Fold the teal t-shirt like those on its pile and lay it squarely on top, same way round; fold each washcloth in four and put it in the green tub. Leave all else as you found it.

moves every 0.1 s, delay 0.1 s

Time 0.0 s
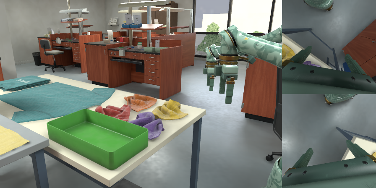C518 R599602594500600500486500401110e664546626 L574572459500600500486500401110e627534412

hold
R500499500 L501499500
Re499501501 Le499501499
R501499500e499503503 L500498500e498502498
R501499500e499506504 Le497503498
Re498507505 Le496504497
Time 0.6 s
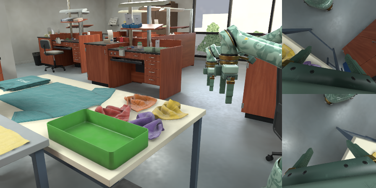C518 R600602594500600500486500401110e663547627 L574572459500600500485500401110e627534412

Re497508506 Le495505497
Re496508507 Le494506496
Re496509507 L500498500e494506496
Re495510507 Le494506496
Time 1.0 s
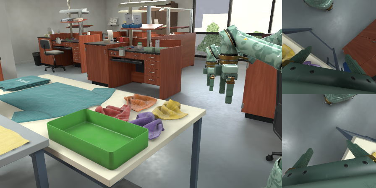C518 R599602594500600500486500401110e662550629 L574572459500600500486500401110e625536410

R500498500e495510507 Le494506496
Re495510507 Le494506496
Re495510507 Le494505497
R501500500e494510506 L500499501e494505497
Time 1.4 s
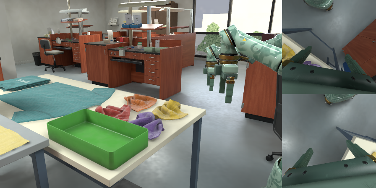C518 R599602594500600500486500401110e660554632 L574572459500600500485500401110e622539409

Re494509506 Le494506497
Re495508506 Le495506497
Re495507505 Le496504498
Re496506504 L501500500e497504498
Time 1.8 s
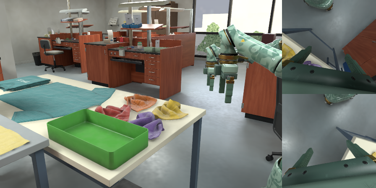C518 R599602594500600500486500401110e658558635 L574572459500600500485500401110e620541408

R501501500e497505503 Le498504499
Re498503502
L500500500
hold
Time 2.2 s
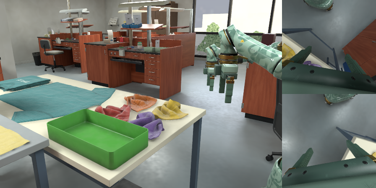C518 R600602594500600500486500401110e656560636 L574572459500600500485500401110e618543407

hold
hold
hold
R502479502500500502491 L503494501501500503491e504494494
R504457504501499505482 L506488502501500505482e506489492
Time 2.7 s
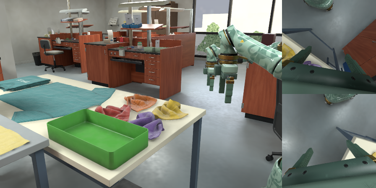C518 R600602594500600500486500401110e656560636 L574572459500600500486500401110e618543407

R506446505501499506500 L508484501501499506500
R506447505501500506492 L508485502501499505492
R504449506501500505500 L507486502501500505500
R504449505501500505491 L507486502501500505491
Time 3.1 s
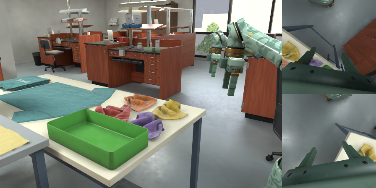C518 R601579596491600502486500401084e658549639 L577566460491600501486500401084e621538404

R505448505501500505500 L507485502501500506500
R506448505501499506491 L508485502501499506491
R505449505500499506500e509465501 L507485502501499505500
R505452504500500505500e510464500 L506486502501500505500
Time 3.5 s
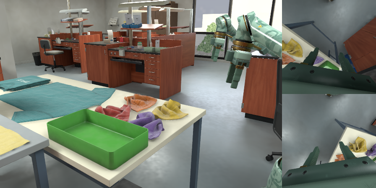C518 R603557598483598502487500401066e660535641 L580560461483598503487500401066e623536402

R503469503e506477499 L504491501
R501489501501500501500
hold
hold
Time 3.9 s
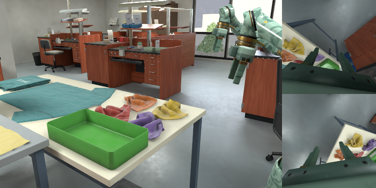C518 R604547599479598503487500401066e663526641 L581557461479598503487501401066e624534401

hold
B500498501
B501494503
B502490505
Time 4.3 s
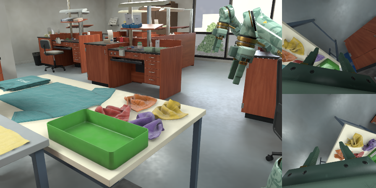C518 R604547599479598503487500401066e663526641 L581557461479598503487501401066e624534401

R501500501 B504486507
B505482509
B505478511
B506474513
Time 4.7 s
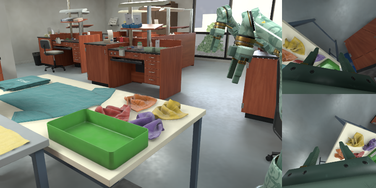C518 R601547604479598503489500401066e660526646 L582557465479598503489501401066e625534405

B507470515
B508467517
B509463519
B510459520
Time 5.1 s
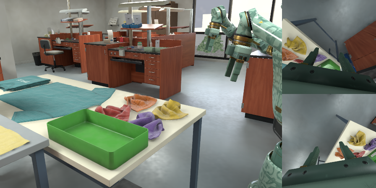C518 R596547612479598502494500400066e653526656 L582557472479598502494501400066e629534414

B510456522
B511453524
B513450526
B514447527
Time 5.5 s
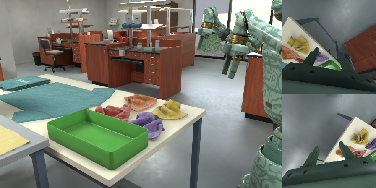C518 R587547623479598500501500400066e641526671 L583557483479598501501501400066e633534428

B514444528
B514441529
B515438531
B516436532
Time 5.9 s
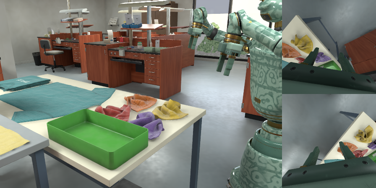C518 R574547637479598498509500400066e624526688 L582557497479598499509501400066e636534446

B517434533
B517433534
B518431535
B518429536
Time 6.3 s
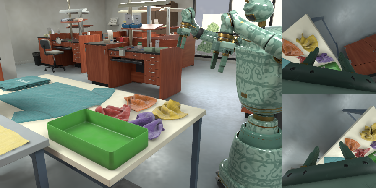C518 R558547652479598496519500402066e603526707 L580557513479598497519501402066e639534467

B519428537
B519427537
B519426537
B519426538
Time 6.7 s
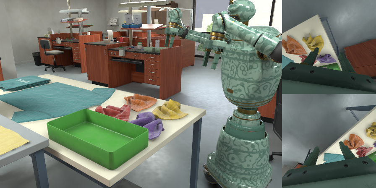C518 R539547665480598494530500405066e578526726 L576557530480598494530501405066e640534491

B519426538
B519425538
B519425538
B520425538
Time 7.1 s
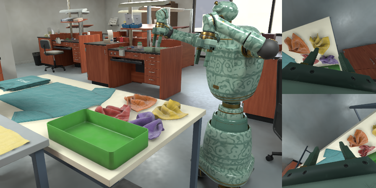C518 R518547677481598492540500409066e550526742 L570557547481598492540501409066e638534515

B519426537
B519427537
B519427536
B518429536
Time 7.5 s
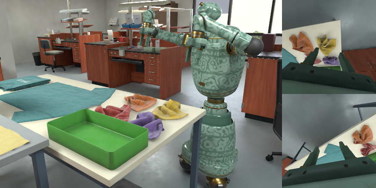C518 R495547687482598490550500414066e520526754 L562557564482598490550501414066e632534539

B517430535
B517432535
B517434534
B517436532
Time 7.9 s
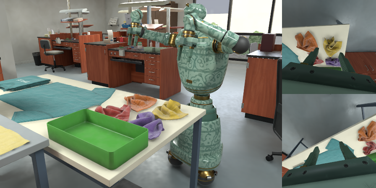C518 R474547694483598488559500419066e491526764 L553557578483598488559501419066e625534561

L501500500 B516437531
B515440530
B514443529
B513446528
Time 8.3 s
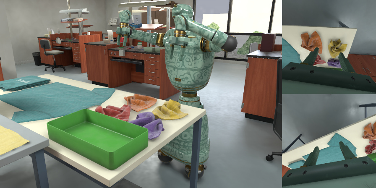C518 R454547698484598486566500425066e464526769 L543557590484598487566501425066e617534580

B513449526
B512451524
B511454523
B510458521
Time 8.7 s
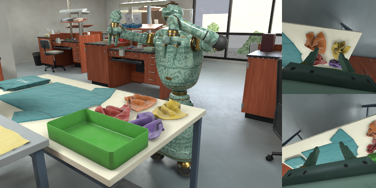C518 R437547699485598485572500430066e442526771 L535557599485598485572501430066e609534595

R501499500 B509462519
B508465517
B508469516
B507473514
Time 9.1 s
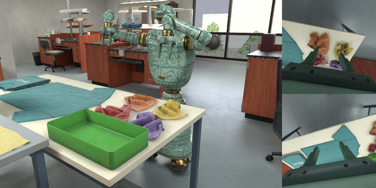C518 R425547700486598484576500435066e425526772 L528557605486598485576501434066e602534606

B505477512
B504481510
B504485508
B503488505
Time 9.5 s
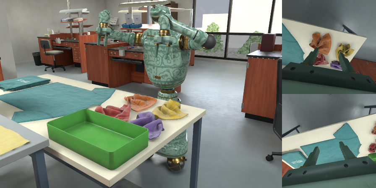C518 R418547700487598484578500437066e414526772 L524557608486598484578501437066e598534613

B502492503
hold
hold
hold
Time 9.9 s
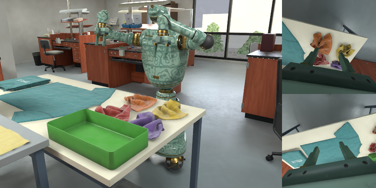C518 R416547700487598484578500438066e411526772 L522557609487598484578501438066e596534615

hold
hold
hold
hold
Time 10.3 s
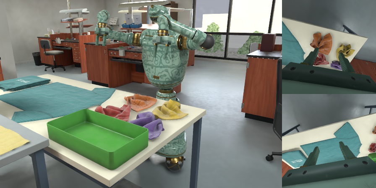C518 R416547700487598484578500438066e411526772 L523557609486598484578501438066e596534615

hold
B501498500
B503495500
B505492500
B508488500
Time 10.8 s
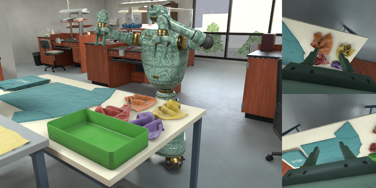C518 R415547700487598484578500438066e410526772 L521557609486598484578501438066e595534615

B510484500
B512481500
B514478500
B517474501
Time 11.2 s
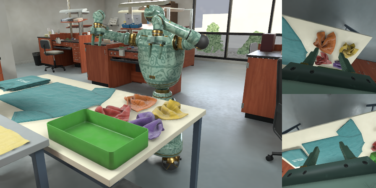C518 R406547701487598484578500438066e402526773 L513557610486598484578501438066e587534616

B519471501
B520469500
B521467500
B522465500
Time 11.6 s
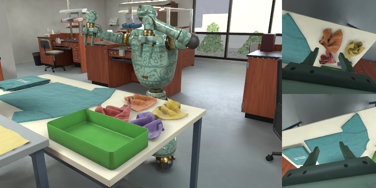C518 R391547702487598484578500438066e388526774 L498557612486598484578501438066e573534617

B524463501
B525461501
B526460500
B526459500
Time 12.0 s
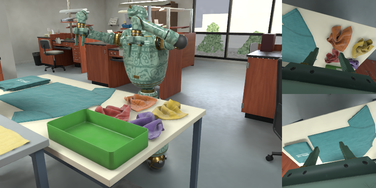C518 R372547704487598484578500438066e369526775 L479557613486598484578501438066e555534619

B526458500
B527458501
B527459501
B526459501
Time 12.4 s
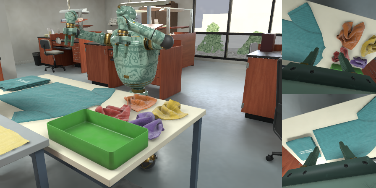C518 R351547706487598484579500438066e349526778 L459557616487598484578501438066e534534621

B525460500
B525461500
B524462500
B523464501
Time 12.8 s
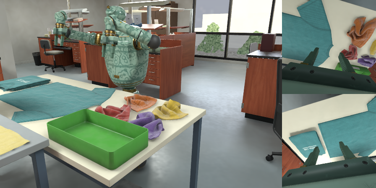C518 R331547708487598484579500438066e328526779 L439557618487598484579501438066e514534623

B522466500
B520469500
B518471500
B517474501
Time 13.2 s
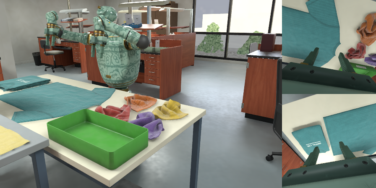C518 R315547709487598484579500438066e311526781 L422557619487598484579501438066e497534625

B515477500
B512481500
B510484500
B508487500
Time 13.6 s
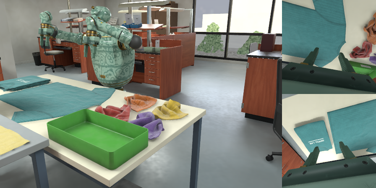C518 R304547710487598484579500438066e299526782 L411557620487598484579501438066e485534626

B506491500
B504495500
hold
hold
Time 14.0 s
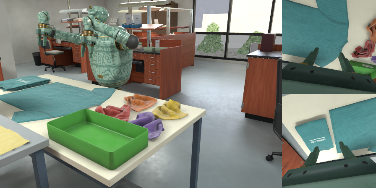C518 R299547710487598484579500438066e294526782 L407557620487598484579501438066e480534626

hold
hold
hold
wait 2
B495500500
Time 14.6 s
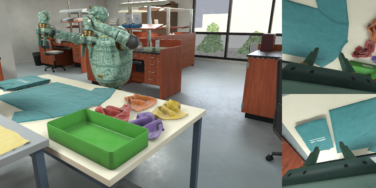C518 R300547710487598484579500438066e294526782 L407557620487598484579501438066e480534626

B485498500
B471497501
B458496502
B448495502
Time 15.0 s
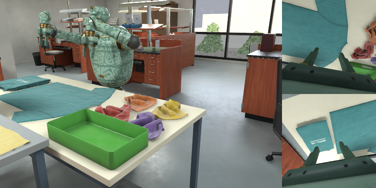C518 R303547715487598484579500438066e297526787 L410557625487598484579501438066e484534632

B442494501
B439493501
B439493502
B442494502
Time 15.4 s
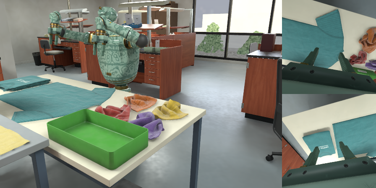C518 R316547735487598484579500439066e310526807 L424557646487598484579501439066e497534652

B448495502
B458496501
B471497501
B485499500
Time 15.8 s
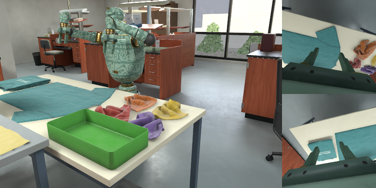C518 R328546754487598483579500439066e322526825 L437556665487598484579501439066e509534671

hold
hold
hold
hold
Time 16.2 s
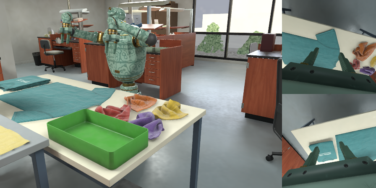C518 R330547756487598484579500439066e324526828 L438557667487598484579501439066e511534675

hold
hold
R500501499500499500500 L500501500500501500500
R499509494501493500500 L499508500500507499500
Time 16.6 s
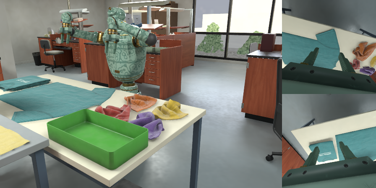C518 R330547757487598484579500439066e324526828 L438557668487598484579501439066e511534675

R497518487502486500497 L497516500500514498497
R496524483503483500500 L496520499500517497500
R496525483502482501497 L496520499500517497500
R497524484502482501500 L496520499500517498500
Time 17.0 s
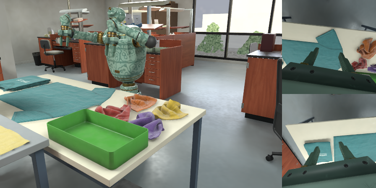C518 R329553752490598485588502453063e323531824 L437562667487598486568499427066e511539674

R497523485502483500500 L496520500500518498500
R497523484503483500500 L497520499500518497500
R496524483502483501497 L497520499500517497495e493521501
R496524484502483501500 L497520499501517497500
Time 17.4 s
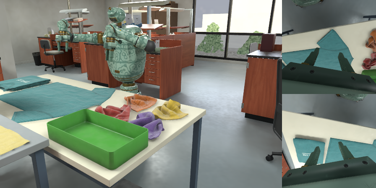C518 R327564745494599486597503478061e322539818 L435571667487599490546497411063e509546674

R497523484502483501500e503523482 L496520500501517498500
R497523484502482501500 L496520500500517498500
R496523484502482500497 L497520499500517497496
R496523484502483500500 L497519499500518497500
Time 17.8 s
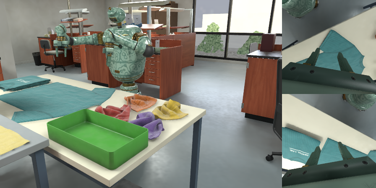C518 R326574738496599488600504504058e324548810 L434580666489599494522496403058e506555675

R496523485503483501500 L497519499500518498500
R496523485503483501500 L497520499500517498500
R496523484502483501496 L497520499500517497497e495512503
R497524484502483501500 L496520500500517497500e494511503
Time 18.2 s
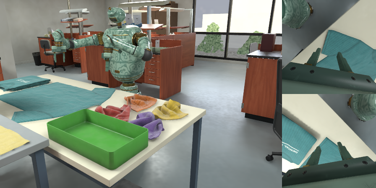C518 R324584731499600492595504530055e327556803 L432588666491600497496496400054e503562676

R496524484502482501500 L497520500500517497500
R496523484502482501500e515520479 L497520499500517498500
R496523484502483501497 L497520499500517498497
R496523484502483501500 L497519499500518497500
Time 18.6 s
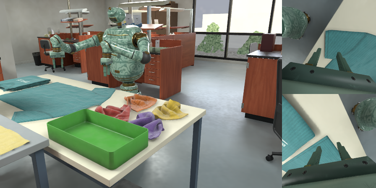C518 R322595724500600495584502554051e332564794 L431597665495600499471497404051e500568678

R496523484502483501500 L497519499500518497500
R496523484502483501500 L497520499500517498500e494510504
R496521485502484501500 L498519499500516498500e496506502
R497512491501489501500 L498511500500510499500
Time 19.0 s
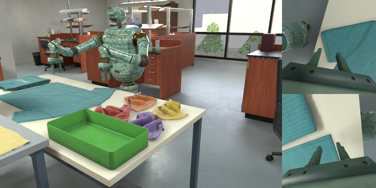C518 R320605717501600499568500573048e339569785 L429606664499600500447499415048e497573680

R499503497 L499503501500504500497
L500499501500500500497
L501499501500499500497
hold
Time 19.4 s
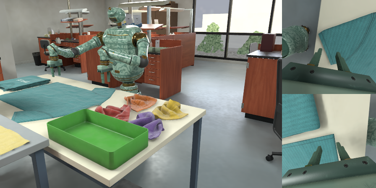C518 R320609715500600500560499580048e342570781 L428609664500600500439500421045e496574680

hold
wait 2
R500499500 L500499500
R500498500 L500498500
hold
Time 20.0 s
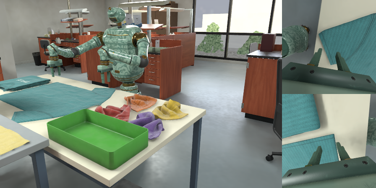C518 R320609715500600500561500580048e341570781 L428609664500600500440500420045e497574680

hold
hold
R499510500 L500511500
R498521499 L499522500
R497527499 L498527499
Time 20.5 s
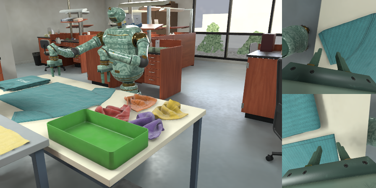C518 R319610714500600500561500579048e342570781 L428610664500600500440500420045e496575681

R498525499 L498525499
R499519499 L499519500499501500500
R500513500 L500513500
R500510501 L500510501
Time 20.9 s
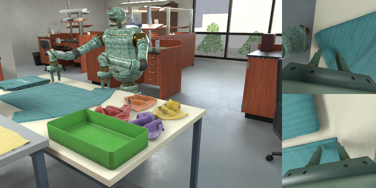C518 R318620714500600500561499580048e344573781 L427620664500600500439500421045e495582684

R500509501 L500509501
R500505500 L500505500
hold
R500500499500500500497
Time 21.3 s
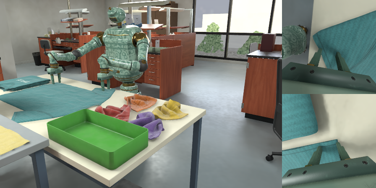C518 R318624714500600500561500580048e345575781 L427623664500600500439500421045e495583685

R500500500500500500496 L501505501
hold
hold
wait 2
R500501499500500500503
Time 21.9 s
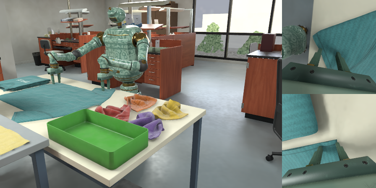C518 R318624714500600500561500580044e345575781 L427623664500600500439500421045e495583685

hold
hold
hold
R500500500500500500497
R500500500500500500490
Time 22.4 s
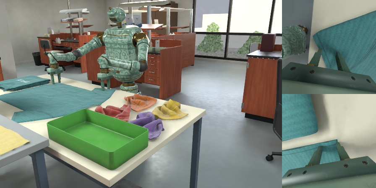C518 R318624714500600500561500580047e345575781 L427623664500600500439500421045e495583685

R500501500500500500504
R500501500500500500509
hold
hold
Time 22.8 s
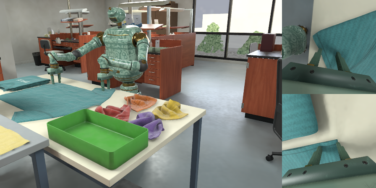C518 R318624714500600500560500580046e345575781 L427623664500600500439500421045e495583685

hold
R500502500 L500504500
R500503500 L500502500
R501503500
hold
hold
R500503500
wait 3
R500503500500500500490 L500502501500500500490
L500502501500500500490
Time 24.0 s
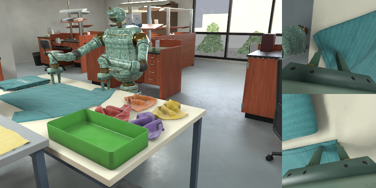C518 R318624714500600500561501580046e345575781 L427623664500600500439500421045e495583685

hold
R501503501501500499500
R501503501501500499490 L500502500500500500490
R500503501500500500490 L501502500500500500490
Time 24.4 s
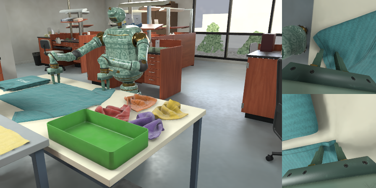C518 R318624714500600500561501580036e345575781 L427623664500600500439500421035e495583685

hold
hold
L500502500
R500503501501500499490 L500502500500500499490
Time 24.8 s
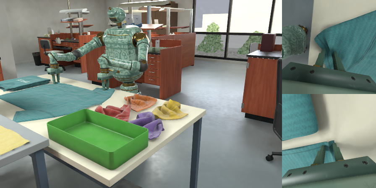C518 R318624714500600499561501580026e345575781 L427623664500600500439499421025e495583685

R500503501501500499490 L500502500500500499490
L500502500500500500497
hold
R501504500500500500492 L501502500501499500491
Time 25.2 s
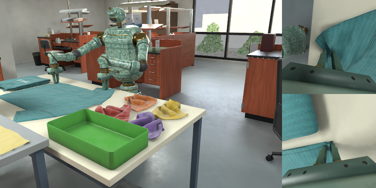C518 R318624714500600500561500580017e345575781 L427623664500600500439500421018e495583685

Le499504503
L500502500500500500500
R500504501
hold
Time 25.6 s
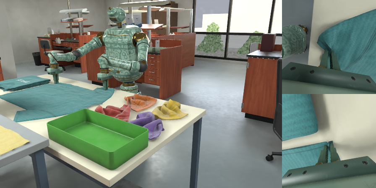C518 R318624714500600499561501580009e345575781 L427623664500600500439500421008e495584686

R500504501501500500495 L500502500500500500495
R500504501501500500495
hold
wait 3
R504496506 L504494505
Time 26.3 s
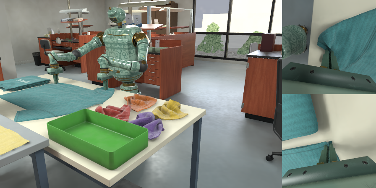C518 R318624714500600500561501580005e345575781 L427623664499600500439499421003e495584686

R509490512 L509486511
R514489519 L514486519
R518493524 L518491524
R520498526 L520496526
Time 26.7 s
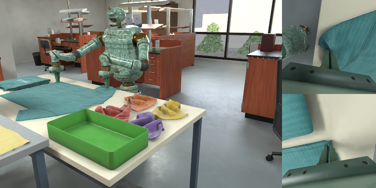C518 R322621718499600500561501579005e342578787 L430619668499600499439499421003e500582684

R520499526 L520497526
R520499526 L520497526
R520499527 L520496526
R520499527e494505526 L520497526e520497503
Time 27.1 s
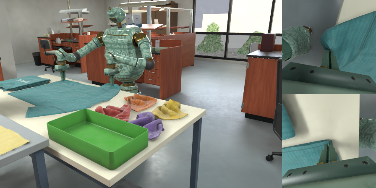C518 R330621729499600500561501580005e339582799 L439617679499600499439499421003e510579684

R520499526 L520497526e519498503
R520499526 L520497526e518496503
R520498526 L520497526e518494503
R520498526 L520496526e517494503
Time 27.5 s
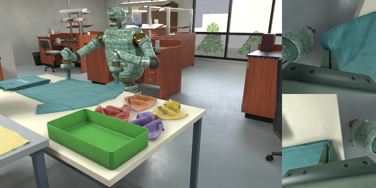C518 R338620740499600500561501580005e336584810 L447616690500600500439499421003e518578685

R519498525 L518495524
R512496515 L510489513
R504493505 L501483501
R500491500 L495479494
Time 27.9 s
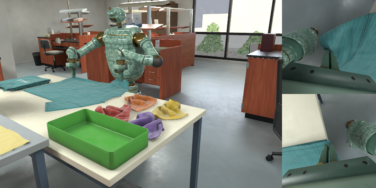C518 R345619749500600500561500580005e334582818 L454613699500600500439500420003e524575686

R499490499 L494478493
R498490498 L493476491
R497491496 L490474488
R496492495 L488474485
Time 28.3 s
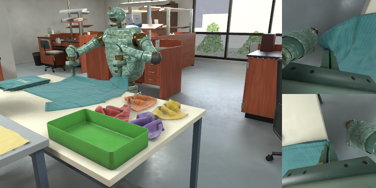C518 R345615748500600500561500580005e332579817 L452604696500600500439500421003e521568682

R496492494 L488475485
R496492494 L487477483
R495493494 L485479480
R495494493 L484481479
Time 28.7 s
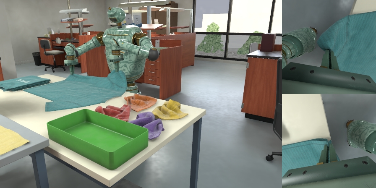C518 R343612746500600500561500580005e331576814 L447594689501600500439500421003e515560677

R494494493 L484482479e487482494
R494495493 L483486477e486484495
R494496492 L482489476e484490496
R494497491 L481492475
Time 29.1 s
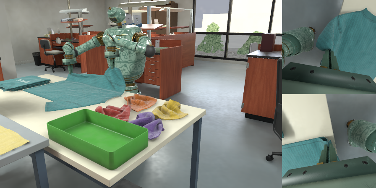C518 R341610743500600500561500579005e331575811 L440586680501600500439501421003e508554675

R494497492 L482493477
R496498496 L489495486
hold
L500499500
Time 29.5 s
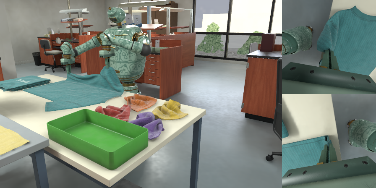C518 R338609740500600500561500580005e331574808 L433584671501600500439501421003e501552674

hold
hold
hold
hold
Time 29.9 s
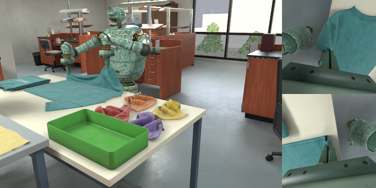C518 R338609740500600500561500580005e331574808 L432584670500600500439500421003e501552674

hold
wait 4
R496500496 L493501488
R492500491 L485503475
R489501489e505505489 L481505469
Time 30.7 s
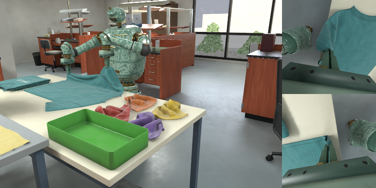C518 R338609739500600500561500580005e331574808 L431584669500600500439500421003e500552674

R490501490 L481505470
R492502491 L481508473
R493502491 L481511475
R493504491 L482514475
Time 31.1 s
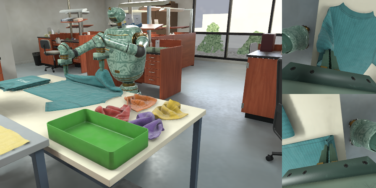C518 R333610735500600500561500580005e333576803 L423586656500600501439501421003e489554674

R493504491 L482514476
R494505492 L484517478
R495506493 L485520480
R495507494 L486522481
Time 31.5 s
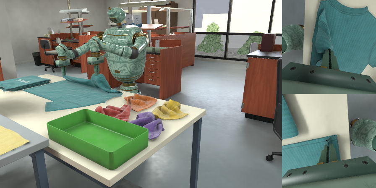C518 R330612731500600500561500579005e335577800 L415592646500600501439501421003e477558677

R495506494 L487523483499500500500
R496506495 L489523486
R497506497 L492521489
R498506498 L493520491
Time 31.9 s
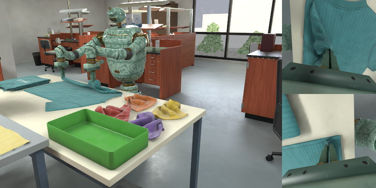C518 R328615728500600500561500580005e337578797 L410602638500600501439501420003e467560681

R498506497 L494521491
R498508497 L494526491
R498509498 L494528493
R499506499 L497519496
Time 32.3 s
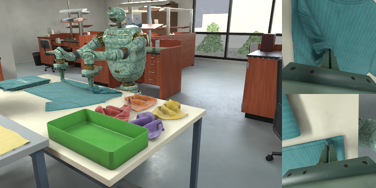C518 R327618727500600500561500580005e339580795 L407612634500600501440500420003e459558684

hold
hold
hold
hold
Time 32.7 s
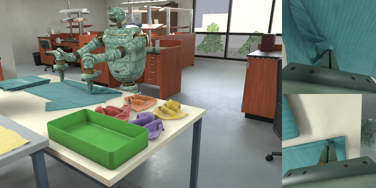C518 R327619726500600500561500580005e340581795 L406617633500600500439500420003e455557687

hold
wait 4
R498499498500500500512 L499500500500500500513
R496500495500500500528 L499501499500500500530
R495500493 Le484487508
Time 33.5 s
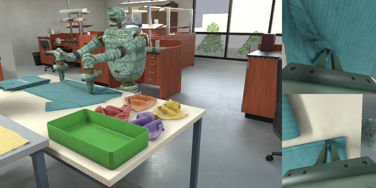C518 R326619725500600500561500580029e340581795 L405617633500600500440500420030e454557687

R496500493500500500517 L501501499500501499516
R496499494e505500492
R496500495
R497500496
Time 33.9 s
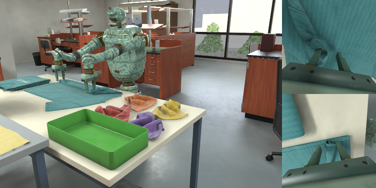C518 R324620723500600500561499580050e341580791 L406617632500600500439500421049e450553689

hold
hold
hold
hold
B502500500
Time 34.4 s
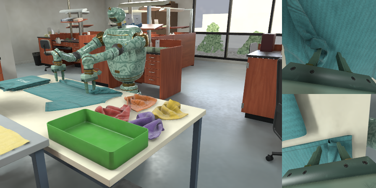C518 R324620722500600500561500580050e342580790 L405617632500600500439500421049e449553689

B504500500
B507500500
B510500500
B513500500
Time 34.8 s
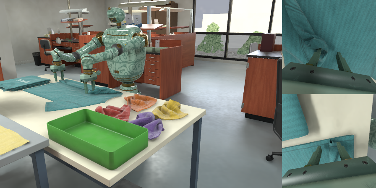C518 R322620720500600500561500580050e341580789 L404617631500600500439500421049e448553688

B515500500
B517500500
B519500500
B519500500
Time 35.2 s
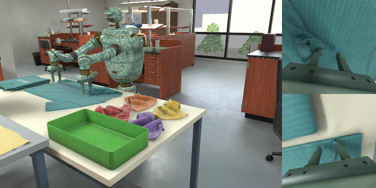C518 R318620715500600500561500580050e337580784 L400617625500600500439500421049e445553683

B519500500
B519500500
B518500500
B517500500
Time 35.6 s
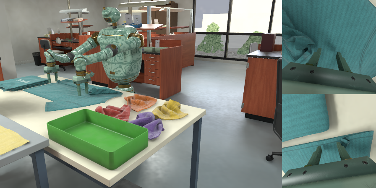C518 R313620708500600500561500580050e332580777 L395617619500600500439500421049e440553677

B515500500
B513500500
B511500500
B508500500
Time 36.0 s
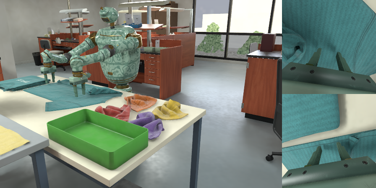C518 R310620703500600500561500580050e328580772 L391617614500600500439500421049e436553671

B504500500
hold
hold
hold
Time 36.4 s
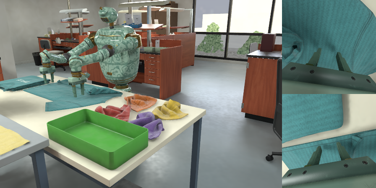C518 R309620702500600500561500580050e327580770 L391617613500600500439500421049e434553670

hold
Le505505499
L501499502e512513494 B501500500
L503499503e517518492 B503500500
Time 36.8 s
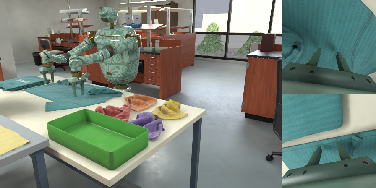C518 R309620702500600500561500580050e327580770 L390617613500600500439500421049e435553669

L504500504 B505500500
L504500505 B506500500
L505500506 B508500500
L507499508 B510500500
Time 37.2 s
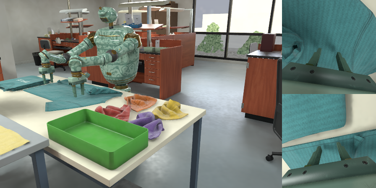C518 R307620700500600500561500580050e326580769 L390617613500600500439500421049e441561665

L507500509 B511500499
L508500510 B512500499
L509499512 B513500500
L510499512 B514500500
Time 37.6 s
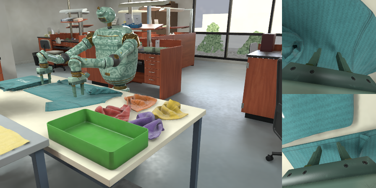C518 R304620697500600500561500579050e323580765 L390617613500600500439500421049e446568660

L510500512 B515501500
L510499513 B516501499
L510499513 B517500499
L510499514500499500500 B517500500
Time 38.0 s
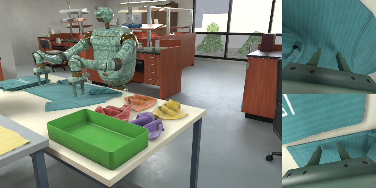C518 R300620692500600500561500579050e319580760 L391617613500600500439500421049e450574654

L510500514 B517500500
L511500514 B516500500
L511499513 B516500499
L510499513 B516500499
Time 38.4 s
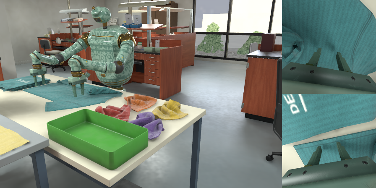C518 R296620686500600500561500579050e315580755 L391617614500600499439500421049e453578648

L510499512 B516500500
L510500512 B514501500
L509500511 B513501500
L508499510 B512500500
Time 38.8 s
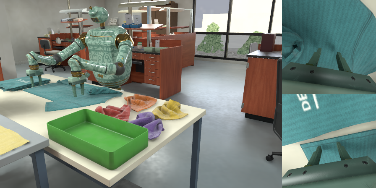C518 R292620681500600500561500579050e311580750 L391617613500600499439500421049e455580643

L506499510 B511500500
L506499508 B510500499
L506499507 B508500499
L504499505 B506500500
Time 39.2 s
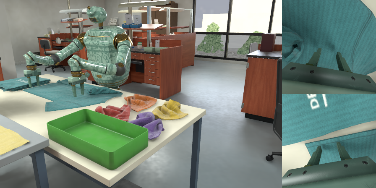C518 R289620678500600500561500579050e308580746 L391617614501600500439500421049e456580639

L502499504 B504500500
L502499502 B503500500
hold
L501500501
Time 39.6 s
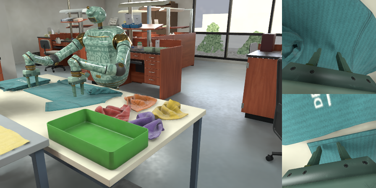C518 R288620676500600500561500579050e307580744 L391617613501600500439500421049e457580637

hold
hold
hold
L507484510
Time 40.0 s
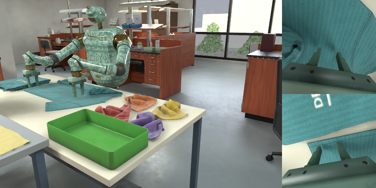C518 R288620676500600500561500579050e307580744 L391617614501600500439500421049e457580637

L514470519
L519469525
L520477528500500500496
L522484530
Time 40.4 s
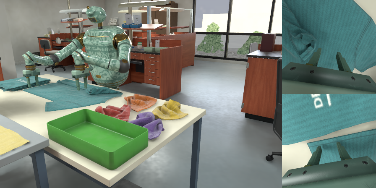C518 R288620676500600500561500579050e307580744 L397607622501600499439500421049e464574633

L523488532501500500496
L523489533e523490500
L521490531e520491500
L514494520e512494500
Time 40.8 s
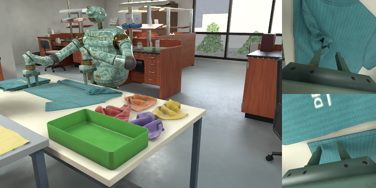C518 R288620676500600500561500579050e307580744 L406602635500600499439499421044e474568632

hold
L501499501
hold
L501501500
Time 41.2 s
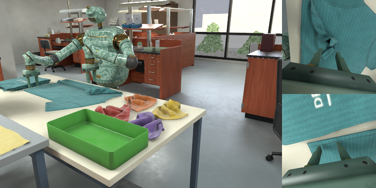C518 R288620676500600500561500579050e307580744 L408602638501600500439500421044e478567632

L500513498
L500527495
L500534495
L500531495500499501500
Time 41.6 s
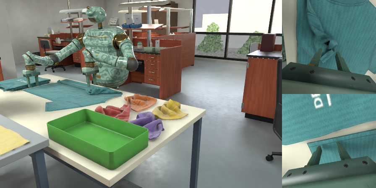C518 R288620676500600500561500579050e307580744 L408609637501600500439501421044e478571634

L500519497
hold
L500500501
L500500501500500500478
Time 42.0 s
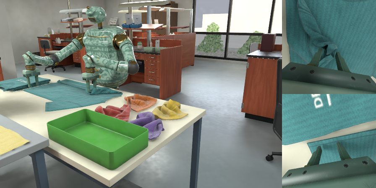C518 R288620676500600500561500579050e307580744 L408616636500600500439500420044e479577637

hold
hold
hold
L500499501500500500490
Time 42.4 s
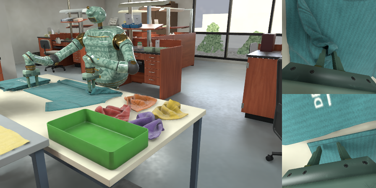C518 R288620676500600500561500579050e307580744 L408616636500600500440500420022e479577637

L500499501500500500478
hold
hold
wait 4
L500494493504497496500
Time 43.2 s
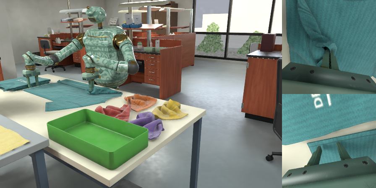C518 R288620676500600500561500579050e307580744 L408616636500600500439500420002e479577637

L499489487508494492500
L497487484510492491500
L497487485511492491500
L498489485511492491500
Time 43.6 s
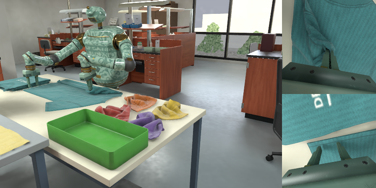C518 R288620676500600500561500579050e307580744 L407612630510599513448516416002e474571633

L497492484510493491500
L496498484509493489500e475479492
L496504484509493488500e470479493
L496508484510493488500e466483496
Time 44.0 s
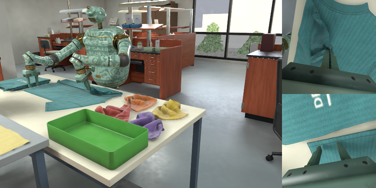C518 R288620676500600500561500579050e307580744 L406610624523593529461536416002e464563629

L495512484510493488500e461489500
L495513484510493488500e454493505
L496511484508493488500e450496510
L498506490504496493500e466498508
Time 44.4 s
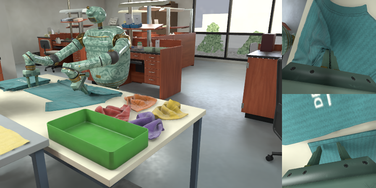C518 R288620676500600500561500579050e307580744 L404615616535581547478556420002e447558629

L499502497
hold
hold
hold
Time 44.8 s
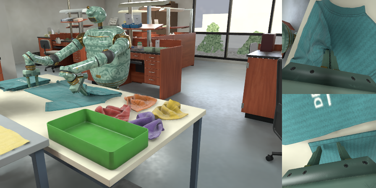C518 R288620676500600500561500579050e307580744 L403616615537579549482558420002e438557631

hold
hold
L502488508498501502500
L503476517496502505500
L504469521495503507500
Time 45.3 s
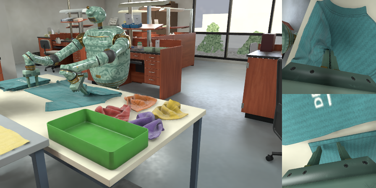C518 R288620676500600500561500579050e307580744 L403613617536581546480555419002e441556630

L504469522496503507500
L505469522496503506500
L506470523496503506500
L509469526495503507500
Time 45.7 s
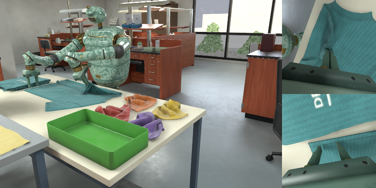C518 R288620676500600500561500579050e307580744 L405601626530587538471547417002e456549627

L512469528494504507500
L514469529494504507500
L515469530494504508500
L516471531493504508500
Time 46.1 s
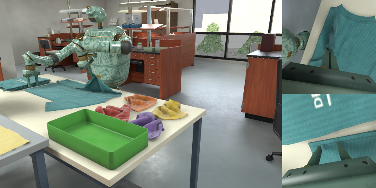C518 R288620676500600500561500579050e307580744 L410588638522593528462535415002e469542627

L517474531494503507500e524489505
L517479530496503505500e521493504
L518484530497504504500
L519488530498504503500
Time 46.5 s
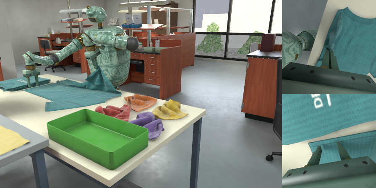C518 R288620676500600500561500579050e307580744 L418579650514597519455524414002e480537629

L520489530498504503500
L521490531498504503500
L519491528498504502500
L512495518
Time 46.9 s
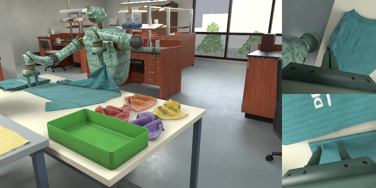C518 R288620676500600500561500579050e306580744 L426575663511598515449518416002e487534631

L505498507500501500500
hold
hold
hold
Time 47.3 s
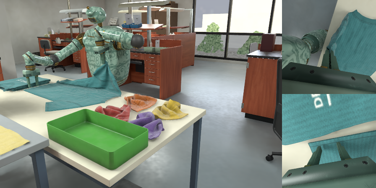C518 R288620676500600500561500579050e306580744 L428574666511598514447518417002e488533632

hold
hold
hold
hold
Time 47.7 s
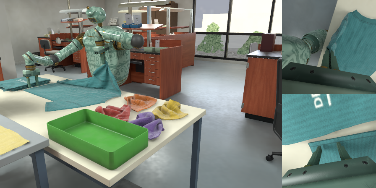C518 R288620676500600500561500579050e306580744 L428574666511598514447518417002e488533632

hold
hold
hold
hold
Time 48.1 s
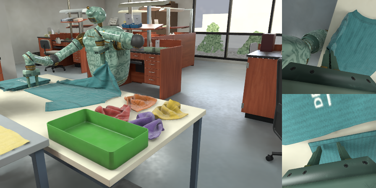C518 R288620676500600500561500579050e306580744 L428574666511598514447518417002e488533632

L506503509503500498500
L513507518506500496500
L515509519507500495500
L512510514507500494500
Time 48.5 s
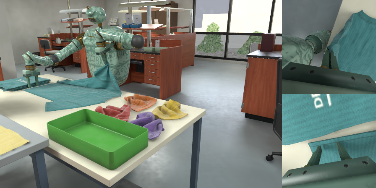C518 R288620676500600500561500579050e306580744 L431576670514597519448524418002e489534632

L506511506505500496500
L500511497
L494509487
L488507479501500499500
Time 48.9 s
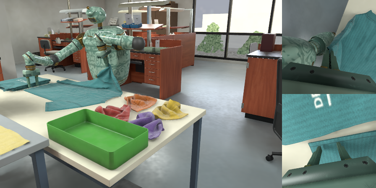C518 R288620676500600500561500579050e306580744 L433581671519595525450531420002e490537632

L482506473501500498500
L481507471501500498500
L481508472502500499500
L481510473502500499500
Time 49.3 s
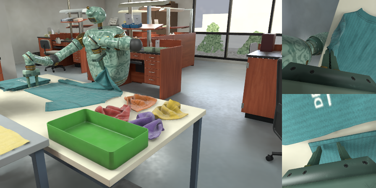C518 R288620676500600500561500579050e306580744 L426584660521594528451535420002e485539630

L482512474502500498500
L482513474502500498500
L483514475503501498500
L484515476503501498500
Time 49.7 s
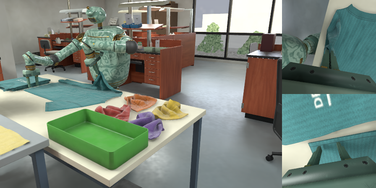C518 R288620676500600500561500579050e306580744 L418589649524592532452540422002e478542628

L485517478503500497500
L486519479503500497500
L487520480503500497500
L487521481504500497500
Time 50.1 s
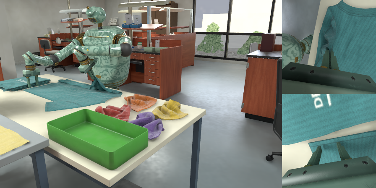C518 R288620676500600500561500579050e306580744 L411597639528588537453546425002e469546627

L488521481504500497500
L489522482504500497500
L490522484504500497500
L491523486504500496500
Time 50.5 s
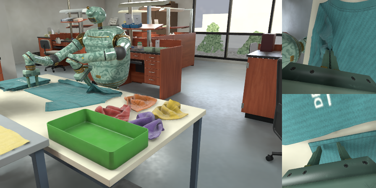C518 R288620676500600500561500579050e306580744 L406606631533584543456554428002e459551627

L492524487505500496500
L492522488505500496500
L495514493
hold
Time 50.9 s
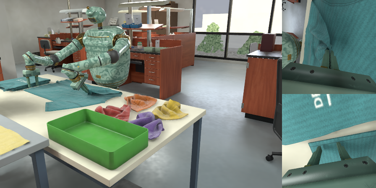C518 R288620676500600500561500579050e306580744 L403615625537578550460562432002e447556629

hold
hold
hold
L499499498500500500511
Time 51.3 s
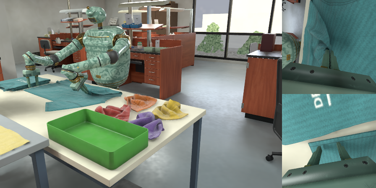C518 R288620676500600500561500579050e306580744 L403616625537579549459561432002e446557629

L498499497500500500525
L496499496
L496498495500501500503
L493491491498502502500
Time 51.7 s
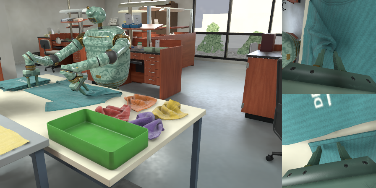C518 R288620676500600500561500579050e306580744 L401616624537579549459561432030e444557630

L490483487497502505500
L489480485496502506500
L489482485495504506500
L490486485494507507500
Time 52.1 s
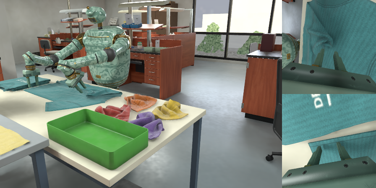C518 R288620676500600500561500579050e306580744 L397609618533583544453555431030e441554630

L490490486493510508503
L491494486492512509500
L491496486492513509500
L491497486493513508500
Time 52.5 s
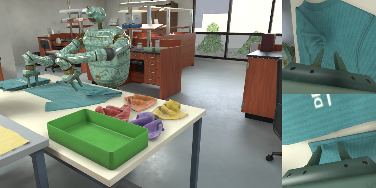C518 R288620676500600500561500579050e306580744 L393605611528591530437542434033e441552630

L491496485493512508500
L491496486492512508500
L491497486492512509500e503511502
L491497486492512509500
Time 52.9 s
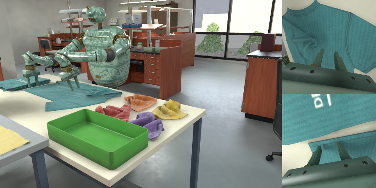C518 R288620676500600500561500579050e306580744 L389604605521596515422526444033e441554630

L491496486493512508500
L490496486493513508500
L489496487492513509500
L490496487492512509500
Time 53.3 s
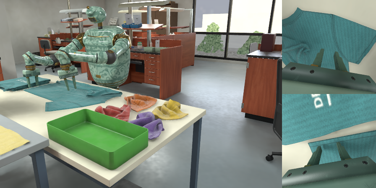C518 R288620676500600500561500579050e307580744 L384603599510599502410510458033e442558631

L490495486492512509500
R500499500 L490497486492512508500
R499499499500500500497 L489498486492512508500
R498499497 L489502485491512505500
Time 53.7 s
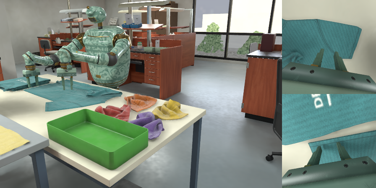C518 R288620676500600500561500579048e307580744 L380601593497599490404495474033e444562631

R496499495 L490504484489512501500
R495499494 L490506484488512500500
R495499493500500500496 L489508484488512500500
R495499493 L489508483488512500500
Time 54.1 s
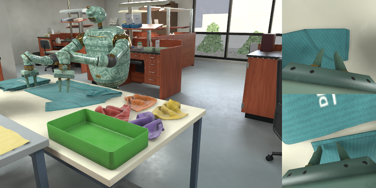C518 R286620674500600501561499579043e307579742 L375603586492597476401490493033e443564632

R495499493499500500497 L489508483488511499500
R494499493 L489508483488511499500
R494499493 L488508484488511500500
R494499493 L488508484488512500500
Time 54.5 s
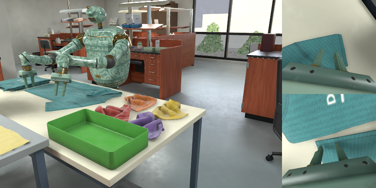C518 R284620671501600500561500579040e308576738 L370607578487591461401491511033e441566633

R495499493500500501496 L489508484488512500500
R494499493 L488508484488512500500
R494498493500499500497 L488508484488511500500
R495499493 L488507484488511500500
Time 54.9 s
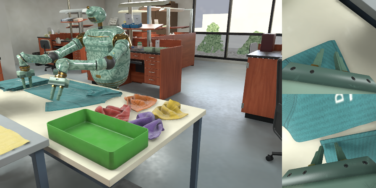C518 R281619668500600500561500579033e310573734 L365610571480584449405495530033e440568634

R495499494 L489506485489511500500
R497499496 L493504491493507500500
hold
hold
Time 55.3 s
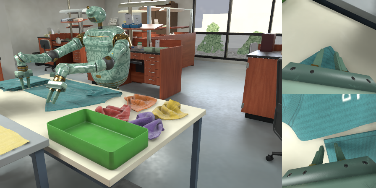C518 R279619665500600500560499580033e311569730 L361613566474577442409500541033e438569635

hold
R500504503 L495511493
R500509505 L490522488
R499510504 L491520492
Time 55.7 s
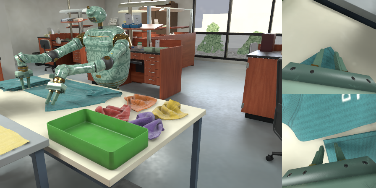C518 R279621666500600500560500580033e311570730 L359616564474577442409500541033e436569636

R500508501 L497511498
R501507500 L501507500
R501506500 L501507500
R500504501
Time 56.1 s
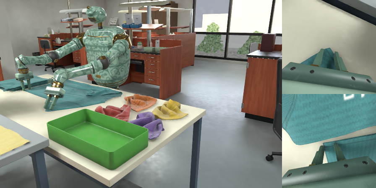C518 R279624666500600500560500580033e311571731 L358621562473577441409500541033e429569639

hold
hold
hold
hold
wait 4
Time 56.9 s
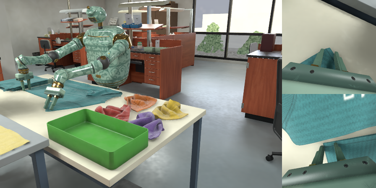C518 R279624666500600500560500580033e311571731 L358621562473576441409499541033e429569639

hold
R501503502500500500490 L500504501500500499490
R502503503500500500490 L500504501500500499490
R502503504500501500491 L501504500501500499490
R503503504500501500490 L501504500501500499490
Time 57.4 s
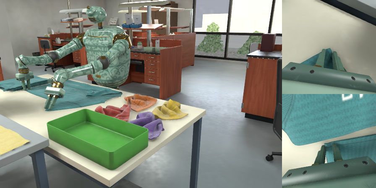C518 R280624667500600500560500580022e311572732 L357621563473576441409500542016e429569639

R503503504500500500494 L501504500500500499492
R502503504500500500494 L501504500500500500493
R502503504
R503503504 L502504500501499499495
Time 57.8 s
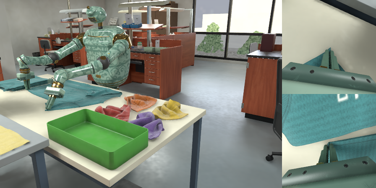C518 R281624669500600500561500579006e310574734 L357621563472576441409499542004e429569639

hold
hold
hold
R501499501500500500500 L502493500500503500500
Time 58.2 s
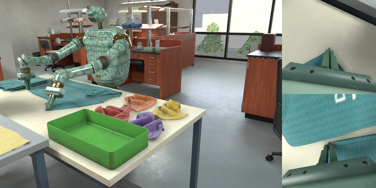C518 R281624669500600500561501579006e310575735 L357621563473576441409500541003e429569639

R501494501499500501500 L504482501500505500500
R501491502498500502500 L505469504499504501500
R501490503497500502500 L506461508498502501500
R501490503 L507459510498500501500
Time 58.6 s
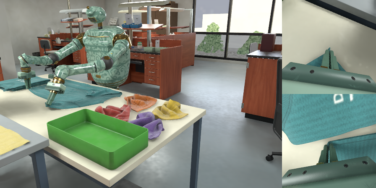C518 R281622670498600498561503579006e309576737 L359612564470575442411500546002e436569636

R502491502498500501500 L507461510498500501500
R502492502498500501500 L510465512498500501500
R502493503498500501500 L513469516
R502493502498500501500 L514471518499500501500
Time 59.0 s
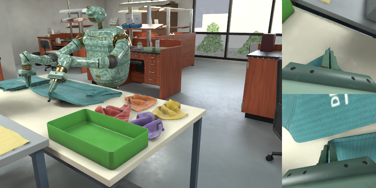C518 R282618670496600495561507579006e308577740 L363597569469573439411500546002e445566632

R502494502499500501500 L514471518499500501500
R502494503499500501500 L514472518499500501500
R502494503498500502500 L514472519498500501500
R502494503 L516476522
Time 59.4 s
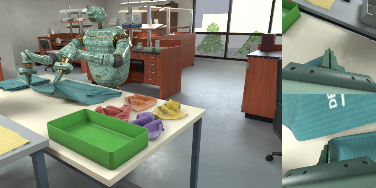C518 R283616671494600492561510579006e307578742 L369585577467571438411500546002e454564630

R502495503499500501500 L519480525499499501500
R502495503499500501500 L521483527499499501500
R503495504498500501500 L521484527499500501500
R503495504498500501500 L520483527499500501500
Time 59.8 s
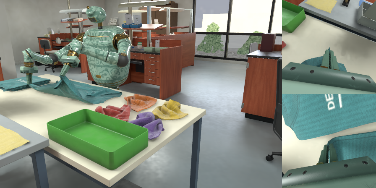C518 R283614672492599490560512579006e306578745 L377576587466569436411500546002e463563629

R502495503 L519484525499500501500
R501496502499500501500 L513490516499500500500
L505496506
hold
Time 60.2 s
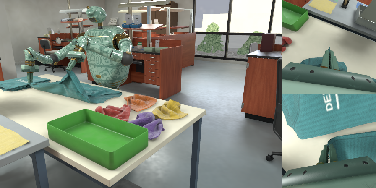C518 R284612673491599488560515579006e305579747 L384572596466567435411500546002e470561629

hold
hold
hold
hold
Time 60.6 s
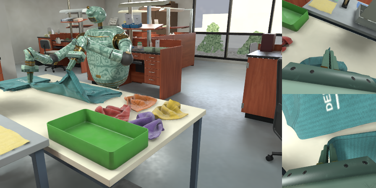C518 R284612673491599488560515579006e305579747 L384571595466568435411500546002e470561629

hold
B493500500
B479500500
B463500501
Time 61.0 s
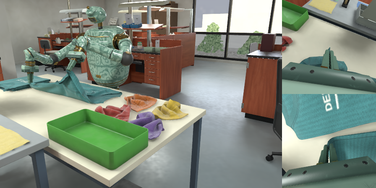C518 R285613674491599489560514579006e305579748 L384572596466568435411500546002e470561630

B452500501
B449500501
B455500501
B468500501
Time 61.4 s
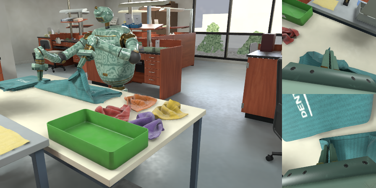C518 R298612690491599488560515579006e317579762 L398571613466567434411500546002e482561645

B485500500
hold
hold
hold
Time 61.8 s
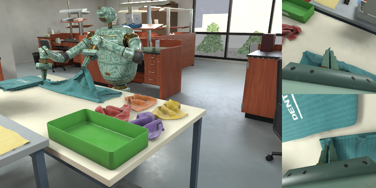C518 R301612695491599488560515579006e322579769 L401572617466568435411500546002e487561651

hold
R501499501
hold
hold
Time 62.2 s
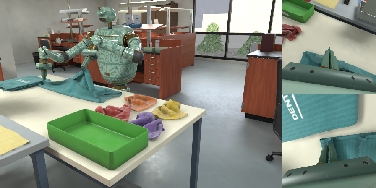C518 R301612695491599488560515579006e322579768 L401571617466568435411500546002e487561651

hold
hold
hold
hold
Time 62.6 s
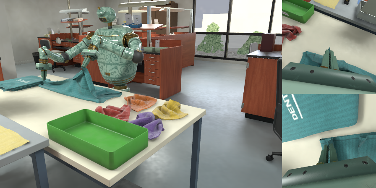C518 R301612695491599488560515579006e322579768 L401571617466568435411500546002e487561651

hold
hold
hold
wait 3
R499499499 L499500499
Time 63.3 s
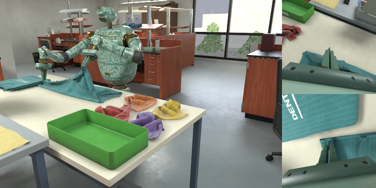C518 R301612695491599488560515579006e322579768 L401571617466568435411500546002e487561651

R492498490 L491502488500502500500
R484497480499500501500 L483504477500503500500
R480497475 L479505471500504500500
R480497475499500501500 L479506472500504500500
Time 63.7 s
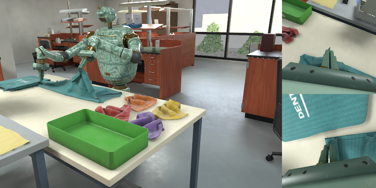C518 R297612689491599488560515579006e323577764 L396573611465568436412500548002e484561651

R482497478 L481506474500504500500
R485498481498500501500 L484508478499504500500
R490499488 L490510486499503500500
R496500496499500502500 L498512497
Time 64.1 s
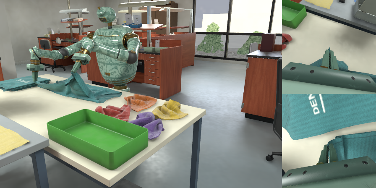C518 R290611680490599487560516578006e326568753 L388576600461568438415500553002e477562651

R502501503496500504500 L508513510499502500500
R507501509493500505500 L516514520499503501500
R509500514492501505500 L521514528499504501500
R511500515493500505490 L524514532499503501500
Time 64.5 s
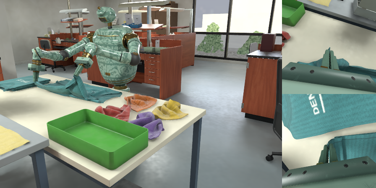C518 R291612682485597480559525577006e325572757 L392582605459567439417500556002e482565652

R511502514494500505500 L524516532499503500500
R510503513494500505500 L523518530499502500500
R509504512494500504500 L521519528499502501500
R508504511494500504500 L520519527
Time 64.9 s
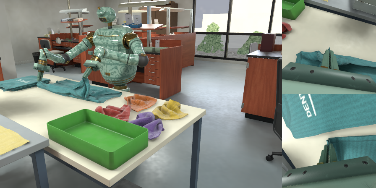C518 R295613688477593471556537574004e322581770 L402590618456566439419500559002e496568655

R507504510495500504500 L519519526499502501500
R507505510495500504500 L519519526
R507505509495500504500 L518520525499501500500
R506505509495500504500 L517521524499500500500
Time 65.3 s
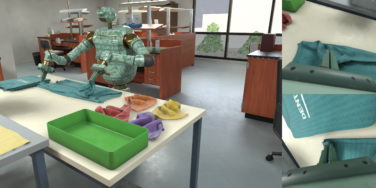C518 R299615692472589464554546571004e322587779 L410598629453564439420500561002e507569659

R505506508495500504500 L517521523499500501500
R505506507495500504500 L517521523499500501500
R506506507495500503500 L516521523498501501500
R506505507495500503500 L515520521
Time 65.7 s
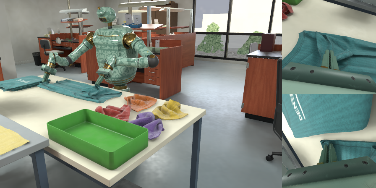C518 R301617695467584458551554567004e323590787 L417607639453562438420500561002e514571664

R503503505 L510513513
R501501502499500501500
hold
hold
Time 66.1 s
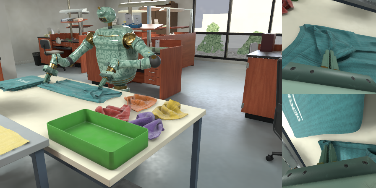C518 R302619697465582455550557565004e324592791 L420612644452562438421500561002e518572667

hold
hold
R499495499501500499500 L497482496
R498490497503500498500 L494465491
R497488497505500497500 L493458488
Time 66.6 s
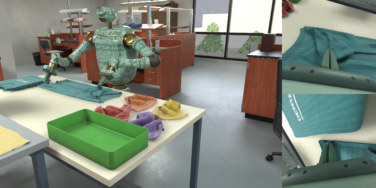C518 R302617696466583456550556566004e323592791 L419607642452562438421500561002e518571666

R498489497505500496500 L493459488
R498489496504500496500 L492460487
R497489496504500497500 L490462486500499501500
R496489494504500497500 L488465482
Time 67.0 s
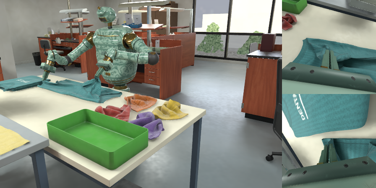C518 R301613694471587461553549569004e322588785 L416590637452562437421500561002e514566662

R495490493505500497500 L486468479
R494490492505500496500 L484471477
R493491491505500496500 L483474476
R493491491505500496500 L482476475
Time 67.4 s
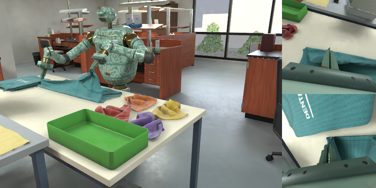C518 R298609691476592468556540573004e321584777 L410577628452562437420500561002e507563657

R493492491505500497500 L482478474
R493494491504500497500 L482482473
R493496491503500497500 L481486473
R493497492503500498500 L480489473
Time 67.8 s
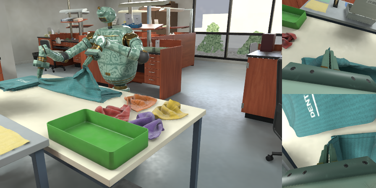C518 R295606687481595474558532575004e321578769 L402568616452562437420500561002e497561653

R493497491504500498500 L480491473
R493498491504500497500 L480494472
R494499491503500497500 L480498472500500500500
R494500491503500498500 L478503471
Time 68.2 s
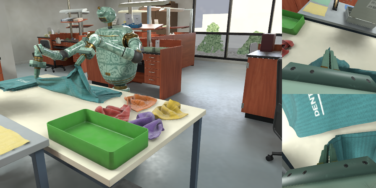C518 R292606683485597480559525577004e322573761 L393565604452562437421500561002e486560651

R493502491504500498500 L477507470
R493503491504500497500 L477511469
R494503492503500497500 L479514470
R497501496502500499500 L487509481
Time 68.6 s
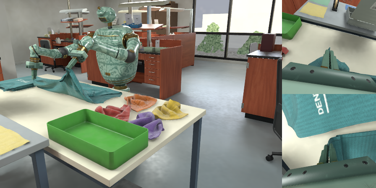C518 R289607679489598485560519578004e325566753 L383569591452562438421500561002e474560651

R499500499 L496503494
L501500501499500500500
hold
L500500500
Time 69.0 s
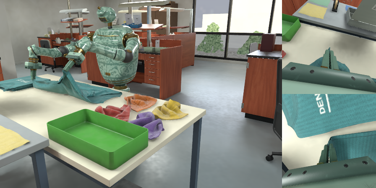C518 R288607678489598486560518578004e326563750 L381570588452561437420500561002e469560651

hold
hold
L501499501
hold
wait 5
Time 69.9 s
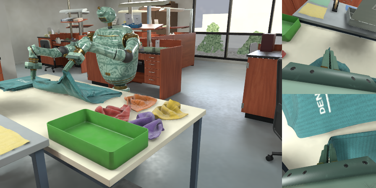C518 R288607678489598486560518578004e326563750 L380570587452561437420500561002e469560651

hold
R503501504497500502500 L506509510
R506503508494500504500 L512517519
R508503511494500505500 L517516525
R508501511495500504500 L518509526
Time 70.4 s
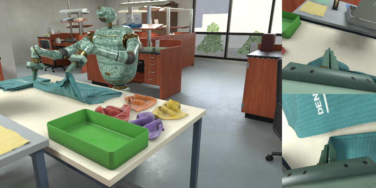C518 R290608680485597481559524577004e324569755 L384575593452561437420500561002e473563651

R508500510495500503500 L519505527
R508500510495500503500 L520502528
R508500511496500503500 L521502529
R508501511496500503500 L521503529
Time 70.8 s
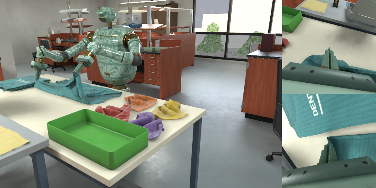C518 R293608685480594474557533575004e322576765 L392577604452561437420500561002e485566652

R508502511496500503500 L521505529
R508503511495500503500 L520507529
R508504511495500504500 L521509529
R508506510495500504500 L521512529
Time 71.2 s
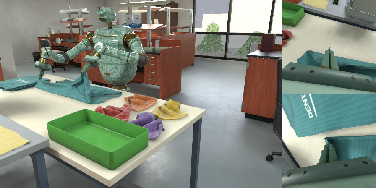C518 R296610689475591467556541572004e321582774 L401580616452561437420500561002e495567654

R508506510496500503500 L520515529
R507506510496500503500 L520518528
R506507509496500503500 L519520527500500500500
R506508508496500503500 L518523526
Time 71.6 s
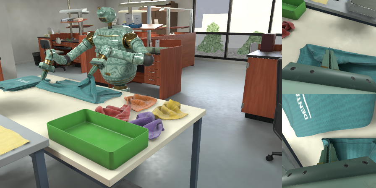C518 R299613693471588462553548570004e321586782 L409587628452561437420500561002e505567658

R506508507496500503500 L517525524
R505508506496500503500 L516527522
R504507505496500503500 L515529520
R504507505497500502500 L513530518
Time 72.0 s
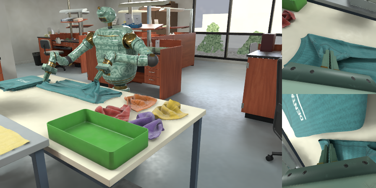C518 R302616696467584457551554567004e322590788 L416598638452561437420500560002e513569662

R503507505497500502500 L513531516
R503506504497500502500 L511529515
R502504502 L507518510500501499500
R501501501 L503506504
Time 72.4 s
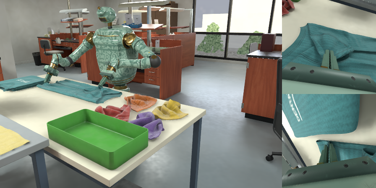C518 R303619698465581453549559564004e323592793 L421611645452562437420500560002e518572667

hold
L500500500
hold
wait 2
R501501502 L501506502
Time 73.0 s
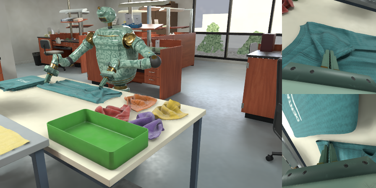C518 R303619698465581453549559564004e323592793 L421612645452562438421500561002e519572667

R503502504500500501510 L503511503500500500513
R504501505 L503508503
R503499504500500500515 L502502503499500501526
R503498504 L501500503
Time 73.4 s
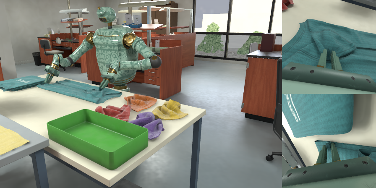C518 R304620699464581453549559564026e324593795 L422615646452562438421500561028e519573668

R503497505501500499504 L502498502501500499500
R506490506504500497500e499499495 L502491501505499496500
R509483507508500494504 L502482501509499493504
R511480508510500492500 L501477502511500492500
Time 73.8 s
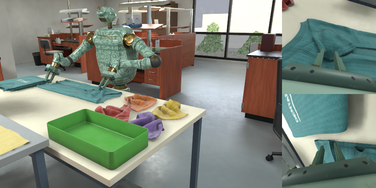C518 R306617701467584457551555567035e323592795 L423612647455566440420500560035e519572668

R510480509510500492500 L501478503511500492500
R507487506 L501486503507500495500
hold
R501499501501500499500
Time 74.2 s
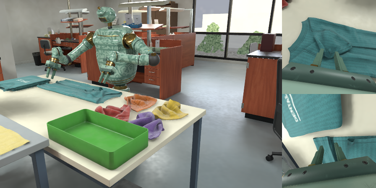C518 R309611704474590466555543572035e320588790 L423605648461576449421500561035e516568663

R500499500
hold
R502499500500501500500 L498500500501499500500
R513497497501506498500 L486499498505496498500
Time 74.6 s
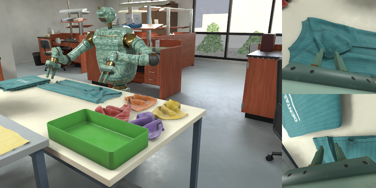C518 R309610704475591467555542572035e320588789 L423605648461577449420500561035e516568663

R524496493503512495500 L472499497509492497500
R529496490503515493500 L464499497511490496500
R531496490503516493500 L463498497511490496500
R532495491503516493500 L464497498511490496500
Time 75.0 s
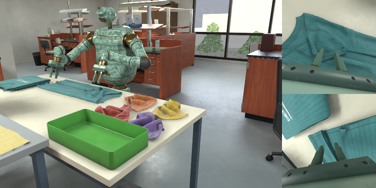C518 R319609701476594474570535562035e321587782 L411605646470585455414497551035e500574659

R531495491504516493500 L465497498511490497500
R531495491504516492500 L464497498511490497500
R532495490503516492500 L464497498511490496500
R532495491503515493500e499477477 L464497498511490496500
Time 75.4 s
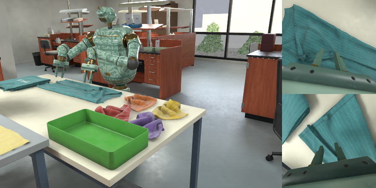C518 R333607697481597484586524545035e321581771 L396604645481592467407495537035e478573655

R532495491503515493500 L465497498511490497503
R532495491503516492500 L465497498511490497500
R532495491503516492500 L464498498511490496500
R532494491503516493500 L464497498511490496500
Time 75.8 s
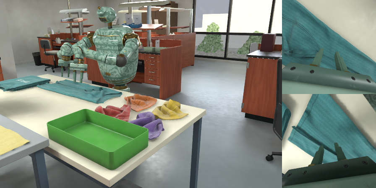C518 R346606693488599493596513525035e322572761 L380603643492598481402496522038e458568656

R532494490503515493503 L464497498511490497500
R532494490503515493500e512492480 L465497498510490497500
R530495491503514493500 L467497498509490497500
R519497495501509495500 L479498499506494499500
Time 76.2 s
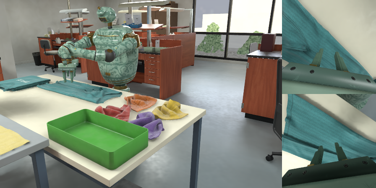C518 R360603689497600499600503503038e326566751 L365602642500600496400500506038e437560663

L492499500
hold
R501499500500500500500
hold
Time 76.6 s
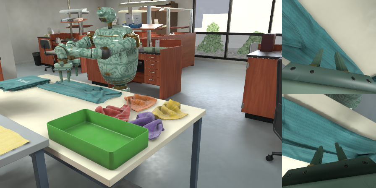C518 R363603688500600500600500497038e328565749 L361601642500600500400500503038e428556668

hold
B501502494
B502505483
B504509470
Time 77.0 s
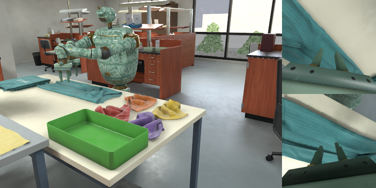C518 R362603688500600500600500496038e328565749 L360601643500600500400500504038e428556667

B506513458
B508517447
R500500500 B509520438
B510522431
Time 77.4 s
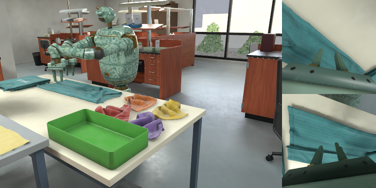C518 R353603694500600500598500483038e328565758 L345602649500600500402500517038e418556665

B511523426
B512523423
B512523422
B511523425
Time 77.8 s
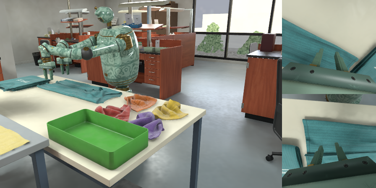C518 R341603706500600500592500461038e330565773 L323602664500600500408500539038e398556663

B510522429
B510520436
B508517444
B507514455
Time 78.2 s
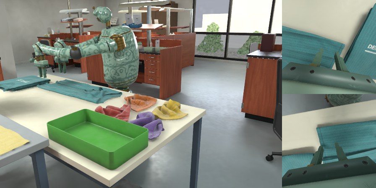C518 R332603719500600500583500443038e335565788 L306602682500600500418500557038e378556666

B505511467
B503507479
hold
hold
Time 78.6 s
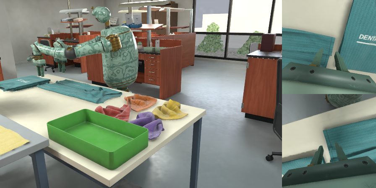C518 R329603726500600500577500436038e339565795 L299602691500600500423500564038e369556669

hold
hold
hold
hold
R501514501499500499500 L501514501499500498500
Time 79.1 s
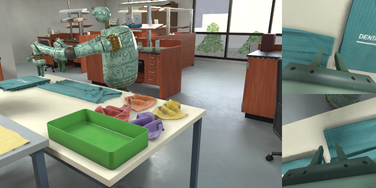C518 R329603726500600500577500437038e339565795 L300602691500600500423500564038e369556669

R501528502498500497500 L500528501498500497500
R500536503497500496500 L500535502497500496500
R500533503497500496500 L500533502497500496500
R502526502e512524502 L501526501
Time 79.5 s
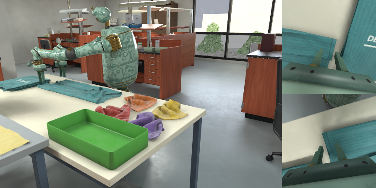C518 R329615726505600497577495437038e342573797 L299613691505600497423505563038e368558675

R501519501 L500518500499500500500
R501516499 L500515499
R500514500 L500514500
R501508501 L501509501
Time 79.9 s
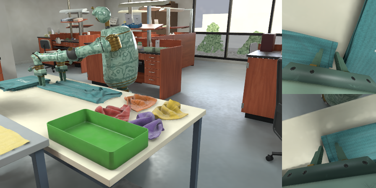C518 R329623727506600496577493437038e346581797 L299622691506600496423507563038e367559683

R501502500 L501503500
hold
hold
R501502499500500500490 L502503499500500500490
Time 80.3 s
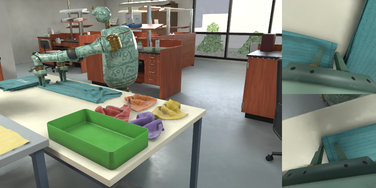C518 R329624727506600496577493437038e347582797 L299622691505600496423507563038e367559684

R503502498500500500481 L503503497500500500490
R504502498 L504503496500500500490
R503502498501500500490 L504503497500500499490
R504502498 L505503497500500499490
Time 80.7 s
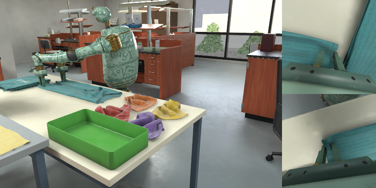C518 R330624726506600495577493437011e347582797 L300622691505600496423506563019e368561680

R504503498500500500495 L504503497500500500491
R504503497500500500495 L504503496500500500491
R504503497 L504503497500500500494
L503503497500499500495
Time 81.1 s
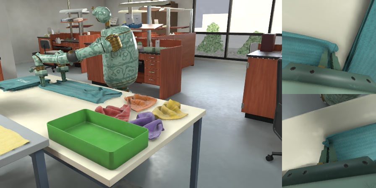C518 R331624725505600495577493437005e347582796 L301622690505600496423507564007e369563676

hold
R502503500500500500490 L501503499500500499500
L501503499
hold
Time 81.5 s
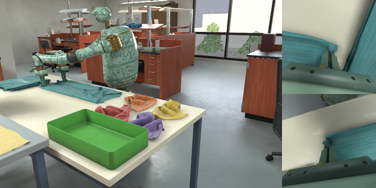C518 R332624725505600495577493437004e347582796 L302622690505600496423507563007e369564675

R501503500501500499500
hold
hold
R503490499501500501500 L503490498500500500500
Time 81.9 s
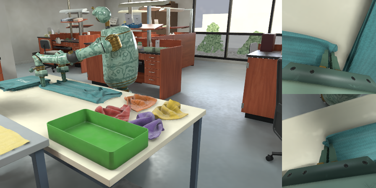C518 R332624725505600496577493436004e347582796 L302622690505600496423507563007e369563676

R504476498 L504476496501500501500
R506464497502500502500 L505464495502500503500
R508458496503499502500 L507458496502500503500
R509456495503500503500e487465490 L509455495503500503500e504486472
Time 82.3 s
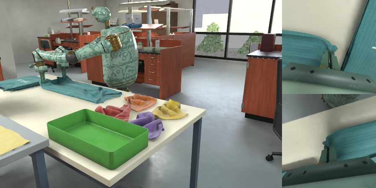C518 R333613724503600498577496436004e343576795 L303612688503600497423504563007e371563668

R511456493502500503500 L511455492503500503500
R514457491502500503500 L514456490502500502500
R516459489503500502500 L516457489502500502500
R517460488503500502500 L517459487502500502500
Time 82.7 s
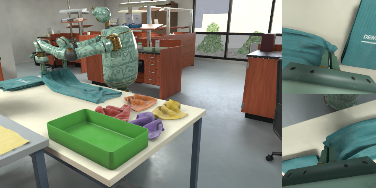C518 R338595720498600501577502436004e338559791 L308593685498600500423498564007e373557656

R518462487502500502500e499462481 L519461486503500502500
R521463486502500503500e503465479 L521462485503500502500
R522465485502499503500 L522463484502500502500
R525467482502500503500 L525464482502500503500
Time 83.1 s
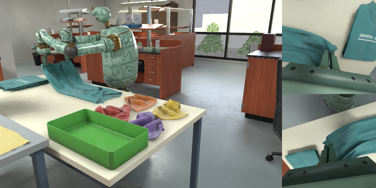C518 R346579714494600504577507436004e337542783 L317578679495600504423493563007e378549644

R527470481502500502500 L528467480503500503500
R529471479503500502500 L529469478503500502500
R530472478503500503500 L530471478502500502500
R531472478502500503500e523471470 L532471478502500502500
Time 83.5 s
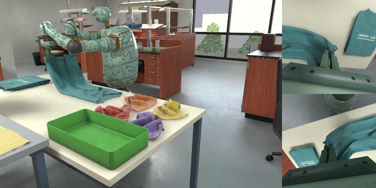C518 R357566706491599508577512437004e343526772 L328564670490599507423488563007e387541632

R529475480501500503500 L530473479502500502500e531480475
R518484487 L519482486
L507493495501500500500
R500499501
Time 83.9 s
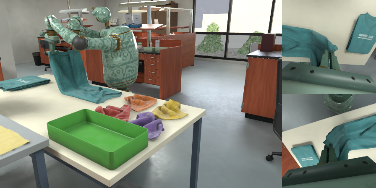C518 R367557699487599510576516437004e352516761 L338556663488599509424485563007e398534622

hold
R501500500501500500500
hold
L501499500
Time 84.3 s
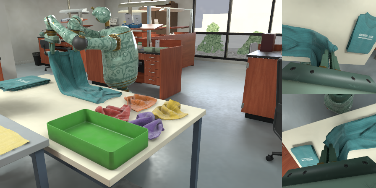C518 R367557699488599510576516437004e352516761 L338556663488599510424485563007e398534622

L501499500
hold
hold
hold
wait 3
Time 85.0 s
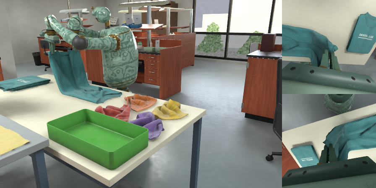C518 R367557699488599510576516437004e352516761 L338556663488599510424485563007e399534622

hold
B498502500
B495507500
L502499500 B490513500
B485519500
B481525501
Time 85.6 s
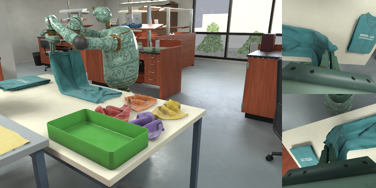C518 R369557697488599510576516437004e355516759 L340556661488599509424485563007e401534620

B478529501
B476532500
R501499500 B473535500
B472538500
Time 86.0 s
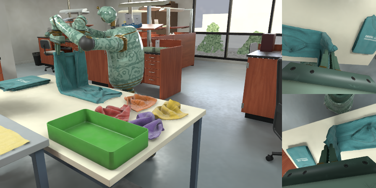C518 R381557687488599510576516437004e366516749 L353556652488599510423485562007e413534611

B471538501
B471538501
B472537501
B474535500
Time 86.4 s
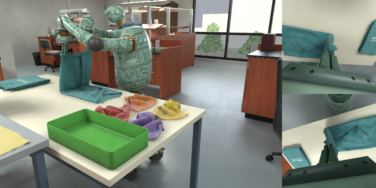C518 R397557675488599510576516437004e382516737 L369556639488599510423485562007e430534598

B476532500
B479528500
B482523501
B486517501
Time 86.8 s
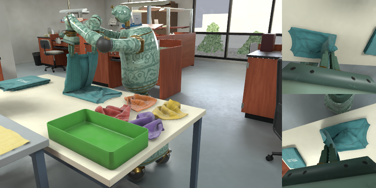C518 R411557664487599510576516437004e396516726 L383556628488599510423484562007e443534587

B491512500
B496506500
hold
hold
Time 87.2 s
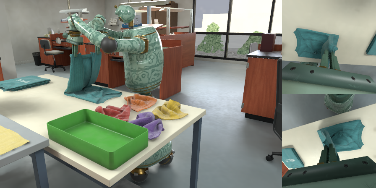C518 R417557659487599510576516437004e401516722 L388556624488599510423484562007e449534583

hold
hold
hold
hold
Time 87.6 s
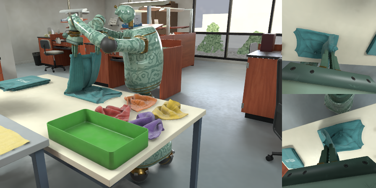C518 R417557660488599510576516437004e401516722 L388556624488599510423485562007e449534583

hold
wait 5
R500499501 L500499501
R498499503 L498499504 B499501502
R496500506500501500500 L495499507500501500500 B498503505
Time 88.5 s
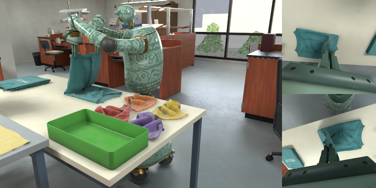C518 R417557660488599510576516437004e401516722 L388556624488599510423485562007e449534583

R494500509500502500500 L492499510500502500500 B497505508
R492499511500502500500 L489500513500502500500 B496507510
R490499514500503500500 L487500516500502501500 B495508512
R488499517501503500500 L485499520500503501500 B494509515
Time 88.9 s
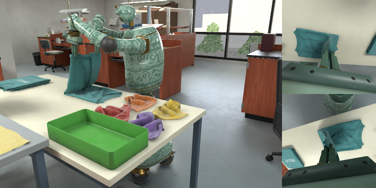C518 R416557660488599509576515437004e400515722 L388556624488599509423485562007e449534584

R486499519501503500500 L482499522500504500500 B494511517
R485499520500503500500e489503520 L480500524500504500500 B493512518
R484500521500504500500 L478500526500504501500 B492513519
R483500524501504501500 L478499528500504501500 B492513521
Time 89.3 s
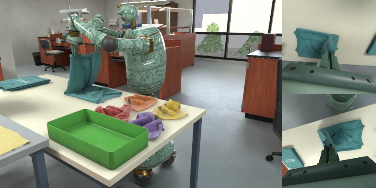C518 R416557660488599509577515438004e399515721 L388556624488599509423485562007e450533585

R483499525501504501500 L478498529500504501500 B492513522
R482499524500504500500 L477500528500504500500 B491514522
R481499524500505500500e490502526 L477500528500504500500 B491514521
R482499523501505500500e491503523 L478499527500504501500 B492513521
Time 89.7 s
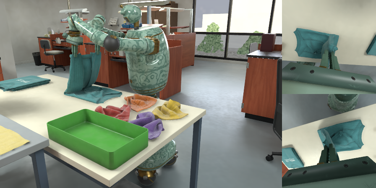C518 R417557660488599510577516438004e398515721 L388556624488599510423485562007e453532588

R484499522501504500500 L479499527500504501500 B492513521
R484500522500503500500 L479500526500504501500 B492512519
R486500520500503500500 L482500523500503501500 B493511517
R487499518500503500500 L483499521500503500500 B494510516
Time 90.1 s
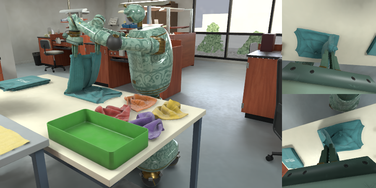C518 R417557659488599510577516438004e398516720 L388556623488599510423485562007e456532593

R488499515500503500500 L485500518 B495509514
R491499512501502501500 L488500514500502501500 B495508512
R493499509501502501500 L491499511500502501500 B496506509
R496499507 L495499508 B498504506
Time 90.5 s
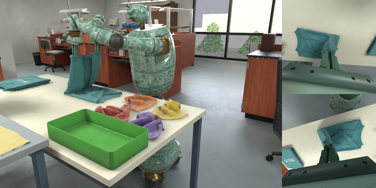C518 R417557659488599510577516438004e399516720 L388556623488599510423485562007e459530598

R497500505 L497499505
L498500502
hold
hold
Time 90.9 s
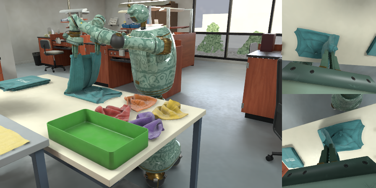C518 R417557659487599510577516438004e399515720 L388556623488599510423485561007e459530600

hold
hold
hold
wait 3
R513509494501500501500e504497490 L512508494501500501500
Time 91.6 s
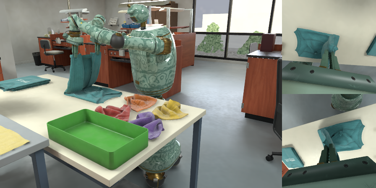C518 R417557659487599510577516438004e399515720 L388556623488599510423485561007e459530600

R525518487501501502500e506497479 L524518487501501503500
R530522482501501503500e508502473 L530524482502501503500
R529522483501500502500e508505472 L529523483502501502500
R525524486501500501500e508509472 L526524486502501502500
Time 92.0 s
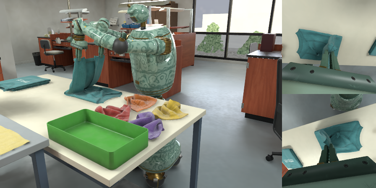C518 R425564654485598512576519438004e402515713 L396562618485598511424481562007e466538587

R523523486501500501500e507511475 L523524486
R521523486501500502500e509511474 L522524485502500502500
R520524486501500502500e510513474 L521524485502500502500
R519524487501500502500e510515475 L520525486
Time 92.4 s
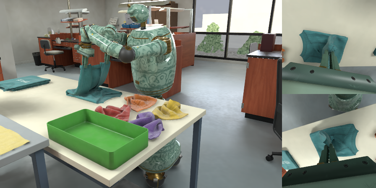C518 R434574648482597514575523438004e405519701 L406572612482597514425477562007e476549576

R518524487501500502500 L518524487501500502500
R517526489501500502500 L516527488502500502500
R515527489501500502500 L515527489502500502500
R514528491501500502500 L515529491
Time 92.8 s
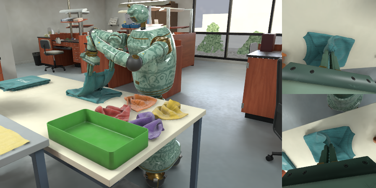C518 R442585643479597516574526439004e410525691 L414583607479596516425473561007e486559569

R513529492501500502500e511522482 L514529491501500501500
R512529492501500502500 L513530491501501502500
R511530492502500502500e511527485 L512530492502500502500
R510530493502500502500e510528488 L510530494502500502500
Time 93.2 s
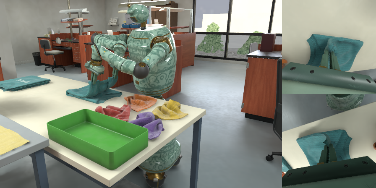C518 R447597639476595518573530439004e415534684 L419596603477596518426471561007e495569567

R508530495501500502500 L509530494501500502500
R507530496501500502500 L508531495501500502500
R507529496501500502500 L507529496501500502500e517522506
R504518498 L504518498
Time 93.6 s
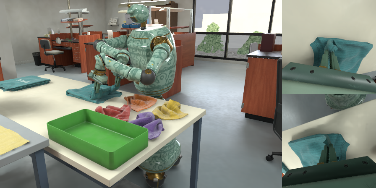C518 R451611636474594521572533440004e419544679 L423609600474594520427467560007e504578568

L501506500
hold
hold
L501500500
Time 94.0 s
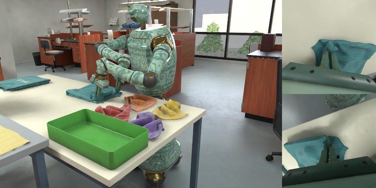C518 R452615636473594521572534440004e421548677 L424614599473594521428466560007e506582569

hold
hold
hold
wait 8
R502505499501500502500 L501505500504500505500
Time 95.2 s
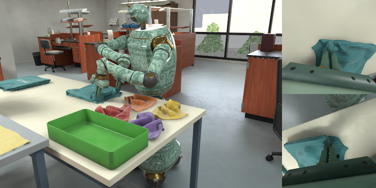C518 R452615636473594521572534440004e421548677 L424614599473594521428466560007e506582569

R504510498502500503510 L502510498507500509505
R506507496502500502508 L505508496505500507500
R505502496501500501509 L505501496501500503515
R505499497 L505498497
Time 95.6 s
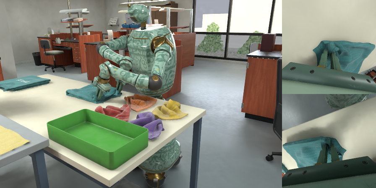C518 R454618634470593523571538441012e424549675 L425617598465590527431456557023e513586570

R505499497499499500522 L505498497500500500511
R505498496 L506499496
R505499497500500500500 L506499496
R503499498
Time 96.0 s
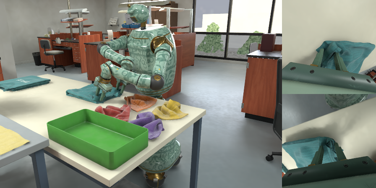C518 R455618633470593523572537441036e426549674 L427616596465590527431456557035e515586569

hold
hold
hold
L501500500
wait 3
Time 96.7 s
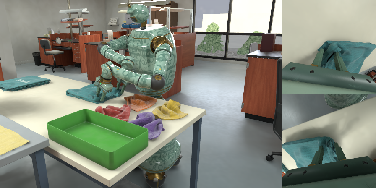C518 R456618633470593523571538441036e427549673 L428616596465590527431456557035e517585568

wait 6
R500494501497500497500e492502506 L503499496497500496500
R499488502495500494500e484501512 L505500492495500493500
R498485502494500493500 L505500490494500492500
R498485502494500492500 L507500490494500492500
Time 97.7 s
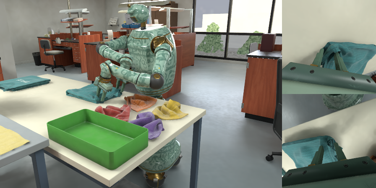C518 R456615633475595519573531439036e424549676 L429617594471593522428463559035e515584567

R496483504495500492500 L510499488493500491500
R492481507495500493500 L513500487493500491500
R490479508494500493500 L514501487493500492500
R491480508494500493507 L514499488494500492507
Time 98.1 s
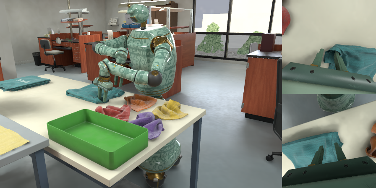C518 R453607635486599510576517437036e415547683 L434617588483598513425479562035e512579565

R491484508495500493500 L508486494495500492500
R491489508496500494508e486506520 L501473500495500493513
R491491508496500494500 L497466505496500494500
R491492507497500495500 L497467505496500495500
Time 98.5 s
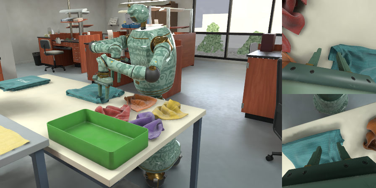C518 R449601638496600503577505437050e407547692 L436610586493600505423492563049e509572563

R494495504498500497500 L498479503
L500492501
R501500500
hold
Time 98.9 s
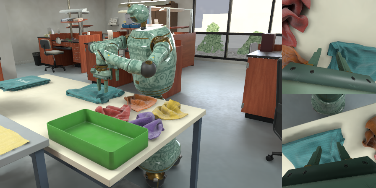C518 R447599639500600500577500437050e404549698 L436603587497600502423496563049e504565562

hold
hold
L499500501
hold
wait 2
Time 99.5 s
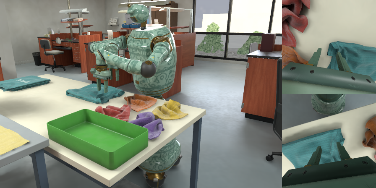C518 R447599639500600500577500437050e404549697 L435603588497600502423496563049e503565562

R494503500500495500504 L484498509499494499505
R487507500500489500509 L467497518499489498509
R482509500500486500500 L459497523499487498500
R483508500500487500500 L463497521499487498500
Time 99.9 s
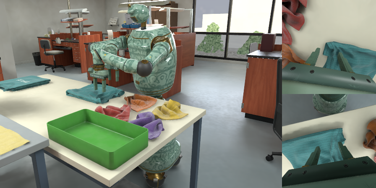C518 R445601639500600500582500443059e404551699 L429602591498600502418498557058e496564565

R491504500500492500500 L478498513499491499500
L492499505
hold
L501499500
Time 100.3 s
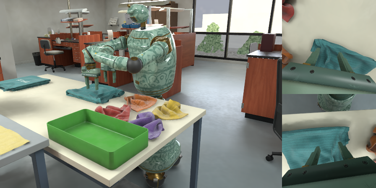C518 R440603639500600500588500453059e403554701 L418602597500600500411500546058e485561571

hold
hold
R501499500
hold
R501499500
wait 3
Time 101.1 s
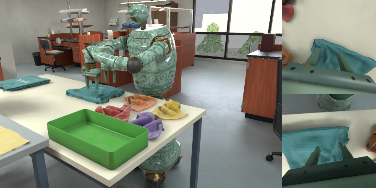C518 R440603639500600500588500453059e403554701 L418602597500600500411500546058e485561571

B502496498
B506489494
B510481489
B513475484
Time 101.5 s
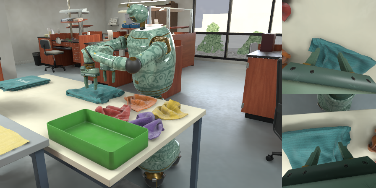C518 R437603642500600500588500452059e401554703 L415602599500600501412500547058e482561572

B516469481
L500499501 B519465479
B520463478
B520462477
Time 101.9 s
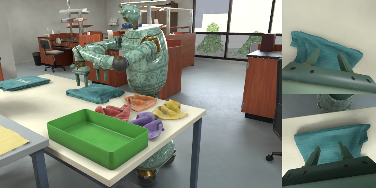C518 R421603655500600500585500447059e390554717 L396602614500600500415500552058e464561582

B519463478
B518466480
B516470482
B513476485
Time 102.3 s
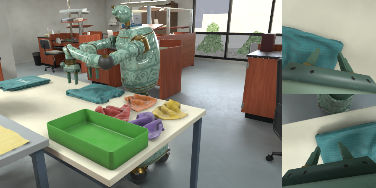C518 R404603671500600500581500442059e377554735 L377602632500600500418500558058e442561596

B509483490
B505491495
hold
hold
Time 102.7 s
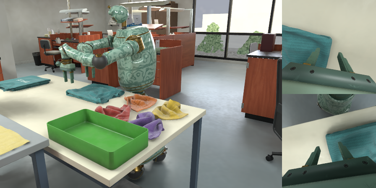C518 R398603678500600500580500440059e371554745 L369602640500600500420500560058e431561604

hold
hold
hold
hold
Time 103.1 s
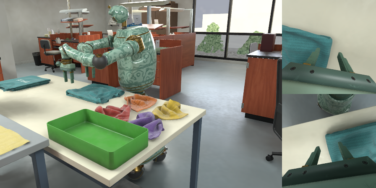C518 R398603678500600500580500440059e371554745 L370602640500600500420500560058e431561604

hold
R500512497498500498500 L503511499498499498500
R499524494497499496500 L505523498497499496500
R498530494496499496500 L506530497496499495500
R498527494496500496500 L505528497496499496500
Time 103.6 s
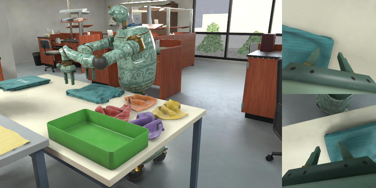C518 R398608677503600498580496440059e372559745 L371606639503600498419503559058e431563604

R500522496 L504522499
R500516498e506517502 L502516499499499499500
R501514499 L501513500
R501513500 L501513500
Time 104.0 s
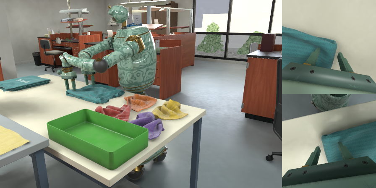C518 R397618675507600495580491441059e375569747 L372616638507600495419509558058e432568606

R501513501 L501514500
R500512501 L501513500
R500508500
hold
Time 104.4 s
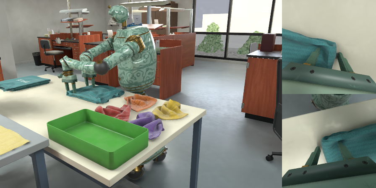C518 R397624675507600495580491441059e376573748 L372622638507600495419509557058e432571607

L500503500
hold
hold
hold
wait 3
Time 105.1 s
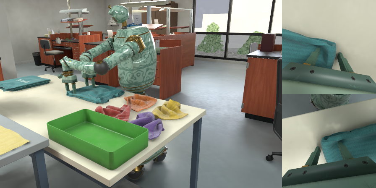C518 R397624675507600494580491441059e376574748 L372622638508600494419510557059e432571608

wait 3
R500503500500500501490 L501502500501500501490
R502503499 L502502499
R503503498501500501490 L504502497500500500482
R504503497 L504503497
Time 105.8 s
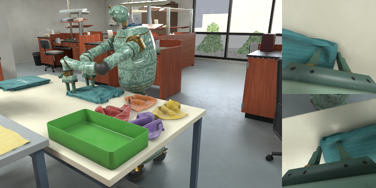C518 R398624674507600493580490441040e376574748 L373622638507600494419509557040e433571607

R504503497501500500490 L504503497501500501490
R505503497 L505502496
R504504497501500501490 L505503496500500500490
R504503497 L505503496
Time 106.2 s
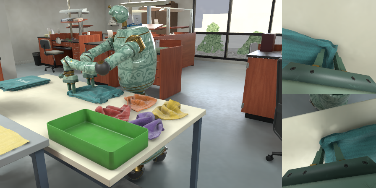C518 R400623673507600494580490441023e377573746 L374622637507600494419509557022e434571606

R504504497501500500490 L505503496500500500490
R505504497 L505503495
R505504497500500500493 L505504495501500500493
R503504498500500500493 L504503497500500500493
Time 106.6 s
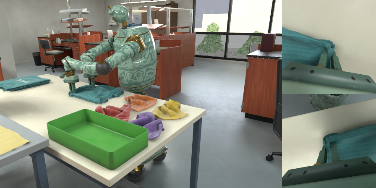C518 R401623672507600494580491441009e377573744 L376622635507600494419509557010e436571604

R502504499501500500495 L502503498500500500495
R501504500501500500495 L501504498500500499495
hold
hold
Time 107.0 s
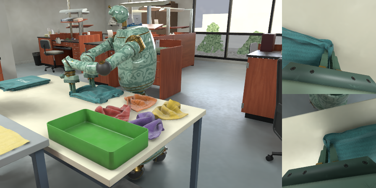C518 R402623671507600494580491441008e378573743 L376622635507600495419509558009e436571603

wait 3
R501499500 L501498499500500500500
R501493500501499501500 L501492499501500501500
R501488501 L501487498
R501483501501499501500 L500482499501500501500
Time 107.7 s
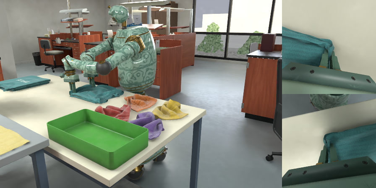C518 R402621671506600495581492442008e377572743 L377620635506600496419508558008e437570603

R500478501502500502500 L500478501501500502500
R501475501502500502500e496481493 L500475501502500502500
R501473501502500502500 L500472500502500503500
R500471501502500502500 L499470501502500503500
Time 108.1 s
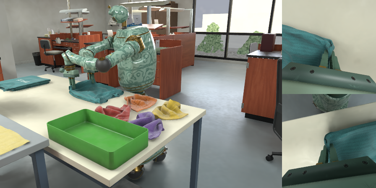C518 R402612672504600497581495442008e375564741 L377610635504600498418505558008e437566600

R499469501502500503500 L498469502502500502500
R499468502502500503500 L498468501502500502500e499485496
R497467503503499504500 L498467502502499504500
R496466503504498505500 L498466502503498505500
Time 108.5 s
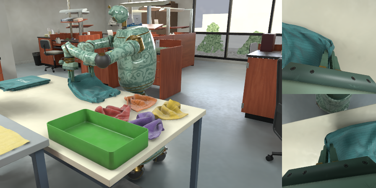C518 R401599672499600500581500442008e373552738 L376597635500600500418500558008e436558598

R496466504504498506500e501465495 L497465503504498506500
R496466505504499506500e503466495 L497465503504499506500
R495465505504499506500e504465496 L497465503504499506500
R493465505505498506500 L496464503504498506500
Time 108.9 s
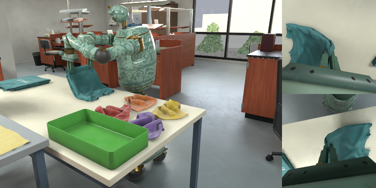C518 R399584674491599505582510444007e374537736 L375582636491599505417490555008e437551596

R491466505505498506500 L496465504504498506500
R489466507504498506500 L496465504504498506500
R485466508504494507500 L495466503504494507500
R482466508504490509500e504478507 L493466503503489509500
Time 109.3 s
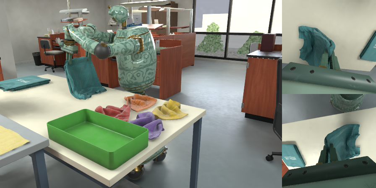C518 R394569676482598510583521448007e376522736 L373568638482598511417479552008e437544595

R478467509504488510500e503479510 L493467503503487509500e502491499
R476468510504487509500e504474514 L492467503503487509500e499488501
R474468510503487509500e505473517 L492468503503488509500
R473469509503487509500e505476517 L492468503503487509500
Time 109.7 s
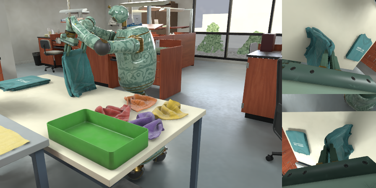C518 R385555680468594511587534465007e378511740 L369554639467594510412466534008e438539595

R472470509504487510500e504481516 L491470504504487509500
R472472509504487510500e502486517 L490473504503487510500
R470476508502487509500 L489476505502487509500
R468479507500487509500e492504520 L488479506500487508500
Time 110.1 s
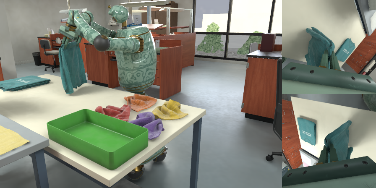C518 R372543683454588507587547484007e379503748 L365542640453588507413453516008e437533596

R466482506499487509500e490509520 L487481507499487508500
R466483506499487508500 L487483507499487509500
R466484505499486508500 L486485506499486509500
R466485504499486509500 L486485507499486509500
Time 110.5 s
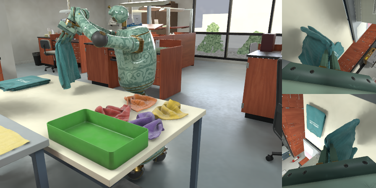C518 R358536686444582496582557500007e375507755 L360534643443582496418443500008e434527599

R465486505499487509500 L486485507499486508500
R465485506499487509500 L487485507500487508500
R466485505499486509500 L487485507499487509500
R469486505500487509500e492532504 L488486506499487508500
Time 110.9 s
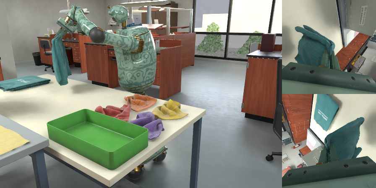C518 R343530688436575483574566515007e370519761 L353528646436575483427434484008e430522605

R480491504500492506500e495522501 L493491504500492505500
hold
hold
L501498500
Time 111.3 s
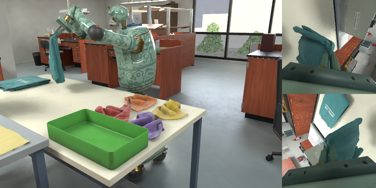C518 R335527689434571476568570521007e367528762 L350525647433571477433429478008e428519609

hold
hold
hold
hold
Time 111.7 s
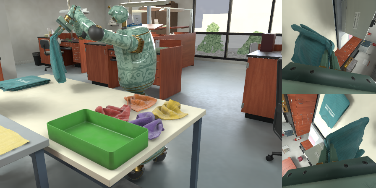C518 R336527689433571476567571521007e367527762 L350525647433571477433429478008e428519609

hold
hold
hold
hold
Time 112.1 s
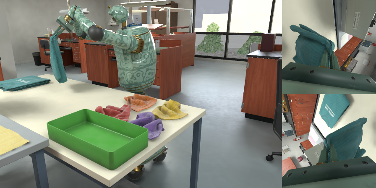C518 R336527689433571476568571521007e367527762 L350525647433571477433429478008e427519609

hold
hold
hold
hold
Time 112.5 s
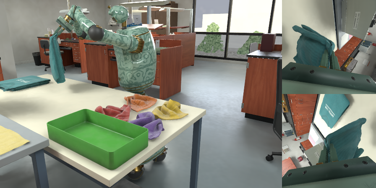C518 R336527689433571476568571521007e367527762 L350525647433571477433429478008e428519609

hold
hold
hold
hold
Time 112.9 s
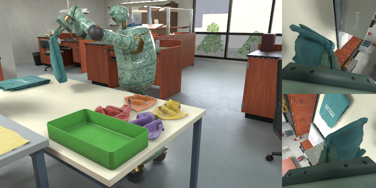C518 R336527689433571476568571521007e367527762 L350525647433571477433429478008e428519609

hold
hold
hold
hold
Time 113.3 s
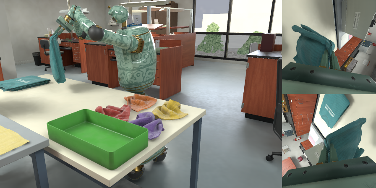C518 R336527689433571476568571521007e367527762 L350525647433571477433429478008e428519609

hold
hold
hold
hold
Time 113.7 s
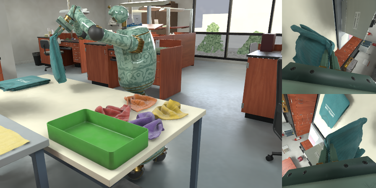C518 R336527689433571476568571521007e367527762 L350525647433571477433429478008e428519609

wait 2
B500499501
B502494503
L501499501 B504488505
B505482508
L500500502499499500500 B507476512
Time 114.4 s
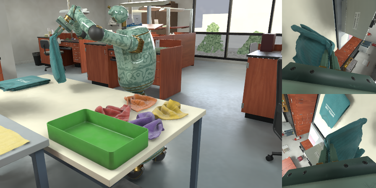C518 R335527689434571476567571522007e366527763 L350525648433571476433429477008e427519610

L501499501 B509470515
B511464518
B513458520
B515453523
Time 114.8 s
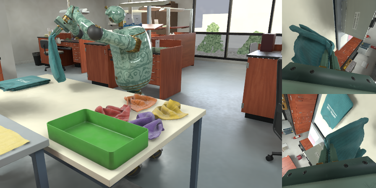C518 R328527693435571473566571525007e356527768 L345525652435571473434429475008e424518619

B516449525
B517445527
B519441529
B520438531
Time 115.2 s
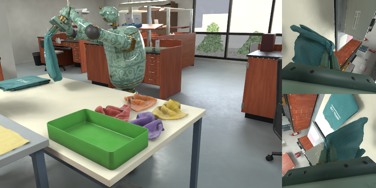C518 R317527700437571468564571529007e339527776 L337525660437571468436429470008e417518632

B521435532
B522432533
B523431534
B523430535
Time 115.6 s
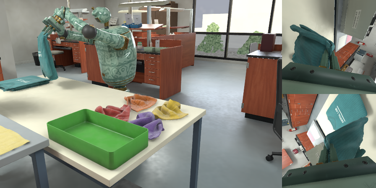C518 R301527706440571463561571535007e316527784 L325525669440571462439429464008e408518648

B523429535
B523429535
B523430534
B522430534
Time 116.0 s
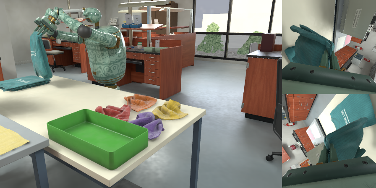C518 R284527712444571456557571541007e291527791 L311525677445571456443429458008e396518665

B522432533
B521434533
B520437531
B519440529
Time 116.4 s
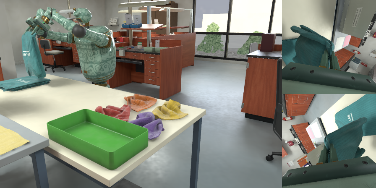C518 R266527715449571451553571547007e265527795 L297525683449571451448429453007e382518680

B518444528
B517448526
B515453523
B513457521
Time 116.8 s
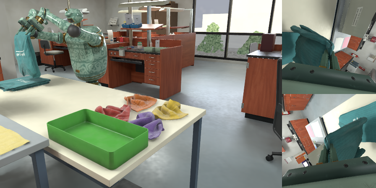C518 R251527717453571447549571551007e244527796 L284525688454571446452429448007e370518692

B511463518
B510468516
B508474513
B506480510
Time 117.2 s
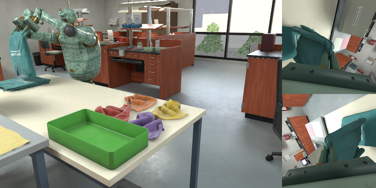C518 R241527717456571444546571554007e229527796 L276525690457571444455429446007e362518699

B504487506
B502493503
hold
hold
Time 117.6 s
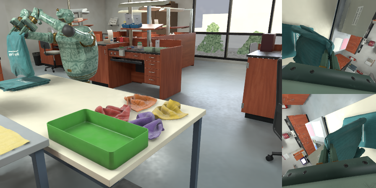C518 R237527717458571443545571555007e224527796 L273525691458571443456429445007e358518701

hold
hold
hold
hold
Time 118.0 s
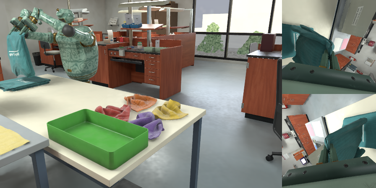C518 R238527717457571444545571555007e224527796 L273525691458571443456429445007e358518701

hold
hold
hold
hold
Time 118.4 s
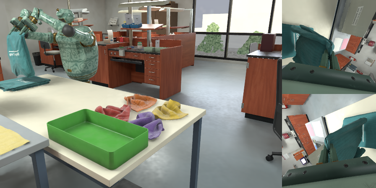C518 R238527717457571444545571555007e224527796 L273525691458571443456429445007e358518701

hold
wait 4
R489500489498500502500 L490500490498500501500
R478501478496499503500 L479501478496499503500
R472503473496499503500 L473503472496499503500
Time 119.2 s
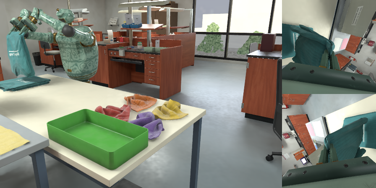C518 R236526716457570443544572554007e224529795 L272525689457570442456428446007e357519701

R472502473496500504500 L474503473496500503500
R475500474495500504500 L476501475495500504500
R477500475495499504500 L478501475494500504500
R479503477496499503500 L480502476495499503500
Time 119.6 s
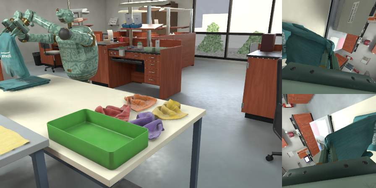C518 R225528704454565439541576550007e227535791 L260527678455565439460424449007e349524703

R482504479496500503500 L483504479497500503500
R485504481 L485504481497500503500
R487504481497500502500 L487504481
R487504481497500502500 L487505481497500502500
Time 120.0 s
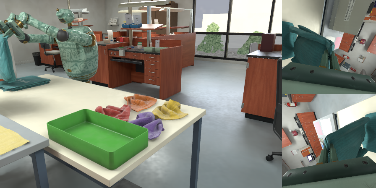C518 R217530694453560436538580547007e229537788 L252528668453560436463420453007e344527705

R487505482497499502500 L487505482497500502500
R489505484498499502500 L489505484497500502500
R490505486498500502500 L491505486
R493506490498500502500 L493507490
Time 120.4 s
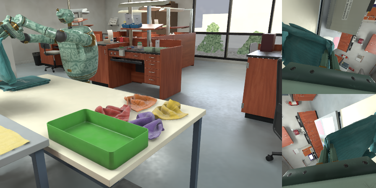C518 R211533687452558434536582545007e232536786 L247531660452557434465418455007e339528708

R496508494 L496509493499500501500
R499510499 L499510499
R502511503 L502511503
R505512507 L505511507
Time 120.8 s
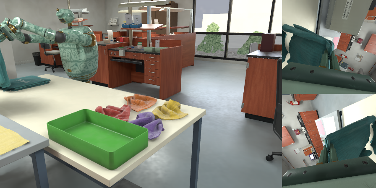C518 R209536683451556433535583544007e233538785 L245535657451556433465417456007e338530708

R507512511 L508512510
R510513514 L510513514
R512513516 L512513516
R513514517 L513513517
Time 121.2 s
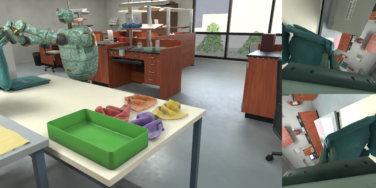C518 R212542687451556433535583543007e229544788 L247541661451556433466417456007e342535705

R513514518 L514513518
R514514519 L514514519
R515515520 L515515519
R515517520 L515517520e515508494
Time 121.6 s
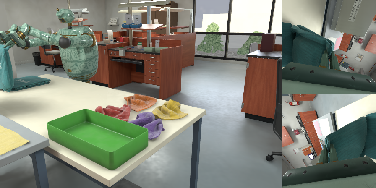C518 R217548695451556433535583543007e225551793 L253547668451556433465417456007e349540701

R516519521 L516518521
R517520522501500500500 L516520522
R516521522 L516521522501500499500
R516521522501501499500 L516521522
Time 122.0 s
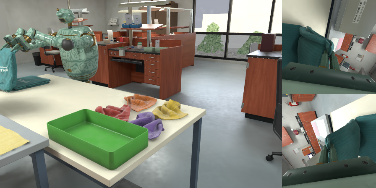C518 R224556704451556433535583544007e223558798 L260555677451556433466417456007e355544699

R515519521e496511511 L516519521
R510512513501500500500e497505507 L510512514
R504504505e499502502
hold
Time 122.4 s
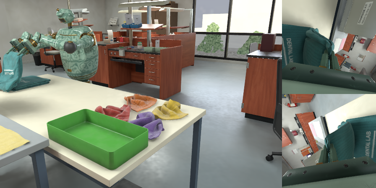C518 R230564711451557434536582544007e221563803 L266563685451557434465418456007e359549698

L500499500
hold
hold
L501499500
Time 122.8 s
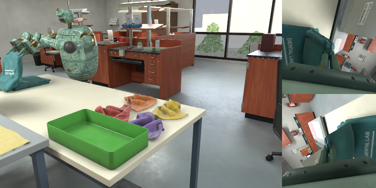C518 R230564712451557434536582544007e221563803 L265563685451557434465418455007e359549698

hold
L501498500
R500499501
L501499500
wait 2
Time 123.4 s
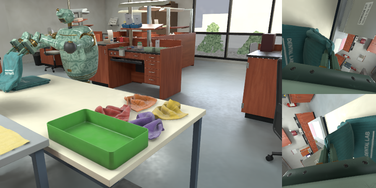C518 R230564711451557434536582545007e221563803 L266563685451557434465418455007e359549698

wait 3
R506507507 L506507508
R511516514 L511515515
R513519517 L513519517
R512519517 L512519516
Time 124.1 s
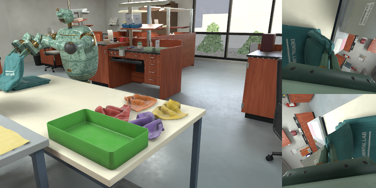C518 R232568714451557434536582545007e221566804 L268566688451557434465418455007e360551698

R512519517 L512520517
R512519517 L512519517
R512520517 L513519517e505508500
R512521516 L513521516
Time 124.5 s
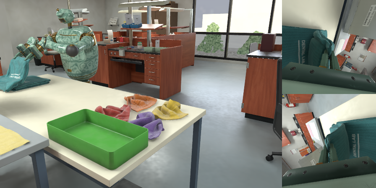C518 R237576721451557434536582544007e221572809 L273574695451557434465418455007e363556698

R512521516 L512522516
R512522516 L512522516
R512523516 L512523516
R512523516 L512523516
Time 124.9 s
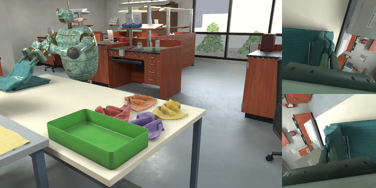C518 R242585728451557434536582544007e222578814 L278584701451557434465418455007e365561698

R512523516 L512523516
R512523515e503511511 L512523516
R512522515e503510511 L512523516
R512521516e504511511 L512522516
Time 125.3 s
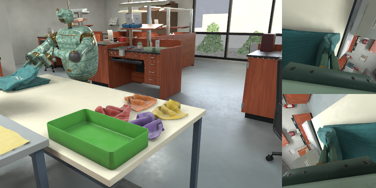C518 R247596735451557434536582544007e223584819 L283594708451557434465418455007e367568700

R512521516 L512520516
R512520517 L512519517
R513518518 L514518519e502515507
R514516518 L514517519
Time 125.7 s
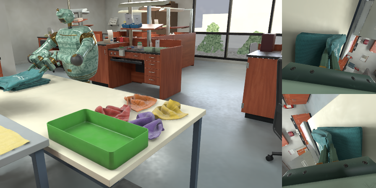C518 R252605742451557434536582545007e225589823 L288603715451557434465418455007e369575703

R509510512 L509510512
hold
hold
hold
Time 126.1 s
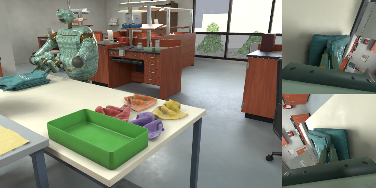C518 R256609747451557434536582545007e227593827 L292607720451557434465418455007e370579705

hold
hold
L500500500
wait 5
R501500501
hold
hold
hold
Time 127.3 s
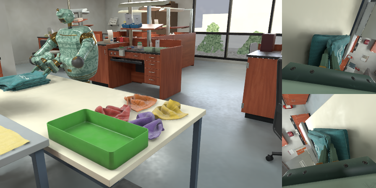C518 R256609747451557434536582545007e227593827 L292608720451557434465418455007e370579705

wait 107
R501501502 L502501502
R503502503 L503503503
R503503504 L503503504
R503502504500500500508 L503502504500500500508
R502501504 L502501503
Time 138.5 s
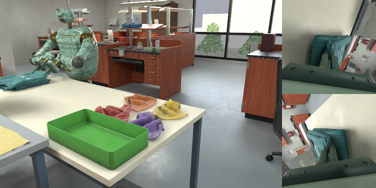C518 R257610747451557434536582545007e228593827 L293609721451557434465418455007e370580705

R502499503500500500515 L502500502500500500515
R502499502 L502499502
R502498502500500499500 L502498503
R505497506503500497500 L505496507503500497500
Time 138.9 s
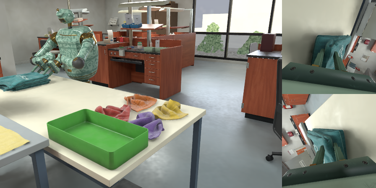C518 R257611749451557434536582545030e228594828 L293609722451557434465418455031e370581706

R508495511507500495503e508507498 L508495511507500495503
R510494513508500494500 L510494513508500494500
R510494513508500494500 L510494513508500494500e497505504
R510495513508500494500 L509494513508499494500e494503503
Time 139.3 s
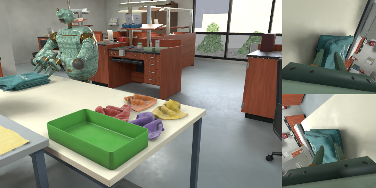C518 R260609752455565439541576551033e231597828 L296607726455565439460424449034e370583707

R510494512508500494500e522517495 L509494512508499494500e492494498
R507491508509500494500e496491482 L507491508509500493500e491480490
R502488505510500493503e469462472 L505488502510500493500e492469485
R497485504511500493500e460446471 L504485499511499492500e494464483
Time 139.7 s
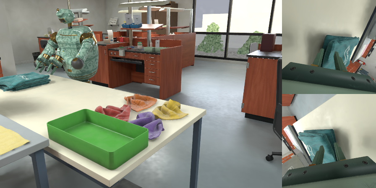C518 R264606757462576447547565560033e236600825 L300604730461576448453435440034e367580706

R497484505512500492500e465445477 L504484500512500491500e496462484
R498483506513501491500e472447483 L505482500513500491500e499461486
R498482506514501490500e478453489 L506481500513500491500e502466489
R492477503513500490500e480454496 L504476493513500491500
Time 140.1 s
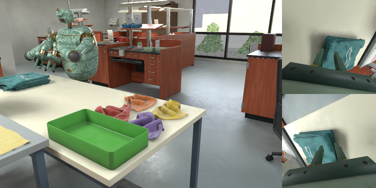C518 R263599759471587461554549569036e221578814 L302598730472588461446452430034e366564699

R480470498512500492500e479452504 L502470481512500492500
R471464494511500492500e481450508 L501464472511500493500
R469462492510500492500e486457509 L501463468510500493500
R469462492510500492500e491460507 L500463468510500492500
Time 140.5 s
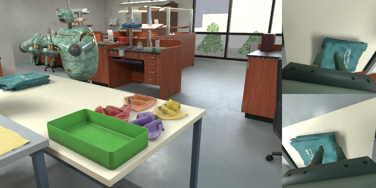C518 R256588758483596477559528576036e213558815 L303586723483596477442472424034e370553696

R469462492510500493500e494460505 L500462469510500492500
R476471494507500495500e497467503 L501470476507500495500
R489485497503500497500 L501485488503500498500e502485500
hold
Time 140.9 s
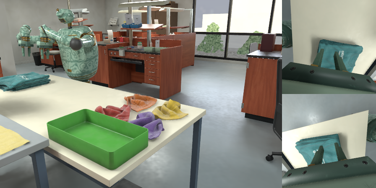C518 R243573755493599491561512578036e210542817 L303571711493599491439489421034e372542695

hold
R500501500500500501500
R500500500
hold
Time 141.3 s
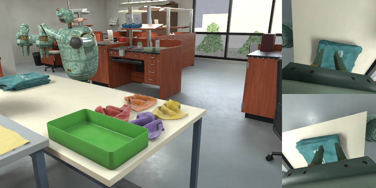C518 R243572755494599491561510579036e210541817 L303570710494599492439489421034e372540695

R500501499500498500500 L499501504500496500500
R500504494501495500500 L496504510501488500500
R500506490501492500500 L494506514501483500500
R500507489501491500500 L494507514501482500500
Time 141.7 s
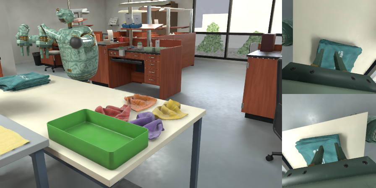C518 R243573753494599492558510581036e211542816 L303571712494599492446490417034e371539695

R500506490501491500500e503505492 L494506515501482500500
R500506490501491500500e503503493 L494506515501482501500
R499506490501491500500e503504493 L494506515501482501500
R500506490501491500500 L494505515502482501500
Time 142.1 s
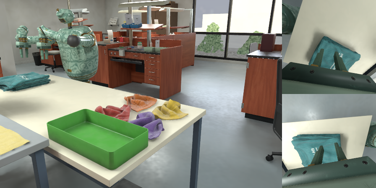C518 R242576749495600493547508588036e212544812 L300574718496600492470491405034e367536696

R500506490500491500500 L494506515502482500500
R500506489500491500500 L494506515501482500500
R500506490501491500500 L494506515501482501500
R500506490501491500500 L494506515501482501500
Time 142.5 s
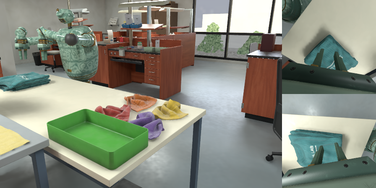C518 R242579744497600494535507594036e214548809 L297577724498600493497493400034e363534697

R500506489501491500500 L494506515502482501500e488498504
R499506489501491500500 L494506516502483500500e488499504
R500506490501491500500e505504492 L494506515502483500500e488498504
R500506490500491500500e505503493 L494506515501482501500
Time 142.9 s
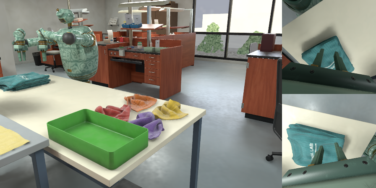C518 R242581739498600496522505598036e217551804 L294580730499600494523495403034e358532698

R500506490500491500500e505504493 L494506515501482501500
R500506490501491500500 L494506515501482501500
R500506490501491500500 L493506515501482500500
R499506490501491500500 L493506515502482500500
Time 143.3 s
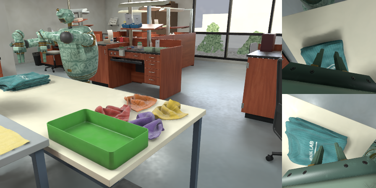C518 R242584735499600497508503600036e219552801 L292583736500600495548496413034e353530700

R500506490501491500500 L494506516502482501500
R500506490500491500500 L494506516501482501500
R500506489500491500497 L494506515501482501500
R499506490501491500500 L494506515502482501500
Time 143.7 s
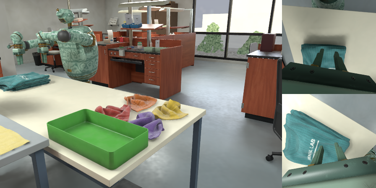C518 R242587730500600498495502600036e223555797 L289586743500600497570498429034e348528703

R500506490501491500500 L494506515502482500500e489500506
R500506490501491500500e507501492 L494506515501483500500
R499505492500494500500e505499493 L495505512501487501500
R500502496500497500500 L498502506501493501500
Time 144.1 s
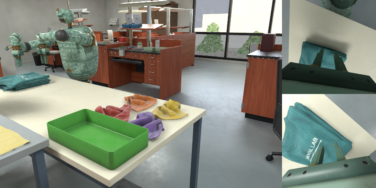C518 R241590726500600500481500598033e227557793 L286588749501600499587499450034e343527705

hold
L501499501500500500500
hold
R500499501 B500501500
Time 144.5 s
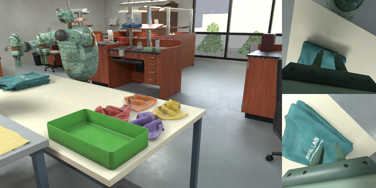C518 R241591725500600500478500598033e227557792 L286589750500600500590500456034e342527706

B501505502
B502510503
L501500499 B504515505
B505520507
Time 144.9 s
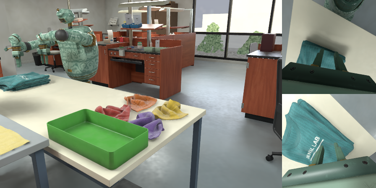C518 R243591723500600500478500598033e229557790 L287589749500600500590500456034e344527705

B506526508
B506531509
B507536511
B509540513
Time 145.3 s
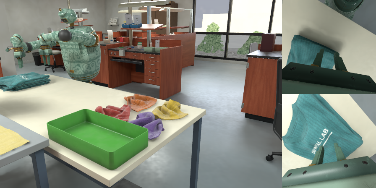C518 R252591712500600500476500597033e237557780 L296589739500600500591500458034e354527696

B510544514
B510549516
B511553517
B512556518
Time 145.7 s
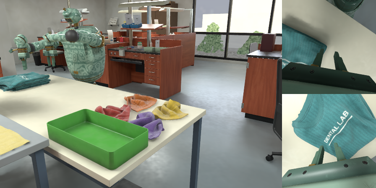C518 R270591694500600500472500596033e252557761 L312589723500600500592500462034e372527683

B513559519
B513563520
L501499500 B514566521
B514568522
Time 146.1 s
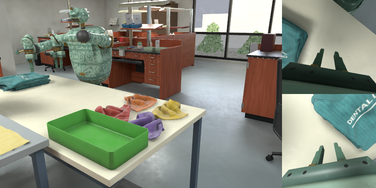C518 R295591671500600500466500594033e273557736 L335589702500600500594500467034e398527665

B514570522
B515572523
B515573523
B515574524
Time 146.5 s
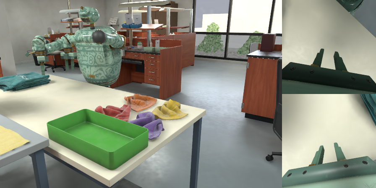C518 R326591646500600500460500592033e299557709 L364589679500600500596500473034e429527647

B515574524
B516574524
B516574523
B515574523
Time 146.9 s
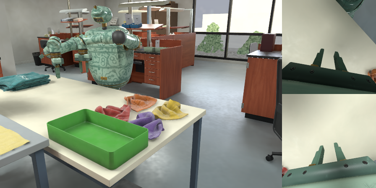C518 R361591621500600500454500589033e330557683 L397589657500600500598500480034e463527629

B515573523
B514571523
B514569522
B514567522
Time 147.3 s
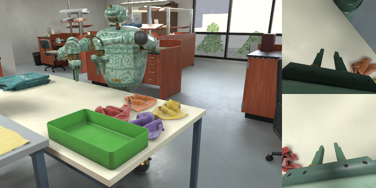C518 R396591599500600500448500585033e361557658 L430589638500600500599500487034e498527614

B514565521
B513562520
B512559518
B512555517
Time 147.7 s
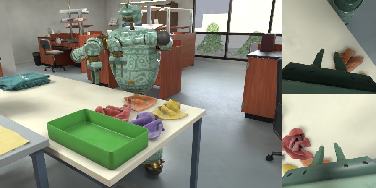C518 R430591581500600500443500582033e391557639 L461589622500600500600500493034e530527603

B511551516
B510547516
B509543514
B508539512
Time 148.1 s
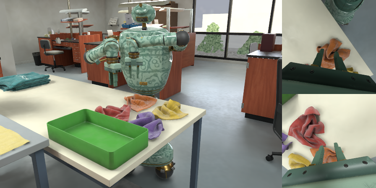C518 R457591569500600500439500579033e415557624 L486589611500600500600500498034e556527596

B507534511
B507529510
B506524508
B504519506
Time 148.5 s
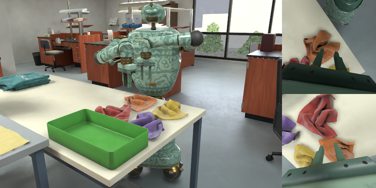C518 R476590562500600500436500577033e432557615 L504589605500600500600500502034e574527591

B503513504
B502508502
hold
hold
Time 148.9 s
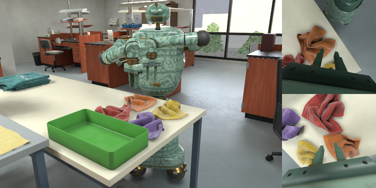C518 R484590559500600500435500576033e439557612 L511589602500600500600500503034e581527590

hold
hold
hold
R504516499 L504517501500499501500
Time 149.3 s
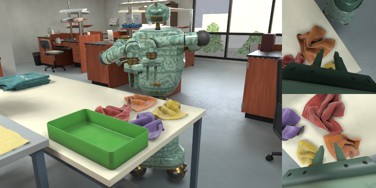C518 R483591559500600500435500576033e439557612 L511589602500600500600500503034e582527590

R507533498501500501497 L507534501
R509542497 L508541500500499501500
R509541497501500501500 L508540500500499502500
R509540498501500501500 L508540501499498502500e510534499
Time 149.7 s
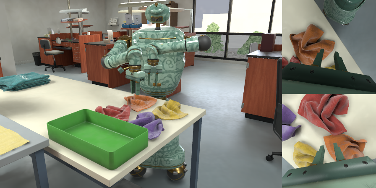C518 R486602558499600502435498576030e443564612 L513601602499600500600501504034e584535589

R509538498 L508539501
R506531498500500501500 L505532501500499501500
R502523499 L502523501
R500519500 L500519500
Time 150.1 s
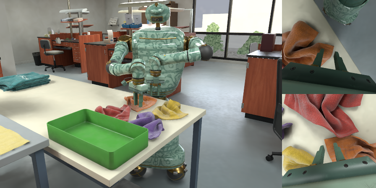C518 R489618557498600503435496576030e450573614 L516617602497600500600503506034e587548589

R500517501 L500517500
R500510501 L500511501
hold
hold
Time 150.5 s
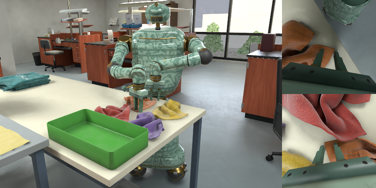C518 R489624557497600503435496576030e451576615 L515623602496600500600504506034e587552589

hold
hold
R499503502500500500492 L499501500500500499490
R498502503500500500485 L497502500500500499482
R497502504 L496502500
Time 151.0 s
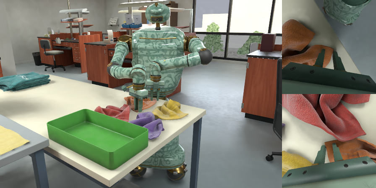C518 R489624557497600503435496576019e451576615 L515623602496600500600504506017e587552589

R497503503500500499492 L496502500500500500492
R497503503 L496502500
R497503504 L496502500
R496503504 L495502500
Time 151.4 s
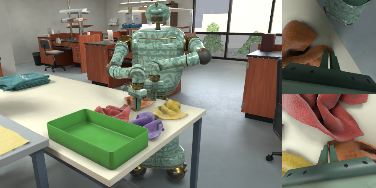C518 R488624558498600502435497576008e449576616 L514623602496600499600504506008e585552589

R496503504 L495502500
hold
hold
hold
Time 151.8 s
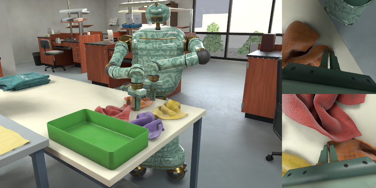C518 R487624559498600502435497576008e448577616 L512623602496600499600504506008e584552589

R501492503499500499500 L503490502500502498500
R504480505498500498500 L507478504501505496500
R504471505498499499495 L508470505500509497495
R503469505499497500500e495488496 L508468505500513499500
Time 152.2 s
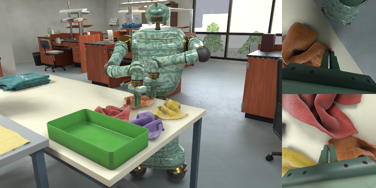C518 R488619560500600501435499576006e445576617 L514617603500600500600500501006e583549589

R501468503500497500500 L508468503500515500500
R499469503500497500500 L507468502500515500500
R497469503500497500500 L506469501500515500500e508484501
R497470504500497500500 L506470500500515499500e508486501
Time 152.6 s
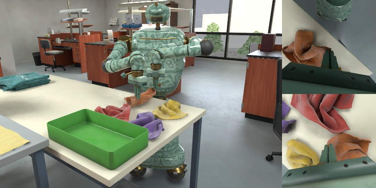C518 R488606561500600500431500573003e443569614 L517604604499600500598500480003e587539588

R497472504499501499500 L507472498500516498500
R496474505498504498500 L508474495499517498500
R495475505498506498500 L508476493498517497500
R494476505498507498500 L508476493497517497500
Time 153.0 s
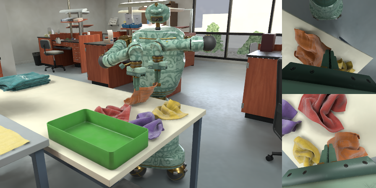C518 R487594563501600497433503575003e438561613 L520592602501600499590498457003e590533589

R494476505498507498500 L508476492498518497500
R494476506498506498500 L508476492498518497500
R494477505498507498500 L509477492498517497500
R494477505498507498500 L509477492498517498500
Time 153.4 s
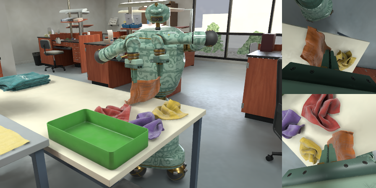C518 R484584565503600494441507581003e433554614 L524582599505600494576493435003e593527590

R494476505497507498500e490487503 L508476492498518498500e506493502
R494476506497507498500 L508476491498518497500
R495476506498506498500 L508477490497517497500
R495476506498507498500 L508476488497517497500
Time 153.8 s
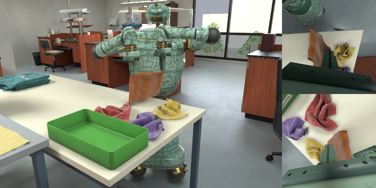C518 R482574567506599489450512586003e428548615 L527572595506599490556489418003e596523591

R497476506496511499500 L508476484496517498500
R498476506495515499500 L507476480495517499500
R499475506495516499500 L507476478494517499500
R499475506495517499500 L507475476494517498500
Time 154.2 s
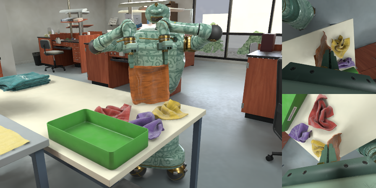C518 R480564569505598482466518592003e424540617 L530562587505598483534482408003e599520593

R500475507494517499500 L507475475494516498500e504503500
R500475507494517499500 L507476475494516499500e505504500
R500475507495517499500 L507476475494517499500e505504500
R500475507495517499500 L507475475493517499500e504500501
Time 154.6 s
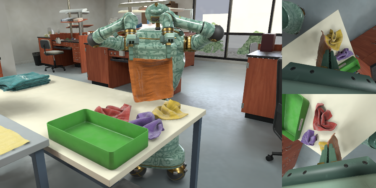C518 R480553572501596473490527596003e422529620 L533552577501597474510474404003e601520593

R499475507494516499500 L506475475493517499500e506498502
R499477506495515499500 L506477477494516499500
R499485504497510499500 L504486486496510499500
R499494502499504500500 L502495495
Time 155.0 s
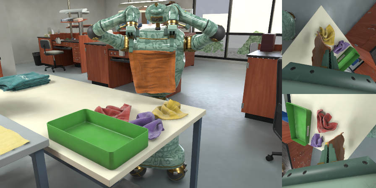C518 R480543574496594467512534593003e422518623 L535542567495594467487467407003e603520594

hold
R498500500
hold
hold
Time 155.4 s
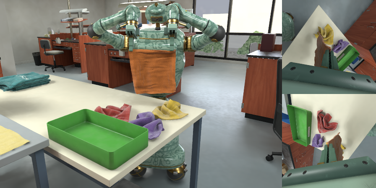C518 R480543574496594466514534593003e422517623 L535541566494594466486466407003e603520594

hold
hold
hold
hold
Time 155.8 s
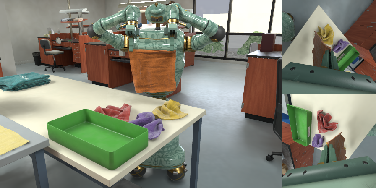C518 R480543574496594466514534593003e422517623 L535541566494594466486466407003e604520594

hold
hold
hold
hold
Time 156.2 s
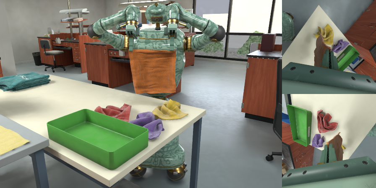C518 R480543574496594466514534593003e422517623 L535541566494594466486466407003e604520594

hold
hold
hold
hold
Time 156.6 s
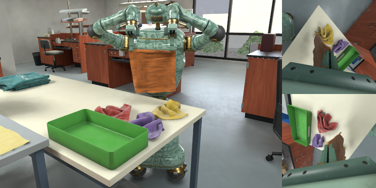C518 R480543574496594466514534593003e422517623 L535541566494594466486466407003e603520594

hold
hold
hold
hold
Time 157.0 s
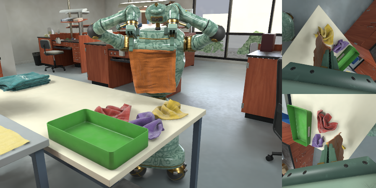C518 R480543574496594466514534593003e422517623 L535541566494594466486466407003e603520594

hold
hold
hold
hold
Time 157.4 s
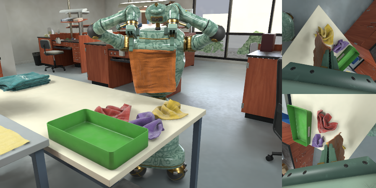C518 R480543574496594466514534593003e422517623 L535541566494594466486466407003e603520594

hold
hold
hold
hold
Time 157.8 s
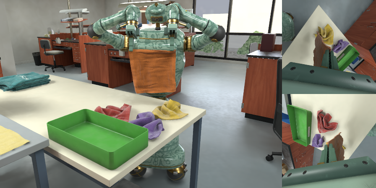C518 R480543574496594466514534593003e422517623 L535541566494594466486466407003e603520594

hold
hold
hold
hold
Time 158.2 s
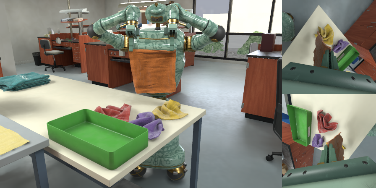C518 R480543574496594466514534593003e422517623 L535541566494594466486466407003e603520594

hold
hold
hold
B500499497
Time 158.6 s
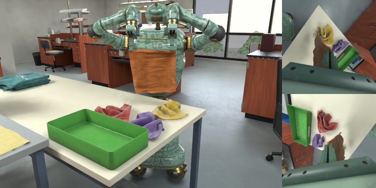C518 R480543574496594466514534593003e422517623 L535541566494594466486466407003e603520594

B499494487
B497488473
B496482458
B494476446
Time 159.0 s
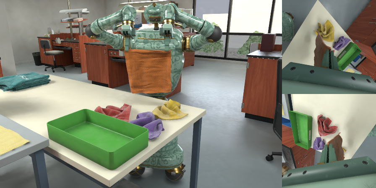C518 R471543578494594467519534592003e417517628 L526541567492594467481466408003e597521592

B493472436
B492469430
B492468426
B491468427
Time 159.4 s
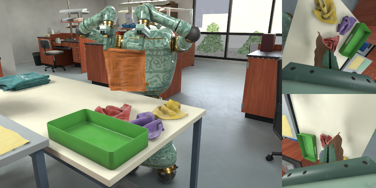C518 R437543597488594468536534587003e396517654 L488541575486594469463466413003e566520586

B492470432
B493474440
B495479450
B496484464
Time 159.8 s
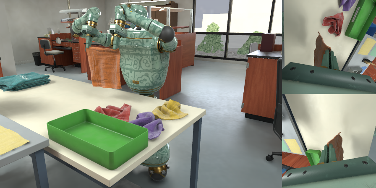C518 R407543622482594471552534578003e378517687 L454541591481594472447466422003e531520586

B498490479
hold
hold
hold
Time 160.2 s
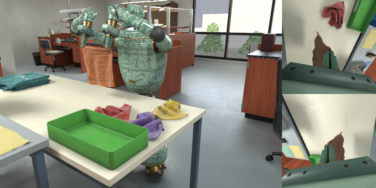C518 R400543630480594472557534575003e373517700 L445541596479594473443466425003e518520588

hold
hold
R500499501500500500500 L500499501500500500500
hold
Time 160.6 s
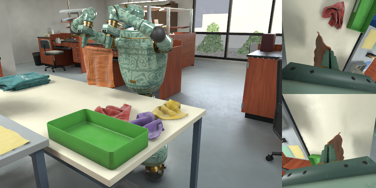C518 R401543629480594472556534575003e373517700 L445541596479594473443466425003e519520588

hold
hold
hold
hold
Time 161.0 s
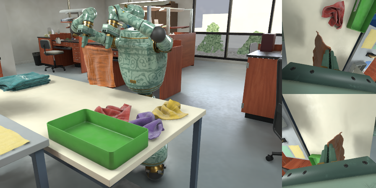C518 R401543629480594472557534575003e373517700 L445541596479594473443466425003e519521588

R502512504502500499500 L502512504501500499500
R503523507503500499500 L503523507502500498500
R503529508504500498500 L503529509503500497500
R504528508504500498500 L503528509503500497500
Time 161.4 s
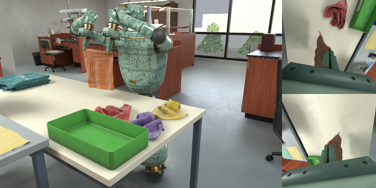C518 R402549631481595474557532576003e372519700 L446547597480595475442468425003e519523587

R503527506503501498500 L503528507503500497500
R501526503503501498500 L501526504503500497500
R498523498504500498500 L497523499503500497500e493518499
R494520494504500498500 L494521494503500497500e491519500
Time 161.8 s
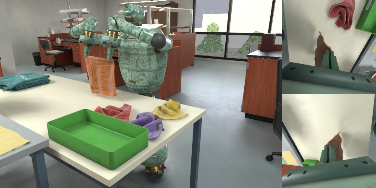C518 R403560633484597479559526576003e370525700 L446558599484596479441474424003e519529586

R491519490503500498500 L492520490503500497500
R490518487502500497500 L490518487503500498500
R489517485502500498500e502520491 L489518486502500498500
R488517485502500498500 L489518484502499498500
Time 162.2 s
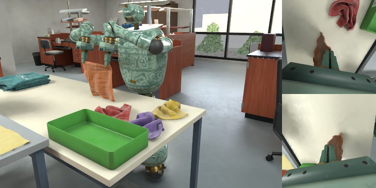C518 R399568628488598484560520578003e370531698 L442567595487598484440480422003e515537586

R488517484502500498500 L488517484502500498500
R487516484502500498500 L488516484502500498500
R487516484502500499500 L488517484502500498500
R487516484502500499500 L488517484502500499500
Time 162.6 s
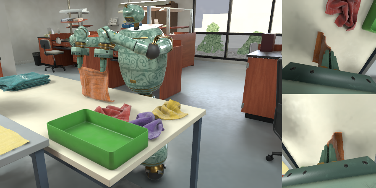C518 R393576621491599487560516578003e372539693 L437574588491599488440484422003e510543587

R488517484502500499500 L489517484502500499500
R488516484502500499500 L489517484501500499500e486516507
R488516484502500499500 L489517485501500499500
R488516485501500499500 L489517485501500498500
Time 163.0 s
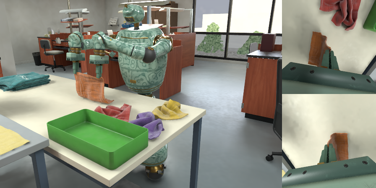C518 R388583614493599491560511579003e375544688 L431582581492599491440488421003e505550590

R489517485501500499500 L489517485501500498500
R489516486501500499500 L489517485501500499500
R489516486 L490517486
R489516486 L490516486
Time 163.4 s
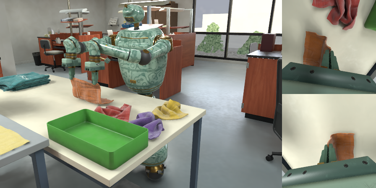C518 R383591608495600493560508579003e380548683 L426589574495600494439492421003e498554594

R489516486 L490516486
R490515487 L491515487
R494509492 L495509492
L498502497499500500500
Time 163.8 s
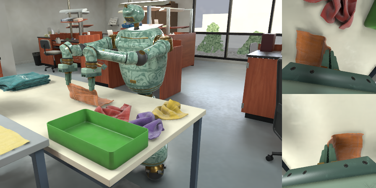C518 R379598602495600493560508579003e385551678 L422596569494600494439491421003e492555598

hold
hold
hold
hold
R500499500
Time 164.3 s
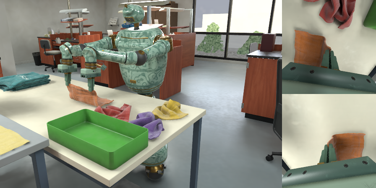C518 R379598601495600493560509579003e386552677 L422597568494600493439491421003e491555598

R501499501 L502499501
R507498508498501502500 L506498506498501502500
R513498516495502504500 L511498512495502504500
R516499520494503505500 L514498515493502505500
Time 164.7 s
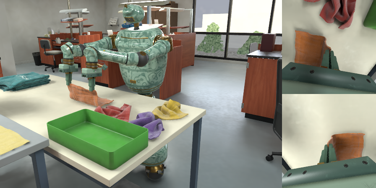C518 R380598603492599490561512578003e384552679 L423596570492599491439488422003e494557597

R517500520494503505500 L516500516494502505500
R518503519494501505500 L516503517494501505500
R518505519494500505500 L517505517493501505500
R517506519493500506500 L517507518493500505500
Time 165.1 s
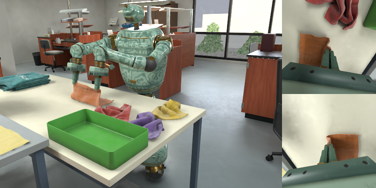C518 R387599611484597481561525575003e376555689 L430597577484597481439475425003e507563592

R517509518493501506500 L517509517493500505500e525518498
R516512516493501506500 L517511516492500506500
R515514515493500506500 L516513514492500506500
R514514514493500506500 L514515513493500505500
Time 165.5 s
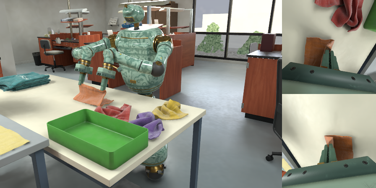C518 R394603618476593471559538571003e373559696 L437601584475592470441462429003e518571591

R513515513493500506500 L513516512493500505500
R511516511493500505500 L512516511493500505500
R511516510494500505500 L511516511494500505500
R509516509495500505500 L509516509494500504500
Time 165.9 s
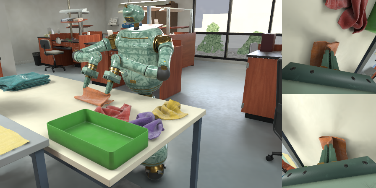C518 R400610623469587462556549567003e372565701 L442608589468587462445450433003e526578592

R508517508495500505500 L508518508494500504500
R507519508494500505500 L508520507494500505500
R506520507493500505500 L508519506493500505500
R504512504 L505512505495500504500
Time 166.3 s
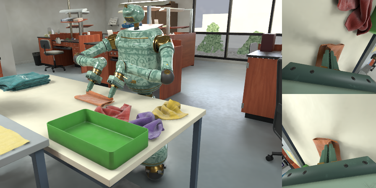C518 R403618627463581455551559563003e373572703 L445616592463581455449441437003e533584595

R502504502
R500500501500500501500
hold
hold
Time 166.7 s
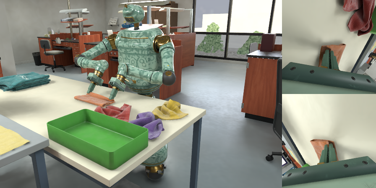C518 R404620627461579452550561561003e374575705 L446618593461579452450438439003e536586597

R501499501500500500511 L501499501500500500510
R501498502500500500524 L502499502500500500524
R502498503 L502498502
R503498504 L503497503500500499500
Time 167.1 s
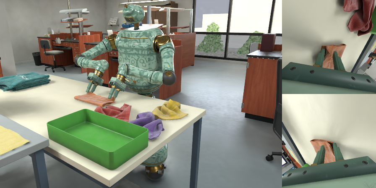C518 R404619628461579453550561561027e374575705 L446618593461579452450438439027e536586597

R506496507501500499500 L506495508501500498500
R509492511503500498504 L509492512503500498504
R510489512504500497500 L510490512504500497500
R509488511504500497500 L509489510504500497500
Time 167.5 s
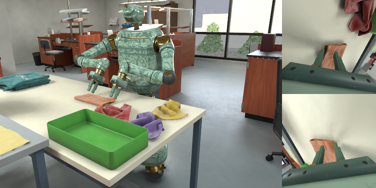C518 R407617631463581455551559563031e374574705 L449616597463581455449441437031e536586597

R506487509505500496500 L507487507505500496500
R503486508507500494500 L505485505507500494500
R500484507508500493500 L502484503509500493500
R496483508508500493503 L498484502508501493503
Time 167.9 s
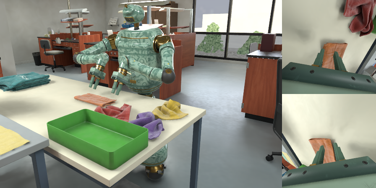C518 R409612635469587462555549567031e372570704 L452610599468587462445451433031e535583594

R492483511507501494500 L493486502506506493500
R488483514505503495500 L487488504503512492500
R486483517504503495500 L483489505502516492500
R484483520504503495500 L481490505502516492500
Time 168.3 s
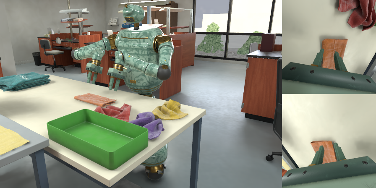C518 R405604640476592470561538570034e369563707 L448605601475593472432462437034e528576591

R483483520504503496500 L480491505502516492500
R484483520504503496500e492488521 L480491506502516492500e473493503
R484484520504503495500 L480491506502516493500
R484484520505503495500 L480491506502516493500
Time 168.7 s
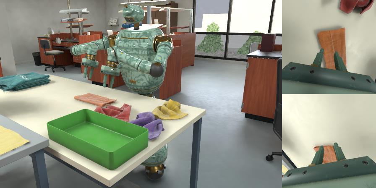C518 R398597648481595476566530569034e364556716 L440601603481596480415474455034e517572591

R484483520505503496500 L480490505502516493500
R484483520504503496500 L480491505502516493500
R484484520504503496500 L481492505502516493500
R485486520504503496500 L480494507501516493500
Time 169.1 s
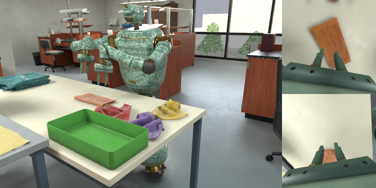C518 R391590657487598483571521567034e362551726 L431597604487598487404485476034e505568594

R486488519503504497500 L479499507501517494500
R486490519502504498500 L478503509501517496500
R487492520502504498500 L478506509502517498500e478509520
R488493520501504498500 L478508510502518498503e478511522
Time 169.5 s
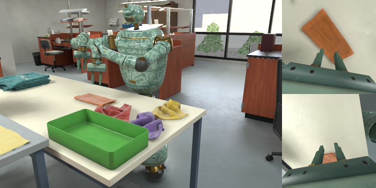C518 R385586665490599487575516564034e361546735 L421597608493599491400493501034e494565599

R488494520501504499500 L478509511501518498500
R488495520502504499500 L477509510501517498500
R488494519502504498500 L477508510501517498500
R489494519501504498500 L478508510501517498500
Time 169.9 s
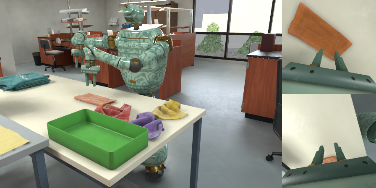C518 R379583673492599490579513560034e362544745 L411601612495600496404497526037e484568609

R489494520501503499500 L478509510501517498500
R488494520501503499500 L477508510501518498500
R488494519502504498500 L477508510501518498500
R489494518502504498500 L479508509501516498500
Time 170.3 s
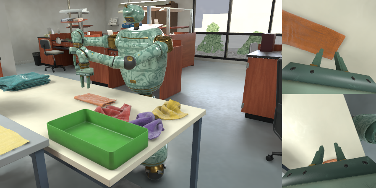C518 R374581682494599491582510556034e364542754 L402605616499600499414500551037e475565619

R493496511 L487505505501510499500
R498498504500501500500
hold
hold
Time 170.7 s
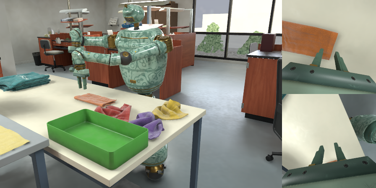C518 R372579685495600493584508553034e365541759 L397606618501600500421500561037e468560627

hold
hold
L499508501493501504500
L497516503487501507503
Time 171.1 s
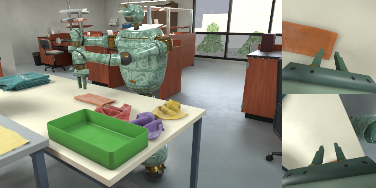C518 R372579685495600493584508553034e365541759 L397607618500600499421500561037e468560626

L497520505485501507500
L497519505486502507500
L498519504491501505500
L500518501
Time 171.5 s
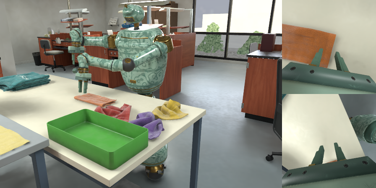C518 R372579685495600493584508553034e365541759 L395615620489597479422505562040e473570625

L501517500500500500500
L501516500
L500509501
hold
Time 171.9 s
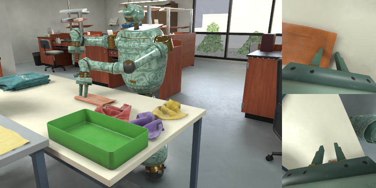C518 R372579685495600493584508553034e365541759 L395622620489597478422505562040e474573626

L500503500500500500500
hold
L501503500501500500490
L502503499
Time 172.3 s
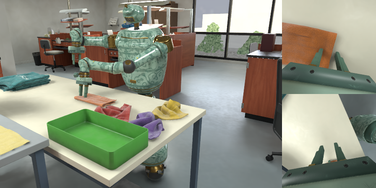C518 R372579685495600493584508553034e365541759 L395622620489597477422506562039e473573626

L503502498501500501489
L504503497
L505503496501500500490
L506503496500499500490
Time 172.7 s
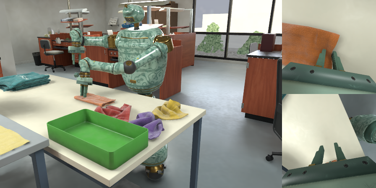C518 R372579686495600493584508553034e365541759 L396622619488597477422505562014e475574625

L505504496500499500494
L505503496500500499494
L505504496
L504504496
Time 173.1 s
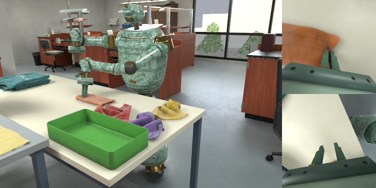C518 R372579686495600493584508553034e365541759 L398621618489597477422506562006e476575624

hold
L502504498501500500490
hold
hold
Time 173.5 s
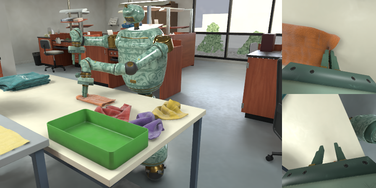C518 R372579686495600493584508553034e365541759 L398621617488597478422505562005e477575623

L501496499
L501489499501499501500
L502483499502499503500
L504480498503500503500
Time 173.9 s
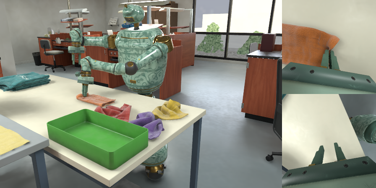C518 R372579685495600493584508553034e365542759 L399619617487597479421503562005e477575622

L506480497503500503500
L507480495503500503500
L509480493503500504500
L511481492503500505500
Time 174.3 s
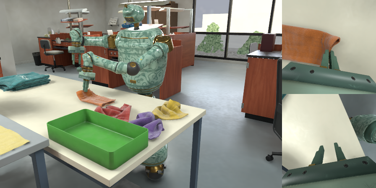C518 R372579685495600493584508553034e365541759 L401610615482597483422497562005e480575617

L513482491504500505500
L515483490504500504500
L516485488504500504500
L517487487504500505500
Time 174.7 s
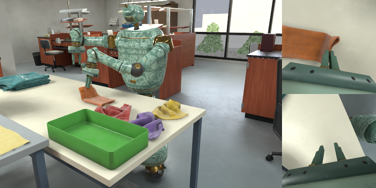C518 R372579685495600493584508553034e365541759 L407603611475596488422488562004e487576610

L518490487504500505500
L518492487504500505500
L517494488504500505500e521509491
L517495488504500505500e520510493
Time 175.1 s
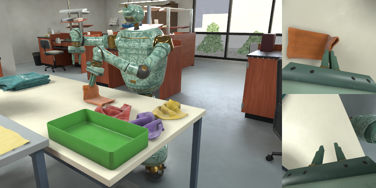C518 R372579685495600493584508553034e365541759 L415598606468595493424479561004e496577604

L517497488504500504500
L515498489504500504500
L509499493
L504499498
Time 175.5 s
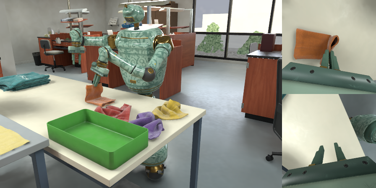C518 R372579685495600493584508553034e365542759 L421597601462593498425470560004e505581601

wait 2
L500500500
hold
L501500500
L507502496502500502500
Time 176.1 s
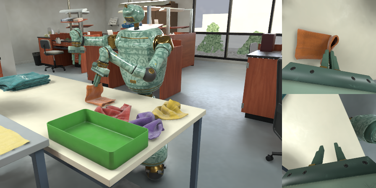C518 R372579685495600493584508553034e365542759 L421597601462593498425471560004e506581601

L513504492503500504500
L516505489503500505500
L515505490504500505500
L514507490504500505500
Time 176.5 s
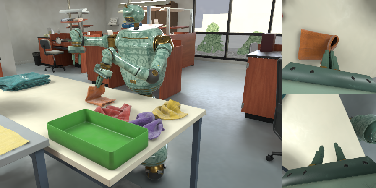C518 R372579685495600493584508553034e365542759 L426599598458591501427465559004e512584600

L514508491504500505500
L513509491503500505500
L512510492503500505500e516514507
L511512493504500505500e515515509
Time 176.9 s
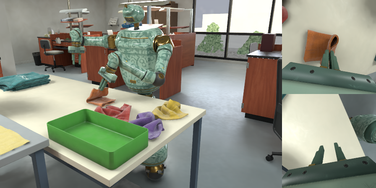C518 R372579685495600493584508553034e365542759 L431602594452587506430457556004e521589601

L510513494504500505500
L509514494504500505500
L508515495504500505500
L507516496504500505500
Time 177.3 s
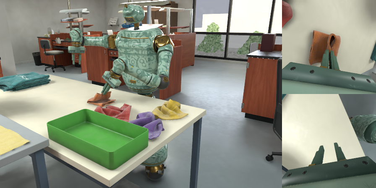C518 R372579685495600493584508553034e365542759 L435608591445583511433449554004e527595605

L505516497504499506500
L504515498504499505500
L503514499503500504500
L501508500
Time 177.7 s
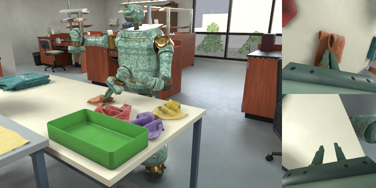C518 R372579685495600493584508553034e365542759 L438615589439578516437441550004e532600609

hold
hold
L501499500500500500510
L502499499501500501522
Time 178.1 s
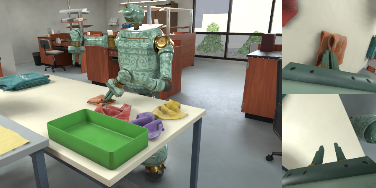C518 R372579685495600493584508553034e365542759 L438617589438577517438439550004e533601610

L503498498
L504497498500500500500
L507494495498500498500
L511491492497500497505
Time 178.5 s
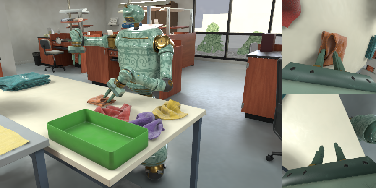C518 R372579685495600493584508553034e365542759 L439616588438576517438439549026e534601610

L511489491497500496500
L509488493497500496500e501492491
L506486496496500494500e496490490
L502484499494500492504
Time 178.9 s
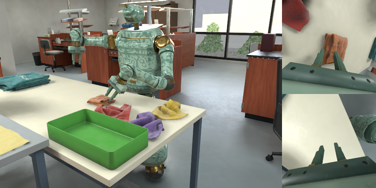C518 R372579685495600493584508553034e365542759 L443611585442581513435445552031e535597606

L497483502493500491500
L494484505493500491500
L490487509491500491500
L486490511489499492505
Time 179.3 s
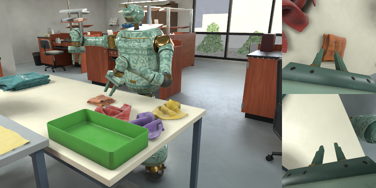C518 R372579685495600493584508553034e365542759 L442605586453588504428460557035e531591600

L483493513489499493500
L482495515489499493500
L483497515489499493500
L483499515489499493500
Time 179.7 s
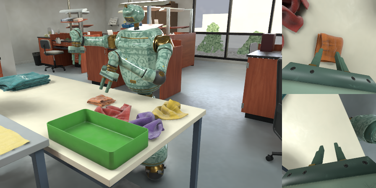C518 R372579685495600493584508553034e365542759 L435602592464592488424478561040e521586598

L483502514489499493500
L483505514489500494503
L483508514489500494500e474500512
L484510514489500494500
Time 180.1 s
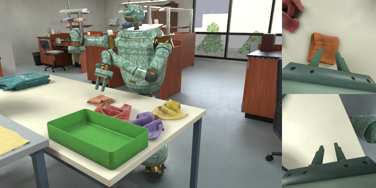C518 R372579685495600493584508553034e365542759 L427604597473592473422495562043e509582600

L484511514489500494500
L486510513490500494500
L491506508494500496500
hold
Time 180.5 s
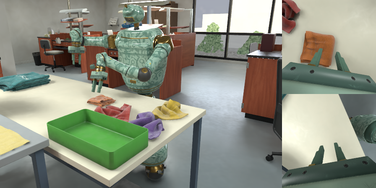C518 R372579685495600493584508553034e365542759 L421609603481589459422512562043e498582606

hold
hold
L500513499
L500525497
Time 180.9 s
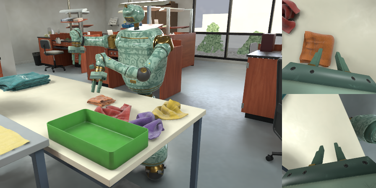C518 R372579685495600493584508553034e365542759 L420609603482589459422512561043e497582606

L501524496
L501516498
L501512500
L501511501
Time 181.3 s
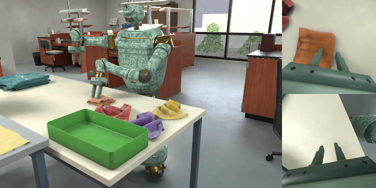C518 R372579685495600493584508553034e365542759 L420618601482589459422512561043e499585608

L501507501
hold
hold
L502502499500500500490
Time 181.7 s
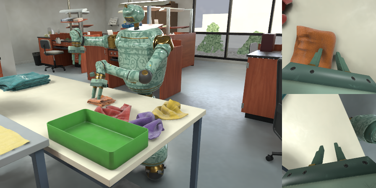C518 R372579685495600493584508553034e365542759 L420620602482589458422513561043e500586608

L504503498500500500479
L504503498
L504504497501500500490
L505503496501500500490
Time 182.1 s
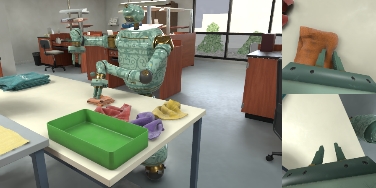C518 R372579686495600493584508553034e365542759 L421620601481589458422513561016e501586607

L506504496501500500492
L506504496501500500492
L505504497501500500494
L504504497501500499494
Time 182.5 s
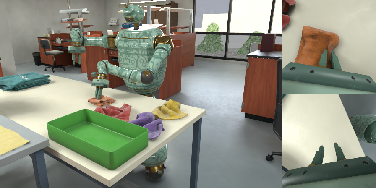C518 R372579686495600493584508553034e365542759 L423620600481589458422512562012e503587606

L503504498500500499494
hold
L501504499
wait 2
L503495498501500501500
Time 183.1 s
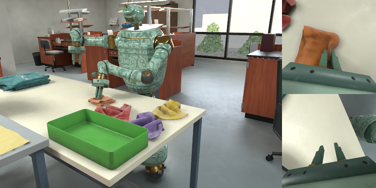C518 R372579686495600493584508553034e365542759 L424620599481589458422512562011e503587606

L505485496502500501500
L506477495502499502500
L507473495502499502500
L509472494502500502500
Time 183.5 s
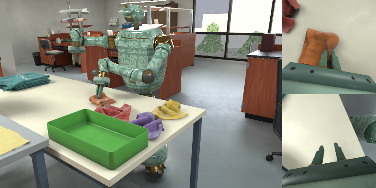C518 R372579685495600493584508553034e365542759 L425615598479589460422510562011e505585604

L511470491502500502500e508491490
L511468489502500503500
L512467487502500502500
L511465484502500502500
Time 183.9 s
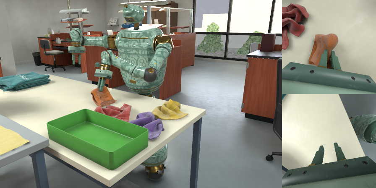C518 R372579685495600493584508553034e365542759 L429602594476590463422505562011e508581599

L510464481502500502500
L509464478502500502500
L507465475
L504468472501500501500
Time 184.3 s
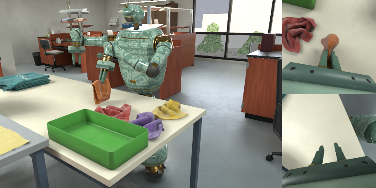C518 R372579685495600493584508553034e365542759 L434587587473590465422501562011e512572593

L502471470e498485495
L501474469e495488498
L500476468
L500477467
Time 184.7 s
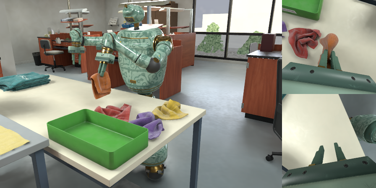C518 R372579685495600493584508553034e365541759 L435575574473590466422500563011e511564590

L499478469
L500486481
hold
L501499500
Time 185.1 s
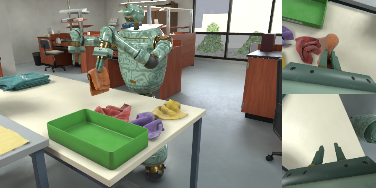C518 R372579685495600493584508553034e365541759 L434567562473590466422500563011e509559590

hold
hold
hold
hold
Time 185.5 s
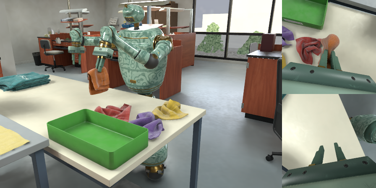C518 R372579685495600493584508553034e365541759 L435566562473590466422500562011e509559590

hold
hold
hold
hold
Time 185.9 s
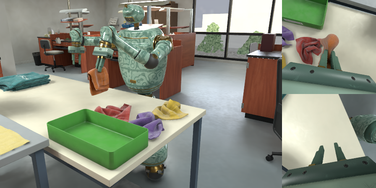C518 R372579685495600493584508553034e365541759 L435566562473590466422500562011e509559590

hold
hold
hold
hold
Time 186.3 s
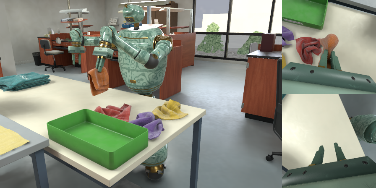C518 R372579685495600493584508553034e365541759 L435567562473590466422500562011e509559590

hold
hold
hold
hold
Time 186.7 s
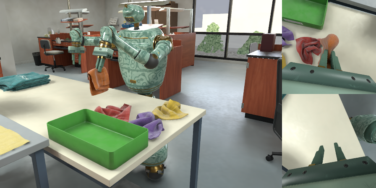C518 R372579685495600493584508553034e365541759 L435567562473590466422500562011e509559590

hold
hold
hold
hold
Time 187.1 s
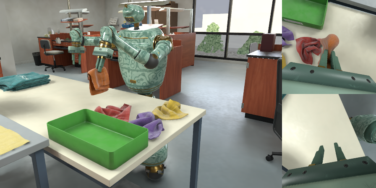C518 R372579685495600493584508553034e365541759 L435567562473590466422500562011e509559590

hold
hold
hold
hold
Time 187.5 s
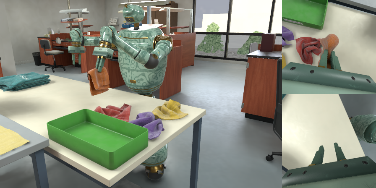C518 R372579685495600493584508553034e365541759 L435567562473590466422500562011e509559590

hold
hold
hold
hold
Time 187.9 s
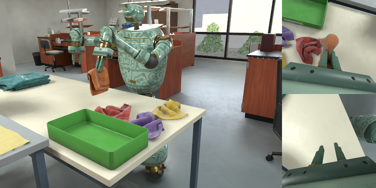C518 R372579685495600493584508553034e365541759 L435567562473590466422500562011e509559590

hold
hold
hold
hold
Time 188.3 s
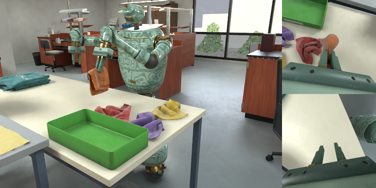C518 R372579685495600493584508553034e365541759 L435567562473590466422500562011e509559590

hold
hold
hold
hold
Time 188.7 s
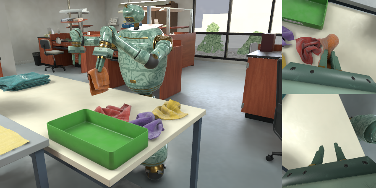C518 R372579685495600493584508553034e365541759 L435567562473590466422500562011e509559590

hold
L501499500500499500500 B500501499
B500502498
L502499499 B499502496
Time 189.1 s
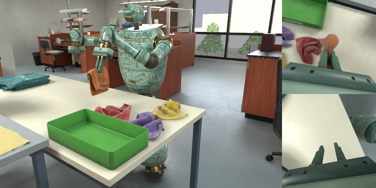C518 R372579685495600493584508553034e365541759 L435566562473590465422500562011e509559590

L503499499500499500500 B499503495
L503499500 B499504494
L504499499500499500500 B499504493
L505500498500498500500 B499505492
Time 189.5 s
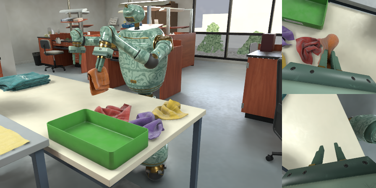C518 R373579687495600493585508552034e367541760 L434566562473590465422500562011e509558589

L504499499500498500500 B499506491
L505499499500498500500 B499507490
L506499498500498500500 B498507489
L506499498500497500500 B498508487
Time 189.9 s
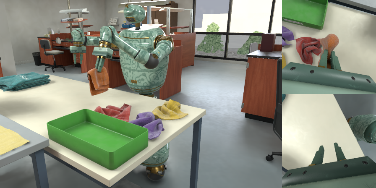C518 R374579689495600493586508550034e371541763 L434566562473590465422500562011e509558587

L506499498500497500500 B498508486
L507499498500497500500 B498509486
L508500497500497500500 B498510485
L508500497500497500500 B498510484
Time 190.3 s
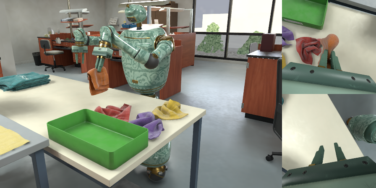C518 R377579693494600493588508546034e376541766 L434566562473590465422500562011e509558584

L508500497500497500500 B497511483
L508499498500497500500 B497511482
L510499497500496500500 B498512481
L510499496500496500500 B498512480
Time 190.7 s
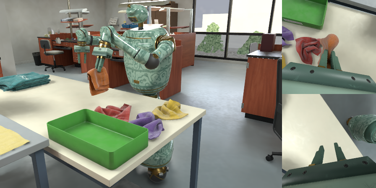C518 R380579697494600494590508542034e383541771 L434567562473590466422500562011e510557581

L509500496500496500500 B497513479
L510499497500496500500 B497514479
L511498497500496500500 B497514479
L510499496501496500500 B497514478
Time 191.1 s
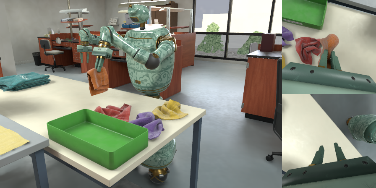C518 R384579702494600494593508536034e392541775 L434566562473590465422500562011e510557576

L510500495500495500500 B497514477
L511499496500495500500 B497515476
L512499496500495500500 B496515476
L512499495500495500500 B496515476
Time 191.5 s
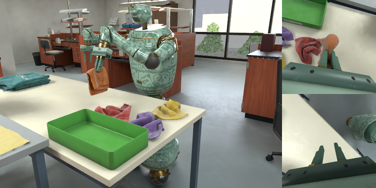C518 R389579707493600494595508530034e402541780 L433567562473590466422500562011e509555572

L511499496500495500500 B497516476
L511499496500496500500e508500496 B497516475
L512500495500495500500 B497516474
L512499495500495500500 B496516474
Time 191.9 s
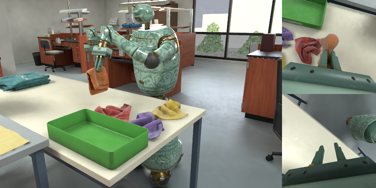C518 R395579712493600495597508523034e413541784 L433566563472590466422500563011e509554566

L511498496500495500500 B496516475
L512499496500495500500 B497516475
L512499495500495500500 B497516475
L512500495500495500500 B497516474
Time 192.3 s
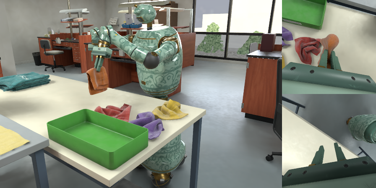C518 R402579718492600495598508515034e424542788 L433566563472590466422500563011e508553561

L512499496500495500500 B496516474
L512499496500495500500 B496516475
L512500495500495500500 B497516475
L511499495500495500500 B497516475
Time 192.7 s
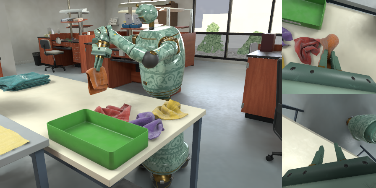C518 R408579722492600496599508508034e437542790 L433566563472590466422500563011e506551555

L511499495501495500500 B497516475
L511499496500496500500 B497515476
L511499496500496500500 B497515476
L511499496500495500500 B496515477
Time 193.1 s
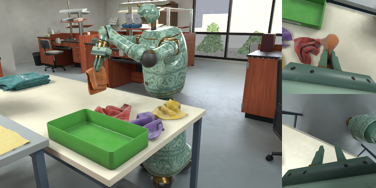C518 R415579726492600497600508501034e448542792 L432566563472590466423500563011e504549550

L511499496500495500500 B496514477
L511499495500496500500 B497514478
L510500496500496499500 B497514478
L509500496500496500500 B497513479
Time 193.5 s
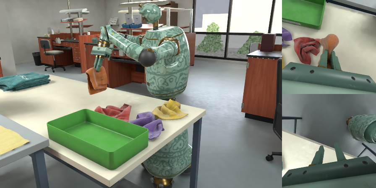C518 R422579729492600497599508494034e460542793 L432566564472590466423500563011e502547545

L509499496500496500500 B497513480
L509498497500496500500 B498513481
L509499496500496500500 B498512481
L508500496500497500500 B498511482
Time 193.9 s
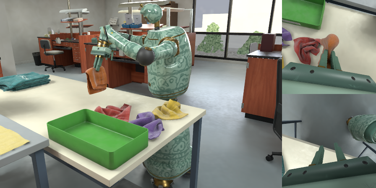C518 R428579732492600498599508488034e469542793 L432566564472590466423500563011e500544541

L508499497500497500500 B497511483
L508499498500497500500 B497510483
R501499500 L508499497500497500500 B498510484
L507499497500497500500 B498509486
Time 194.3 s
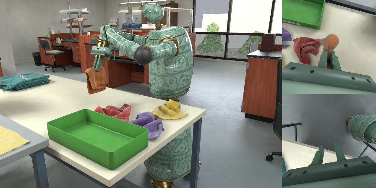C518 R433579733491600498598508483034e478542792 L432566564472590466423500564011e498543538

L506500497500497500500 B498508487
L506500498500498500500 B498508488
L505499499500498500500 B499507488
L505499498500498500500 B499506489
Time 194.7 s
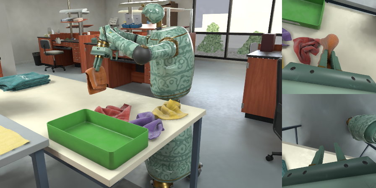C518 R438579735491600498597508479034e485542792 L432566564472590466423500564011e496542535

L504499498500498500500 B499506491
L504499499 B498506492
L504500498500499500500 B499504493
L503500499500499500500 B499503494
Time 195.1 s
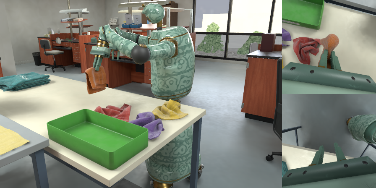C518 R440579735491600499597508476034e489542791 L431566565472590466423500564011e494541534

L502499500500499500500 B499503496
B499503497
L502499499 B500502498
hold
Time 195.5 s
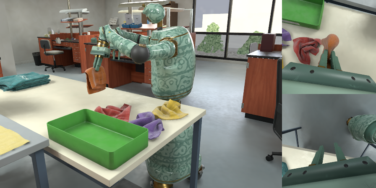C518 R442579736491600499596508474034e491542791 L432566565472590466423500564011e494540533

hold
hold
hold
hold
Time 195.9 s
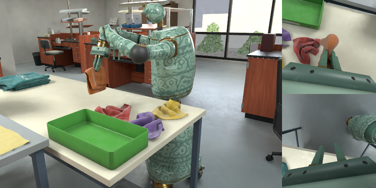C518 R442579736491600499596508474034e492542790 L431566565472590466423500564011e493540533

hold
hold
hold
hold
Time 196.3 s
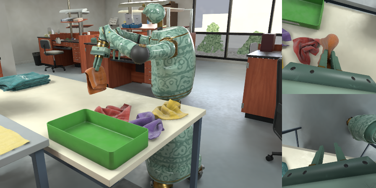C518 R442579736491600499596508474034e492542790 L431566565472590466423500564011e493540533

hold
hold
hold
hold
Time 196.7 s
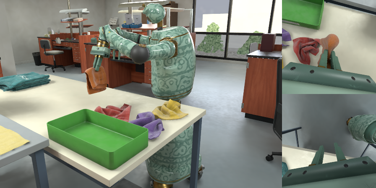C518 R442579736491600499596508474034e492542790 L431566565472590466423500564011e493540533

hold
hold
hold
L506499481e515499491
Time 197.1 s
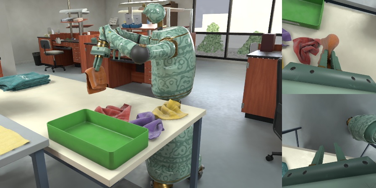C518 R442579736491600499596508474034e492542790 L431566565472590466423500564011e493540533

L511499462e531502482
L514499452
L514500453500499500500
L514500454
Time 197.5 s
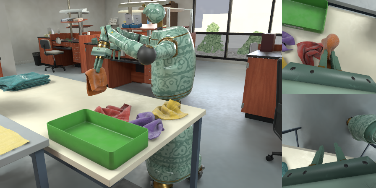C518 R442579736491600499596508474034e492541790 L435566552472590467423500564011e503541527

L514500454
L514499453
L514499454500499500500
L513499454
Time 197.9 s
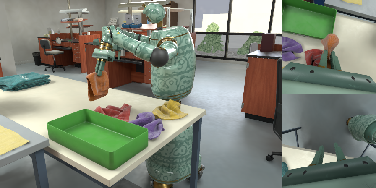C518 R442579736491600499596508474034e492542790 L440567532472590467423500564011e517543522

L513499454499499500500
L514499454
L514500454
L515500454
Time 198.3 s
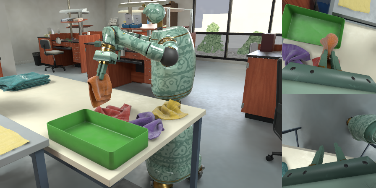C518 R442579736491600499596508474034e492542790 L446566512473590466422500563011e528542521

L515500454
L516500454
L517501454
L517502454
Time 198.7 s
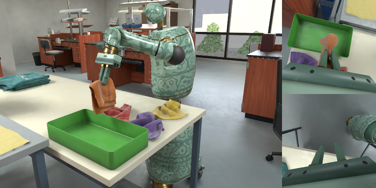C518 R442579736491600499596508474034e492542790 L452567493473590466422500563011e535540520

L518502454
L518503455
L518503456
L518505459
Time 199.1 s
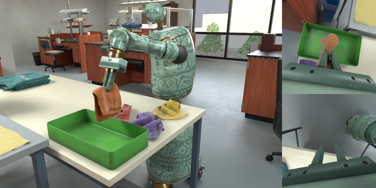C518 R442579736491600499596508474034e492541790 L459568473473590466422500563011e538539520

L518508462
L518511466
L517514471
L516517477
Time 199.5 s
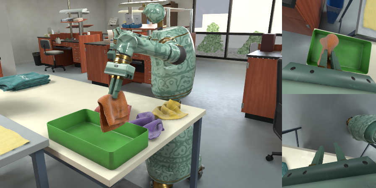C518 R442579736491600499596508474034e492542790 L467571456472590466422499563011e536540520

L514519482
L512520487
L509521491
L508522494
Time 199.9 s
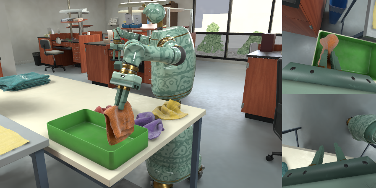C518 R442579736491600499596508474034e492542790 L473580448472590466422500563011e536541520

L506520496
L503512498
hold
hold
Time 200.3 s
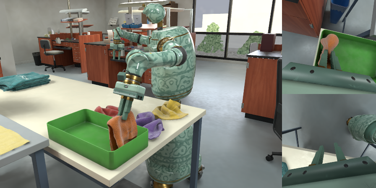C518 R442579736491600499596508474034e492542790 L475588445472590466422500562011e537541520

hold
hold
hold
hold
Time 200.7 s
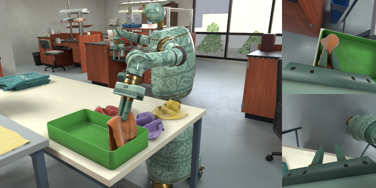C518 R442579736491600499596508474034e492541790 L475588446472590466422500562011e537541520

hold
hold
hold
hold
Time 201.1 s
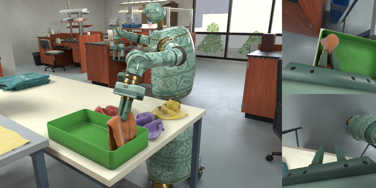C518 R442579736491600499596508474034e492541790 L475588446472590466422500562011e537541520

hold
hold
hold
hold
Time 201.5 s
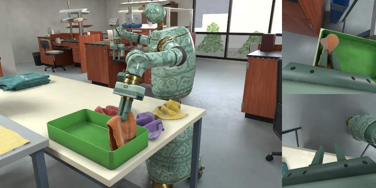C518 R442579736491600499596508474034e492542790 L475588446472590466422500562011e537541520

hold
L495509501499500498500
L490518502497500496500
L487521504496500495500
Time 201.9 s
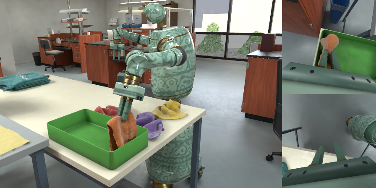C518 R442579736491600499596508474034e492541790 L474589446473590466422501562011e536542520

L486518507496500495500
L487516510496500495500
L486515511495500495500
L485515511495500494500
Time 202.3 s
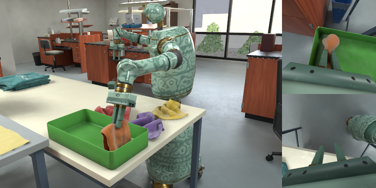C518 R442579736491600499596508474034e492541790 L468598448480590461422510562011e532545520

L485515512496500494500
L485516512496500494500
L486515512495500495500
L486515511495500495500
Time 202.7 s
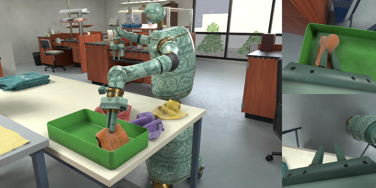C518 R442579736491600499596508474034e492541790 L462604453488588455424521561011e527548521

L487514510496500494500
L487515510496500494500
L487515510495500494500
L487517511495500494500
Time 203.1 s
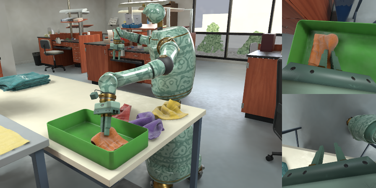C518 R442579736491600499596508474034e492541790 L456611458495586449426531560011e521553522

L487517511495500494500e478509506
L491511507497500496500
L497503503
L501500501
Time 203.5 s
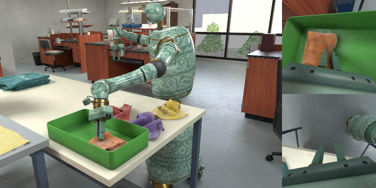C518 R442579736491600499596508474034e492542790 L451617462501582443429540557011e513556525

hold
hold
hold
L500499501500500500510
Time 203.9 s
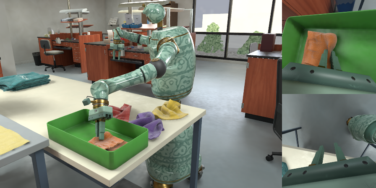C518 R442579736491600499596508474034e492542790 L451618462501583444429540557011e513556525

L499498501500500500520
L498497501
L498497502
L496494504501500501500
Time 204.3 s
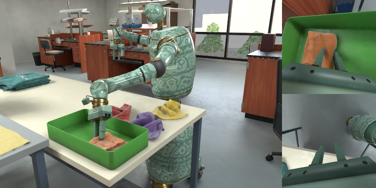C518 R442579736491600499596508474034e492542790 L450617462501583444429540557031e513556525

L493490506501500502504
L492486507502500503500
L492485507502499503500
L494483507504499505500
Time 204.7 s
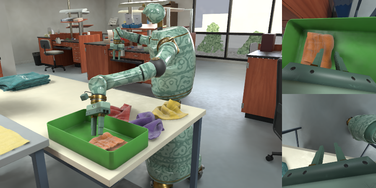C518 R442579736491600499596508474034e492542790 L447612465499584445427537558035e513555525

L496481507506500507500
L500477506506500509500
L502474507507500509500
L503472507508500510500
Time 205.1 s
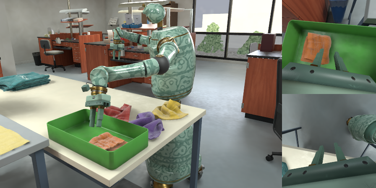C518 R442579736491600499596508474034e492542790 L446604468490587452424524560035e517552523

L504470507508500510500
L505468507508500511500
L505470507508500511500
L504481504506500507500
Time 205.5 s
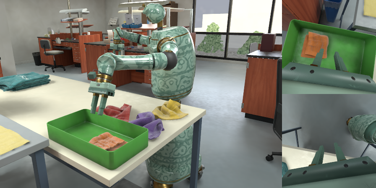C518 R442579736491600499596508474034e492542790 L448591471476590462422505562035e526546521

L501493502
L500499500
hold
hold
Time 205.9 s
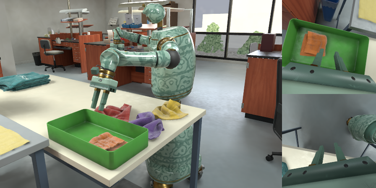C518 R442579736491600499596508474034e492542790 L448588472473590466422500562035e529544520

hold
L501500500
hold
L502500499
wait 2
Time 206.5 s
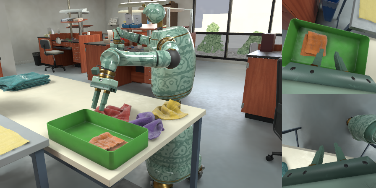C518 R442579736491600499596508474034e492542790 L449588472473590466422500562035e529544520

hold
R498501483500498502500 L491500520501502499500
R496503465501497503500 L482500540503504497500
R495505457501496504500 L477501548504505496500
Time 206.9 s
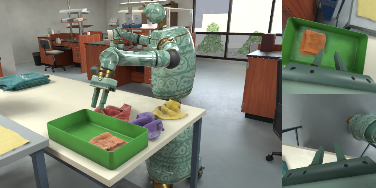C518 R442580731490599499597510476034e490542790 L446588477473591467423500564035e529544520

R495505457500496504500 L477501548504505496500
R496504458500496504500 L479500548504505496500
R496504458500496504500 L479500548504504496500
R495504458500496504500 L478501547504504496500
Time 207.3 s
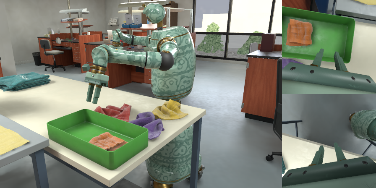C518 R439582713484599500597515482034e475543780 L437588497477594474428501569035e522547521

R495504458500496504503 L478501547504505497500e477501506
R496503458500496505500 L479500548504505497500e474502508
R497503458500496505500 L480500548504505496500e472503510
R496504458500496504500 L480501548504505496500
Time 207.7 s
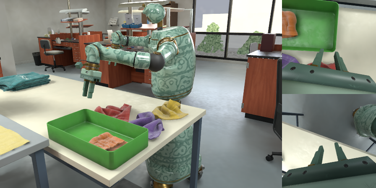C518 R437584695478598499597522488037e461544767 L428588518480596480432501574035e512548524

R495505458500496504500 L479500547504504496500
R495503458500496504500 L479500547504504496500
R496503458500496504500e482504459 L479500547504505497500
R496503457500496504500e485506459 L479500547504505497500
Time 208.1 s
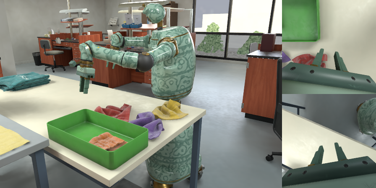C518 R435586676473596499596527493037e452544751 L419589538485598487438501578035e499550530

R495504458500496504500e488506459 L480500547504505496500
R495504458500495505500e491505459 L480500547504504496500
R496504458500495504503e493506459 L480500548504504497500
R495504458500496504500e495506459 L479500548504505497500
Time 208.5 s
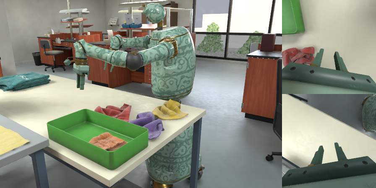C518 R433588658467594498594533500037e446546733 L410589558490599493443500582035e485550539

R495504458500496504500e498507460 L480500547503505497500
R495504458500496504500e500507461 L480500547504505497500
R496503458500496505500e503508460 L480499547504505497500
R496504458500496505500e505509460 L480500547504504496500
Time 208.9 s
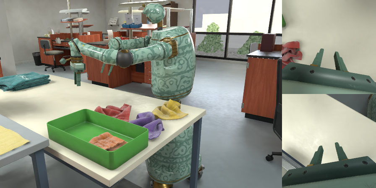C518 R431589640462593497592538505040e445548715 L401589578495600499449498586035e473549553

R495503461500496504500e507508464 L482499544503504497500
R497502476 L489500528
R499500492500499501500 L496499510501501500500
hold
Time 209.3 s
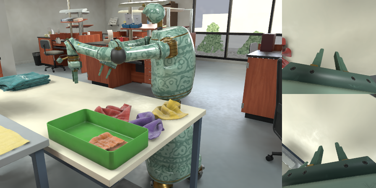C518 R430591627458591496590542509040e447550700 L394589592499600503453497588035e463547569

hold
hold
hold
B500499503
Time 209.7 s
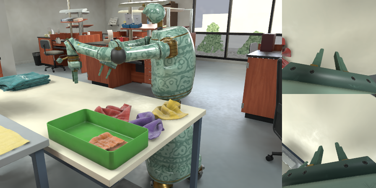C518 R429591627458591496590542509040e447551700 L394589592499600503453496588035e463547569

B501497510
B501494521
B502491533
B503489544
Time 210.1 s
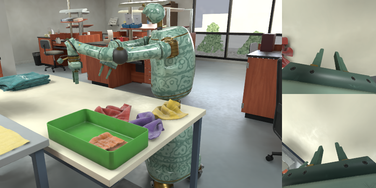C518 R430591624458591494590542513040e446551699 L397589587498600503449496586035e466547568

B504486553
B504483561
B505481568
B506480574
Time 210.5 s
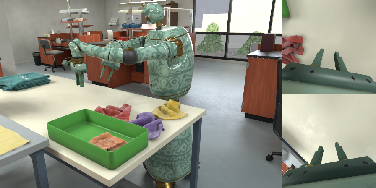C518 R436591610460591487586542528040e439551688 L409589569498600503436496577035e479547561

B506480577
B506479579
R501499500 B506479580
B506479579
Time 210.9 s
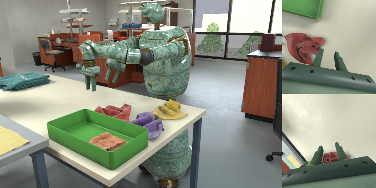C518 R447591593464591479578542547040e432551670 L430589547497600503420496560035e499547555

B505480576
B505481571
B505482564
B504484557
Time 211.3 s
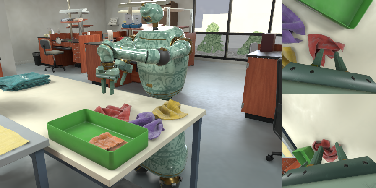C518 R461591580469591471565542563040e430550651 L454589531497600502409496541035e521547554

B503487548
B503490538
B502493527
B501496516
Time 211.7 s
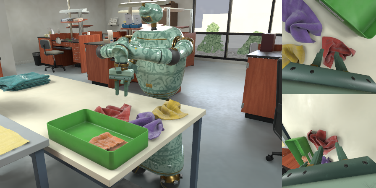C518 R470591573473591467557542571040e430550639 L470589524496600501404496528035e534547556

hold
hold
hold
hold
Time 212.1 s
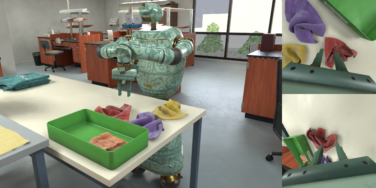C518 R472591572474591467555542572040e431550636 L473589523496600501404496527035e537547557

R499516498504500497497 L501516500500498500500
R498533495507500494496 L502533499500496500500
R498541492509500493500 L502542498500495500500
R498540492509500493497 L502541499499495500500
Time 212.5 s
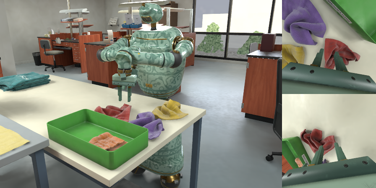C518 R471600571479594473557534575036e432555636 L473598523497600501403496523035e537551557

R498539494509500493500 L502540500499495500500
R499538495508499493500 L502538499500496500500
R499530496505500495500 L501531499
R500520498501500498500 L500523500
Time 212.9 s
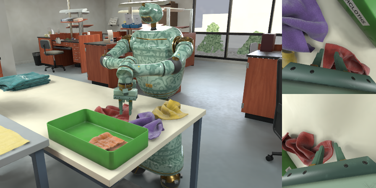C518 R470617568489598486560518578033e437565636 L473615522497600501401497517035e538560559

R500515500 L500518501
R500514501 L501516501
R500509501 L501511501
L500503500499499500497
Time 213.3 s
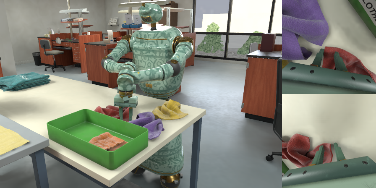C518 R470623568490598486560517578033e439569637 L473623522496600501402496517035e536564561

L500503500500499500496
L501503500500500499500
L502503500500500499503
hold
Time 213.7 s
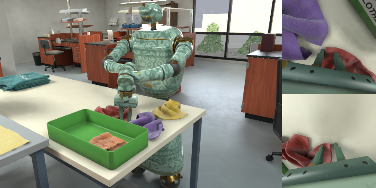C518 R470624568490598486560518578033e439570637 L473623522496600501401496516031e536564561

hold
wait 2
R499500499500500500492 L499502501500500499490
R498500498500500500484 L497502501500500499490
R498500497 L496503501500500499490
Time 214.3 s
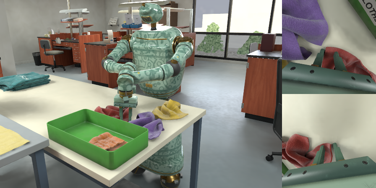C518 R470624568490598486560518578017e439570637 L473623522496600501401496516024e536564561

R498499497500500500492 L497503501500500499490
R498499497 L496503501500500500490
R498500497500500500495 L496503501500500500493
L496503502500500499494
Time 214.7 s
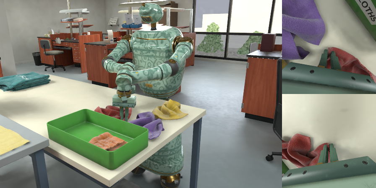C518 R469623567490598486560518578004e439569637 L471623522496600501401496516006e534563562

R499501498 L496503502
L497503501
L499503501500500500500
L500503500500500500490
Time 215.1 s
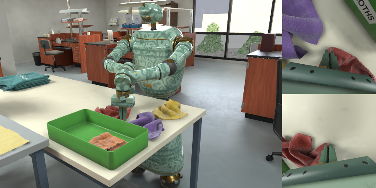C518 R469623566490598486560518578004e439569637 L470623523497600501401497516005e532563562

hold
hold
R498488503504503501500 L501488501500498503500
R496474507507506501500 L502472503499496506500
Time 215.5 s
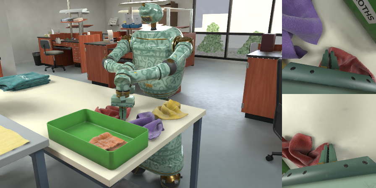C518 R469623566489599486560517578004e439569637 L470622523496600501401496516005e532563562

R496465509508508502500 L503462504499495507500
R495464511507507502500 L503461506500495507500e524486488
R490463512504504502500 L502461508500491506500
R487463513500502502500 L503461511500487504500
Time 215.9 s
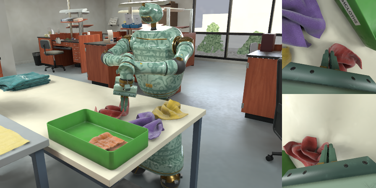C518 R466608570486599497567512573003e439560634 L471607524486599498401487508005e542560557

R485462514498501503500 L503460514500485504500
R484461515498500503500 L504459515501484504500
R484462516498500503500 L504460515501484503500
R483463517498500502500 L504462516500484503500
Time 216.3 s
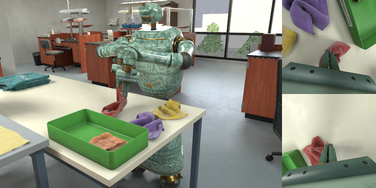C518 R460592575482598494567516572003e430549637 L473591530481598495403481487005e550553554

R483465517497499502500e479478514 L503465518500485503500
R484467517497498502500e480481515 L503466521500486503500
R484469517497498502500 L503468522500486503500
R484470517497498501500 L502469523499486503500
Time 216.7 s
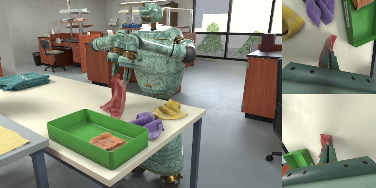C518 R453578582479597490565522573003e421539642 L474576538479597490409476466005e555544552

R484470518497498501500 L502469524499486502500
R484471518497498501500 L502469524500487502500
R484472517497498502500 L502471524500487503500
R484474516496498502500 L502473525499487503500
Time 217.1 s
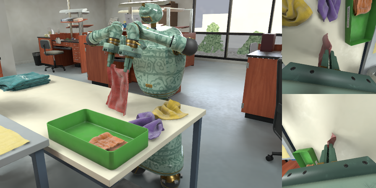C518 R446565590479596484563526573003e413531650 L475564548478596484418473449005e556534552

R484476517496498501500e486492520 L501476525499487503500
R484479517497498500500 L500479526499488502500
R484483516497498500500 L499481527499488502500
R484484516497497500500 L499483527499488502500
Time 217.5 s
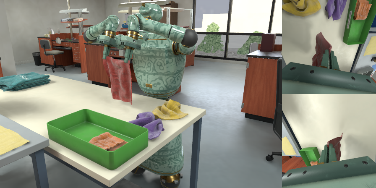C518 R439556596478595478560531574003e407526659 L475554559478595478430469436005e556524554

R484484516497497500500 L499484528499488502500
R485485515497498500500 L500485526500489502500
R492490509 L500490516500493501500
R498496503 L500496506
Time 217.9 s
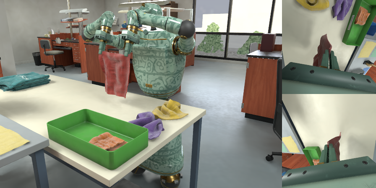C518 R432549603479594473558534574003e402525668 L475548570479594473442466426005e553513558

R500500500500499501500
hold
hold
hold
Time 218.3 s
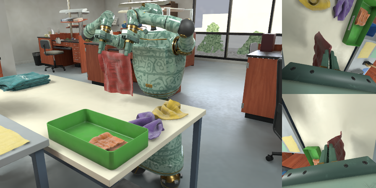C518 R432549603479594473557534575003e401525670 L475548570480594473443466425005e552511559

hold
hold
hold
hold
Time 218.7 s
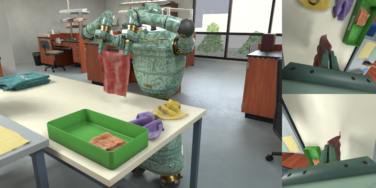C518 R432549603479594473557534575003e401525670 L475548570480594473443466425005e552511559

R501499500
hold
hold
hold
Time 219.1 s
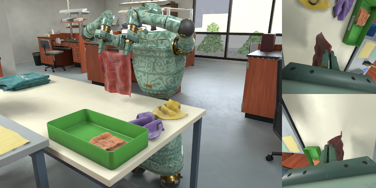C518 R432549603479594473557534575003e401524669 L475548570480594473443466425005e552511559

hold
hold
hold
hold
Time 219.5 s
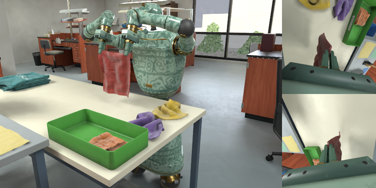C518 R432549603479594473557534575003e401524669 L475548570480594473443466425005e552511559

hold
hold
hold
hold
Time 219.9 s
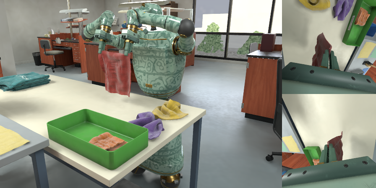C518 R432549603479594473557534575003e401524669 L475548570480594473443466425005e552511559

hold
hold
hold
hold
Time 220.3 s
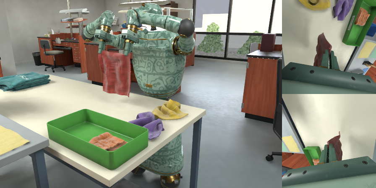C518 R432549603479594473557534575003e401524669 L475548570480594473443466425005e552511559

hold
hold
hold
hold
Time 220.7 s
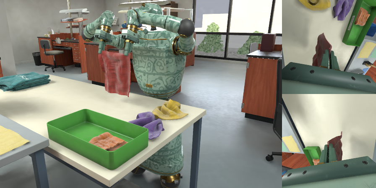C518 R432549603479594473557534575003e401524669 L475548570480594473443466425005e552511559

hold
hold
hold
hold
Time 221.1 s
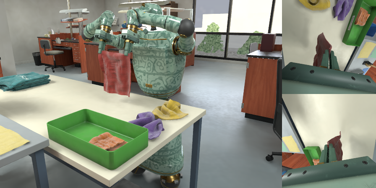C518 R432549603479594473557534575003e401524669 L475548570480594473443466425005e552511559

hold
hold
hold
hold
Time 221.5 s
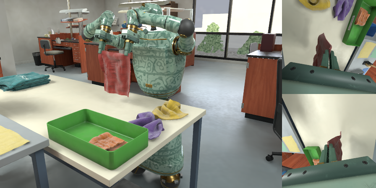C518 R432549603479594473557534575003e401524669 L475548570480594473443466425005e552511559

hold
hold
R500511501502500498500 L501510500502500499500
R500521500504500497500 L501521500504500498500
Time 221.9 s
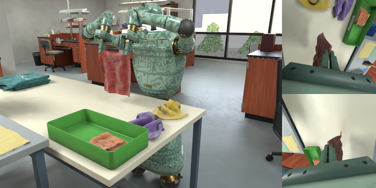C518 R432550603479594473557534575003e401524669 L475548570480594473443466425005e552511559

R499525498504500497500 L499526499505499497500
R498524497504500497500e499520495 L497524497504499496500
R496522495504500497500e500521494 L496522495503500497500
R493520491503500497500 L494520491503500498500
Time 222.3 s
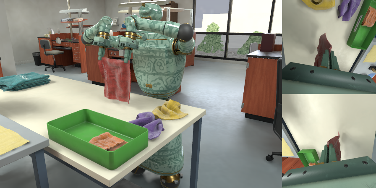C518 R432560602484597479558526577003e401531668 L474559569485597479442474423005e551517557

R491518488502500498500 L492519488503500498500
R490517487502500498500 L490518486503500498500
R489516485503500498500 L488517486503500498500
R488516484502500498500 L488517485502500498500
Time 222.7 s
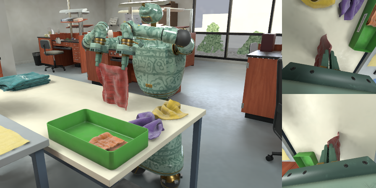C518 R427568597488598483559521578003e401539665 L470567564487598484441479422005e547524556

R488517484502500498500 L489517484502500498500
R487517484502500498500 L488517483502500498500
R487516483502500499500 L488517484502500498500
R488517484502500499500e510516487 L488517484502500499500
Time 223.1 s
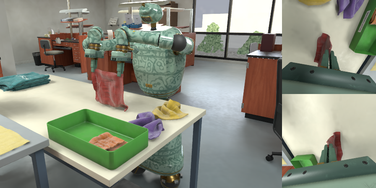C518 R422576589491599487560516579003e404545661 L465574556491599487440484422005e542530556

R488517484502500499500e511516487 L489517484502500499500
R488516484501500499500e511514488 L489517485502500499500
R488516485501500499500 L488517485501499499500
R489517486501500499500 L488516486501500499500
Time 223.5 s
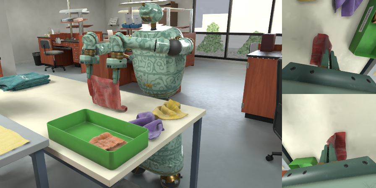C518 R417583582493599490560512579003e409551656 L460582550493599491440488421005e537535557

R489516485501500499500 L489517486502500499500
R489516485502500499500 L490517485502500499500
R489516485 L490517485
R489517486 L489516486
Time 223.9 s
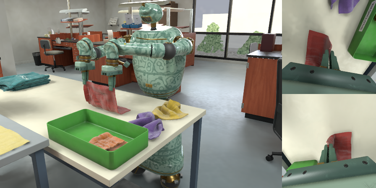C518 R412591576495600494560508579003e414555650 L455589543494600494439492421005e530540560

R489516486 L489517487
R491515487 L491515488499500500500
R495509492 L495510493
R498502497
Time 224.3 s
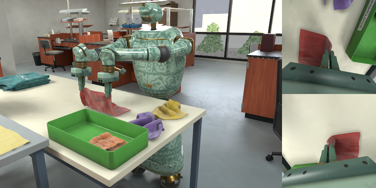C518 R407598570495600494560508579003e420556645 L450596537495600493439491421005e522545564

hold
hold
hold
R507498507495503504500 L504499503495502504500
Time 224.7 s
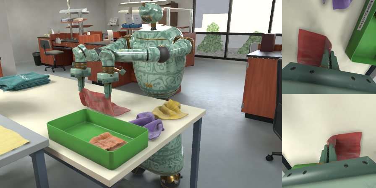C518 R407598570494600493560509579003e420556644 L450597537494600493440491421005e522545565

R514498514490505508500 L509498507490504508500
R518501519489504508500 L515500513490504508500
R519504519492501506500 L516503516492502507500
R518508518493500506500 L516507516493501506500
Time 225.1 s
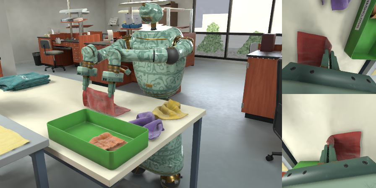C518 R413598576484597481562525574003e413563654 L454597541484597481438475426005e533546558

R517510517493500506500 L516509516493500506500
R517511517493500506500 L516511517493500506500
R516513515493500506500 L515513516493500506500
R514515513493500505500 L514515513493500505500
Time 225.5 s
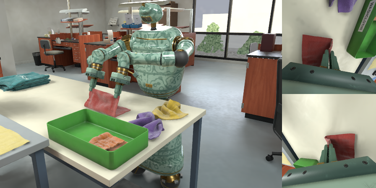C518 R420603583475592471559538571003e409570663 L461601548475592471441462429005e545549555

R513516512493500505500 L513515512493500505500
R512516511494500505500 L511515511493500506500
R510516510494500505500 L510516510494500505500
R509517509495500505500 L509517509494500505500
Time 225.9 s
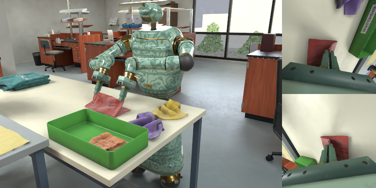C518 R425610587469587462556549567003e409577669 L466608553468587462444450433005e553554554

R508517508495500505500 L508518508494500505500
R507519507494501505500 L508519508494500505500
R507519507493500505500 L507519507493500505500
R505512505495500504500 L504512504
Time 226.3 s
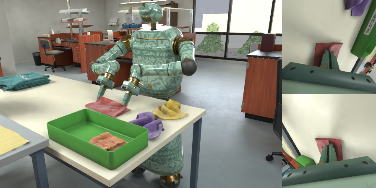C518 R428618591462581455552559562003e410583674 L470616556462581455448441438005e557561554

hold
hold
hold
hold
R501499501500500500510 L501499502500500501510
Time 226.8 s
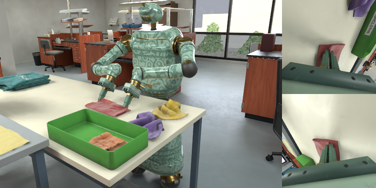C518 R429620591460579453551562560003e411585677 L470618557461579453449439439005e558564555

R501499502500500500523 L502498503500500501522
R502498503 L503498503
R503498504 L503498503
R506495507502500499500 L506495507501500498500
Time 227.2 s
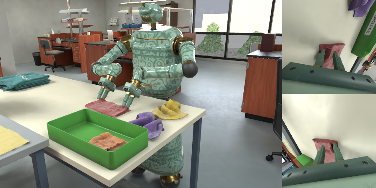C518 R430619592461579453551562560026e411586677 L471618557460579453450438439027e559564555

R509492511503500498505 L509492511503500497504
R510489512503500497500 L510490512503500497500
R508489512504500497500 L509489511504500497500
R506487509506500495500 L507486507506500496500
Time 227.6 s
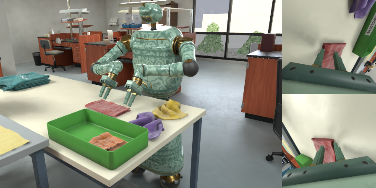C518 R433617596463581455552558562031e411585677 L474615561463581455448442438031e559562554

R504486506507500494500 L506485504507500494500
R503485503508500493500 L506485501508500493500
R503485500508499494503 L507484498508501493504
R505487495508493497500 L509484494504506493500
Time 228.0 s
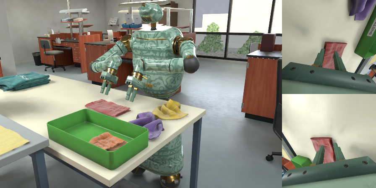C518 R435611599470588463557548567031e409581674 L477609563469588464444452432031e560556553

R507489490507487501500e503493485 L512486492499512493500
R509491487506484503500 L514487490497515493500
R511492486505484504500 L514487490497515494500
R511492485505484504500 L515487489498515494500
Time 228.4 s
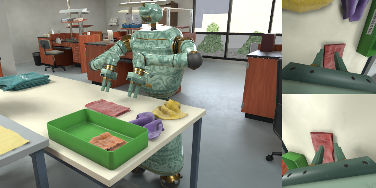C518 R437606595476592469545539580034e410577667 L482603560474591469430460441035e564551552

R512493485506484503503 L516488489497515493503
R512492485506484503500 L516488489497515493500
R511492485506484503500 L515488489497515494500
R511493485505483503500 L515488488497515494500
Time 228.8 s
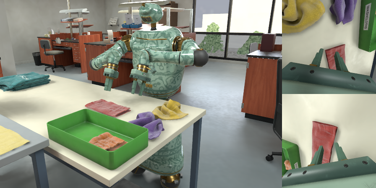C518 R442603588478593471523533591037e414574660 L488598555476593471415465460038e571548552

R511493485505483503500 L516488488497515493500
R512494484505484503500e515497483 L516488488498515493500
R512496483505484503500e517498482 L516489488497515494503
R512499482505484505500e519500482 L516490487496516494500
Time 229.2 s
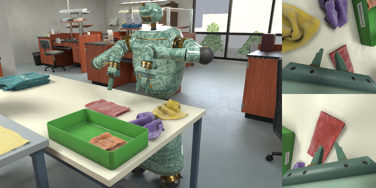C518 R447601582481595474498526597037e419572652 L495593550478594473405473482038e578545553

R512502480504484506500e521500483 L516491485494517495500
R513505478503484506500e523501483 L516492484494517496500
R514506478503483507500e523502484 L516493484494517496500
R514507478503483507500 L516493484494517496500
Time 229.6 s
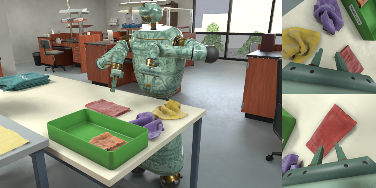C518 R452601573480595476473518595037e428571645 L501590544478593471402479508041e586544554

R513507477503483507503 L516493483494517496503
R513507477503484507500 L516492484494517496500
R513507477503484507500 L516492484493517496500
R513507477503483506500 L516493484493517496500
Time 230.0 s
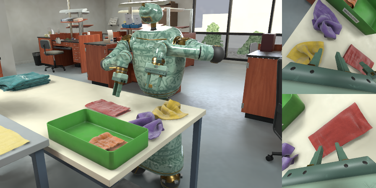C518 R458605563476594476449509586040e438571638 L508587537476592469407487534044e593545557

R514507476503483506500 L516493484494517496500
R514507476503483507500 L516493484494517496500
R513506478503484506500 L515493485494516496500
R508504486501490504500 L509495491496510497500
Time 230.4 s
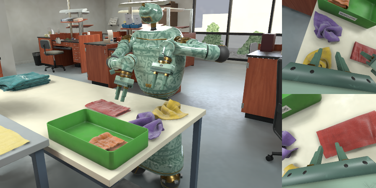C518 R463608553473593476429498571040e449566632 L515584530473590467418496557044e601544560

hold
R499500500499500500500 L500499500
L500499500500500500500
hold
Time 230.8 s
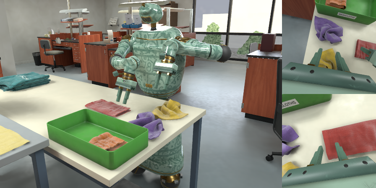C518 R465609549472593474423495564040e454564630 L517583527472590466423500564044e602544561

hold
R501516499
R502531497
R502529497
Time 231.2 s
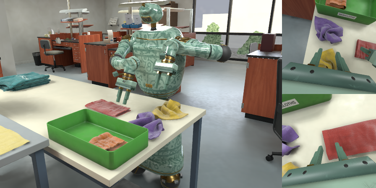C518 R466612549472593474424495564040e454565630 L517583527472590466423500564044e602544561

R501519499
R500513501
R500511500
R501507500
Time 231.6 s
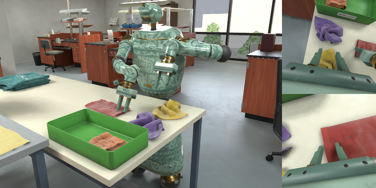C518 R466622548472593474424495564040e457568631 L517583527472590466423500564044e602544561

hold
hold
hold
R499503502500500499490
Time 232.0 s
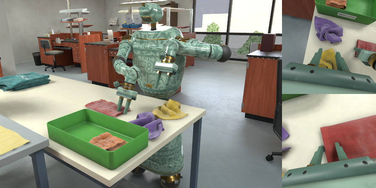C518 R466623548472592474424494564040e458568631 L517583527472590466423500564044e602544561

R497503503500500499480
R496503504
R496503504500500499490
R495503504
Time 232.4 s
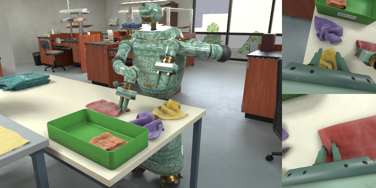C518 R465623549472592474423495564012e456569631 L517583527472590466423500564044e602544561

R496504504500500500494
R494503505500501500494
R494503504
R496504503
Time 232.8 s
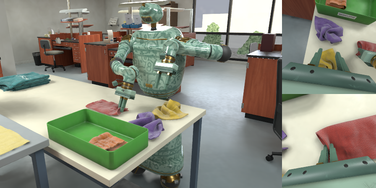C518 R464623551472592474423495564007e454570632 L517583527472590466423500564044e602544561

R498504502501500500500
hold
hold
R497494502500500499500
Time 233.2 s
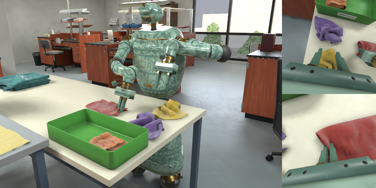C518 R463623551472592474423495564007e453570633 L517583527472590466423500564044e602544561

R496486503499500497500
R494480504497500497500
R495477505497500497500
R493477507497500496500
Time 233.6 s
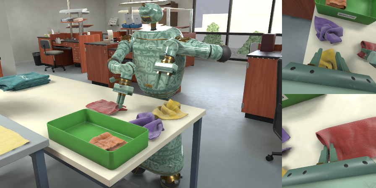C518 R462617552475593471423500564006e448571634 L517583527472590466423500564044e602544561

R492478508497500496500
R489479510496501496500
R487480512496500495500 L500500501
R486482513496500495500
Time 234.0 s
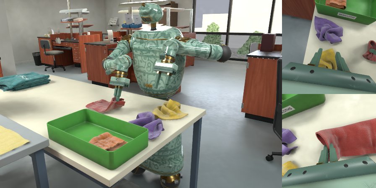C518 R458608556481592466424508564006e440571637 L517583527472590466423500564044e602544561

R485484514496500495500
R483486515496500495500
R482489517496500495500
R482491517496500495500
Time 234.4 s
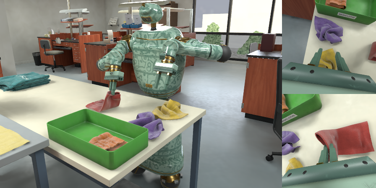C518 R451601561488591461424517563006e429572644 L517583527472590466423500564044e602544561

R481493517496500494490
R481495518496500494500
R482497517496500495500
R488498511497500497500
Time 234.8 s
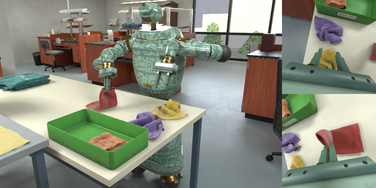C518 R443599569495589455426527562005e419575654 L517583527472590466423500564044e602544561

hold
hold
hold
hold
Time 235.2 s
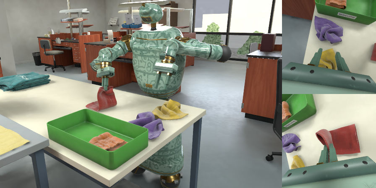C518 R441598571497588454427529561005e417577658 L517583527472590466423500564044e602544561

hold
hold
R494501506498500498500
R488503512497500496500
R485505514496500495500
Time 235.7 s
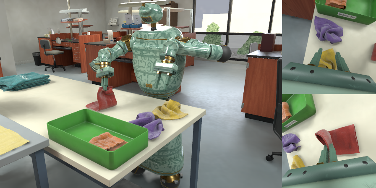C518 R439599572498588452427531561005e416577659 L517583527472590466423500564044e602544561

R486506514496500495500
R487507513496500495500
R487508512496500495500
R488509511496500495500
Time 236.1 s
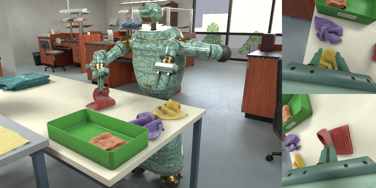C518 R433602578504585447430540559005e412582669 L517583527472590466423500564044e602544561

R489511510496500495500
R491512509496500495500
R492513509496500495500
R492514508495500495500
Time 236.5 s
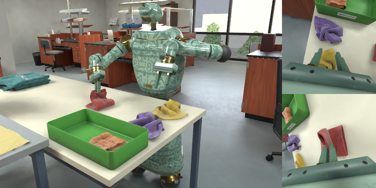C518 R429607582510581443433548556005e410586679 L517583527472590466423500564044e602544561

R493515507495500495500
R494516506495500495500
R496516504495501495500
R497516503496501495500
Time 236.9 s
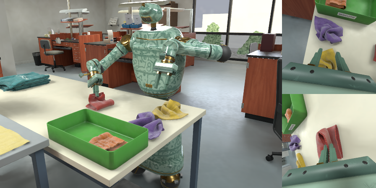C518 R426613584516576437437557553005e411591687 L517583527472590466423500564044e602544561

R498514502497500496500
R499509502498500497500
hold
hold
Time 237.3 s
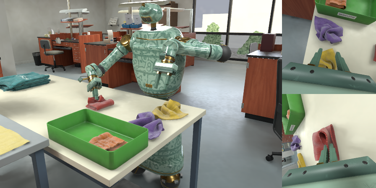C518 R425618585519573434440562551005e413594691 L517583527472590466423500564044e602544561

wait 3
R501499500500499500510
R501499500500499500508
hold
hold
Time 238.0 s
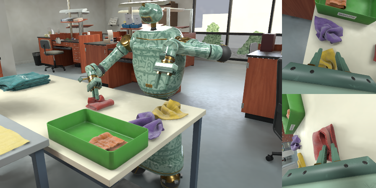C518 R425618585520573435440562551013e413594691 L517583527472590466423500564044e602544561

R500499500500500500513
hold
R497497503500500501515
R491494508501500502500
R486491512502500503517
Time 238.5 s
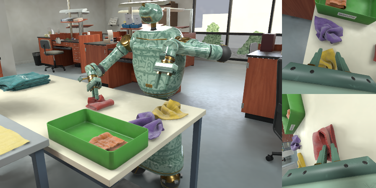C518 R424617586519573435439561551026e412594692 L517583527472590466423500564044e602544561

R484491513502500503500
R485489513503500503500 L493500504500501500500
R488486514505500505500 L479501512500502500500
R490484515506500507503 L468502518500502500500e474499488
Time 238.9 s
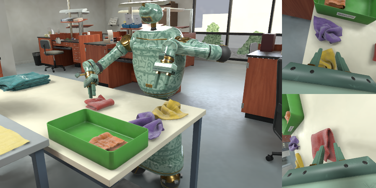C518 R418613591516577438436556553030e408590695 L515583528472590467424500565044e602544560

R490483515506500507500 L465503520500502500500
R491483516506502506500 L465504520
R492485518506504503500 L465505521501501501500
R492486519506506500500 L464506521501501502500
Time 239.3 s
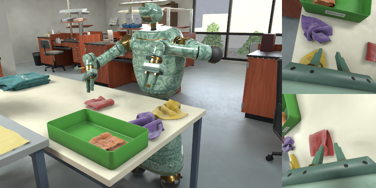C518 R414606598507583445433545559033e403583697 L500585536471590468425500566044e590545555

R492486520506506500500 L463506521501500502500
R493487521506506500500 L463506522501500502500
R493487521506507500500 L463506522501500502500
R493487521506507500500 L463507522501500502500
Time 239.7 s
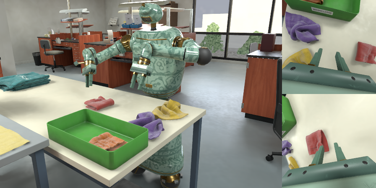C518 R410601606502587451439540568033e399576700 L484587545469590469426497567044e575546552

R493487521507506500500 L463506521501500502500
R492487521507506500500 L464507521
R493487522506506500500 L464510522501500502500
R494488523506508500500 L464513522502501502500
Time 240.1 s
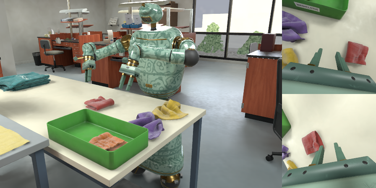C518 R407595615497592460446533577033e396569704 L468591554467590470425495566044e558548552

R495489525507511501500 L465517522502501502500
R496489526507512501500 L465522522501500502500
R496490527507513501500 L465526522501500502500
R497490528508513501500 L465527522501500502500
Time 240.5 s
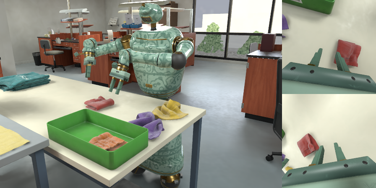C518 R405590626491595469459524588033e394561709 L453599563465590473426491566044e543553555

R497490528508513501500 L466526522502500503500
R498492521506510501500 L474521517
R499496510 L488510508
R500499503501501500500
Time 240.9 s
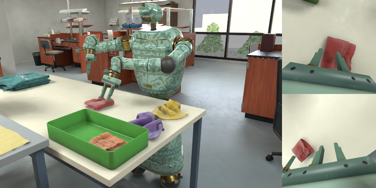C518 R403587636485597480474515595033e393554713 L440609571463589475426488566044e530560562

R501499500 L501499500
hold
hold
L499512502500500500503
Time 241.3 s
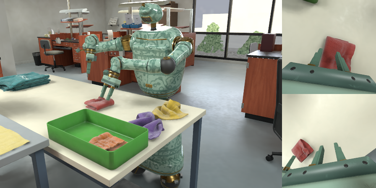C518 R403587636485597481474515595033e393554713 L440609571463589475426488566044e530560562

L499523503
L499523503
L500516501
L501514501
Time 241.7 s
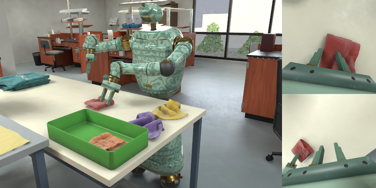C518 R403587636485597481474515595033e393554713 L440617572463589475426488566047e529564564

L501512501
L501507500
L501503500
hold
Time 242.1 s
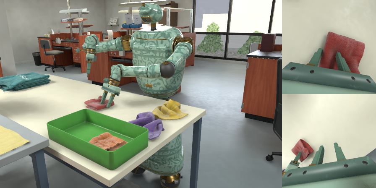C518 R403587636485597481474515595033e393554713 L440621572462589475426487566047e530567565

hold
L499502501500500500488
L498503503500500499476
L497503503
R500500500 L497504503500500499490
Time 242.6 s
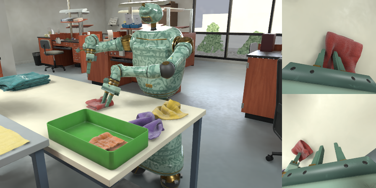C518 R404587636485597481474515595033e393554713 L439620573462589475426487566025e529567565

L496504504500501500490
L497504504500501499491
L497504505500500499491
L497504504500500499493
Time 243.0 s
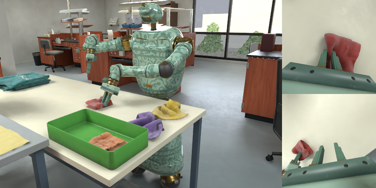C518 R404587636485597481474515595033e393554713 L438620574462589475426487566015e528567566

L498504503500500499493
L499504502500500499493
hold
hold
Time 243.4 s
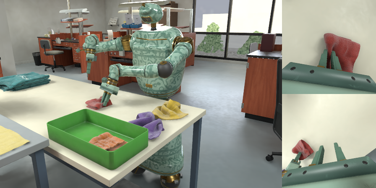C518 R404587636485597481474515595033e393554713 L437620574462589474426488566013e526567567

L498494502500500499500
L496485504
L495478505499500498500
L495473504498500498500
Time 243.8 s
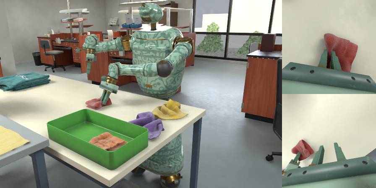C518 R403587636485597481474515595033e393554713 L436618575463589474426489566012e525565567

L494470504498500498500
L493469503498500497500
L494468501498500497500
L494466499498500498500
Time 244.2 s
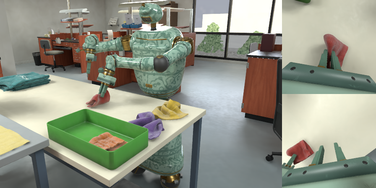C518 R403587636485597481474515595033e393554713 L433606577466590471426493567012e520558568

L496465492498498498500
L498464485498496498500
L499464479498494498500
L501465475498495498500
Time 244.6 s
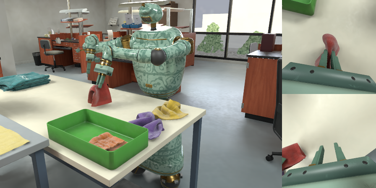C518 R403587636485597481474515595033e393554713 L431591573470590468424498565012e517548569

L502468473499497499500
L502471471
L503474469
L504476468
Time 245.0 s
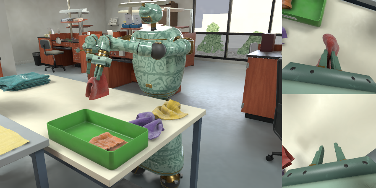C518 R403587636485597481474515595033e393554713 L432578562473590466421500561012e517540568

L504476468
L503478471
L502486483
L501495494
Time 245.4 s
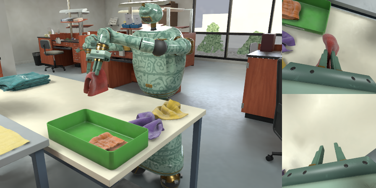C518 R403587636485597481474515595033e393554713 L433568549473590466421500561012e518536568

hold
hold
hold
hold
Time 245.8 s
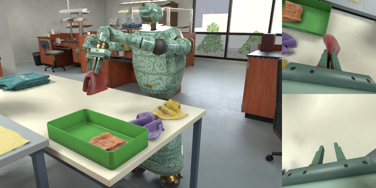C518 R403587636485597481474515595033e393554713 L433567547473590465421500561012e518535568

hold
hold
hold
hold
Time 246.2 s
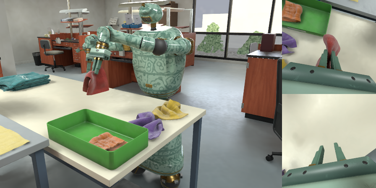C518 R403587636485597481474515595033e393554713 L433567547473590465421500561012e518535567

hold
hold
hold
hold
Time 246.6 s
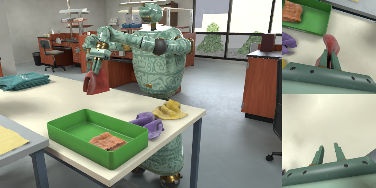C518 R403587636485597481474515595033e393554713 L433567547473590465421500561012e518535567

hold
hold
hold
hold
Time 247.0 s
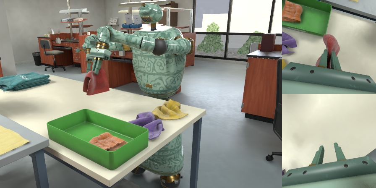C518 R403587636485597481474515595033e393554713 L433567547473590465421500561012e518535567

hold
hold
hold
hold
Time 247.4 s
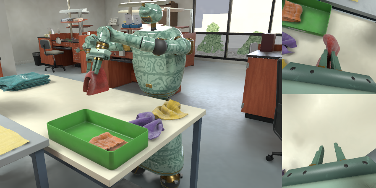C518 R403587636485597481474515595033e393554713 L433567547473590465421500561012e518535568

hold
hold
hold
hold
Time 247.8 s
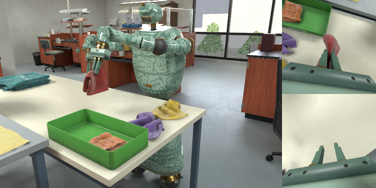C518 R403587636485597481474515595033e393554713 L433567547473590465421500561012e518535568

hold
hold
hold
L501499500 B500500499
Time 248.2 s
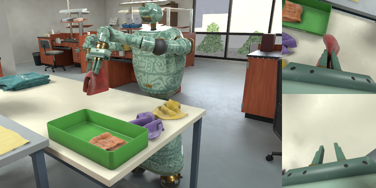C518 R403587636485597481474515595033e393554713 L433567547473590465421500561012e518535567

L502499499500499500500 B500501498
L503499498 B500501496
L505499497500499500500 B500501495
L505499497500499500500 B499501494
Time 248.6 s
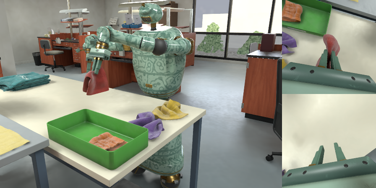C518 R403587637485597481474515595033e393554714 L433567547473590465421500561012e518535567

L506499497500498500500 B499502493
L507499496500498500500 B500503492
L507499495500498500500 B500503490
L508500494500498499500 B499503489
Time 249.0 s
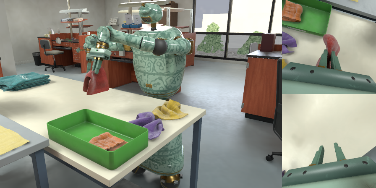C518 R403587639485597481476515596033e395554717 L433566547473590465421500561012e518535566

L509499494500497499500 B499503488
L510498494500497500500 B499503487
L510499493500497500500 B499503486
L511500492500497500500e510497494 B499504486
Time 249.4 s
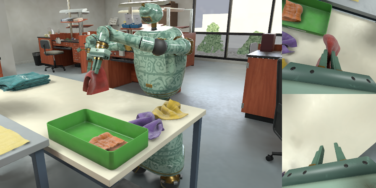C518 R403587643484597481480515597033e397554721 L433566547473590465420500561012e518535564

L512499491500497500500 B500505484
L513499491500497500500 B500505483
L513500490500497500500 B499505482
L513500490499496500500 B499505482
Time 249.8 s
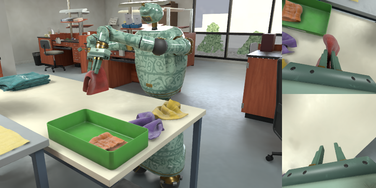C518 R403587648483597482484515598033e401554726 L433566547473590466421500561012e518535561

L514499490500496500500 B499505481
L515499489500496500500 B499505480
L515499489500496500500 B499505479
L516499489500496499500 B499506478
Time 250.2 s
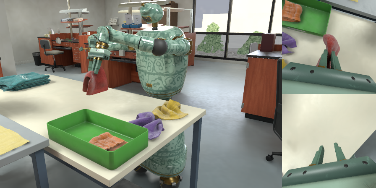C518 R403587654482597483490515598033e405554733 L433567547473590465421500561012e518535557

L517499488500495499500 B499506477
L517499487500495500500 B498506477
L517499487500495500500 B498506477
L517499488500495500500 B499506476
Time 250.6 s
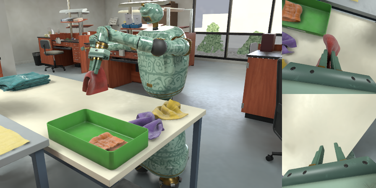C518 R403587662481597484496515599033e411554740 L433567547473590465421500561012e517535554

L518499487500495500500 B499506475
L518499486500495500500 B499507475
L518499487500495500500 B499507475
L519499487500495499500 B499507475
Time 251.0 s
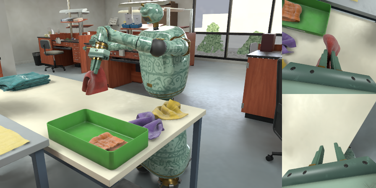C518 R404587670480597486504515599033e418554747 L432567548473590465421500561012e516534550

L518500486500495499500 B498507475
L518499486499495500500 B498507475
L519499486499495500500 B499506475
L519499487500495500500 B499506475
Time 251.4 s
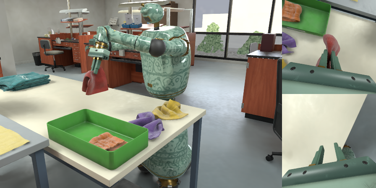C518 R406587678479597487511515598033e425554754 L432567548473590465421500561012e514534546

L518500487500495500500 B499507474
L518499486500495500500 B499507474
L518499486500495499500 B499507475
L518500487500495499500 B498507476
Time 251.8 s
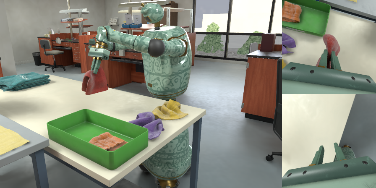C518 R409587686478597489518515597033e434554761 L432566548473590465421500561012e513534542

L518499487500495500500 B498507475
L518499486500495500500 B499506475
L517499487500496500500 B499506476
L516500488500496500500 B499506477
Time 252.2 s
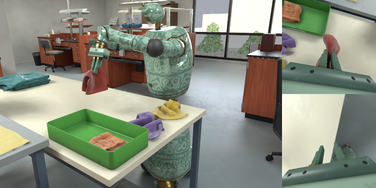C518 R412587694477597491526515595033e442554766 L432566548473590465421500561012e511533538

L516499488500495500500 B499506477
L516499487500495499500 B499506478
L516499488500496499500 B499506479
L515499489500496500500 B499506479
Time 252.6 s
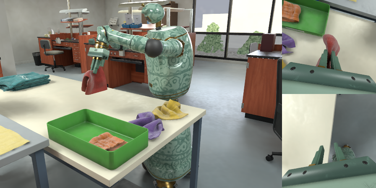C518 R415587701477597492532515594033e450554771 L431566548473590466421500561012e510533536

L515499489500496500500 B499505480
L514500489500496500500 B499505481
L513499490500496500500 B499505481
L513499490500497500500 B499505482
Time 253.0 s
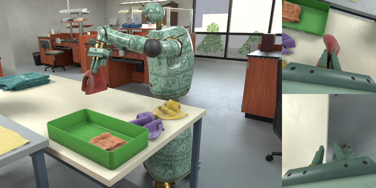C518 R418587707476597494537515591033e457554775 L431566548473590466421500562012e508533533

L512499490499497500500 B499504483
L511500492499497500500 B499504484
L511500492500497499500 B499504485
L510499492500497499500 B499504487
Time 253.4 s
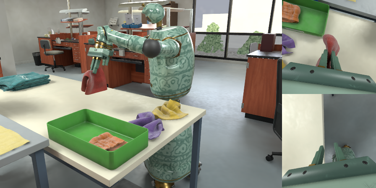C518 R421587712476597495542515589033e464554777 L431567549472590465422500562012e507533531

L509499493500497500500 B499503488
L509499494500498500500 B500503488
L508499495500498500500 B500503489
L506500494 B500503491
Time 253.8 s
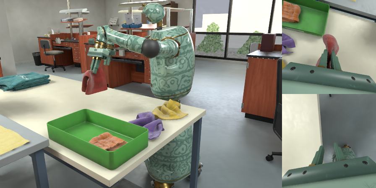C518 R424587715476597496546515588033e469554779 L431566549473590466422500562012e506533530

L506500495500499500500 B499502492
L506499496500499500500 B499502493
L505499498500498500500 B500501494
L503499498 B500501495
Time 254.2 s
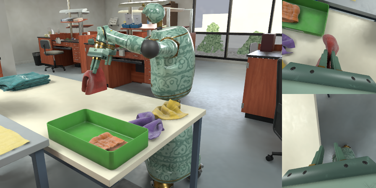C518 R426587718476597496548515587033e472554780 L431567549473590466422500562012e505533529

L502500498 B500501497
B500501498
L502499499
hold
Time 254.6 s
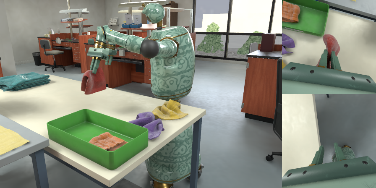C518 R426587718476597497549515586033e473554781 L431566549473590466422500562012e505533529

hold
hold
hold
hold
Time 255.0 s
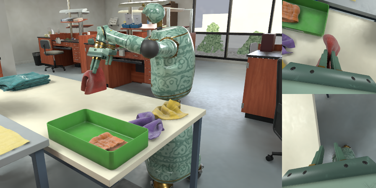C518 R426587719476597497549515586033e474554781 L431566549473590466422500562012e505533529

hold
hold
L497500482
L493500465
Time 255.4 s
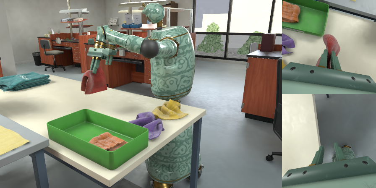C518 R426587719476597497549515586033e474554781 L431566549473590466422500562012e505533529

L491500456500499500500
L491501456
L491500457
L491500457
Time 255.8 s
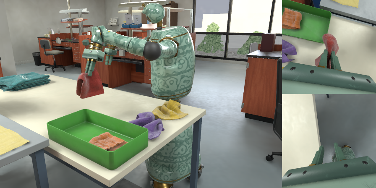C518 R426587718476597497549515586033e474554781 L427567532474590466421500562012e507536527

L492500457
L492500457499499501500
L491502459
L491504460
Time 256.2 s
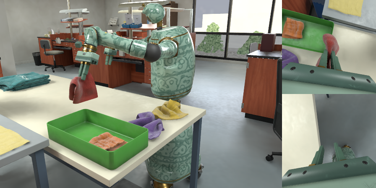C518 R426587719476597497549515586033e474554781 L423567514473590466421500561012e507538527

L491508463499500500500
L492512466
L493516471
L494518475
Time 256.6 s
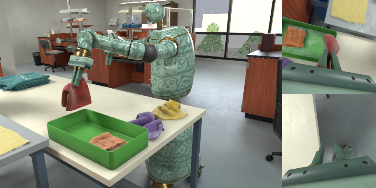C518 R426587719476597497549515586033e474554781 L419571499474590466421500561012e503539529

L495518482
L497518489
L498518495
L499519497
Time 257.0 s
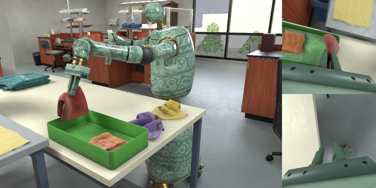C518 R426587719476597497549515586033e474554781 L417579490473590466421500561012e499542531

L500519498
L500517499
L500510499
hold
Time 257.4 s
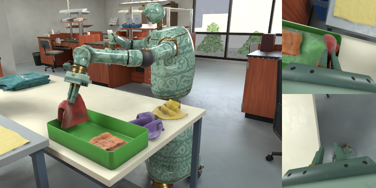C518 R426587718476597497549515586033e474554781 L416587489473590465421500561012e499545531

hold
hold
hold
hold
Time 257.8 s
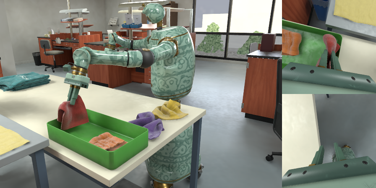C518 R426587719476597497549515586033e474554781 L416588489473590465421500561012e499545531

hold
hold
hold
hold
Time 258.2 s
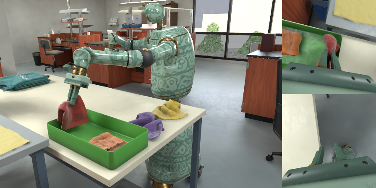C518 R426587719476597497549515586033e474554781 L416588489473590465421500561012e499545531

hold
L507507495501500502500e509500495
L512515489503500504500e518503492
L515519487504500506500
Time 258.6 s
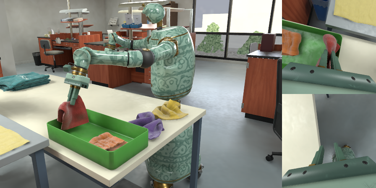C518 R426587719476597497549515586033e474553781 L417589489472590466421499561012e501545530

L514518489504500505500
L513516491504500505500
L513515491504500505500
L513516490504500506500
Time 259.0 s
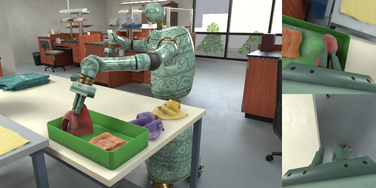C518 R426587719476597497549515586033e474554781 L422597484466589471421490561011e508548527

L513517490504500506500
L513517491504500506500
L514516490504500506500
L513515491505500506500
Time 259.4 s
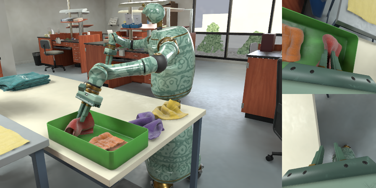C518 R426587719476597497549515586033e474554781 L428604480459588476422480559011e515550525

L512514491505500506500
L512514491504500506500
L513515491504500506500
L514517490505500506500
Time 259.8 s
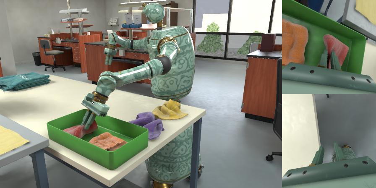C518 R426587719476597497549515586033e474554781 L433611476451585482424469558011e520552524

L514517490505500507500
L509511494
hold
L501500500
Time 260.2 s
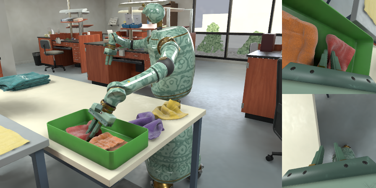C518 R426587718476597497549515586033e473554781 L438617472444582487427459555011e523555524

hold
hold
L501498500501500500510
L501497500501500500520
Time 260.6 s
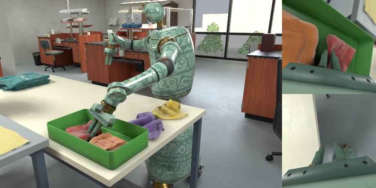C518 R426587719476597497549515586033e474554781 L438618472444582487427460555011e523555524

L501497499
L501496499
L503492498499500499500
L506487496498500498504
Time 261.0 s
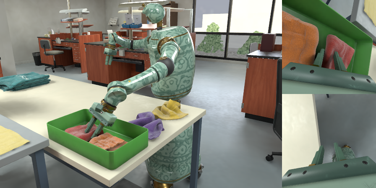C518 R426587718476597497549515586033e473554781 L438616472445582487427459555031e523554524

L507484495498500498500
L507483497497500497500
L506481499496500495500
L506479501495500493500
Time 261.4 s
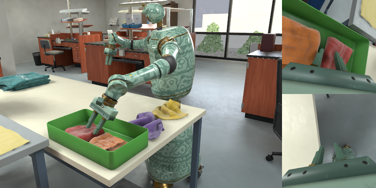C518 R426587718476597497549515586033e474554781 L441610470448584484425465557035e526551523

L506477503494500492500
L506475504494500491500
L506474506493500490500
L507472508492500489500
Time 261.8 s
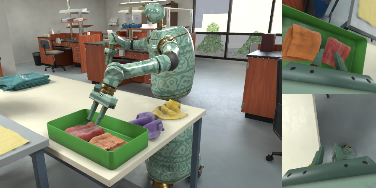C518 R426587719476597497549515586033e473554781 L444600471459588476422480559035e528547522

L508471510492500489500
L508472510492500490500
L505482506495500493500
hold
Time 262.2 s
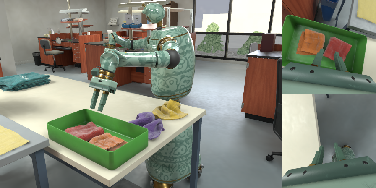C518 R426587719476597497549515586033e473554781 L447588475472590465421499561035e529545522

hold
hold
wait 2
L500500501
L500500502
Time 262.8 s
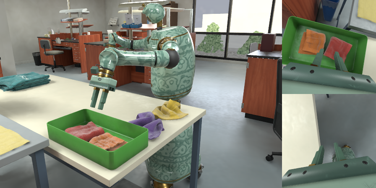C518 R426587719476597497549515586033e474554781 L447588475473590465421500561035e528544522

hold
hold
L500500500
hold
R500500495500501500500 L500499508501496501500
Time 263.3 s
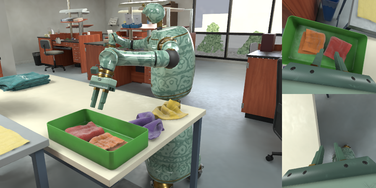C518 R426587719476597497549515586033e474554781 L447588475473590465421500561035e528544522

R498500485500503499500 L501499522502489501500
R497500478500504498500 L502500532503484501500
R497501476500504498500 L502501535504483502500
R497501476500504498500 L502500535505482502500
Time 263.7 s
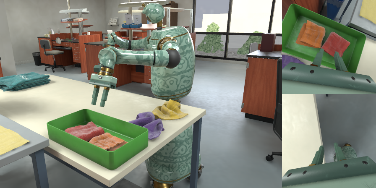C518 R425587712478597498553514584033e469554777 L447588485478591464412497547035e529544522

R497500476500504498500 L502500536505482502500
R497500476500504498500 L501500536504482502500
R497501476499504498500 L501500536505482502500e494496500
R498500476499504498500 L502500536505482501500e492497501
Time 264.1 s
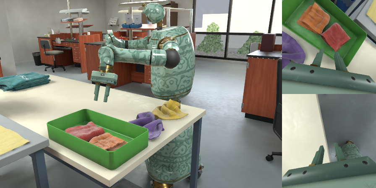C518 R424588702481598499558512581033e460553768 L448588500484592465403491522035e529544522

R498500476500504498500 L502499537505482501500
R497500475500504498500 L501500537505483502500
R497501475499504498500 L501501537504483502500
R497500476499504498500 L502501537504482501500
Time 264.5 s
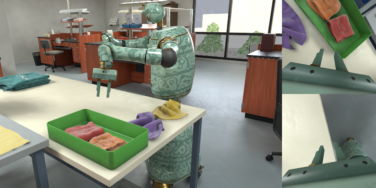C518 R422588691484599500563510577033e454551759 L448588515490594468401488496035e526544522

R498501476500504498500 L501500537505482501500
R498500476500505498500 L501499537505482502500
R498500476500505498500 L501500537505482502500
R497500476499504498500e491501476 L501500537505482502500
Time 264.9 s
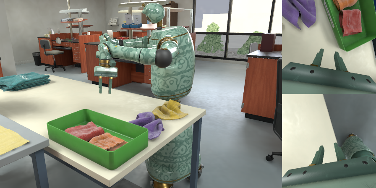C518 R421588681487599501569508572033e449549749 L449589531496596472406487469035e520544523

R497501476499504498500e492502476 L501500537505483501500
R497501476500504498500e493500476 L501500537505483501500
R497500476500504499500 L501500537504482502500
R498500476499504499500 L502500537504482502500
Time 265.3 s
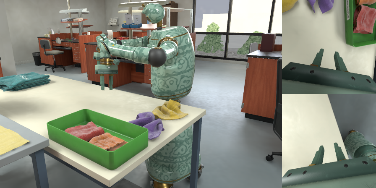C518 R420589670491600502573506568033e445549738 L449589547500597477417488446035e514543525

R498500476499504498500 L501500537505482502500
R497500475500504498500 L501500537505482502500
R497500475500504498500 L501499537505483502500
R497500476499504498500 L501500536505483502500
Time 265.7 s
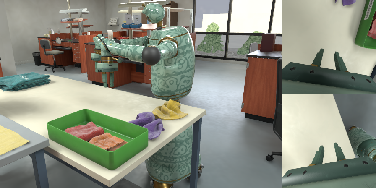C518 R418589660494600502577503563033e443548728 L450589562502599484435489425035e507542527

R498501476499504498500 L500500537505482502500
R498501476500504499500 L500500537505482501500
R497500476500505499500 L501499537505483502500
R497500476499505498500 L501499537504483502500
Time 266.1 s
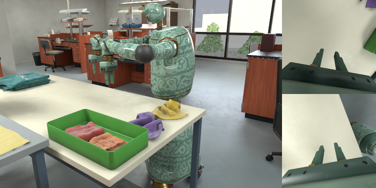C518 R417590649497600502581501558033e443547716 L450589578504600491456493410035e499540531

R498500476499504498500 L501499537504483502500
R497500476500504498500 L500500538505482502500
R497500476500504498500 L500500537505482502500
R497501475500504499500 L500499536505483502500
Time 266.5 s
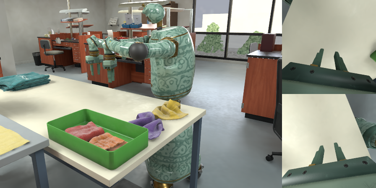C518 R416590639501600502585498552033e444545704 L450589594502600497481498402035e492538536

R497501475499504499500 L500499537505483502500
R498500481499503499500 L501500529504487501500
R500499491 L501500514502493501500
hold
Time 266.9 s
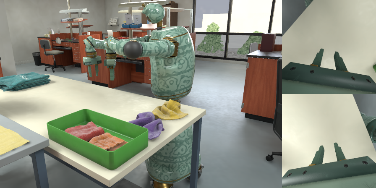C518 R414591630503600502588496548033e448544692 L450589607500600503503503400035e485536541

hold
hold
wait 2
L500499499
hold
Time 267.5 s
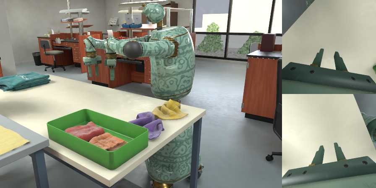C518 R414590630503600501588497548033e448544692 L450589607500600503503503400035e485536541

L501499500
hold
hold
hold
B499501505
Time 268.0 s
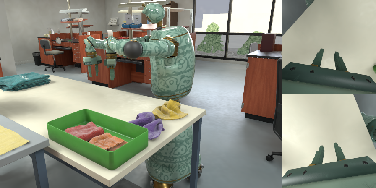C518 R414590630503600501588497548033e448544692 L450589607500600503503503400035e485536541

B498502515
B497504527
B495506537
B493508547
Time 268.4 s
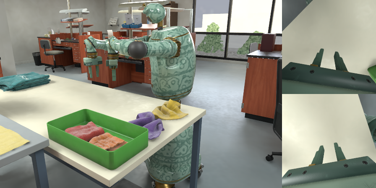C518 R417590621503600501585497553033e447544687 L454589600499600503509503400035e491536538

B492509556
B491509563
B490510569
B490511575
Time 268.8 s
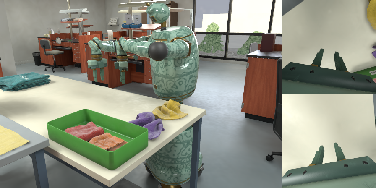C518 R431591596503600502574497567033e449544667 L470589581499600503526503403035e515536527

L501499500 B489512579
B489513581
B489513581
B489512580
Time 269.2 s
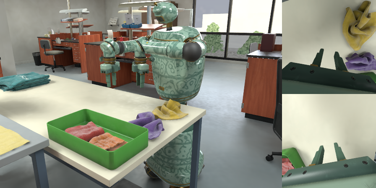C518 R455590565502600503557497582033e456544639 L497589560498600503548503412035e553536518

B489511577
B489511572
B490510567
B492509560
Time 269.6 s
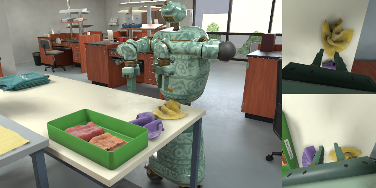C518 R485590542501600503537497593033e469544614 L527589547497600502566503425035e591536518

B493508552
B494507543
B496505533
B497503522
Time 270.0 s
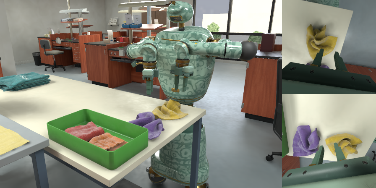C518 R506590531501600503523497597033e482544599 L547589542497600502576504435035e617536523

B498502510
hold
hold
hold
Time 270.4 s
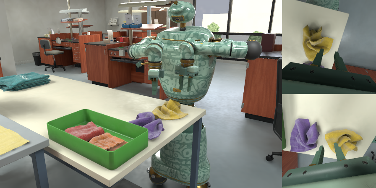C518 R511590530501600503520497598033e485544595 L551589541497600502578503437035e624536525

hold
hold
R500516500500501497500 L501516501498500502500
R500533499499502494500 L502534501495500504497
R501542498499502493500 L503542501494500504500
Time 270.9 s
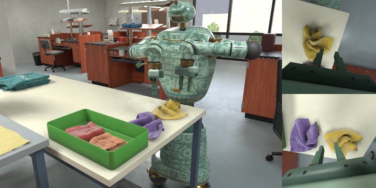C518 R511593530502600503521497598033e485546595 L551591541496600501578504437035e624538525

R501541498499502493500 L503540501494500504500
R501540499499503493500 L503540502495501504500
R501538499499503493500 L503539502495501504500
R500531499 L502531501496500503500
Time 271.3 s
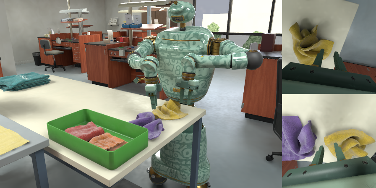C518 R511611529513599502524495597033e484558597 L552609542490599493577503437032e627549526

R500522500 L501522501
R501517501 L501518501
R500516501 L500517501
R500510500 L500511500
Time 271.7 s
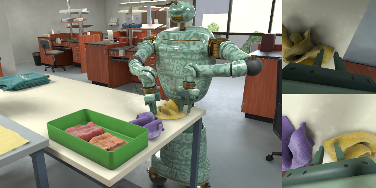C518 R511622528516599501525495597033e486564598 L553620542488599490577503437032e628556527

R500503500
hold
R500503500
hold
R500503501500500500492 L500502500500500500490
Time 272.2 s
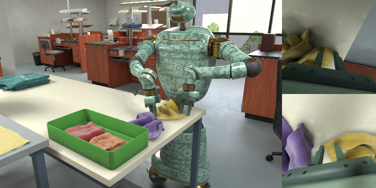C518 R511624528516599501525495597033e487564598 L553623542487599490577503437032e628558528

R501503502 L499502501500500500490
R501502503500500500488 L498502502500500500490
R501502504 L497502503501500500492
R501502505500500500491 L496502503501500500491
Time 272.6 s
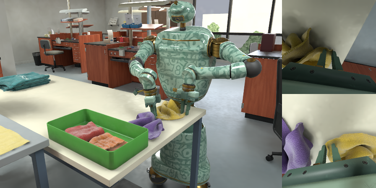C518 R511624529516599501525495597018e486565598 L552623542487599490577503437015e628558527

R501502505 L496502503
R500503505500500500495 L497502503500500500495
R500503505500500500495 L497502503
R501503505 L497502503
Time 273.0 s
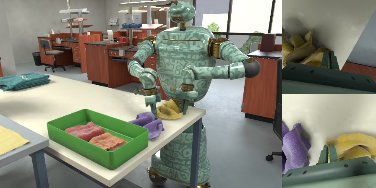C518 R512623531516599501525495597007e484566600 L551623544487599490577504437004e626558527

R501503504
L499502501
L499502501
hold
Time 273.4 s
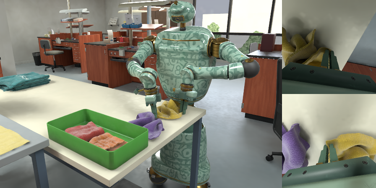C518 R512623532516599501524495597007e483566600 L550623544487599490577504437004e625558527

hold
hold
R497489504499498500500 L501487503499504499500
R494475507497496500500 L501472505499508498500
R492466509496494500500 L499463506499510498500
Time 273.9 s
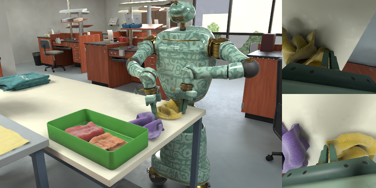C518 R512622532516599501523496597005e481566601 L550621545487599490576503435004e625557527

R492464510497494501500 L499463507498511498500
R491466512497496501500 L499465506498512498500
R489468513497499501490 L497468506498513498500
R488469515497500501500 L495469507497514498500
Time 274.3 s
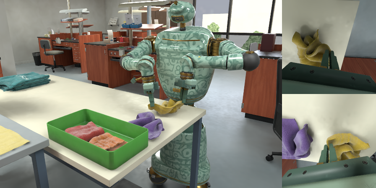C518 R508608536515599496516501599005e471561604 L550606547488599489564499424004e623548525

R488470516498500501500 L494470508497514498500
R488470516497500500500 L495470507498513497500
R487471516497500501500 L495470507497513497500
R486471518497500501500 L493470507497514498500
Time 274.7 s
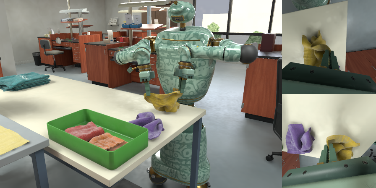C518 R503595542514599491517506598004e462554610 L548593550489599487548494412004e619539525

R485470519497500501500 L491471508497514498500
R483470521497502502500 L488471508497514498500e482484502
R481471524497504503500 L485471509496515498500
R479471526496505503500 L482471509496515498500
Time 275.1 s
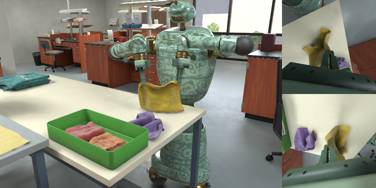C518 R496582550512598486518512598004e453547617 L544581553489598485529489405004e613530525

R478470527496506503500 L481470510495515498500
R478470528496506503500 L480470510495516498500
R478471528496506503500 L480471509495516498500
R477472528496505503500 L479472509495515498500
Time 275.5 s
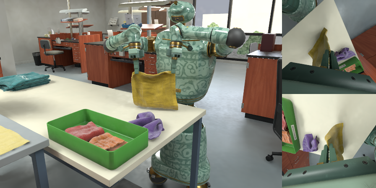C518 R487570561506598479525519595004e444538629 L536568556489598481506481402004e603521528

R477473529497506503500 L478473510495515498500
R477476530497508504500 L475477510495516498500
R476479531497510505500 L473480509495516498500e472494511
R476482532498511505500 L472482509494516498500e471497512
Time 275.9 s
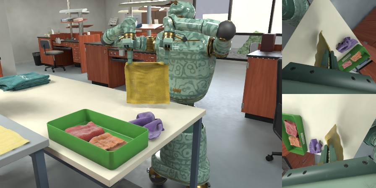C518 R477559574499596474533525591004e439530643 L526557560488596477483475405004e592514532

R476484533498511506500 L471484510494516498500
R476485533498510506500 L470485510494516498500
R478484531498510506500 L472485509494515499500
R486490520499507504500 L483490506496510500500
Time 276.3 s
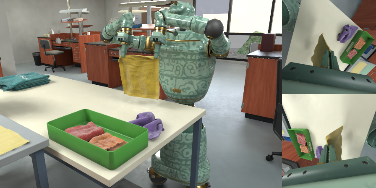C518 R467552587487595471544532584004e436525659 L514550564485595473460469414004e580512538

hold
hold
R500500499500500500500
hold
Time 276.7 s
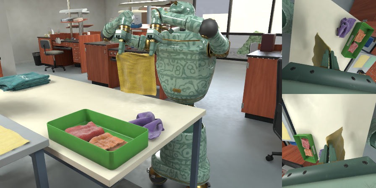C518 R464549592483594471548534581004e436524664 L509548566482594471452466419004e576512540

hold
hold
hold
hold
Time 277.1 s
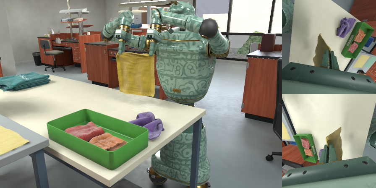C518 R464549592483594470548534581004e436524664 L509548566482594471452466419004e576512540

hold
hold
hold
hold
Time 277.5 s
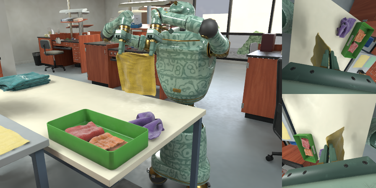C518 R464549592483594470548534581004e436524664 L509548566482594471452466419004e576512540

hold
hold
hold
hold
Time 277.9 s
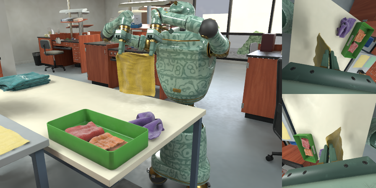C518 R464549592483594470548534581004e436524664 L509548566482594471452466419004e576512540

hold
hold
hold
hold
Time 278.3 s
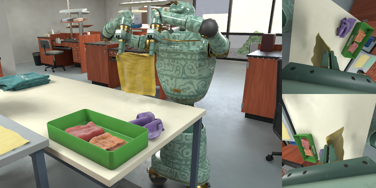C518 R464549592483594470548534581004e436524664 L509548566482594471452466419004e576512540

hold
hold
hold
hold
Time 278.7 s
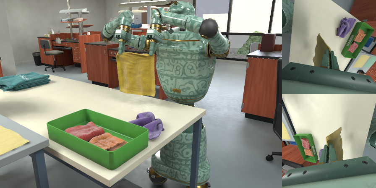C518 R464549592483594470548534581004e436524664 L509548566482594471452466419004e576512540

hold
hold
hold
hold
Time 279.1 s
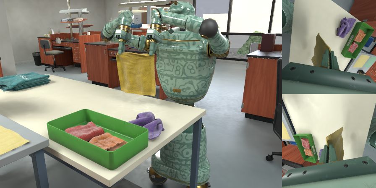C518 R464549592483594470548534581004e436524664 L509548566482594471452466419004e576512540

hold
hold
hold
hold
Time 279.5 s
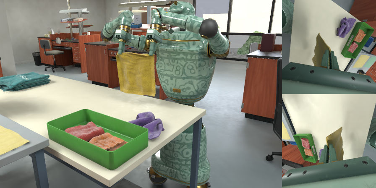C518 R464549592483594470548534581004e436524664 L509548566482594471452466419004e576512540

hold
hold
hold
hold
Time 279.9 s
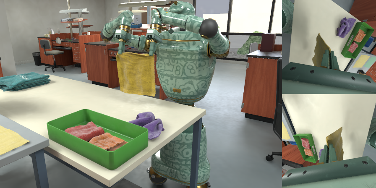C518 R464549592483594470548534581004e436524664 L509548566482594471452466419004e576512540

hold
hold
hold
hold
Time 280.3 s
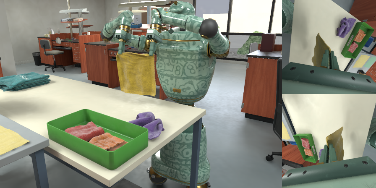C518 R464549592483594470548534581004e436524664 L509548566482594471452466419004e576512540

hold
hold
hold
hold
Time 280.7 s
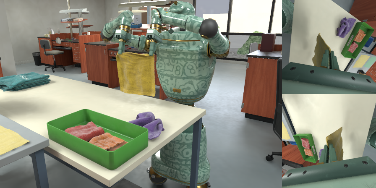C518 R464549592483594470548534581004e436524664 L509548566482594471452466419004e576512540

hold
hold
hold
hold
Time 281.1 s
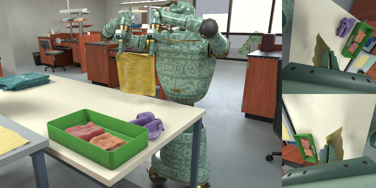C518 R464549592483594470548534581004e436524664 L509548566482594471452466419004e576512540

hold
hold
R500511500502500499500 L501511499501500498500
R501522499504500498500 L500522499504500497500
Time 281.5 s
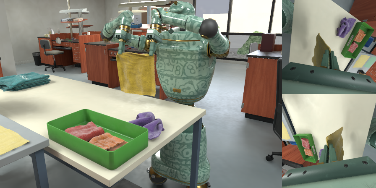C518 R464549592483594470548534581004e436524664 L509548566482594471452466419004e576512540

R500526497505500498500 L499527498505499497500e496523493
R499524495505500498500 L498526496505499497500
R498522493505500497500 L497523494504500497500
R496520490504500498500 L495521491503500498500
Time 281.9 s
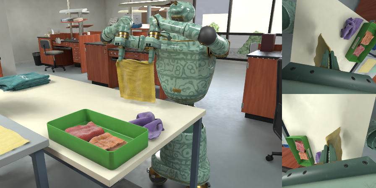C518 R463560591487596477548526583004e435528662 L508559565487597478451474417004e574520538

R493519486503500498500 L493519487503500498500
R491518484503501498500 L492518484503500498500
R491517484 L491517484503500499500
R491517484502500499500 L491517483503500499500
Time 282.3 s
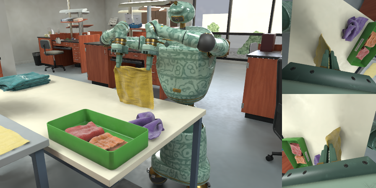C518 R460568585490598483550520584004e435533658 L504567559490598482450480416004e573528537

R490516483503500499500 L491517482502500499500e495522500
R489516482503500498500 L490517482502500498500
R489517482502500498500 L490518482502500498500
R490517483502500499500 L490517482502500499500
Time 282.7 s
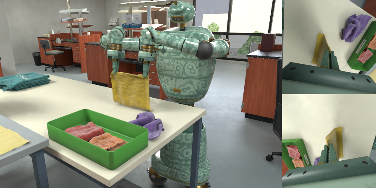C518 R456576577492599487550515585004e436537651 L500574551492599486450484415004e571537536

R491516483502500499500 L491517483502500499500
R491516483502500499500 L491517483502500499500
R490517483502500499500 L491517483502500499500
R490517483 L491517484502500499500
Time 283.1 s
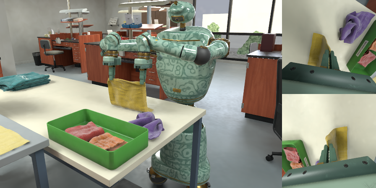C518 R451583570494599490550512586004e437542645 L495582544494599490450488414004e569543538

R490517484501500499500 L492517484501500499500
R491516485502500499500 L492517484501499499500
R491516485 L492517485
R491516484 L491517484500500500500
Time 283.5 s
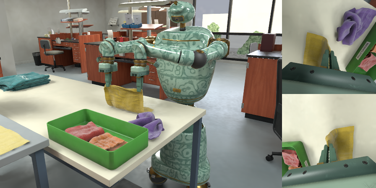C518 R447591563496600493550508586004e440546638 L491589537496600493450492414004e565549541

R491517485 L492517485
R492516487 L493516486
R495509492 L496510492
hold
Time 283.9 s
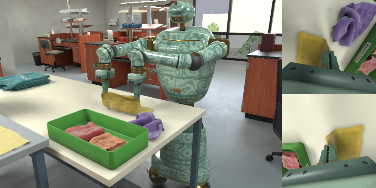C518 R444598557496600493550508586004e443551633 L488597530496600493450492414004e562552544

R500499501 L500498500
hold
hold
hold
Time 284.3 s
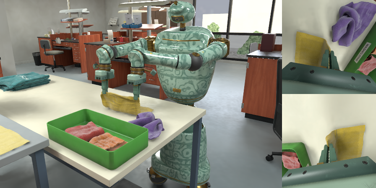C518 R443598556496600492550509586004e443551632 L488597530495600492450491414004e561553545

hold
R505498508497502502500e496506510 L504498505497502501500
R510498515494504504500e491506522 L507497510494503503500e515510490
R512498520493504505500 L510498514493503504500
R513500520494503504500 L510500516493503504500
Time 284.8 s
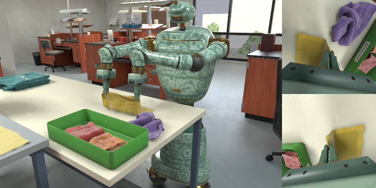C518 R445598559493599488552514584004e441553637 L489596532493599488448486416004e564554543

R513502520493502504500 L511502516493503504500
R513505520493501505500 L512504518493501505500
R514507521492501505500 L513507519492500505500
R514509520492500505500 L514509520492500505500
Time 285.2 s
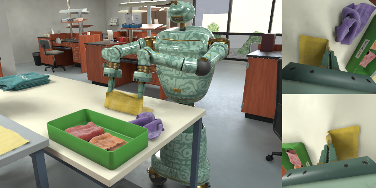C518 R451599567485596478553526581004e437554648 L493597539485596478447474419004e572558538

R512512519492500505500 L513512519493500505500
R511513518493500505500 L511513518493500505500
R511515516493500505500 L510514516492500505500
R510516515492500505500 L510515515492500504500
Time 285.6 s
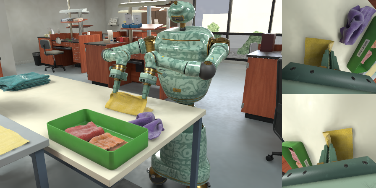C518 R456604575478592467551539577004e436558658 L499602547478592467450461423004e577563537

R509516513493500505500 L509516513493500504500
R508516511494500504500 L508516511493500504500
R507516510494500504500 L507516510494500504500
R506517510494500504500 L507518509494500503500
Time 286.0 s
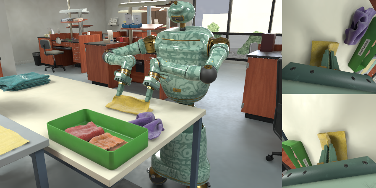C518 R460611581472586458548550572004e437563665 L502609553472586458453449428004e579568537

R505519509493501505500 L506519509493500504500
R505519508493500505500 L505519508492500505500
R504512505495500503500 L504512505
hold
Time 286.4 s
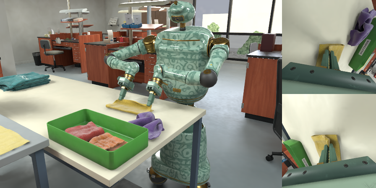C518 R462619585467580450544560567004e438569671 L505617556467580450456440433004e580574539

hold
hold
hold
hold
R501499501500500501510 L501499501500500500510
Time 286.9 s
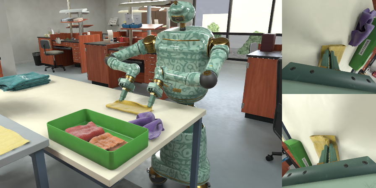C518 R463620585466579449544561566004e439569671 L505618557466579449457439434004e580575540

R501499503500500501522 L501499502500500500522
R502499503 L502498503
R502498504500500500500 L503498504
R506495508501500499500 L505495508501500499500
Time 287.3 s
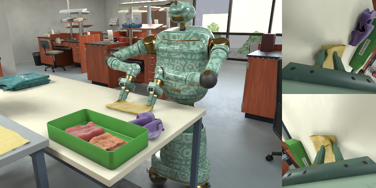C518 R463619586466579449543562566026e439569672 L506618558466579449456439434026e580575540

R508492512503500498505 L508492512503500498504
R509490513504500497500 L509489513504500498500
R508489512504500497500 L508489511504500497500
R505487509506500496500 L506487508506500496500
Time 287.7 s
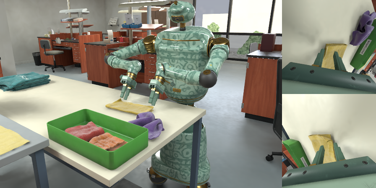C518 R466616591469582452545557568031e438568673 L509615562468582452455443431030e580574540

R502485507508500495500 L505485505508500495500
R502485504509500494500 L506484501509500494500
R503485500509499495503 L507484497508501494504
R505487496508493498500 L508485493504506494500
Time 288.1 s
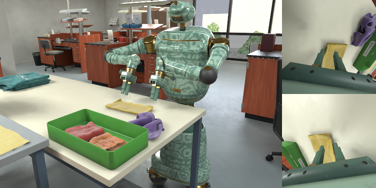C518 R467610593475589462549546574032e437563672 L512608564475589462451454426031e579569537

R507489492507487502500 L509486489500513493500
R510491490506485504500 L511487486498516493500e515496492
R511492488505484504500 L513488485498516493500e517498492
R512493488505484504500 L514488485498516493500e517497492
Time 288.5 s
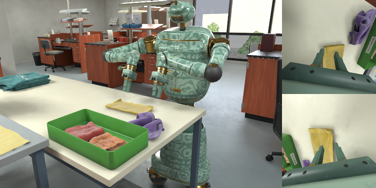C518 R471606590479592467534539586034e436560664 L516603559477592467434460436034e584565534

R512492488506484504500 L513488484498516493503
R512492488506484504500 L513488484498516494500
R513493487506484504503 L513488484498516494500
R512493488505484504500 L513488485498516493500
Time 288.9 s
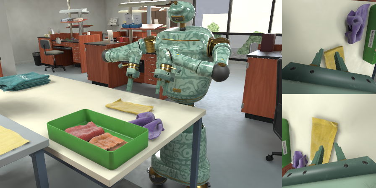C518 R476603584482594470510532594034e437559655 L521598552478593469417466456037e591563531

R512493488505484504500 L514488484498516493500
R512494487505484504500 L514488484497516493500
R513496485506484504500 L514490484497516493503
R513499483506484504500 L513491483496516494500e515502498
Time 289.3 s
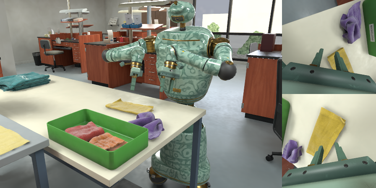C518 R481600579483595473485524596037e439557645 L527593545481594471406474478039e598561528

R514502481505483505500 L513493482495516495500
R515505479504483505500 L513494482494516496500
R515507478505483505503 L514495482494516495500
R514507478505483505500 L514495482494516495500
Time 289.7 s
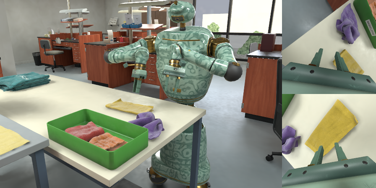C518 R487602570482596477460515591037e444558634 L532590538480593469402480503040e605562527

R514507478505483505500 L513495482495516495503
R515507478504483505500 L513495482494516496500
R515507477504483505500 L513495482494516496500e516511503
R515507477504483505500 L514495482494516495500e515511504
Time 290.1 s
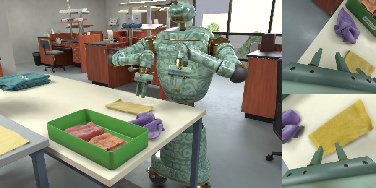C518 R493605560481596479438504578040e451560623 L538588530479592466405488528043e613564528

R514507477505483505503 L513495481494516495500e514509504
R514507478505483505500 L513494482494516495500e514509504
R514506480504484505500 L513495483495515496500e513508504
R509503487502490503500 L508497490497509497500
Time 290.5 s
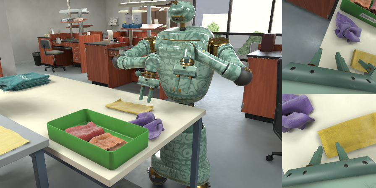C518 R499609550478596482420493560043e460563614 L544586522477590464414498550043e619569529

hold
hold
hold
R500500500
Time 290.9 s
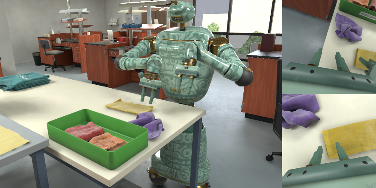C518 R500609548478596482417491555043e464564611 L545585520477590463416500555043e621570530

hold
hold
hold
hold
R501516501
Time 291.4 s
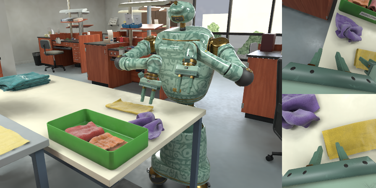C518 R500609548478596482417491555043e464564611 L545585520477590463416500555043e621570530

R501531502
R501530502
R500518501
R500513501 L501499500
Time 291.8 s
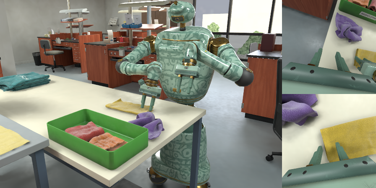C518 R500620549478596482417491555043e465570613 L545585520477590463416500555043e621570530

R500511501
R500507500
hold
hold
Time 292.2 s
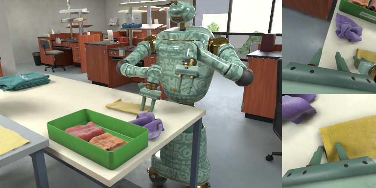C518 R500623549478596482417491555043e466573614 L545585520477590463416500555043e621570530

hold
R499502502500500500488
R497503503500500500478
R496503503
R495503503500500500490
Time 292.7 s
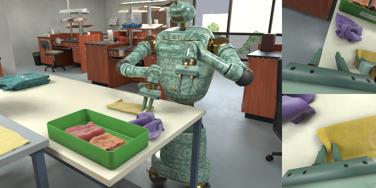C518 R500623549478596482417491555021e465573614 L545585520477590463416500555043e621570530

R494503504
R495504504500500500493
R495504504500500499493
R494504504500500499493
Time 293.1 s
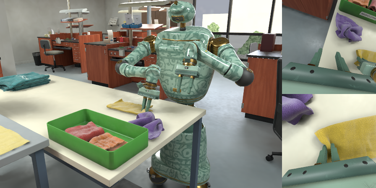C518 R498623550478596481417491555013e464573615 L545585520476590463416500555043e621570530

R495504503500500500493
R498504502500500500494
hold
hold
hold
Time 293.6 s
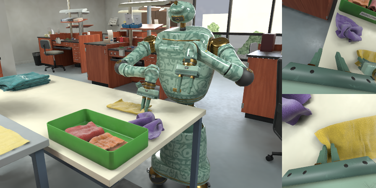C518 R497623551478596481417492555013e463573617 L545585520476590463416500555043e621570530

hold
R498495502500500498500
R496485503498500496500
R495479504496500495500
R496477505496500495500e488495510
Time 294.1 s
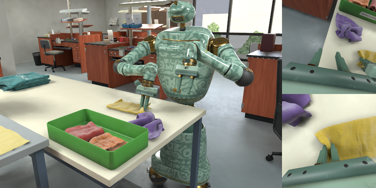C518 R496619551482596479417496555013e461572618 L545585520477590463416500555043e621570530

R494477506497500495500
R491478507497500495500
R488479508497500495500
R486480510497500495500
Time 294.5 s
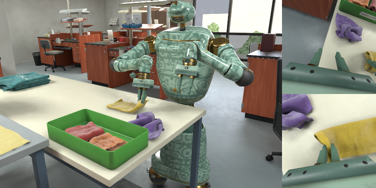C518 R493610554489596474416505555013e455569623 L545585520476590463416500555043e621570530

R485482511497500495500
R484484512497500494500
R482487513497500494500
R481489514496500494500
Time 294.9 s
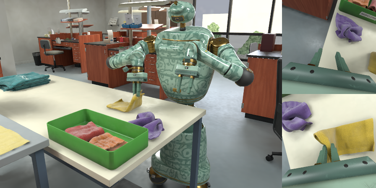C518 R486603559497595469417515554013e448567631 L545585520476590463416500555043e621570530

R480491514496500495500
R479493515496500494500
R479495515496500494500
R480497515497500495500
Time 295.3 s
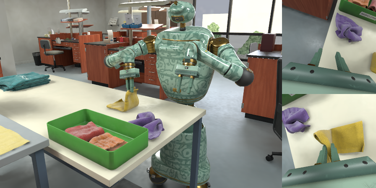C518 R477599565505593463419525553013e442567644 L545585520476590463416500555043e621570530

R488498509498500497500
R496499503
hold
hold
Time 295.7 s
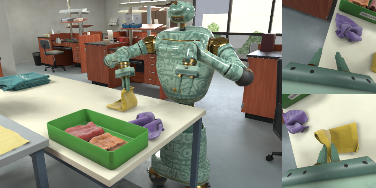C518 R473598568509592461420530552013e440567653 L545585520477590463416500555043e621570530

hold
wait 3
R494502505498500497500
R488504508496500494500
R485505510495500492500
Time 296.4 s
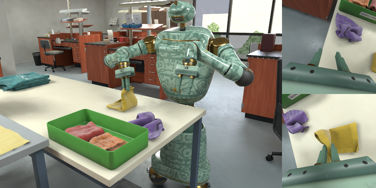C518 R472599568510591460421531552013e439568654 L545585520476590463416500555043e621569530

R485506510495500493500
R486507510496500494500
R487508509496501494500
R488509509496501494500
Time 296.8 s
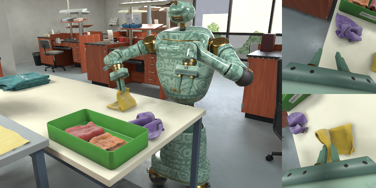C518 R466602572519587454424543550013e439570666 L545585520476590463416500555043e621570530

R488510509496500494500
R489511507496500495500
R490513506496500495500
R492514506497500494500
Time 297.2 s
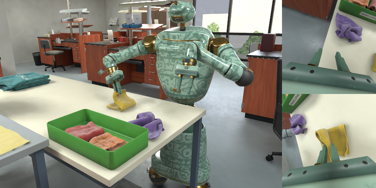C518 R460606576526582449429552547013e440571675 L545585520476590463416500555043e621570530

R493514506496500494500e505508513
R494515505496500494500e506509512
R495515504496500494500
R497514503496500494500
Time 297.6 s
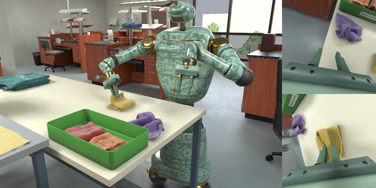C518 R457612578533576445434561544013e441574680 L545585520477590463416500555043e621570530

R498513502497500495500
R499508501
R500503500499500500500
hold
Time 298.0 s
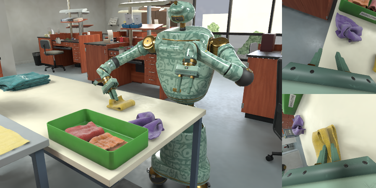C518 R456618579538572442438567541013e443577682 L545585520477590463416500555043e621570530

R501499501500500500500
R501499501500500500510
R500499501
R499498501500500500509
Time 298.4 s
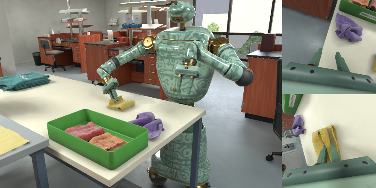C518 R456618579538571441438567541021e443577683 L545585520477590463416500555043e621570530

hold
R498498502
R491497507501500501500
R482496512502500502500
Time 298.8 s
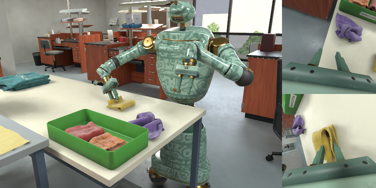C518 R456617579538571441438567541030e443576683 L545585520477590463416500555043e621570530

R478496515502500503500
R479495515502500503503 L498500502500501500500
R482491514504500506500 L488501509
R485485512506500509500 L476502516500501500500
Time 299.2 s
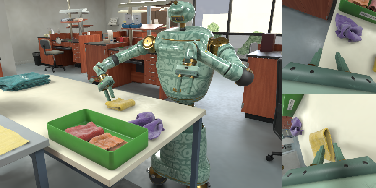C518 R447616585536574443436563543031e442572687 L544585520476590464417500555043e621570530

R488483511506500510500 L470502519500502501500
R489483511506500509500 L469503520500502501500e468503502
R491484510507503507500 L468503522e466503503
R493484510507506504500 L467504523501500501500e465502505
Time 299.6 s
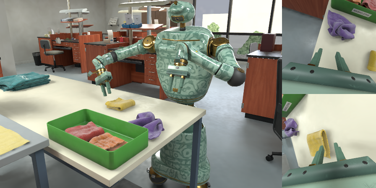C518 R441609590525583450428551548033e440565688 L533587527475590464418500557043e609570530

R494485510506508502500 L466505524501500502500e466500506
R495485511506508502500 L465505524e468495505
R495486511507507503500 L465505524501501502500e468496507
R495485510507507503500 L465505524501500502503
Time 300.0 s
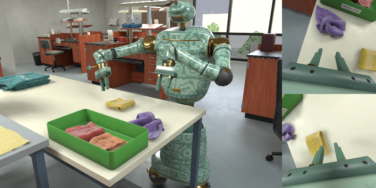C518 R439603594516588456431542559033e439560689 L518589537474590465418498557043e594569532

R496486510506508502500 L466506524501500502500
R495486511506508502500 L466505524501500502500
R495486511506507502500 L466507524501500503500e469509520
R496486511507508503500 L466510524501500503500e470512523
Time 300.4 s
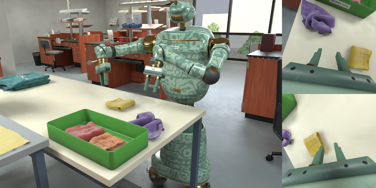C518 R436597598508593463437533571033e438556690 L503591547472590466418496557046e580569537

R497488513507511503500 L466514523502501502500e473513524
R499488514507513502500 L466518523502501503500e476513525
R500489515507514502500 L467521523e478513526
R499490515508515502500 L467523523501500503500
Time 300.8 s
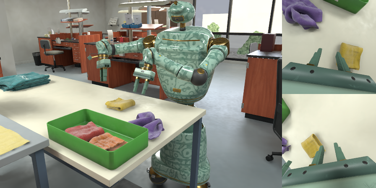C518 R435591603499596472448524582033e437553690 L489597557469590469418492557046e568573547

R499490515508515502500 L467524523502500504500
R500490514507514502500 L469523521
R501494510504509502500 L481514513501501502500
hold
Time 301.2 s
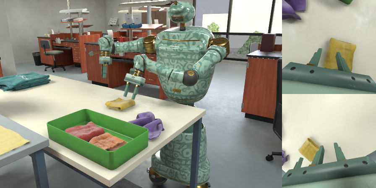C518 R434587610491598484467513593033e437550689 L474607566466589470418488556046e559576558

hold
L501500500500500501500
R500499500
hold
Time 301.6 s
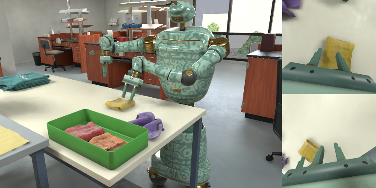C518 R435587611490598485469511595033e437550689 L473608567465589471419487557046e558577559

L500501500
L499512501
L498523502
L499523502
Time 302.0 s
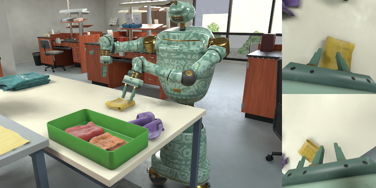C518 R434587611490598485469511594033e437550689 L472610568465589471419486557046e558577560

L500517501
L501514500
L501513500
L501508500
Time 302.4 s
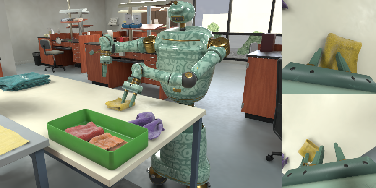C518 R434587611490598485469511594033e437550689 L472619568465589471419486557046e559580561

hold
hold
hold
L499503502500500499489
L497503503500500499477
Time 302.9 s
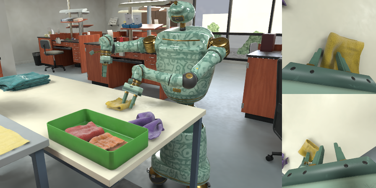C518 R434587611490598485469511594033e437550689 L472620568464589471419486557047e560581561

L496503504
L497504501500500499490
L497504502500500499490
L497504502500500499491
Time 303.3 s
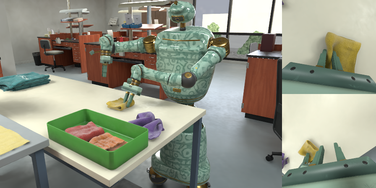C518 R435587611490598485469511594033e437550689 L470620569464589471419486557018e558581562

L496504503500500499491
L496505503500500499493
L497505503501500499493
L499505502501500500493
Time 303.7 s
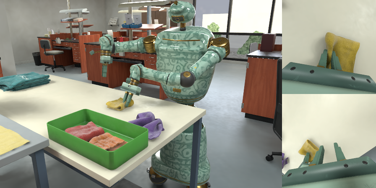C518 R435587611490598485469511594033e437550689 L469620570464589470419486557013e557580564

hold
hold
L498495502500500498500
L496486504499500496500
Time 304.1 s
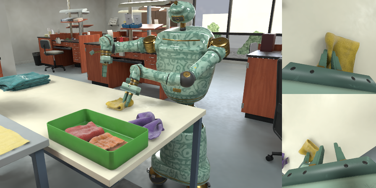C518 R435587611490598485469511594033e437550689 L469620570464588471419486557013e557580564

L495479504498500496500
L495474504498500497500
L495471504498500497500
L495469503498500497500
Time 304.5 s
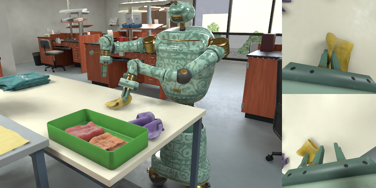C518 R434587611490598485469511594033e436550689 L467612572468590469418491557012e552575566

L495468501498500497500
L495466497498500497500
L496464492498501498500
L497464486498502498500e495472493
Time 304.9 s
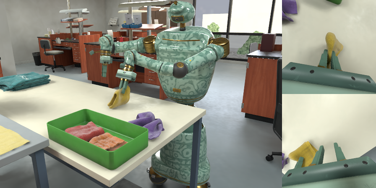C518 R434587611490598485469511594033e437550689 L464599572472590466418496557012e547567569

L498464481498503498500e497466488
L498464477499503499500e499467487
L500467475
L502470473
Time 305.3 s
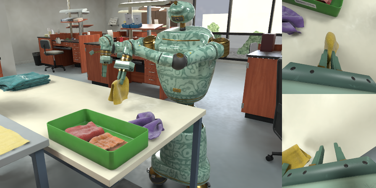C518 R434587611490598485469511594033e437550689 L463584564473590465420500560012e545554565

L502472472
L502474472
L503475471
L503476473
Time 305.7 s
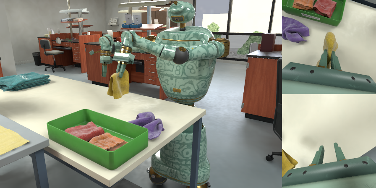C518 R434587611490598485469511594033e437550689 L464572553473590466420500561012e546546561

L502485484
L501494495
hold
hold
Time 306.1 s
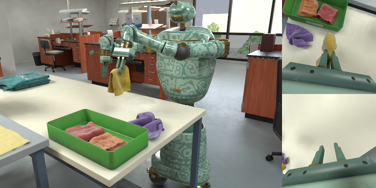C518 R434587611490598485469511594033e437550689 L465565545473590465420500560012e547541560

hold
hold
hold
hold
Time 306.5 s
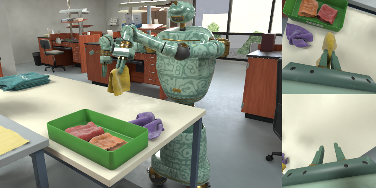C518 R434587611490598485469511594033e437550689 L465565545473590465420500560012e547541560

hold
hold
hold
hold
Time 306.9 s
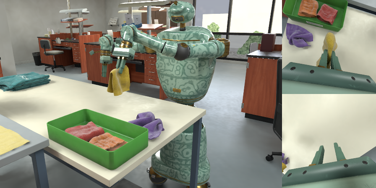C518 R434587611490598485469511594033e437550689 L465565545473590465420500560012e547542560

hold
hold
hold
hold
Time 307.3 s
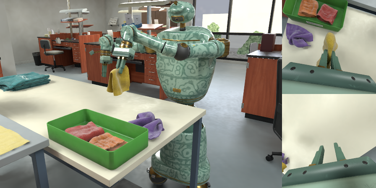C518 R434587611490598485469511594033e437550689 L465565545473590465420500560012e547542560

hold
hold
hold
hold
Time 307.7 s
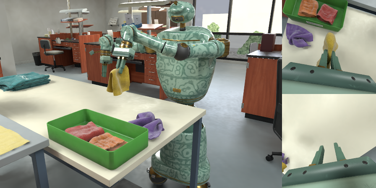C518 R434587611490598485469511594033e437550689 L465565545473590465420500560012e547542560

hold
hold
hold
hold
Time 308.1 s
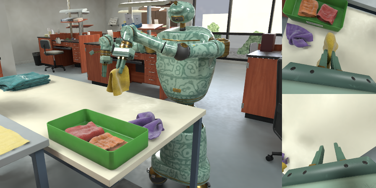C518 R434587611490598485469511594033e437550689 L465565545473590465420500560012e547542560

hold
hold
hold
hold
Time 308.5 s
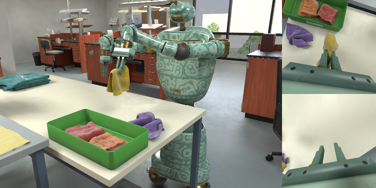C518 R434587611490598485469511594033e437550689 L465565545473590465420500560012e547542560

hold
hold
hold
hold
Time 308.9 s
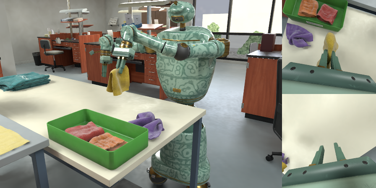C518 R434587611490598485469511594033e437550689 L465565545473590465420500560012e547542560

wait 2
L501499500
L502499500500500499500
L502499499 B500500499
L503499498 B500500497
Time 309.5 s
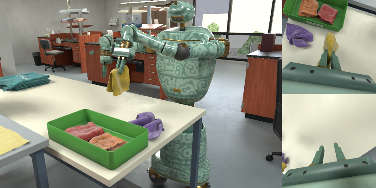C518 R434587611490598485469511594033e437550689 L465565545474590465420500560012e547541560

L504499498 B501499496
L505500497500499500500 B501499495
L506500496500498500500 B501499494
L507500495 B500499493
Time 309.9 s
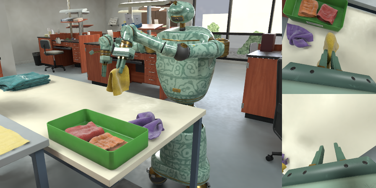C518 R434587612490598485470511595033e437550690 L465565545474590465421500561012e547542559

L508499494500499500500 B501499492
L509499494500498500500 B501499491
L510500493500498500500 B501499489
L511500492500498500500 B501498489
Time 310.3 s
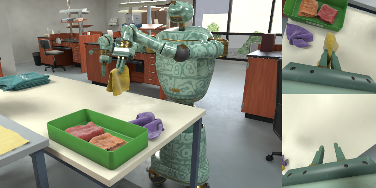C518 R432587615490598485472511595033e437550693 L465565545473590465421500561012e546543556

L512498492500498500500 B502498488
L512499491500497499500 B502498487
L513500490500497499500 B502498485
L515500490500497500500 B501498485
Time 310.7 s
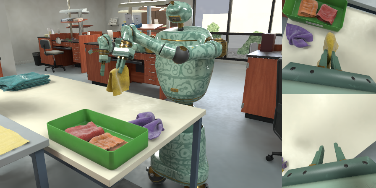C518 R430587620489598486476511596033e437550698 L464565545473590465421500561012e545545553

L515499490500497500500 B501498484
L516499488500497500500 B502498483
L517499487500497500500 B502497482
L517500487500496499500 B502497482
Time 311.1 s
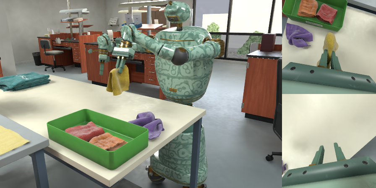C518 R427587627488598486481511597033e439550705 L464565545473590465421500561012e543546549

L518499487500496499500 B502497481
L519498487500496500500 B503498480
L520499485500496500500 B503497479
L520500485500496500500 B502497479
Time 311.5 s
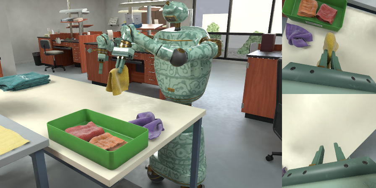C518 R424587636488598487486511598033e440550712 L464565546473590465421500561012e541547544

L520499485500496499500 B502497478
L521499485500496499500 B502497478
L521499484500496500500 B503497477
L521500484500495500500 B503497477
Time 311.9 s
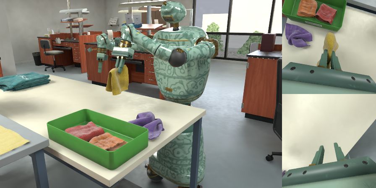C518 R422587645487598488493511599033e442550721 L464565546473590465421500561012e539546539

L522499483500495500500e517499485 B503497476
L523499483500496499500 B503496476
L523499483500496499500 B503496475
L523499483500495500500 B503496475
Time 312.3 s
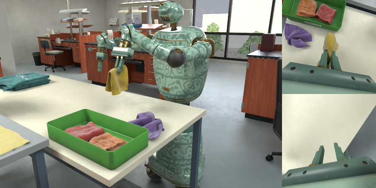C518 R420587656486598489500511599033e446550730 L463565546473590466421500562012e537546534

L523499483500495500500 B502497475
L524499482500495499500 B502497475
L524499482500495499500 B503496474
L524499482500495500500e521499486 B503496474
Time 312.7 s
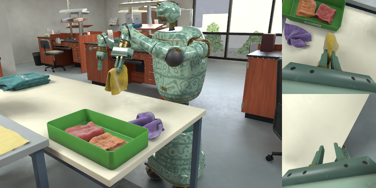C518 R418587667485598490507511599033e450550739 L463565547473590466421500562012e535544530

L523500482500495500500 B503496475
L524500482500495500500 B503497475
L524499482500495500500 B503497474
L523499482500495499500 B503496474
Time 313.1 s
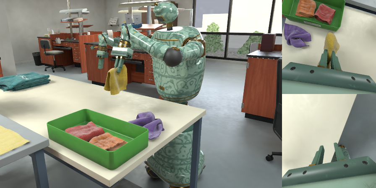C518 R418587679485598491514511598033e454550748 L463565547472590466422500562012e532543526

L523499482500495499500 B503496475
L523499483500495500500 B503496475
L524499482500496500500 B503497475
L523499482500496499500 B503497475
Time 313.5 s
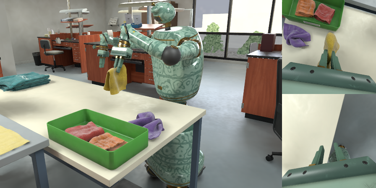C518 R418587691484598492522511597033e460550757 L462565547473590466422500562012e530541524

L522499483500495499500 B503497476
L522499483500495500500 B502496476
L522500483500496500500e521502491 B502496477
L522499484499496500500 B503497477
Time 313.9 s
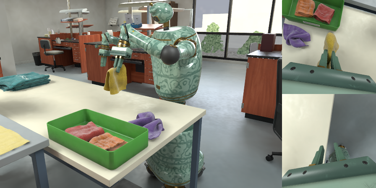C518 R419587702483598493529511595033e466550765 L462565548473590466422500563012e529540522

L520499484499495500500 B503497477
L519500484500495499500 B502497478
L520500485500496499500 B502497479
L520499485500497500500 B502497479
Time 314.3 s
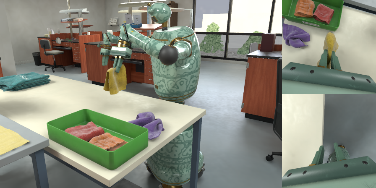C518 R421587712483598495535511593033e472550772 L461565548473590466422500563012e527540521

L518499485500497500500 B503497480
L517499486500496500500 B503497481
L517499487500496500500 B502498482
L517499487500496500500 B502498482
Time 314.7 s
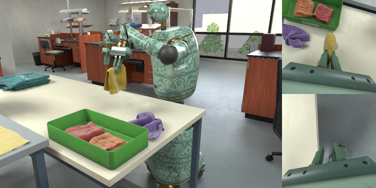C518 R423587721483598496541511591033e477550778 L461565548472590466422500563012e526540520

L516499487500497500500 B502498483
L514500488500497499500 B502497484
L513500489500497499500 B501497485
L514499490 B501498485
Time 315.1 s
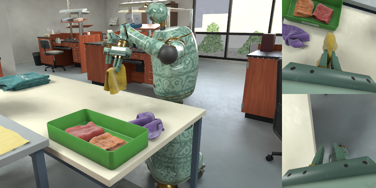C518 R425587729482598496545511588033e482550782 L460565549472590466422500563012e526539521

L513499490500498500500 B502499486
L512500490500497500500 B502499488
L510500492 B501498489
L509499493499498500500 B501498490
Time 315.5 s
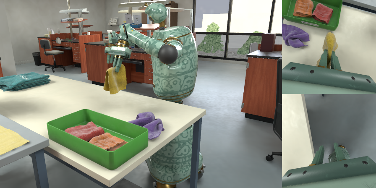C518 R428587734482598497549511586033e487550786 L460565549472590466423500563012e526539521

L509499494499498500500 B501499491
L507500494 B501499492
L507500494500499500500 B501499492
L506499495500499500500 B501499493
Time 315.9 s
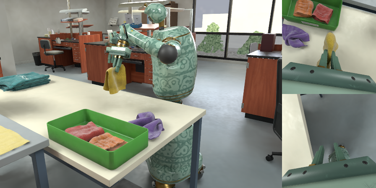C518 R429587739482598498551511585033e490550788 L460565549472590466423500564012e526539521

L505499497500499500500 B500499495
L504500497 B500499497
L503499498 B500500497
L502499499
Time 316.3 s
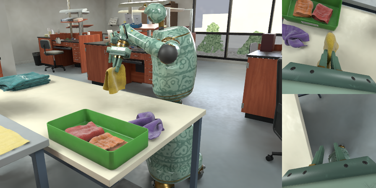C518 R430587741482598498553511584033e492550790 L460565549472590466423500564012e526539522

L501500499
hold
hold
hold
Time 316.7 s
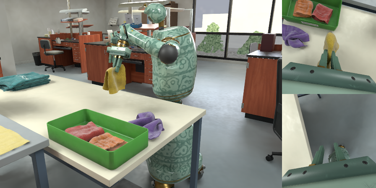C518 R430587741482598498553511584033e492550790 L460565549472590466423500564012e526539522

hold
hold
hold
L491500483
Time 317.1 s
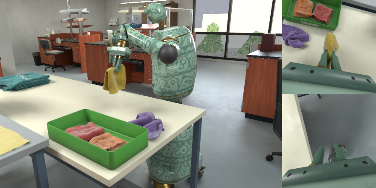C518 R430587741482598498553511584033e492550790 L460565549472590466423500564012e526539522

L481500466
L477500458500501500500
L477499459
L477499459499501501500
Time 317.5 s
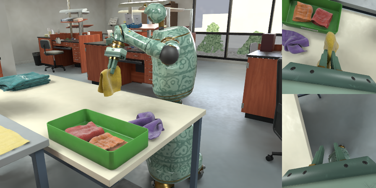C518 R430587741482598498553511584033e492550790 L454566538473590467423500564012e527540521

L477500459
L477500459499501501500
L477499459
L477499459
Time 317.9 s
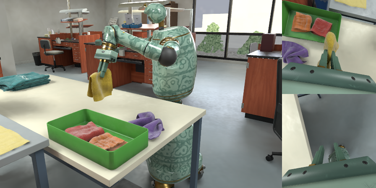C518 R430587741482598498553511584033e492550790 L444566521472590467424500565012e525542522

L477500460499501500500
L478501461
L479503463499501501500
L480505467
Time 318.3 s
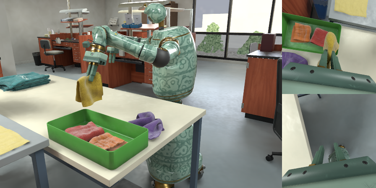C518 R430587741482598498553511584033e492550790 L434566504472590468425500566012e516544524

L481508472
L483512477
L485515482
L488518488
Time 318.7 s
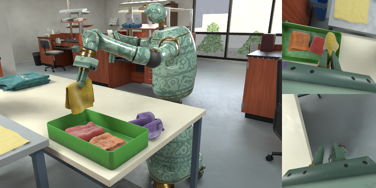C518 R430587741482598498553511584033e492550790 L425570492471590467425500566012e507545527

L491521493
L494524497
L496523500
L498514501
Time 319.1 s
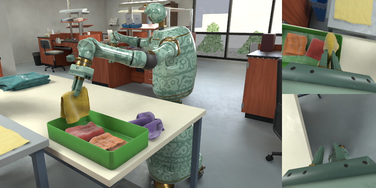C518 R430587741482598498553511584033e492550790 L421579488471590467425500566012e503548529

hold
hold
hold
hold
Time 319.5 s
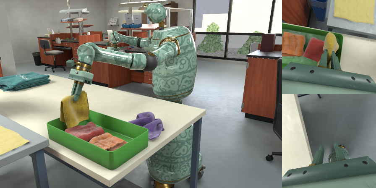C518 R430587741482598498553511584033e492550790 L420583488471590467425500566012e503550529

hold
hold
hold
hold
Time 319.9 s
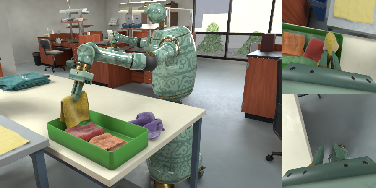C518 R430587741482598498553511584033e492550790 L420583488471590467425500566012e503550529

hold
hold
hold
hold
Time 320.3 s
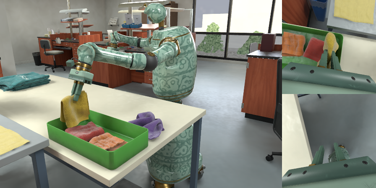C518 R430587741482598498553511584033e492550790 L420583488471590467425500566012e503550529

hold
hold
L492505508
L487509513
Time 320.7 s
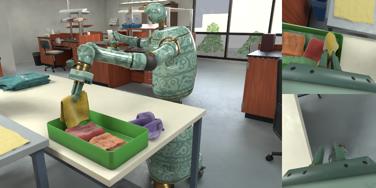C518 R430587741482598498553511584033e492550790 L420583488471590467425500566012e503550529

L495512505501500501500
L508511493502500503500
L516511487503501504500
L517512487503501504500
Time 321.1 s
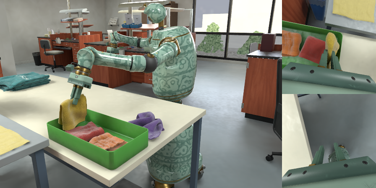C518 R430587741482598498553511584033e492550790 L419588489469590469425497566012e503551530

L515513487504500504500
L515514487504500504500
L515515488504500504500e518499493
L515516488504500505500
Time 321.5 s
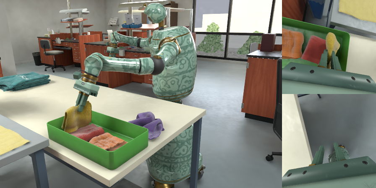C518 R430587741482598498553511584033e492550790 L426594484463589474425489566011e512553526

L514515488504500505500
L513516489505500505500
L513516490505500505500
L514517489505500506500
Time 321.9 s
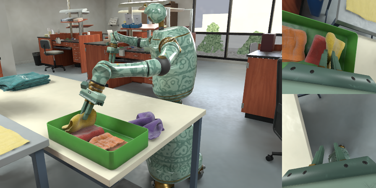C518 R430587741482598498553511584033e492550790 L431601479457588480426479564011e518553524

L513517489506501507500
L513517489507500508500
L513517489507500508500
L512515490506500507500
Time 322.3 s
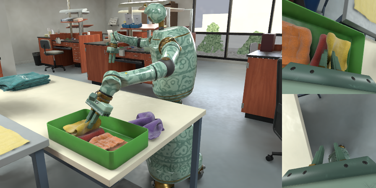C518 R430587741482598498553511584033e492550790 L437609474448585488429466562011e523555523

L508509494503500504500
L503503498
L501499500500500500500
L500499500
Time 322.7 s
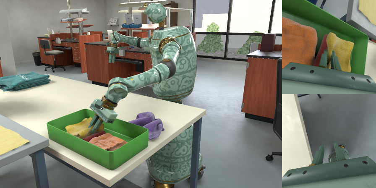C518 R430587741482598498553511584033e492550790 L439612472444582491431460560011e525557523

hold
hold
L500499501500500500510
L500498501500500500519
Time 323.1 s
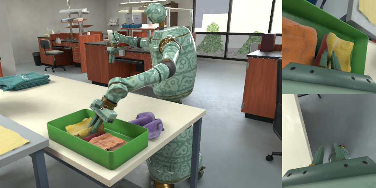C518 R430587741482598498553511584033e492550790 L439612472444582491431459560011e525557523

L500497501
L500496500500500500503
L503492498499500499500
L506488495498500498500
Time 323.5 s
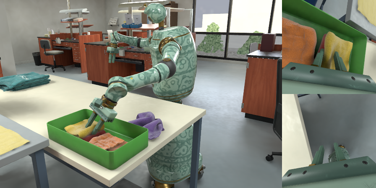C518 R430587741482598498553511584033e492550790 L439611472444582491431460560033e525556523

L508484494498500498500
L507483495497500497500
L507482498496500495500
L507480500494500493503
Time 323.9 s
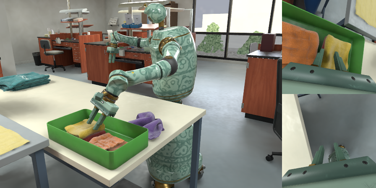C518 R430587741482598498553511584033e492550790 L442605470448584488430465562033e527553522

L507478502493500493500
L507478504493500492500
L507478507493498491500
L508478509492496490500
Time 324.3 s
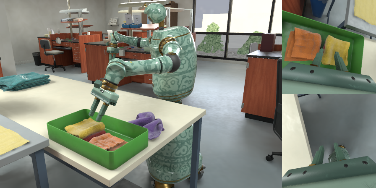C518 R430587741482598498553511584033e492550790 L445596471457588479426480565036e530549521

L509478510491495489500
L509479510492496490500
L506486506495497493500
L503495502
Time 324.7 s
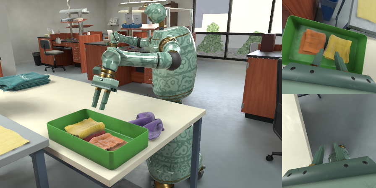C518 R430587741482598498553511584033e492550790 L449587475472590466421499561036e531546521

hold
hold
L510501500503494501500
L519502500505487501500
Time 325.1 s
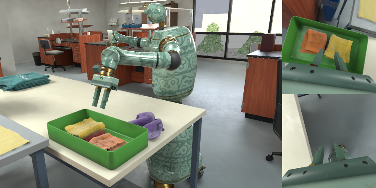C518 R430587741482598498553511584033e492550790 L449587475474590465420500560036e530546521

L523503499505484501500
L523503500505484501500
L523503500506484501500
L523502499506484501500
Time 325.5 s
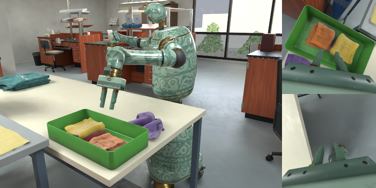C518 R430587741482598498553511584033e492550790 L459588475480592467408495540036e536544521

L523502499506483501500
L522503500506484501500
L522503500506484501500
L523502500506484501500
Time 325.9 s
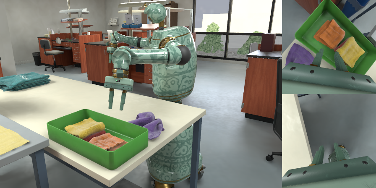C518 R430587741482598498553511584033e492550790 L468590475486595471402490516036e541540521

L523502500506484501500
L523502500506484501500
L522503500506484501500
L522503500506484501500
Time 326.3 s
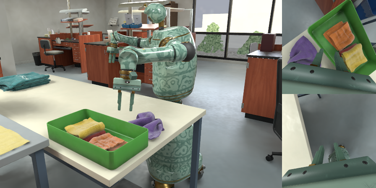C518 R430587741482598498553511584033e492550790 L478591475491597477401489491036e546537521

L522502500505484501500
L523502500505484501500
L522503500506484501500e511494503
L522503500506484501500e510497502
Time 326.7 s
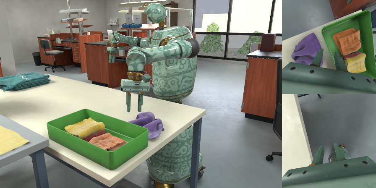C518 R430587741482598498553511584033e492550790 L487592475494598483406489467036e551532522

L522502500506484501500
L522502500506484501497
L521505500506484501500
L519508500506484501500
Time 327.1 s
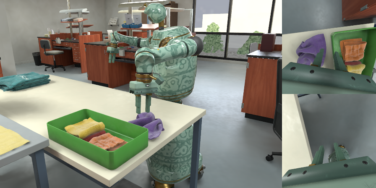C518 R430587741482598498553511584033e492550790 L496594475496599491417491444033e556530523

L519513498505485499500
L518518496505486497500
L515522496505486497500
L513523496505487497500
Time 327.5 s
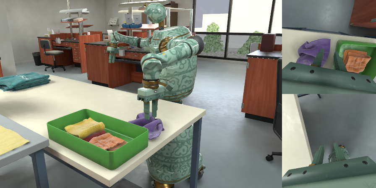C518 R431587741482598498553511584033e492550790 L504600474499600498432498427033e556530524

L509515498503492497500
hold
hold
hold
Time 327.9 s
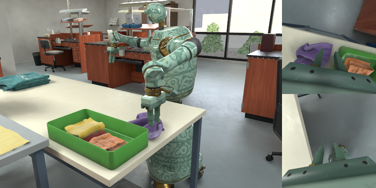C518 R430587741482598498553511584033e492550790 L507605473502600502439503421033e554532523

L500509501
L499519502500499500500
L498523503
L498522502500499501500
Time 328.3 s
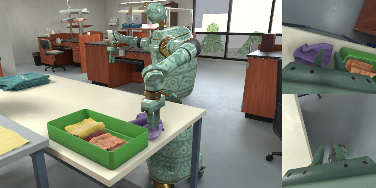C518 R430587741482598498553511584033e492550790 L506611474502600502440503420033e553533522

L500521501
L500519501
L500518500
L500517500
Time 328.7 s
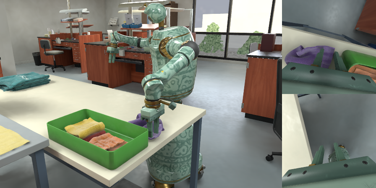C518 R430587741482598498553511584033e492550790 L506620474501600502440503420033e551535522

L500510500
hold
L501500500
hold
hold
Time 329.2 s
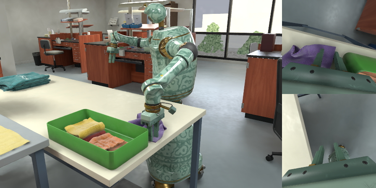C518 R430587741482598498553511584033e492550790 L506623474501600502441503420033e549537521

L500501499
L499503499
hold
hold
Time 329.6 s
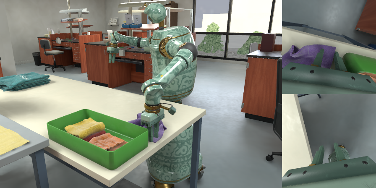C518 R430587741482598498553511584033e492550790 L506624474501600502441503420033e549538521

L501503501500500500490
L502503502500500500490
L503502504500500500490
L503503504500500499490
L503503504500500499490
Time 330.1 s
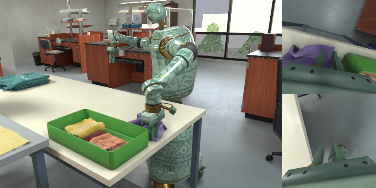C518 R430587741482598498553511584033e492550790 L506624475501600502441502419023e550537522

L503503504500500500493
L503503504501500500493
L503503504
hold
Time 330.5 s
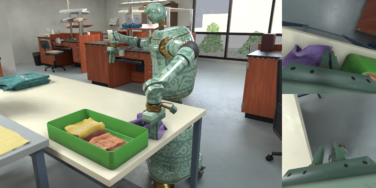C518 R430587741482598498553511584033e492550790 L507624476501600502441502419006e551536522

hold
L501502501500501500490
hold
hold
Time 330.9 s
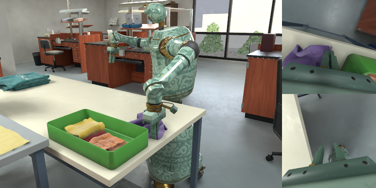C518 R430587741482598498553511584033e492550790 L508624477501600502441502419004e551535522

R496500489498507500500
R491500477496515499500
R488501471495518499500
R488501472495518500500
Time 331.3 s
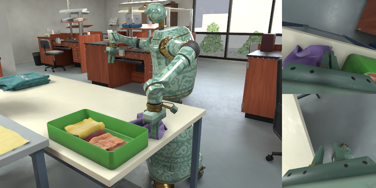C518 R429587737483598497562513578033e488551787 L508624477501600502441502419004e552535522

R489500472496518500500
R489500472496518499500
R489500472495517499500
R489501473495517500500
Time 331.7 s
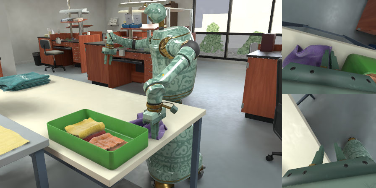C518 R424587725483598496580517558033e478553780 L508624477501600502441502420004e552535522

R489500472495518500500
R489500472495518499500
R489500472495518499500
R489501472495518500500
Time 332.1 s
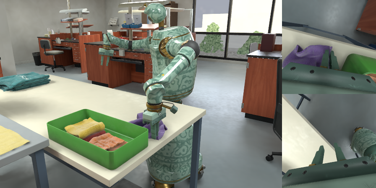C518 R419588713482598493592519533033e469554773 L508624477501600502441502420004e552535522

R489501473495517500500
R489501473495517500500
R488500473495518500500
R489500472495518499500
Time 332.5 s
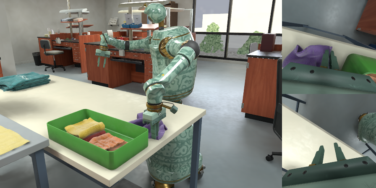C518 R414588702481598491598520507033e462554765 L508624477501600502441502420004e552535522

R489500472495517499500
R489500472495517500500
R489501473495518500500
R489500473495518500500
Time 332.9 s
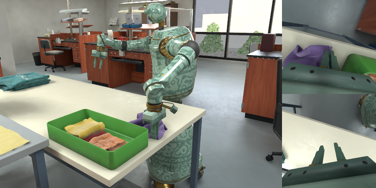C518 R409589690480597490596518480033e456553755 L508624477501600502441502420004e552535522

R488500472495518500500
R489500472495517500500
R489501473495517499500e491502475
R489500473495517499500 L501501501
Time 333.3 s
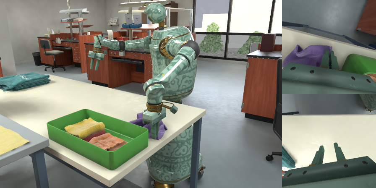C518 R404589678477597489587515454033e452552745 L508624477501600502441502420004e552535522

R488500473495518500500 L502495502498501502500
R489500473495518500500 L503488504495501503500
R489500473495518500500 L505482506494501504500
R489501474495517500500 L505481506494501505500
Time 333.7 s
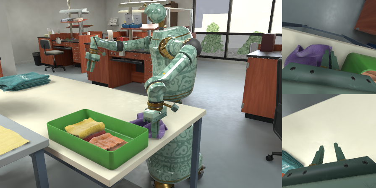C518 R399590666476596488572510431033e448551734 L509622477499600499440498420004e555532523

R489501473495517500500 L505483506494501505500
R489500473495518500500 L506485508494501505500
R489500473495518500500 L507485509494500505500
R489500474495517500500 L508485509494500505500
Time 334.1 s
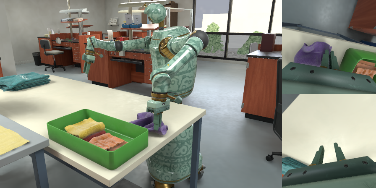C518 R394590655473596488552504414033e447550721 L511614480492599489440487421004e563523527

R489501473495517499500 L509486510494501505500
R489501475496516500500 L508487510494500505500e520488513
R494500484497510500500 L505491506e513494508
R498499495 L502497502499500501500
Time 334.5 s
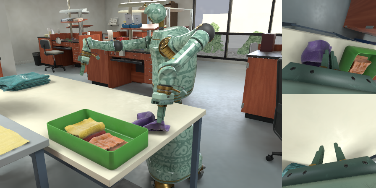C518 R389591643472595489528498404033e447548707 L514609484485597480441475423004e571516532

hold
R500500501500500501500
hold
R501500500500500500500
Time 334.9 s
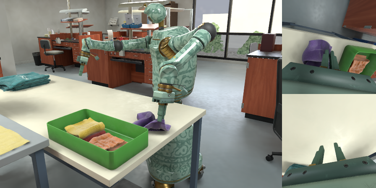C518 R388591642471595489525497403033e448548705 L514608485484597480441474423004e572516533

hold
hold
R500499501 L500499500
L499499500
L498499501 B500500501
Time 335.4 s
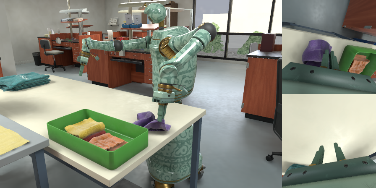C518 R388591642471595489525497403033e448548705 L515608485484597480441474423004e572516533

L497500501 B500500503
L496500501500501500500 B500500504
L494500502 B500501505
L493499503500501501500 B499501506
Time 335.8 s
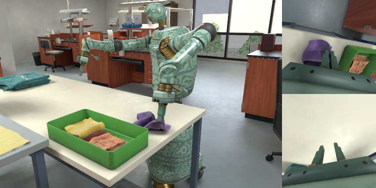C518 R388591641471595489526497403033e447548704 L514608485485597480441475423004e572516533

L492499503500502501500 B499501507
L490499503 B500500507
L488499503499502500500 B500500508
L487500504499502500500 B499501510
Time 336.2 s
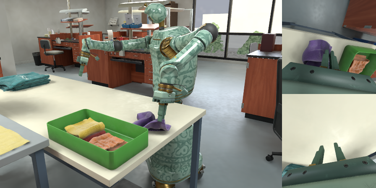C518 R389590638471595488528497404033e447548702 L515608485484597480441474423004e574517532

L486500504500502500500 B499501511
L486500504500502500500 B499501512
L484499505500503500500 B499501512
L482499506500503501500 B499501513
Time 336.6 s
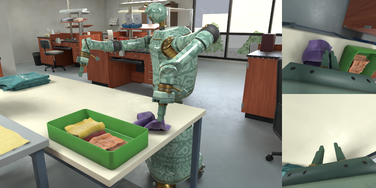C518 R390591632472595487531497405033e446548698 L514608485485597479441474423004e575518530

L482500505500503501500 B500501514
L481500506500503500500 B499502516
L479500507500503500500 B499502516
L478500507500503500500 B499501517
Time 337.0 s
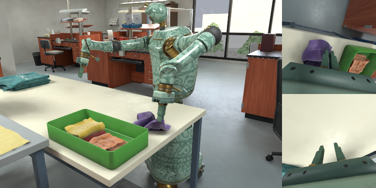C518 R392591625472595486535497406033e445548693 L514608485484597480441474423004e578520528

L477499507499504501500 B499501518
L476499508500504501500 B499502519
L476500508500504500500 B499502519
L475500507500504500500 B499502520
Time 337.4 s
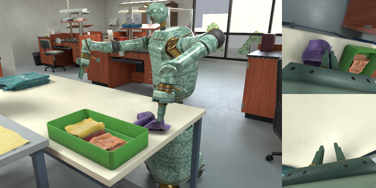C518 R395591616473595485540497408033e444548687 L514608485484597480441474423004e581523526

L473500508500504500500 B499502520
L473499508500504501500 B499502521
L472500509500504501500 B498501522
L471500509500504500500 B498502523
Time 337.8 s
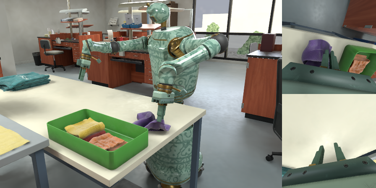C518 R398591605474595483545497411033e443548679 L514608485484597480441474423004e585529524

L471500509499504500500 B498502523
L471500509499505500500 B499502523
L470500510500505501500 B499502523
L469499510500505501500 B499502524
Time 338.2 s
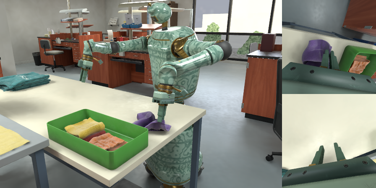C518 R403591594475595482551497414033e443548671 L515608485484597479441474423004e588536522

L469500510500505500500 B498502525
L468500510500505500500 B498502525
L468500510500504500500 B498502525
L468500510500504500500 B499502525
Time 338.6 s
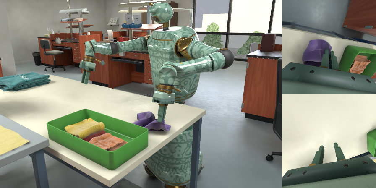C518 R409591583476595480557497418033e443548662 L515608485484597480441474423004e591546520

L467499510499505501500 B499502525
L467499510499505501500 B499502525
L467500511500505500500 B498502526
L467500511500505500500 B498503526
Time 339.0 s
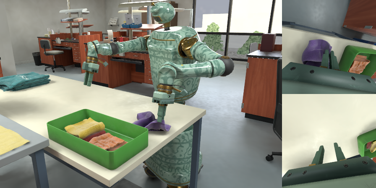C518 R416591571478595478563497423033e444548653 L514608485484597479442474423004e592555520

L467500511500505500500 B498503526
L468500510500505501500 B499502525
L467500510500505501500 B499502525
L467499511499505500500 B498502526
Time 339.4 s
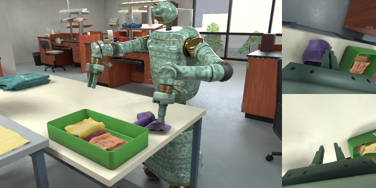C518 R425591560480595476569497428033e446548644 L515608485484597480442474423004e591561520

L468499511499505500500 B498502526
L469499510500505500500 B498502525
L468499510500505500500 B499502525
L468500510500505501500 B499502524
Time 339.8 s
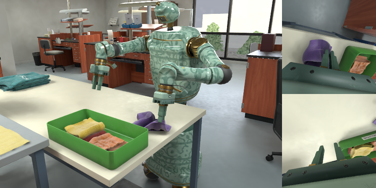C518 R434591550482595475574497433033e449548635 L515608485484597480442474423004e591564522

L469500510500505501500 B499502524
L470500510499505500500 B498502524
L471499509499505500500 B498502524
L471499510500504501500 B499502523
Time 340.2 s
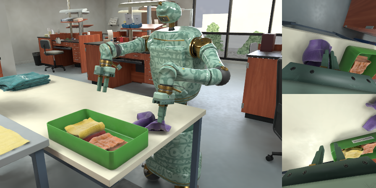C518 R443591540484595474579497439033e452548626 L515608485484597479441474423004e590566523

L471499509500504501500 B499502522
L471499509500504500500 B499502522
L473499509500504500500 B498502521
L474499508499504500500 B498502521
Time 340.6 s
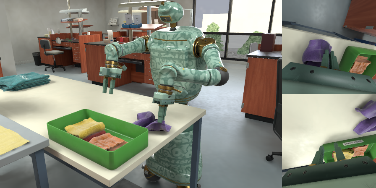C518 R452591532485595473583497444033e455548619 L515608485484597480442474423004e589567525

L475500508499504500500 B499502520
L475499508500504501500 B499502519
L476499508500504501500 B499502518
L477499508500504500500 B499501518
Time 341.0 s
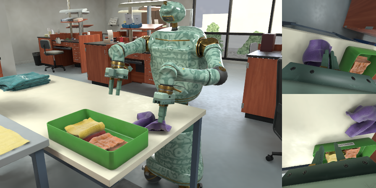C518 R460591526487595472586497449033e458548612 L515608485484597480442474423004e588567527

L478499507499504500500 B499501518
L479499506499503500500 B499501517
L481499506500503501500 B499502515
L482500506500503501500 B499501514
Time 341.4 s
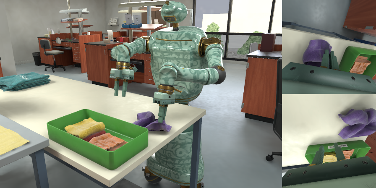C518 R468591520489595471589497454033e461548607 L515608485485597479442474423004e587566530

L482500506 B499501514
L483499506500502500500 B499501513
L485498505500503500500 B499501512
L487499504 B500501511
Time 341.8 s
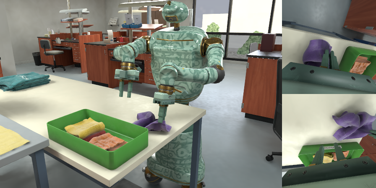C518 R474591517490595471590497458033e464548603 L515608485484597480442474423004e586566532

L488499504499502500500 B500501510
L489500504 B499501509
L490499504500502500500 B499501508
L491498503 B500501507
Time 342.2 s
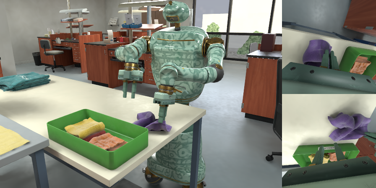C518 R479591514491595470592497460033e466548600 L515608485485597479442474423004e585565534

L493499502 B500500506
L494500502500501500500 B500500505
L495499502 B500500504
hold
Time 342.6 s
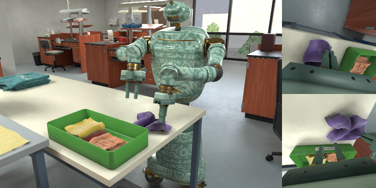C518 R482591512491595470592497462033e468548598 L515608484485597480442475423004e585564535

L498500501 B499500501
hold
hold
hold
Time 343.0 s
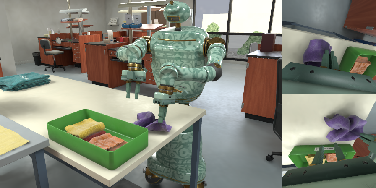C518 R483591512491595470593497462033e468548597 L515608485485597480442475423004e584564535

hold
R497511494497494501500
R495523488494488501500
R494529485492485501500
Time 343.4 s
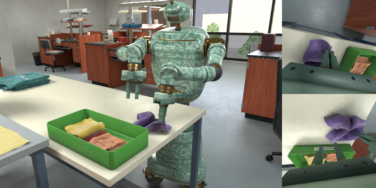C518 R482592511492595468594497466033e468549598 L515608485485597480442474423004e584564535

R494529484492485501500
R494528485492485501500
R494528485491485501500
R494529485491485501500
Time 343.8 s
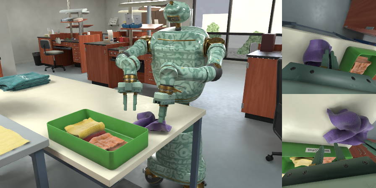C518 R480605505499591458599495487033e468557599 L515608485485597480442474423004e584564535

R494528486492486501500
R497524491495491501500
R499520497
R501518500
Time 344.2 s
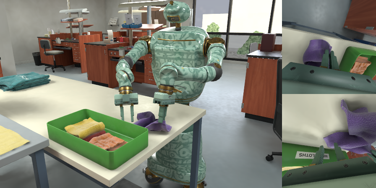C518 R477617499506586450600496506033e472564599 L515608485485597480442474423004e584564535

R500517500
R500510500
hold
hold
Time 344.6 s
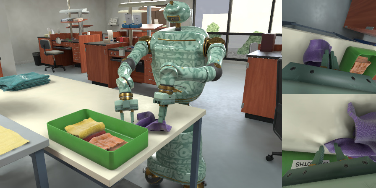C518 R478623499507586449600496507033e474566599 L515608485485597480442474423004e584564535

hold
R502502501500500500493
R503503501500500500484
R505502501
R504503501500500501491
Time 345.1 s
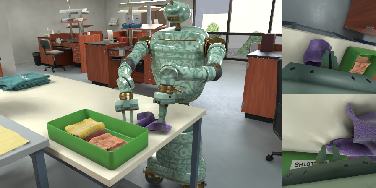C518 R478623499507585449600496507017e474566599 L515608485485597480442474423004e584564535

R505503501
R505503502
R506503501501500500500
R505503501
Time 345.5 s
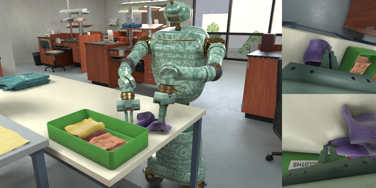C518 R480623499506585448600497507009e474567599 L515608485485597480442474423004e584564535

hold
hold
hold
R500493504500497502500 L500495501
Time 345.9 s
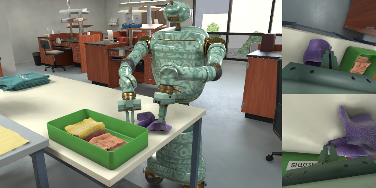C518 R481623499506585448600496506009e474567599 L515608485485597480442474423004e584564535

R500484507500493503500 L499491502500499500500
R499477508499491503495e479493508 L499489503
R499476509499491503500e480491508 L499488505499499500500
R499475510499492504500 L500487505
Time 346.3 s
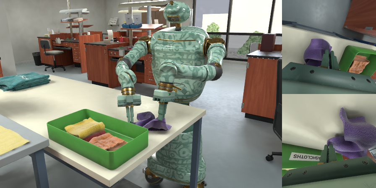C518 R481616502508585448599500516003e468566601 L515605486485597479443474422004e584563535

R499473512498491504500 L501485507500498500500
R499471516498489504500 L503482510
R498469519499487505500 L504478514500498500500
R498466522499486506500 L505474517501497500500
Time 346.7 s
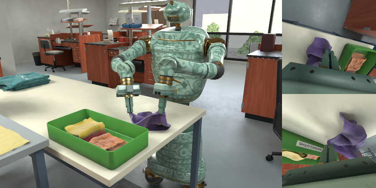C518 R480605507510584447595507530003e459563606 L515598489486597478444474421004e586561534

R499465524498485506500 L505472519501497499500
R498464525498485506500 L505471519501497499500
R498464526499485506500 L505472520
R499465526499485506500 L506471520500498499500
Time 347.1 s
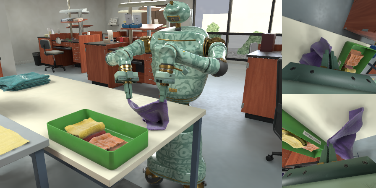C518 R479590517514584448586516549003e450558612 L518586497487597478447475419004e589557532

R500466526499486506500 L506472521500497499500
R501469527500488505500 L506472523500498500500
R502471529501491505500 L506472524500499501500
R503472530501492505500 L506473525499499502500
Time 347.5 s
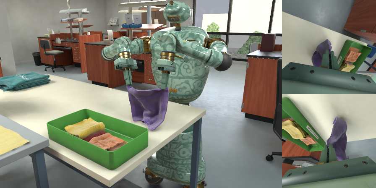C518 R479577528516585449574524563003e442551619 L520575506488597477449474418004e593550530

R503472530501492505500 L506473526499499502500
R504473530501492505500 L505473527499499502500
R504473530501493505500 L506473527499499502500
R504474531501493505500 L506473527499500501500
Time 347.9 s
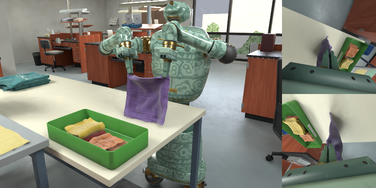C518 R480565541515586452564529571003e437544625 L523564517486596475451471418004e597541529

R504475531502493505500 L506474528499500501500
R504477532501493505500 L506476529498500501500
R504478532501493504500 L507478530498500502500
R505479533500493504500 L508479531
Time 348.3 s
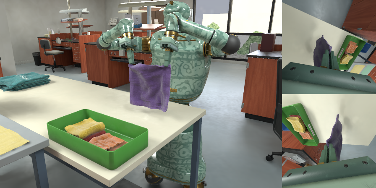C518 R482555554514588454555532577003e434536631 L525554529484595472452468419004e600530529

R505481531500494504500 L507481530499500501500
R503488520501496502500 L505488519
hold
R501500500 L500500499500499500500
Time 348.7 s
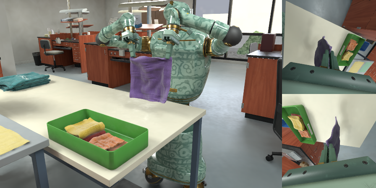C518 R483549565513588455548534581003e431530637 L528548539483594471452466419004e602520531

L500500499
hold
hold
R500499500
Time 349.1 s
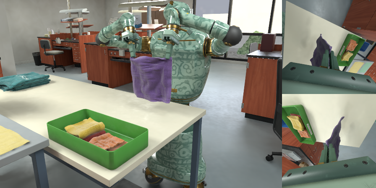C518 R483549564514588455548534581003e431530637 L528548538483594471452466419004e602520531

hold
hold
hold
hold
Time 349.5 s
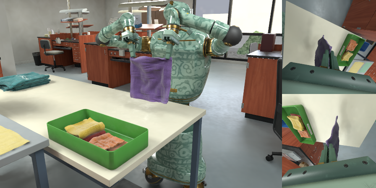C518 R483549564514588455548534581003e431530637 L528548538483594471452466419004e602520531

hold
hold
hold
hold
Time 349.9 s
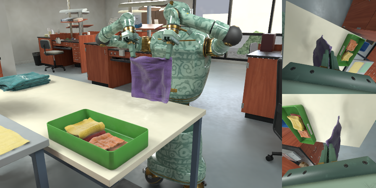C518 R483549564514588455548534581003e431530637 L528548538483594471452466419004e602520531

hold
hold
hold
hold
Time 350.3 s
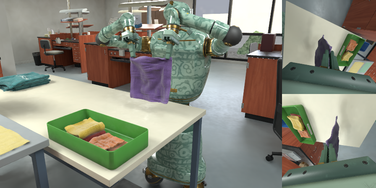C518 R483549564514588455548534581003e431530637 L528548538483594471452466419004e602520531

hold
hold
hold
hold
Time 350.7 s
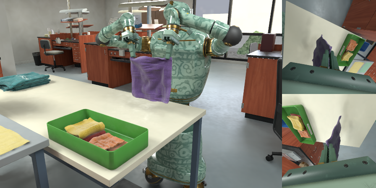C518 R483549564514588455548534581003e431530637 L528548538483594471452466419004e602520531

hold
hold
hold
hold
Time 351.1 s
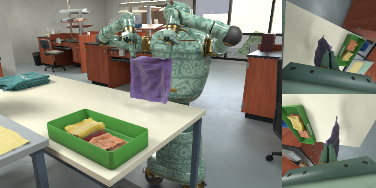C518 R483549564514588455548534581003e431530637 L528548538483594471452466419004e602520531

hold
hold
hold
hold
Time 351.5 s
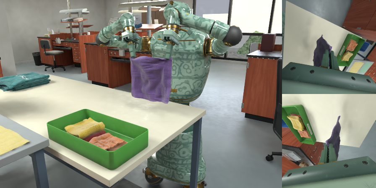C518 R483549564514588455548534581003e431530637 L528548538483594471452466419004e602520531

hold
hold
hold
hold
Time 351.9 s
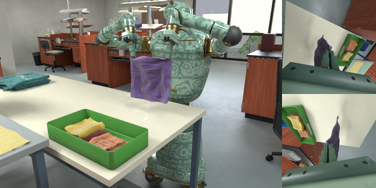C518 R483549564514588455548534581003e431530637 L528548538483594471452466419004e602520531

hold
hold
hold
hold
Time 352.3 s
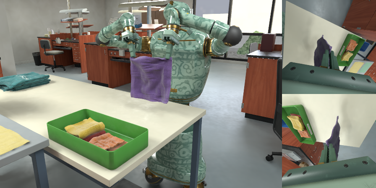C518 R483549564514588455548534581003e431530637 L528548538483594471452466419004e602520531

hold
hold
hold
R501510501502500499500 L500510501502500499500e499511497
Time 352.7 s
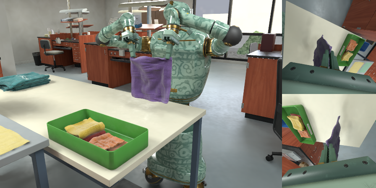C518 R483549564514588455548534581003e431530637 L528548538483594471452466419004e602520531

R501521500504500498500 L500521501504500498500
R499526498505500497500 L499526498505500497500
R498524497505500497500 L498524496505500497500
R496521494504500498500 L496522494504500498500
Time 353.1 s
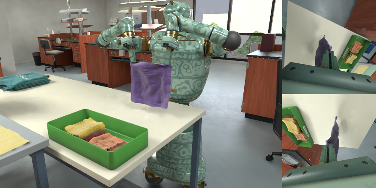C518 R483558564517590460549527583003e431534637 L528556538486596476451473417004e601526530

R495520490503500498500 L495520491503500498500
R493519487503500498500 L493519488503500498500
R491517485503500499500 L491518486503500498500
R490516484503500499500 L491517484502500499500e490520500
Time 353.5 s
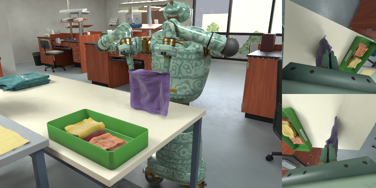C518 R481566559519592465550522584003e432539635 L525565533489598481450479416004e599533529

R490516484503500498500 L491517483502500499500
R490517483502500498500 L490517482503500499500
R490517482502500499500 L489517482503500498500
R489517482502500499500 L490517483502500498500
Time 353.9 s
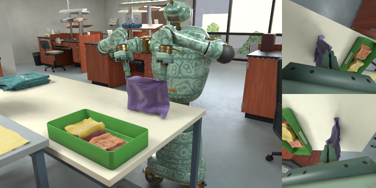C518 R476574552522593469550517585003e434544631 L520572526491599486450483415004e595541529

R490517483502500499500 L491517483502500499500
R490516483502500499500 L491517483502500499500
R490516483502500499500 L490517483
R490517484502500499500 L490517484501500499500
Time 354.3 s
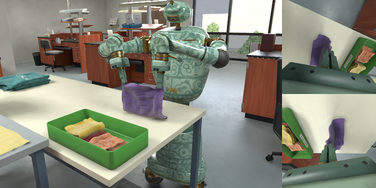C518 R472581544523593473550513586003e437548626 L516580518494599489450487415004e589546531

R491517484502501499500 L491517484502500499500
R491516484502501499500 L491517485502500499500
R491516484501500499500 L491517485501500499500
R491516485 L491517485e483511507
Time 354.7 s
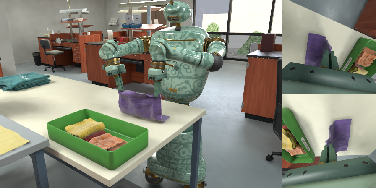C518 R467589537525594476550509586003e441551621 L512588511495600492449491414004e583551533

R491517485500500500500 L491516485500500500500e484511508
R491517485 L492517485
R492515486 L492515487
R495509492 L495509492
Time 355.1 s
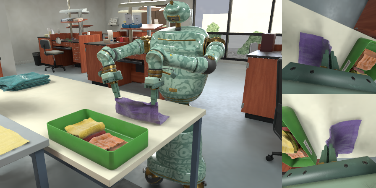C518 R464596530526594476550508586003e446554615 L508595504496600493449492414004e576555536

hold
hold
hold
hold
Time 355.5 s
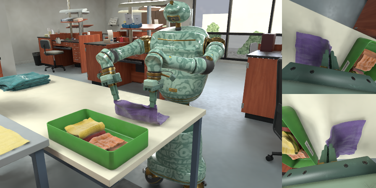C518 R463598529525594476550509586003e448555614 L507597503495600492449491414004e574556537

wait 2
R504498507497502502500 L502498504498501501500
R508498514495504503500 L505498509495503503500
R510499519493504504500 L507498513493504504500
R511499519493504504500 L508500515493504504500
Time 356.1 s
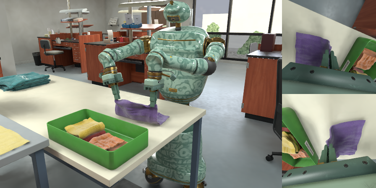C518 R464598531522593471552514584003e444557618 L508596504493599489448487416004e578557536

R511503520493502504500 L509502516493503505500
R511505521493500505500 L510505518493501505500
R512507521493500505500 L511507519493500505500
R512508521493500505500 L511509520492500505500
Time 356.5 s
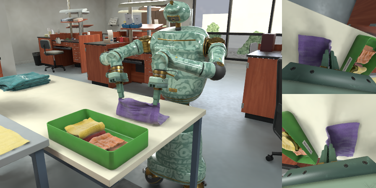C518 R469599540514591461554526580003e437560629 L511597511485596478446474420004e589563534

R511511520492500505500 L511511520492500505500
R510513518492500505500 L511513519492500505500
R510515517492500505500 L510514517492500505500
R509516516493500505500 L508515515493500505500
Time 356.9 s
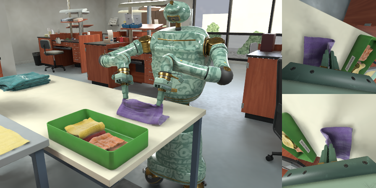C518 R473604548508586450551539576003e434565638 L516602520478592467449461424004e598569534

R507516514493500505500 L507516514493501505500
R506516512493500504500 L507516512493500504500
R506516511494500504500 L506516511494500504500
R506517510494500504500 L505518510494500504500
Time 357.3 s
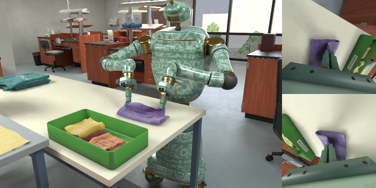C518 R476611554502581441548551572003e434571645 L519609526472586458452449428004e605576537

R505519509493500505500 L506520509493500504500
R504519508493501505500 L505519508493500504500
R503512506 L503511505495500503500
R502504502498500501500 L501504502
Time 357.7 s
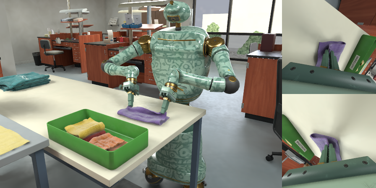C518 R479618558497575434545560566003e436578651 L521617529467580450455440433004e610583540

hold
hold
hold
R500498502500500500510 L501498501500500500510
R501497503500500500524 L502497502500500500522
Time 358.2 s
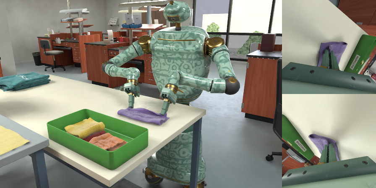C518 R479620558496574433544561565003e436579652 L522618530466579449456439434004e610584541

R502497503 L502496503
R503496503 L503496504
R506496508501500499500 L506496509501500500500
R509495514502500499503 L509495514502500499503
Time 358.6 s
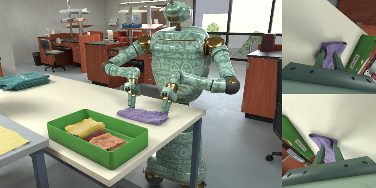C518 R480619559496574433544561565027e436579652 L522617531466579449456439434026e611583541

R510493515503500498500 L510493514503500498500
R508491513504500498500 L509491513503500497500
R505489510507501498500 L507488509506500496500
R503486508511502498503 L505485506509500495504
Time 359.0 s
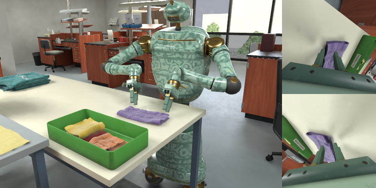C518 R483616565498577436546558568030e435578653 L526614536468582452454442432029e612583540

R499483507513503498500 L502484503510500494500
R496482507513503498500 L498484502509501493500
R492483510510502499500 L492485502505506493500
R489485513508502500500 L488488503501512493500
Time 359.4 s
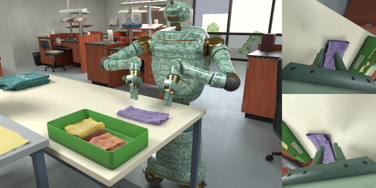C518 R483609568499587450550544575033e433571647 L527608538475590463449456426033e608577537

R486487515507501501500 L484491505499515493500
R485488517507501501500 L481492505499516493503
R484488518507501500500 L480493505499516493500
R484488518507502500500 L481492506499516494500
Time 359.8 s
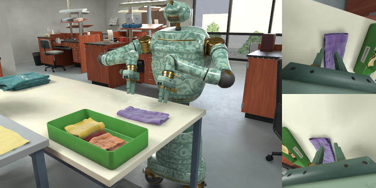C518 R478603574497591459551536578033e430563649 L521604540478592468431462438034e599573535

R484488518507502501500 L481492506499516494500e478497503
R484488518507501501500 L481492505499516494500
R484488518507501501500 L480493505498516494500
R484488518507502501500 L480493506498516494500
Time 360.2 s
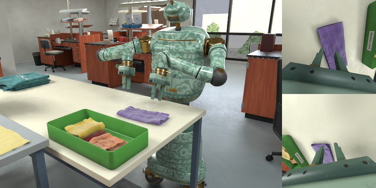C518 R471598582496595469553529580033e427557654 L512601542480594472415469457036e590570536

R484489518507502501500 L481494506499516494500
R484490518507501501500 L481496505499516493500
R484491518506500500500 L479499505498516493500
R483492518504500499500 L479503506497516494503
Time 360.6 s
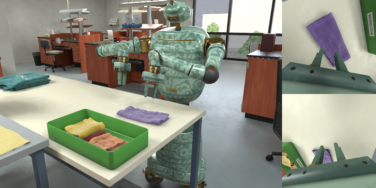C518 R464594589494597479554521581033e426551659 L504599544483595474405477479036e580568538

R483493519503500499500 L478505507497516494500e477507514
R483493519503500500500 L478507506497517494500
R483493519503500500500 L477508506497517494500
R483494519503500499500 L478507506497517494500
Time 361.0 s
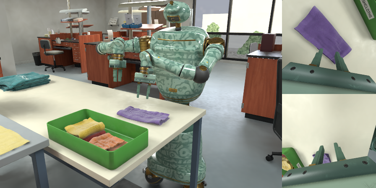C518 R456591597495599484554516582033e425548669 L494601546486596475401487504039e569569544

R482494519 L478507506497517494500
R482494519502500499500 L478507506497517494500
R483494518503500499500 L477507506497517494500
R483494518503501500500 L477507505497517494500
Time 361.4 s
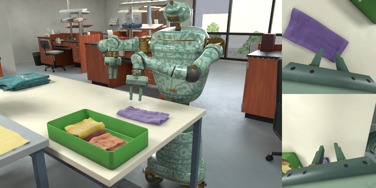C518 R449588605497599487554513583033e426545679 L484604548489596474404497529039e560569551

R482494519503501500500 L477507505497517494500
R484494518503500499500 L479506505498516494500
R490496511 L487503503498510496500
L496501501
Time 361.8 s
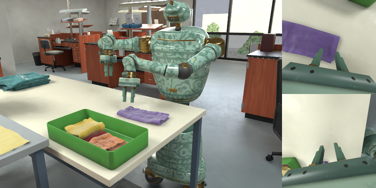C518 R441586613498600491555509583033e427543687 L475607551492596473415508552039e550567559

hold
R501499500
L500502500
L498517500501499501500
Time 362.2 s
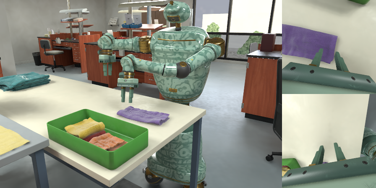C518 R440585614498600492555508583033e427543688 L474608551493596472416509554039e549566560

L497530500501498502500
L498528500
L499519501
L500513501
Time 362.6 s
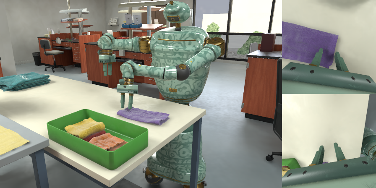C518 R440585614498600492555508583033e427543688 L472617551492596473415507553039e549570562

L501511501
L500507500
hold
hold
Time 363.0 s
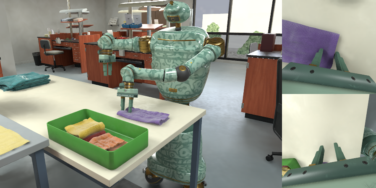C518 R440585614498600492555508583033e427543688 L472622551491596473415507553039e549572563

hold
L502503499500500500490
L504504498500500500490
L505504497501500501490
L506504497501500501490
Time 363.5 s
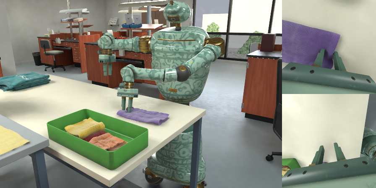C518 R440585614498600492555508583033e427543688 L473622551492596472415508553030e550572563

L505504497501500500490
L506504496500500499490
L506505496500500500493
L506505496501499500493
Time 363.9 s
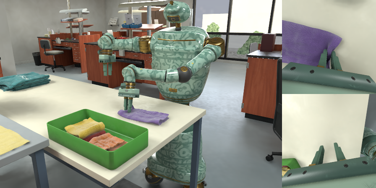C518 R440585614498600492555508583033e427543688 L474622550491596473416507553014e552573561

L505504497501499500494
L503505498500500500494
L502505499500500499494
hold
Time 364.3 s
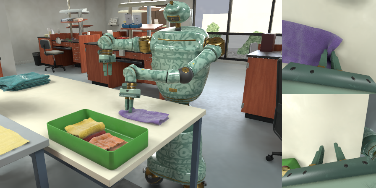C518 R440585614498600492555508583033e427543688 L476622549490596473416507553012e553573560

hold
L503495498501500502500
L504486497502500504500
L505479497503500504500
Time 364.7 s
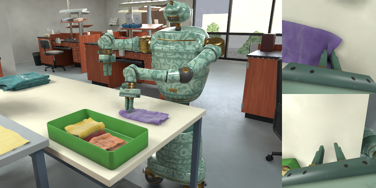C518 R440585614498600492555508583033e427543688 L476621549490596473415506553012e554573559

L506477498503499504500
L508477496503499505500
L510478494503500505500
L512479492504500505500
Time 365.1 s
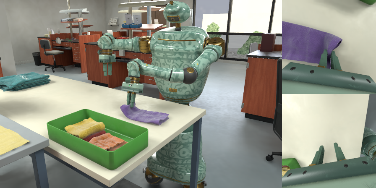C518 R440585614498600492555508583033e427543688 L479612547484596477415498553012e559573554

L514480492504500505500
L516482491504500505500
L518484490503500505500
L519486488503500505500
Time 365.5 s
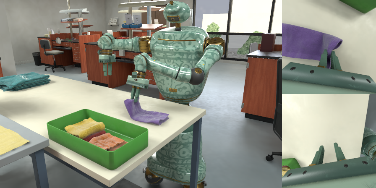C518 R440585614498600492555508583033e427543688 L484604544476595482416489553012e567572547

L520489488504500505500
L521492487504500506500
L522493487504500506500e528510492
L523495487504500506500
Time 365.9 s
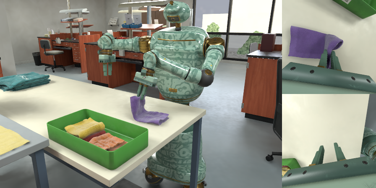C518 R440585614498600492555508583033e427543688 L493599539468594487417479552012e578574541

L521497488504500505500
L513498492502500503500
L505499497
hold
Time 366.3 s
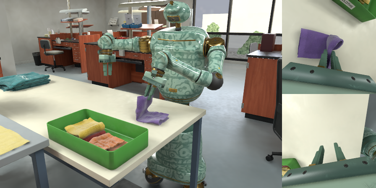C518 R440585614498600492555508583033e427543688 L501597534461592492419471551012e588577539

hold
hold
hold
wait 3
L507502496502499503500
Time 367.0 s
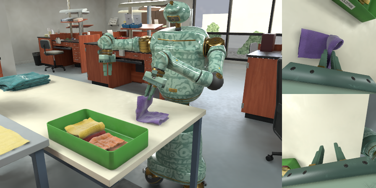C518 R440585614498600492555508583033e427543688 L501597534462592491419471551012e588577539

L514503492504499507500
L518505490505500508500
L517505491505500507500
L515507491504500506500
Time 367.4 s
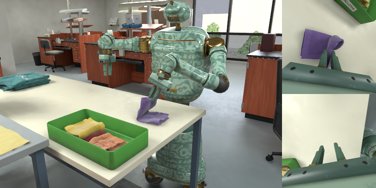C518 R440585614498600492555508583033e427543688 L507599530454588496422461549012e596581540

L514508491503500506500
L514510492503500506500
L513510493504500506500
L512512494504500505500
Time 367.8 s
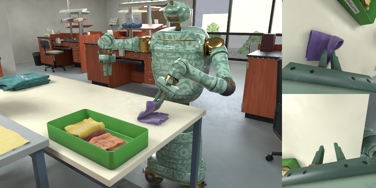C518 R440585614498600492555508583033e427543688 L512603527446584501426452546012e605586542

L511513495504500505500e514514511
L510514495503500506500
L508515496503500506500
L507515496504500506500
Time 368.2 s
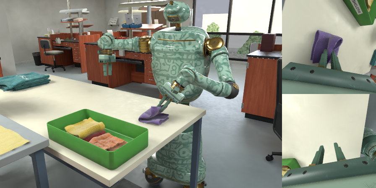C518 R440585614498600492555508583033e427543688 L517608524439579506430443544012e612591546

L506516497504499507500
L504516499504499506500
L503514499503500505500
L502508500
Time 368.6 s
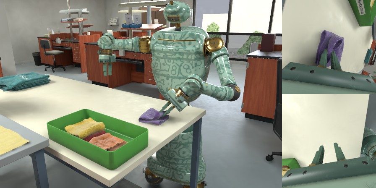C518 R440585614498600492555508583033e427543688 L519615523432573510436434540012e616596551

hold
L500499500
L500499500
hold
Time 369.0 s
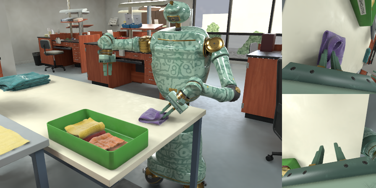C518 R440585614498600492555508583033e427543688 L519616523431572510437433539012e617598553

L500500500500500500510
L500499500
L501498500500500500508
L501497500
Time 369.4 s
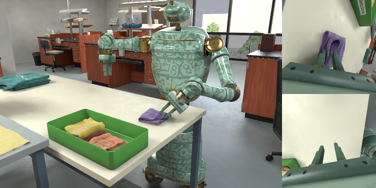C518 R440585614498600492555508583033e427543688 L519616523431572511437433539030e617598553

L503497499
L510497494499500499500
L519497488499500498500
L523495486498500497500
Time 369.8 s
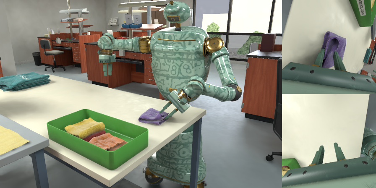C518 R440585614498600492555508583033e427543688 L522615521432572510436434540030e618597552

L522494486498500496503
L513487492496500493500
L504479498493500489500
L497475501492500487500
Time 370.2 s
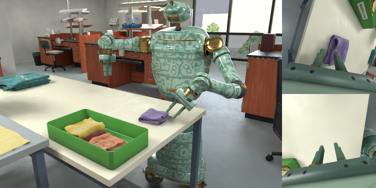C518 R440585614498600492555508583033e427543688 L529611517438578506431442543033e623592549

L494478503492500487505
L490483506491500488500
L485486510491499490500
L480490512490498491500e470491492
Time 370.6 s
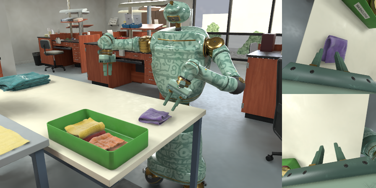C518 R440585614498600492555508583033e427543688 L526603518453588495422461549038e617583541

L478492514490498491504e466492494
L477495514490498490500
L477498514490497490500
L478502514490498491500
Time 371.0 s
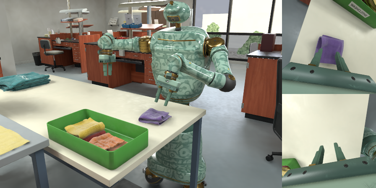C518 R440585614498600492555508583033e427543688 L516600524467592480416480550042e603579538

L479505514490499491504
L479509514490499491500
L479511514490498491500
L479512515490498491500
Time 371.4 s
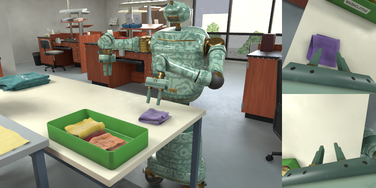C518 R440585614498600492555508583033e427543688 L507603530480592466413500550046e588576538

L481511514490499491500
L488507509494500494500
L496501503498500498503
hold
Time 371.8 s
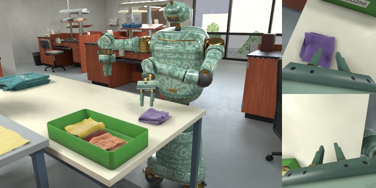C518 R440585614498600492555508583033e427543688 L500607534490589455413514547046e575574543

hold
hold
hold
hold
L501514500500499500496
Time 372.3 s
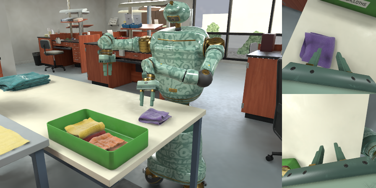C518 R440585614498600492555508583033e427543688 L500607534490589456413514547049e575574543

L501526500500498500500
L501526501
L500519501
L501516501
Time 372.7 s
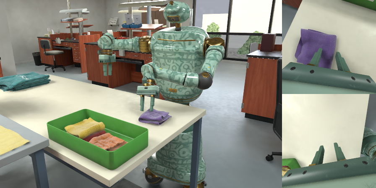C518 R440585614498600492555508583033e427543688 L501615534491589455412514546045e576578545

L500514500
L501509500
hold
L501502500
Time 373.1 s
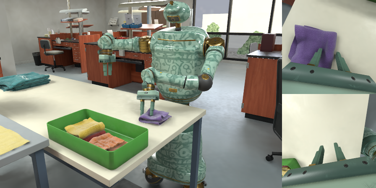C518 R440585614498600492555508583033e427543688 L500621534491589455412514546045e576580546

hold
L501502500500500500489
L502502499
L504503498501500500478
L506503498
L506503497500500500467
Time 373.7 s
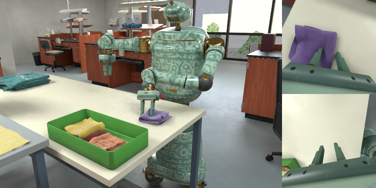C518 R440585614498600492555508583033e427543688 L501621534491589455412514546045e577580546

L505503498
L505504498501499500492
L506504497501499500493
L506505497501500500494
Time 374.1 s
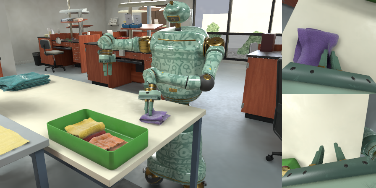C518 R440585614498600492555508583033e427543688 L503620533491589455412514546012e579580545

L505505498500500500494
L503504499500500500495
L502505499501500499495e501504503
L502505499501499499495
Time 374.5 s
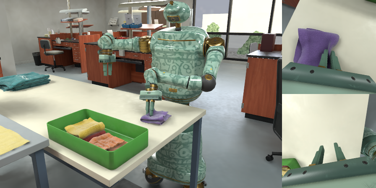C518 R440585614498600492555508583033e427543688 L504620532490589455412514546010e580581544

hold
hold
hold
hold
L504495498501500501500
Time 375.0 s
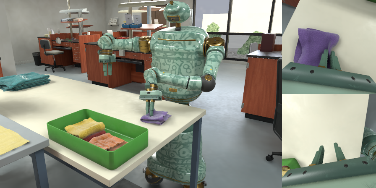C518 R440585614498600492555508583033e427543688 L504620532491589455412514546010e580581545

L506485497502500502500
L506478496502500503500
L506474496502500503500
L508471495502500503500
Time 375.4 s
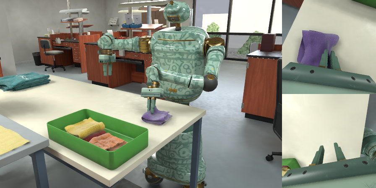C518 R440585614498600492555508583033e427543688 L506615531488589457412511546009e583579543

L509470493502499503500
L509469492502499503500
L507469490501500503500
L504470488501502503500
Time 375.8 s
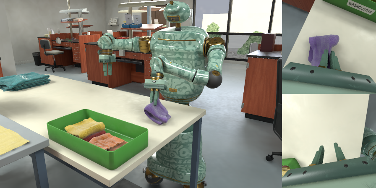C518 R440585614498600492555508583033e427543688 L509603528484590459411505546009e587573538

L501470486501504502500
L499472484501505501500
L497472482501504501500
L495473481501504502500e496490498
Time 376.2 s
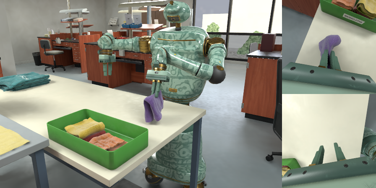C518 R440585614498600492555508583033e427543688 L510590523480590461414502550009e588567535

L494473480501505502500e494491499
L492475477500505501500
L490475474500504501500
L488476472500503501500
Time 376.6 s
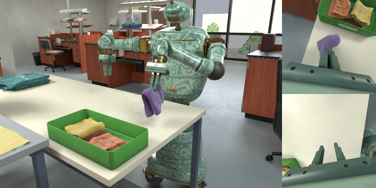C518 R440585614498600492555508583033e427543688 L507579513476590464417500556009e586561534

L487476471499503501500
L487477470499503500500
L488478472499503500500
L492486482
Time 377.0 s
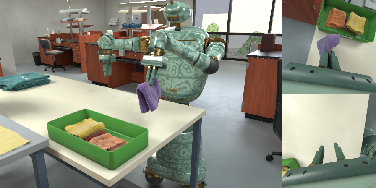C518 R440585614498600492555508583033e427543688 L502569501474590465419500559009e578554535

L497494494499501501500
hold
hold
hold
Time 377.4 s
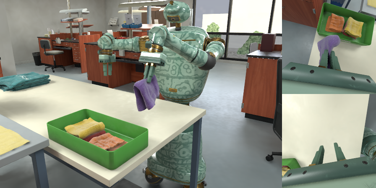C518 R440585614498600492555508583033e427543688 L500565496473590465421500561009e575550536

hold
hold
hold
hold
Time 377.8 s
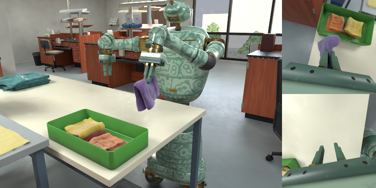C518 R440585614498600492555508583033e427543688 L500565496473590465420500561009e575550536

hold
L500500500500501500500
hold
L501499501
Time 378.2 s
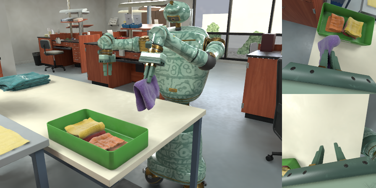C518 R440585614498600492555508583033e427543688 L500565496473590465421500561009e575550536

L501499501
hold
hold
hold
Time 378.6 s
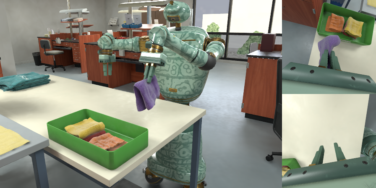C518 R440585614498600492555508583033e427543688 L500565496473590465421500561009e575550536

hold
hold
hold
hold
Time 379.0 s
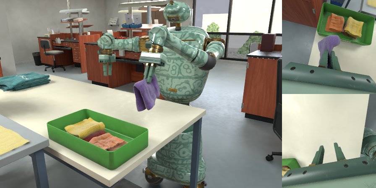C518 R440585614498600492555508583033e427543688 L500565496473590465421500561009e575550536

hold
hold
hold
hold
hold
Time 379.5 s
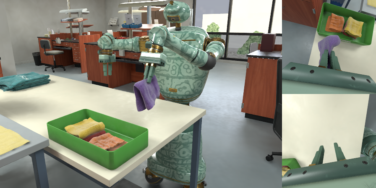C518 R440585614498600492555508583033e427543688 L500565496473590465421500561009e575550536

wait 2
L501499500
L501499500500500500500 B500500499
L503499499 B500500498
L504499499500499500500 B500500497
L505499499 B500500496
L507499499 B500500495
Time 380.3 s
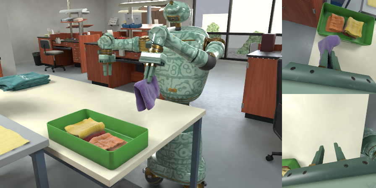C518 R440585614498600492555508583033e428543689 L500565496473590465421500561009e575550535

L508499498500499500500 B501500494
L509499497 B501499492
L510500496500499500500 B500499491
L511500497500498500500 B500500490
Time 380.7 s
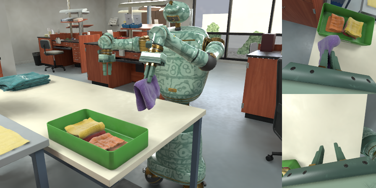C518 R439585617497600492557508582033e428543691 L500565496473590465421500561009e575551534

L513499497500498500500 B501500490
L515500495500498500500 B501500489
L515500495500498500500 B501499488
L516499495500498500500 B501499486
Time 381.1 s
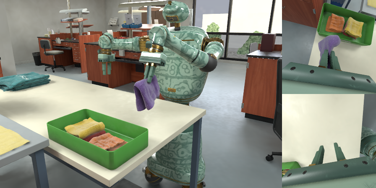C518 R438585620497600492559508580033e429543695 L500565496473590465421500561009e576552532

L516498495500497500500 B501499485
L518499494501497500500 B500500484
L519499493500497500500 B500500484
L521499493500497500500 B501499483
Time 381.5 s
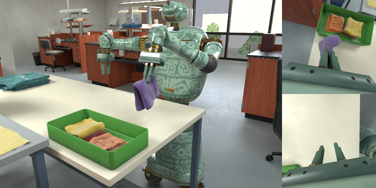C518 R436585626497600492563508577033e430543701 L499565496473590465421500561009e575553529

L521500493500497499500 B501499482
L521500493500497499500e516504496 B501499482
L523499493500497500500e517505496 B501499481
L525498492500496501500 B501499480
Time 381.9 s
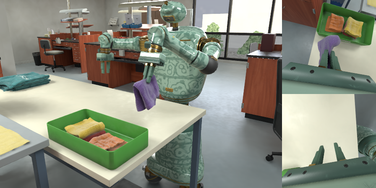C518 R434585633497600492567508574033e432543708 L499566496474590465421501561009e575554527

L524499492500496500500 B501500479
L525500492500496499500 B501500479
L526500491501496500500 B501499478
L527499491500496500500 B502499477
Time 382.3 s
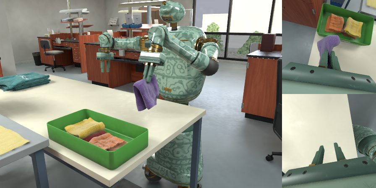C518 R432585641496600492571508570033e435543716 L499565496473590465421500561009e575554524

L527499492500496500500 B502499477
L527499490500495500500 B501499477
L528499490500495500500 B501499476
L529499491500496500500 B501499475
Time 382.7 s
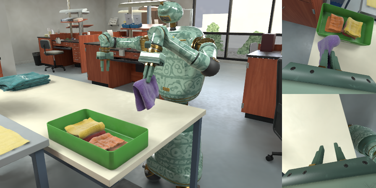C518 R431585649496600493576508565033e439543725 L499565496473590465421500561009e576554520

L529500490500496499500 B501499475
L529499490501495499500 B501499475
L530498490501495500500 B502499475
L530499490500496500500 B502499475
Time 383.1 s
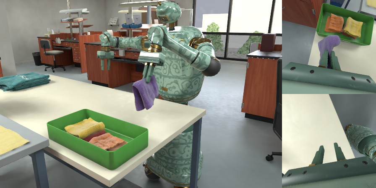C518 R430585659495600493580508559033e444543734 L499565497474590465421500561009e576553518

L529500490500496500500e525503499 B501499475
L530500490500495500500 B501499474
L531498490500495500500 B501499474
L530498489500495500500 B502499474
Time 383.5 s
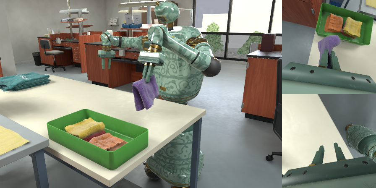C518 R430585669494600493585508553033e449543742 L499566497473590466421500562009e576554516

L529500489500495500500 B502499475
L529500489500495500500 B501499475
L530499490500495500500 B501499475
L531499491500496500500 B501499475
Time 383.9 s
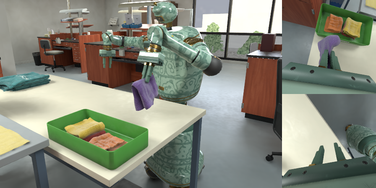C518 R431585679494600494588508546033e456543751 L498566497473590465421500561009e576552515

L529499490500496500500 B501499475
L528499489500495499500 B501499475
L528499490500495499500 B502499475
L528499491500496500500 B502499476
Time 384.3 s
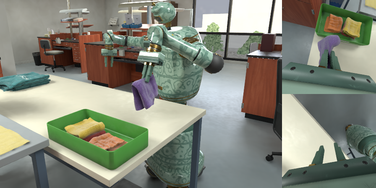C518 R432585689494600494592508539033e462543759 L498565497473590465421500562009e578549514

L528500490500496500500 B501499477
L527499490500496500500 B501499477
L527498491500496500500 B501500477
L525499491500496500500 B501500478
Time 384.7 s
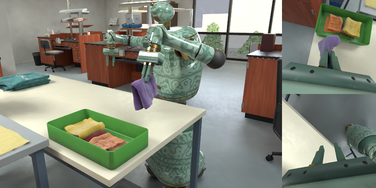C518 R434585698493600495594508533033e469543765 L498565497473590466421500562009e580543515

L525499491500496500500 B501499479
L524499491500497500500 B501499480
L523498492500497500500 B501499480
L522499492500497500500 B501499480
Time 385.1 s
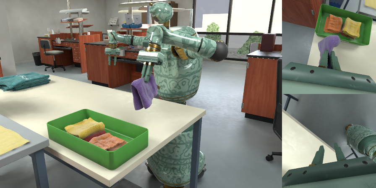C518 R437585707493600495596508527033e476543771 L497565497473590466422500562009e582535517

L522499492500497500500 B501499481
L521499493500497500500 B501500483
L520499493500497500500 B501500484
L519499493500497500500 B501499484
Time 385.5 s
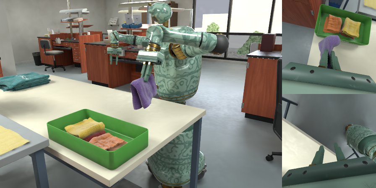C518 R439585714493600495597508521033e482543776 L497565498473590466422500563009e583528520

L518499494500497500500 B501499484
L517499495500497500500 B501499485
L516499494500498500500 B501500487
L515500494500498500500 B501500488
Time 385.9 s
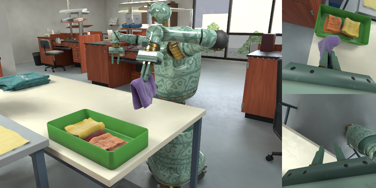C518 R441585719492600496598508517033e487543779 L497565498473590466422500562009e583524523

L513500495500498500500 B500500489
L512499496500498500500 B500499489
L511498496 B500499490
L509500496500499500500 B501500492
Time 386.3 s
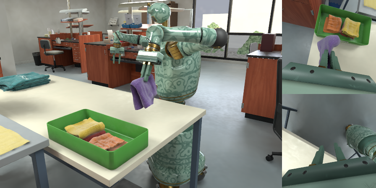C518 R444585723492600496599508513033e491543782 L497565498473590466422500562009e583522526

L508500496 B501500493
L507500497500499500500 B500500494
L506499499 B500500495
L506499499500499500500 B500500496
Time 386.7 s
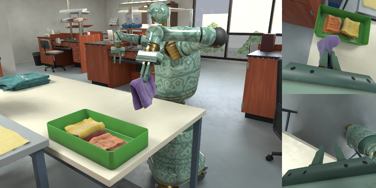C518 R445585726492600496599508511033e494543783 L496566497472590466422500563009e583521527

L504500499 B500500497
L502500499
hold
hold
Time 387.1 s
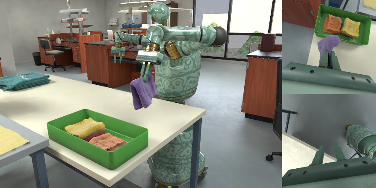C518 R445585727492600496599508510033e495543784 L497565498473590466422500562009e583520527

hold
hold
hold
hold
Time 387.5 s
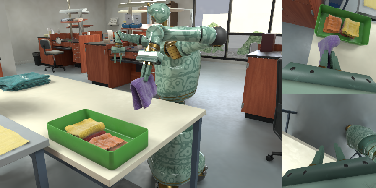C518 R445585727492600496599508510033e495543784 L497565498473590466422500562009e583520527

L490499482
L480499465500500500500
L476500457500499500500
L476500456
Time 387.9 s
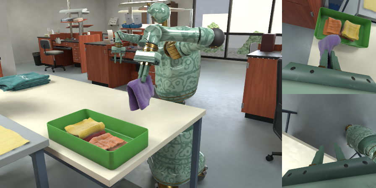C518 R446585727492600496599508510033e495543784 L493565490473590467422500563009e578523524

L476499457
L476499457499499500500
L477501458
L479503460499499500500
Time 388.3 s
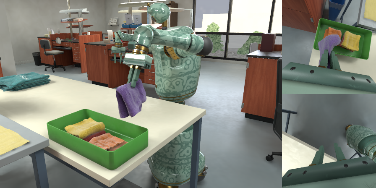C518 R445585727492600496599508510033e495543784 L482565472473590466421500562009e562532517

L482505464
L485509468
L489512472
L492515476
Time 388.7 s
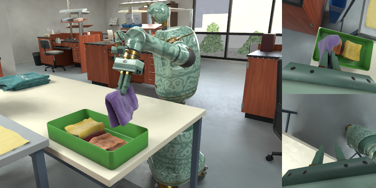C518 R445585727492600496599508510033e495543784 L474567456473590466421500561009e544543515

L496517481
L499520486
L502522490
L504521493500500500500
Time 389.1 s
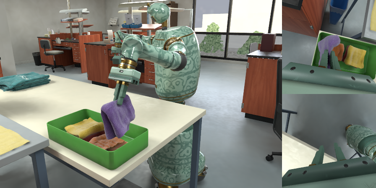C518 R445585727492600496599508510033e495543784 L472575448473590465421500561009e536547516

L503513496
hold
L501499500
hold
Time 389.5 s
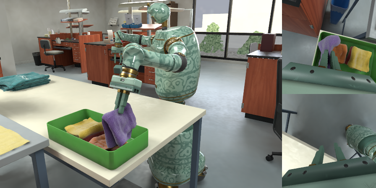C518 R445585727492600496599508510033e495543784 L472581446473590465421500561009e536548516

hold
hold
hold
hold
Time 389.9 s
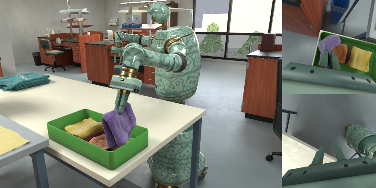C518 R445585727492600496599508510033e495543784 L473581446473590465421500561009e536548516

hold
hold
hold
hold
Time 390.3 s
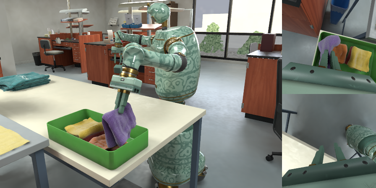C518 R445585727492600496599508510033e495543784 L473581446473590465421500561009e536548516

hold
L503507499
L504513499
L499514502499500499500
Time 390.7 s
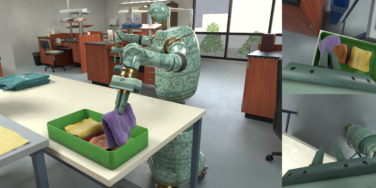C518 R445585727492600496599508510033e495543784 L473582446474590465421500561009e537548516

L493512506498500498500
L488512509498501497500e497502501
L487512510498501497500
L487513510497500497500
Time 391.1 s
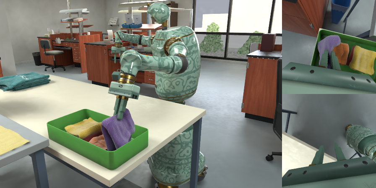C518 R445585727492600496599508510033e495543784 L470588448476590463421503561009e537550516

L488515510497500497500
L487516511497500496500
L487516511497500496500
L487516510497500496500
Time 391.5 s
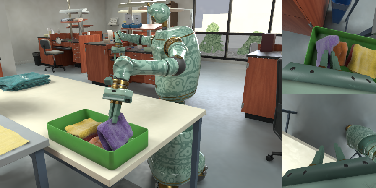C518 R445585727492600496599508510033e495543784 L465594452480589460421509560009e534552516

L488516510497500496500
L488517510497500496500
L488518510497500496500
L488518510496501495500
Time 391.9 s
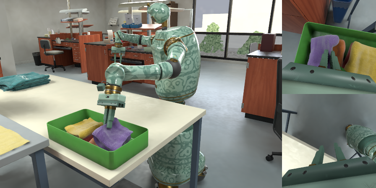C518 R445585727492600496599508510033e495543784 L459602456485589456421517560009e529556518

L488518510496501494500
L489519509495500494500
L490517508495500495500
L494510505497500497500
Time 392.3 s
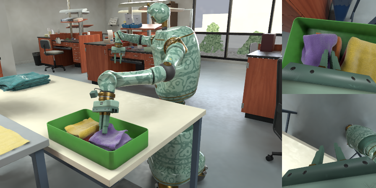C518 R445585727492600496599508510033e495543784 L454610460492587451423526559009e523561521

hold
hold
hold
hold
L500499501500500500510
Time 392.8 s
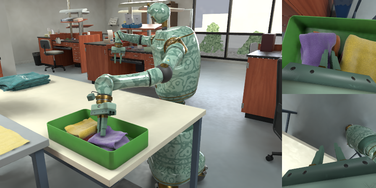C518 R445585727492600496599508510033e495543784 L452612462494586449424529558009e521562522

L499498501500500500521
L499498501
L499496501
L497491503501500501500
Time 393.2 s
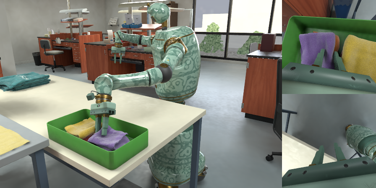C518 R445585727492600496599508510033e495543784 L452612462494586449424529558030e520562522

L496486504502500501505
L496481505502500502500
L496477507502500503509
L499471511504500506500
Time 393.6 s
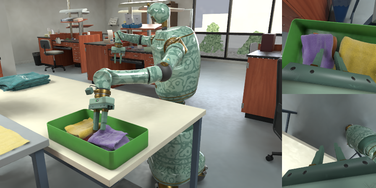C518 R445585727492600496599508510033e495543784 L450605464492587451423526559044e520560522

L501467516507500509511
L505466521507500510500
L509467526507500509511
L512468530507500508500
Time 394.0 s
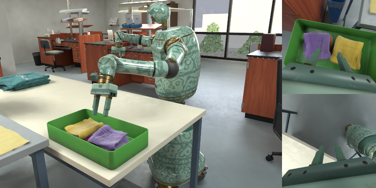C518 R445585727492600496599508510033e495543784 L451592472481589458421512560066e528556518

L512472529507500508500
L508483519505500505500
L504494508
hold
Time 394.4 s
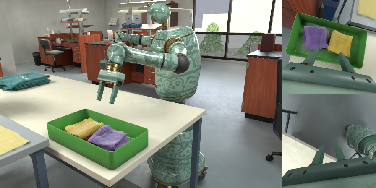C518 R446585727492600496599508510033e495543784 L455583481473590465421500561066e539549516

hold
R501499500500500500509 L502497519502498500505
R501499500500500500517 L504494539503496499510
L505492548504496498500
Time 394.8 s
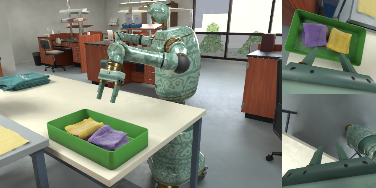C518 R445585727492600497599508510050e495543784 L456582487474591466420499559076e540549515

R500500501500500500509 L505493548504496498505
L505494548505496499500
R500500500500500500508 L506494549505497499505
L506493549505497498500
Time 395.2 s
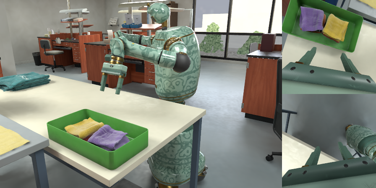C518 R445585727492600497599508510067e495543784 L458579507478593470416498555086e540548515

R501500500500500500509 L505493549505496498504
L504493548505496498500
R500499500500500500509 L505493549505496498505
R500499500 L505493549505496498500
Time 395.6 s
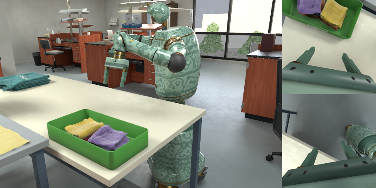C518 R445585727492600497599508510085e495543784 L460576527482595475413497550095e535548516

R500499500500500500508 L505493549505496498505
L505493549505496498500
R501500500500500500509 L505493549505496498505
L505493550505497498500e476482507
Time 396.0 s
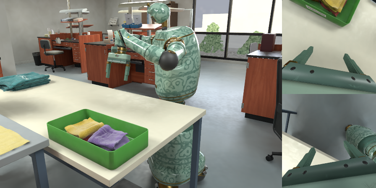C518 R445585727492600497599508510102e494543784 L463574547485597480411496545105e526546517

R501500501500500501508 L506493550505497498505e476478508
L506492549504496498500e474478510
R500499500 L505493546504496498500e474479512
L503495529
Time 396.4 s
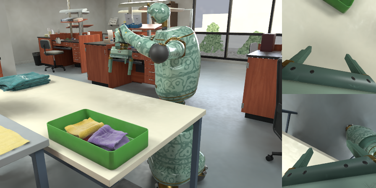C518 R446585727492600497599509510110e495543784 L465571568489598484408496540110e516538521

L502498511
hold
L500500500501500500500
hold
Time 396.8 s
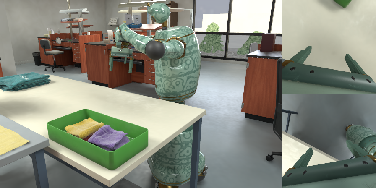C518 R445585727492600497599509510110e495543784 L465570572490598486408496538110e511534523

hold
L501499500
hold
hold
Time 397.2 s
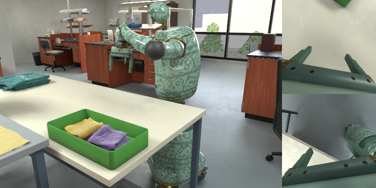C518 R445585727492600497599509510110e495543784 L465570573490598486408496538110e511535523

hold
hold
hold
hold
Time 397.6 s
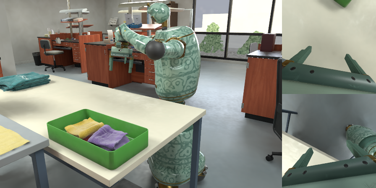C518 R445585727492600497599509510110e495543784 L465570573490598486408496538110e512535523

done
